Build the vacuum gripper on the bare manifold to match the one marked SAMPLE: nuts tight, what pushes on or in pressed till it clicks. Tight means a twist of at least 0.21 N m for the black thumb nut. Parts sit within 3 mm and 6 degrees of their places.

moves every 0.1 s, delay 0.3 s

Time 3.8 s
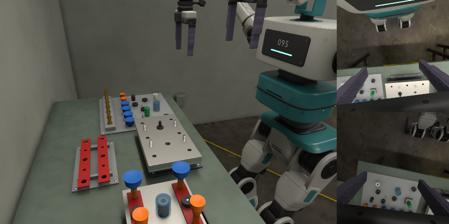C527 R518560520500600500532500405128e571493573 L560538451500600500532500405128e595484386

hold
B499500504
B496500514
B491500527
B487500540
R501499499 B484499552
L501500499 B481499561
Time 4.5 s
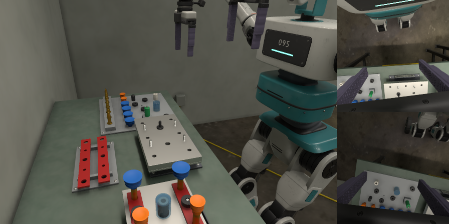C527 R518560517500600500535500406128e570493572 L562538450500600500535500406128e597484386

R499500499 B479499568
R500500499 B478498572
B477498574
B477498574
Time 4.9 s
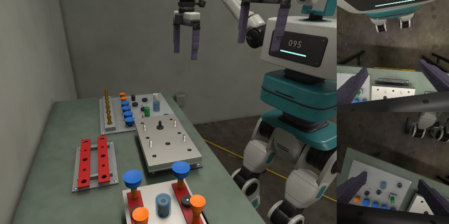C527 R518560500500600500550500413128e561493564 L573538441500600500550500413128e616484383

B479499570
B481499564
B483499555
B486499545
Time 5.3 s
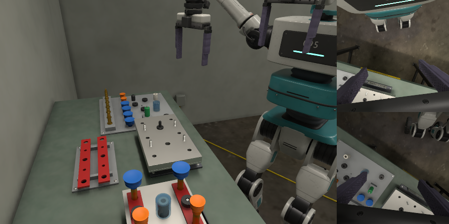C527 R523560477500600500568500426128e551492549 L590538432500600500568500427128e645484386

R500500501 B490500533
R499500501 L499500500 B494500520
B499500507
R499501501 B508500498
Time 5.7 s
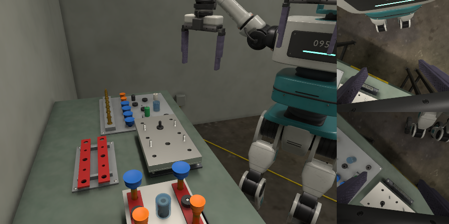C527 R530560462500600500578500438128e546492537 L603538428500600500579500438128e666484391

B521500493
B533500490
B544499487
B553499485
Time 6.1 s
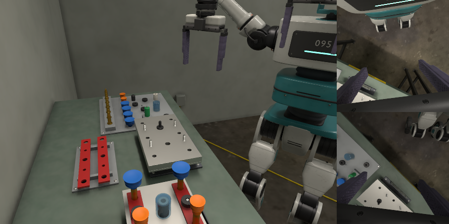C527 R530560460500600500580500439128e544493534 L603538427500600500580500439128e669484392

R499500500 B559499483
B562499481
L499500500 B563499481
B561499482
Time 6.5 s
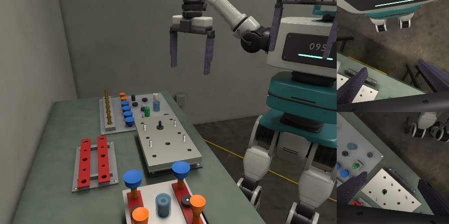C527 R513560447500600500576500436128e531493520 L585538411500600500577500436128e649484372

B557499483
B550499485
B541500488
B530500491
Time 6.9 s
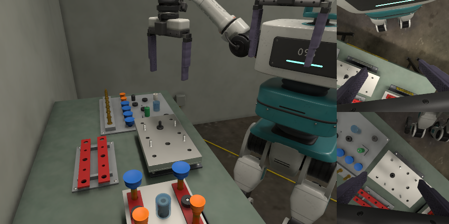C527 R497560436500600500573500432128e520493509 L566538395500600500573500432128e631484357

B518500495
hold
hold
B500500500
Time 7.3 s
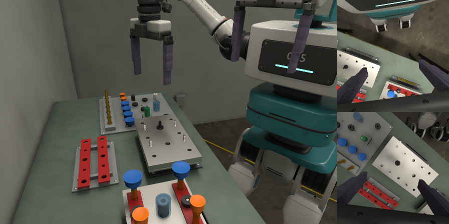C527 R485560428500600500571500429128e510493500 L553538385500600500571500430128e614484343

R500497500e500497500 L500497500e500497500
R499491499e500491500 L499491499e500491500
R500485500e500485500 L500485500e500485500
R501486501e500485500 L501486501e500485500
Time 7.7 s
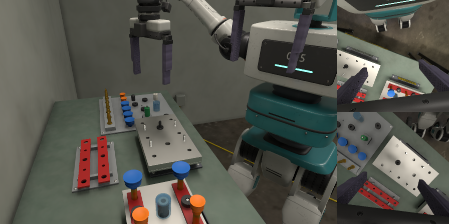C527 R485560428500600500571500429128e509493499 L553537386500600500571500429128e613484342

R500493500e500492500 L500493500e500492500
hold
hold
hold
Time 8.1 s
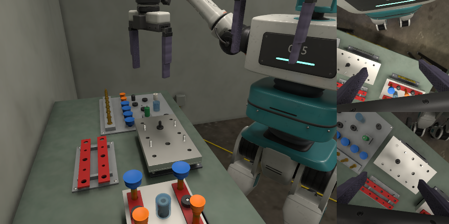C527 R485554428500600500571500429128e509488499 L553532385500600500571500429128e613479342

hold
R500500500500517500460 L509500492
R500500500500533500460 L519500482
R501499499500539500460 L528499473
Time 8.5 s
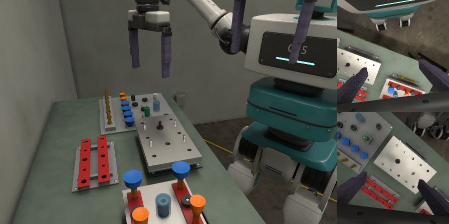C527 R485555428500600500571500429128e509487499 L553532385500600500571500429128e613478342

R501499500500540500460 L533499469e535505475
R499500500500540500460e504495498 L535500468e538506476
R500500500500539500460e501499499 L534500469e536509479
R500500500500539500460e499501500 L527500475e528509484
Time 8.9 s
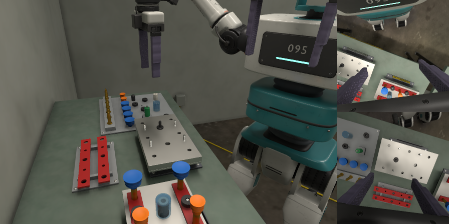C527 R485554427500600500531500405088e511484498 L562532377499600500571501429128e620480335

R500500500500537500460e499502501 L519500482e520507490
R500501501500523500480 L510500490
R500500501500508500500
R500500500
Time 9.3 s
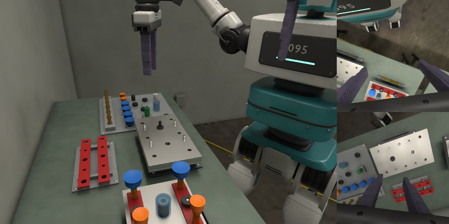C527 R485554427500600500473500404039e512482497 L575532364499600500571501429128e636483326

hold
hold
R499499501500500500500
R497499503500502500500
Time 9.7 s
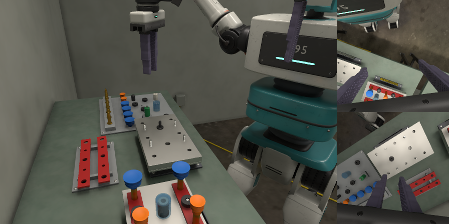C527 R485555428500600500460500408030e513483497 L576532363500600500571500429128e638484325

R494498505499503501500
R491497508498504501500
R489496512498506501500
R487496515498508501500
R485496517497509501500e506504515
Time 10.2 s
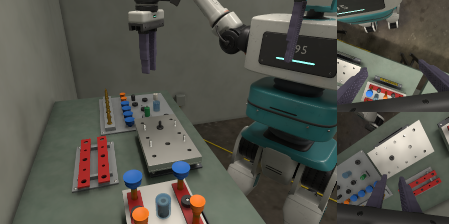C527 R483554429499600499458499409030e513483498 L576532363500600500571500429128e638484325

R483496521497510501500e508505517
R482497524497511502500e508508519
R482499526496512501500e507511520
R483500527495512500500
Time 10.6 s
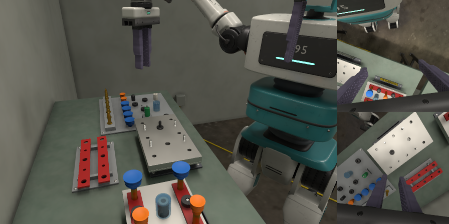C527 R477552436498600495446494416030e515486507 L576532363500600500571500429128e638484325

R483503529496513500500
R483506530496514499500
R484509530495514498500
R486513528495513497500e504523519
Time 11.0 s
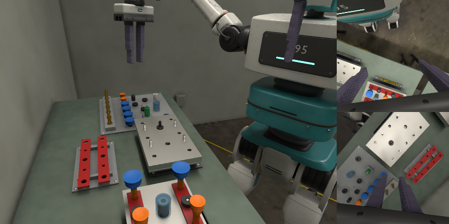C527 R470552446496599489434489426030e517491514 L576532363500600500571500429128e638484325

R488516526495512497500e503525518
R489520523495512496500e501527516
R490523520495512495500e498528513
R492526515496510494500e496530510
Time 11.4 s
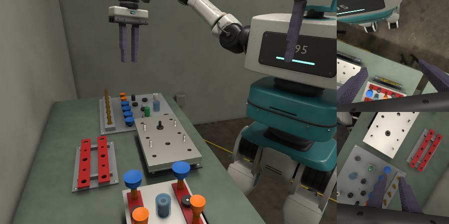C527 R463555459496598482420486442030e520500523 L576532363500600500571500429128e638484325

R494528510497509494500e494530507
R494529506497507494500e492530504
R495528501498506494500e491527501
R496528497499505494500e489527498
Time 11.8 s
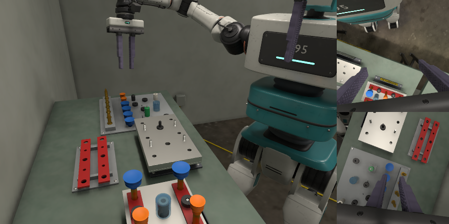C527 R459565467499597474410488458030e519513529 L576532363500600500571500429128e638484325

R495527493500504494500e486524494
R495525490500502495500e485522492
R495523488501502496500e484519490
R495519486502501497500e484515489
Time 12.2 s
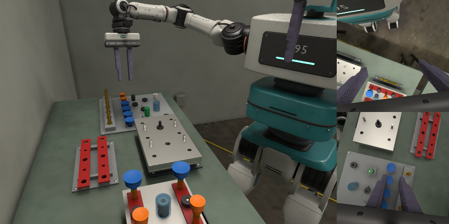C527 R457578468505595470406495467030e515525530 L576532363500600500571500429128e638484325

R495516486504500498500e484510487
R494513486505500499500e485507486
R493510487505500500500
R491507489505500500500
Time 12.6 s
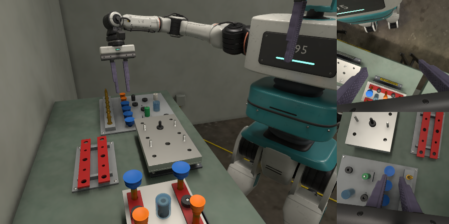C527 R455588463511595471405502470030e509533525 L576532363500600500571500430128e638484325

R490504491505500501500e487500485
R490501492506500502500e488499486
R490499494507500503500e491492488 Le500499500
R489497496506500504500e492491488
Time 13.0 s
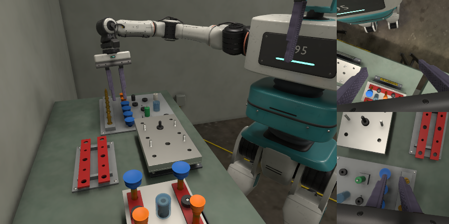C527 R452592458512597478405505470030e502536519 L576532363500600500571500429128e638485325

R487494498507501504500e493488488
R487492500507501504500e493488488
R489493501506501504500e495491491
R491494502505501504500e497490493
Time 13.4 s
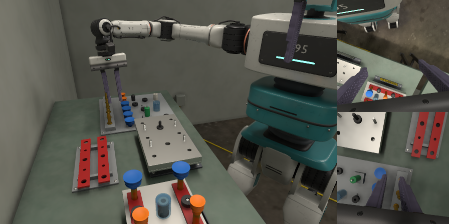C527 R448593455510599486405505470030e498534513 L576532363500600500571500430128e638484325

R492494502504501503500
R493493502503501503500
R495495502503501502500
R496496501502501502500
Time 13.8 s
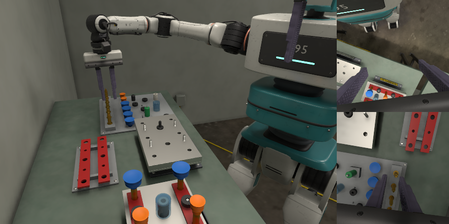C527 R443590455504600495404502472030e495529509 L576532363500600500571500430128e638484325

R497498501502501501500
hold
hold
R500503500
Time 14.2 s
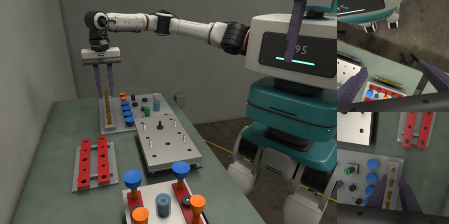C527 R440587456500600499404500474030e494528507 L576532363500600500571500429128e638484325

R500515500
R501529500
R500539500e501504502 L500500500
R500542500
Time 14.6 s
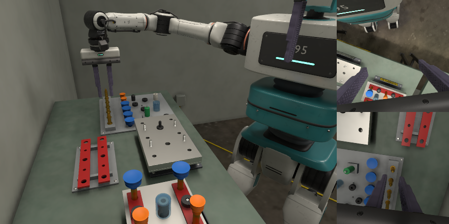C527 R440587456500600500403500474030e494528507 L576532363500600500571500429128e638484325

R500540500
R501537500
R500529500
R500520500
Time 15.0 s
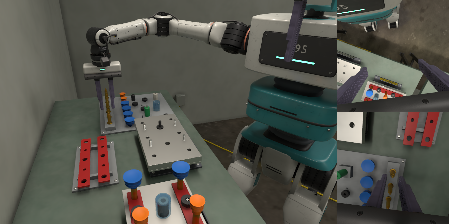C527 R440603456500600501403500474030e494530507 L576532363500600500571500429128e638484325

R500510500
hold
hold
R500500500500500500470
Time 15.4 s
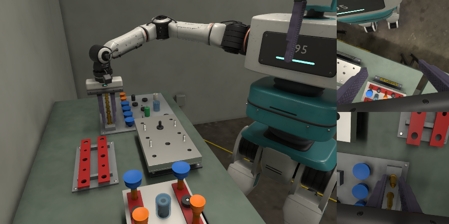C527 R440616456500600500403500474030e493532506 L576532363500600500571500429128e638484325

hold
hold
hold
hold
hold
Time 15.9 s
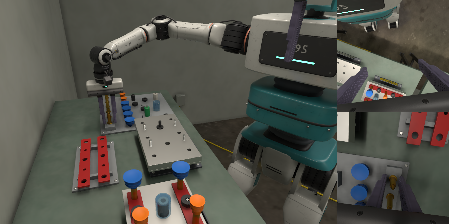C527 R440616456500600500403500474025e493532506 L576532363500600500571500429128e638484325

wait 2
R500486500
R500472500
R501459499
R504454497
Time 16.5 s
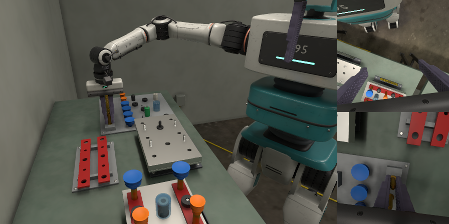C527 R440616456500600501403500474013e493532506 L576532363500600500571500429128e638484325

R514462488
R525475480500500500500
R533485473
R538491469
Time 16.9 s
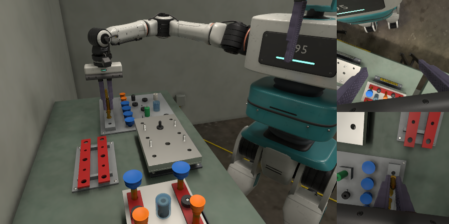C527 R441598455500600500403500474013e494530508 L576532363500600500571500429128e638484325

R540493468
R540494468e496490491
R540493467
R540493467
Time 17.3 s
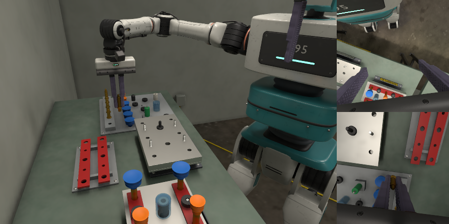C527 R456592443499600500403499474013e494529508 L576532363500600500571500429128e638484325

R540496468
R540499468
R540500467
R540501467e492485470
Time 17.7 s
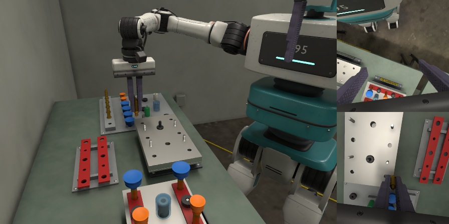C527 R474590429499600500403499474013e492525503 L576532363500600500571500429128e638484325

R540502467e493484467
R539502468e494487465
R540502468e496487461
R539503468
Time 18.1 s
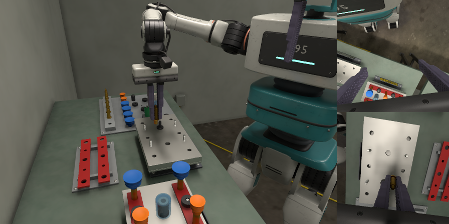C527 R491590414499600500403499474013e488520491 L576532363500600500571500429128e638484325

R536507470
R531513475
R519517484
R508518493
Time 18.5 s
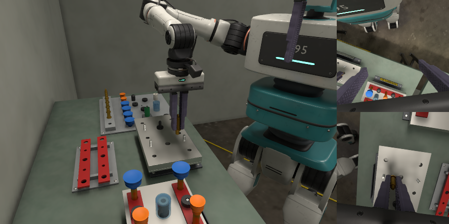C527 R508591401499600500403499474013e486513474 L576532363500600500571500429128e638484325

R502511498
hold
hold
R499505500
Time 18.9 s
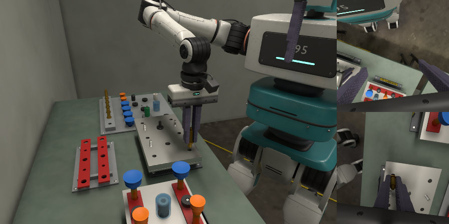C527 R515598395500600500403500474013e486514462 L576532363500600500571500429128e638484325

R499511500
R500515500
R500514500
R500508499
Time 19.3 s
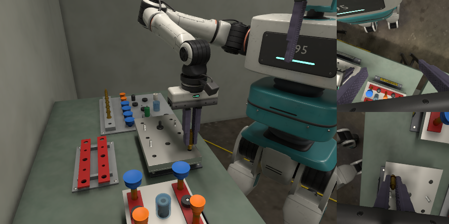C527 R515600395500600500403500474013e486515462 L576532363500600500571500429128e638484325

hold
hold
R500501499500500500515
hold
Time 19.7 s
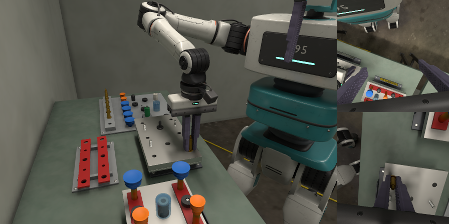C527 R515605395500600500403500474013e485518461 L576532363500600500571500429128e638484325

hold
hold
hold
hold
hold
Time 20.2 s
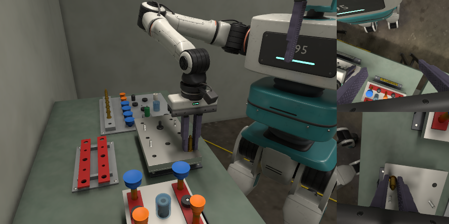C527 R515605394500600500403500474028e485518460 L576532363500600500571500429128e638484325

hold
R500485501e502490504
R499470501e503485508
R494460505e504484514
R487459512500500500503e503487524
R476473523e501497536
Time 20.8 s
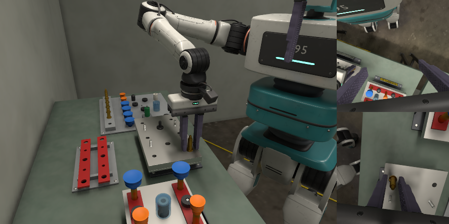C527 R515602394500600500403500474028e485516461 L576532363500600500571500429128e638484325

R465491533e500509544
R460504538e502515546
R459508538
R459509538
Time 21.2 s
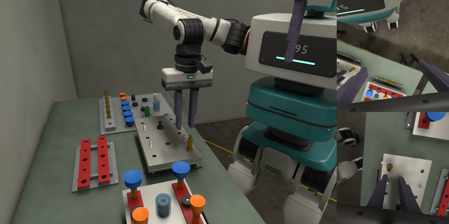C527 R509587400500600499404499474028e487511472 L577532363500600500571500429128e638484325

R460509538
R460509539
R459509539
R459509538
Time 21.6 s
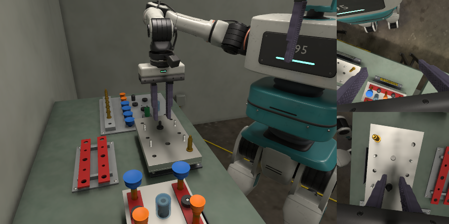C527 R492589416500600499404500474031e488519492 L576532363500600500571500429128e638484325

R459508537
R459508537
R460508538
R460508538
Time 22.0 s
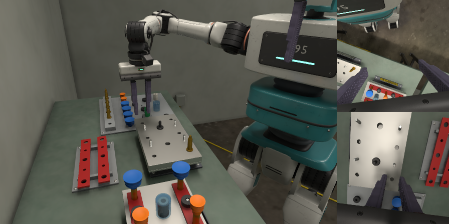C527 R474593433500600499404500474031e493528506 L576532363500600500571500429128e638484325

R459508538
R459509537
R460508536
R466508531
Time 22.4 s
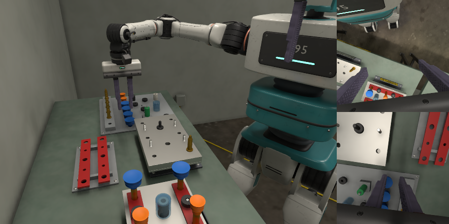C527 R457597450500600499404500474031e497532513 L576532363500600500571500429128e638484325

R474506523
R485503512e499496497
hold
hold
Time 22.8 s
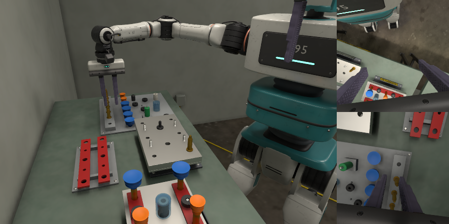C527 R440600465501600500403501474031e498533514 L576532363500600500571500429128e638484325

R500501500
R500503500
R500512500
R500522500
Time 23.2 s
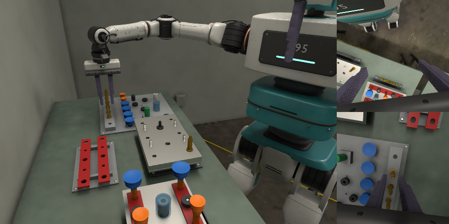C527 R437601469500600500404500474031e497532513 L576532363500600500571500429128e638484325

R500527500
R500527500
R500522500
R500515500
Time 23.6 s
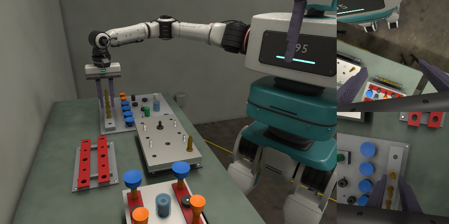C527 R437608469500600500403500474031e497533513 L576532363500600500571500429128e638484325

R500507500
hold
R500500500
R500500500500500500469
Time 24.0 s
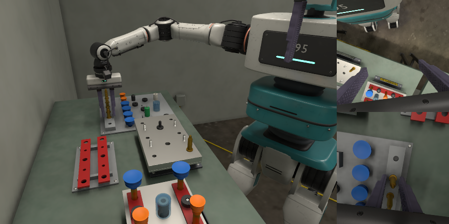C527 R437616469500600500404500474031e497534512 L576532363500600500571500429128e638484325

hold
hold
hold
hold
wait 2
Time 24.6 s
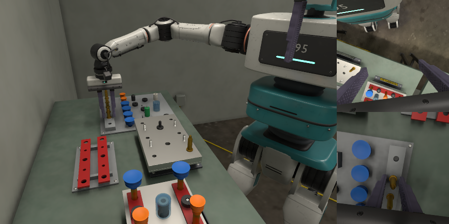C527 R437616469500600500404500474021e497534512 L576532363500600500571500429128e638484325

hold
R500487500
R500472499
R501459498
R503454496
R510463485
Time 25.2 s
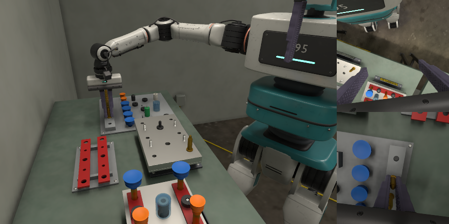C527 R437614469500600500404500474013e497534512 L576532363500600500571500429128e638484325

R517477473
R523488464
R526494459
R528496457
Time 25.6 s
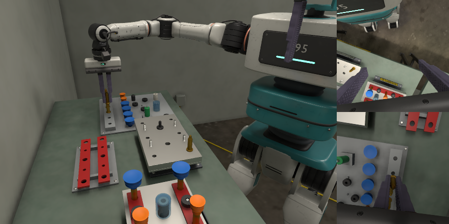C527 R439597466499600500403499474013e497532513 L576532363500600500571500429128e638484325

R528496456e491491484
R528496456e490490481
R528496457e490490479
R528497457e490490477
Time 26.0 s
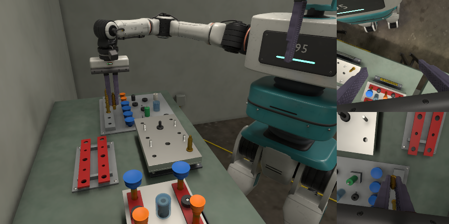C527 R449593449499600501403500474013e495531509 L576532363500600500571500429128e638484325

R528496457
R528496457
R528496456
R528496457
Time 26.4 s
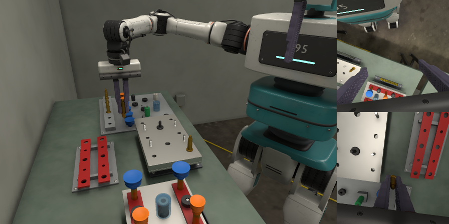C527 R461592430499600501403500474013e490526499 L576532363500600500571500430128e638484325

R528496457e494489463
R528497457e496489461
R527500457e498490460
R524509462e499496464
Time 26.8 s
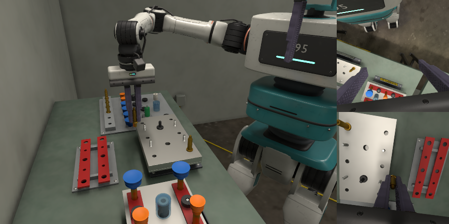C527 R474590411500600501403500474013e486522485 L576532363500600500571500429128e638484325

R519517470e499504470
R512520482e499508482
R505519491e499507492
R501512497
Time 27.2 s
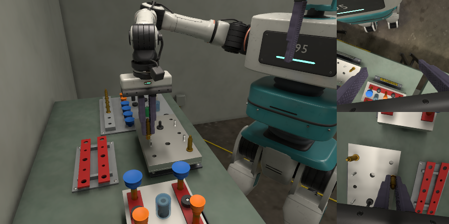C527 R485591393500600501403500474013e484518467 L576532363500600500571500429128e638484325

hold
hold
hold
R500505500
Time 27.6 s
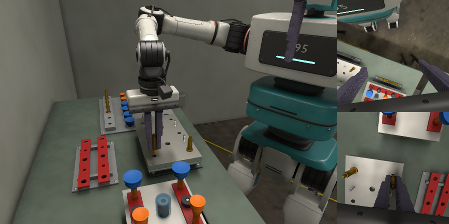C527 R489599387500600500403500474013e484521462 L576532363500600500571500429128e638484325

R500511500
R500514501
R501514500
R500509500
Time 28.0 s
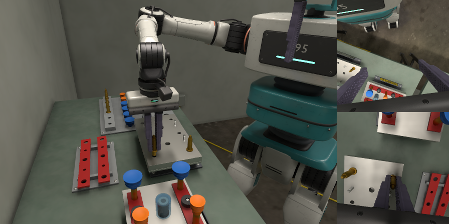C527 R488600387500600500403500474013e484521462 L576532363500600500571500429128e638484325

hold
hold
R500501500500500500515 L500500500
hold
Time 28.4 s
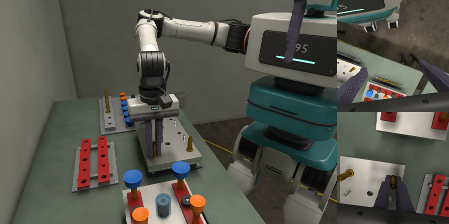C527 R489604388500600500404500474013e484523461 L576532363500600500571500429128e638484325

hold
hold
hold
hold
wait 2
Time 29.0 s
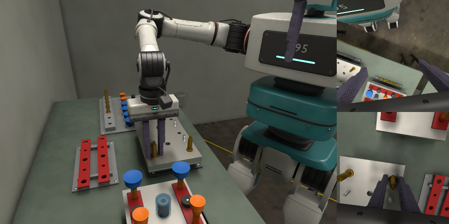C527 R489605388500600500404500474028e484524461 L576532363500600500571500429128e638484325

R500485500
R499470501
R496459506
R491458515500500500503
R483473530
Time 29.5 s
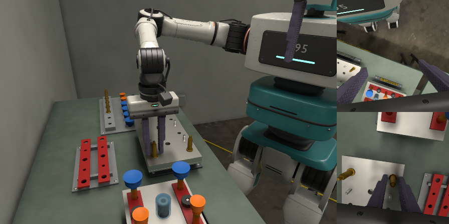C527 R488600388500600500404500474028e484523462 L576532363500600500571500429128e638484325

R475492542e502500541
R472504548
R472507548
R471509548
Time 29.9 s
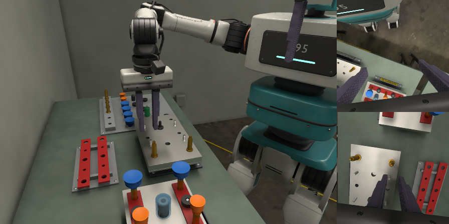C527 R481587400500600499404499474028e485518475 L577532363500600500571500429128e638484325

R471509548
R471509548
R472508548
R472508548
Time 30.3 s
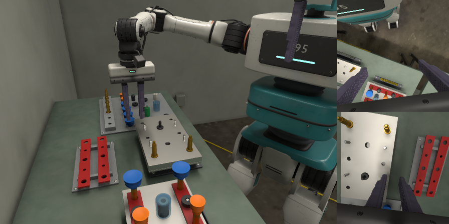C527 R470590418500600499404500474031e487523489 L576532363500600500571500429128e638484325

R471508548
R471509547
R471509547
R472508548
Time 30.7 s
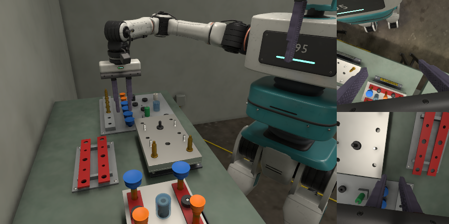C527 R458593439500600499404500474031e492529504 L576532363500600500571500429128e638484325

R472508548
R472508548
R472508546
R476508539
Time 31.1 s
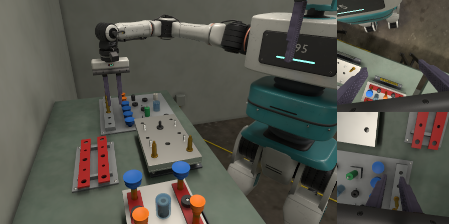C527 R446597460500600500404500474031e498533513 L576532363500600500571500429128e638484325

R482508530
R490504517
R496501505
hold
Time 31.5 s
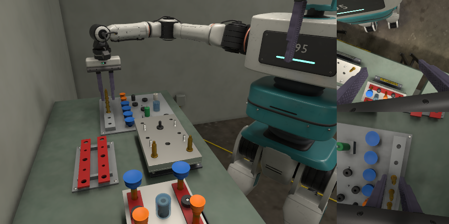C527 R435601478500600499404500474031e500534516 L576532363500600500571500429128e638484325

hold
hold
hold
R500511500
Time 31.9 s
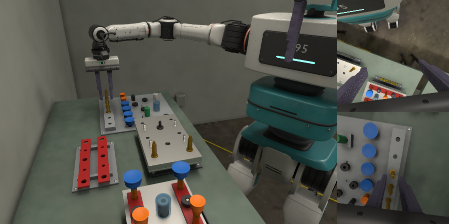C527 R433601481500600500404500474031e500534516 L576532363500600500571500429128e638484325

R500523500
R500529500
R500527500
R500522500
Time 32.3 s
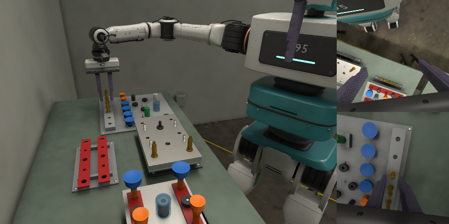C527 R433606481500600500404500474031e500535516 L577532363500600500571500429128e638484325

R500515501
R499507500
R500502500
hold
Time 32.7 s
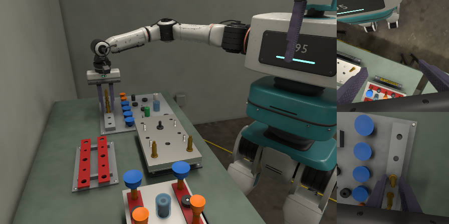C527 R433615481500600500404500474031e499536515 L576532363500600500571500429128e638484325

R500500500500500500469
hold
hold
hold
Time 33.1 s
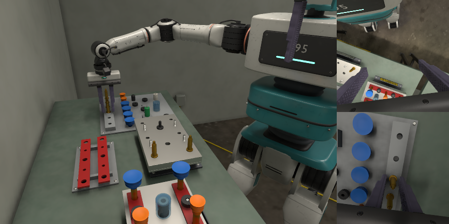C527 R433616481500600500404500474031e499536515 L576532363500600500571500429128e638484325

hold
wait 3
R500487500
R500472500
R501459499
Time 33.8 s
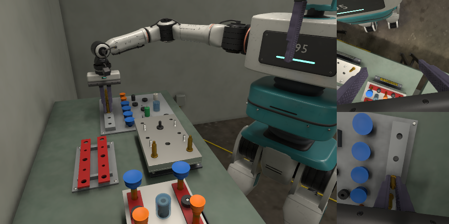C527 R433616481500600500404500474013e499536515 L576532363500600500571500429128e638484325

R504454497
R514463488
R525476479
R534487473
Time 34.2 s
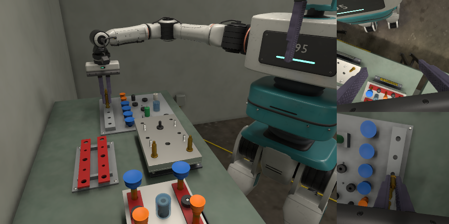C527 R433603481499600500404499474013e500535516 L576532363500600500571500429128e638484325

R539494469
R541497467
R541497467
R541497466
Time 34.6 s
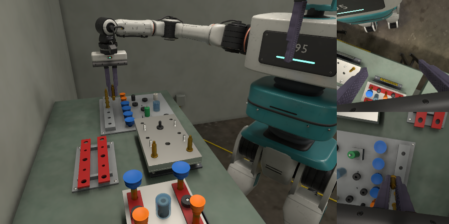C527 R445594471499600500404499474013e502535519 L576532363500600500571500429128e638484325

R541497466
R541496466
R541496466
R541496466
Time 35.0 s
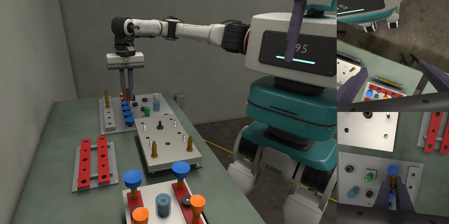C527 R462592457499600501404499474013e503535520 L576532363500600500571500429128e638484325

R541497466e488492482
R540497467e486489479
R540497467e485488476
R540500467
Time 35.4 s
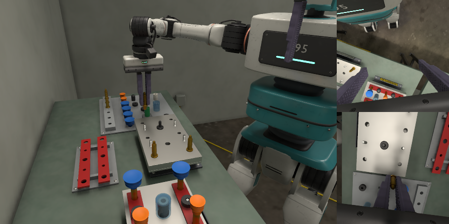C527 R480590443499600501404499474013e499534515 L576532363500600500571500429128e638484325

R540503467
R536510471
R531516475
R520519484
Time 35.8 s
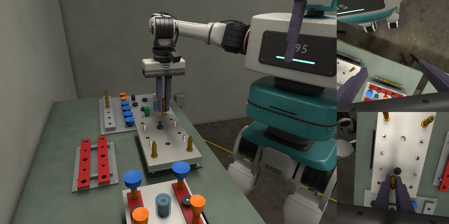C527 R499590426499600501404499474013e490528500 L576532363500600500571500430128e638484325

R509518493
R502511498
hold
hold
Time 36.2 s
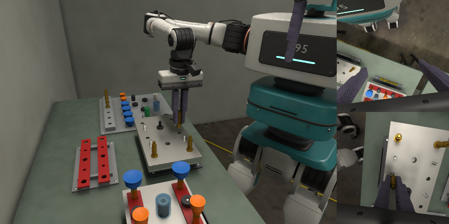C527 R508597419500600501404500474013e487527491 L576532363500600500571500429128e638484325

R500500500
R500501500
R500506500
R500511500e500499499
R500514500
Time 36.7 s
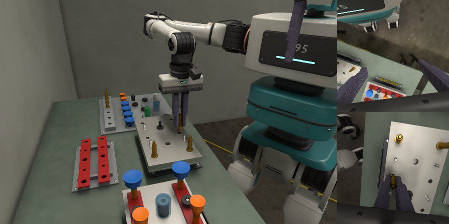C527 R508598419500600500404500474013e486528491 L576532363500600500571500429128e638484325

R500513500
R500508500
R500503500
hold
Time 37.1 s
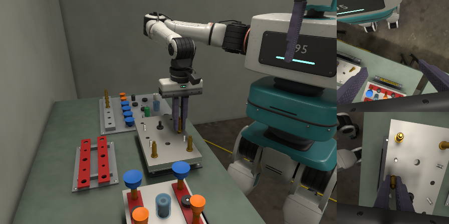C527 R508603419500600500404500474013e486528490 L576532363500600500571500430128e638484325

hold
R500501500500500500515
hold
hold
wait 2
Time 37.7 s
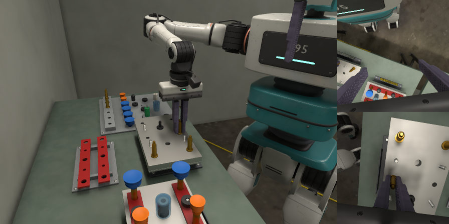C527 R508604419500600500404500474013e486529490 L577532363500600500571500429128e638484325

R500500500
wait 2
R500486500
R499470501
R494460505
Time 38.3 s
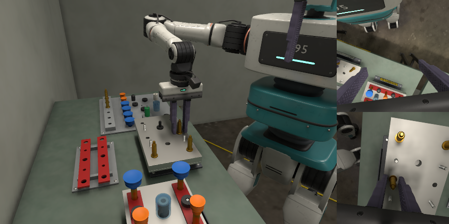C527 R508605419500600500404500474028e486529490 L576532363500600500571500429128e638484325

R487459512500500500503
R476473524
R465491534
R460503538
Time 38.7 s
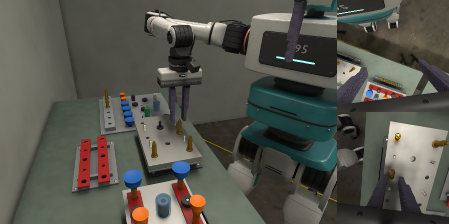C527 R507592420500600500404499474028e487526492 L577532363500600500571500429128e638484325

R459508539
R459509538
R459509538
R459509539
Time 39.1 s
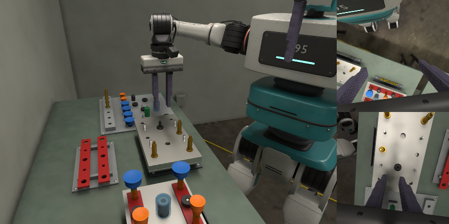C527 R492588435500600499404500474031e494530508 L576532363500600500571500429128e638484325

R459509539
R459508538
R459508538
R459509538
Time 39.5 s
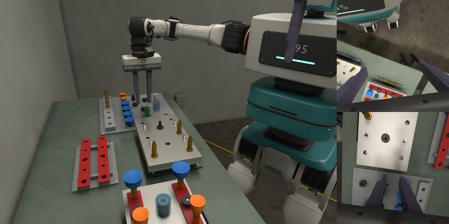C527 R472592454500600499404500474031e504536521 L576532363500600500571500429128e638484325

R459509538
R459509538
R458508538
R458508537
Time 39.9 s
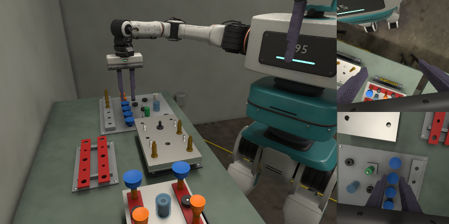C527 R454596471501600499404500474031e507537524 L576532363500600500571500429128e638484325

R460508536
R466508531
R473507524
R484505512
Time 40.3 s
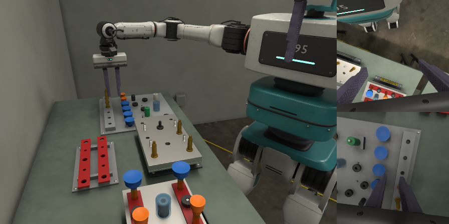C527 R439599485501600499404501474031e505536522 L576532363500600500571500429128e638484325

hold
hold
hold
hold
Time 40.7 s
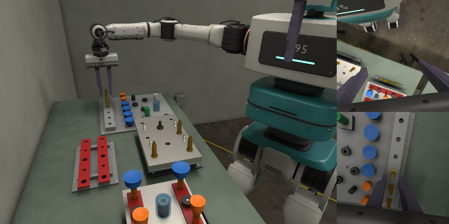C527 R430601494500600499404500473031e501535518 L576532363500600500571500429128e638484325

hold
hold
hold
R499500499
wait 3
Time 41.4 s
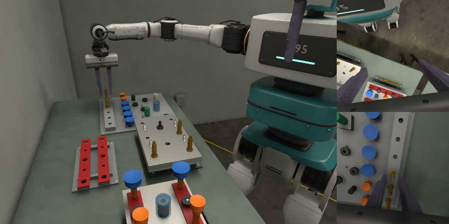C527 R430601494500600500404500474031e501535518 L576532363500600500571500429128e638484325

R500511500
R500523500
R500528500
R500527501
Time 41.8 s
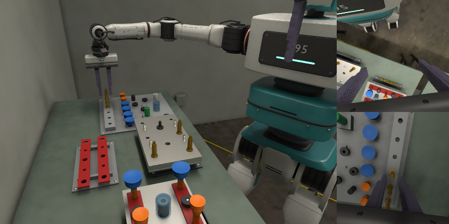C527 R430602493500600500404500474031e501535518 L576532363500600500571500429128e638484325

R500522500
R500516500
R500508500
hold
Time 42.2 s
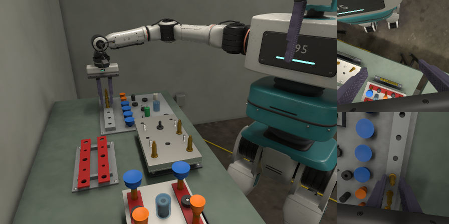C527 R430613494500600500404500474031e501536517 L576532363500600500571500429128e638484325

hold
R500499500500500500469
hold
hold
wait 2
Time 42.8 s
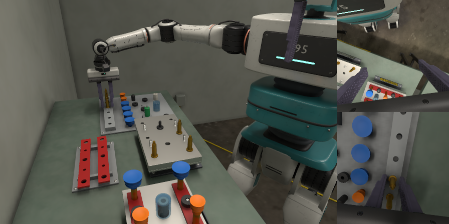C527 R430616494500600500404500474031e500537517 L576532363500600500571500429128e638484325

hold
hold
hold
R500487499
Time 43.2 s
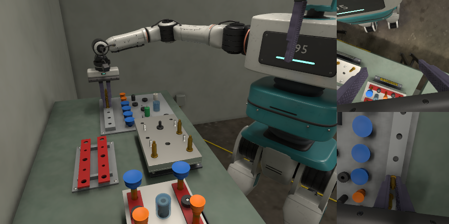C527 R430616494500600500404500474013e500537517 L576532363500600500571500429128e638484325

R501473497
R508467487
R516469475
R523478465
R527486458
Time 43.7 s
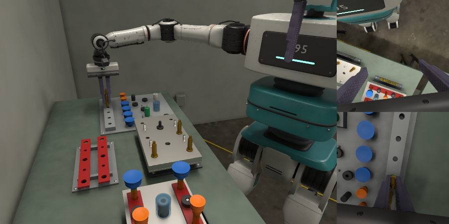C527 R431607491500600500404499474013e501536518 L576532363500600500571500429128e638484325

R529490456
R529491456
R529491456
R529490455
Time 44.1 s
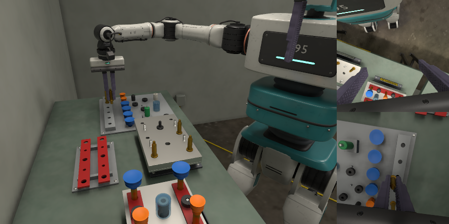C527 R440600476499600500404499474013e502536519 L576532363500600500571500429128e638484325

R528490455
R528491456
R528491456e487494481 Le500500500
R528490456
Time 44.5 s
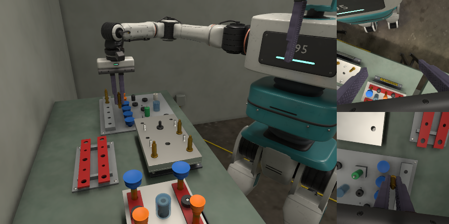C527 R453596457499600500404499474013e500535517 L576532363500600500571500429128e638484325

R528489456
R529491456
R529493455
R528498456
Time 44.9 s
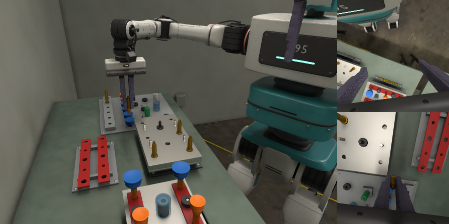C527 R465592438499600500404499474013e494533508 L576532363500600500571500429128e638484325

R525508461
R520517468
R512521480
R506519491e498503493
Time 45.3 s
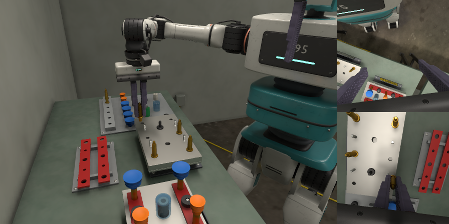C527 R477590419500600500404500474013e488531494 L576532363500600500571500429128e638484325

R502511498e500500499
R500504500
hold
hold
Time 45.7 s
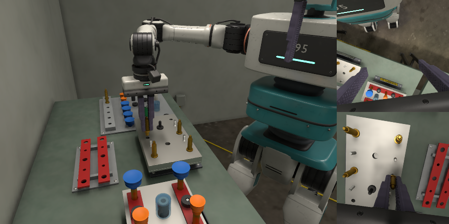C527 R482598411500600500404500474013e485533486 L576532363500600500571500429128e638484325

R500499500
hold
hold
R500499500
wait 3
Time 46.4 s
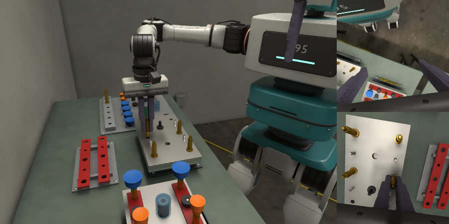C527 R482598411500600500404500474013e485533487 L576532363500600500571500429128e638484325

R500506501
R500512501
R500515500
R500513500
R500508500
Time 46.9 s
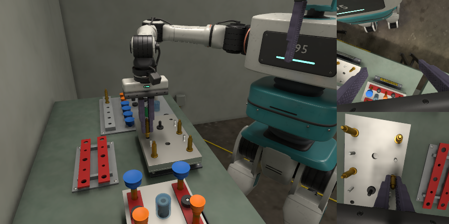C527 R482600412500600500404500474013e485533487 L576532363500600500571500429128e638484325

hold
hold
hold
R500501500500500500515
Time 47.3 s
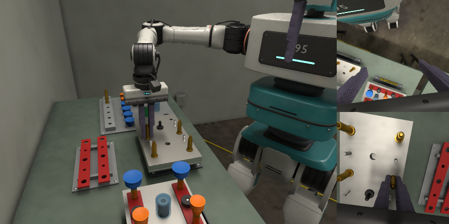C527 R482604412500600500404500474013e485535487 L576532363500600500571500429128e638484325

hold
hold
hold
hold
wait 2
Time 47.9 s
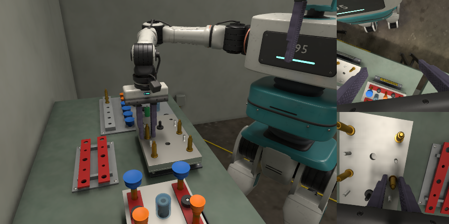C527 R482605412500600500404500474028e485535487 L576532363500600500571500429128e638484325

hold
R500486500
R500472500
R497462504
R494460511500500500503
R486471524
R478487537
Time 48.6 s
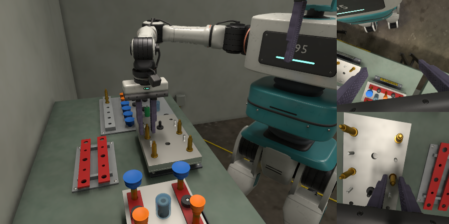C527 R482599412500600500404500474028e485533487 L576532363500600500571500429128e638484325

R474500544
R473506544
R474508544
R474508544501500500500
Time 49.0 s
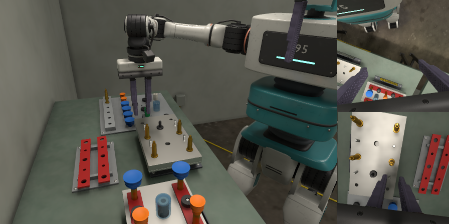C527 R476587421500600499404499474031e488531495 L577532363500600500571500429128e638484325

R474508544
R474508544
R474508544
R474507544
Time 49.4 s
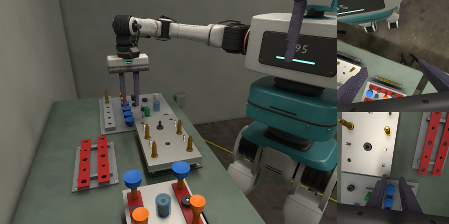C527 R465589441500600499404500473031e495534509 L576532363500600500571500429128e638484325

R474507544
R474507544
R474508544
R473508544
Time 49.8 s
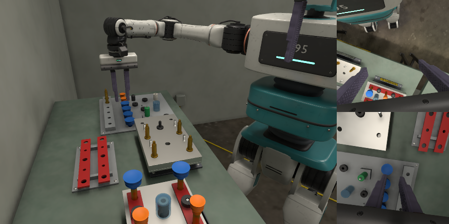C527 R453593460500600500404500473031e501535518 L576532363500600500571500429128e638484325

R473507543
R474507544
R474508544
R475508542
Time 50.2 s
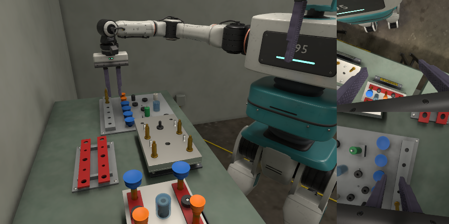C527 R442596479500600500404500473031e504535521 L576532363500600500571500429128e638484325

R478507536
R483506527
R490503515
hold
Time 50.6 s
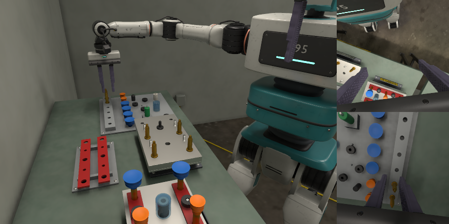C527 R430600501501600499404500474031e502535519 L576532363500600500571500429128e638484325

hold
hold
R500512500
R500523500
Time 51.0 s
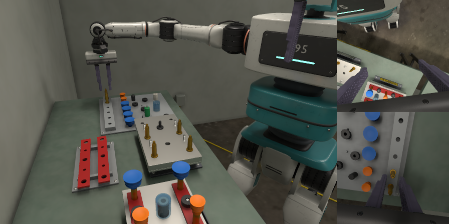C527 R426601506500600500404500473031e501536517 L576532363500600500571500429128e638484325

R500528500
R500527499
R500522499
R500515500
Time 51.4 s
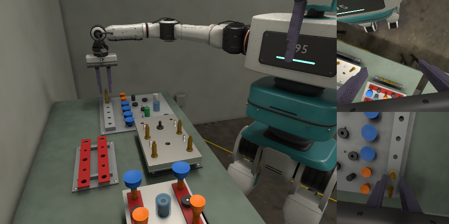C527 R426606506500600500404500474031e501536517 L577532363500600500571500429128e638484325

R500508500
hold
R500500500
R500500500500500500469
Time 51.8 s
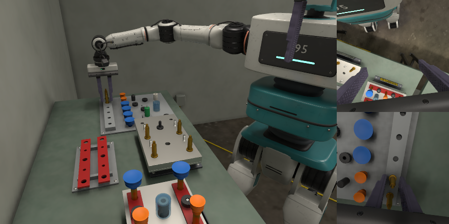C527 R426616506500600500404500474031e500537516 L576532363500600500571500429128e638484325

hold
hold
hold
hold
hold
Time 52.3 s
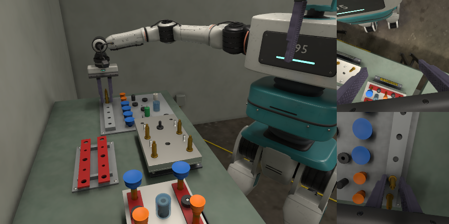C527 R426616506500600500404500474031e500537516 L576532363500600500571500429128e638484325

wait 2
R500486500
R502472499
R512467490
R524470480
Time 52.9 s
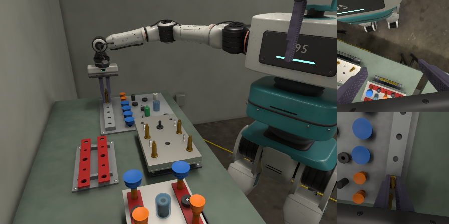C527 R426616506500600500404500474013e500537516 L576532363500600500571500429128e638484325

R533479473
R538488468
R541492466
R542493466e513501513
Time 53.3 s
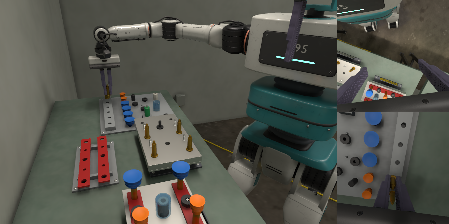C527 R431604502499600500404499473013e504535521 L576532363500600500571500429128e638484325

R542493466
R542493465
R542493465
R542493465
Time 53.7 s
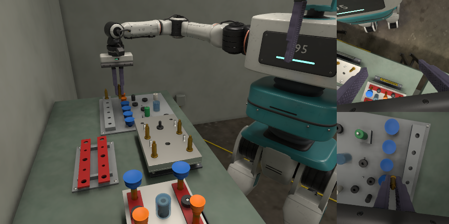C527 R448599488499600501404499473013e512534528 L576532363500600500571500429128e638484325

R542493465
R542493465
R541493465
R541493465
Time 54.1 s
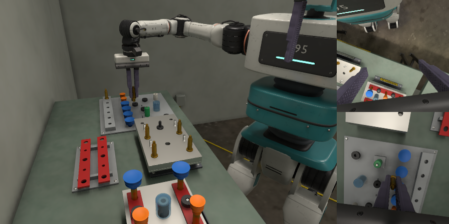C527 R466596473499600501404499474013e515534530 L576532363500600500571500429128e638484325

R542494466
R541495466
R538502469
R532510473
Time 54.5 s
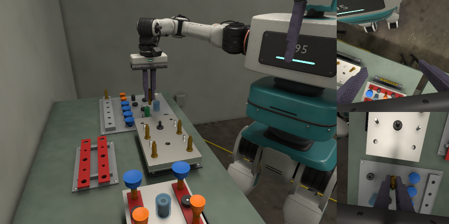C527 R483592458499600500404499474013e511534527 L576532363500600500571500429128e638484325

R521517483
R510518492
R503512498
hold
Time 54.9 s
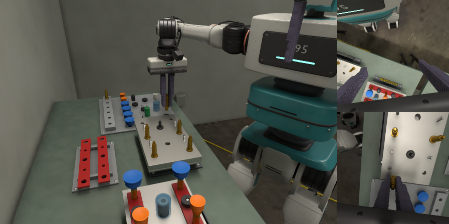C527 R499593445499600500404499474013e502535519 L576532363500600500571500429128e638484325

R500500500
hold
R500500500
R500505500
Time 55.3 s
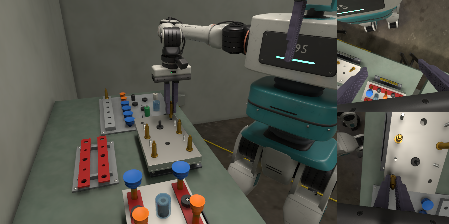C527 R502598443500600500404500474013e501535518 L576532363500600500571500429128e638484325

R500511500
R500514500
R500514500
R500508500
R500503500
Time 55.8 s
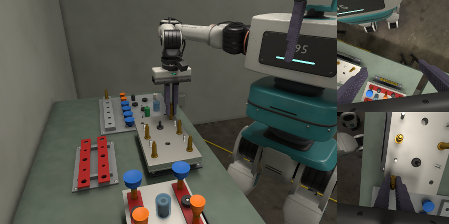C527 R502601443500600500404500474013e501536518 L576532363500600500571500429128e638484325

hold
hold
R500501500500500500515
hold
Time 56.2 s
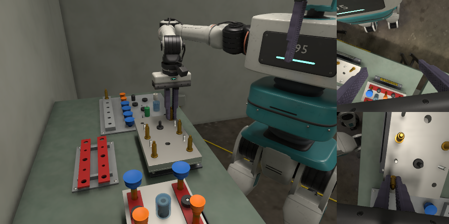C527 R502604443500600500404500474013e501536518 L577532363500600500571500429128e638484325

hold
hold
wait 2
R500500500
hold
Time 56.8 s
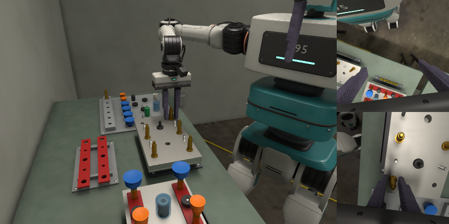C527 R502605443500600500404500474028e501536518 L576532363500600500571500429128e638484325

hold
R500487500
R499472500
R496462503
R491460509500500500503
R480472520
R469487530e519499521
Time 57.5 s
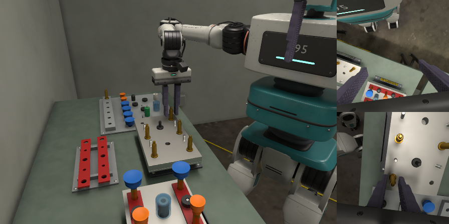C527 R502599443500600500404500474028e501535518 L576532363500600500571500429128e638484325

R464499535e521502521
R463506535e519502518
R463508535e518500515
R463508536e515500511
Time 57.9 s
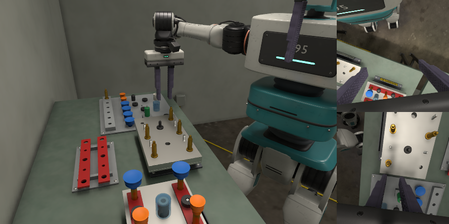C527 R493587451500600499404500474031e507534524 L577532363500600500571500430128e638484325

R463508536
R462508536
R462508535
R463508535
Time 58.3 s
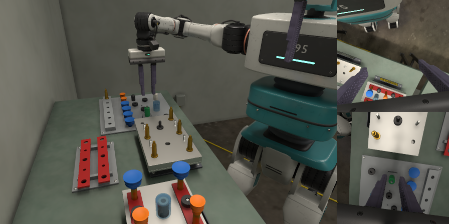C527 R478589466500600499404500474031e515535530 L577532363500600500571500430128e638484325

R463508535
R462508535
R462508535
R463508535
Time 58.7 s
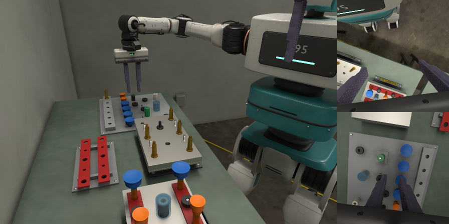C527 R461593482501600499404500474031e517534532 L576532363500600500571500429128e638484325

R462508535
R462507535
R462508534
R463508533
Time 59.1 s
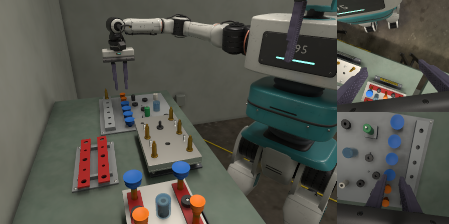C527 R446596497501600499404500474031e513534529 L576532363500600500571500429128e638484325

R468507529
R475506522
R485504511
hold
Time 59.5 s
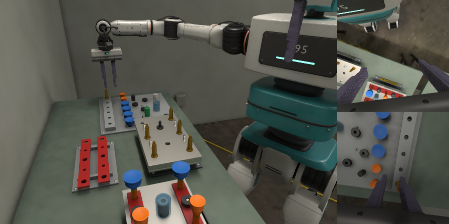C527 R430599513501600499404500474031e504535521 L576532363500600500571500429128e638484325

hold
R499500500
hold
hold
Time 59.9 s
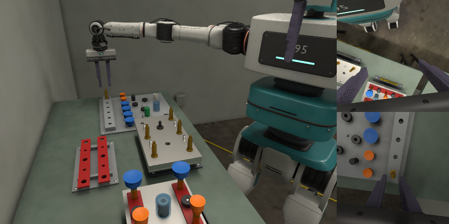C527 R423601519500600499404500474031e498536514 L576532363500600500571500429128e638484325

hold
hold
R500511500
R500523500
R501528500
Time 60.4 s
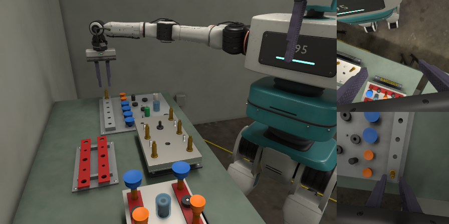C527 R423601519500600500404500473031e498536514 L576532363500600500571500429128e638484325

R501527500
R500521500
R500515500
R500508500500500500500
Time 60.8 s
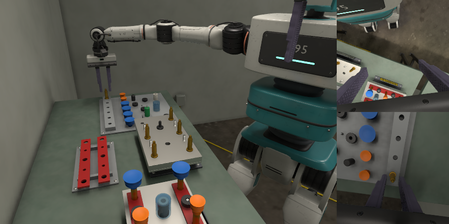C527 R423609519500600500404500474031e498538514 L576532363500600500571500429128e638484325

hold
hold
R500500500500500500469
hold
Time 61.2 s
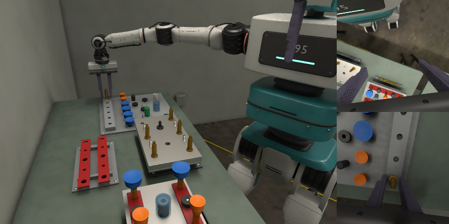C527 R423616519500600500404500474031e498539513 L576532363500600500571500429128e638484325

hold
hold
hold
hold
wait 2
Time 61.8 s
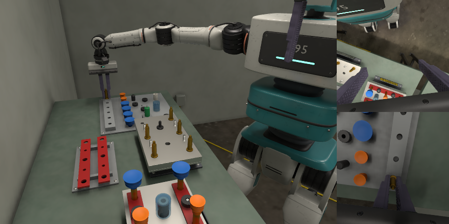C527 R423616519500600500404500474013e497539513 L576532363500600500571500429128e638484325

R500486500
R501473497
R508467487
R516469475
R523478465
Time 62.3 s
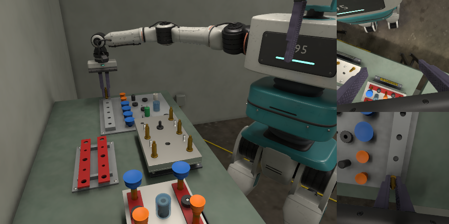C527 R423612518500600500404500474013e498539513 L576532363500600500571500429128e638484325

R527488458
R529493455
R529493454
R529493455
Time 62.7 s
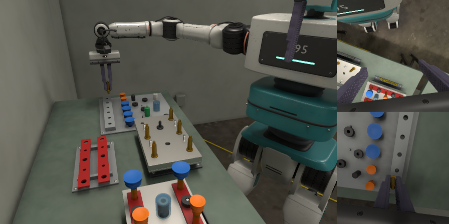C527 R430601507499600501404499474013e504535521 L577532363500600500571500429128e638484325

R529493455
R529493455
R528493454
R528493454
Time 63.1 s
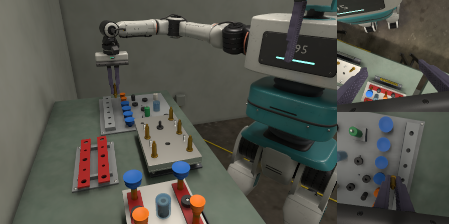C527 R443598487499600501404499474013e508533525 L576532363500600500571500429128e638484325

R528493455
R529493455
R529492456
R528492456
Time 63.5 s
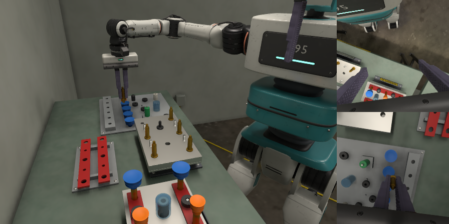C527 R455595468499600501403499474013e506534523 L576532363500600500571500429128e638484325

R527494456
R525502459e483503477 Le500500500
R522510465
R514516478
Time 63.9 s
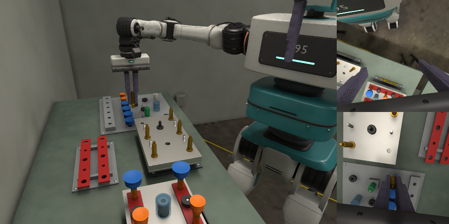C527 R467591448499600500403499474013e500536517 L576532363500600500571500429128e638484325

R507519491
R502512498
hold
hold
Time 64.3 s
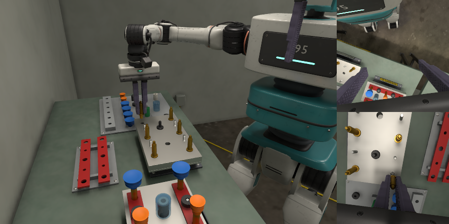C527 R475596436500600500404500474013e494537508 L576532363500600500571500429128e638484325

hold
R499505500
R499511500
R500515500
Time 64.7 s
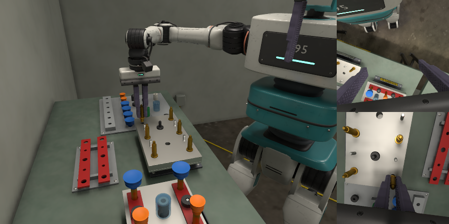C527 R475598436500600500404500474013e494538508 L576532363500600500571500429128e638484325

R500514500
R500508500
hold
R500501500
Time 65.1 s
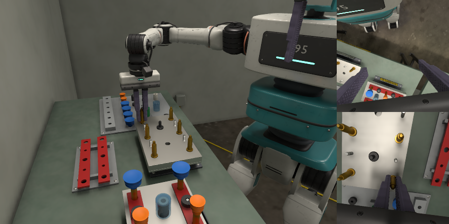C527 R475603436500600500404500474013e494539508 L576532363500600500571500429128e638484325

hold
R500501500500500500515
hold
hold
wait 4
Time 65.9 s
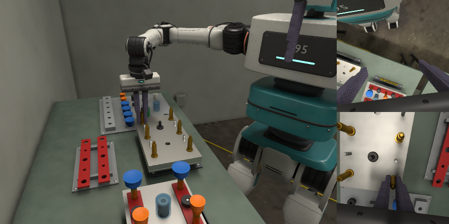C527 R475604436500600500404500474013e494539508 L577532363500600500571500429128e638484325

hold
R500487500
R499473499
R496461495
R492459490500500500519
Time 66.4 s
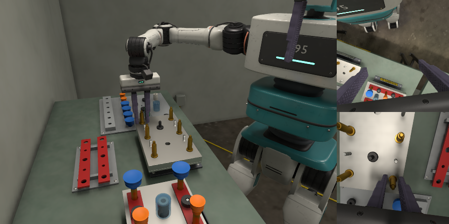C527 R475602436500600500404500474028e494539508 L576532363500600500571500429128e638484325

R481472479
R472492469e482498463
R470513466
R472527468
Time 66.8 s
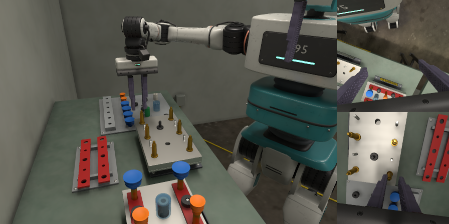C527 R473588432500600499403499474028e492537505 L577532363500600500571500429128e638484325

R473535471
R473536471
R473537471
R474536472
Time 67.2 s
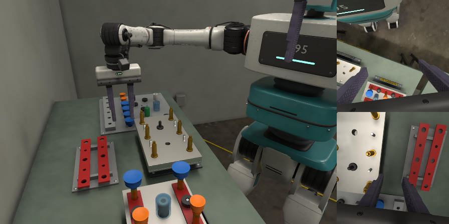C527 R460594418501600500404501474047e486538490 L576532363500600500571500429128e638484325

R478531476
R483524482
R490513490
R496505497
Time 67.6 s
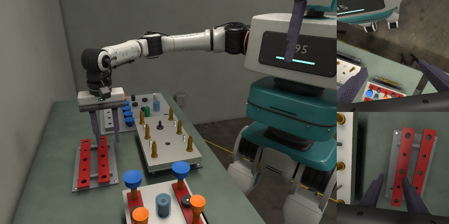C527 R449609406501600500404501474047e483544475 L576532363500600500571500429128e638484325

hold
hold
R500501500500500500500
hold
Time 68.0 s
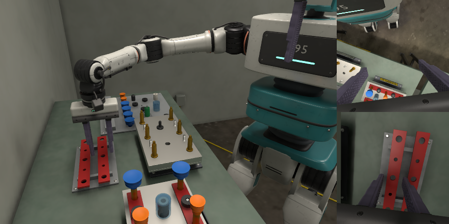C527 R446614403500600500404500474047e483546468 L576532363500600500571500429128e638484325

R500504500
R500510500
R500513500
R500511500
R500507499
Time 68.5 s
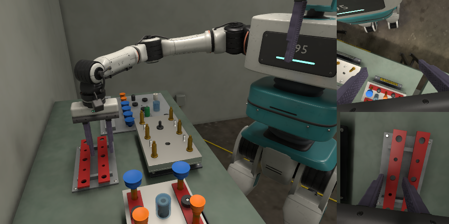C527 R446614403500600500404500474047e483546468 L576532363500600500571500429128e638484325

hold
hold
R500500501500500500460
R500500501500500500460
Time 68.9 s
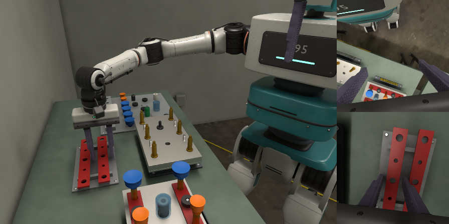C527 R446619403500600500404500474047e484548468 L576532363500600500571500429128e638484325

R500500500500500500460
hold
hold
R500500500500500500469
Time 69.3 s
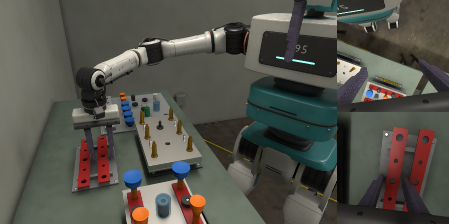C527 R446619403500600500404500474047e484548468 L576532363500600500571500429128e638484325

hold
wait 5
R501487500
R504474501
R515466504
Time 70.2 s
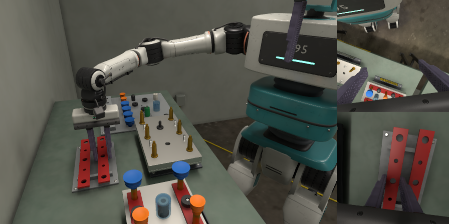C527 R446619403500600500404500474032e484548468 L576532363500600500571500429128e638484325

R528464507
R533463509
R535464509
R535465509
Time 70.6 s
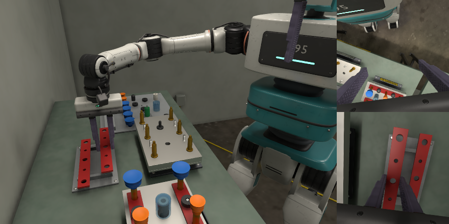C527 R450608404500600500404499474032e483545470 L576532363500600500571500429128e638484325

R536466509
R540474510
R545483511
R547489512
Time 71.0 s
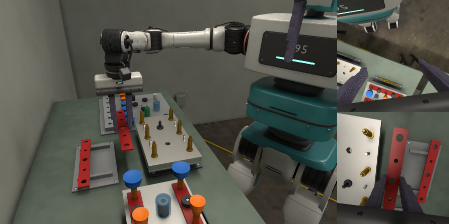C527 R465593408499600500404499474032e484540479 L576532363500600500571500429128e638484325

R548491512
R549491512e501493509
R548493512
R544502511
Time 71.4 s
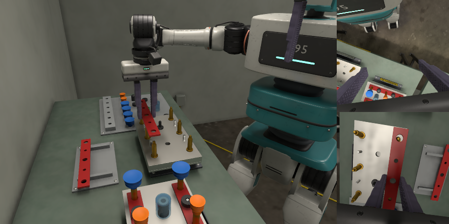C527 R484586413499600500404499474032e485538485 L576532363500600500571500429128e638484325

R537511509
R524516506
R511517503
R503511501
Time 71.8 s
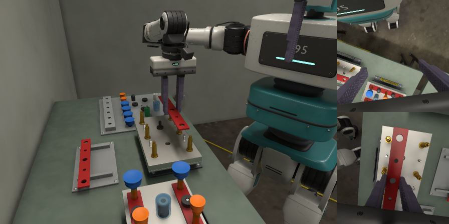C527 R504585417499600500404499474032e485536488 L577532363500600500571500429128e638484325

R501504500
hold
hold
R500505499
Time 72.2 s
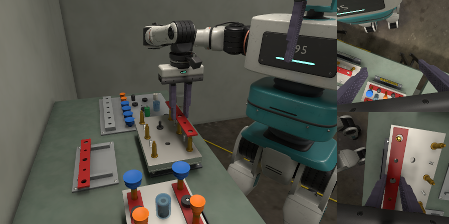C527 R508591419500600500404500474032e486538489 L576532363500600500571500429128e638484325

R500511500
R500516500
R500517500
R500517500
R500517500
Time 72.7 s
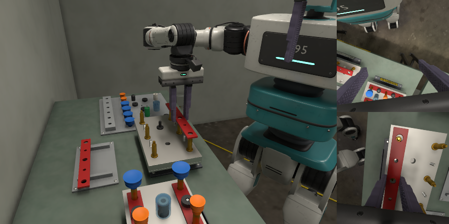C527 R508593419500600500404500474032e486539489 L576532363500600500571500429128e638484325

R500517500
R500516500
R500509500
hold
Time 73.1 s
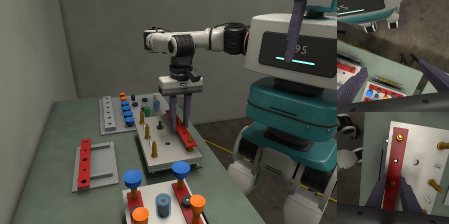C527 R508601419500600500404500474032e486542490 L576532363500600500571500429128e638484325

R500500500
hold
hold
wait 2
R500501500
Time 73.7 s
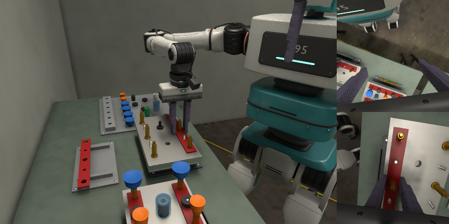C527 R508605419500600500404500474032e486544490 L577532363500600500571500429128e638484325

hold
hold
R500501500500500500514
hold
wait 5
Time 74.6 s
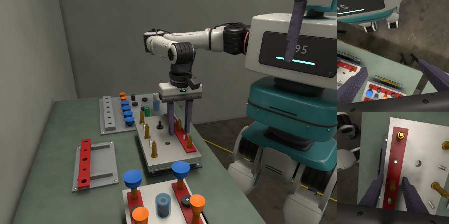C527 R508606419500600500404500474046e486544490 L576532363500600500571500429128e638484325

hold
R500487500
R500473500
R496462499
R490460497500500500503
R474473493
R459490489e499494494
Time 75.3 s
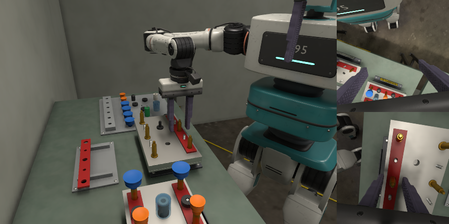C527 R508600419500600500404500474046e486542490 L576532363500600500571500429128e638484325

R451499487
R450501486
R450502486
R450503486
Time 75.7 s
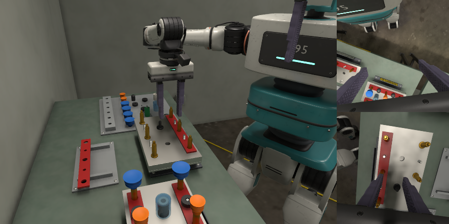C527 R495588415500600500404500474049e485538487 L576532363500600500571500429128e638483325

R451507487
R453511487
R455520488
R457527489
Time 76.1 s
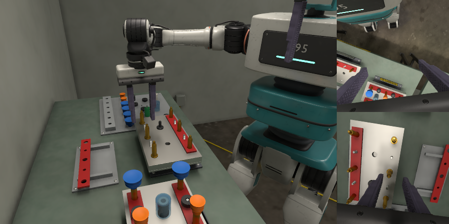C527 R477589410501600500404501474049e484538483 L576532363500600500571500429128e638484325

R458531489
R459530488
R459530489
R460530489
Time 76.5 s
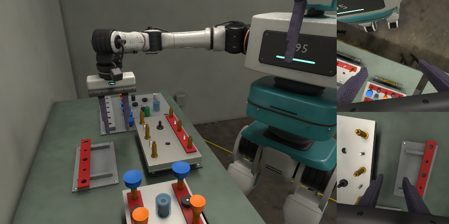C527 R457596405501600500404501474049e483541474 L576532363500600500571500429128e638484325

R465526491
R472520493
R483512496
hold
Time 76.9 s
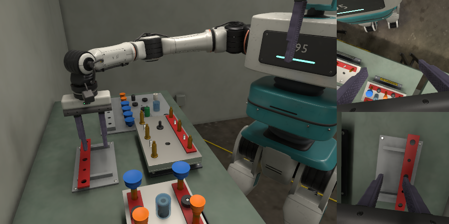C527 R438610399502600500404502474049e484544457 L576532363500600500571500429128e638484325

hold
hold
R500507500
R500514500
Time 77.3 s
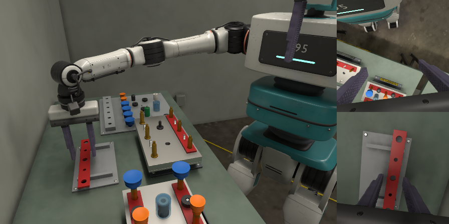C527 R433614398500600500404500474049e485545452 L576532363500600500571500429128e638484325

R500514500
R500510500
hold
hold
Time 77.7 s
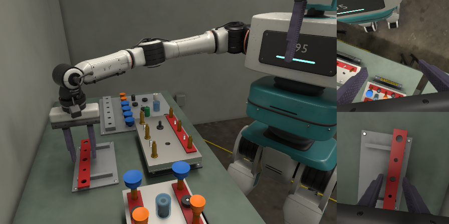C527 R433617398500600500404500474049e485546452 L576532363500600500571500429128e638484325

R500500500500500500460
R500500500500500500460
R500500500500500500460
hold
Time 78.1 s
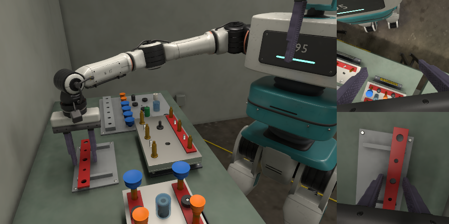C527 R433619398500600500404500474049e485547452 L576532363500600500571500429128e638484325

R500500500500500500460
R500500500500500500490
R500500500500500500490
R500500500500500500490
hold
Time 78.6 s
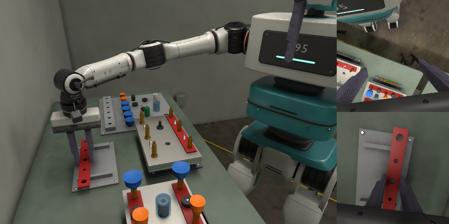C527 R433619398500600500404500474032e485547452 L576532363500600500571500429128e638484325

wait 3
R501486500
R505472501
R519465505
R534466510
R542466512
R544466512
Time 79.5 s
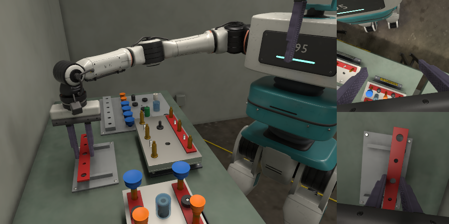C527 R434612398500600500404500474032e484545454 L576532363500600500571500429128e638484325

R544466512
R544467512
R545468512
R546472513e501488517
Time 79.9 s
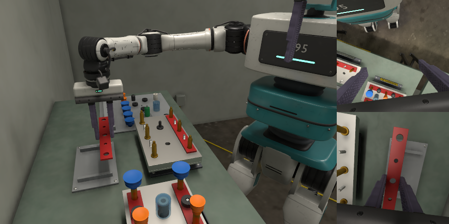C527 R452597403499600500404499474032e483541470 L576532363500600500571500429128e638484325

R545486512
R543503511
R529515508
R514519504
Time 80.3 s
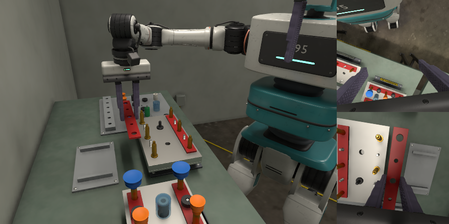C527 R471585409499600499404498474032e484537480 L576532363500600500571500430128e638484325

R505513500
hold
hold
R500500500
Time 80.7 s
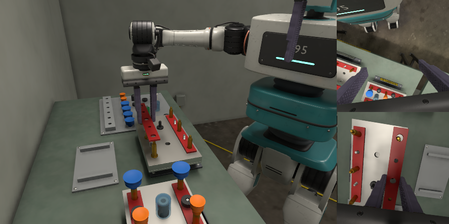C527 R482591412500600500404500474032e485539485 L576532363500600500571500429128e638484325

hold
R500505500
R500511500
R500515500
R500516500
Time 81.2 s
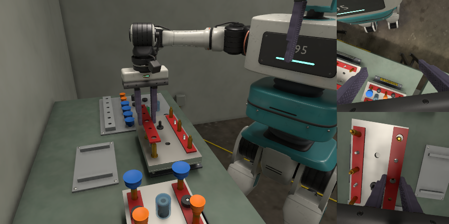C527 R482591411500600500404500474032e485539485 L576532363500600500571500429128e638484325

R500517500
R500517500
R500517500
R500517500
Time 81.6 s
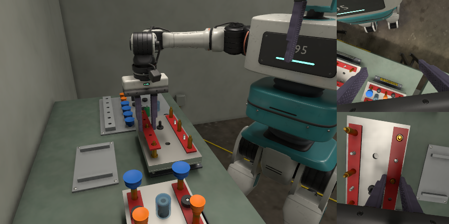C527 R482598411500600500404500474032e485541486 L576532363500600500571500429128e638484325

R500511500
hold
hold
R500501500500500500514
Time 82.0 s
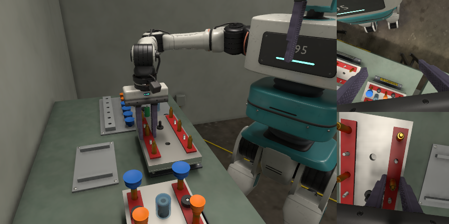C527 R482605411500600500404500474032e485543486 L576532363500600500571500429128e638484325

hold
hold
hold
hold
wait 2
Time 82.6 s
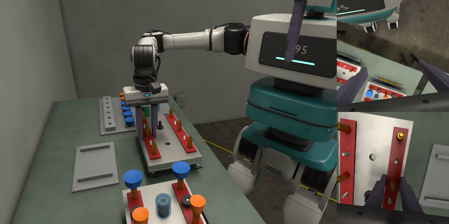C527 R482606411500600500404500474044e485544486 L577532363500600500571500429128e638484325

hold
R500486500
R500470501
R502461507
R504461516500500500496
R508474533
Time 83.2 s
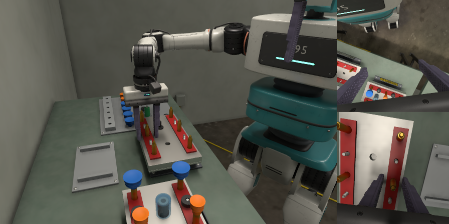C527 R482604411500600500404500474046e485543486 L576532363500600500571500429128e638484325

R512491548
R514500555
R514502556
R514504555
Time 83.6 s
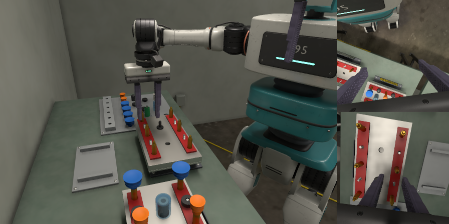C527 R484589419499600499404499474046e487538493 L576532363500600500571500429128e638484325

R514508553
R512519549
R511529546
R511534544e547490532
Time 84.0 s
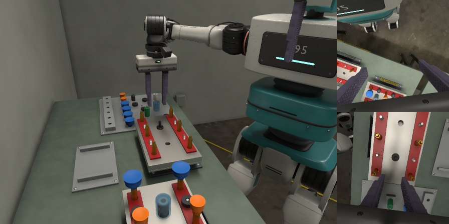C527 R491590446499600499404499474042e505534522 L576532363500600500571500429128e638484325

R511533542e545491525
R509528536e539491519
R507522529e529492511
R504512516
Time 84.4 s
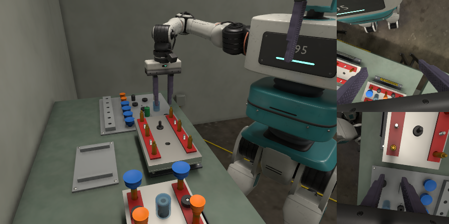C527 R495600463500600500404500474042e521530534 L576532363500600500571500429128e638484325

hold
hold
hold
hold
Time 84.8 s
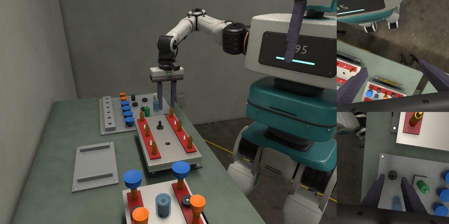C527 R498610475500600499404500474042e534527540 L577532363500600500571500430128e638484325

R500515500
R499530500
R499529500
R499520500
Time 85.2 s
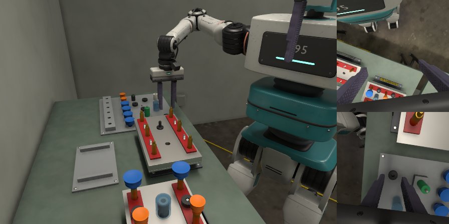C527 R498610475500600500404500474042e534527540 L576532363500600500571500429128e638484325

R500510500
hold
R500500500
R500500500500500500460
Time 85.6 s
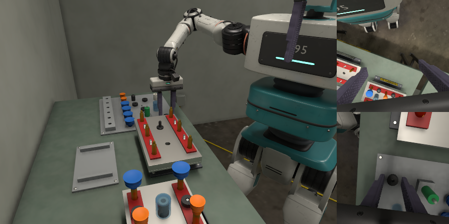C527 R498622475500600500404500474042e529527538 L576532363500600500571500429128e638484325

R500500500500500500460
R500500500500500500460
hold
R500500500500500500461
hold
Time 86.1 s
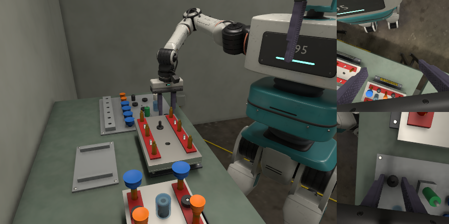C527 R498622475500600500404500474042e529527538 L576532363500600500571500429128e638484325

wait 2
R500488499
R501475496500497500500e506502502
R503467487500483500500e500505501
R504464477500468500500e488507496
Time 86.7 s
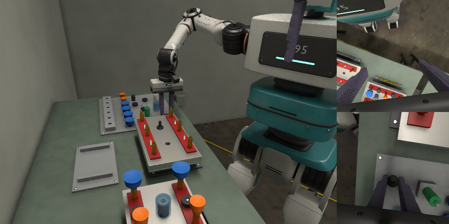C527 R498622475500600500404500474027e529527538 L576532363500600500571500429128e638484325

R504462472501460499500e476507490
R505462472501459499500e471511486
R505462472500459499500
R505464471500458500500
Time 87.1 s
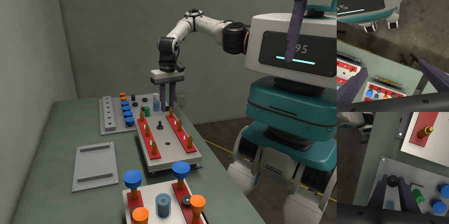C527 R499609470499600499413499451027e529528538 L577532363500600500571500429128e638484325

R506474465500458500500
R507485458500459499500
R507494455500459499500
R507500455500459500500
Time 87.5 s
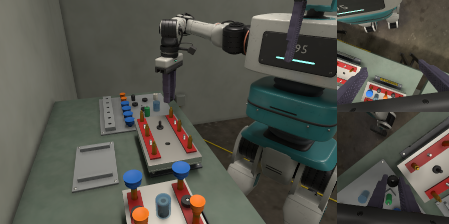C527 R501592458500600500457500409027e516532531 L577532363500600500571500429128e638484325

R506508461500459500500
R505515471500462500500
R503519483499477500500
R501518494499492500500
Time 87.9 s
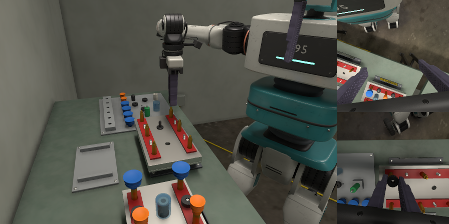C527 R504588439500600500518500402027e497536512 L576532363500600500571500429128e638484325

R501511499
hold
R500500500
hold
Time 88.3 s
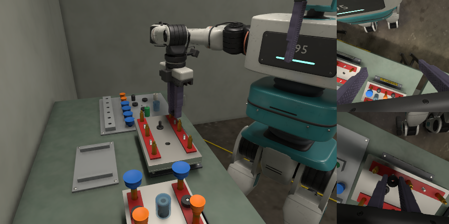C527 R505596431500600501552500415027e492539503 L576532363500600500571500429128e638484325

R500501500
R500506500
R500511500
R500513501
R500512501
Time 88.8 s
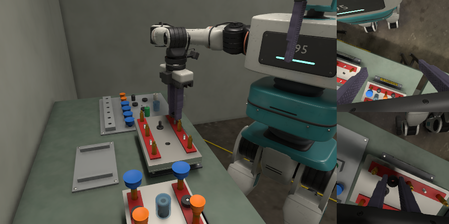C527 R505597431500600500552500415027e492539504 L576532363500600500571500429128e638484325

R500507500499500501500
hold
hold
R500502500500522500500
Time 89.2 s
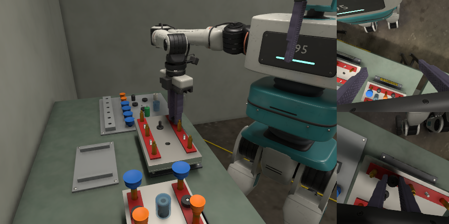C527 R505602431500600500552500415027e492540505 L577532363500600500571500429128e638484325

R500502500500544500500e499497498
R500502500500553500500
R500502500500554500500
R500502500500554500500
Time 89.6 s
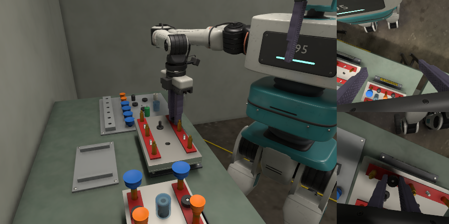C527 R505602431500600500541500409027e492540505 L577532363500600500571500429128e638484325

R500502500500554500500
R500502500500554500500
R500502500500554500500
R500501500500554500500
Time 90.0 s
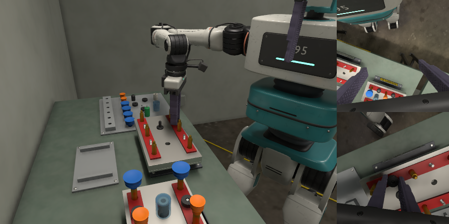C527 R505602431500600500464500407027e492540505 L577532363500600500571500429128e638485325

R500501500500554500500
R500501500500554500500
R500501500500554500500e500497501
R500501500500554500500
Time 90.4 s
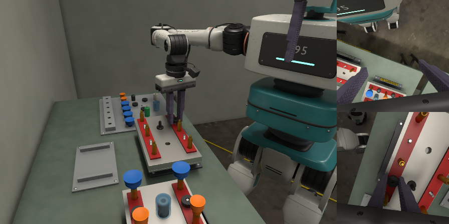C527 R505602431500600500408500461027e492540504 L577532363500600500571500429128e638485325

R500501500500554500500
R500501500500554500500
R500501500500554500500
R500501500500553500500
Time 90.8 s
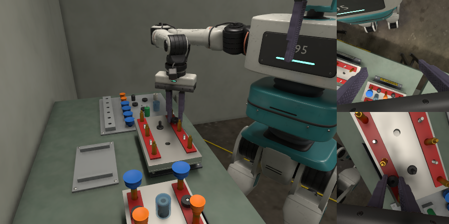C527 R505602431500600500408500539027e492540505 L577532363500600500571500429128e638484325

R500501500500553500500
R500501500500554500500
R500501500500554500500
R500501500500553500500e500497500
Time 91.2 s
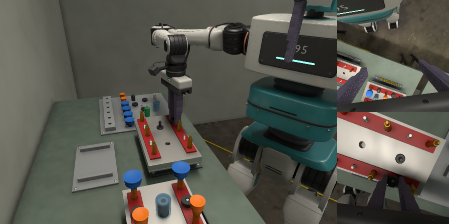C527 R505602431500600500464500593027e492540505 L577532363500600500571500429128e638484325

R500501500500553500500
R500501500500554500500
R500501500500550500500
R500501500500531500500
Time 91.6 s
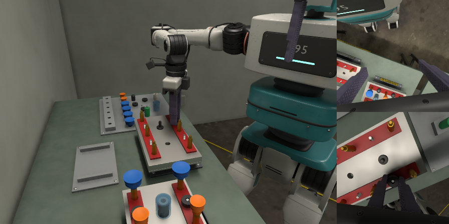C527 R505602431500600500542500591027e492540505 L577532363500600500571500429128e638484325

R500500500500511500500
hold
hold
R500500500500500500510
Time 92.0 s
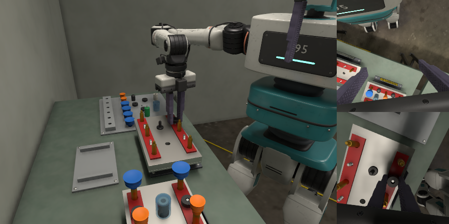C527 R505602431500600500589500545027e492540505 L577532363500600500571500429128e638484325

R500500500500500500506
hold
hold
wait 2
R500500500500496500500
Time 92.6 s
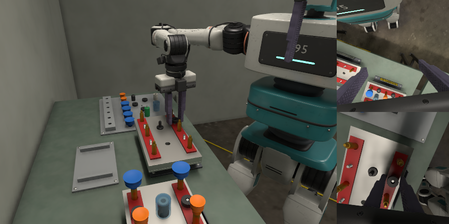C527 R505602431500600500590500544036e492540505 L576532363500600500571500429128e638484325

R500500500500477500500
R500500500500456500500
R500501499500446500500
R500501500500444500500
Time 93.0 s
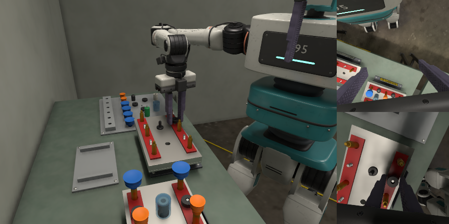C527 R505602431500600500587500550033e492540505 L576532363500600500571500429128e638484325

R500500500500444500500
R500499500500445500500e499496500
R500500500500445500500
R500500500500444500500
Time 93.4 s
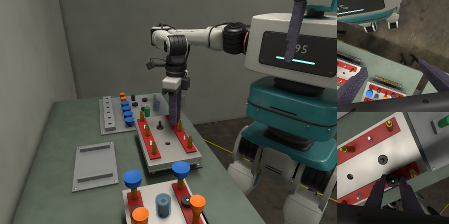C527 R505602431500600500525500597033e492540505 L576532363500600500571500429128e638484325

R500500500500444500500
R500500500499445500500
R500500500499445500500
R500500500500444500500
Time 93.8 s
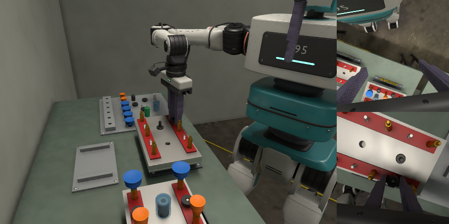C527 R505602431500600501445500583033e492540504 L576532363500600500571500429128e638484325

R500500500500444500500
R500500500500444500500
R500500500500445500500
R500500500500445500500e500498501
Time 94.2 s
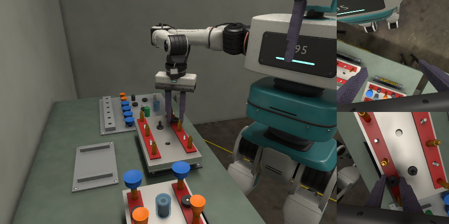C527 R505602431500600500401500515033e492540505 L576532363500600500571500429128e638484325

R500500500500444500500
R500500500500444500500
R500500500500444500500
R500500500500445500500
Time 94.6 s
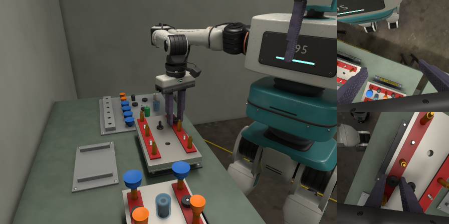C527 R505602431500600500422500437033e492540505 L576532363500600500571500429128e638484325

R500500500500445500500
R500500500500444500500e499496498
R500500500500444500500
R500500500500445500500
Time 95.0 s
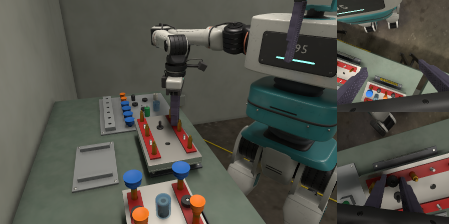C527 R505602431500600500495500400033e492540505 L576532363500600500571500429128e638484325

R500500501500445500500
R500500500500444500500
R500500500500444500500
R500500500500448500500
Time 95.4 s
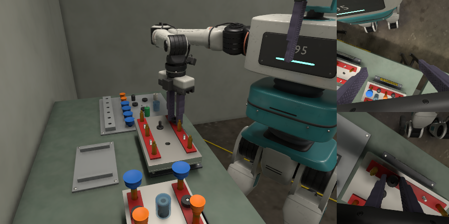C527 R505602431500600500571500429033e492539505 L576532363500600500571500429128e638484325

R500500500500468501500
R500500500500489501500
R500500500500498500500
R500500500500500500467
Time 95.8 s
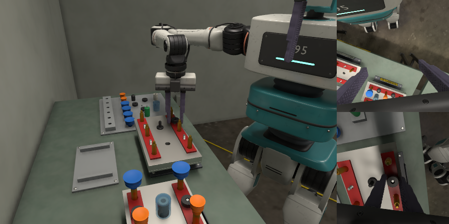C527 R505602431500600500600500499033e492540505 L576532363500600500571500429128e638484325

hold
hold
hold
hold
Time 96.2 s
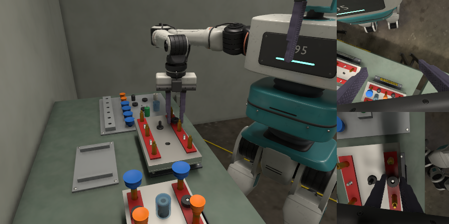C527 R505602431500600500600500503033e492540505 L576532363500600500571500429128e638484325

hold
R500500500500504500500
R500500500500523500500
R500500500500544500500
R500500500500554500500
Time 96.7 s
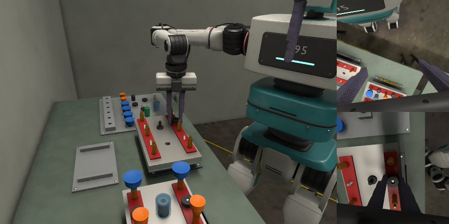C527 R505602431500600500600500502027e492540505 L576532363500600500571500429128e638484325

R500500500500555500500e500498501
R500500500500555500500
R500500500500556500500
R500500500500556500500
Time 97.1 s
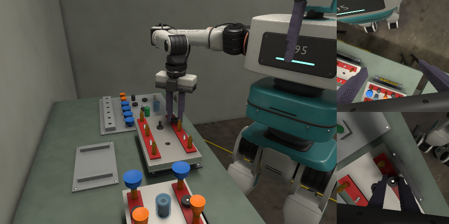C527 R505602431500600500587500450027e492540505 L576532363500600500571500429128e638484325

R500500500500556500500
R500500500500556500500
R500500500500556500500
R500500500500556500500e500498502
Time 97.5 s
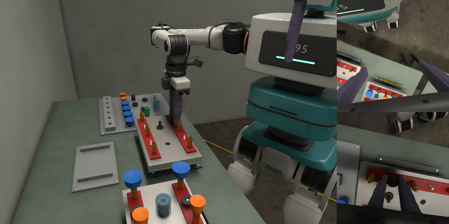C527 R505602431500600500511500401027e492540504 L576532363500600500571500430128e638484325

R500500500500555500500
R500500500500555500500
R500500500500556500500
R500500500500556500500
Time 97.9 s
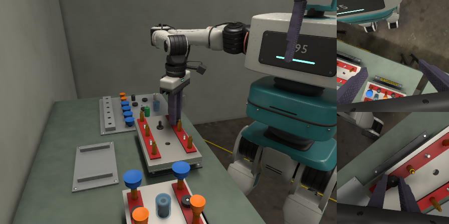C527 R505602431500600500442500419027e492540505 L576532363500600500571500429128e638484325

R500500500500556500500
R500500500500556500500e500498501
R500500500500555500500
R500500500500555500500
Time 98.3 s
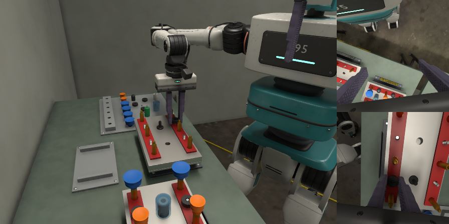C527 R505602431500600500400500499027e492540505 L576532363500600500571500429128e638484325

R500500500500556500500
R500500500500556500500
R500500500500556500500
R500500500500556500500e500498499
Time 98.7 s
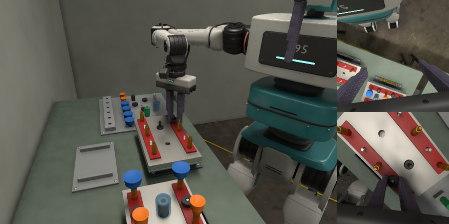C527 R505602431500600500432500574027e492540505 L576532363500600500571500429128e638484325

R500500500501555500500
R500500500500555500500
R500500500500556500500
R500500500501556500500
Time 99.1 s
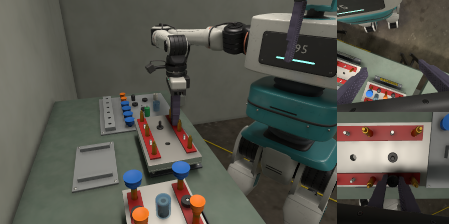C527 R505602431500600500499500600027e492540505 L576532363500600500571500429128e638484325

R500500500500552500500
R500500500500533500500
hold
hold
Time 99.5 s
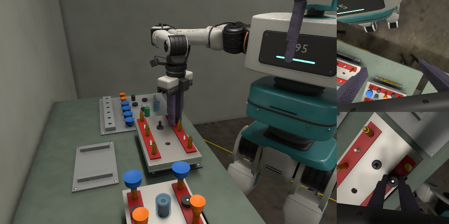C527 R505602431500600500574500568027e492540505 L576532363500600500571500429128e638484325

hold
R500500500500500500510
R500500500500500500506
hold
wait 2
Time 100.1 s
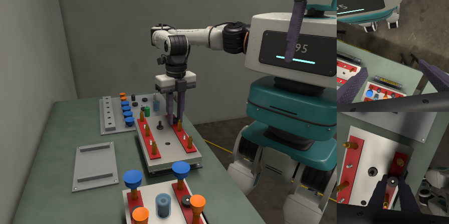C527 R505602431500600500590500544027e492540505 L576532363500600500571500429128e638484325

hold
R500500500500488500500
R500500500500465500500e499496499
R500500500500450500500
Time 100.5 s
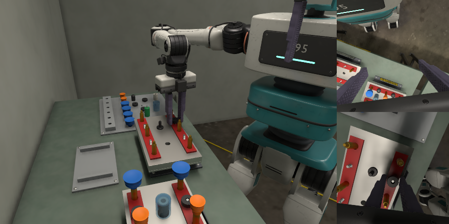C527 R505602431500600500590500544033e492540505 L576532363500600500571500429128e638484325

R500499500500445500500
R500500500500444500500
R500501500500444500500
R500500500500445500500
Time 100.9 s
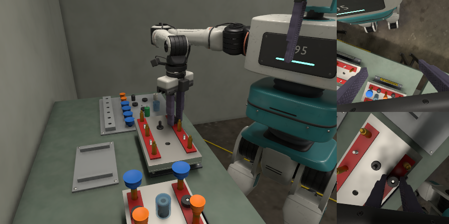C527 R505602431500600500563500578033e492540505 L576532363500600500571500429128e638485325

R500500500500445500500
R500500500500444500500
R500500500500444500500
R500500500500444500500e500497500
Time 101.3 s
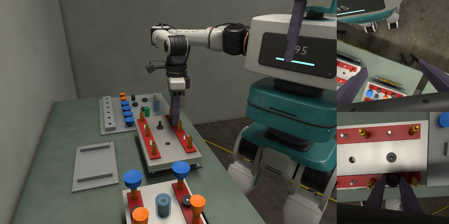C527 R505602431500600500484500599033e492540505 L576532363500600500571500429128e638485325

R500500500500444500500
R500500500500445500500
R500500500500445500500
R500500500500444500500
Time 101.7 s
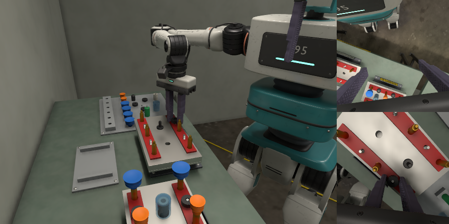C527 R505602431500600500411500545033e492540505 L576532363500600500571500429128e638484325

R500500500500444500500
R500500500500445500500
R500500500500445500500
R500500500500444500500
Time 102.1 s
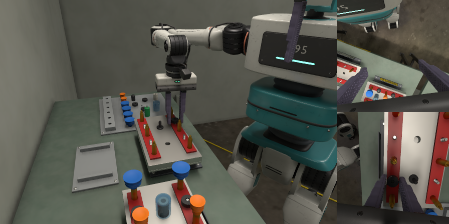C527 R505602431500600500404500474033e492540505 L576532363500600500571500429128e638484325

R500500500500444500500e500497499
R500500500500444500500
R500500500500445500500
R500500500501445500500
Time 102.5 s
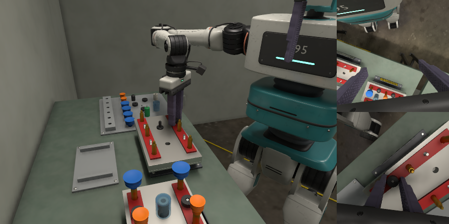C527 R505602431500600500455500411033e492540505 L576532363500600500571500429128e638484325

R500500500500444500500
R500500500500444500500
R500500500500445500500
R500500500500445500500
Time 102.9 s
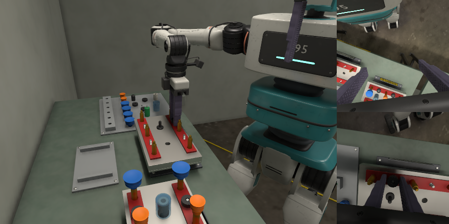C527 R505602431500600500536500407033e492540505 L576532363500600500571500429128e638484325

R500500500500444500500e499496500
R500500500500456500500
R500500500500479500500
hold
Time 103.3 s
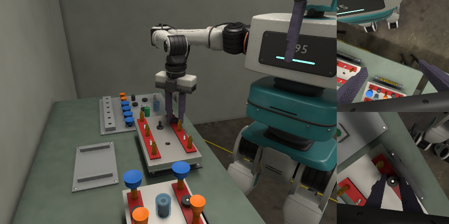C527 R505602431500600500593500464033e492540505 L576532363500600500571500429128e638484325

hold
R500500500500500500467
hold
hold
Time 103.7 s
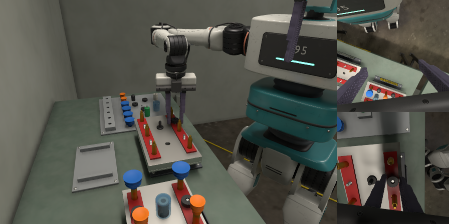C527 R505602431500600500600500503033e492539505 L576532363500600500571500429128e638484325

hold
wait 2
R500500500500513500500
R500500500500535500500
R500500500500550500500
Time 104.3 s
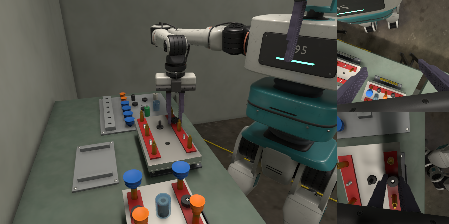C527 R505602431500600500600500503026e492539505 L576532363500600500571500429128e638484325

R500500500500555500500
R500500500500556500500
R500500500500556500500
R500500500500556500500
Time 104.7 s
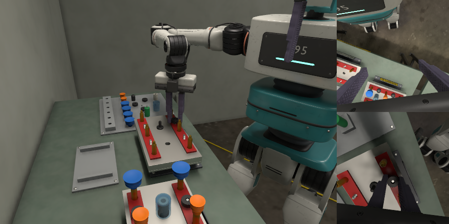C527 R505602431500600500592500460026e492540505 L576532363500600500571500429128e638484325

R500500500500555500500
R500500500500555500500
R500500500500556500500e500498499
R500500500500556500500
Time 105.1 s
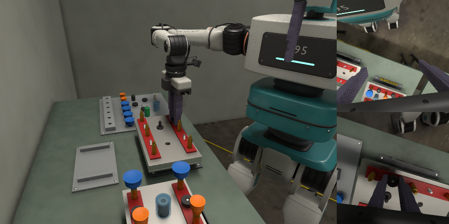C527 R505602431500600500531500405026e492540505 L576532363500600500571500429128e638484325

R500500500500556500500
R500500500500556500500
R500500500500556500500
R500500500500555500500
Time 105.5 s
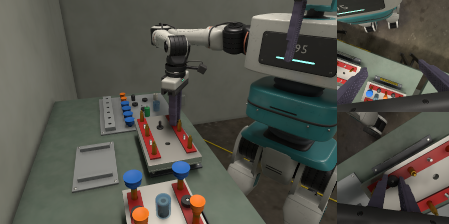C527 R505602431500600500451500413026e492540505 L576532363500600500571500429128e638484325

R500500500500555500500
R500500499500556500500e499497499
R500500499500556500500
R500500500500556500500
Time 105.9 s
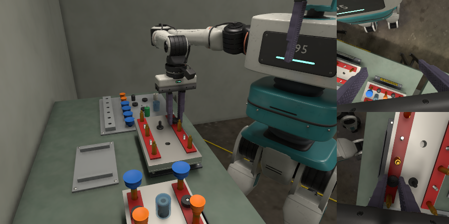C527 R505602431500600500402500478026e492540505 L576532363500600500571500430128e638484325

R500500500500556500500
R500500500500556500500
R500500500500555500500
R500500500500555500500
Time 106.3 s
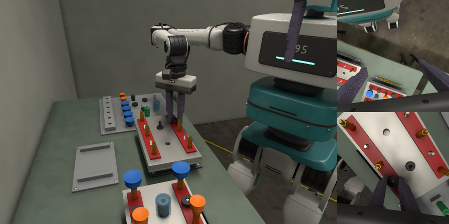C527 R505603431500600500419500558026e492540505 L576532363500600500571500429128e638484325

R500500500500556500500
R500500500500556500500
R500500500500556500500e500498499
R500500500500556500500
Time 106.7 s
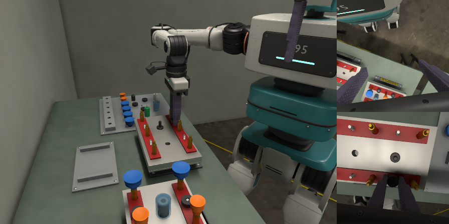C527 R505603431500600500488500599026e492540505 L576532363500600500571500429128e638484325

R500500500500555500500
R500500500500543500500
R500500500500521500500
hold
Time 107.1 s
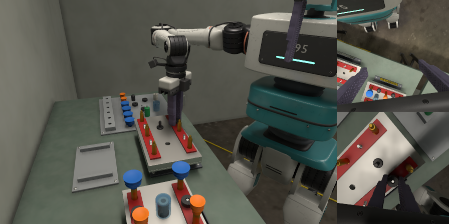C527 R505603431500600500566500575026e492540505 L576532363500600500571500429128e638484325

hold
R500500500500500500510
R500500500500500500507
hold
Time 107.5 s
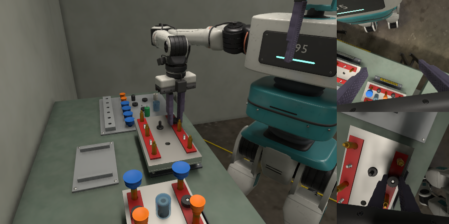C527 R505603431500600500590500544026e492540505 L576532363500600500571500429128e638484325

hold
R500500500500496500500
R500500500500477500500
R500500500500456500500
R500500500500446500500
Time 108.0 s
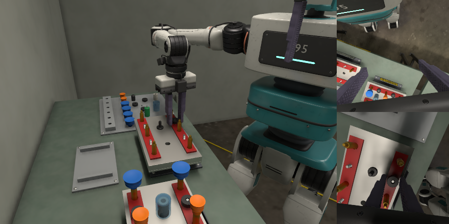C527 R505603431500600500590500544033e492540505 L576532363500600500571500429128e638484325

R500500500500445500500e499496498
R500500500500445500500
R499499500500444500500
R500500500500444500500
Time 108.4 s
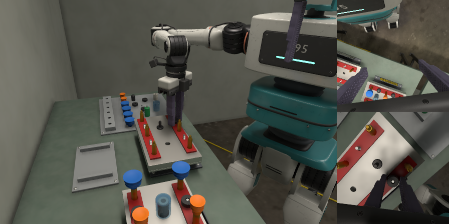C527 R505603431500600500545500589033e492540505 L576532363500600500571500430128e638484325

R500500500500444500500
R500500500500444500500
R500500500500445500500
R500500500500445500500
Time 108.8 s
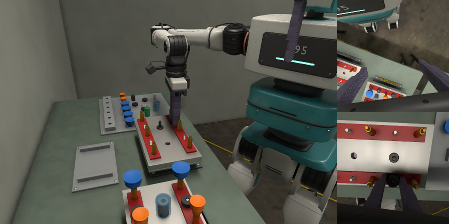C527 R505603431500600500474500596033e492540505 L576532363500600500571500429128e638484325

R500500500500444500500
R500500500500444500500
R500500500500445500500e500497501
R500500500500445500500
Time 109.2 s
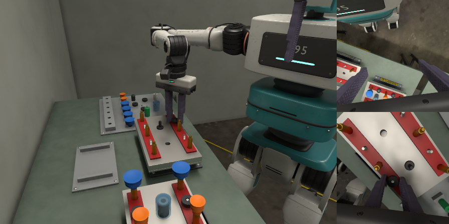C527 R505603431500600500407500536033e492541504 L576532363500600500571500429128e638484325

R500500500500444500500
R500500500500444499500
R500500500500445499500
R500500500500445500500
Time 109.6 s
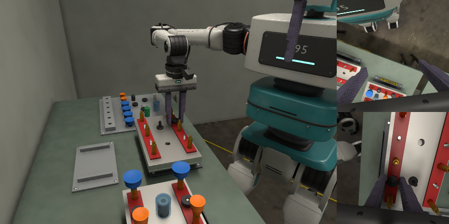C527 R505602431500600500407500464033e492540504 L576532363500600500571500429128e638484325

R500500500500444500500
R500500500500444500500
R500500500500444500500e500498502
R500500500500445500500
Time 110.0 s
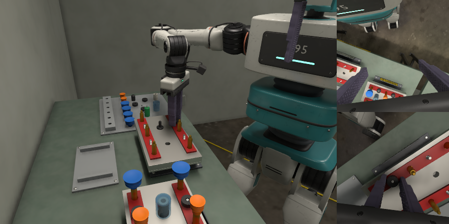C527 R505603431500600500464500407033e492540505 L576532363500600500571500429128e638484325

R500500500500445500500
R500500500500444500500
R500500500500444500500
R500500500500445500500
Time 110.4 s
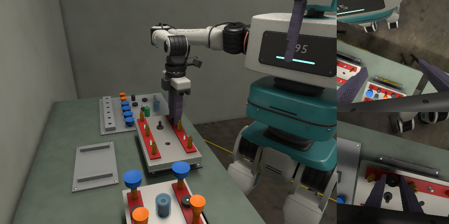C527 R505602431500600500545500411033e492540505 L576532363500600500571500429128e638484325

R500500500500448500500
R500500500500467500500
hold
hold
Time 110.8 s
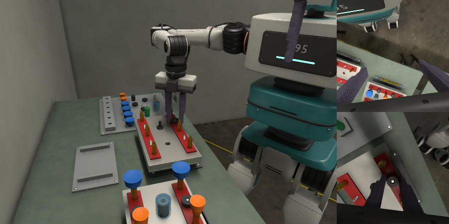C527 R505603431500600500597500474033e492540505 L576532363500600500571500429128e638484325

R500500500500500500467
hold
hold
hold
hold
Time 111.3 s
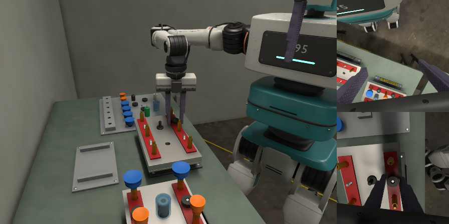C527 R505603431500600500600500503033e492541505 L576532363500600500571500429128e638484325

hold
R500500500500504500500e500497502
R500500500500524500500e500497502
R500500500500544500500
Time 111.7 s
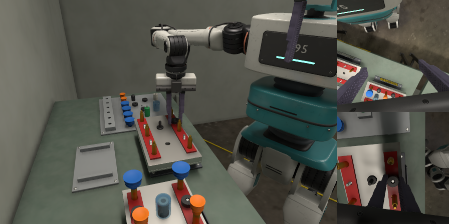C527 R505603431500600500600500503026e492541505 L576532363500600500571500429128e638484325

R500500500500553500500
R500500500500555500500
R500500500500556500500
R500500500500556500500
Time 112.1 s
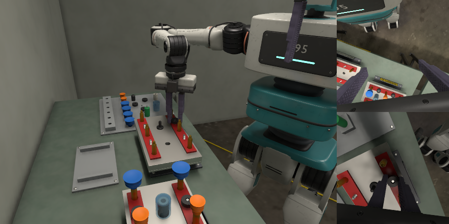C527 R505603431500600500587500451026e492540505 L576532363500600500571500430128e638484325

R500500500500556500500
R500500500500556500500e499496498
R500500500500556500500
R500500500500555500500
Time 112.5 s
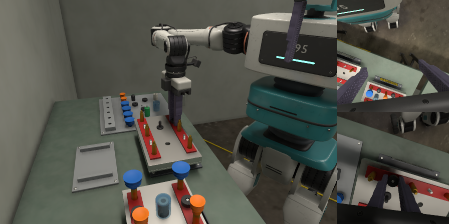C527 R505603431500600500531500405026e492540505 L576532363500600500571500429128e638484325

R500500500500555500500
R500500500500556500500
R500500500500556500500
R500500499500556500500
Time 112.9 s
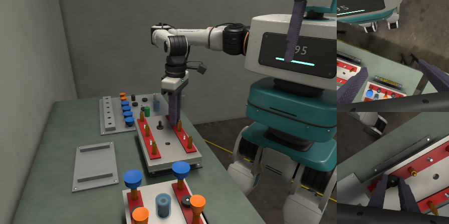C527 R505603431500600500451500413026e492540505 L576532363500600500571500429128e638484325

R500500499500556500500
R500500499500555500500
R500500499500555500500
R500500499500556500500e499496500
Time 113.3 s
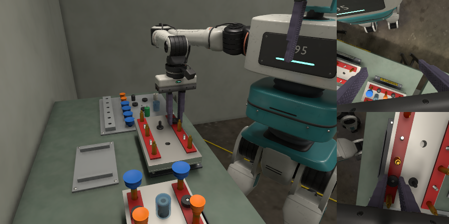C527 R505603431500600500402500479026e492540505 L576532363500600500571500429128e638484325

R500500499500556500500
R500500499500556500500
R500500499500556500500
R500500499500556500500
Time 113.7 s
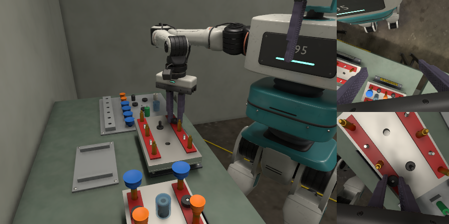C527 R505603431500600500419500558026e492540505 L576532363500600500571500429128e638484325

R500500500499556500500
R500500500499555500500
R500500500500555500500
R500500500500556500500
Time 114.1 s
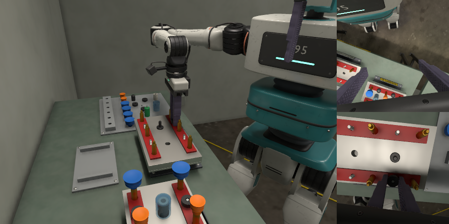C527 R505603431500600500500500600026e492540505 L576532363500600500571500429128e638484325

R500500500500556500500
R500500500500552500500
R500500500500533500500
hold
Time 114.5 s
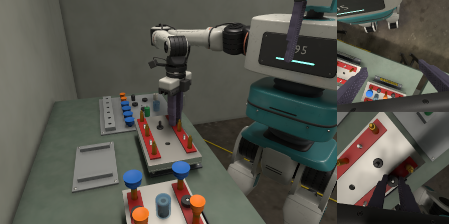C527 R505603431500600500566500575026e492540504 L576532363500600500571500429128e638484325

hold
hold
R500500500500500500510
R500500500500500500507
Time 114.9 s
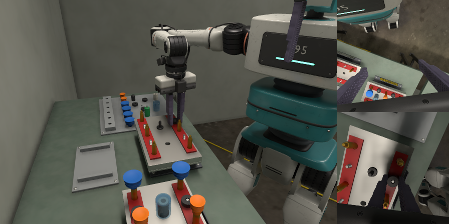C527 R505603431500600500590500544026e492541504 L576532363500600500571500429128e638484325

hold
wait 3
R500500500500488500500
R500500500500465500500e500497502
R500500500500450500500
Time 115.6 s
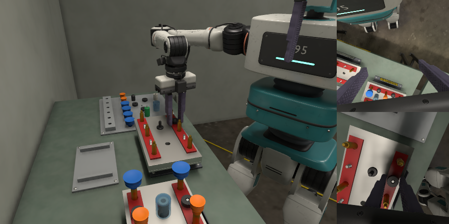C527 R505603431500600500590500544033e492541504 L576532363500600500571500429128e638484325

R500500500500445500500
R500500500500444500500
R500500500499444500500
R500500500499444500500
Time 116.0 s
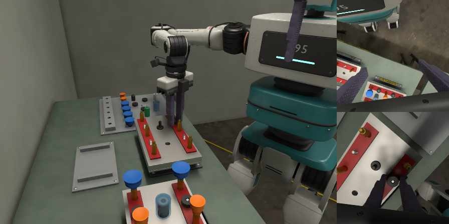C527 R505603431500600500563500578033e492540504 L576532363500600500571500429128e638484325

R499500500500445500500
R500500500500445500500e499496498
R500500500500444500500
R500499500500444500500
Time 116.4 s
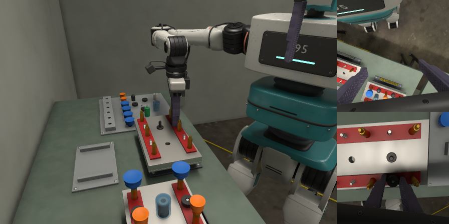C527 R505603431500600500484500599033e492540505 L576532363500600500571500429128e638484325

R500500500500445500500
R500500500500445500500
R500500500500444500500
R500500500500444500500
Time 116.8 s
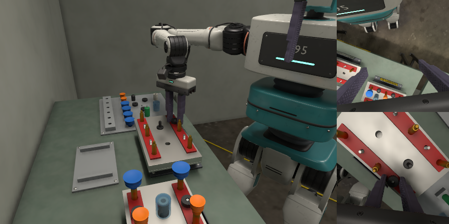C527 R505603431500600500416500554033e492540504 L577532363500600500571500429128e638484325

R500500500500444500500
R500500500500444499500
R500500500500445499500
R500500500500445500500
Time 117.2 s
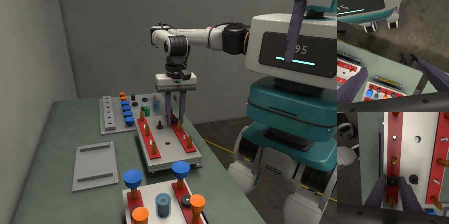C527 R505603431500600500403500474033e492540504 L576532363500600500571500429128e638484325

R500500500500444500500e500498502
R500500500500444500500
R500501500500445500500
R500501500500445500500
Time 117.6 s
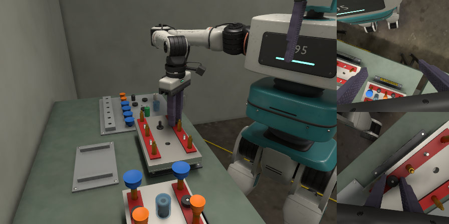C527 R505603431500600500455500411033e492541505 L576532363500600500571500429128e638484325

R500500500500444500500
R500499500500444500500
R500499500500444500500e499496500
R500500500500445500500
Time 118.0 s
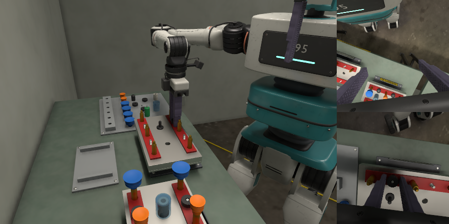C527 R505603431500600500536500407033e492540505 L576532363500600500571500430128e638484325

R499500500500445500500
R500500501500457500500
R500500500500479500500
hold
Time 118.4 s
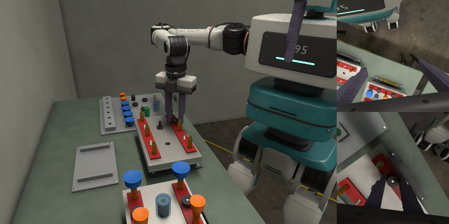C527 R505603431500600500593500464033e492540505 L576532363500600500571500430128e638484325

R500500500
R500500500500500500467
hold
hold
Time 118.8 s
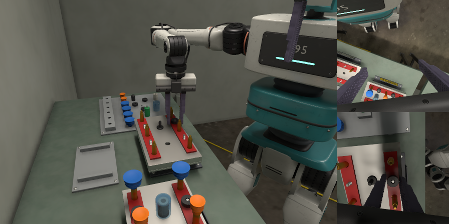C527 R505603431500600500600500503033e492540505 L576532363500600500571500429128e638484325

hold
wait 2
R500500500500512500500
R500500500500533500500
R500500500500548500500
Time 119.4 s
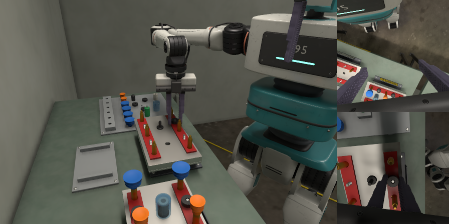C527 R505603431500600500600500503027e492540505 L576532363500600500571500429128e638484325

R500500500500553500500
R500500500500553500500
R500500500500553500500
R500500500500554500500
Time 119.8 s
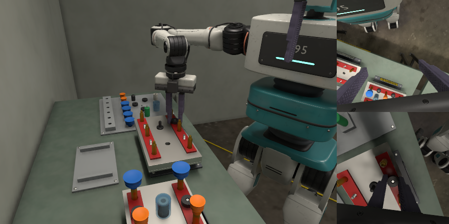C527 R505603431500600500592500462027e492540505 L576532363500600500571500429128e638484325

R500500500501554500500e499498500
R500500500501553500500
R500500500500553500500
R500500500500553500500
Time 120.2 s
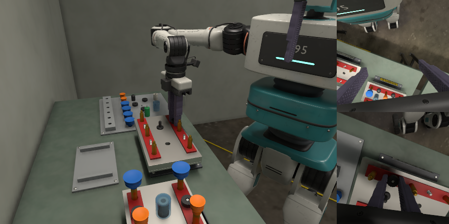C527 R505603431500600500536500407027e492540505 L576532363500600500571500429128e638484325

R500500500501553500500
R500500500500553500500
R500500499500554500500
R500500499500554500500
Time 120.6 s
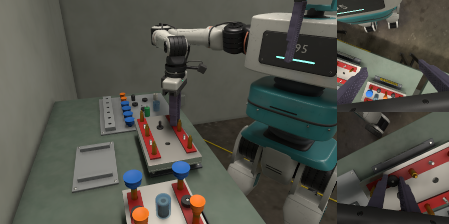C527 R505603431500600500459500409027e492540505 L576532363500600500571500429128e638484325

R500500499500554500500e499498500
R500500499500554500500
R500500499500554500500
R500500500500554500500
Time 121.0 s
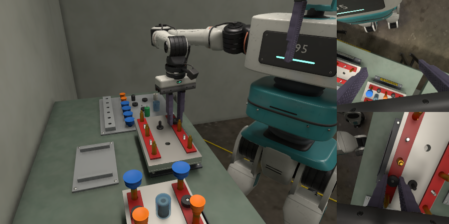C527 R505603431500600500406500466027e492541505 L576532363500600500571500429128e638484325

R500500500500554500500
R500500500500554500500
R501500500500554500500
R501500501500555500500e500496500
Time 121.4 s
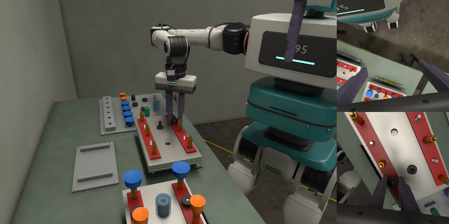C527 R505603431500600500415500552026e492540505 L576532363500600500571500429128e638484325

R501500500500555500500
R500500500500543500500
R500500500500521500500
R500500500500507500500
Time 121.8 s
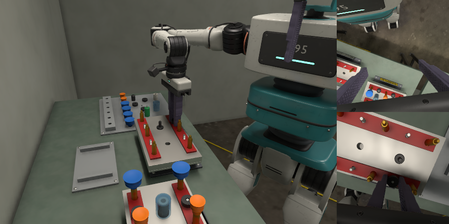C527 R505603431500600500468500595028e492540505 L576532363500600500571500429128e638484325

hold
hold
R500500500500501500513
hold
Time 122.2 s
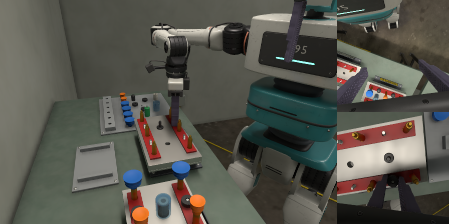C527 R505603431500600500506500600027e492540505 L576532363500600500571500429128e638484325

hold
hold
hold
hold
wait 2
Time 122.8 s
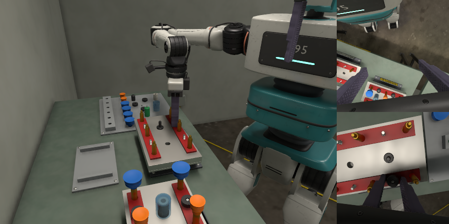C527 R505603431500600500507500600040e492540505 L576532363500600500571500429128e638484325

R500487500
R499474502500497500500
R496468507500483500500
R491469515500468500500
R485480528500461499500
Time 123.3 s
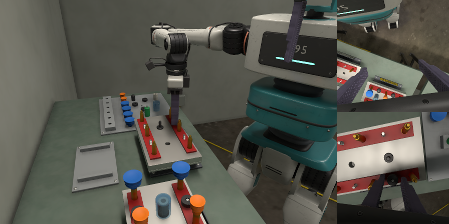C527 R505597431500600500505500600040e492539505 L576532363500600500571500429128e638484325

R479494539500460499500
R476500544500460500500
R476502544500459501500
R477507543501459501500
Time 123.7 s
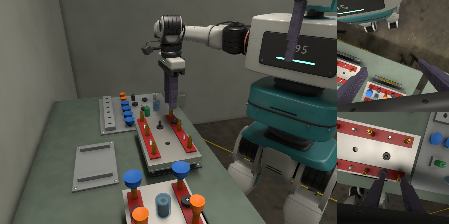C527 R499589442500600499454501589040e500535517 L576532363500600500571500429128e638484325

R477513542501459500500
R477516542500459500500e531496521
R477517542500459501500
R477517542500460501500
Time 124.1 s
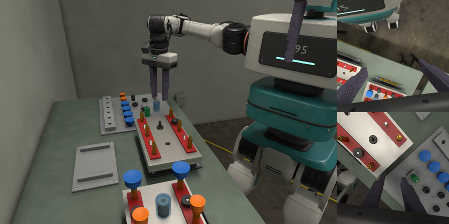C527 R489592461501600500412501547040e516531531 L577532363500600500571500429128e638484325

R477517542501460501500
R478519540501459501500
R480522537500459500500e512501506
R484523530500459500500e506503503
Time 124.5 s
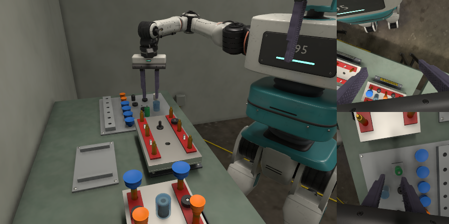C527 R480598477500600499400500496040e525530536 L577532363500600500571500429128e638484325

R489521520500462501500e501501500
R494512510501476501500
hold
hold
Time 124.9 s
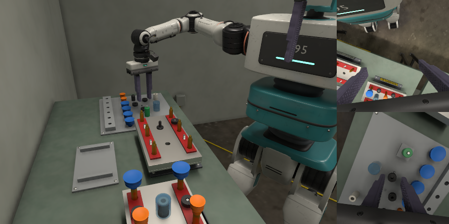C527 R472608492501600499420500439040e530530539 L576532363500600500571500429128e638484325

hold
R500516500
R500530500
R500530500
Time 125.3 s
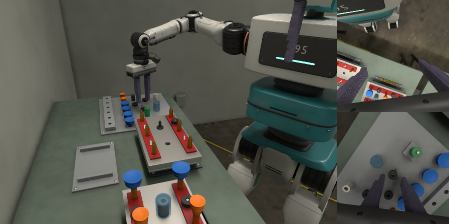C527 R471610493500600500430500429040e530529539 L576532363500600500571500429128e638484325

R500521499
R500510500
hold
R500500500
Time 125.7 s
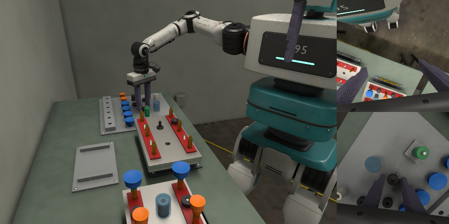C527 R471620493500600500430500429040e528529538 L576532363500600500571500429128e638484325

R500500500500500500460
hold
hold
hold
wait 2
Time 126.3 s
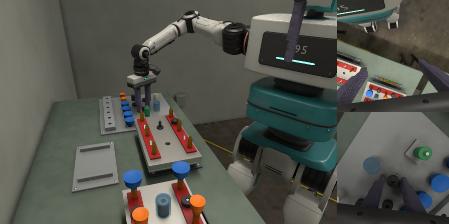C527 R471622493500600500429500429040e527529537 L576532363500600500571500429128e638484325

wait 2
R500486498
R501472494500498500500e507502504
R502462485500492500500
R503459474500485500500
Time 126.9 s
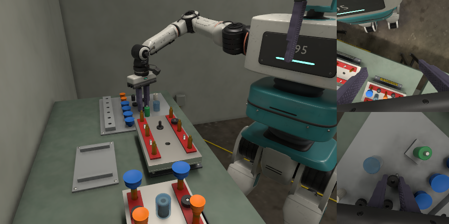C527 R471622493500600500429500429027e527529537 L576532363500600500571500429128e638484325

R504464464500481499500
R505471458500480499500
R505477453500480499500
R505480451500481500500
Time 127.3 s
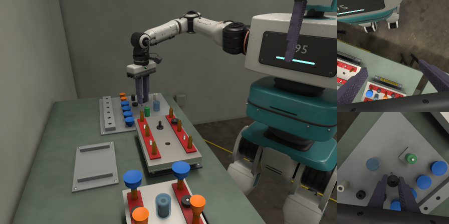C527 R472607487499600500438500421027e527530537 L577532363500600500571500429128e638484325

R506482449500481500500
R506483449500481500500
R505484449500481500500
R505486449499481500500
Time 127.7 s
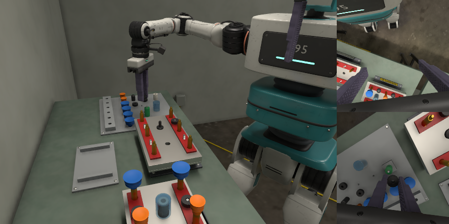C527 R474596467500600500464500407027e515532530 L576532363500600500571500429128e638484325

R506492448499481499500
R506499448500481500500e471504457
R504507454500481500500e478503463
R503514464499482500500
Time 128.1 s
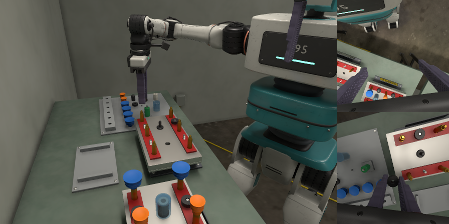C527 R477588442500600500496500400027e496536510 L576532363500600500571500429128e638484325

R503519480499489500500
R501519493
R500512499
R500504500
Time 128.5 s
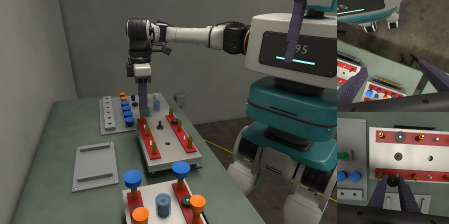C527 R478591425501600501521501402027e489538498 L576532363500600500571500430128e638484325

hold
hold
R500506500
R500512500
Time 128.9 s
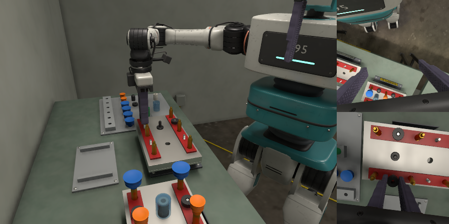C527 R479596423500600500524500403027e489539497 L576532363500600500571500429128e638484325

R500514501
R500511500
R500507500
hold
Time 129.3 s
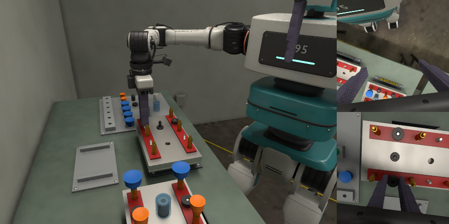C527 R479599423500600500524500403027e489540497 L576532363500600500571500429128e638484325

hold
R500502499500522500500
R500502499500544500500
R500502499499553500500
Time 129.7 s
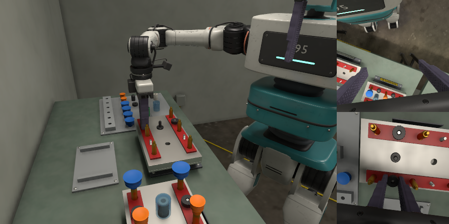C527 R479602424500600500523500403027e489540498 L577532363500600500571500429128e638484325

R500502499500554500500
R500502499500554500500
R500502499500554500500e500498501
R500502499500554500500
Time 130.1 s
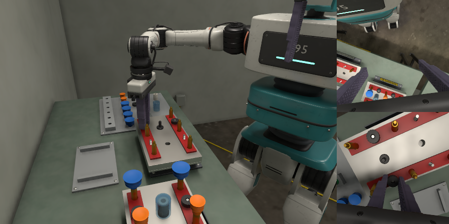C527 R479602424500600500454500411027e489541497 L577532363500600500571500429128e638484325

R500501499500554500500
R500501499500554500500
R500501499500554500500
R500501499500554500500
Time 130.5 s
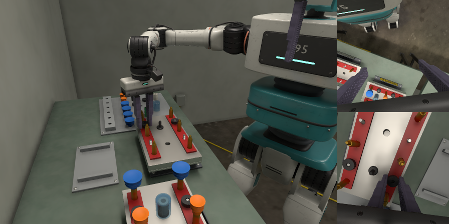C527 R479602424500600500408500462027e489540498 L577532363500600500571500429128e638484325

R500501499500554500500
R500501499500554500500e500498501
R500501499500554500500
R500501499500554500500
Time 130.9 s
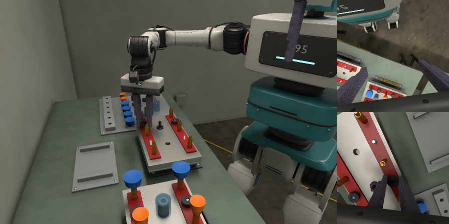C527 R479602424500600500408500540027e489541498 L577532363500600500571500429128e638484325

R499501499500554500500
R499501499500554500500
R499501499500553500500
R499501499500553500500
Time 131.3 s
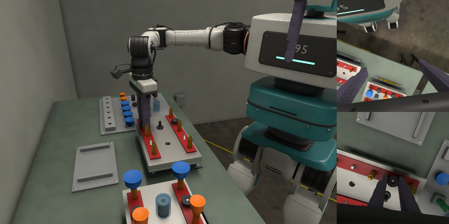C527 R479602424500600500465500594027e489541498 L577532363500600500571500429128e638484325

R500501499500554500500e499497498
R500501499500554500500
R500501499500554500500
R500501500500554500500
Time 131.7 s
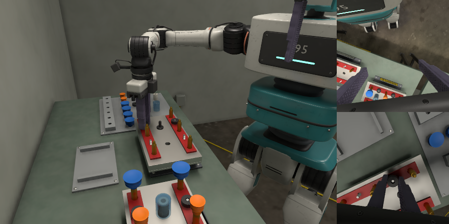C527 R479602424500600500543500590027e489541498 L577532363500600500571500430128e638484325

R500500500500550499500
R500500499500531499500
R500500499500511500500
hold
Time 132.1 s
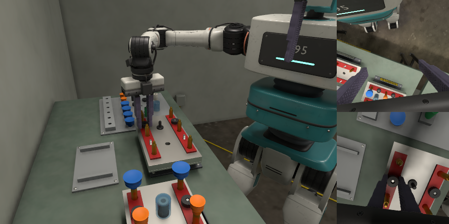C527 R479602424500600500597500524027e489541498 L577532363500600500571500429128e638484325

hold
R500500500500500500510
R500500500500500500507
hold
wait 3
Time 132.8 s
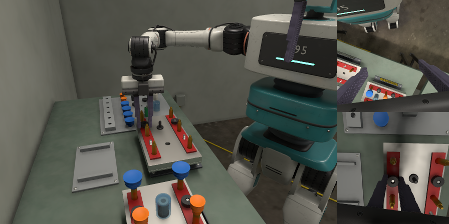C527 R479602424500600500599500514027e489541498 L576532363500600500571500429128e638484325

R500500500500496500500
R500500500500477500500
R500501500500456500500
R500501500501446500500
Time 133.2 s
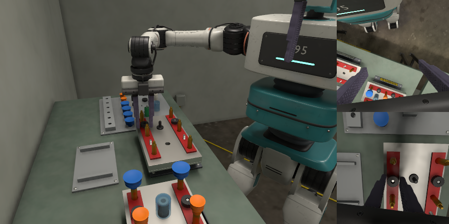C527 R479602424500600500599500515034e489541498 L576532363500600500571500429128e638484325

R500500500500444500500
R500500500500444500500e500497500
R499500500500445500500
R500500500500445500500
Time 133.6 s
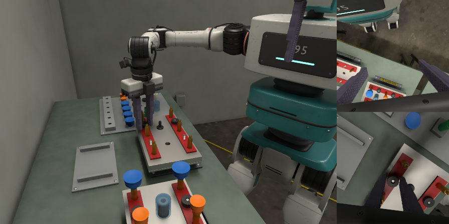C527 R479602423500600500570500571034e489541498 L576532363500600500571500429128e638484325

R500500500500444500500
R500500500500444500500
R500500500500444500500
R500500500500445500500
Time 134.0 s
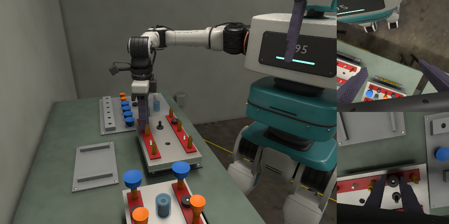C527 R479602423500600500494500600034e489541498 L576532363500600500571500430128e638484325

R500500500500445500500e500497501
R500500500500444500500
R500500500500444500500
R500500500500445500500
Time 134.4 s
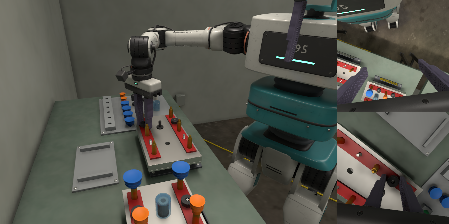C527 R479602423500600500416500554034e489541497 L576532363500600500571500429128e638484325

R500500500500445500500
R500500500500444499500
R500500500500444499500
R500500500500444500500e500497501
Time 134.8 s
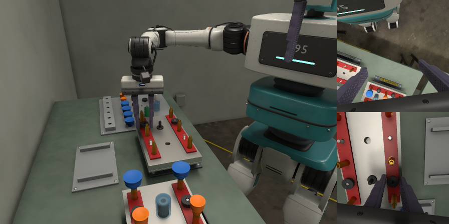C527 R479602423500600500401500484034e489541497 L576532363500600500571500429128e638484325

R500500500500444500500
R500500500500445500500
R500500500500445500500
R500500500500444500500
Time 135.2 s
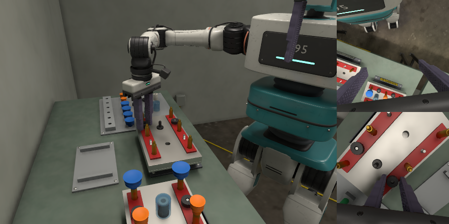C527 R479602423500600500446500416034e489541498 L576532363500600500571500429128e638484325

R500500500500444500500
R500500500500445500500
R500500500500445500500
R500500500500444500500e500498501
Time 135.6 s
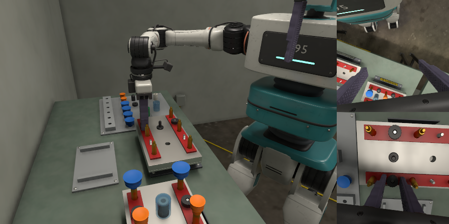C527 R479602423500600500537500407034e489541498 L576532363500600500571500429128e638484325

R499500500500448500500
R499500500500468500500
R500500500500488500500
hold
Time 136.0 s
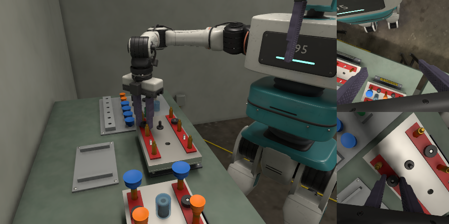C527 R479602423500600500589500455034e489541498 L576532363500600500571500429128e638484325

R500500500500500500466
hold
hold
hold
hold
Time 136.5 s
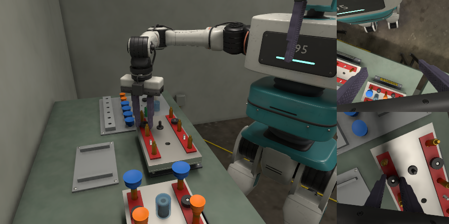C527 R478602423500600500596500473034e489540498 L576532363500600500571500429128e638484325

hold
R500500500500504500500
R500500500500524500500
R500500500500544500500
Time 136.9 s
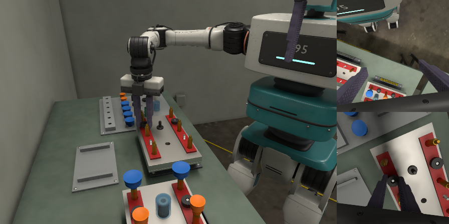C527 R479602423500600500596500473027e489541498 L577532363500600500571500429128e638484325

R500500500500554500500
R500500500500556500500e500497501
R500500500500555500500
R500500500501555500500
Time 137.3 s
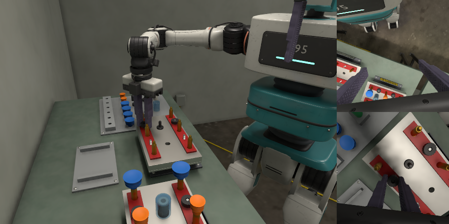C527 R478602423500600500575500434027e489541498 L576532363500600500571500429128e638484325

R501500500500556500500
R501500500500556500500
R501500499500556500500
R501500499500556500500
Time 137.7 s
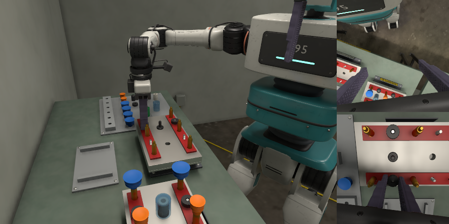C527 R478602424500600500501500400027e489540498 L576532363500600500571500429128e638484325

R501500499500555500500
R500500499500555500500e499498498
R500500499500556500500
R500500499500556500500
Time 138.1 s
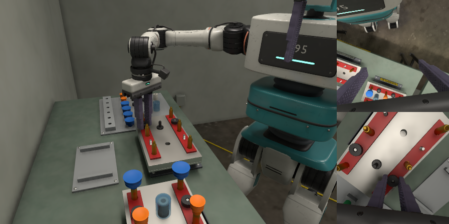C527 R478602424500600500426500433027e489541498 L576532363500600500571500429128e638484325

R500500498500555500500
R500500498500555500500
R500500498499556500500
R499500498499556500500
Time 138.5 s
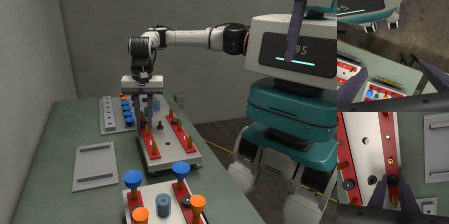C527 R479602424500600500400500509027e489541498 L577532363500600500571500429128e638484325

R499500499499556500500e500496499
R499500499500556500500
R499500499500556500500
R499500499500556501500
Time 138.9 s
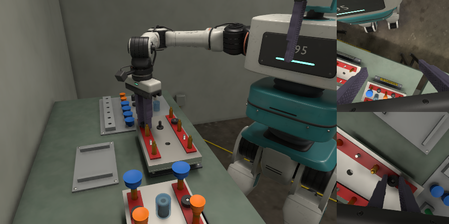C527 R479602424500600500440500580027e489541498 L577532363500600500571500429128e638484325

R499500499500556501500
R499500499500555501500
R499500500500555500500
R499500500500556500500
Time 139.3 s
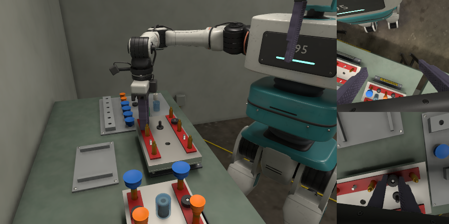C527 R479602424500600500520500598027e489541498 L576532363500600500571500430128e638484325

R499500500500556500500
R499500500500552500500e500497501
R499500500500533500500
hold
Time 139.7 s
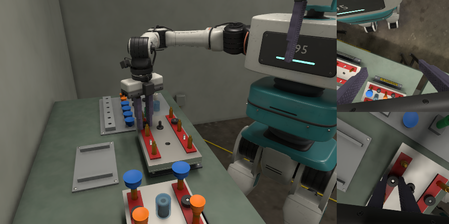C527 R479602423500600500586500551027e489541498 L577532363500600500571500430128e638484325

hold
hold
R500500500500500500510
R500500500500500500506
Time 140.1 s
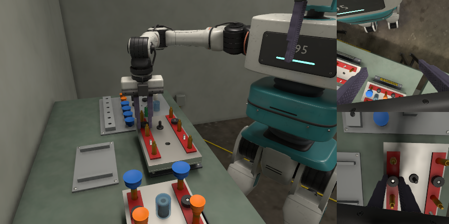C527 R479602423500600500599500514027e489541498 L577532363500600500571500429128e638484325

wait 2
R500500500500487500500
R500500500500465500500
R500500500500450500500
R500500500500445500500
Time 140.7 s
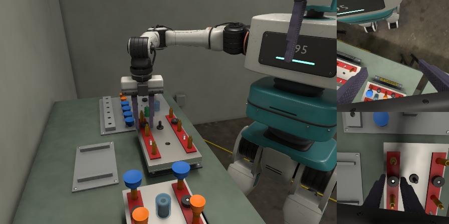C527 R479602423500600500599500516034e489541498 L576532363500600500571500429128e638484325

R500500500500445501500
R500500500500445501500
R500500501500444500500
R500500500500444500500e500497501
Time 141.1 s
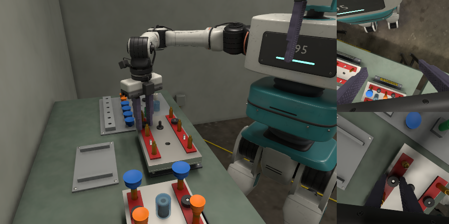C527 R479602423501600500570500571033e489541498 L576532363500600500571500429128e638484325

R500500500500445500500
R500500500500445500500
R500500500500444500500
R500500500500444500500
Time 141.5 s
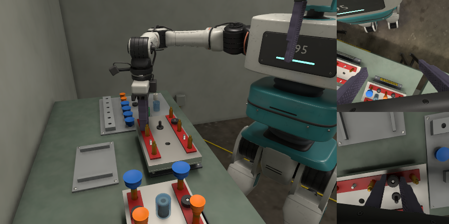C527 R479602423500600500494500600033e489541498 L576532363500600500571500429128e638484325

R500500500500444500500
R500500500500445500500
R500500500500445500500
R500500500500444500500e500496501
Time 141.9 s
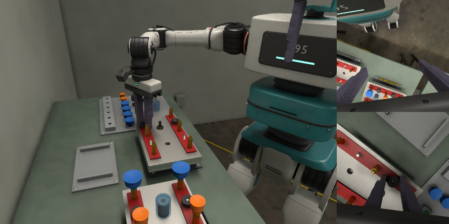C527 R479602423500600500422500562033e489541498 L576532363500600500571500429128e638484325

R500500500500444500500
R500500500500445500500
R500500500500445499500
R500500500500444499500
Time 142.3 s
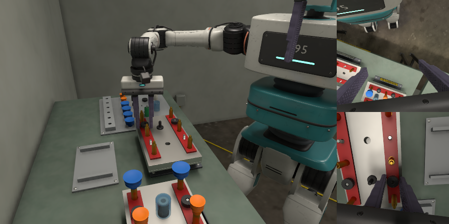C527 R479602423500600500401500484033e489541498 L576532363500600500571500429128e638484325

R500500500500444500500
R500500500500445500500
R500500500500445500500
R500500500500444500500
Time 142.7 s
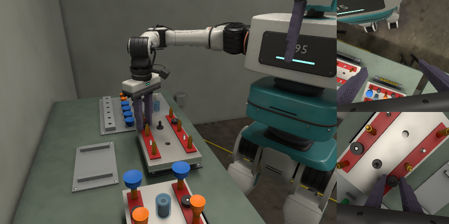C527 R479602423500600500446500416033e489541498 L576532363500600500571500429128e638484325

R500500500500444500500e500498501
R500500500500445500500
R500500500500445500500
R500500500500444500500
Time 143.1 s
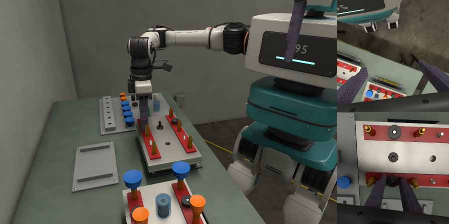C527 R479602423500600500526500403033e489541498 L576532363500600500571500429128e638484325

R500500500500457500500
R500500500500479500500
hold
hold
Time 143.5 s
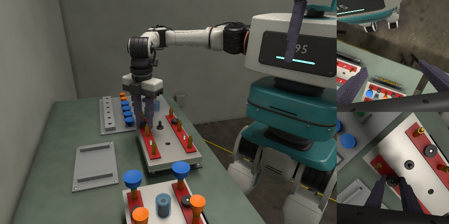C527 R479602423500600500593500462033e489541498 L576532363500600500571500429128e638484325

R500500500500501500467
hold
hold
hold
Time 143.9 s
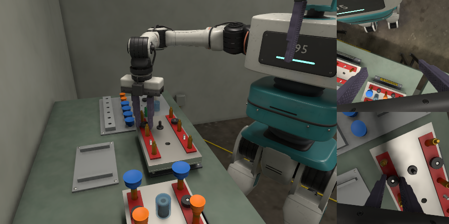C527 R479602423500600500596500472033e489541498 L576532363500600500571500429128e638484325

hold
hold
R500500500500512500500
R500500500500534500500e500497501
R500500500500550500500
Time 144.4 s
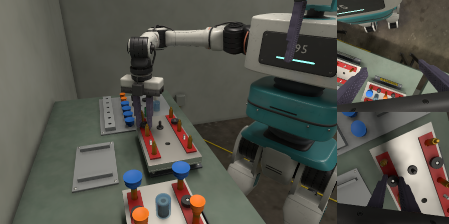C527 R479602423500600500596500471027e489541498 L576532363500600500571500429128e638484325

R500500500500555500500
R500500500500556500500
R500500500500556500500
R500500500500556500500
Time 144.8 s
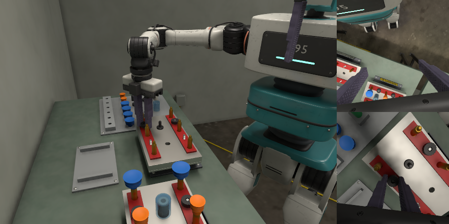C527 R479602423500600500567500426027e489540498 L576532363500600500571500429128e638484325

R500500500501555500500
R501500499501555500500e499498499
R500500499500556500500
R500500499500556500500
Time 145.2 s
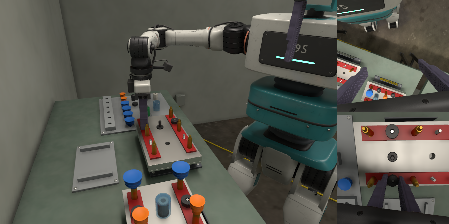C527 R478602424500600500500500400027e489541498 L576532363500600500571500429128e638484325

R500500499500556500500
R500500499500556500500
R500500499500555500500
R500500499500555500500
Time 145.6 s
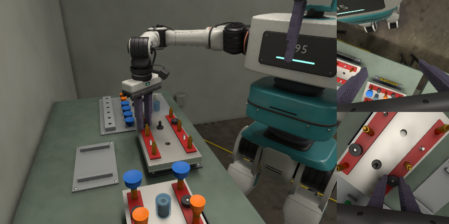C527 R479602424500600500426500433027e489541498 L576532363500600500571500429128e638484325

R500500499500556500500e499498498
R500500498500556500500
R499500499500556500500
R499500499500556500500
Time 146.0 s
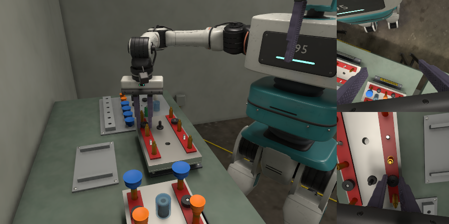C527 R479602424500600500400500510027e489541498 L577532363500600500571500429128e638484325

R499500499500556500500
R499500499500556500500
R499500499500555500500
R499500499500555500500e500496501
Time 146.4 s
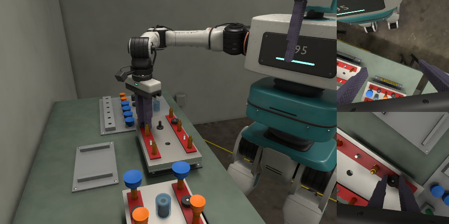C527 R479602424500600500441500581027e489541498 L577532363500600500571500429128e638484325

R499500499500556500500
R499500499500556500500
R499500500500556500500
R499500500500556500500
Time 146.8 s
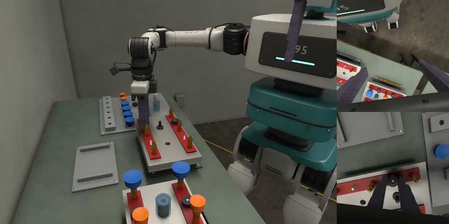C527 R479602424500600500520500598027e489541498 L577532363500600500571500429128e638484325

R499500500500556500500
R499500500500543500500
R499500500500521500500
hold
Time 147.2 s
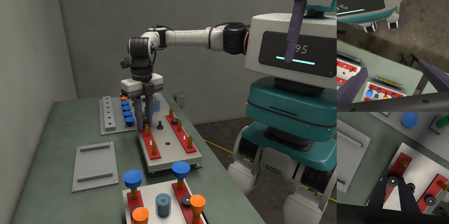C527 R479603423500600500586500551027e489541498 L577532363500600500571500430128e638484325

hold
R500500500500500500510
R500500500500500500506
hold
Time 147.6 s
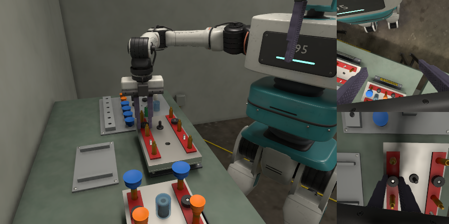C527 R479603423500600500599500513027e489541498 L577532363500600500571500429128e638484325

hold
R500500500500496500500
R500500500500477500500
R500500500500456500500
R500500500500446500500
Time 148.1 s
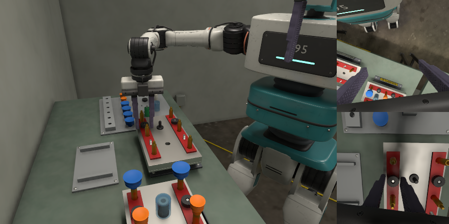C527 R479603423500600500599500513034e489541498 L576532363500600500571500429128e638484325

R500500500500444500500e500498501
R500500500500444500500
R500500500500445501500
R500500500500445501500
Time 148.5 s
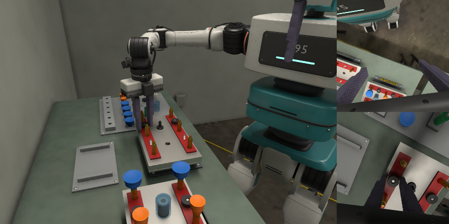C527 R479603423500600500571500571033e489541498 L576532363500600500571500429128e638484325

R500500500500444500500
R500500500500444500500
R500500500500444500500e500498501
R500500501500444500500
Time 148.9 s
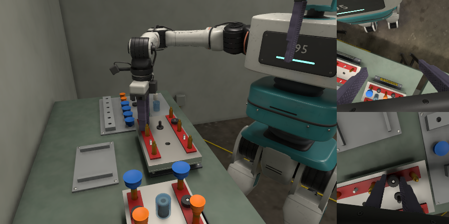C527 R479602423500600500505500600033e489541498 L576532363500600500571500429128e638484325

R500500500500445500500
R500500500500445500500
R500500500500444500500
R500500500500444500500
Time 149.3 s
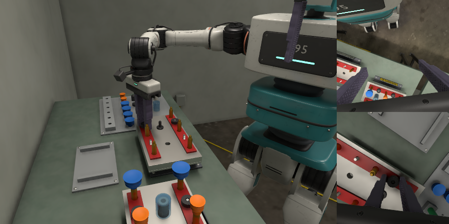C527 R479602423500600500429500570033e489541498 L576532363500600500571500430128e638484325

R500500500500445500500e500497501
R500500500500445500500
R500500500500444500500
R500500500500444500500
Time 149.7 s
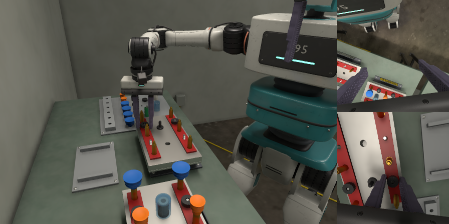C527 R479603423500600500400500495033e489541498 L576532363500600500571500429128e638484325

R500500500500444500500
R500500500500444500500
R500500500500445500500
R500500500501445500500e499497499
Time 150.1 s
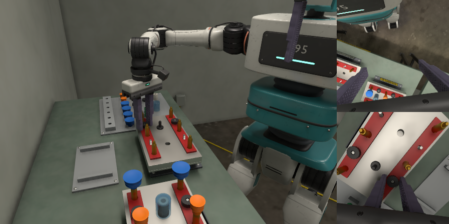C527 R479603423500600500437500422033e489541498 L576532363500600500571500429128e638484325

R500500500501444500500
R500500499500444500500
R500500500500445500500
R500500500500445500500
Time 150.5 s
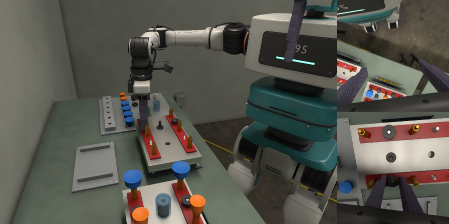C527 R479603424500600500515500401033e489541498 L576532363500600500571500430128e638484325

R500500500500448500500
R500500500500467500500
hold
hold
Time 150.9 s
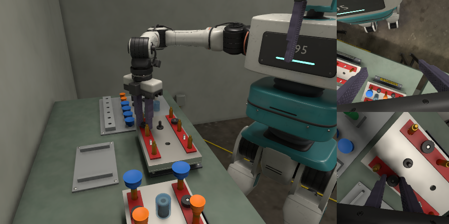C527 R479602423500600500584500445033e489541498 L576532363500600500571500429128e638484325

R500500500500500500467
hold
hold
hold
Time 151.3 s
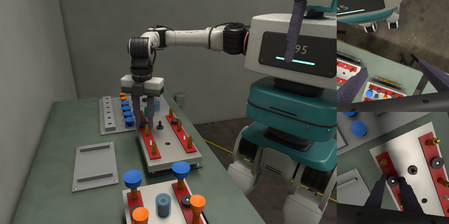C527 R479602423500600500596500472033e489541498 L576532363500600500571500429128e638484325

hold
hold
R500500500500504500500
R500500500500523500500
R500500500500544500500
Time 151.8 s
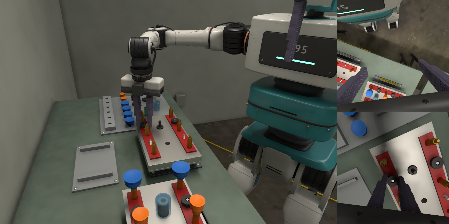C527 R479602423500600500596500472027e489541498 L576532363500600500571500429128e638484325

R500500500500554500500e500497501
R500500500500556500500
R500500500500556500500
R500500500500555500500
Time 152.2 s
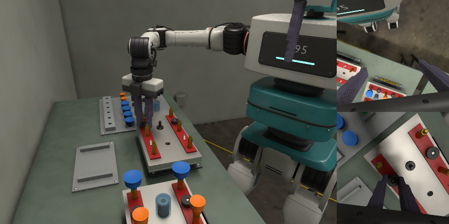C527 R479603423500600500581500441027e489541498 L576532363500600500571500429128e638484325

R500500500500555500500
R501500499500556500500
R501500499500556500500
R501500499500556500500
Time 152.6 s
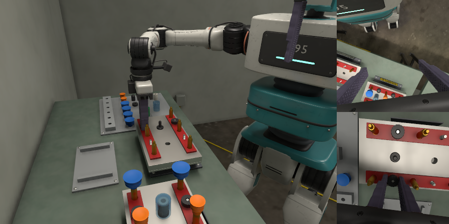C527 R478603424500600500511500401027e489541498 L576532363500600500571500429128e638484325

R500500499500555500500e500498501
R500500499500555500500
R500500499500556500500
R500500499500556500500
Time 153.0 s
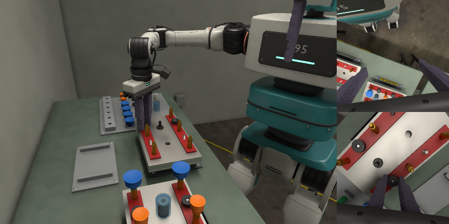C527 R478603424500600500433500426027e489541498 L576532363500600500571500429128e638484325

R500500498500556500500
R500500498500556500500
R499500498500555500500e499497499
R499500499500555501500
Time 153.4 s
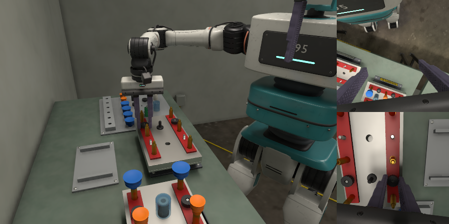C527 R479603424500600500400500499027e489541498 L577532363500600500571500429128e638484325

R499500499500556501500
R499500499500556501500
R499500499500556501500
R499500499500556501500
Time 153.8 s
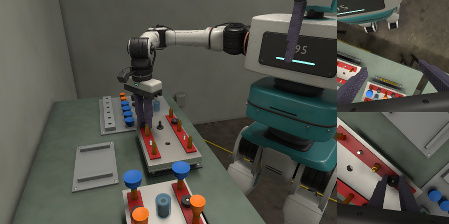C527 R479603424501600500432500574027e489541498 L577532363500600500571500429128e638484325

R499500499500556501500
R499500499500556500500
R499500500500555500500e500498500
R499500500500555500500
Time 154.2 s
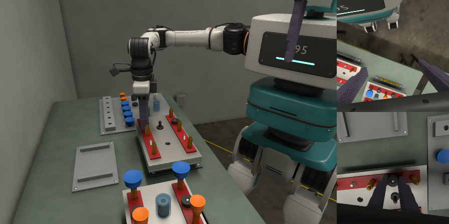C527 R479603424500600500510500600027e489541498 L577532363500600500571500429128e638484325

R499500500501556500500
R499500500501552500500
R499500500500533500500
R499500500500512500500
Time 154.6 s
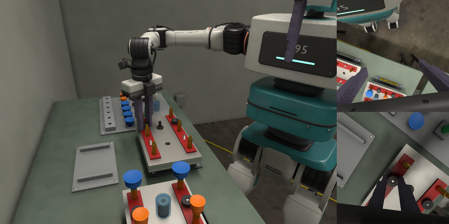C527 R479603423500600500580500560027e489541498 L577532363500600500571500429128e638484325

hold
hold
R500500500500500500510
R500500500500500500507
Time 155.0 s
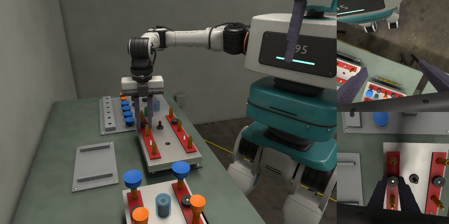C527 R479603423500600500599500513027e489541498 L577532363500600500571500429128e638484325

hold
hold
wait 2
R500500500500487500500
R500500500500465500500
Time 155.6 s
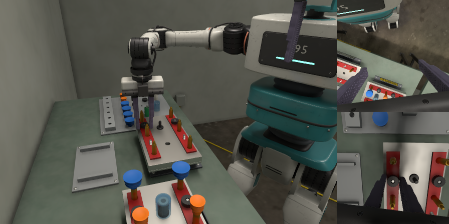C527 R479603423500600500599500513034e489541498 L576532363500600500571500429128e638484325

R500500500500450500500
R500500500500445500500e500497501
R500500500500444500500
R500500500500444500500
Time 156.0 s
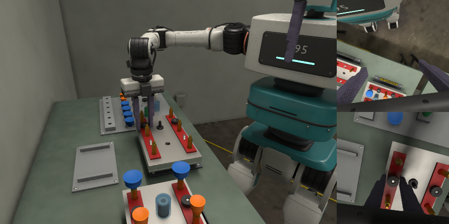C527 R479603423500600500589500546034e489542498 L576532363500600500571500429128e638484325

R500500500500444500500
R500500500500445500500
R500500500500445500500
R500500500500444500500
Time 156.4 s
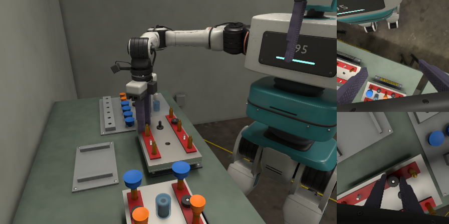C527 R479603423500600500525500597034e489541498 L576532363500600500571500429128e638484325

R500500500500444500500e500497501
R500500500500444500500
R500500500499445500500
R500500500499445500500
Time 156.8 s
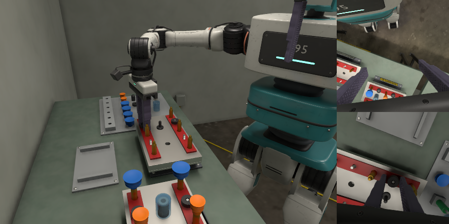C527 R479603423500600500445500584034e489542497 L576532363500600500571500429128e638484325

R500500500500444500500
R500500500500444500500
R500500500500445500500
R500500500500445500500
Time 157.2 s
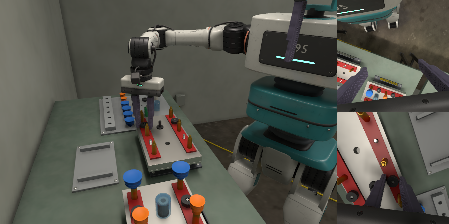C527 R479603423500600500401500516034e489541498 L576532363500600500571500429128e638484325

R500500500500444500500e499496498
R500500500500444500500
R499500500500445500500
R500500500500444500500
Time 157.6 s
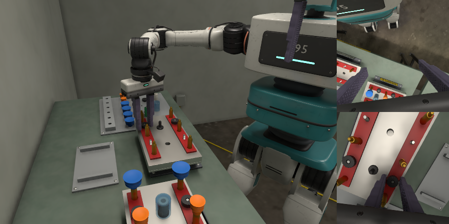C527 R479603423500600500422500437034e489541498 L576532363500600500571500430128e638484325

R500500500500444500500
R500500500500445500500
R500500500500445500500
R500500500500444500500
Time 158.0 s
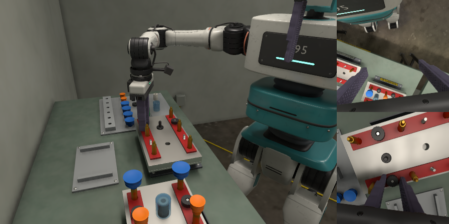C527 R478603423500600499495499400034e489541498 L576532363500600500571500429128e638484325

R500500500500444500500
R500500500500444500500e500498500
R500500500500457501500
R500500500500479501500
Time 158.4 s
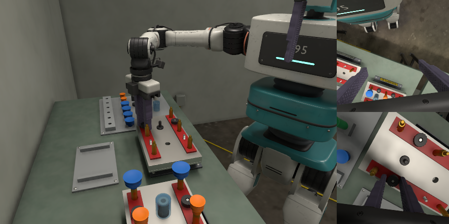C527 R478603423500600500571499429034e489541498 L576532363500600500571500429128e638484325

hold
R500500500
R500500500500501500466
hold
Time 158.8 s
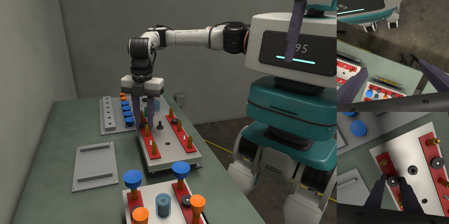C527 R479603423500600500596500472034e489541498 L576532363500600500571500429128e638484325

hold
hold
hold
hold
R500500500500512500500
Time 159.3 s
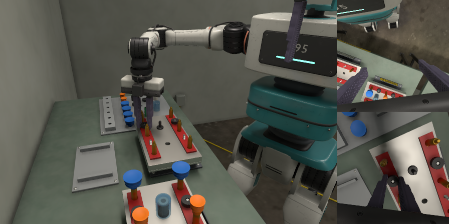C527 R479603423500600500596500472026e489541498 L576532363500600500571500429128e638484325

R500500500500533500500
R500500500500548500500
R500500500500552500500
R500500500500553500500e499497498
R500500500500553500500
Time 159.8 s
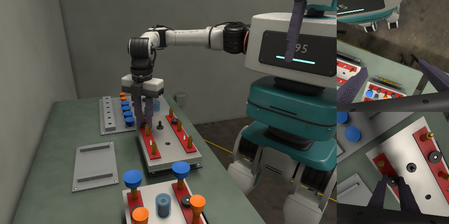C527 R479603423500600500582500442026e489541498 L576532363500600500571500429128e638484325

R500500500500553500500
R500500500500554500500
R500500499500554500500
R500500499500553500500
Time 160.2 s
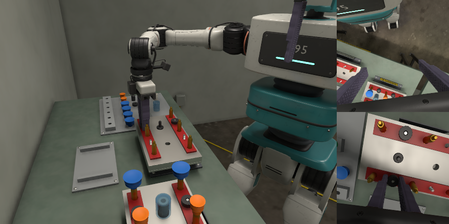C527 R478603424500600500526500403026e489540498 L576532363500600500571500429128e638484325

R500500499500553500500
R500500499500553500500
R500500499500553500500
R500500499500554500500e500498501
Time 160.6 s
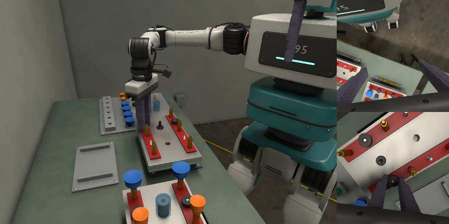C527 R479603424500600500440500420026e489541498 L576532363500600500571500429128e638484325

R500500499500554500500
R500500499500553500500
R500500499500553500500
R500500499500554500500
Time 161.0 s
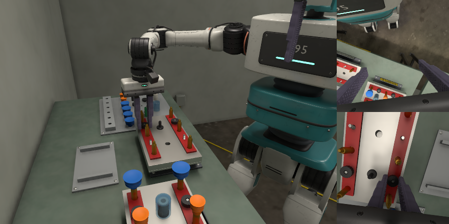C527 R479603424500600500403500477026e489541498 L576532363500600500571500429128e638484325

R499500499500555500500
R499500499500555500500e500499501
R499500499500555500500
R499500499500555500500
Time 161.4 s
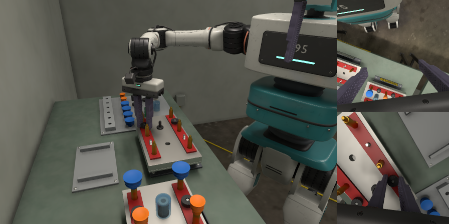C527 R479603424500600500415500553026e489541498 L576532363500600500571500429128e638484325

R501500500500555500500
R501500500500554501500
R501500500500542501500
R500500499500522500500
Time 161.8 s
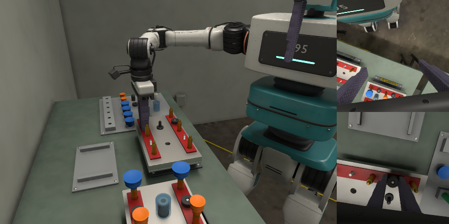C527 R478603424501600500480500598028e489541498 L576532363500600500571500429128e638484325

hold
hold
R500500499500517500500e499496499
R500500499500531500500
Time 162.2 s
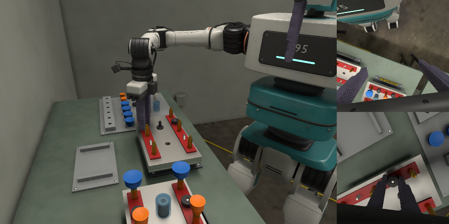C527 R479603424500600500537500593027e489542498 L577532363500600500571500429128e638484325

R499500499500523500500
R499500500500510500500
hold
hold
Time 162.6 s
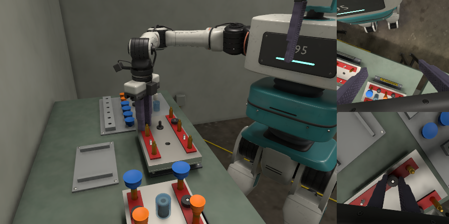C527 R479603424500600500556500583028e489541498 L577532363500600500571500429128e638485325

R500500499500501500513
hold
hold
hold
hold
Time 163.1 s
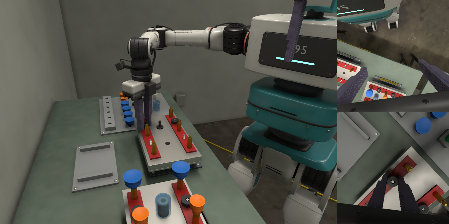C527 R479603424500600500563500578027e489541498 L576532363500600500571500429128e638484325

hold
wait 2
R500487501
R499474503500498500500
R498467509500491500500
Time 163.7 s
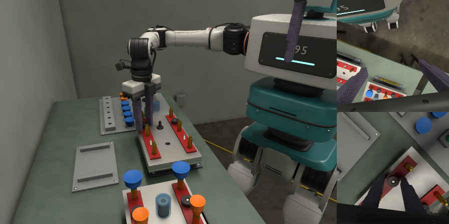C527 R479603423500600500563500577040e489541497 L576532363500600500571500429128e638484325

R496469517500483500500
R493481531500479500500
R490494544500478500500
R489499549500478500500
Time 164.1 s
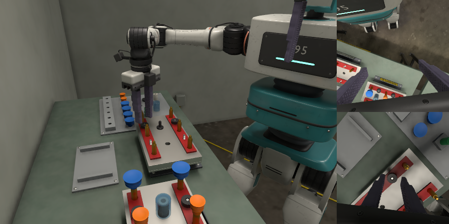C527 R478594425500600500559500581040e489539499 L576532363500600500571500429128e638484325

R489501549500478500500
R489507548501478500500
R489514547501478500500
R489517547500479500500
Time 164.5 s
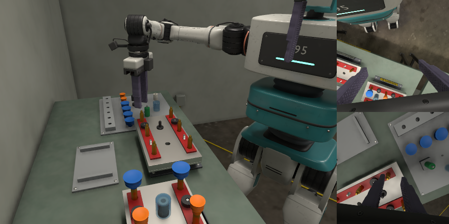C527 R474589442500600499530501595040e497536513 L576532363500600500571500429128e638484325

R489517547500479500500
R489517546501478500500
R489517546501478500500
R489517546500478500500
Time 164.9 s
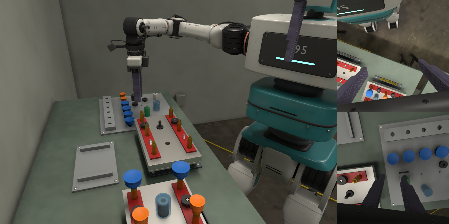C527 R469595465500600499494501600040e513533529 L576532363500600500571500429128e638484325

R489517546500478501500e520497512
R489517546500478501500e516499509
R489517545500478500500e513498507
R491514539500478500500e510498505
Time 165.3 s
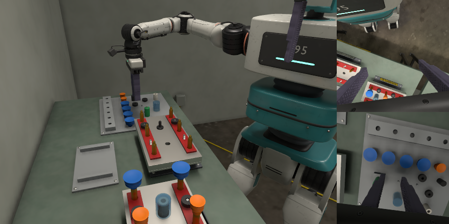C527 R464602486501600500462500593040e522530535 L576532363500600500571500429128e638484325

R493510530500480501500e506500503
R496506517501487501500
hold
hold
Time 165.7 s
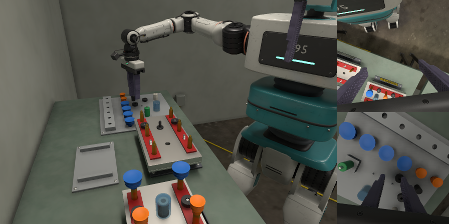C527 R461608502501600499437501578040e526530537 L576532363500600500571500430128e638484325

hold
hold
hold
R500515500
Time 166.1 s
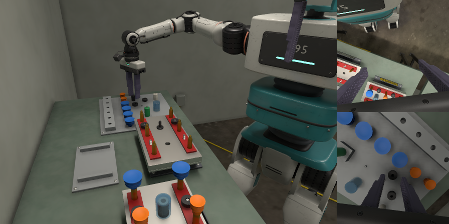C527 R460610506500600500429500570040e527530537 L576532363500600500571500430128e638484325

R501530500
R501530500
R500520500
R500510500
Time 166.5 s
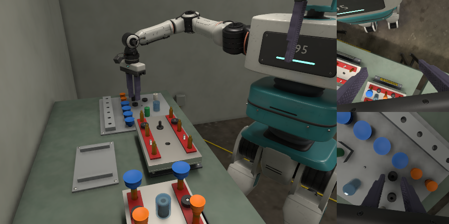C527 R460614506500600500429500570040e526530537 L577532363500600500571500429128e638484325

hold
hold
R500500500500500500460
hold
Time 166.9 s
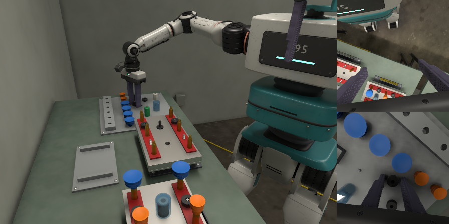C527 R460622506500600500429500570040e524530536 L576532363500600500571500429128e638484325

hold
hold
hold
hold
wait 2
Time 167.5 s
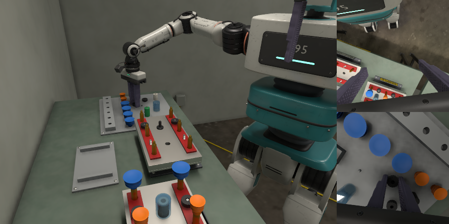C527 R460622506500600500429500570027e524530536 L576532363500600500571500429128e638484325

R500485499
R502471496500497500500
R509467485500483500500e508500504
R516470471500467500500e504502502
R521475461500460499500e501502501
R523479456500459499500
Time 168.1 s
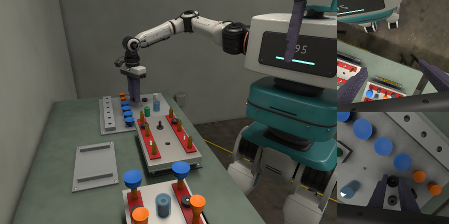C527 R461614505500600500426500567027e526529537 L576532363500600500571500429128e638484325

R524482453500459499500
R525483452500459499500
R525483453499459499500
R525483453499459499500
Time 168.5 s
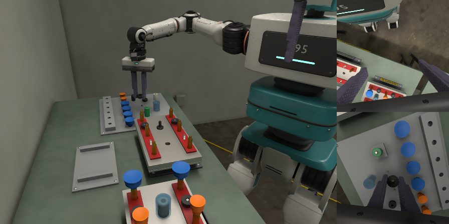C527 R469603487499600501401499513027e527530537 L576532363500600500571500429128e638484325

R525483453500459499500
R525483452500459499500
R525484452499459499500
R525485453499459499500
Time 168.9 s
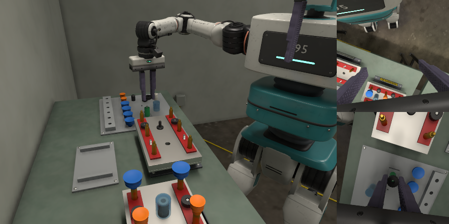C527 R482595464499600501416500446027e516531531 L577532363500600500571500429128e638484325

R526490452500460500500
R526495451500460500500
R526499450500459499500e467505450 Le500501500
R525500450499459499500
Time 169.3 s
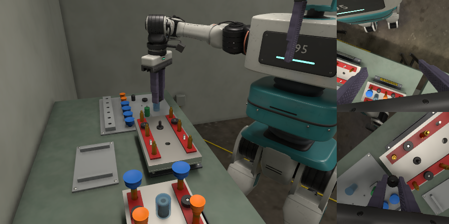C527 R491589446500600500456500410027e504534521 L576532363500600500571500429128e638484325

R525499451499459500500
R526501452499460500500
R523507458500460500500
R518514466500462500500
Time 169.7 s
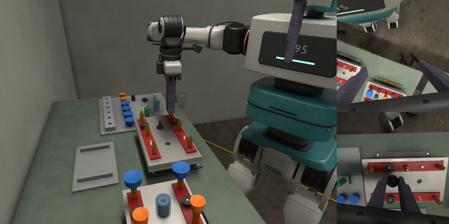C527 R502588424500600500517500401027e489537499 L576532363500600500571500429128e638484325

R510519480499476499500
R504519493
R501512499499499500500
R500504500
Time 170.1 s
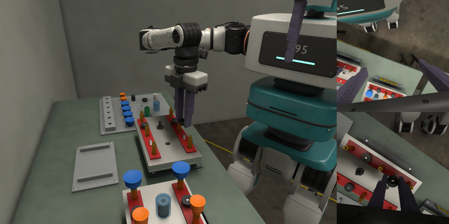C527 R511592407500600501568501426027e483540476 L576532363500600500571500429128e638484325

R500501500
hold
R500501500
R500506500
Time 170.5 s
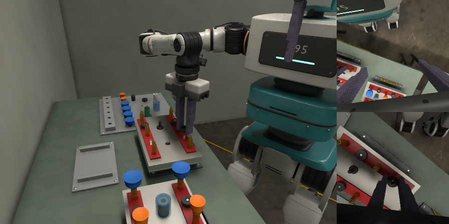C527 R512596407500600500570500429027e483542475 L576532363500600500571500429128e638484325

R500511500
R500513501
R500512500
R500507500
hold
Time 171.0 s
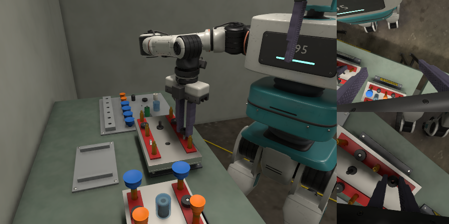C527 R512599407500600500570500428027e483543475 L576532363500600500571500429128e638484325

hold
R500502500500523500500
R500502500500545500500
R500502500500553500500e500498500
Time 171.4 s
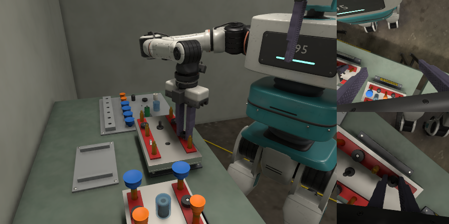C527 R512602407500600500570500428027e483545476 L577532363500600500571500429128e638484325

R500502500500554500500
R500502500500554500500
R500501500500554500500
R500501500500554500500
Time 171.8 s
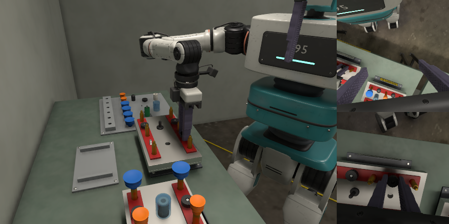C527 R512602407500600500515500401027e483544476 L577532363500600500571500429128e638484325

R500501500500554500500
R500501500500554500500
R500501500500554500500
R500501500500554500500e500498500
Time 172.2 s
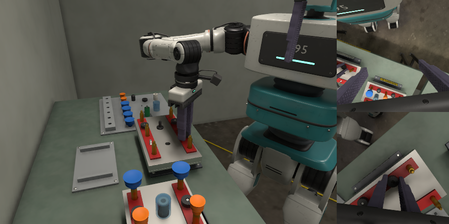C527 R512602407500600500440500420027e484545476 L577532363500600500571500429128e638484325

R500501500500554500500
R500501500500554500500
R500501500500554500500
R500501500500554500500
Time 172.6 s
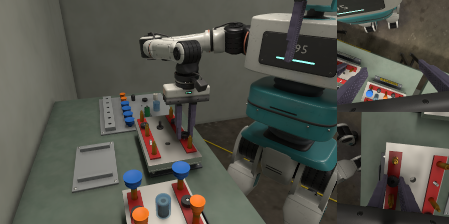C527 R512602407500600500401500488027e484545476 L576532363500600500571500429128e638484325

R500501500500554500500
R500501500500554500500
R500501500500553500500e500498499
R500501500500553500500
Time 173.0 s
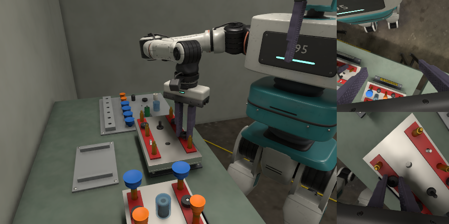C527 R512602407500600500423500564027e484546476 L577532363500600500571500429128e638484325

R500501500500554500500
R500500500500554500500
R500500500500554500500
R501500500500553500500
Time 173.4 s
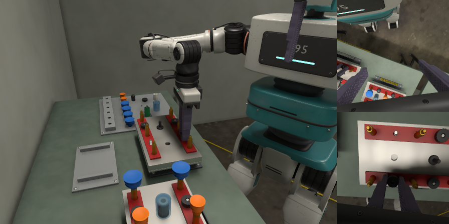C527 R512602407500600500492500600027e484546476 L577532363500600500571500430128e638484325

R500500500500549500500
R500500500500531500500
hold
R500500500500502500500
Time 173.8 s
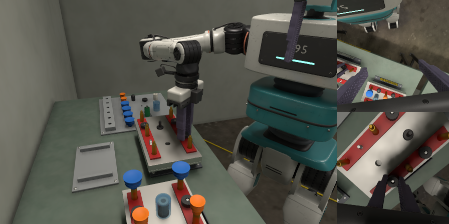C527 R512602407500600500566500575027e484547475 L576532363500600500571500429128e638484325

hold
hold
R500500500500500500510
R500500500500500500507
hold
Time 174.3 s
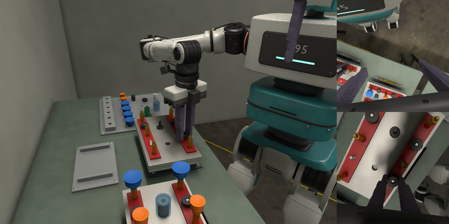C527 R512602407500600500579500562027e484547475 L576532363500600500571500429128e638484325

hold
R500500500500496500500
R500500500500477500500e499496502
R500500500500456500500
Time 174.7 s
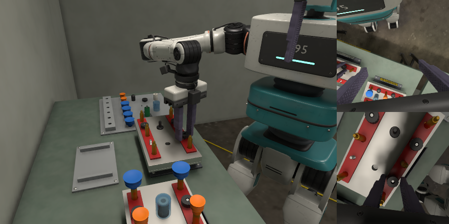C527 R512602407500600500579500562037e484547475 L576532363500600500571500429128e638484325

R500500500500446500500
R500500500500444500500
R500500500500444500500
R500500500500445500500
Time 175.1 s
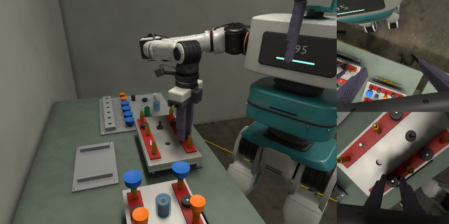C527 R512602407500600500545500589034e484546476 L576532363500600500571500429128e638484325

R500500499500445500500
R500500500500444500500e500497500
R500500500500444500500
R500500500500444500500
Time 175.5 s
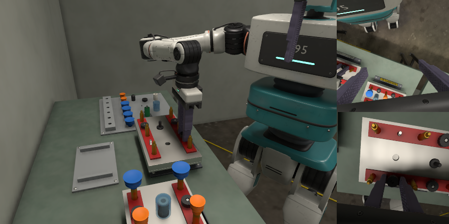C527 R512602407500600500464500593034e484546475 L576532363500600500571500429128e638484325

R500501500500445500500
R500500500500445500500
R500500500500444499500
R500500500500444499500e500497500
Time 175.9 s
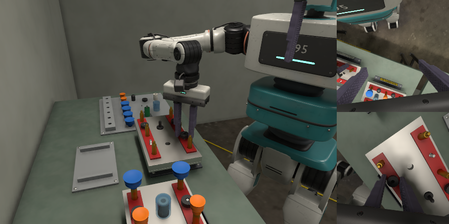C527 R512602407500600500406500535034e484546475 L576532363500600500571500429128e638484325

R500500500500445500500
R500500500500445500500
R500500500500444500500
R500500500500444500500
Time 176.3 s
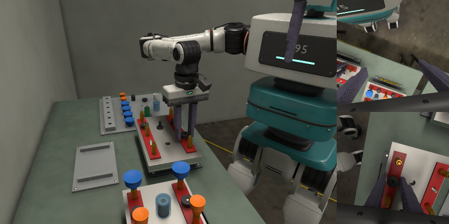C527 R512602407500600500411500454034e484545476 L576532363500600500571500430128e638484325

R500500500500444500500
R500500500500444500500e499496502
R500500500500445500500
R500500500500445500500
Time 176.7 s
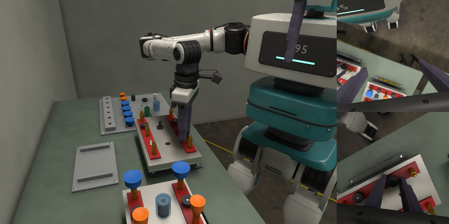C527 R512602407500600500485500401034e484545475 L576532363500600500571500429128e638484325

R500500500500444500500
R500500500500444500500
R500500500500445500500
R500500500500445500500
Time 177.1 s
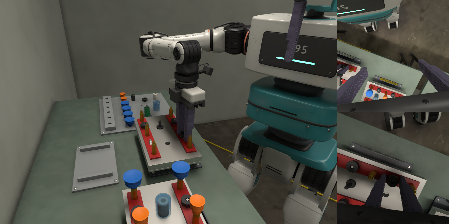C527 R512602407500600500555500416034e483544476 L576532363500600500571500429128e638484325

R500500500500444500500e500496499
R500500500500448500500
R500500500500468500500
R500500500500488500500
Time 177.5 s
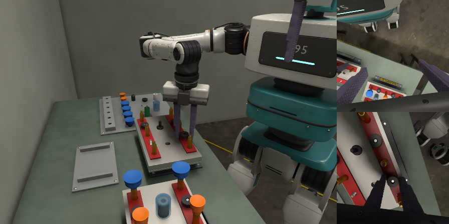C527 R512602407500600500599500485034e483545476 L576532363500600500571500429128e638484325

hold
R500500500500501500466
hold
hold
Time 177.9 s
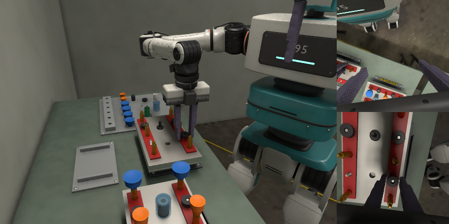C527 R512602407500600500597500525034e483544476 L576532363500600500571500429128e638484325

hold
hold
hold
R500500500500503500500
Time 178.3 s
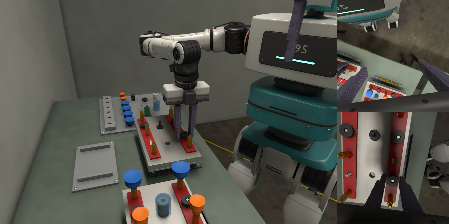C527 R512602407500600500597500524027e483544476 L576532363500600500571500429128e638484325

R500500500500523500500
R500500500500544500500
R500500500500554500500
R500500500500555500500
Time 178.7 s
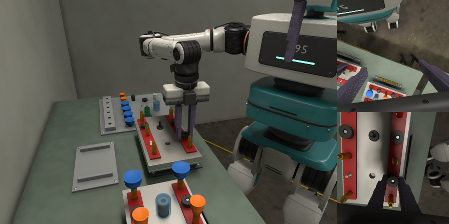C527 R512602407500600500600500510027e483544476 L576532363500600500571500429128e638484325

R500500500500555500500
R500500500500556500500e500499500
R500500500500556500500
R500500500500556500500
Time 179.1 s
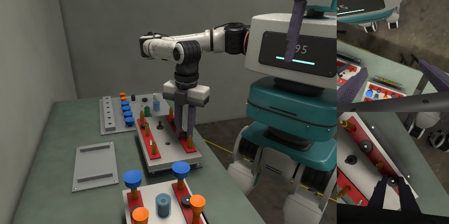C527 R512602407500600500582500442027e484545476 L576532363500600500571500429128e638484325

R501500500500556500500
R501500500500555500500
R501500500500555500500e500498498
R501500500500556500500
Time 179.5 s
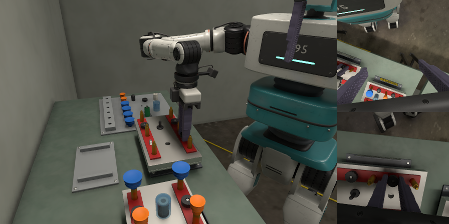C527 R512602407500600500511500401027e484545476 L576532363500600500571500429128e638484325

R501500500500556499500
R500500500500556499500
R500500500500556500500
R500500500500556500500
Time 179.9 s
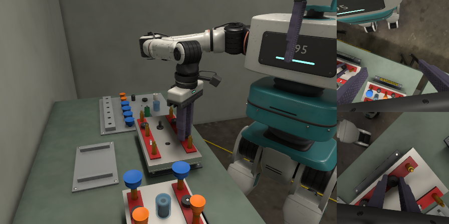C527 R512602407500600500426500432027e484545476 L576532363500600500571500429128e638484325

R500500500500555500500
R500500500500555500500e500498499
R500500500500556500500
R500500500500556500500
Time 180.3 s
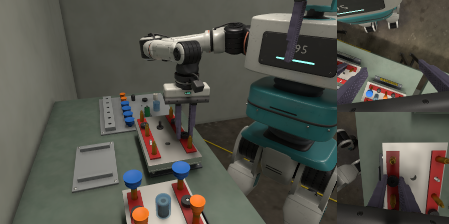C527 R512602407500600500400500499027e484546476 L576532363500600500571500429128e638484325

R500500500500556500500
R500500500500556500500
R500500500500556500500
R500500500500555500500e500500500
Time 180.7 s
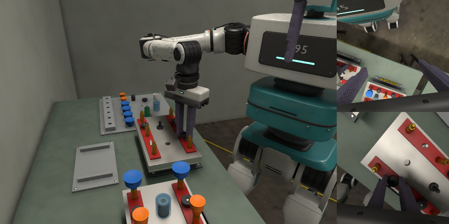C527 R512602407500600500432500573027e484546476 L576532363500600500571500429128e638484325

R500500500500555500500
R500500500500556500500
R500500500500556500500
R500500500500552500500e500499500
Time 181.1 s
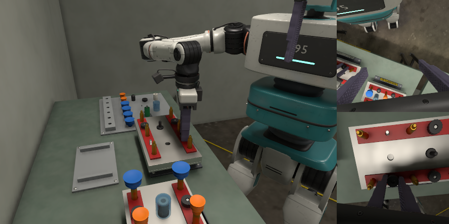C527 R512602407500600500509500600027e484547475 L576532363500600500571500429128e638484325

R500500500500532500500
R500500500500512500500
hold
hold
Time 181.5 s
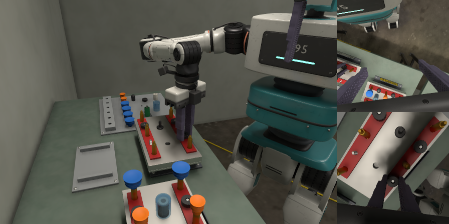C527 R512602407500600500576500565027e484547475 L576532363500600500571500429128e638484325

R500500500500499500510
R500500500500500500506
R500500500500500500500
hold
R500500500500496500500
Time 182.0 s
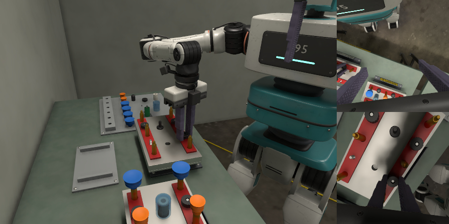C527 R512602407500600500579500562027e484547475 L576532363500600500571500429128e638484325

R500500500500477500500
R500500500500456500500
R500500500500446500500
R500500500500444500500
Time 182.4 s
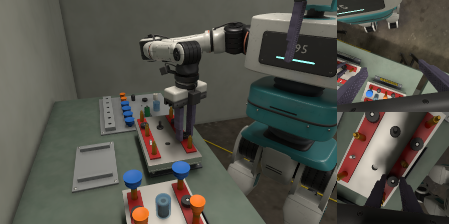C527 R512602407500600500577500563033e484547475 L576532363500600500571500429128e638484325

R500500500500444500500
R500500500500445500500e499496502
R500500500500445500500
R500500500500444500500
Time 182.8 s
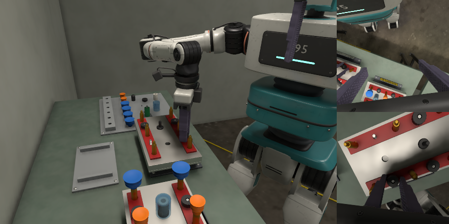C527 R512602407500600500515500599033e484547475 L576532363500600500571500429128e638484325

R500500500500444500500
R500500500500444499500
R500500500500445499500
R500500500499445500500
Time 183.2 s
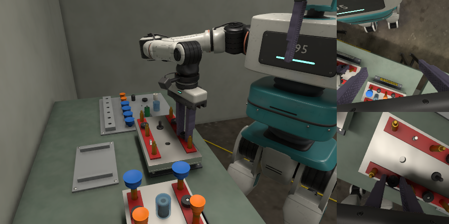C527 R512602407500600500436499577033e484546475 L576532363500600500571500429128e638484325

R500500500499444500500
R500500501500444500500e500496500
R500500500500445500500
R500500500500445500500
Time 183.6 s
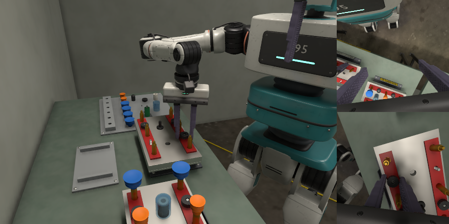C527 R512602407500600500400500505033e484546475 L576532363500600500571500429128e638484325

R500500500500444500500
R500500500500444500500
R500500500500444500500
R500500500500445500500
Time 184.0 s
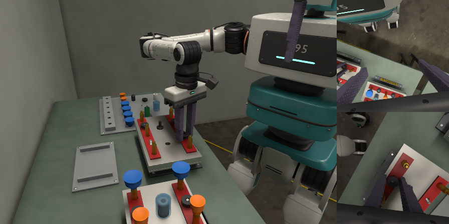C527 R512602407500600500429500429033e484545476 L576532363500600500571500429128e638484325

R500500500500445500500e499495501
R500500500500444500500
R499499500500444500500
R499499500500445500500
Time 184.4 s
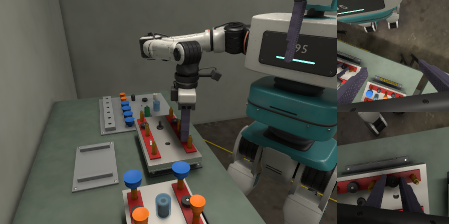C527 R512602407500600500516500401033e483544476 L576532363500600500571500430128e638484325

R500500500500445500500
R500501500500444500500
R500500500500444500500
R500500500500448501500
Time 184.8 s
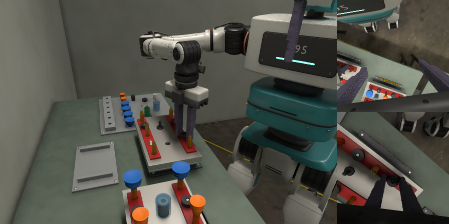C527 R512602407500600500578500437033e483544476 L576532363500600500571500429128e638484325

R500500500500468501500
R500500500500488500500
R500500500
R500500500500501500467
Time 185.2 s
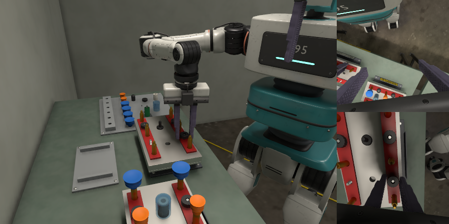C527 R512602407500600500599500514033e483544476 L576532363500600500571500429128e638484325

hold
hold
hold
hold
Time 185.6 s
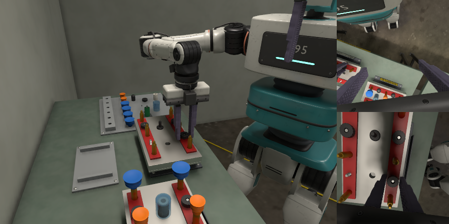C527 R512602407500600500597500524033e483545476 L576532363500600500571500429128e638484325

hold
R500500500500503500500
R500500500500523500500e500497500
R500500500500544500500
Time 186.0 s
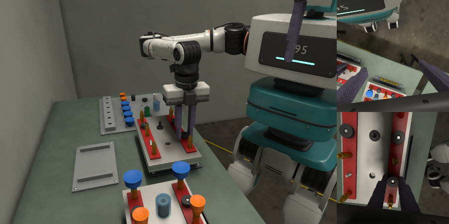C527 R512602407500600500597500524027e483545476 L576532363500600500571500429128e638484325

R500500500500554500500
R500500500500556500500
R500500500500556500500
R500500500500555500500
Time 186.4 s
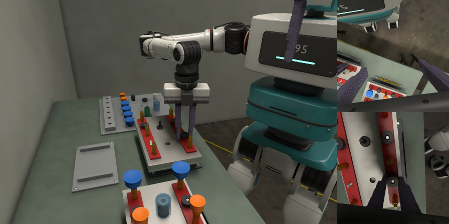C527 R512602407500600500600500490027e483544476 L576532363500600500571500429128e638484325

R500500500500555500500e500498499
R500500500500556500500
R500500500500556500500
R500500500500556500500
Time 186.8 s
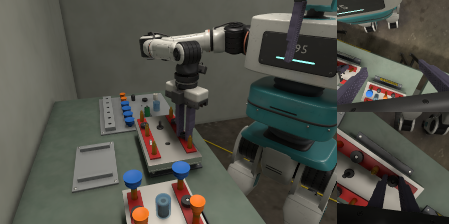C527 R512602407500600500560500420027e484545476 L576532363500600500571500429128e638484325

R500500500500556500500
R500500500500555500500
R500500500500555500500
R500500500500556500500e500497499
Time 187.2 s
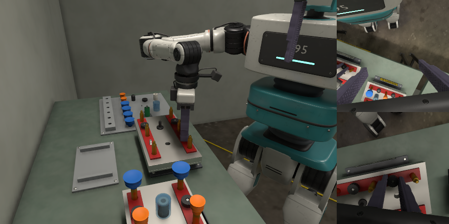C527 R512602407500600500480500402027e484545476 L576532363500600500571500429128e638484325

R500500500500556500500
R500500500500556500500
R500500500500556500500
R500500500500555500500
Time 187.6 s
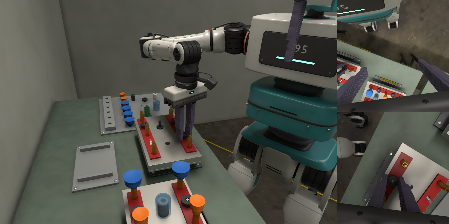C527 R512602407500600500414500449027e484545476 L576532363500600500571500429128e638484325

R500500500500555500500
R500500500500556500500
R500500500500556500500
R500500500500556500500e500498499
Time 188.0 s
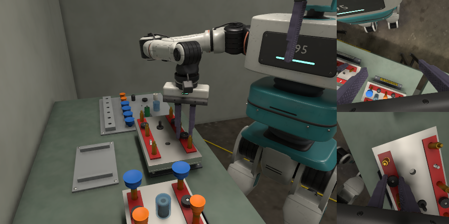C527 R512602407500600500408500539027e484546475 L576532363500600500571500429128e638484325

R500500500500556500500
R500500500500556500500
R500500500500555500500
R500500500500555500500
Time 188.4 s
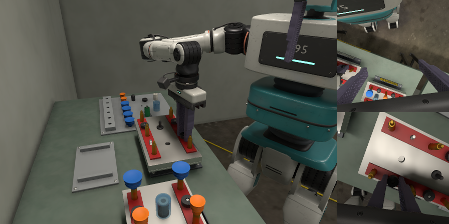C527 R512602407500600500458500591027e484546475 L576532363500600500571500429128e638484325

R500500500500556500500
R500500500500552500500
R500500500500532500500
R500500500500512500500
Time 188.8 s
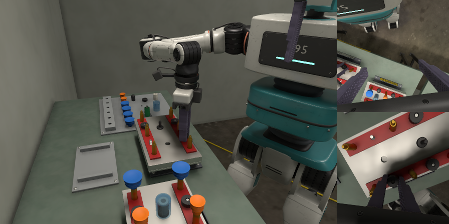C527 R512602407500600500539500592027e484547475 L576532363500600500571500429128e638484325

hold
hold
R500500500500500500510
R500500500500500500506
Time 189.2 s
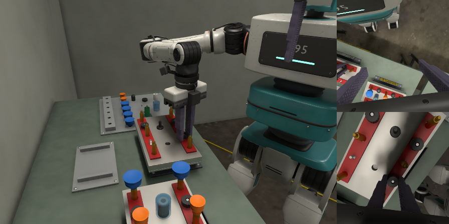C527 R512603407500600500579500562027e484548475 L576532363500600500571500429128e638484325

hold
hold
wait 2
R500500500500496500500
R500500500500476500500e500496499
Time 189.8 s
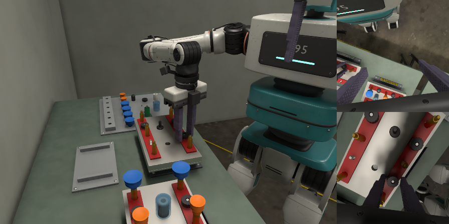C527 R512603407500600500579500561033e484548475 L576532363500600500571500429128e638484325

R500500500500456500500
R500500500500447500500
R500500500500445500500
R500500500500444500500
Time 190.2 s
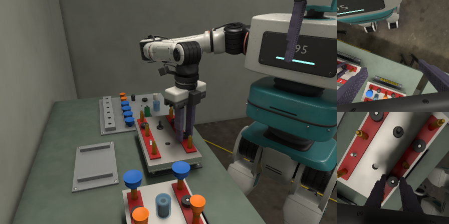C527 R512603407500600500569500573033e484547475 L576532363500600500571500429128e638484325

R500500500500444500500
R500500500500444500500
R500500500500444500500e499496502
R500500500500444500500
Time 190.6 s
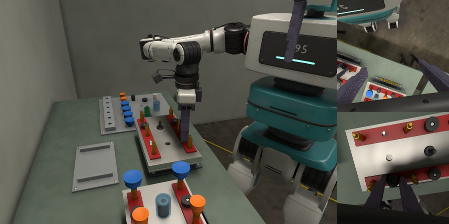C527 R512603407500600500494500600033e484547475 L576532363500600500571500429128e638484325

R500500500500445500500
R500500500500445499500
R500500500500444499500
R500500500500444500500
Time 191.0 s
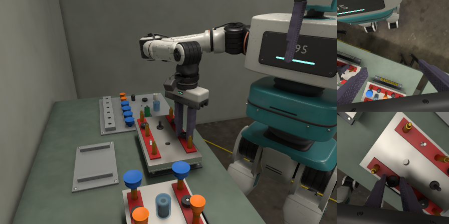C527 R512603407500600500422500562033e484546475 L576532363500600500571500430128e638484325

R500500500500444500500
R500500500500445500500e499496502
R500500500500445500500
R500500500500444500500
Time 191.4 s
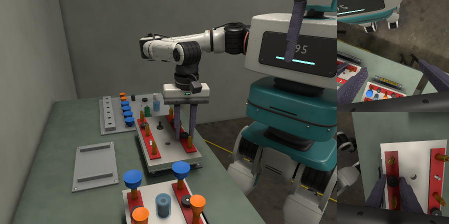C527 R512603407500600500401500484033e484546475 L576532363500600500571500429128e638484325

R500500500500444500500
R500500500500445500500
R500500500500445500500
R500500500500444500500
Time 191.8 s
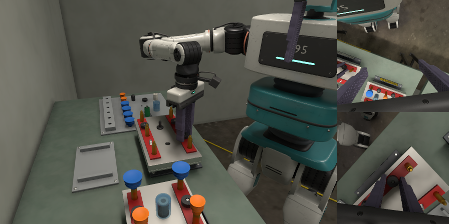C527 R512603407500600500455500411033e484545476 L576532363500600500571500429128e638484325

R500500500500444500500e500497500
R500500500500444500500
R500500500500445500500
R500500500500445500500
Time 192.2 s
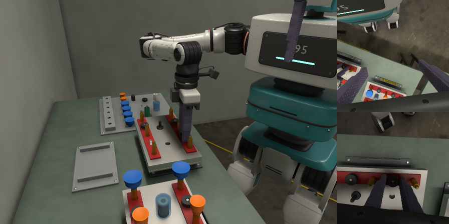C527 R512603407500600500536500407033e484545476 L576532363500600500571500429128e638484325

R500500500500444500500
R500500500501444500500
R500500500500448500500e500495498
R500500500500468500500
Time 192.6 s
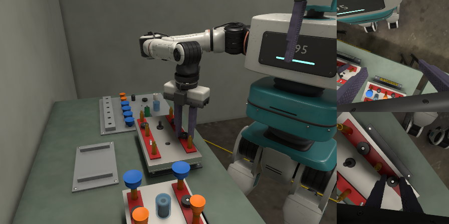C527 R512603407500600499589500455033e484545476 L576532363500600500571500429128e638484325

R499499500500489501500
R500500500
R500500500500500500467
hold
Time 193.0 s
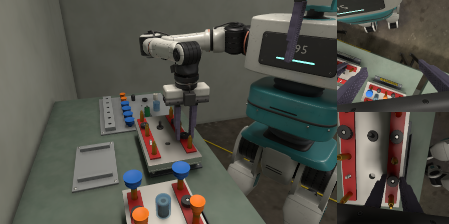C527 R512603407500600500597500524033e483543476 L576532363500600500571500429128e638484325

hold
hold
R500500500500504500500
R500500500500523500500
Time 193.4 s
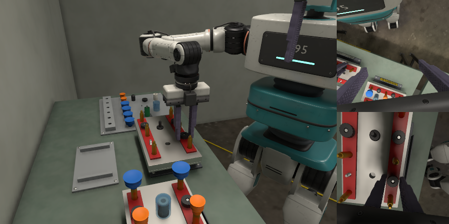C527 R512602407500600500597500524032e483543476 L576532363500600500571500429128e638484325

R500500500500544500500
R500500500500554500500
R500500500500555500500
R500500500500556500500
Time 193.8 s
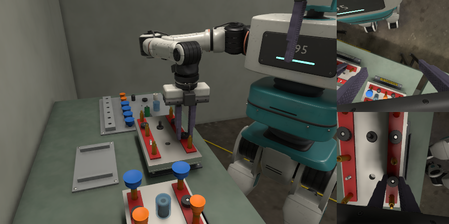C527 R512602407500600500600500510027e483544476 L576532363500600500571500429128e638484325

R500500500500556500500
R500500500500556500500
R500500500500555500500e500498500
R500500500500555500500
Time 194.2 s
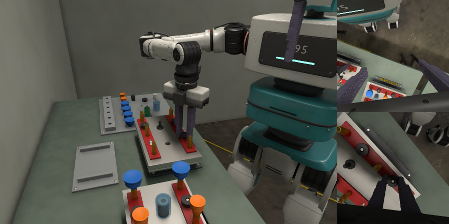C527 R512602407500600500567500426027e484545476 L576532363500600500571500429128e638484325

R500500500500556500500
R500500500500556500500
R500500500500556500500
R500500500500556500500
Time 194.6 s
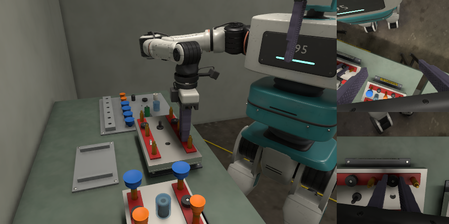C527 R512603407500600500501500400027e484545476 L576532363500600500571500429128e638484325

R500500500500556500500
R500500500500555500500e500498499
R500500500500555500500
R500500500500556500500
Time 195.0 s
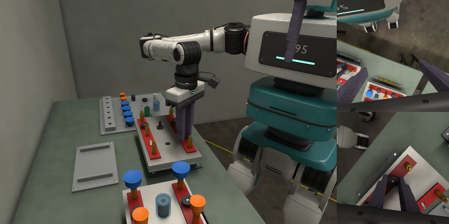C527 R512603407500600500426500432027e484546476 L576532363500600500571500429128e638484325

R500500500500556500500
R500500500500556500500
R500500500500556500500
R500500500500556500500
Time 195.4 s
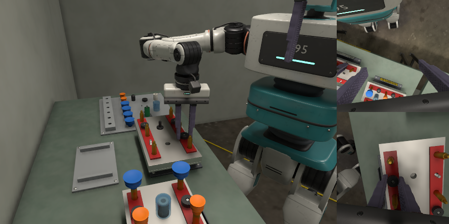C527 R512603407500600500402500520027e484546476 L576532363500600500571500429128e638484325

R500500500500555500500e500499499
R500500500500555500500
R500500500500556500500
R500500500500556500500
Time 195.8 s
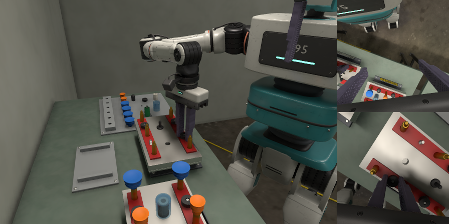C527 R512603407500600500440500580027e484547475 L576532363500600500571500429128e638484325

R500500500500556500500
R500500500500556500500e500500500
R500500500500552500500
R500500500500532500500
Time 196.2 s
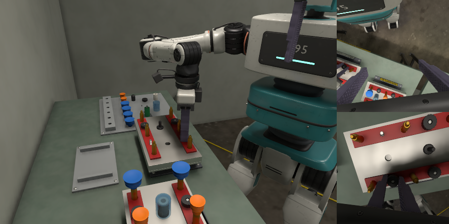C527 R512603407500600500520500598027e484547475 L576532363500600500571500429128e638484325

R500500500500511500500
hold
hold
R500500500500500500510
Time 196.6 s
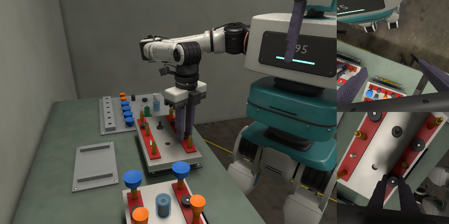C527 R512603407500600500578500563027e484547475 L576532363500600500571500429128e638484325

R500500500500500500507
hold
hold
R500500500500488500500
R500500500500465500500
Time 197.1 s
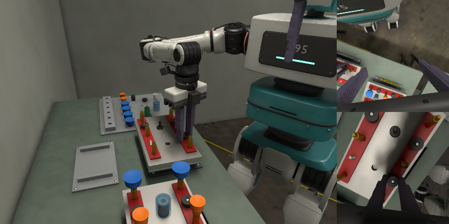C527 R512603407500600500579500562037e484548475 L576532363500600500571500429128e638484325

R500500500500450500500
R500500500500445500500e499496502
R500500500500444500500
R500500500500444500500
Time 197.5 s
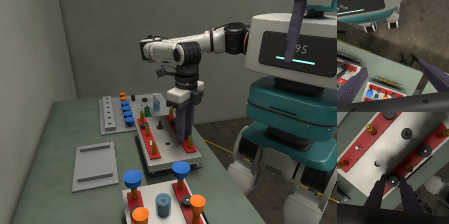C527 R512603407500600500554500584034e484548475 L576532363500600500571500429128e638484325

R500500500500445500500
R500500500500445500500
R500500500500444500500
R500500500500444499500
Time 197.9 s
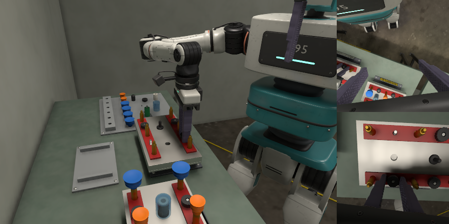C527 R512603407500600500473500596034e484546475 L576532363500600500571500429128e638484325

R500500500500444499500e499496503
R500500500500445500500
R500500500500445500500
R500500500500444500500
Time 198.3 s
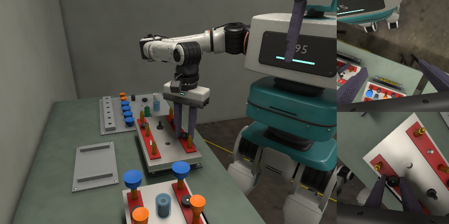C527 R512603407500600500411500545034e484547475 L576532363500600500571500429128e638484325

R500500500499444500500
R500500500500444500500
R500500500500445500500
R500500500500445500500
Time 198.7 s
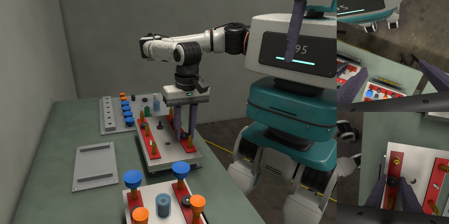C527 R512603407500600500411500454034e484546476 L576532363500600500571500429128e638484325

R500500500500444500500e500497500
R500500500500444500500
R500500500500445500500
R500500500500445500500
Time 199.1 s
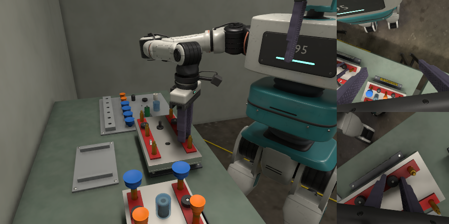C527 R512603407500600500465500406034e484546476 L576532363500600500571500429128e638484325

R500500500500444500500
R500500500501444500500e499496499
R500500500501445500500
R500500500500445500500
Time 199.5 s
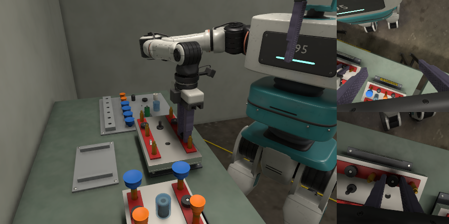C527 R512603407500600499546500411034e484545476 L576532363500600500571500429128e638484325

R500500500500444500500
R500500501500444500500
R500500500500457500500
R500500500500479500500
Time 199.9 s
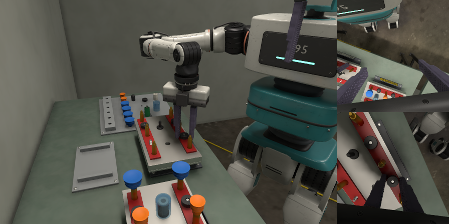C527 R512603407500600500599500485034e483544476 L576532363500600500571500429128e638484325

hold
hold
R500500500500500500466
hold
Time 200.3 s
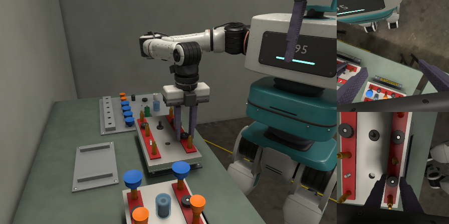C527 R512603407500600500597500524034e483544476 L576532363500600500571500429128e638484325

hold
hold
hold
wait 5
R500500500500512500500
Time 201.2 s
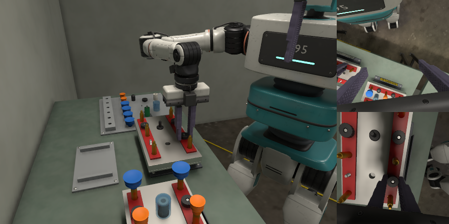C527 R512603407500600500597500524026e483544476 L576532363500600500571500429128e638484325

R500500500500534500500
R500500500500548500500e500497500
R500500500500552500500
R500500500500553500500
R500500500500554500500
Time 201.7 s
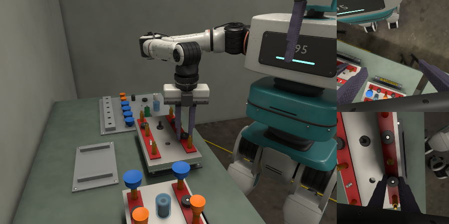C527 R512603407500600500598500482026e483544476 L576532363500600500571500429128e638484325

R500500500500554500500
R500500500500553500500
R500500500500553500500
R500500500500553500500
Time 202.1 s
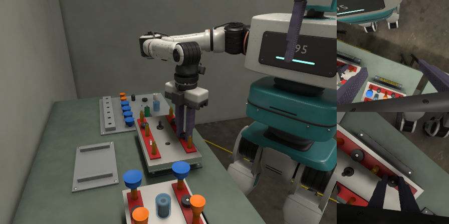C527 R512603407500600500563500423026e484544476 L576532363500600500571500429128e638484325

R500500500500553500500
R500500500501553500500e499498500
R500500500501553500500
R500500500501554500500
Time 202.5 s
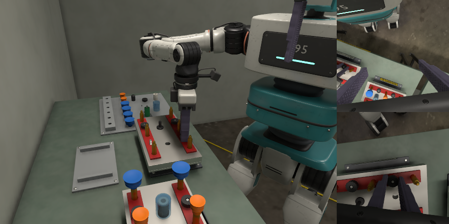C527 R512603407500600500489500401026e484545476 L576532363500600500571500429128e638484325

R500500500500554500500
R500500500500553500500
R500500500500553500500
R500500500500553500500
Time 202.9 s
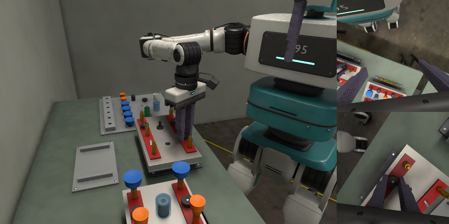C527 R512603407500600500421500439026e484545476 L576532363500600500571500429128e638484325

R500500500500554500500e500498499
R500500500500555500500
R500500500500555500500
R500500500500555500500
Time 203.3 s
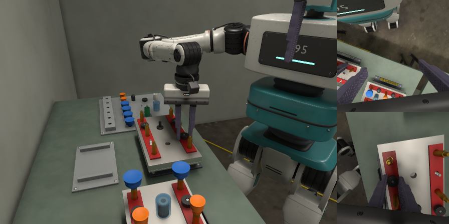C527 R512603407500600500401500512027e484546476 L576532363500600500571500429128e638484325

R500500500500554500500
R500500500500554500500
R500500500500543500500
R500500500500522500500
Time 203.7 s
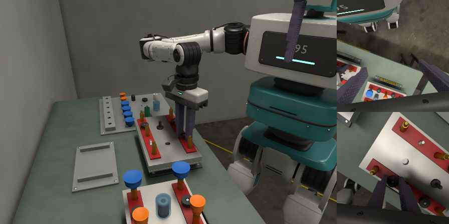C527 R512603407500600500440500580028e484546476 L576532363500600500571500429128e638484325

hold
hold
R500500500500501500513
hold
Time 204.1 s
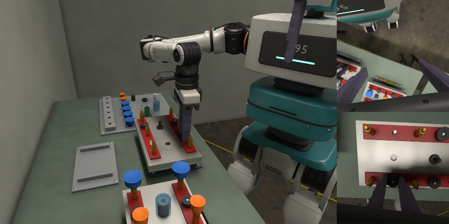C527 R512603407500600500484500599027e484547476 L576532363500600500571500429128e638484325

hold
hold
hold
hold
R500486501
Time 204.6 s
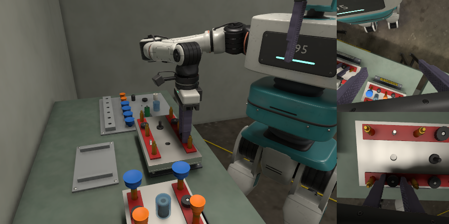C527 R512603407500600500485500599040e484547476 L576532363500600500571500429128e638484325

R499472503500498500500e498485500
R496466511500491500503
R492470522500484500500
R486482537500481500500
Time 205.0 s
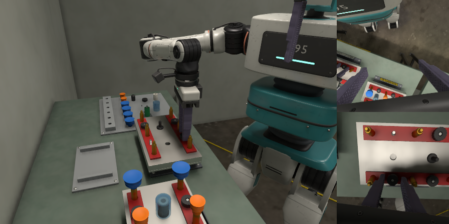C527 R512599407500600500485500599040e484546476 L576532363500600500571500429128e638484325

R482494548501480500500
R481500552501480500500
R481501552501479500500
R481500552501479500500
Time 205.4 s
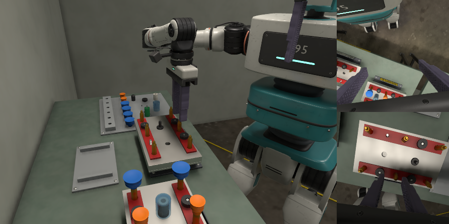C527 R507589419500600499462501593043e485540486 L576532363500600500571500429128e638484325

R481500553500480500500
R481502553500480500500
R480505552501479500500
R481510551501479500500e544488532
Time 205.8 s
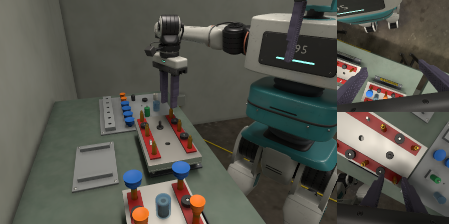C527 R499589442500600500436500577043e497536513 L576532363500600500571500429128e638484325

R481514550500480500500e543492527
R481516550500480501500e540493521
R481516550500479501500e536492516
R481516550501479500500e529495512
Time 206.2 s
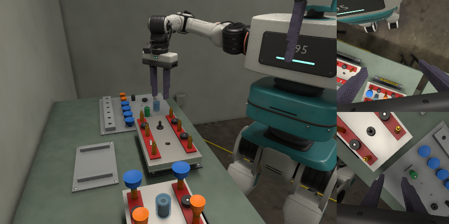C527 R491592464500600500416501554043e518530532 L576532363500600500571500429128e638484325

R481516550501479500500e524497509
R481516550500479501500e520497506
R482516550500480501500e517498505
R482516550501480501500e510501503
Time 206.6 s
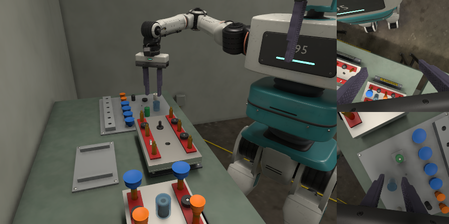C527 R483599486501600500403501526043e533527540 L577532363500600500571500429128e638484325

R482515548501479501500e506502502
R484513541501479500500e502503501
R488510532501481500500
R493505518501488501500
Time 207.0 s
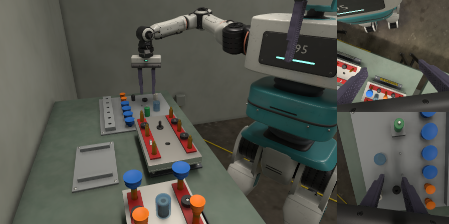C527 R475606508500600499400500496043e541527542 L577532363500600500571500429128e638484325

hold
R500500500
R500500499500500500500
hold
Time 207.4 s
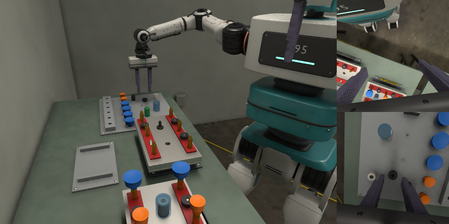C527 R470610520500600500404500474043e541528542 L576532363500600500571500429128e638484325

hold
R500515500
R500530500
R500530500
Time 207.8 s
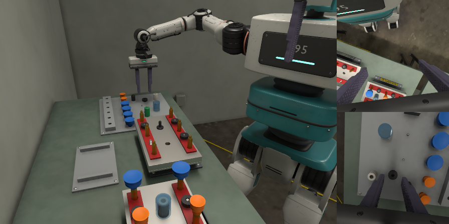C527 R470610520500600500404500474043e541528542 L576532363500600500571500429128e638484325

R500521499
R500510500
hold
hold
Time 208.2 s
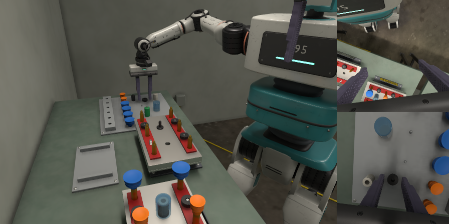C527 R470620520500600500404500474043e538528542 L576532363500600500571500429128e638484325

R500500500500500500460
R500500500500500500460
R500500500500500500460
hold
R500500500500500500462
hold
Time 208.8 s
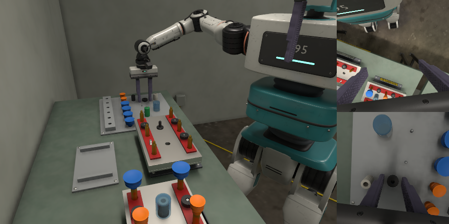C527 R470622520500600500404500474043e538529541 L576532363500600500571500429128e638484325

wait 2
R500486498e503501501
R501474493500499500500e507499502
R503472477500491500500e501498500
R505476461500483499500e494497498
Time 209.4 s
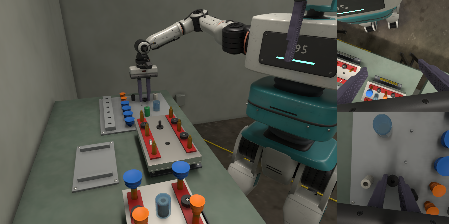C527 R470621520500600500404500474026e538529542 L576532363500600500571500429128e638484325

R506479452500480499500e487500496
R507482450500480500500e483502494
R506483450500480500500e481503494
R507483450500479499500e477504492
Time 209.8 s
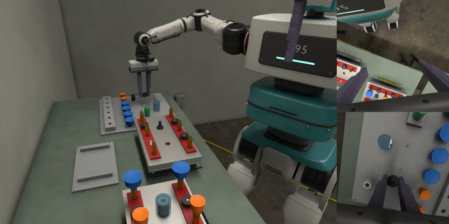C527 R471611510500600500408500461026e538528541 L577532363500600500571500430128e638484325

R506483449499479499500e472505488
R506483449499480499500e469507485
R506483449499480500500
R507483450500480500500
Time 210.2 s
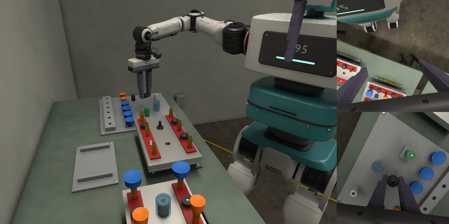C527 R475602486500600501427500432026e527530537 L576532363500600500571500429128e638484325

R506483450500480500500
R506483449500479500500
R506485449499479500500
R506487449499480499500
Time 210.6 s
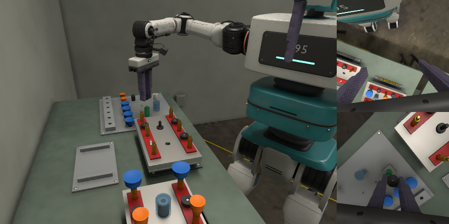C527 R477594464500600501450500413026e511533527 L577532363500600500571500429128e638484325

R507493448500480499500
R507498447500480500500
R507500447499480501500e474503452
R506500447499479501500
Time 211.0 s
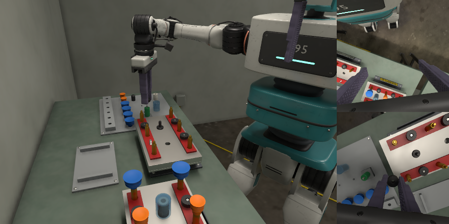C527 R480589444500600500476500403026e499535515 L576532363500600500571500429128e638484325

R506500447499479500500
R507502448499480500500
R506507455499480500500
R504513465499481500500
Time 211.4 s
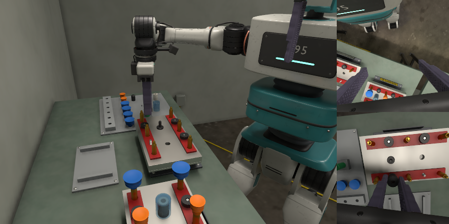C527 R482588421500600501507501400026e487538494 L576532363500600500571500429128e638484325

R502519480499488500500
R501520492
R500512499
R500504501
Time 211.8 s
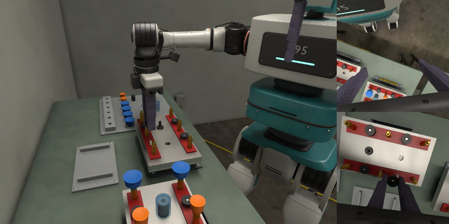C527 R485591401501600500536500407026e483540475 L577532363500600500571500429128e638484325

hold
hold
R500506500
R500511500
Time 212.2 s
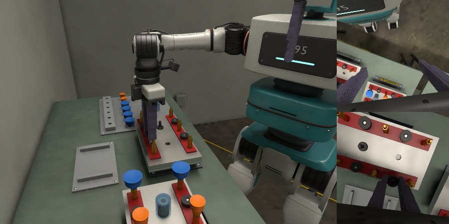C527 R485596399500600500540500408026e483542474 L576532363500600500571500429128e638484325

R500513500
R500512500
R500508500
hold
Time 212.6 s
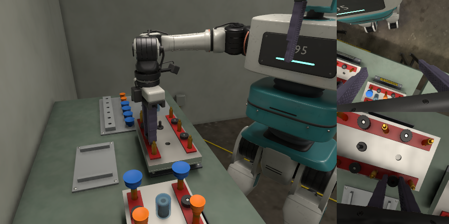C527 R485599399500600500540500408026e483543474 L576532363500600500571500429128e638484325

hold
hold
R500502500500522500500
R500502500500545500500
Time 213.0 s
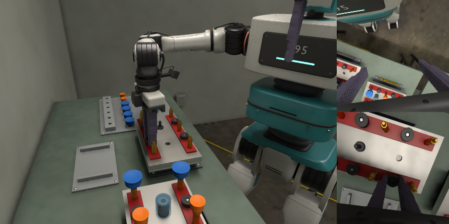C527 R485602399500600500540500408026e483544474 L577532363500600500571500429128e638484325

R500502499500553500500
R500502499500554500500
R500502499500554500500
R500501499500554500500
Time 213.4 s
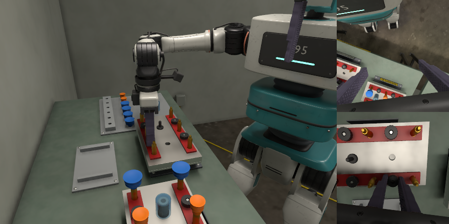C527 R485602400500600500499500400026e483544474 L577532363500600500571500429128e638484325

R500501499500554500500
R500501499500554500500e500499500
R500501499500554500500
R500501499500554500500
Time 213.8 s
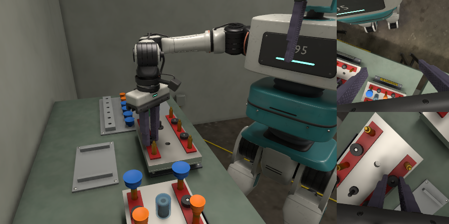C527 R485602400500600500427500431026e483545474 L577532363500600500571500429128e638484325

R500501499500554500500
R500501499500554500500
R500501499500554500500
R500501499500554499500
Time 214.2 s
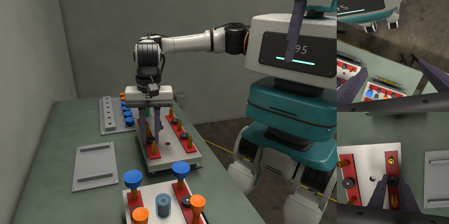C527 R485602400500600500400500505026e483545474 L577532363500600500571500429128e638484325

R500501499500554499500
R500501499500554500500
R500501499500554500500e500499501
R500501499500554500500
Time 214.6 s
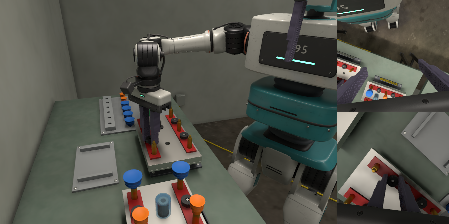C527 R485602400500600500434500575026e483546474 L577532363500600500571500429128e638484325

R500501499500554500500
R500500499499554500500
R500500499500553500500
R500500499500553500500
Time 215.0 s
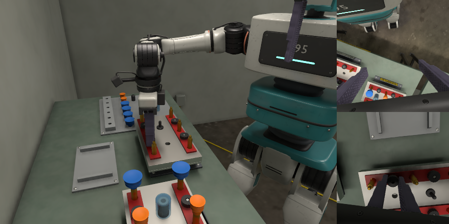C527 R485602400500600500519500598026e484547473 L577532363500600500571500429128e638484325

R500500499500553500500
R500500499500550500500
R500500499500531500500
R500500500500511500500
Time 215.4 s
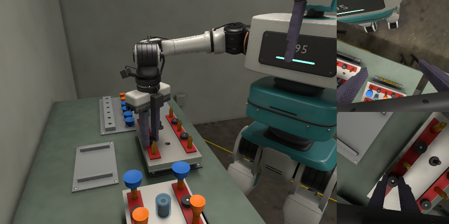C527 R485602399500600500578500563026e484548473 L576532363500600500571500429128e638484325

hold
hold
R500500499500500500510
R500500499500500500507
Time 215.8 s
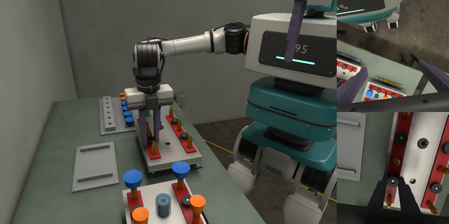C527 R485602399500600500595500530026e484549473 L576532363500600500571500430128e638484325

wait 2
R500500500500496500500
R500500501500477500500
R500500501500456500500
R500500500500446500500e499494501
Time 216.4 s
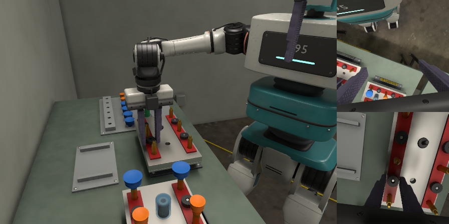C527 R485602399500600500596500530033e484549473 L576532363500600500571500429128e638484325

R500500500500445500500
R500500500500445500500
R500500500500444500500
R500500500500444500500
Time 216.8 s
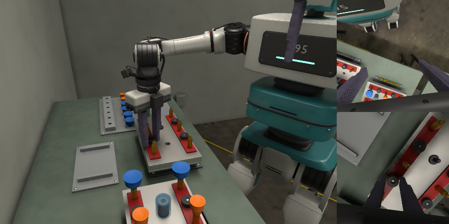C527 R485602399500600500566500575033e484547473 L576532363500600500571500429128e638484325

R500500500500444500500
R500501500500444500500
R500501500500445500500
R500500500500445500500
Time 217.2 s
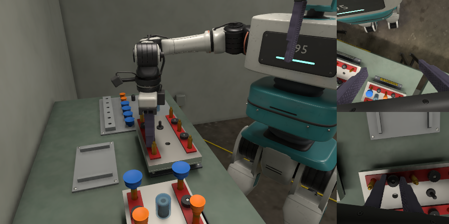C527 R485602399500600500489500599033e484547473 L576532363500600500571500429128e638484325

R500499500499444500500
R500500500500444500500
R499500500500445500500
R499500500500445500500e499494501
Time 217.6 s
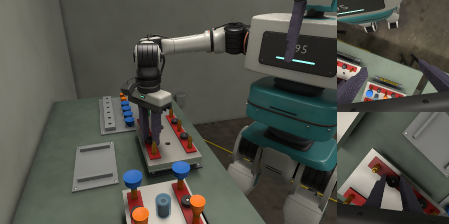C527 R485602399500600500419500558033e483546473 L576532363500600500571500429128e638484325

R500500500500444500500
R501500500500444499500
R500500500500445499500
R500500500500445500500
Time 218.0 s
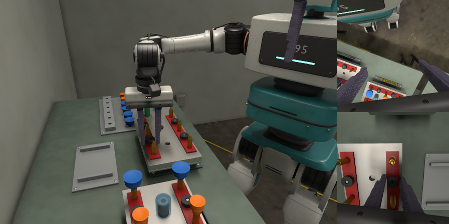C527 R485602399500600500402500479033e483545474 L576532363500600500571500430128e638484325

R500500500500444500500
R500500500500444500500
R500500500500445500500
R500500500500445500500
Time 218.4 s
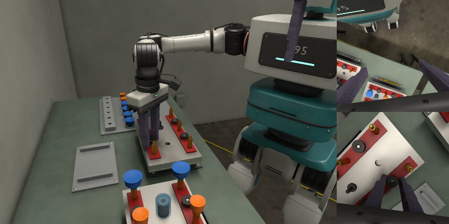C527 R485602399500600500450500413033e483545474 L576532363500600500571500429128e638485325

R500500500500444500500
R500500500500444500500e500496501
R500500500500444500500
R500500500500445500500
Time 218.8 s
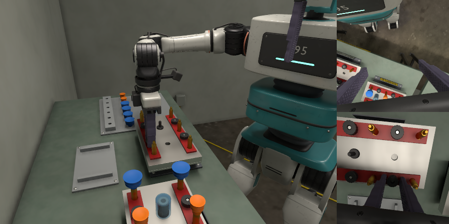C527 R485602399500600500531500405033e483544474 L576532363500600500571500429128e638485325

R500501501500449500500
R500500500500467500500
hold
R500500500
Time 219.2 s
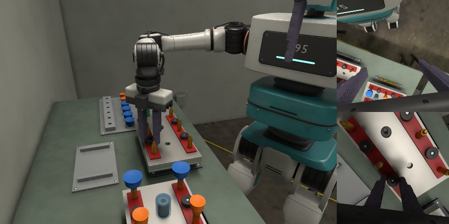C527 R485602399500600500591500460033e483543474 L576532363500600500571500430128e638484325

R499500500500500501467
hold
hold
hold
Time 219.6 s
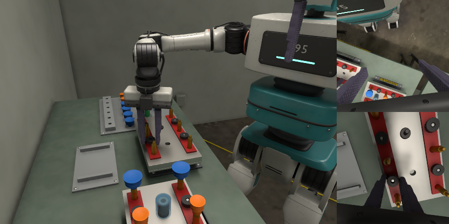C527 R485602399500600500599500488033e483543474 L576532363500600500571500430128e638484325

hold
hold
R500500500500504500500
R500500500500524500500
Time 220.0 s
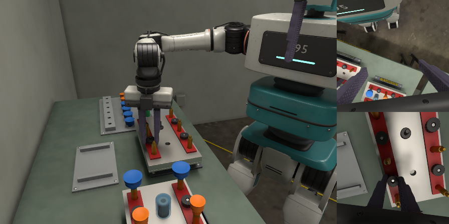C527 R485602399500600500599500488027e483543474 L577532363500600500571500429128e638484325

R500500500500544500500
R500500500500553500500
R500500500500555500500
R500500500500556500500e500499501
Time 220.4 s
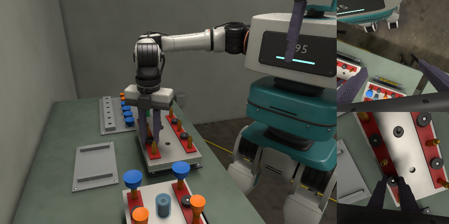C527 R485602399500600500593500464027e483543474 L576532363500600500571500429128e638484325

R501500500500556500500
R501500500500556500500
R501500500500556500500
R501500500500556500500
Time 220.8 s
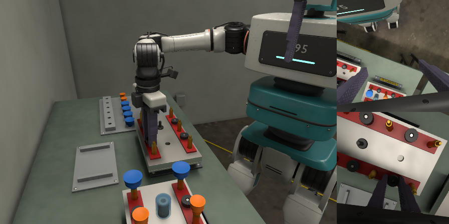C527 R485602399500600500537500407027e483544474 L576532363500600500571500429128e638484325

R501500499500555500500
R501500499500555500500
R501500499500556500500e500500500
R501500499500556500500
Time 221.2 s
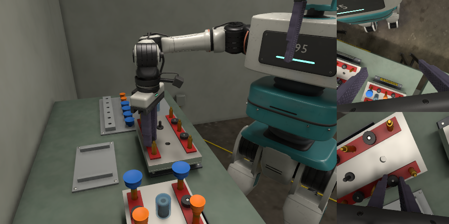C527 R485602400500600500455500411027e483545474 L576532363500600500571500429128e638484325

R500500499500555500500
R500500499500555500500
R500500498500556500500
R500500498500556500500
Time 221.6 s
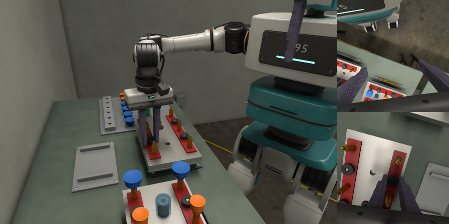C527 R485602400500600500404500473027e483545474 L576532363500600500571500429128e638484325

R500500498500556500500e499498499
R499500498500556500500
R499500499500556500500
R499500499500556501500
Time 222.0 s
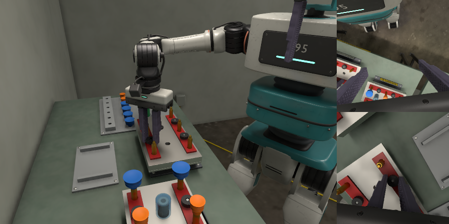C527 R485602400500600500422500562027e483546474 L576532363500600500571500430128e638484325

R499500499500556501500
R499500499500555500500
R499500499500555500500
R499500499500556501500
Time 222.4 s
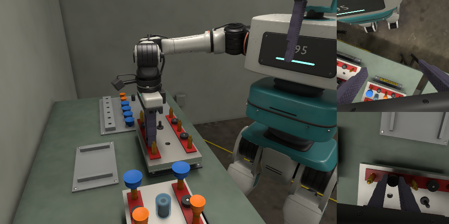C527 R485602400500600500483500599027e483546474 L577532363500600500571500429128e638484325

R499500500500556501500
R499500500500556500500
R499500500500552500500
R499500500500532500500
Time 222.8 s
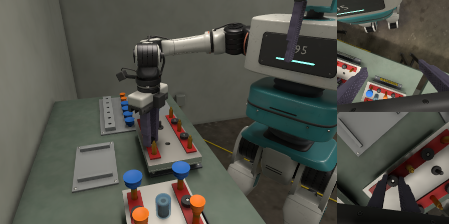C527 R485602399500600500562500579027e484548474 L577532363500600500571500429128e638484325

R499500500500512500500
hold
hold
R500500500500499500510
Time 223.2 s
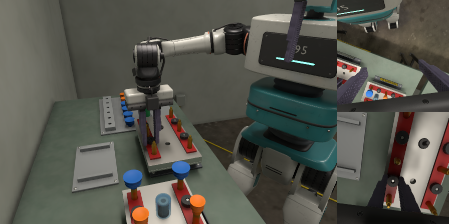C527 R485602399500600500596500529027e484549473 L577532363500600500571500429128e638484325

R500500500500499500506
hold
hold
R500500500500496500500
R500500500500477500500
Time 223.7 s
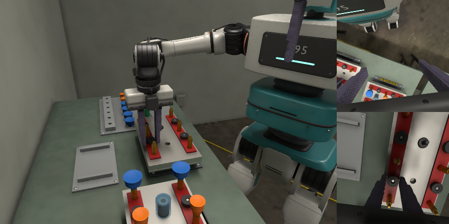C527 R485602399500600500596500529037e484549473 L576532363500600500571500429128e638484325

R500500500500456500500e500496500
R500500500500446500500
R500500501500445500500
R500501501500445500500
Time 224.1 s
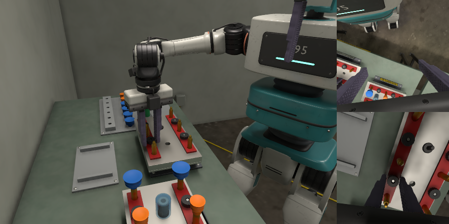C527 R485602399500600500586500551033e484549473 L576532363500600500571500429128e638484325

R500500500500444500500
R500500500500444500500
R500499500500444500500
R500499500499445500500
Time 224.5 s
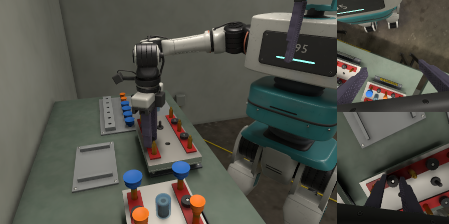C527 R485602399500600500520500598033e484547474 L576532363500600500571500430128e638484325

R500500500499445500500
R500500500500444500500e499495501
R500500499500444500500
R499500500500445500500
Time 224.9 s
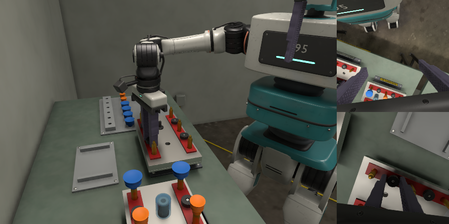C527 R485602399500600500441500581033e484547474 L576532363500600500571500429128e638484325

R500500500500445500500
R500500500500444500500
R500500500500444500500
R500500500500444500500
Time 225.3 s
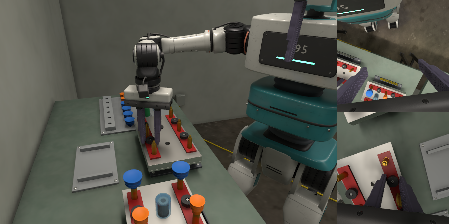C527 R485602399500600500401500510033e483546474 L576532363500600500571500429128e638484325

R500500500500444500500
R500500500500445500500
R500500500500445500500
R500500500500444499500e500496501
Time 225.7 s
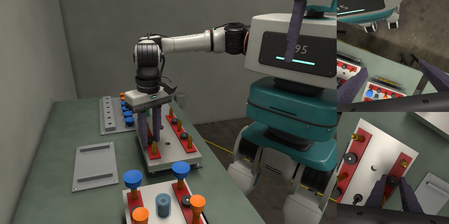C527 R485602399500600500426500432033e483545474 L576532363500600500571500429128e638484325

R500500500500444499500
R500500500500445500500
R500501501500445500500
R500500500500444500500
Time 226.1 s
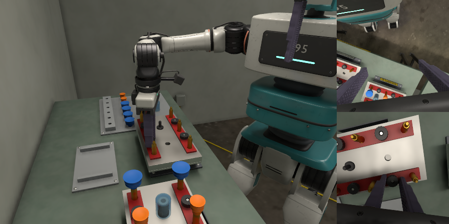C527 R485602399500600500501500400033e483544474 L576532363500600500571500429128e638484325

R500500500500444500500
R500500500500444500500
R500500500500448500500
R500499500500468500500
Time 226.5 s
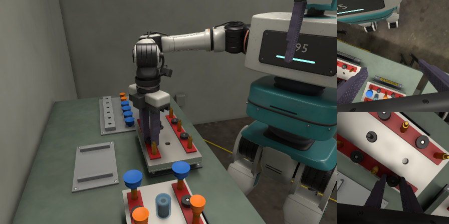C527 R485602399500600500575500434033e483544474 L576532363500600500571500429128e638484324

hold
hold
R500500500500500501467
hold
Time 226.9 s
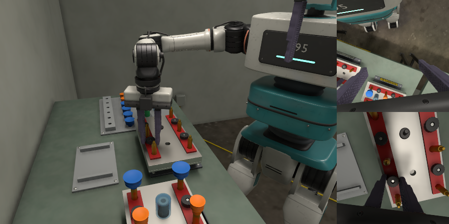C527 R485602399500600500599500487033e483544474 L576532363500600500571500429128e638483324

hold
hold
hold
hold
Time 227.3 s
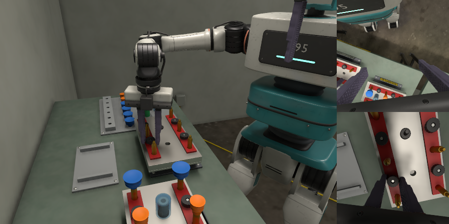C527 R485602399500600500599500488028e483544474 L576532363500600500571500429128e638483324

R500500500500504499500
R500500500500523500500
R500500500500544500500
R500500500499554500500e500499501
R500500500500555500500
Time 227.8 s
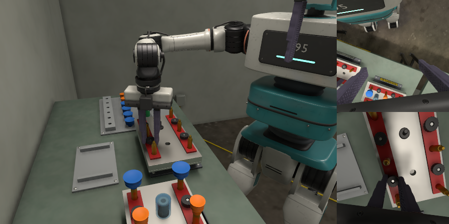C527 R485602399500600500598500481027e483544474 L576532363500600500571500429128e638483324

R500500500500555500500
R500500500500556500500
R500500500500556500500
R500500499500556500500
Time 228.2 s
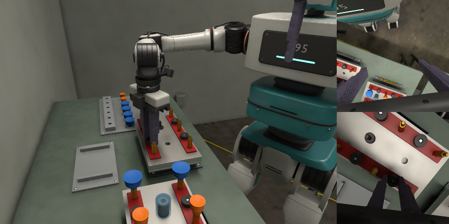C527 R485602399500600500556500417027e483544474 L576532363500600500571500430128e638484325

R500500499500556500500e500500500
R500500499500556500500
R500500499500555500500
R500500499500555500500
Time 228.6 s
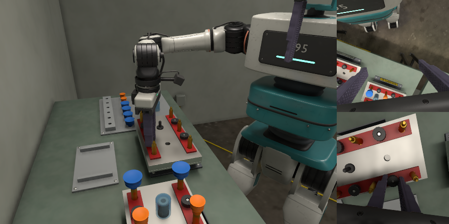C527 R485602400500600500475500403027e483545474 L576532363500600500571500429128e638484325

R500500499500556500500
R500500499500556500500
R500500499500556500500e499498500
R500500499500556500500
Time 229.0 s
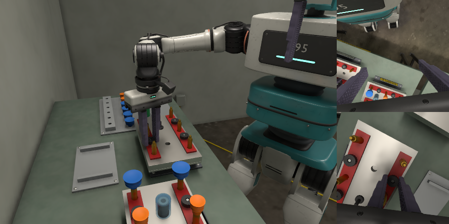C527 R485602400500600500411500453027e483545474 L576532363500600500571500429128e638484325

R500500499500555500500
R500500499500555500500
R500500499500556500500
R500500499500556500500
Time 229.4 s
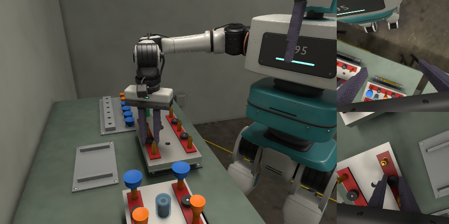C527 R485602400500600500406500535027e483545474 L576532363500600500571500429128e638485325

R500500499500555500500
R500500499500555500500
R500500499500556500500
R500500499500556500500
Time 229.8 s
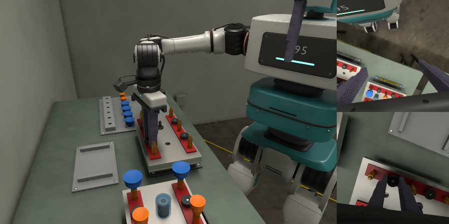C527 R485602400500600500463500593027e483546474 L576532363500600500571500429128e638484325

R500500499500556500500
R500500500500556500500
R500500500500555500500e500498499
R500500500500552500500
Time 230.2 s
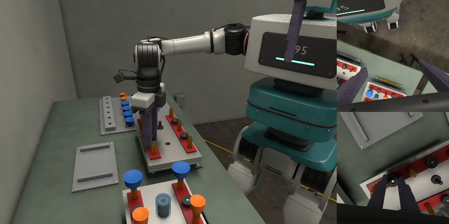C527 R485602399500600500544500590027e484548474 L576532363500600500571500429128e638484325

R500500500500533500500
hold
hold
hold
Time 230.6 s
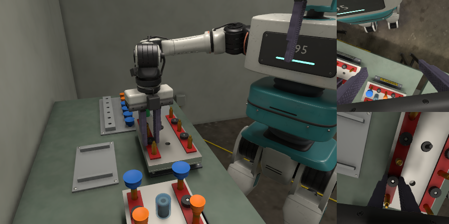C527 R485602399500600500594500533027e484548474 L576532363500600500571500429128e638484325

R500500500500500500510
R500500500500500500506
hold
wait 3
R500500500500488500500
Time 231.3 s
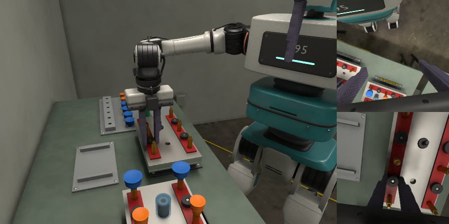C527 R485602399500600500596500529032e484548474 L576532363500600500571500429128e638484325

R500500500500465500500
R500500500500450500500
R500500500500445500500
R500500500500444500500
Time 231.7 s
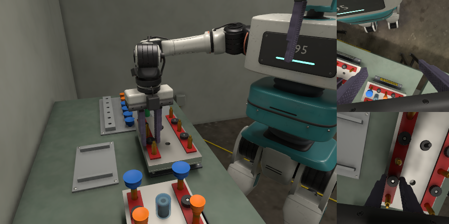C527 R485602399500600500590500543033e484548474 L576532363500600500571500429128e638484325

R499500500500444500500
R499500500500445500500
R500500500500445500500
R500500500500444500500
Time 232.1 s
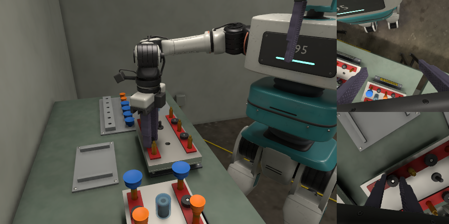C527 R485602399500600500520500598033e484547474 L576532363500600500571500429128e638484325

R500500500500444500500
R500500500500445500500e499494501
R500500500500445500500
R500500500500444500500
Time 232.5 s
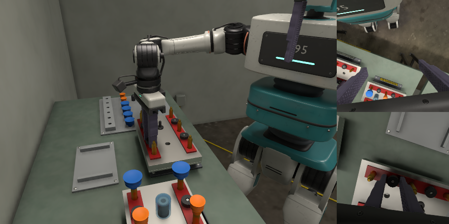C527 R485602399500600500449500586033e484547474 L576532363500600500571500429128e638484325

R500500500500444500500
R500500500500444500500
R500500500500444499500
R500500500500445499500
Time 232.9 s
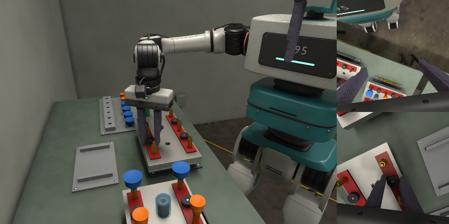C527 R485602399500600500402500520033e483545474 L576532363500600500571500429128e638485325

R500500500500445500500
R500500500500444500500
R500500500500444500500
R500500500500445500500
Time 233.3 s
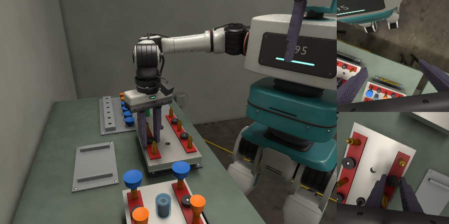C527 R485602399500600500419500441033e483545474 L576532363500600500571500429128e638485325

R500500500500445500500e500496501
R500500500500444500500
R500500500500444500500
R500500500500444500500
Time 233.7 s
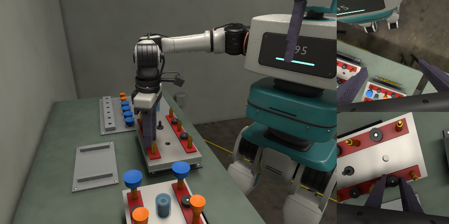C527 R485602399500600500490500401033e483545474 L576532363500600500571500429128e638485325

R500500500500445500500
R500500500500445500500
R500500500500444500500
R500500500500457500500
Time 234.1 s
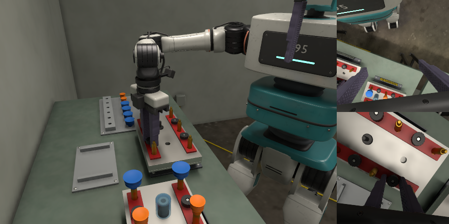C527 R485602399500600500567500426033e483544474 L576532363500600500571500430128e638484325

R500500500500479500500
hold
hold
R500500500500501500467
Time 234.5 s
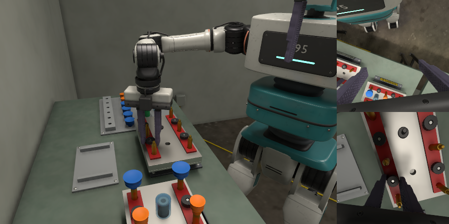C527 R485602399500600500599500486033e483544474 L576532363500600500571500429128e638484325

hold
hold
hold
R500500500500512500500
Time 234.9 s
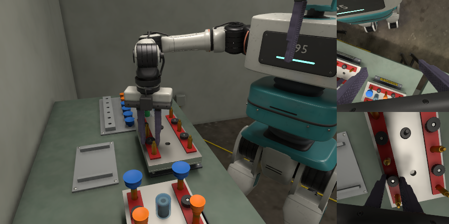C527 R485602399500600500599500487030e483544474 L576532363500600500571500429128e638484325

R500500500500534500500
R500500500500550500500e500499500
R500500500500555500500
R500500500500556500500
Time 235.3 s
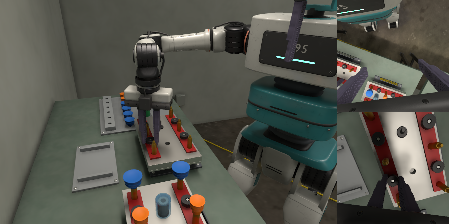C527 R485602399500600500596500474027e483544474 L576532363500600500571500429128e638484325

R500500500500556500500
R500500500500556500500
R500500500500556500500
R501500500500555500500e500499499
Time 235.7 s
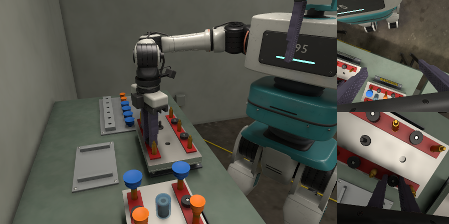C527 R485602399500600500546500411027e483544474 L576532363500600500571500429128e638484325

R501500499500555500500
R501500499500556500500
R500500499500556500500
R500500499500556499500
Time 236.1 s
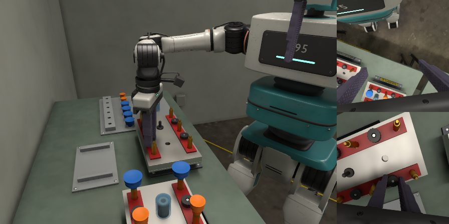C527 R485602400500600500465500406027e483545474 L576532363500600500571500429128e638484325

R500500499500556499500
R500500499500555500500e499498499
R500500499500555500500
R500500499500556500500
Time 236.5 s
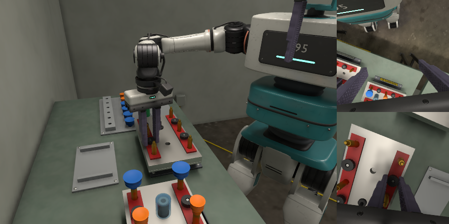C527 R485603400500600500407500463027e484545474 L577532363500600500571500429128e638484325

R500500499500556500500
R500500499500556500500
R499500499500556500500
R499500499500556500500
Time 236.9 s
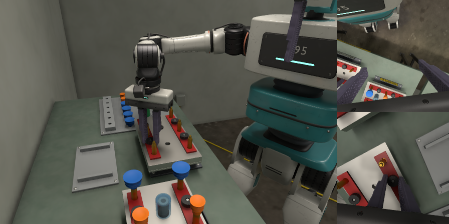C527 R485603400500600500410500544027e483546474 L576532363500600500571500429128e638485325

R499500499500556500500
R499500499500555500500
R499500499500555500500
R499500499500556500500
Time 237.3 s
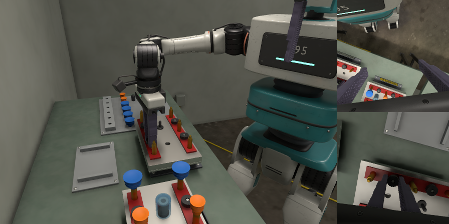C527 R485603400500600500473500596027e483547474 L577532363500600500571500429128e638485325

R499500500500556500500
R499500500500556500500
R499500500500556500500e500498499
R499500500500543500500
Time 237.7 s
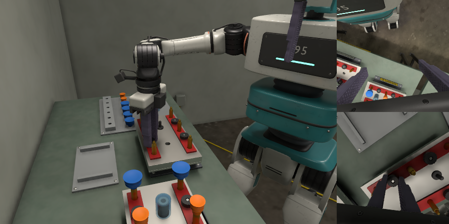C527 R485603399500600500553500585027e484548474 L577532363500600500571500429128e638485325

R499500500500521500500
hold
hold
R500500500500500500510
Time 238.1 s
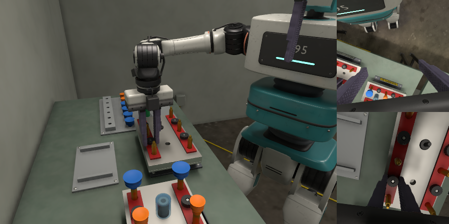C527 R485603399500600500595500531027e484548474 L577532363500600500571500429128e638484325

R500500500500500500506
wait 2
R500500500500496500500
R500500500500476500500
R500500500500456500500
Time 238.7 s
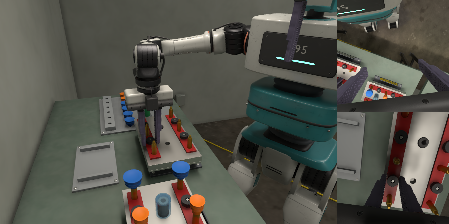C527 R485603399500600500596500529037e484548474 L576532363500600500571500429128e638484325

R500500500500447500500
R500500500500445500500
R500500500500444500500
R500500500500444500500
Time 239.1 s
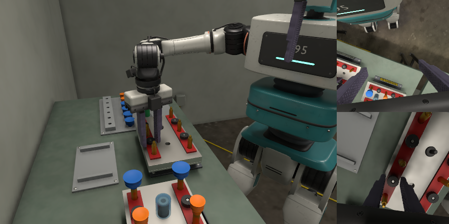C527 R485603399500600500574500567037e484548474 L576532363500600500571500429128e638484325

R500500500500444500500
R500500500500444500500
R500500500499445500500
R500500500499445500500e500496502
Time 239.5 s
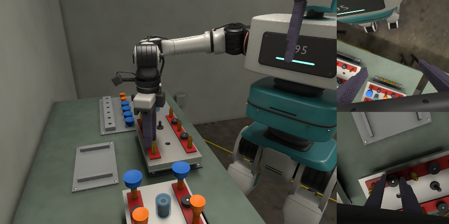C527 R485603399500600500510500600033e484547473 L576532363500600500571500429128e638484325

R500500500500444500500
R500500500500444500500
R500501500500445500500
R500500500500445500500
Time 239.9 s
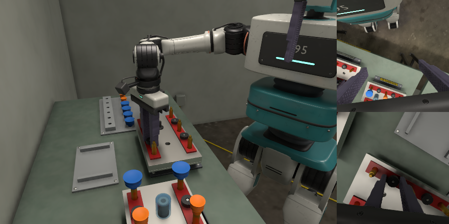C527 R485603399500600500433500574033e484547474 L576532363500600500571500429128e638484325

R500500500500444500500
R500500500500444500500
R500500500500444500500
R500499500500445500500
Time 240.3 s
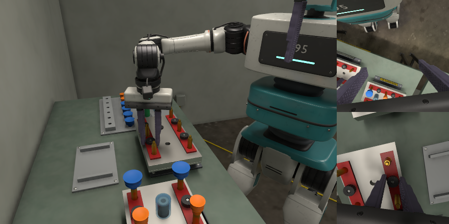C527 R485603399500600500400500500033e483546474 L576532363500600500571500429128e638484325

R500499500500445500500e499494502
R500500500500444500500
R500500500500444499500
R500500500500444499500
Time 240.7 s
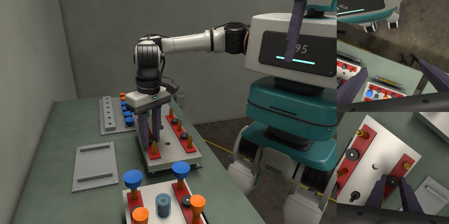C527 R485603399500600500433500425033e483545474 L576532363500600500571500429128e638484325

R499500500500445500500
R500501501500445500500
R500500501500444500500
R500500500500444500500
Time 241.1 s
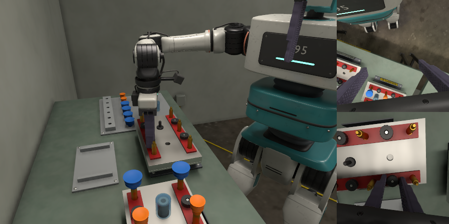C527 R485603399500600500511500401033e483544474 L576532363500600500571500429128e638484325

R500500500500445500500
R500500500500448500500
R500500500500467500500
hold
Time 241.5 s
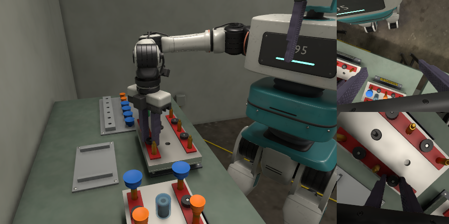C527 R485603399500600500581500442033e483544474 L576532363500600500571500429128e638484325

hold
R500500500500500501467
hold
hold
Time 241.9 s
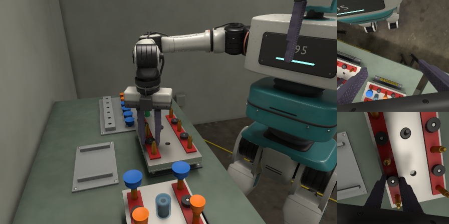C527 R485603399501600500599500488033e483544474 L576532363500600500571500429128e638484325

hold
R500500500500504500500
R500500500500523500500e500497501
R500500500500542500500
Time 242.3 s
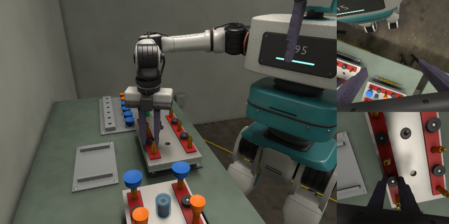C527 R485603399500600500599500488026e483544474 L576532363500600500571500429128e638484325

R500500500500551500500
R500500500500553500500
R500500500500553500500
R500500500500553500500
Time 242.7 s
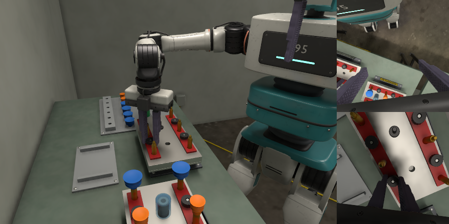C527 R485603399500600500590500457026e483543474 L576532363500600500571500429128e638484325

R500500500500553500500
R500500499500553500500
R500500499500554500500
R500500499500554500500e500499501
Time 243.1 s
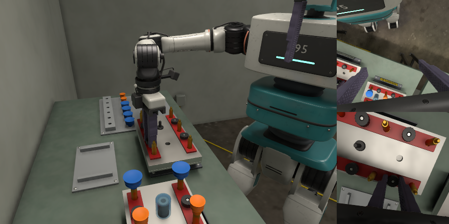C527 R485603399500600500532500405026e483544474 L576532363500600500571500429128e638484325

R500500499500553500500
R500500499500553500500
R500500499500553500500
R500500499500553501500
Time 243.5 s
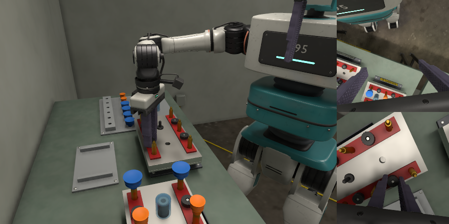C527 R485603400500600500454500411026e483545474 L576532363500600500571500429128e638484325

R500500499500553501500
R500500499500553500500
R500500499500553501500e500500500
R500500499500554501500
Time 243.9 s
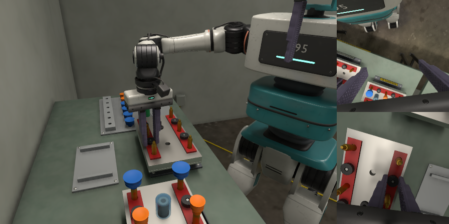C527 R485603400500600500404500471026e484546474 L576532363500600500571500429128e638484325

R500500499500555500500
R500500500500555500500
R500500500500554500500
R500500500500554500500
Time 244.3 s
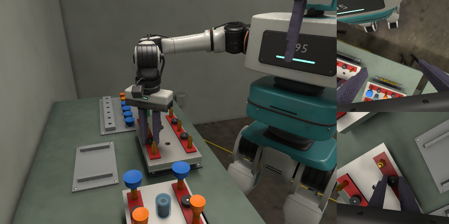C527 R485603399500600500412500547027e484546474 L576532363500600500571500429128e638484325

R500500500500555500500e499498500
R501500500500551500500
R501500499500532500500
hold
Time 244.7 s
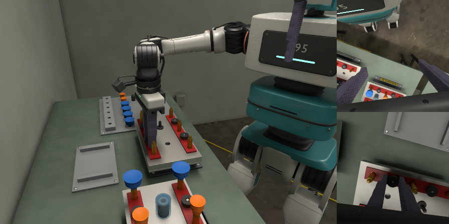C527 R485603399500600500482500598027e484547474 L576532363500600500571500430128e638484325

R500500499500503500500
hold
hold
R500500500500501500513
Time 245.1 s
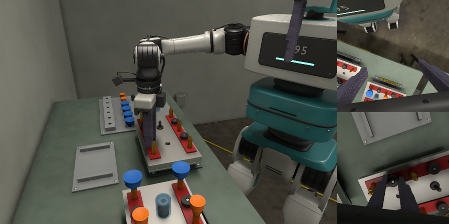C527 R485603400500600500520500598027e483547474 L576532363500600500571500429128e638484325

hold
hold
hold
hold
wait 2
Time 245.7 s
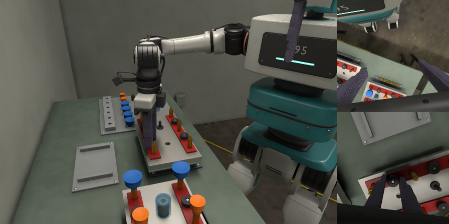C527 R485603399500600500521500598040e484547474 L576532363500600500571500429128e638484325

hold
R500487500
R499474502500498500500
R499467508500486500500
R498469518500473500500
R496480532500467500500
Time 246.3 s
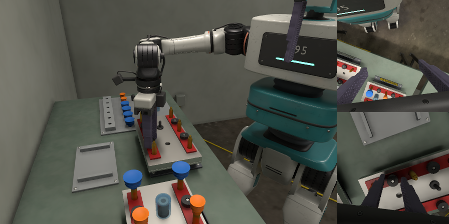C527 R485601400500600500521500598040e483546473 L576532363500600500571500429128e638485325

R495493544500466499500
R494500550500466499500
R494501551501466500500
R495500550501466500500
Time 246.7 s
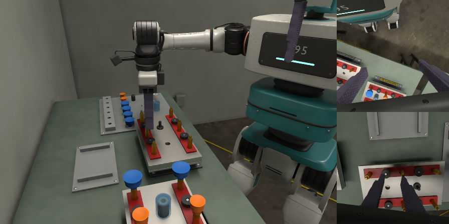C527 R484589407499600500488500599040e484542480 L577532363500600500571500429128e638485325

R495500550501466500500
R494500550500466500500
R494502549500466499500
R495509547501466499500
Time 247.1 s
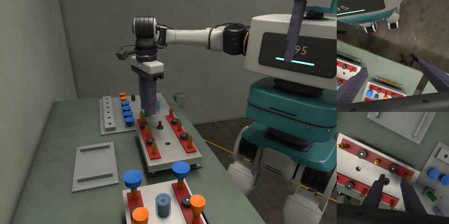C527 R482589429500600500441500581040e491540502 L576532363500600500571500429128e638485325

R495518545501466500500
R495523544500466500500
R495523543500466500500
R495520537500466500500
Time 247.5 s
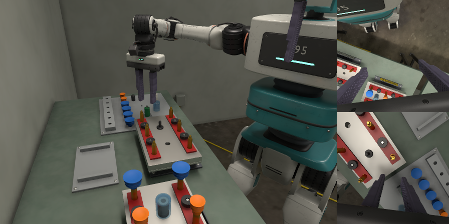C527 R480590450500600499409500541040e504535521 L576532363500600500571500429128e638485325

R496516528500468500500
R498509515500480501500
R500503505501492501500
hold
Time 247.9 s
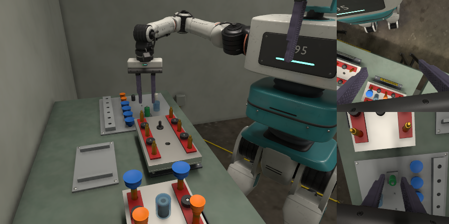C527 R478600469500600500400500492040e518529532 L577532363500600500571500429128e638485325

hold
R499516499
R499531500
R500531500e496504499
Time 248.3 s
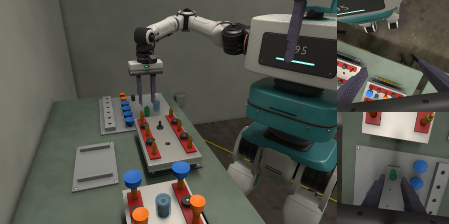C527 R477602472500600500404500473040e521527533 L577532363500600500571500429128e638484325

R500522500
R500511499
hold
hold
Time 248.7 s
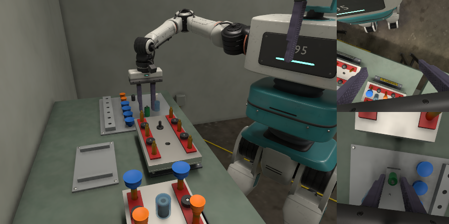C527 R477613472500600500404500473040e518528532 L576532363500600500571500429128e638484325

R500499500500500500460
hold
R500500500
hold
hold
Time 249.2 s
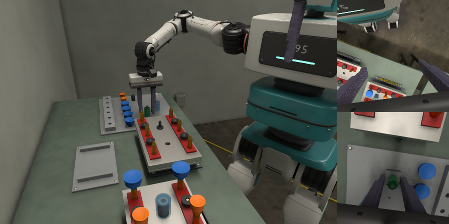C527 R477615472500600500404500473040e518528532 L576532363500600500571500429128e638484325

hold
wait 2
R500487500
R501473498
R504466486
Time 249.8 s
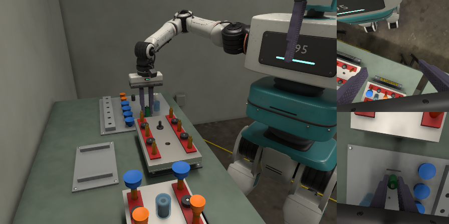C527 R477615472500600500404500473022e518528532 L576532363500600500571500429128e638484325

R508466473
R511470462
R514475457
R515480454
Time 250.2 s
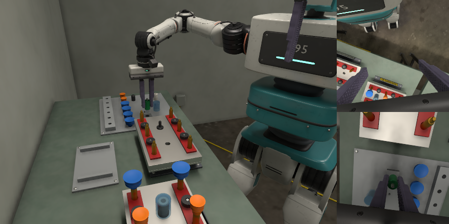C527 R478603468499600500404499473022e519528532 L577532363500600500571500429128e638484325

R515483452
R515485451
R515486451
R515490451e470509451
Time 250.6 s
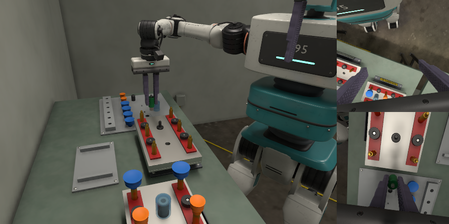C527 R484593449499600501404500473022e506533523 L577532363500600500571500429128e638484325

R516496450e474506449
R516501450e479507449
R516505451
R514510455
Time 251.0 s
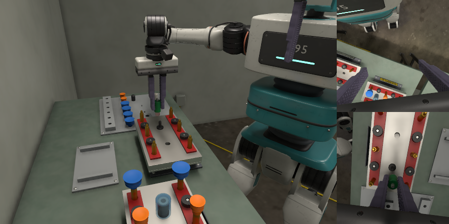C527 R491588428500600501404500473022e491539503 L576532363500600500571500430128e638484325

R512515462
R507518475
R503518489
R501511497
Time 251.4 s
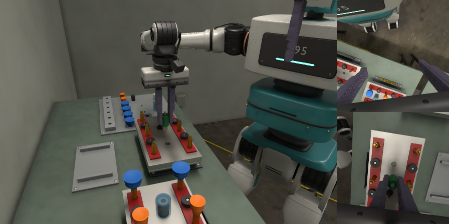C527 R497591408500600501404500473022e484542480 L576532363500600500571500429128e638485325

R500504500499500500500
hold
hold
R500505500
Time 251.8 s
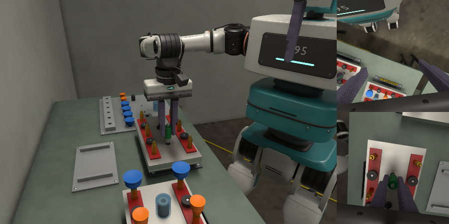C527 R498597403500600500404500473022e483545474 L576532363500600500571500429128e638485325

R500511500
R500515500
R500514500
R500511499
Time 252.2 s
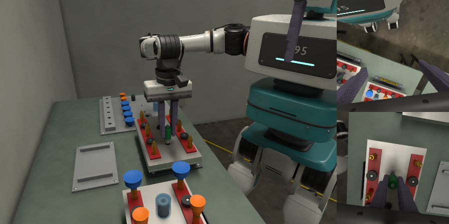C527 R498598403500600500404500473022e483545475 L576532363500600500571500429128e638485325

hold
hold
R500510499
R500513499
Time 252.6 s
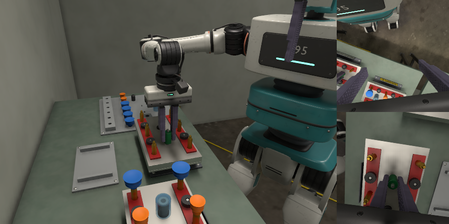C527 R499602403500600500404500473022e484547475 L577532363500600500571500429128e638485325

R500513499
hold
R500503499
R500498499
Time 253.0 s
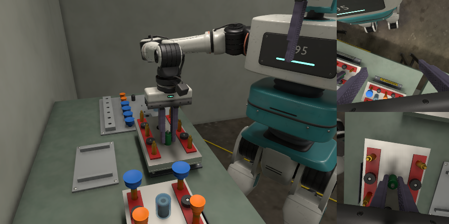C527 R499603403499600500404500473022e484548475 L577532363500600500571500429128e638485325

R500497499
hold
hold
hold
R500497499499500500515
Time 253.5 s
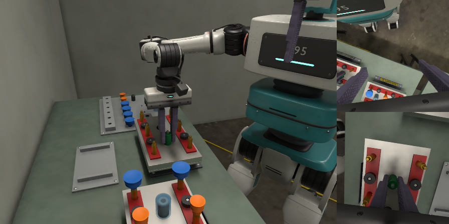C527 R499603403500600500404500473022e484548475 L576532363500600500571500430128e638485325

hold
hold
hold
hold
hold
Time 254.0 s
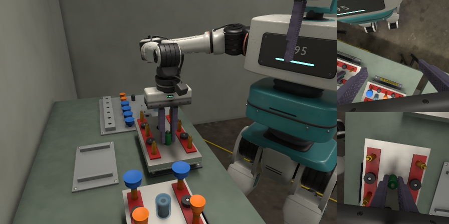C527 R498603403500600500404500473027e484548476 L576532363500600500571500429128e638485325

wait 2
R500487501
R499472502
R497463510
R493464521501500500497e501475517
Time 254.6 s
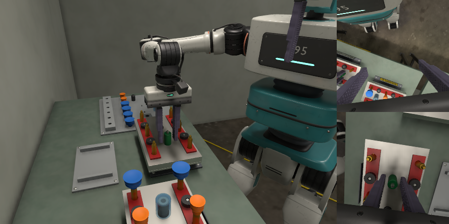C527 R499602403500600499404500473037e484547476 L576532363500600500571500429128e638485325

R487478536e505479537 Le500498499
R483494546e511490551
R482503551
R482503551
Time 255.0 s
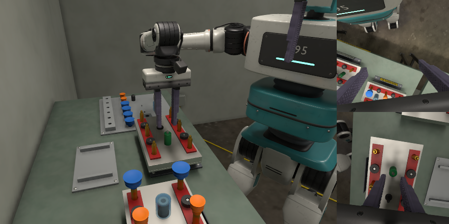C527 R497588407500600500404500473037e484540479 L576532363500600500571500430128e638484325

R483505551
R482505550
R482507550
R482509550
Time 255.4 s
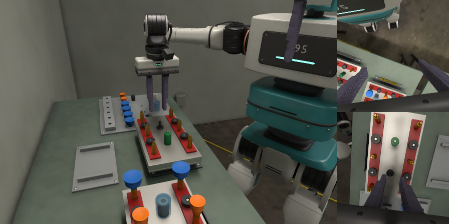C527 R489587428500600500404500473034e491537502 L576532363500600500571500429128e638484325

R482512549
R482513549e532493529
R482514549e531493524
R482514549e529493520
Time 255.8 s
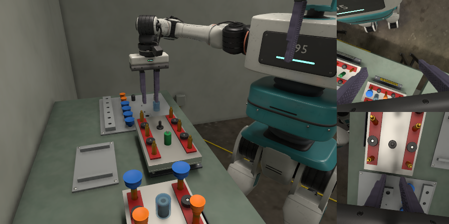C527 R481591453500600500404500473034e508533525 L576532363500600500571500429128e638484325

R483514549e527493517
R482514549e524495514
R482514549e519495510
R482514549e516496508
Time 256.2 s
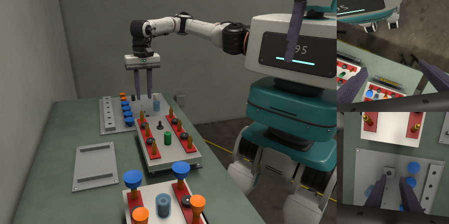C527 R474596472500600500404500473034e518531532 L576532363500600500571500429128e638484325

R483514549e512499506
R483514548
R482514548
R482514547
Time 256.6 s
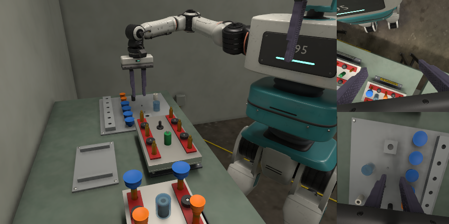C527 R466602493500600500404500473034e527528537 L576532363500600500571500429128e638484325

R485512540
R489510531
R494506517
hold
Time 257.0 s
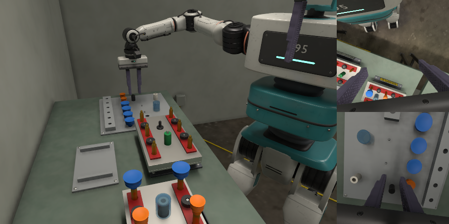C527 R459609514500600500404500473034e529528538 L576532363500600500571500430128e638484325

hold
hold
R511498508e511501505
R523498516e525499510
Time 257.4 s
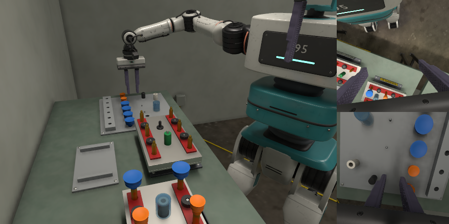C527 R456612523500600500404500473034e528529538 L576532363500600500571500429128e638484325

R528499519
R526501517
R516501510
R505501503
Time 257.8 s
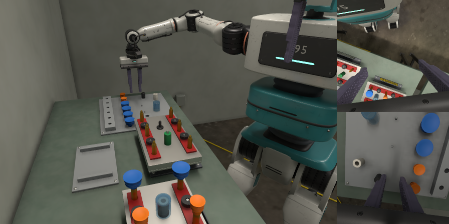C527 R461611526500600500404500473034e533528540 L576532363500600500571500429128e638484325

hold
hold
R500512500
R500523500
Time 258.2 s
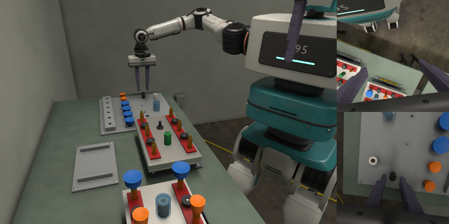C527 R468611531500600500404500473034e540527542 L576532363500600500571500429128e638484325

R499523500
R500516500
R500508500
hold
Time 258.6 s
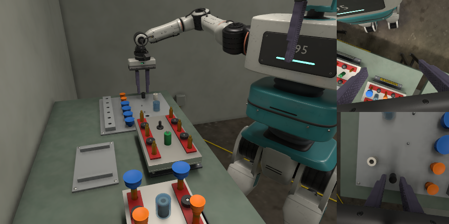C527 R468616531500600500404500473034e539527542 L577532363500600500571500429128e638484325

R500500500
R500500500500500500466
hold
hold
hold
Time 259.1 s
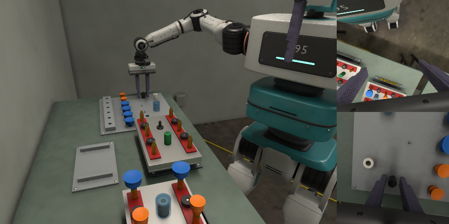C527 R468621531500600500404500473034e538528541 L576532363500600500571500429128e638484325

hold
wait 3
R500486499e506502502
R501474496e507498502
R505471482e506493501
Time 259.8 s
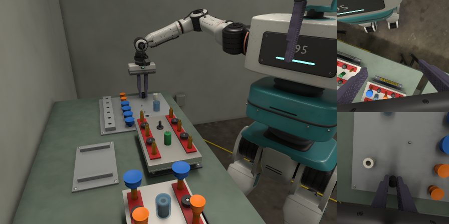C527 R468621531500600500404500473019e538528541 L576532363500600500571500429128e638484325

R510475466e503494500
R511481455
R512486451
R512489450
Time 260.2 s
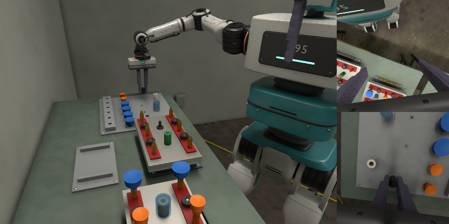C527 R468612527500600500404500473019e540527542 L577532363500600500571500429128e638484325

R512489450
R512488450e485504496
R513488450e482507495
R512488450
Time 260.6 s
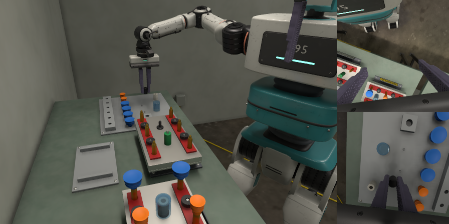C527 R474605504499600501404500473019e537525541 L576532363500600500571500429128e638484325

R512489450
R512489450
R512488451
R513488451
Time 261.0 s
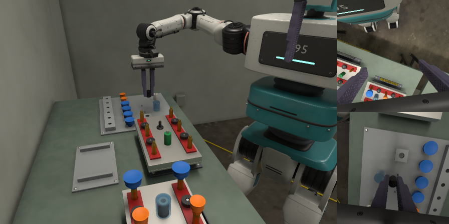C527 R479600485499600501404500473019e531527539 L577532363500600500571500429128e638484325

R513489450
R512489450
R512488450
R512488450
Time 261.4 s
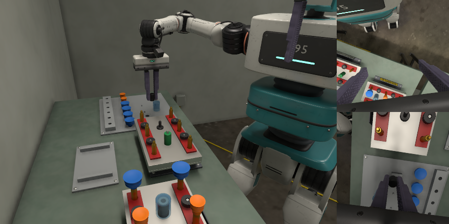C527 R484595463500600501404500473019e516530531 L576532363500600500571500429128e638484325

R512488451
R511488451e469508451
R512488450e473503447
R512489450
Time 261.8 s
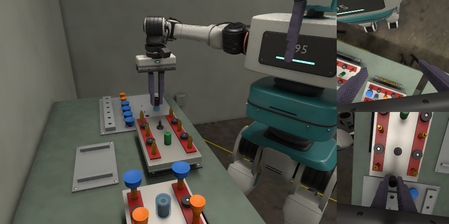C527 R489589442500600501404500473019e498536514 L576532363500600500571500429128e638484325

R512491451e483497448
R511500455e489493456
R510509461
R506516475
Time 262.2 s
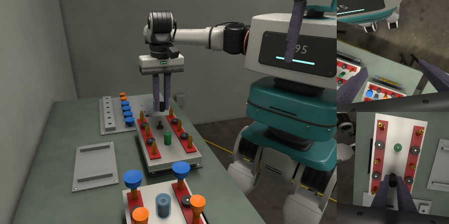C527 R494584420500600501404500473019e486539491 L576532363500600500571500430128e638484325

R502519489
R500513497
hold
hold
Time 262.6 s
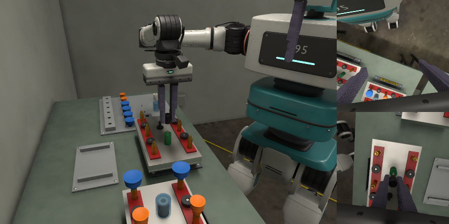C527 R498587404500600501404500473019e483538474 L577532363500600500571500429128e638484325

hold
R500505501
R500511501
R500511500
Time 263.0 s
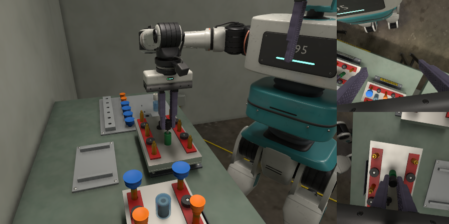C527 R498590403500600500404500473019e483539474 L577532363500600500571500429128e638484325

R500509500
R500509500
R500511500
R500512500
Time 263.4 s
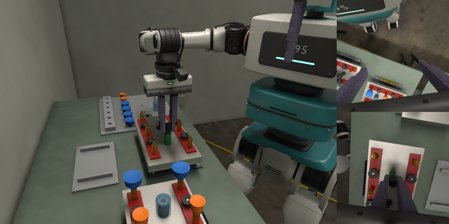C527 R498594403500600500404500473019e483541475 L576532363500600500571500429128e638484325

R500510500
R500505500
R500499500
R500498500
hold
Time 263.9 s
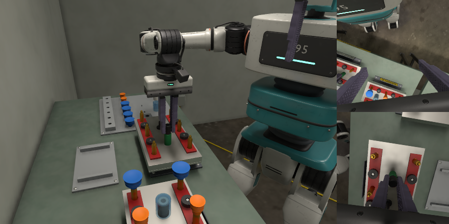C527 R498594403499600500404499474019e483541475 L577532363500600500571500429128e638484325

hold
hold
R500498499500500500513
hold
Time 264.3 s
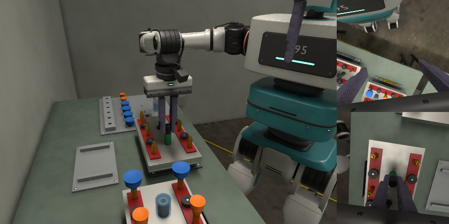C527 R498594403500600500404500473019e483541475 L576532363500600500571500429128e638484325

hold
hold
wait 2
R500500501
hold
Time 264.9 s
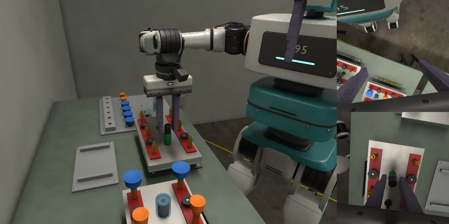C527 R498594403500600500404500473032e483541475 L576532363500600500571500429128e638484325

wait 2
R500486500
R499472503500500500504
R498469518
R496476536
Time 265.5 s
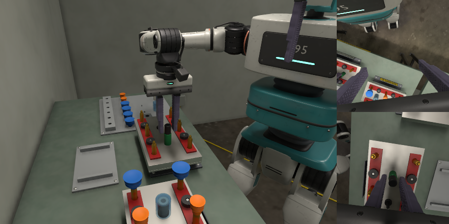C527 R498593403500600500404500473032e483541475 L576532363500600500571500429128e638484325

R494490548
R493504553
R493512554
R494512554
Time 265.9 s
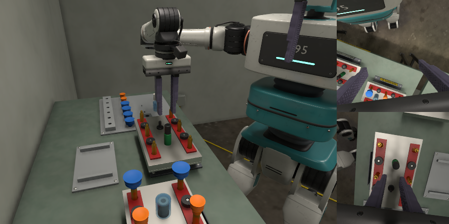C527 R497581413500600500404499473032e484537481 L576532363500600500571500429128e638484325

R494512554
R494512554
R493513554
R493514554
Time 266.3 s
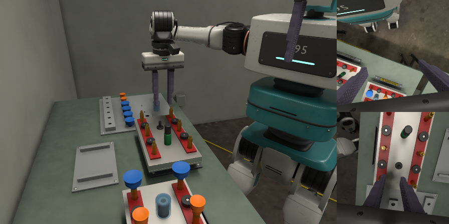C527 R494587440500600500404500473036e498536513 L576532363500600500571500429128e638484325

R494515554e551491538
R494515553e551494532
R493514553
R493514553
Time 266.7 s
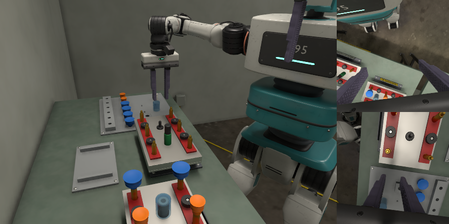C527 R491592460500600500404500473036e513532529 L576532363500600500571500429128e638484325

R493515554
R493515554e537497510
R493514553e533500508
R493514553e527501505
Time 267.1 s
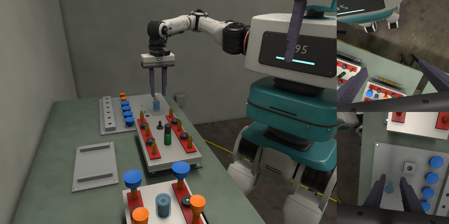C527 R489598484500600500404500473036e535529540 L576532363500600500571500429128e638484325

R493514553
R494514552
R495512545
R496509535
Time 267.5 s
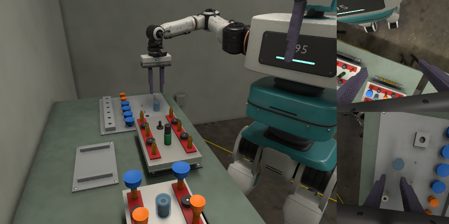C527 R486605507500600500404500473036e550528544 L576532363500600500571500430128e638484325

R497505519
hold
hold
hold
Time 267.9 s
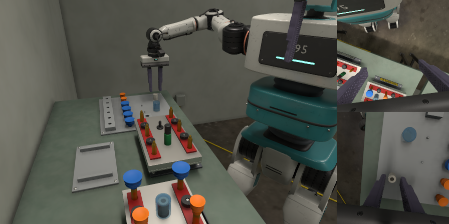C527 R484610525500600500404500474036e555528544 L576532363500600500571500429128e638484325

R500500500
hold
R500508500
R500521500e496507500
R500526500e495509500
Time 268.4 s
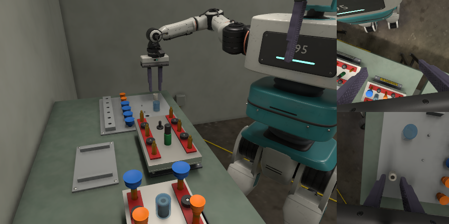C527 R484610525500600500404500473036e555528544 L576532363500600500571500429128e638484325

R500522500e495506500
R500514500e497503500
Re499501500
hold
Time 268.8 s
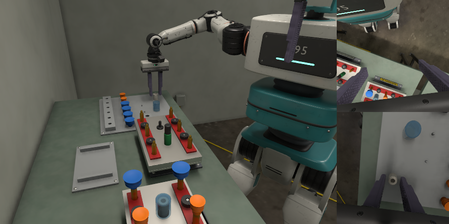C527 R484617525500600500404500473036e554530544 L576532363500600500571500429128e638485325

hold
R500500500500500500464
hold
hold
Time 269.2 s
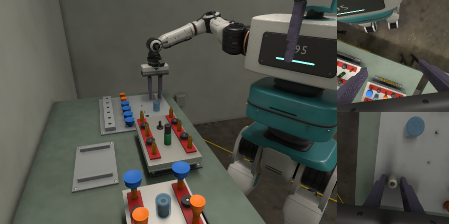C527 R484620525500600500404500473036e553531544 L576532363500600500571500429128e638484325

hold
hold
hold
hold
hold
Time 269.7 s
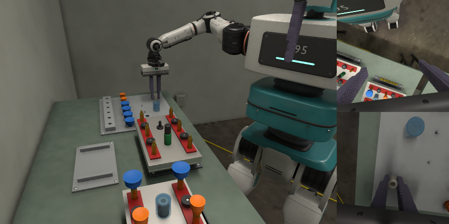C527 R484620525500600500404500473020e553531544 L576532363500600500571500429128e638484325

R500486500
R501473496
R503471480e502495500
R503475464e496498500
R503480454e488499499
R504484450
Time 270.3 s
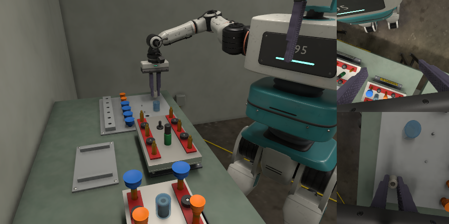C527 R484615524500600500404500473020e554529544 L576532363500600500571500429128e638484325

R505486449
R505487449
R504486449
R504486449e465506491
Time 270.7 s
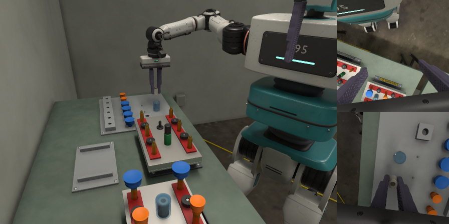C527 R485605503500600501404500473020e547528543 L576532363500600500571500430128e638484325

R504486449e461508487
R504486449e458509484
R505486449
R504486448
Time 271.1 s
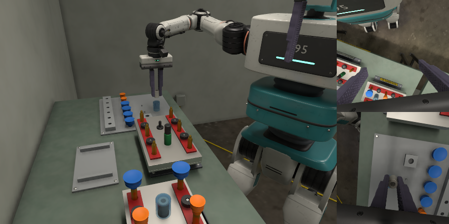C527 R487599484500600501404500473020e536529541 L576532363500600500571500429128e638484325

R505487449
R504487449
R504488449
R504491449
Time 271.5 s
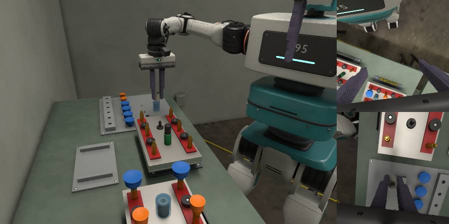C527 R489593461500600501404500473020e516532531 L576532363500600500571500429128e638484325

R504500452
R503510459
R502517475
R501518489
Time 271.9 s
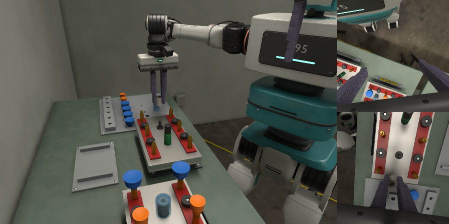C527 R491588439500600501404500473020e497535512 L576532363500600500571500429128e638484325

R500512497
hold
hold
hold
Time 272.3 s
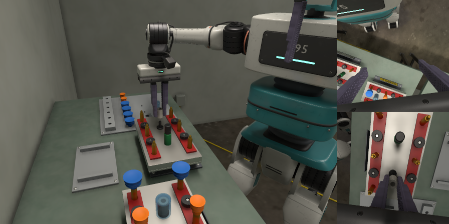C527 R492594427500600501404500474020e490539501 L576532363500600500571500429128e638484325

R500505500
R500512500
R501518500
R500519500
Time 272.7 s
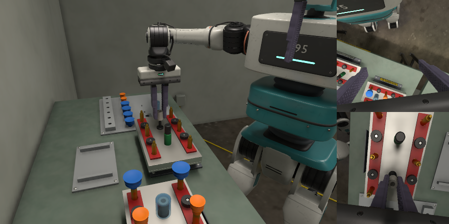C527 R492596427500600500404500473020e490539501 L576532363500600500571500429128e638484325

R500513500
hold
hold
R500501500500500500515
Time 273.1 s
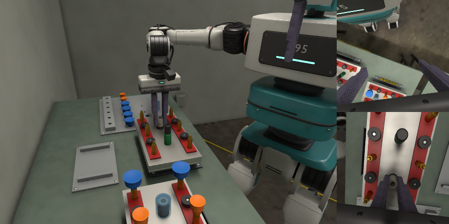C527 R492602427500600501404500473020e491540501 L576532363500600500571500429128e638484325

hold
hold
hold
hold
hold
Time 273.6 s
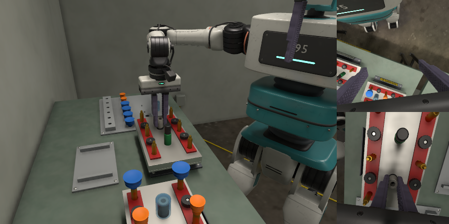C527 R492603427500600500404500473030e491541502 L577532363500600500571500429128e638484325

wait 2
R500486500
R499473502500500500512
R498468514
R497470529
R497481543
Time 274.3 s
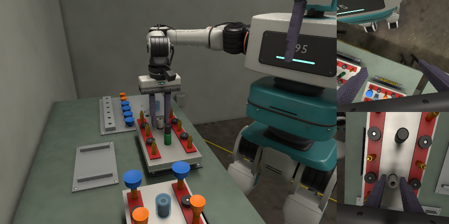C527 R492601427500600500404500473035e491540502 L576532363500600500571500429128e638484325

R496495550
R496507551
R496514549e541493541
R496518549
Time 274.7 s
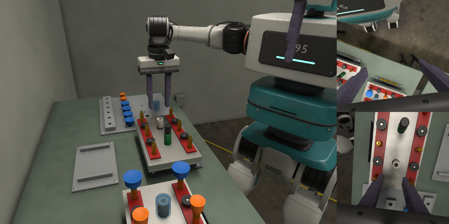C527 R491589438499600500404499473047e497536512 L576532363500600500571500429128e638484325

R496519548
R496519548
R495519548
R495520549e539494516
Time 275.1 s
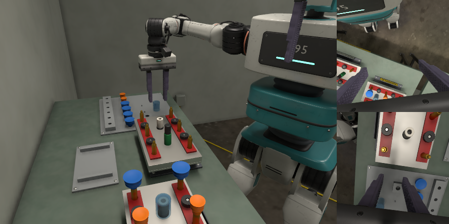C527 R489594460500600500404500473047e515532531 L576532363500600500571500430128e638484325

R496519548500501500500e535498512
R497516540
R497513531
R498507517
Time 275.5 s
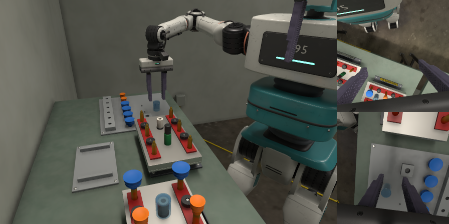C527 R487602481500600500404500473047e534528540 L576532363500600500571500429128e638484325

R499502505
hold
hold
hold
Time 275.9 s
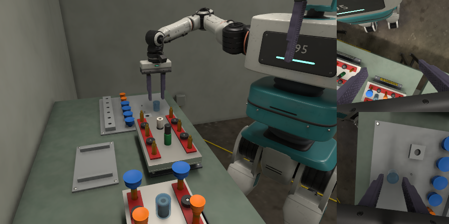C527 R486608495500600499403500474047e543527543 L576532363500600500571500429128e638484325

R500513500
R500526500
R499526500
R499518500
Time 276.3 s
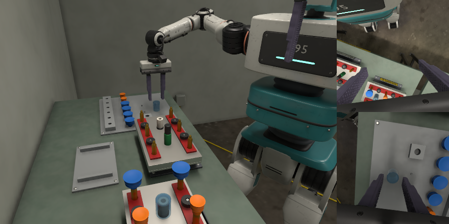C527 R486608495500600500403500474047e543527542 L576532363500600500571500429128e638484325

R500509500
hold
hold
R500500500500500500460
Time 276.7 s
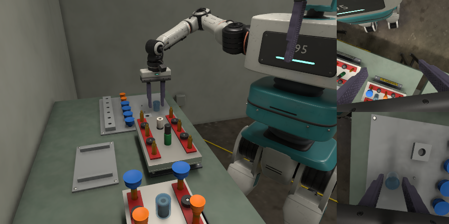C527 R486618495500600500403500474047e540527542 L576532363500600500571500429128e638484325

R500500500500500500460
R500500500500500500460
hold
R500500500500500500468
hold
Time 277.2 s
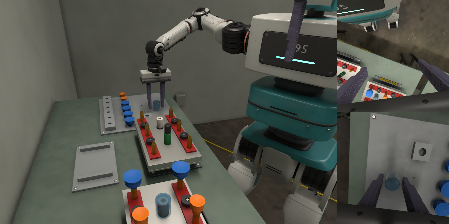C527 R486619495500600500403500474043e540527542 L576532363500600500571500429128e638484325

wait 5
R500487499e504501501
R501475495e506502502
R502471480
R503473466
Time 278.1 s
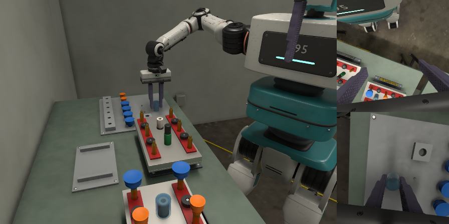C527 R486618495500600500403500474032e540527542 L576532363500600500571500429128e638484325

R504476458
R504478456
R504478455
R504478455
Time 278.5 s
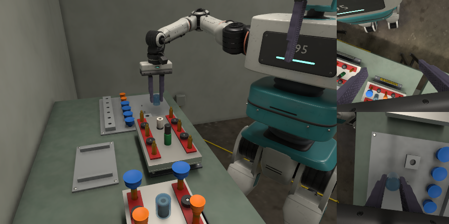C527 R487605482500600500403500474032e534528540 L576532363500600500571500429128e638484325

R504478455
R504478455
R504478455
R504479456
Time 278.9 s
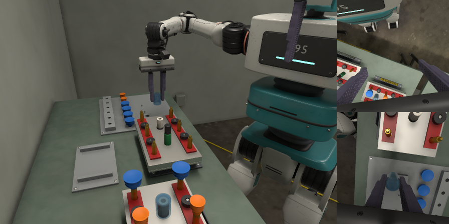C527 R489596465500600500403500474032e522530535 L576532363500600500571500429128e638484325

R504480455
R504484455
R504497458e472504459
R503510463e480503466
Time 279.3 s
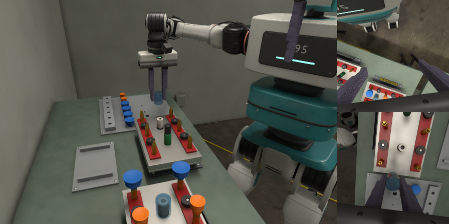C527 R491585443500600500403500474032e499535516 L576532363500600500571500429128e638484325

R502517476
R501517490
R500511498
R500504500
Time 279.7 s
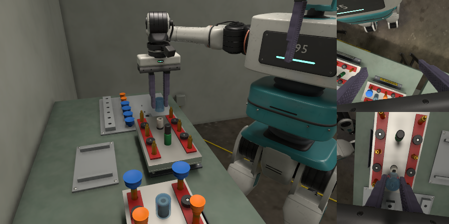C527 R492587428500600501403500474032e491537502 L576532363500600500571500430128e638484325

hold
hold
R500505500
R500512500
R500517500
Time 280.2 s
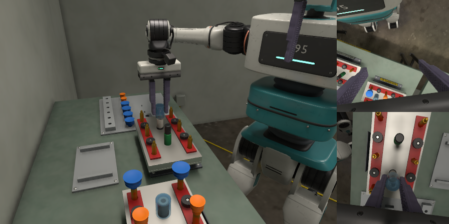C527 R492591427500600500403500474032e490538501 L576532363500600500571500429128e638484325

R500519500
R500520501
R500518500
R500511500
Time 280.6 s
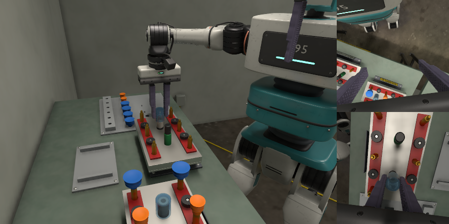C527 R492595427500600500403500474032e490539501 L576532363500600500571500429128e638484325

hold
hold
R500507500
R500511500
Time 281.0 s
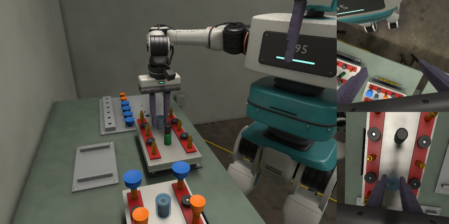C527 R492602427500600500403500474032e491540502 L577532363500600500571500429128e638484325

R500511500
hold
R500504499
R500498499
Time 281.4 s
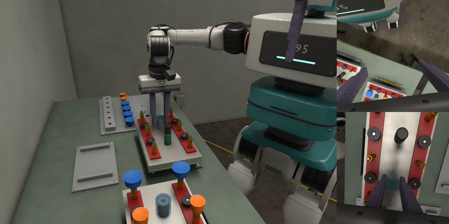C527 R492602427500600500403500474032e491540502 L577532363500600500571500429128e638484325

R500497499
hold
hold
hold
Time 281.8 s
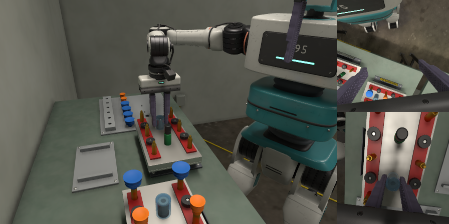C527 R492602427500600500403500474032e491541502 L576532363500600500571500430128e638484325

R500497499500500500514
hold
hold
hold
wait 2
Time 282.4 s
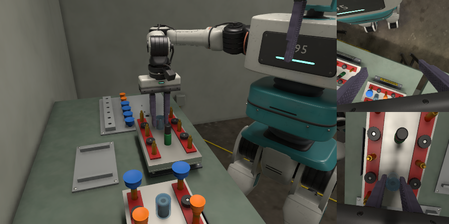C527 R492602427500600500403500474032e491541502 L576532363500600500571500429128e638484325

hold
hold
hold
R500488500
R499475502
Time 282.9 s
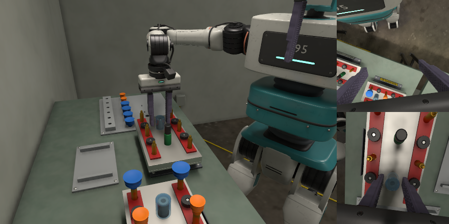C527 R492601427500600500403500474046e491540502 L576532363500600500571500429128e638484325

R492468508
R483470517500500500510
R474482525
R468496531
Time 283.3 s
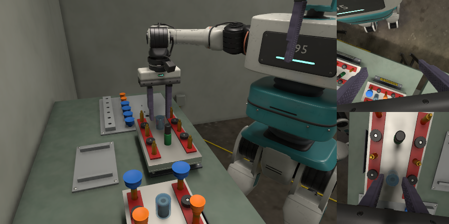C527 R491594428500600500403500474046e491539502 L576532363500600500571500429128e638484325

R467506533
R469513531501500500500
R472523528
R475532525
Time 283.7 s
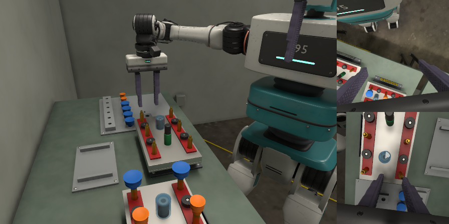C527 R480588439500600499403500474056e495537510 L576532363500600500571500429128e638484325

R476536523
R477535522
R481530519
R485523515
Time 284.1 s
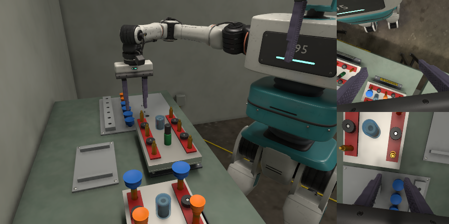C527 R468599451501600500403501474056e501536517 L576532363500600500571500429128e638484325

R491512509
hold
hold
hold
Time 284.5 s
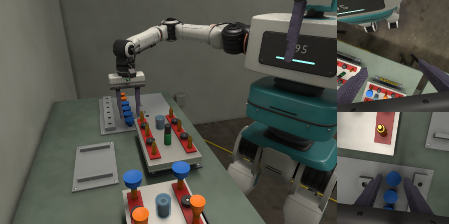C527 R460611459501600500403501474056e503536520 L576532363500600500571500429128e638484325

hold
hold
R500512500
R500523500
R500523500
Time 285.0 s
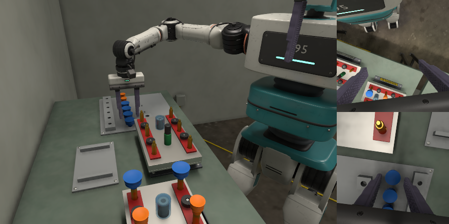C527 R460611459500600500403500474056e503536520 L576532363500600500571500429128e638484325

R500515500
R500508500
hold
hold
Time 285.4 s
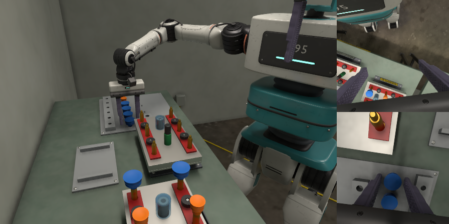C527 R460619459500600500403500474056e502536519 L576532363500600500571500429128e638484325

R500500500500500500460
R500500500500500500460
R500500500500500500460
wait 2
R500500500500500500460
hold
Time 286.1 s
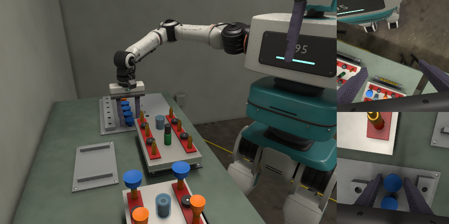C527 R460621459500600500403500474056e502537519 L576532363500600500571500429128e638484325

hold
hold
R500487499
R502473498
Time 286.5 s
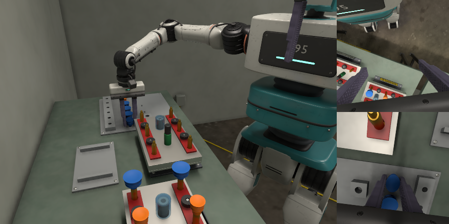C527 R460621459500600500403500474029e502537519 L576532363500600500571500429128e638484325

R508463491
R514458484
R517457479
R519458478
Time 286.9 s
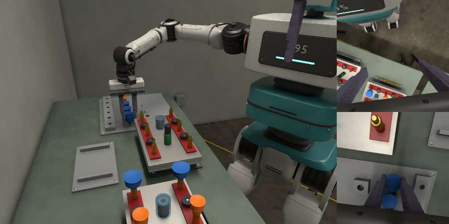C527 R460615458500600500403500474035e503536519 L576532363500600500571500429128e638484325

R520460477
R521464476
R526476470e485499480 Le501500500
R531489464
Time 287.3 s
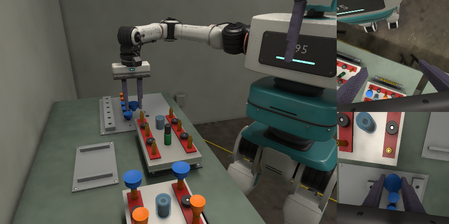C527 R467596450500600500403500474039e501536517 L576532363500600500571500429128e638484325

R533494461
R534496461
R534495461
R533495461
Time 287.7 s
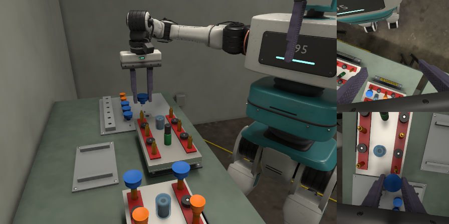C527 R478585437499600500403499474040e494536508 L576532363500600500571500429128e638484325

R533495461
R534496461e489496456 Le501500500
R534496461e492488456 Le501500500
R533497462e495489456
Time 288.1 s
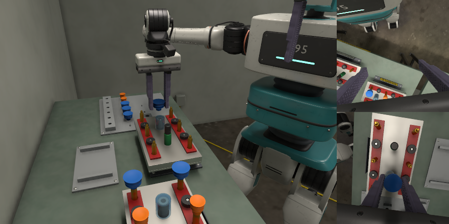C527 R493583420500600501403500474040e486537492 L576532363500600500571500429128e638484325

R530504466e498497459
R526512471e500502466
R516516481
R507517491
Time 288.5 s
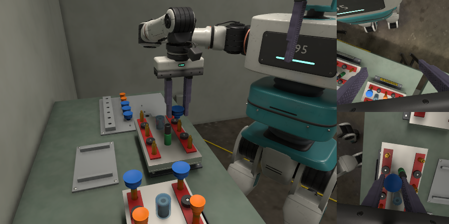C527 R507581403500600501403500474040e483534471 L577532363500600500571500429128e638484325

R502512498
hold
hold
hold
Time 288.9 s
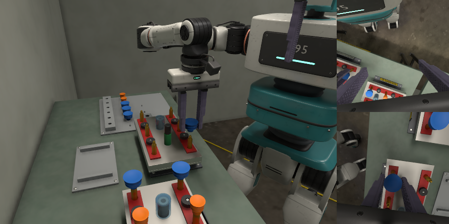C527 R515588395500600501403500474040e483535460 L577532363500600500571500429128e638484325

R499506500
R499511500
R500511500
R500508500
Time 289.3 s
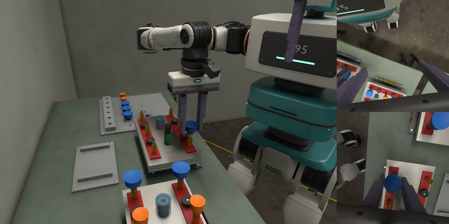C527 R515589394500600500403500474040e483536461 L576532363500600500571500429128e638484325

R500510500
R500511500
hold
hold
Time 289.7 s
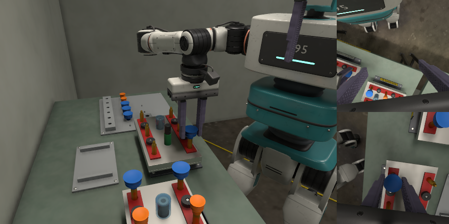C527 R515593395500600500403500474040e483538461 L577532363500600500571500429128e638484325

R500504500
R500498500
R500497500
hold
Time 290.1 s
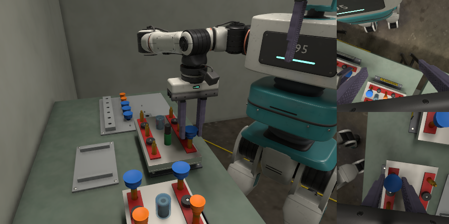C527 R515593395500600500403500474040e483538461 L577532363500600500571500429128e638484325

hold
hold
R500497499500500500514
hold
hold
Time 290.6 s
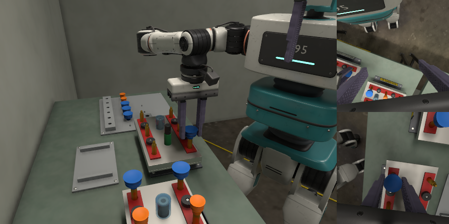C527 R515593395500600500403500474040e483538461 L576532363500600500571500429128e638484325

hold
hold
hold
hold
hold
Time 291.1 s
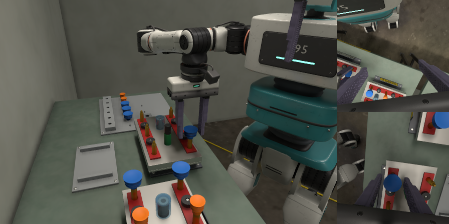C527 R515592394500600500403500474054e483538461 L577532363500600500571500429128e638484325

R500487501
R498474503
R490470513e499481516
R481475525e500479531
R474488535e501491545
R471501539e504502549
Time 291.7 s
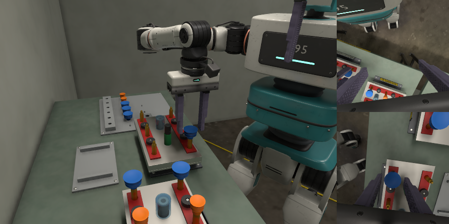C527 R514585395500600500403500474054e483533464 L577532363500600500571500429128e638484325

R470508540
R469509540
R469508541
R469509541
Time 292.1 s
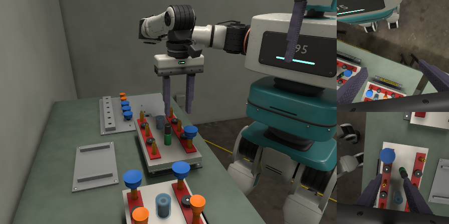C527 R505581409500600500403500474054e484531479 L576532363500600500571500430128e638484325

R469509540
R470509540
R470509540
R470511539
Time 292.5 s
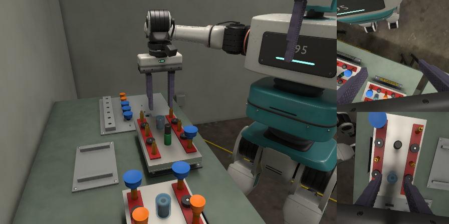C527 R491585426501600500403500474054e490534500 L576532363500600500571500429128e638484325

R471517537
R473525535
R474528534500500501500
R474528534
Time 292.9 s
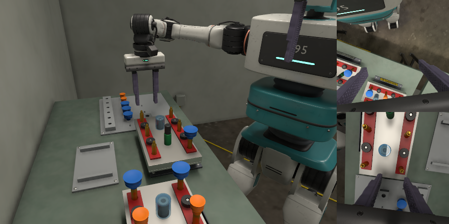C527 R478589444501600500403501474054e499535515 L576532363500600500571500429128e638484325

R474527534
R475527533
R478523529
R483518522
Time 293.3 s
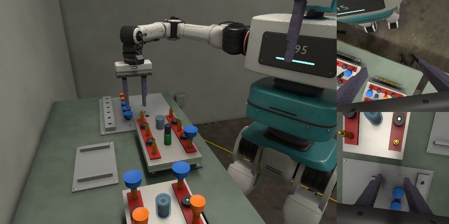C527 R466600459500600500403500474054e506535523 L576532363500600500571500429128e638484325

R491510512
hold
hold
hold
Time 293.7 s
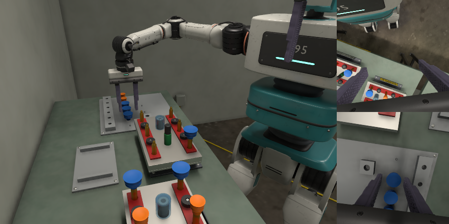C527 R457611471501600500403500474054e509534525 L576532363500600500571500429128e638484325

hold
hold
R500512500
R500522500
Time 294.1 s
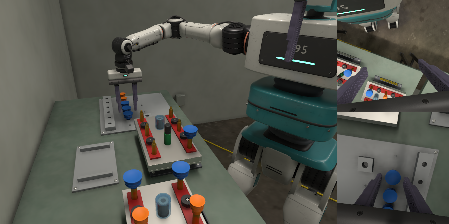C527 R456611472500600500403500474054e509534526 L576532363500600500571500429128e638484325

R499522499
R499516499
R500509500
hold
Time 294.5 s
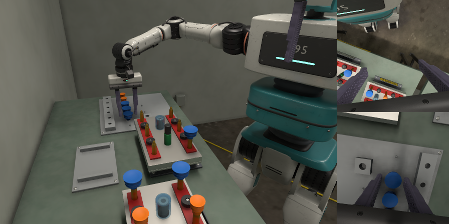C527 R456617472500600500403500474054e508535525 L576532363500600500571500429128e638484325

hold
R500499500500500500460
R500499500500500500460
R500500500500500500460
hold
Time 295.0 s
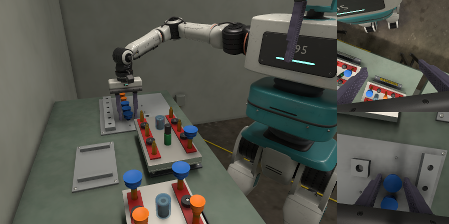C527 R456621472500600500403500474054e507535524 L576532363500600500571500429128e638484325

hold
R500500500500500500490
R500500500500500500490
R500500500500500500490
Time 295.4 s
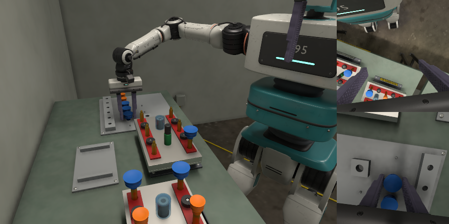C527 R456620472500600500403500474041e507535524 L576532363500600500571500429128e638484325

R500500500500500500490
R500500500500500500490
R500500500500500500490
R500500500500500500490
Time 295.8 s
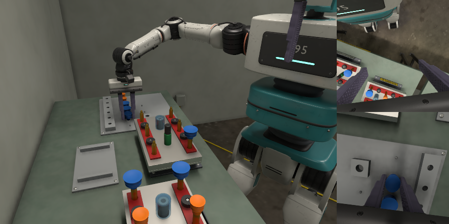C527 R456621472500600500403500474033e507535524 L576532363500600500571500429128e638484325

R500500500500500500490
R500500500500500500490
R500500500500500500490
R500500500500500500490
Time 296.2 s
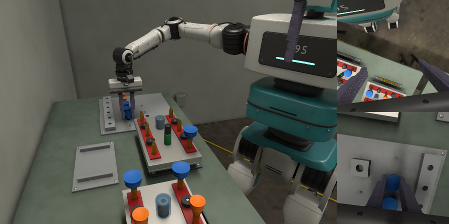C527 R456621472500600500403500474030e507535524 L576532363500600500571500429128e638484325

R500498500500500500490
R500487500500500500490
R501474497500500500490
R506466484500500500490
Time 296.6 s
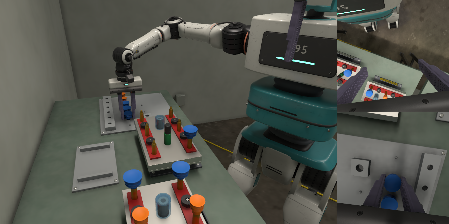C527 R456621472500600500403500474037e507535524 L576532363500600500571500429128e638484325

R511465471
R514466464
R514467462
R514467462
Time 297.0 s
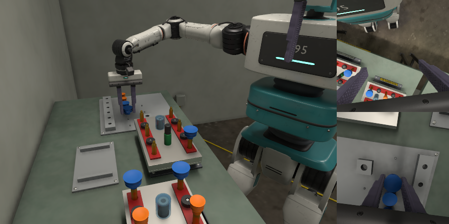C527 R458609468500600500403499474039e507535524 L577532363500600500571500429128e638484325

R515468462
R515472461e479499474
R516477459e479496470 Le500499499
R517484455e480497466
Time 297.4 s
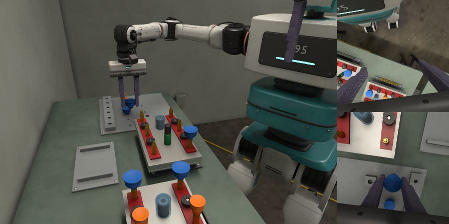C527 R463596453500600500403500474040e501536518 L576532363500600500571500429128e638484325

R518491452e481498464
R519494452
R518494452
R518494451
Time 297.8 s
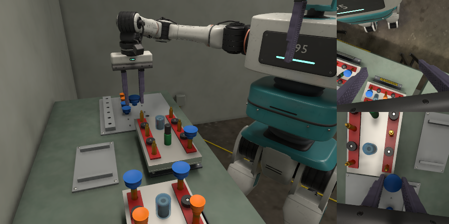C527 R470586435500600500403500474040e492535505 L577532363500600500571500430128e638484325

R518495451
R519495451
R518496452
R517503457
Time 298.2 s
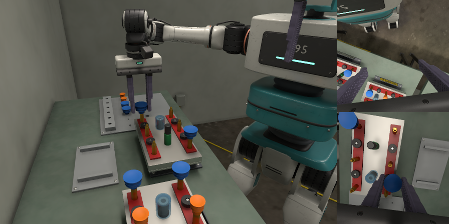C527 R479583411500600501403500474040e484534481 L576532363500600500571500429128e638484325

R515511463
R509517477
R503517490
R501511497
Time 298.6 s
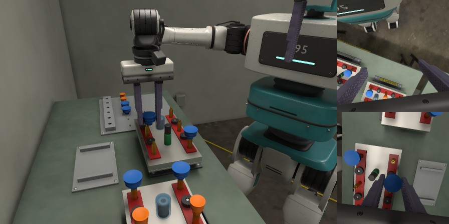C527 R486582394500600501403500474040e483533466 L577532363500600500571500429128e638484325

R500504499
hold
hold
R500506501
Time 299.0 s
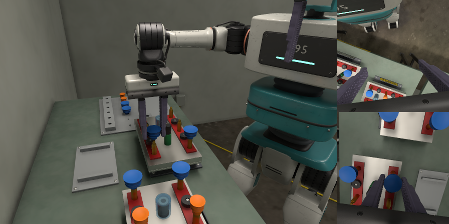C527 R489589387500600500403500474040e483536461 L576532363500600500571500429128e638484325

R500511501
R500511500
R500508500
R500509500
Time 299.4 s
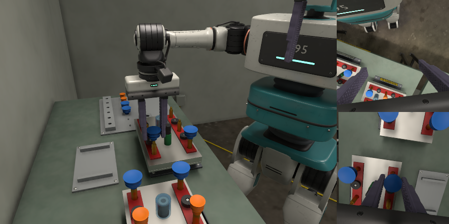C527 R489590387500600500403500474040e483536461 L576532363500600500571500429128e638484325

R500511500
R500512500
R500510500
R500504499
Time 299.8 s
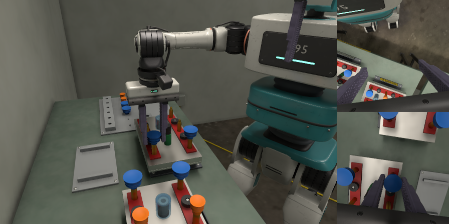C527 R489593387500600500403500474040e483538461 L577532363500600500571500429128e638484325

R500498499
R500497499
hold
hold
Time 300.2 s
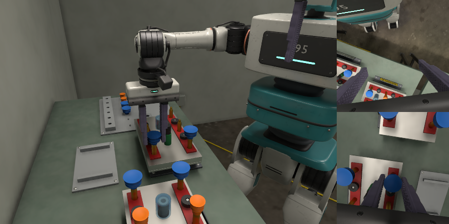C527 R489593387500600500403500474040e483538461 L577532363500600500571500430128e638484325

R500497499
R500497499500500500514
hold
hold
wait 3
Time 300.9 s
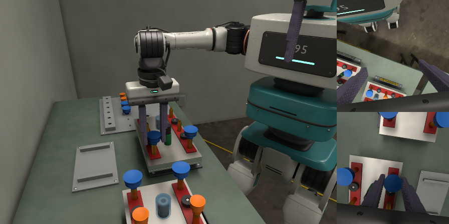C527 R489593387500600500403500474040e483538461 L576532363500600500571500429128e638484325

hold
hold
R500486501
R499473503500500500490
R494470518e499486516
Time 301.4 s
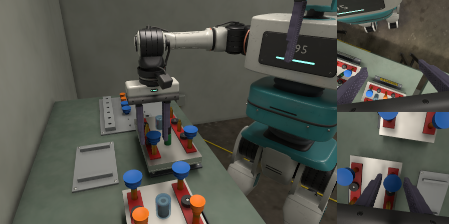C527 R489592387500600500403500474054e483538461 L576532363500600500571500429128e638484325

R488476535e499489533
R484490545e501495544
R483504550e504503549
R483509551
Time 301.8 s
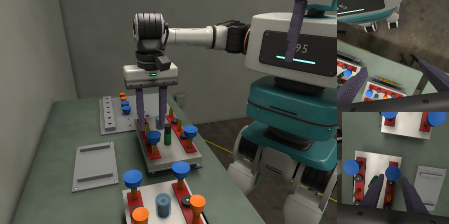C527 R487582392500600500403500474044e483534463 L577532363500600500571500429128e638484325

R482510551
R482511551
R482510551
R482510551
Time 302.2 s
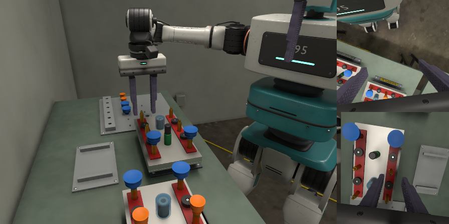C527 R479583414500600499403500474044e484534484 L576532363500600500571500429128e638484325

R482511551
R483513551
R483514550
R483515550
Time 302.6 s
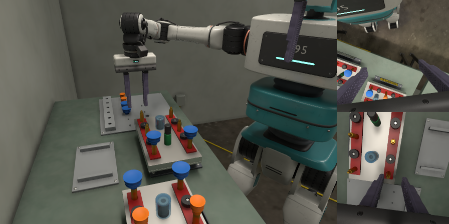C527 R472587436500600499403500474044e492536505 L576532363500600500571500429128e638484325

R483515550
R482516550
R482516549
R482515549
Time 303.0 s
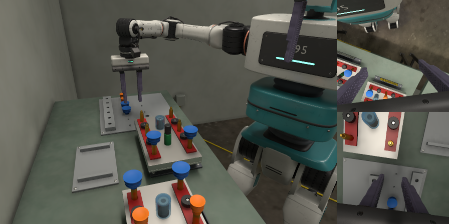C527 R464594458500600500403500474044e503535520 L576532363500600500571500429128e638484325

R483516550
R483516550e514499511
R483515550e511501508
R482515549e507500505
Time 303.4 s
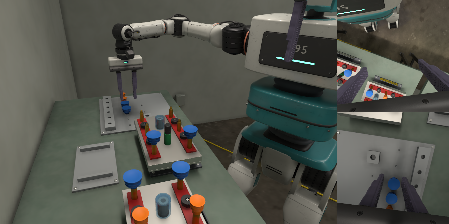C527 R457601480500600500403500474044e512533528 L576532363500600500571500429128e638484325

R483516548e504501503
R486514541
R489510532
R494505517
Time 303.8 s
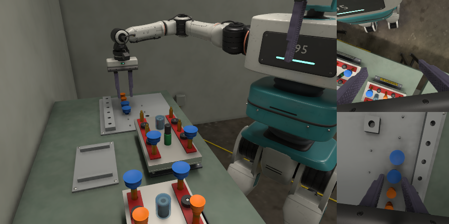C527 R448608504501600500403500474044e517533532 L576532363500600500571500429128e638484325

R498502505
hold
hold
R500512500
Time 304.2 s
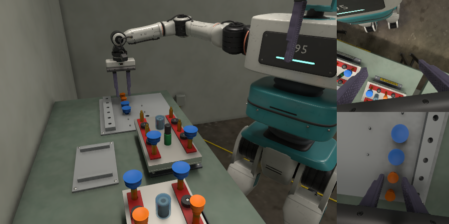C527 R445611513500600500403500474044e517533532 L576532363500600500571500429128e638484325

R500522500
R499522499
R499516499
R500508500
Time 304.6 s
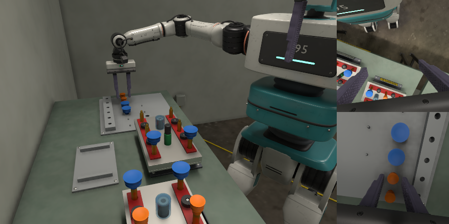C527 R445615513500600500403500474044e517533532 L577532363500600500571500429128e638484325

hold
hold
R500500500500500500460
R500500500500500500460
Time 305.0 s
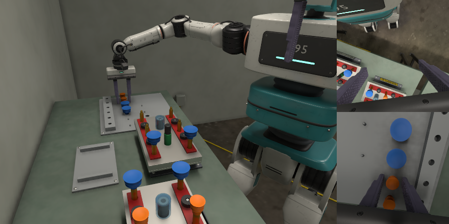C527 R445621513500600500403500474044e515533531 L576532363500600500571500429128e638484325

R500500500500500500460
R500500500500500500466
hold
hold
hold
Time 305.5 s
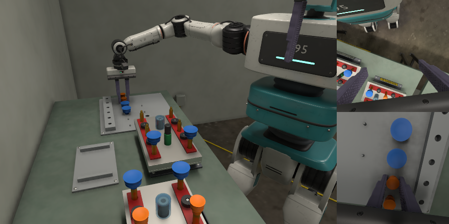C527 R445620513500600500403500474027e516533531 L576532363500600500571500429128e638484325

hold
hold
hold
hold
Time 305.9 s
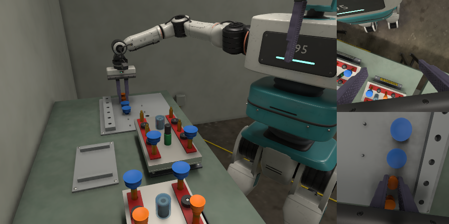C527 R445621513500600500403500474023e515533531 L576532363500600500571500429128e638484325

hold
R500486499
R502472496
R511468484
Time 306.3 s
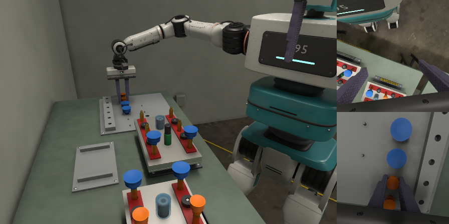C527 R445621513500600500403500474026e515533531 L576532363500600500571500429128e638484325

R521471470e510501507
R526477462
R529483458
R531486456
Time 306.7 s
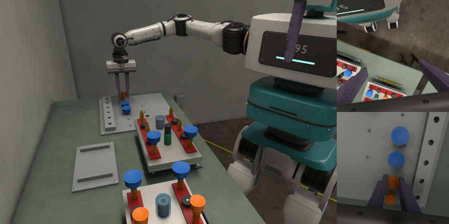C527 R448610508500600500403500474028e519533533 L576532363500600500571500429128e638484325

R531486455
R530486455
R530486455
R531486455e487506493
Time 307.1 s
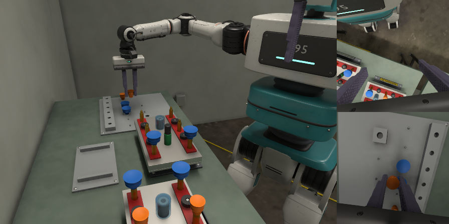C527 R459603492499600501403499474028e521532535 L576532363500600500571500429128e638484325

R531486455
R530485455
R530486455
R530486456
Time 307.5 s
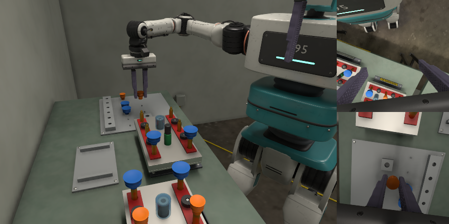C527 R474595470499600500403499474028e516533531 L576532363500600500571500429128e638484325

R530486456
R530485456
R530485455
R530486455
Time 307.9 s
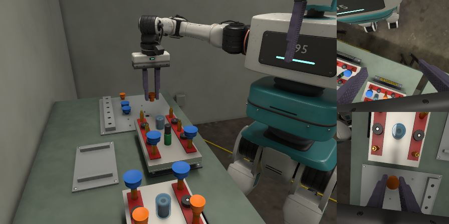C527 R485590453499600500403500474028e507534524 L576532363500600500571500429128e638484325

R529488457
R527497460e479497454
R524508464
R515516477
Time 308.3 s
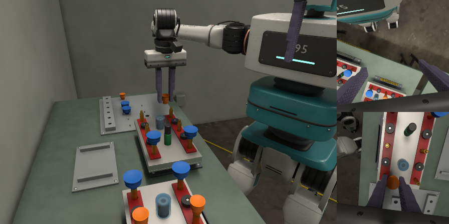C527 R498583434500600500403500474028e493535506 L576532363500600500571500429128e638484325

R507519490
R502513497
hold
hold
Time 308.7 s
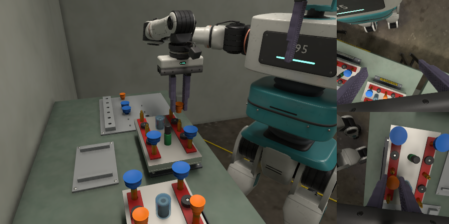C527 R508585419500600501403500474028e486535489 L577532363500600500571500429128e638484325

hold
R500505501
R500511501
R500512500
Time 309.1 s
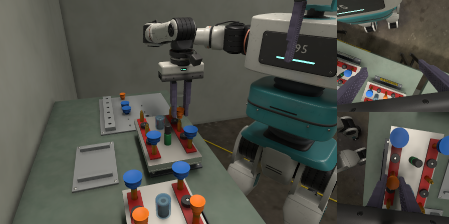C527 R508589419500600500403500474028e486536489 L576532363500600500571500429128e638484325

R500509500
R500508500
R500511500
R500511500
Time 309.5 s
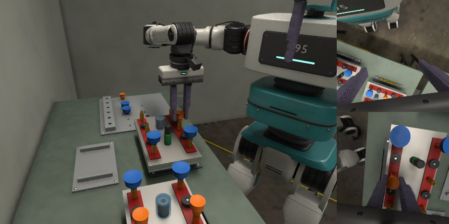C527 R508592419500600500403500474028e486537489 L576532363500600500571500429128e638484325

hold
R500504500
R500498500
R500497500
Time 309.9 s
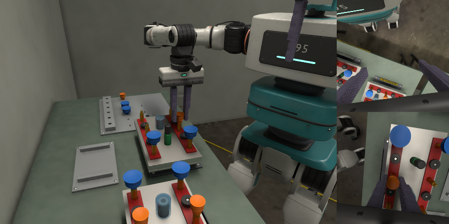C527 R509593419500600500403500474028e486538490 L577532363500600500571500429128e638484325

hold
hold
hold
R500497499500500500514
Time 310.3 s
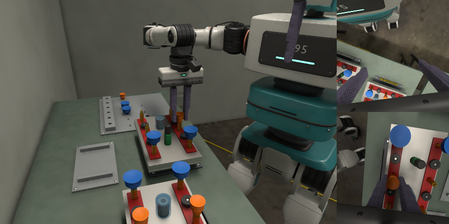C527 R508593419500600500403500474028e486538489 L576532363500600500571500430128e638484325

hold
hold
hold
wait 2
R500501501
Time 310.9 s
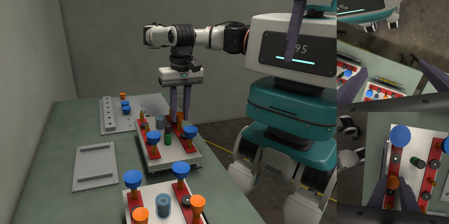C527 R508593419500600500403500474038e486538489 L576532363500600500571500429128e638484325

hold
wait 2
R500487500
R499473503500500500503
R491470514
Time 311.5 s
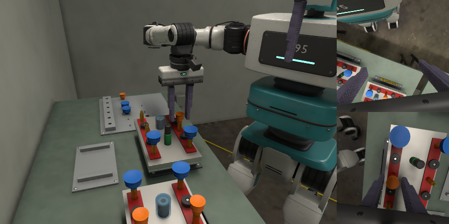C527 R508592419500600500403500474042e486538489 L576532363500600500571500429128e638484325

R482475528
R476490538
R474505542
R473513544
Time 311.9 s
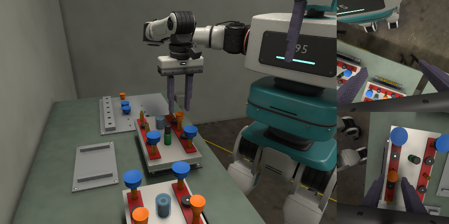C527 R507583421500600500403500474042e486535491 L577532363500600500571500430128e638484325

R473514543
R473514543
R473513544
R473513543e530500529
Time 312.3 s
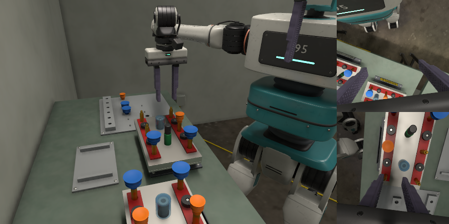C527 R496583439500600499403500474045e497535512 L576532363500600500571500429128e638484325

R473514543
R473514543
R473513543
R473514543e518499512
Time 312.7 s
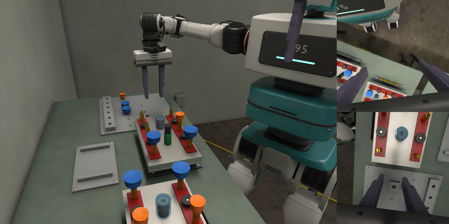C527 R484589458501600500403500474045e511534527 L577532363500600500571500430128e638484325

R473514543
R473514543
R473514543
R473513543
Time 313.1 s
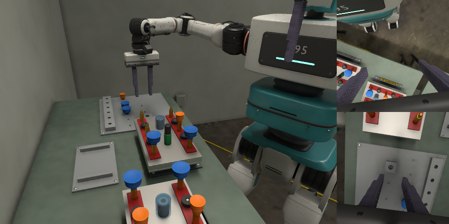C527 R473595477501600500403501474045e521533534 L577532363500600500571500429128e638484325

R473513543e500501500
R473514543e498503499
R473514542e494504497
R473513542
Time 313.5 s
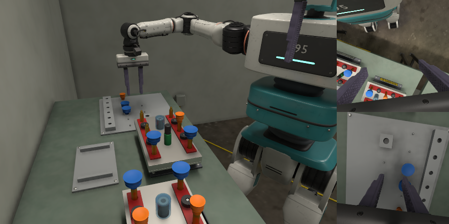C527 R461601496501600499403501474045e524531536 L576532363500600500571500429128e638484325

R473513541
R477512535
R482510526
R489505514
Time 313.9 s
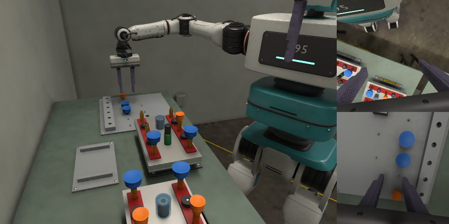C527 R448608517501600499403501474045e519533533 L576532363500600500571500429128e638484325

hold
hold
hold
R500512499
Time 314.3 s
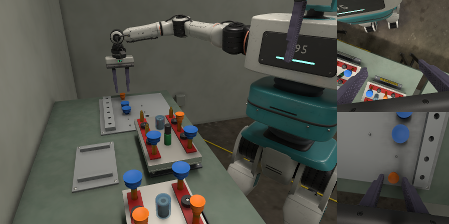C527 R442611527501600499403501474045e516534531 L576532363500600500571500429128e638484325

R500523499
R499522499
R499515500
R500508500
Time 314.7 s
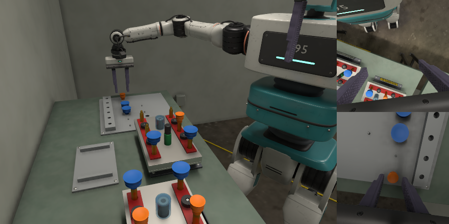C527 R442613527500600500403500474045e516534531 L577532363500600500571500429128e638484325

hold
hold
R500500500500500500460
R500500500500500500460
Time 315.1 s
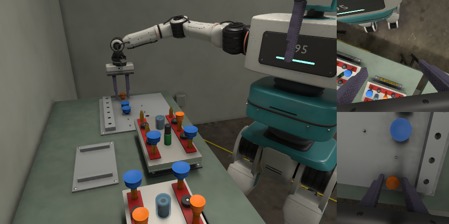C527 R441620526500600500403500474045e514534530 L576532363500600500571500429128e638484325

R500500500500500500460
hold
R500500500500500500471
hold
hold
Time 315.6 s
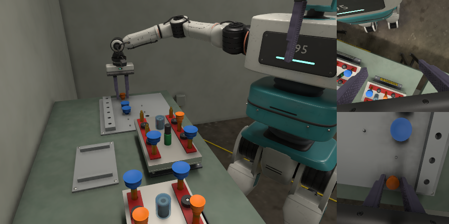C527 R442621526500600500403500474029e514534530 L576532363500600500571500429128e638484325

hold
hold
hold
hold
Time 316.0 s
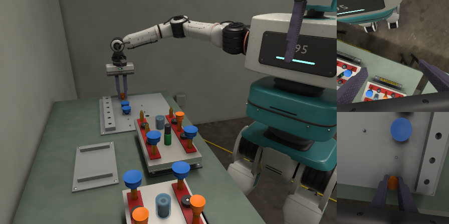C527 R442621526500600500403500474022e514534530 L576532363500600500571500429128e638484325

hold
hold
R500486499
R501473495
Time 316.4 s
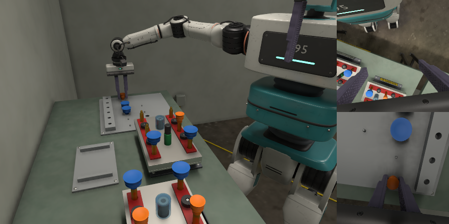C527 R442621526500600500403500474027e514534530 L576532363500600500571500429128e638484325

R507471481e510500507
R513475466
R516479456
R517484453
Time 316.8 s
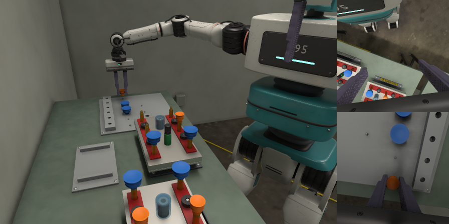C527 R442613525500600500403500474028e515533531 L576532363500600500571500429128e638484325

R518487451
R518487451
R518486451
R517486451e490505494
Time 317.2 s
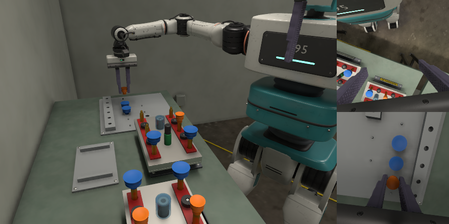C527 R449605506499600501403500474028e519533533 L577532363500600500571500429128e638484325

R517487451
R517487451
R518486451
R518486451
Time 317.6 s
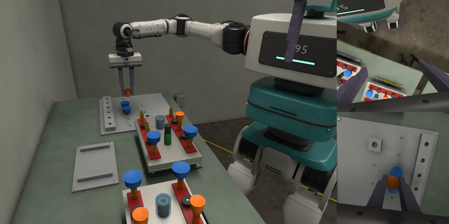C527 R456598484499600500403500474028e516533531 L577532363500600500571500430128e638484325

R517486452
R517486452
R517486451
R517487451
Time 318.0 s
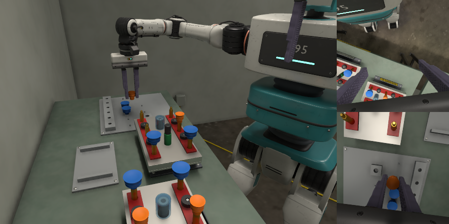C527 R465592460500600500403500474028e505535522 L576532363500600500571500429128e638484325

R517487451
R517487451e477497462 Le499500500
R517488451e479494459
R517490452
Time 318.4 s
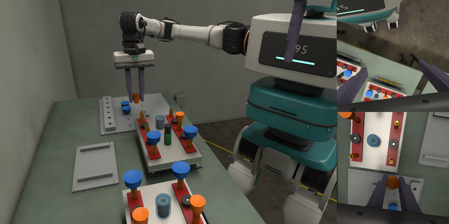C527 R471586442500600500403500474028e497536513 L576532363500600500571500429128e638484325

R516500456
R514509462
R509517475
R504518489
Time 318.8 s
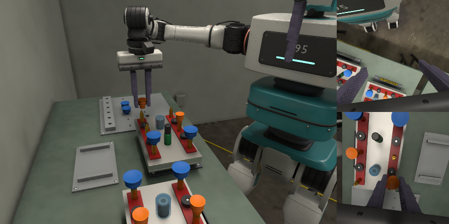C527 R479582421500600501403500474028e487534495 L576532363500600500571500429128e638484325

R501512497
R500504500
hold
hold
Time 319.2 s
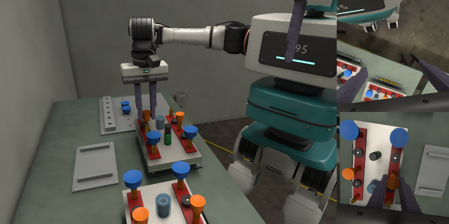C527 R482588411500600500403500474028e485536485 L576532363500600500571500429128e638484325

R500505500
R500511500
R500512500
R500509500
R500509500
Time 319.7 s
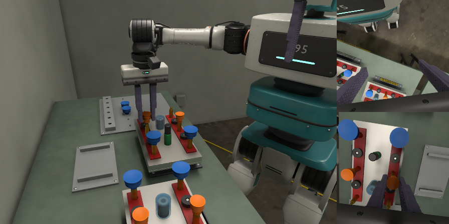C527 R482590411500600500403500474028e485537485 L576532363500600500571500429128e638484325

R500510500
R500511500
R500510500
R500504500
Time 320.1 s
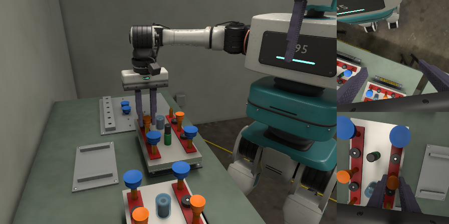C527 R482593411500600500403500474028e485538486 L577532363500600500571500429128e638484325

R500498500
R500497500
hold
hold
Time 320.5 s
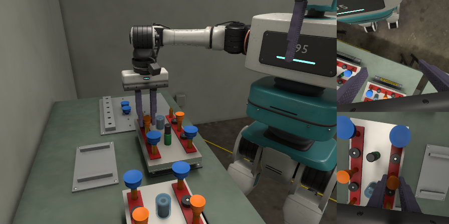C527 R482593412500600500403500474028e485538486 L577532363500600500571500429128e638484325

hold
R500497499500500500514
hold
hold
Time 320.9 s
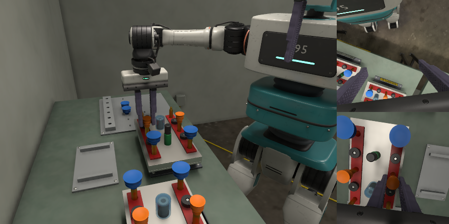C527 R482593412500600500403500474028e485538486 L576532363500600500571500429128e638484325

hold
hold
hold
hold
hold
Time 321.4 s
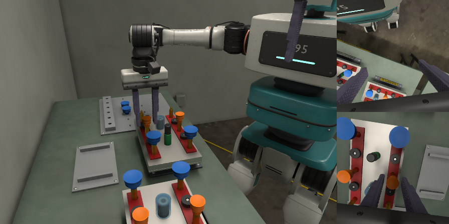C527 R482592411500600500403500474042e485538485 L577532363500600500571500429128e638484325

R500486501
R499473503500500500514
R494470516
R488476532
R483493543
R482509547
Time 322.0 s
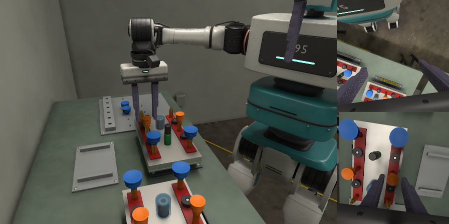C527 R482586412500600500403500474042e485536485 L576532363500600500571500429128e638484325

R482518547
R482520546
R482522546
R482523546
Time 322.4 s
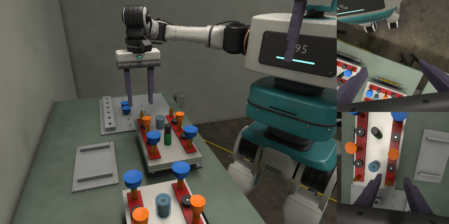C527 R475583429500600499403500474056e490535500 L576532363500600500571500429128e638484325

R482523545
R482523545
R482523545
R482523545e518499519
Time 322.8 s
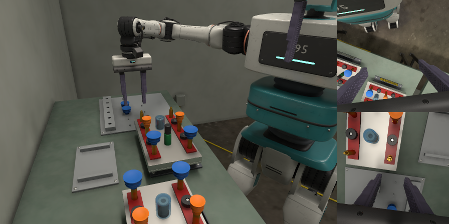C527 R466593451501600500403501474056e502535519 L576532363500600500571500429128e638484325

R482524545
R482523543
R485519538
R489515529
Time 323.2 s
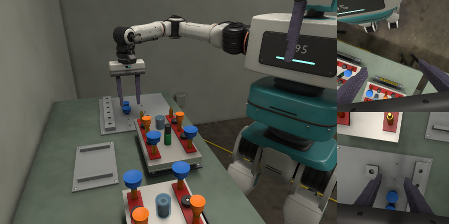C527 R460602468501600500403501474056e509534525 L576532363500600500571500430128e638484325

R494508516
hold
hold
hold
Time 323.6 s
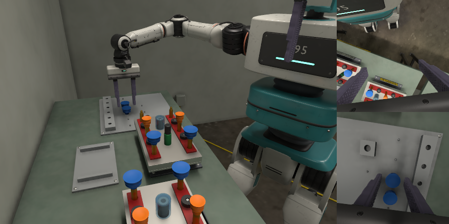C527 R453611485501600499403501474056e513533529 L576532363500600500571500429128e638484325

hold
R499512500
R499523499
R500522499
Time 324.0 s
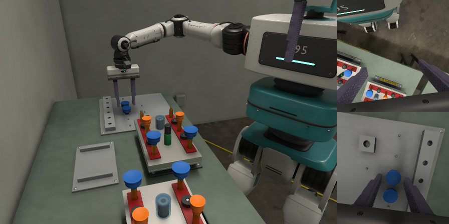C527 R453611486500600500403500474056e513533529 L576532363500600500571500429128e638484325

R500515500
R500508500
hold
hold
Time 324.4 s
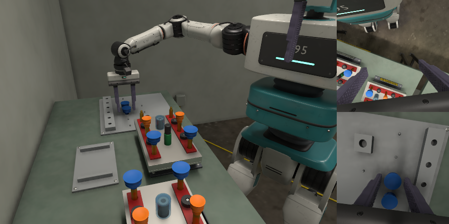C527 R453618486501600500403501474056e512533528 L576532363500600500571500429128e638484325

R500500500500500500460
R500500500500500500460
R500500500500500500460
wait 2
R500500500500500501460
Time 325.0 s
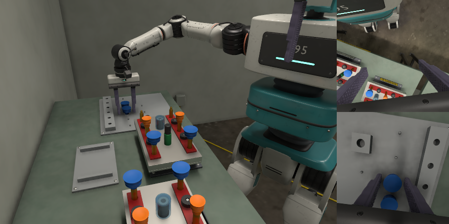C527 R453621486500600500403500474056e511533528 L576532363500600500571500429128e638484325

hold
R500500500500500500500
hold
hold
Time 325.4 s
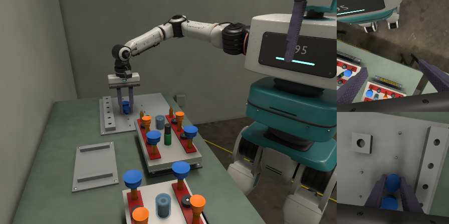C527 R453621486500600500403500474031e512533528 L576532363500600500571500429128e638484325

hold
R500487500
R502474498
R513469489e506502506
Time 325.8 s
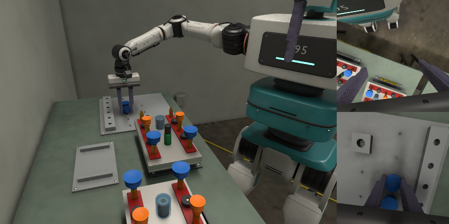C527 R453621486500600500403500474034e512533528 L576532363500600500571500429128e638484325

R524470480
R530472474
R532475472
R532475472
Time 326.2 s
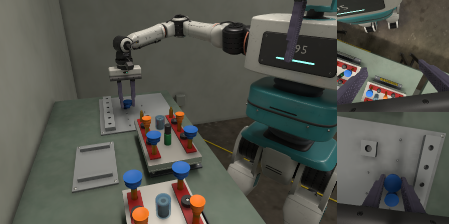C527 R456610482500600500403500474038e514533529 L576532363500600500571500429128e638484325

R533475472
R534475471
R533475471
R533475471
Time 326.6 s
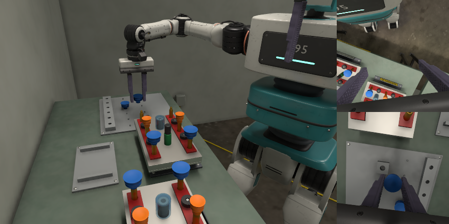C527 R470598471499600500403499474040e516533531 L576532363500600500571500430128e638484325

R533476471
R534478471
R534483470
R532496472
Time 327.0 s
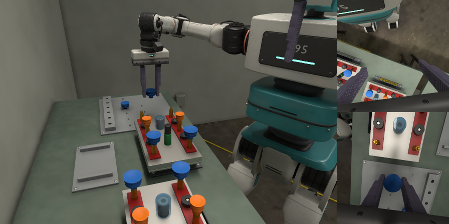C527 R484587458499600500403499474040e512533528 L576532363500600500571500429128e638484325

R528509475
R518517484
R508518493
R502511498
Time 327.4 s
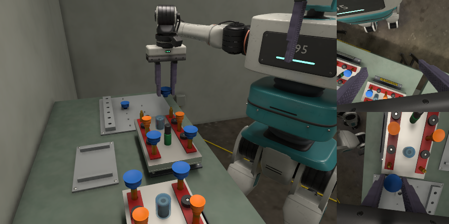C527 R498583446499600500403499474040e503534519 L576532363500600500571500429128e638484325

hold
R500500500
hold
R500501500
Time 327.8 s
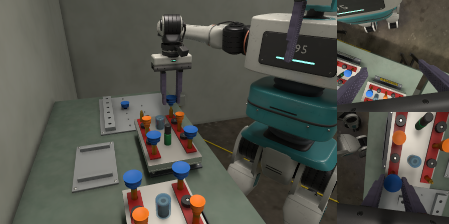C527 R502589443500600500403500474040e500535516 L576532363500600500571500429128e638484325

R500506500
R500510500
R500510500
R500509500
R500509500
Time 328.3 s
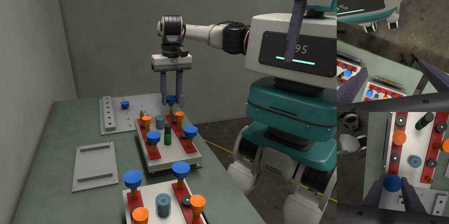C527 R502590443500600500403500474040e500535517 L576532363500600500571500429128e638484325

R500510500
R500511500
R500509500
R500504500
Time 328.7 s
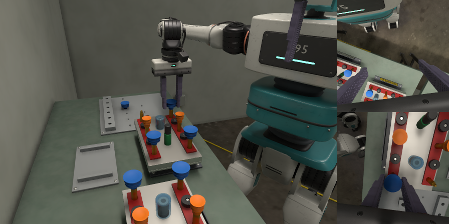C527 R502593443500600500403500474040e501535517 L577532363500600500571500429128e638484325

R500498500
R500497500
hold
hold
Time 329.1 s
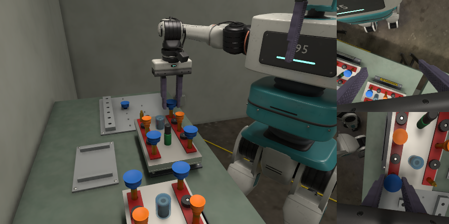C527 R502593443500600500403500474040e501535517 L577532363500600500571500429128e638484325

hold
R500497499500500500514
hold
hold
hold
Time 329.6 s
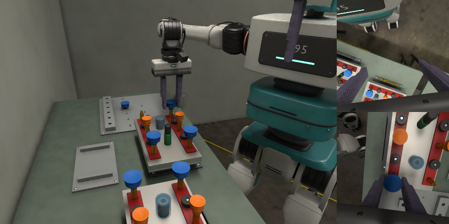C527 R502593443500600500403500474040e501535517 L576532363500600500571500429128e638484325

hold
hold
hold
hold
R500487501
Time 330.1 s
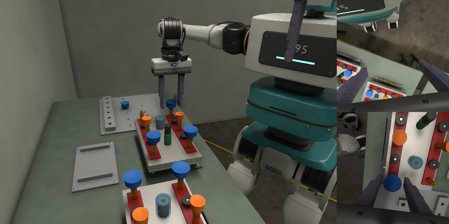C527 R502592443500600500403500474054e501535517 L577532363500600500571500429128e638484325

R498473503
R488470512
R478476524
R471493532
R468510535e525500525
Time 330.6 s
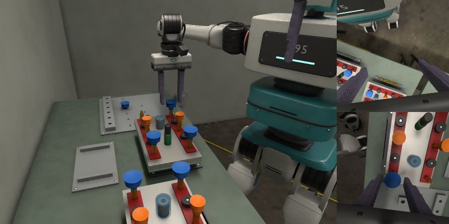C527 R501586443500600500403500474054e500535517 L576532363500600500571500429128e638484325

R467520535e525501523
R467522535e523501519
R467522535
R467523535
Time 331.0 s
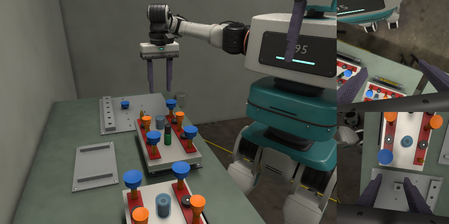C527 R490583456501600500403501474054e509533526 L577532363500600500571500430128e638484325

R467523534
R467523535
R467523535
R467523534
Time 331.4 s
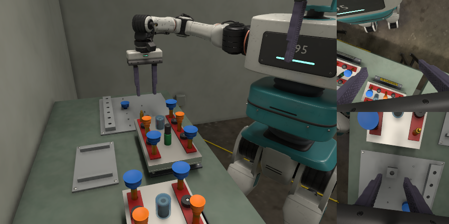C527 R476592471501600500403501474054e518533532 L577532363500600500571500429128e638484325

R468523534e496503498
R468522533
R472519528
R479515521
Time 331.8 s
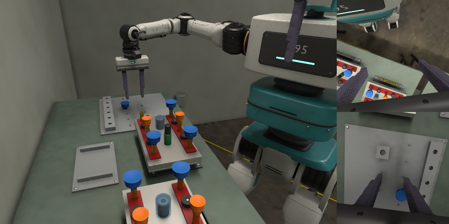C527 R460604488501600500403501474054e519532533 L576532363500600500571500429128e638484325

R488508511
R496502503
hold
hold
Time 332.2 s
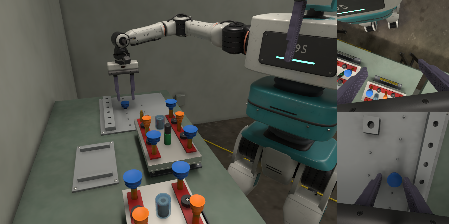C527 R450611499501600500403501474054e516533531 L576532363500600500571500429128e638484325

hold
hold
R500512500
R500523500
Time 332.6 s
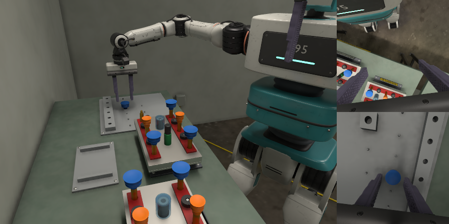C527 R449611499500600500403500474054e516533531 L576532363500600500571500429128e638484325

R500523499
R500515500
R500507500
R500502500
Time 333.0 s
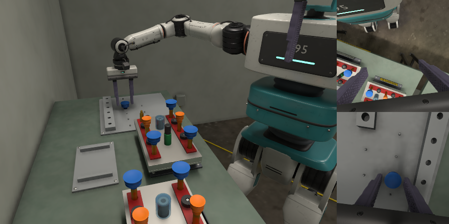C527 R449618499500600500403500474054e515533531 L576532363500600500571500429128e638484325

hold
R500500500500500500460
R500500500500500500460
R500500500500500500460
R500500500500500500460
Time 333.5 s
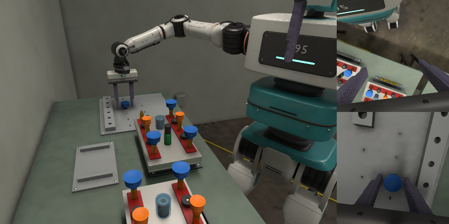C527 R449620499500600500403500474054e514533530 L576532363500600500571500429128e638484325

R500500500500500500490
R500500500500500500490
R500500500500500500490
R500500500500500500490
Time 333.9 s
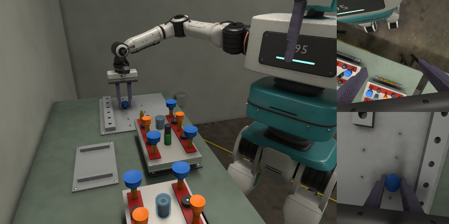C527 R449620499500600500403500474032e514533530 L576532363500600500571500429128e638484325

R500500500500500500490
R500500500500500500490
R500500500500500500490
R500500500500500500490
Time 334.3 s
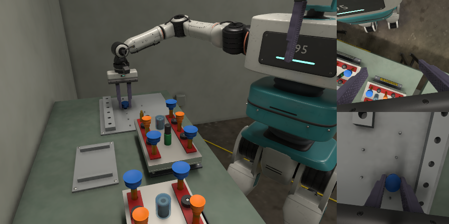C527 R449620499500600500403500474034e514533530 L576532363500600500571500429128e638484325

R500500500500500500490
R500500500500500500490
R500500500500500500490
hold
hold
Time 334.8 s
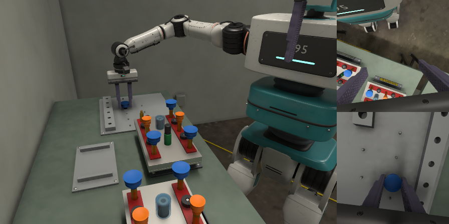C527 R449620499500600500403500474039e514533530 L576532363500600500571500429128e638484325

R500487499
R501474496
R507468484
R513470470
R516473461e496504498
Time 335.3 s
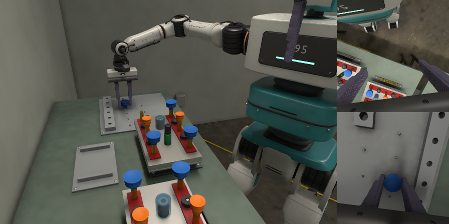C527 R449617499500600500403500474040e515533530 L576532363500600500571500429128e638484325

R517475458
R518475458
R518476458
R517476457
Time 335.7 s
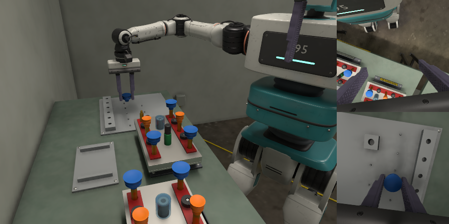C527 R454604486500600500403500474040e515533531 L576532363500600500571500429128e638484325

R517476457
R518475458
R518475458
R518478457
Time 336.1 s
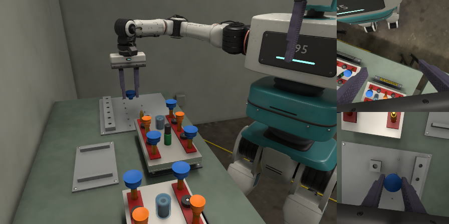C527 R462593467500600500403500474040e510534526 L576532363500600500571500429128e638484325

R518482457
R517495459
R515509464
R510517477
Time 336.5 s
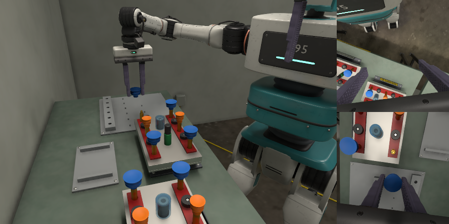C527 R470583449500600500403500474040e500535517 L576532363500600500571500429128e638484325

R504518490
R501512498
hold
hold
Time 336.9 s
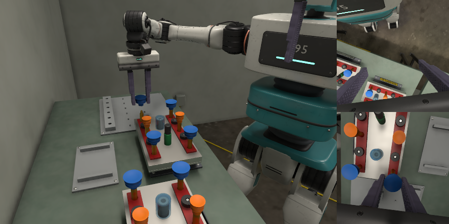C527 R475587436500600501403501474040e493536507 L576532363500600500571500429128e638484325

hold
R500505500
R500511500
R500511500
R500509500
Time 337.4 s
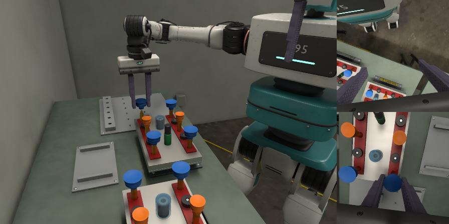C527 R475589436500600500403500474040e493536507 L576532363500600500571500429128e638484325

R500509500
R500511500
hold
R500510500
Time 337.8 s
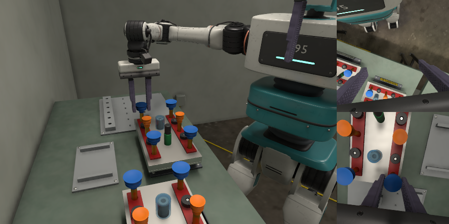C527 R475593436500600500403500474040e494537507 L576532363500600500571500429128e638484325

R500504500
R500498500
R500497499
hold
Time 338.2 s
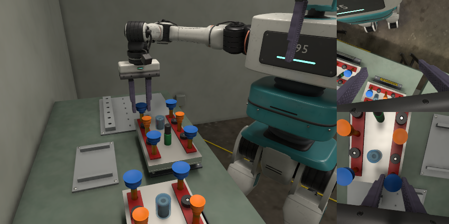C527 R475593436500600500403500474040e494537508 L577532363500600500571500429128e638484325

hold
hold
R500497499500500500514
hold
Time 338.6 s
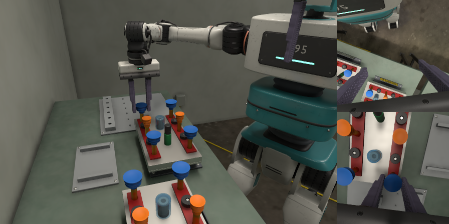C527 R475593436500600500403500474040e494537507 L576532363500600500571500429128e638484325

hold
hold
hold
hold
hold
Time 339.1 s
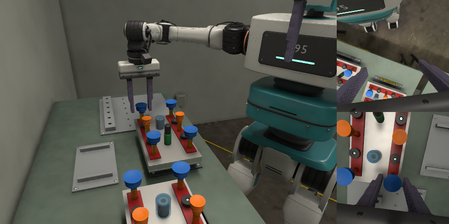C527 R475592435500600500403500474054e494537507 L576532363500600500571500429128e638484325

hold
R500490501
R500479502e500493499 Le501500500
R498471507
R496470515
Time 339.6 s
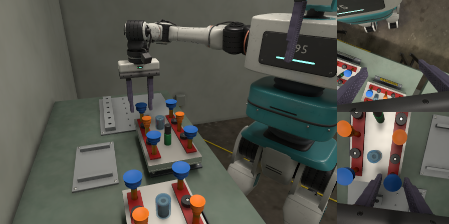C527 R475592436500600500403501474054e494537507 L576532363500600500571500429128e638484325

R493477526
R491485533
R492490531
R493492524
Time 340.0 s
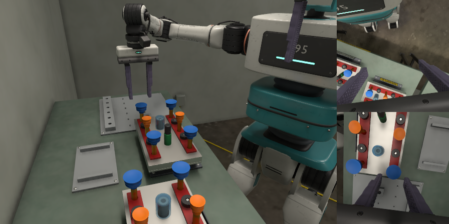C527 R474580440500600500403500474054e494534508 L577532363500600500571500429128e638484325

R496496513
hold
hold
hold
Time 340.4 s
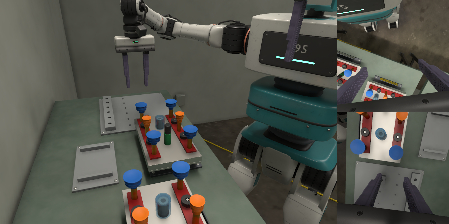C527 R471575452500600500403500474054e500534516 L576532363500600500571500429128e638484325

hold
hold
hold
hold
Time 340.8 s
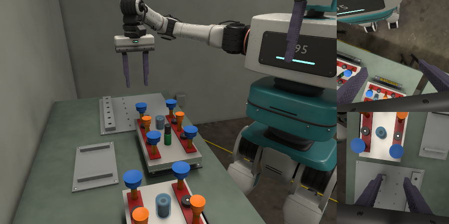C527 R471575452500600500403500474054e500534516 L576532363500600500571500429128e638484325

hold
hold
hold
hold
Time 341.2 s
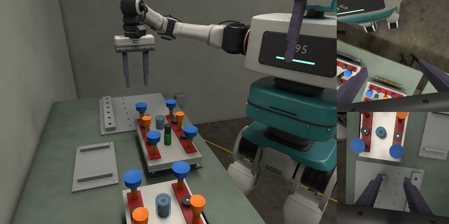C527 R471576452500600500403500474054e500534516 L576532363500600500571500429128e638484325

hold
hold
hold
hold
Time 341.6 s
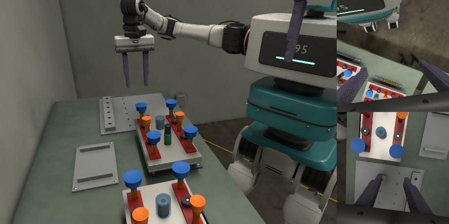C527 R471576452500600500403500474054e500534516 L576532363500600500571500429128e638484325

done
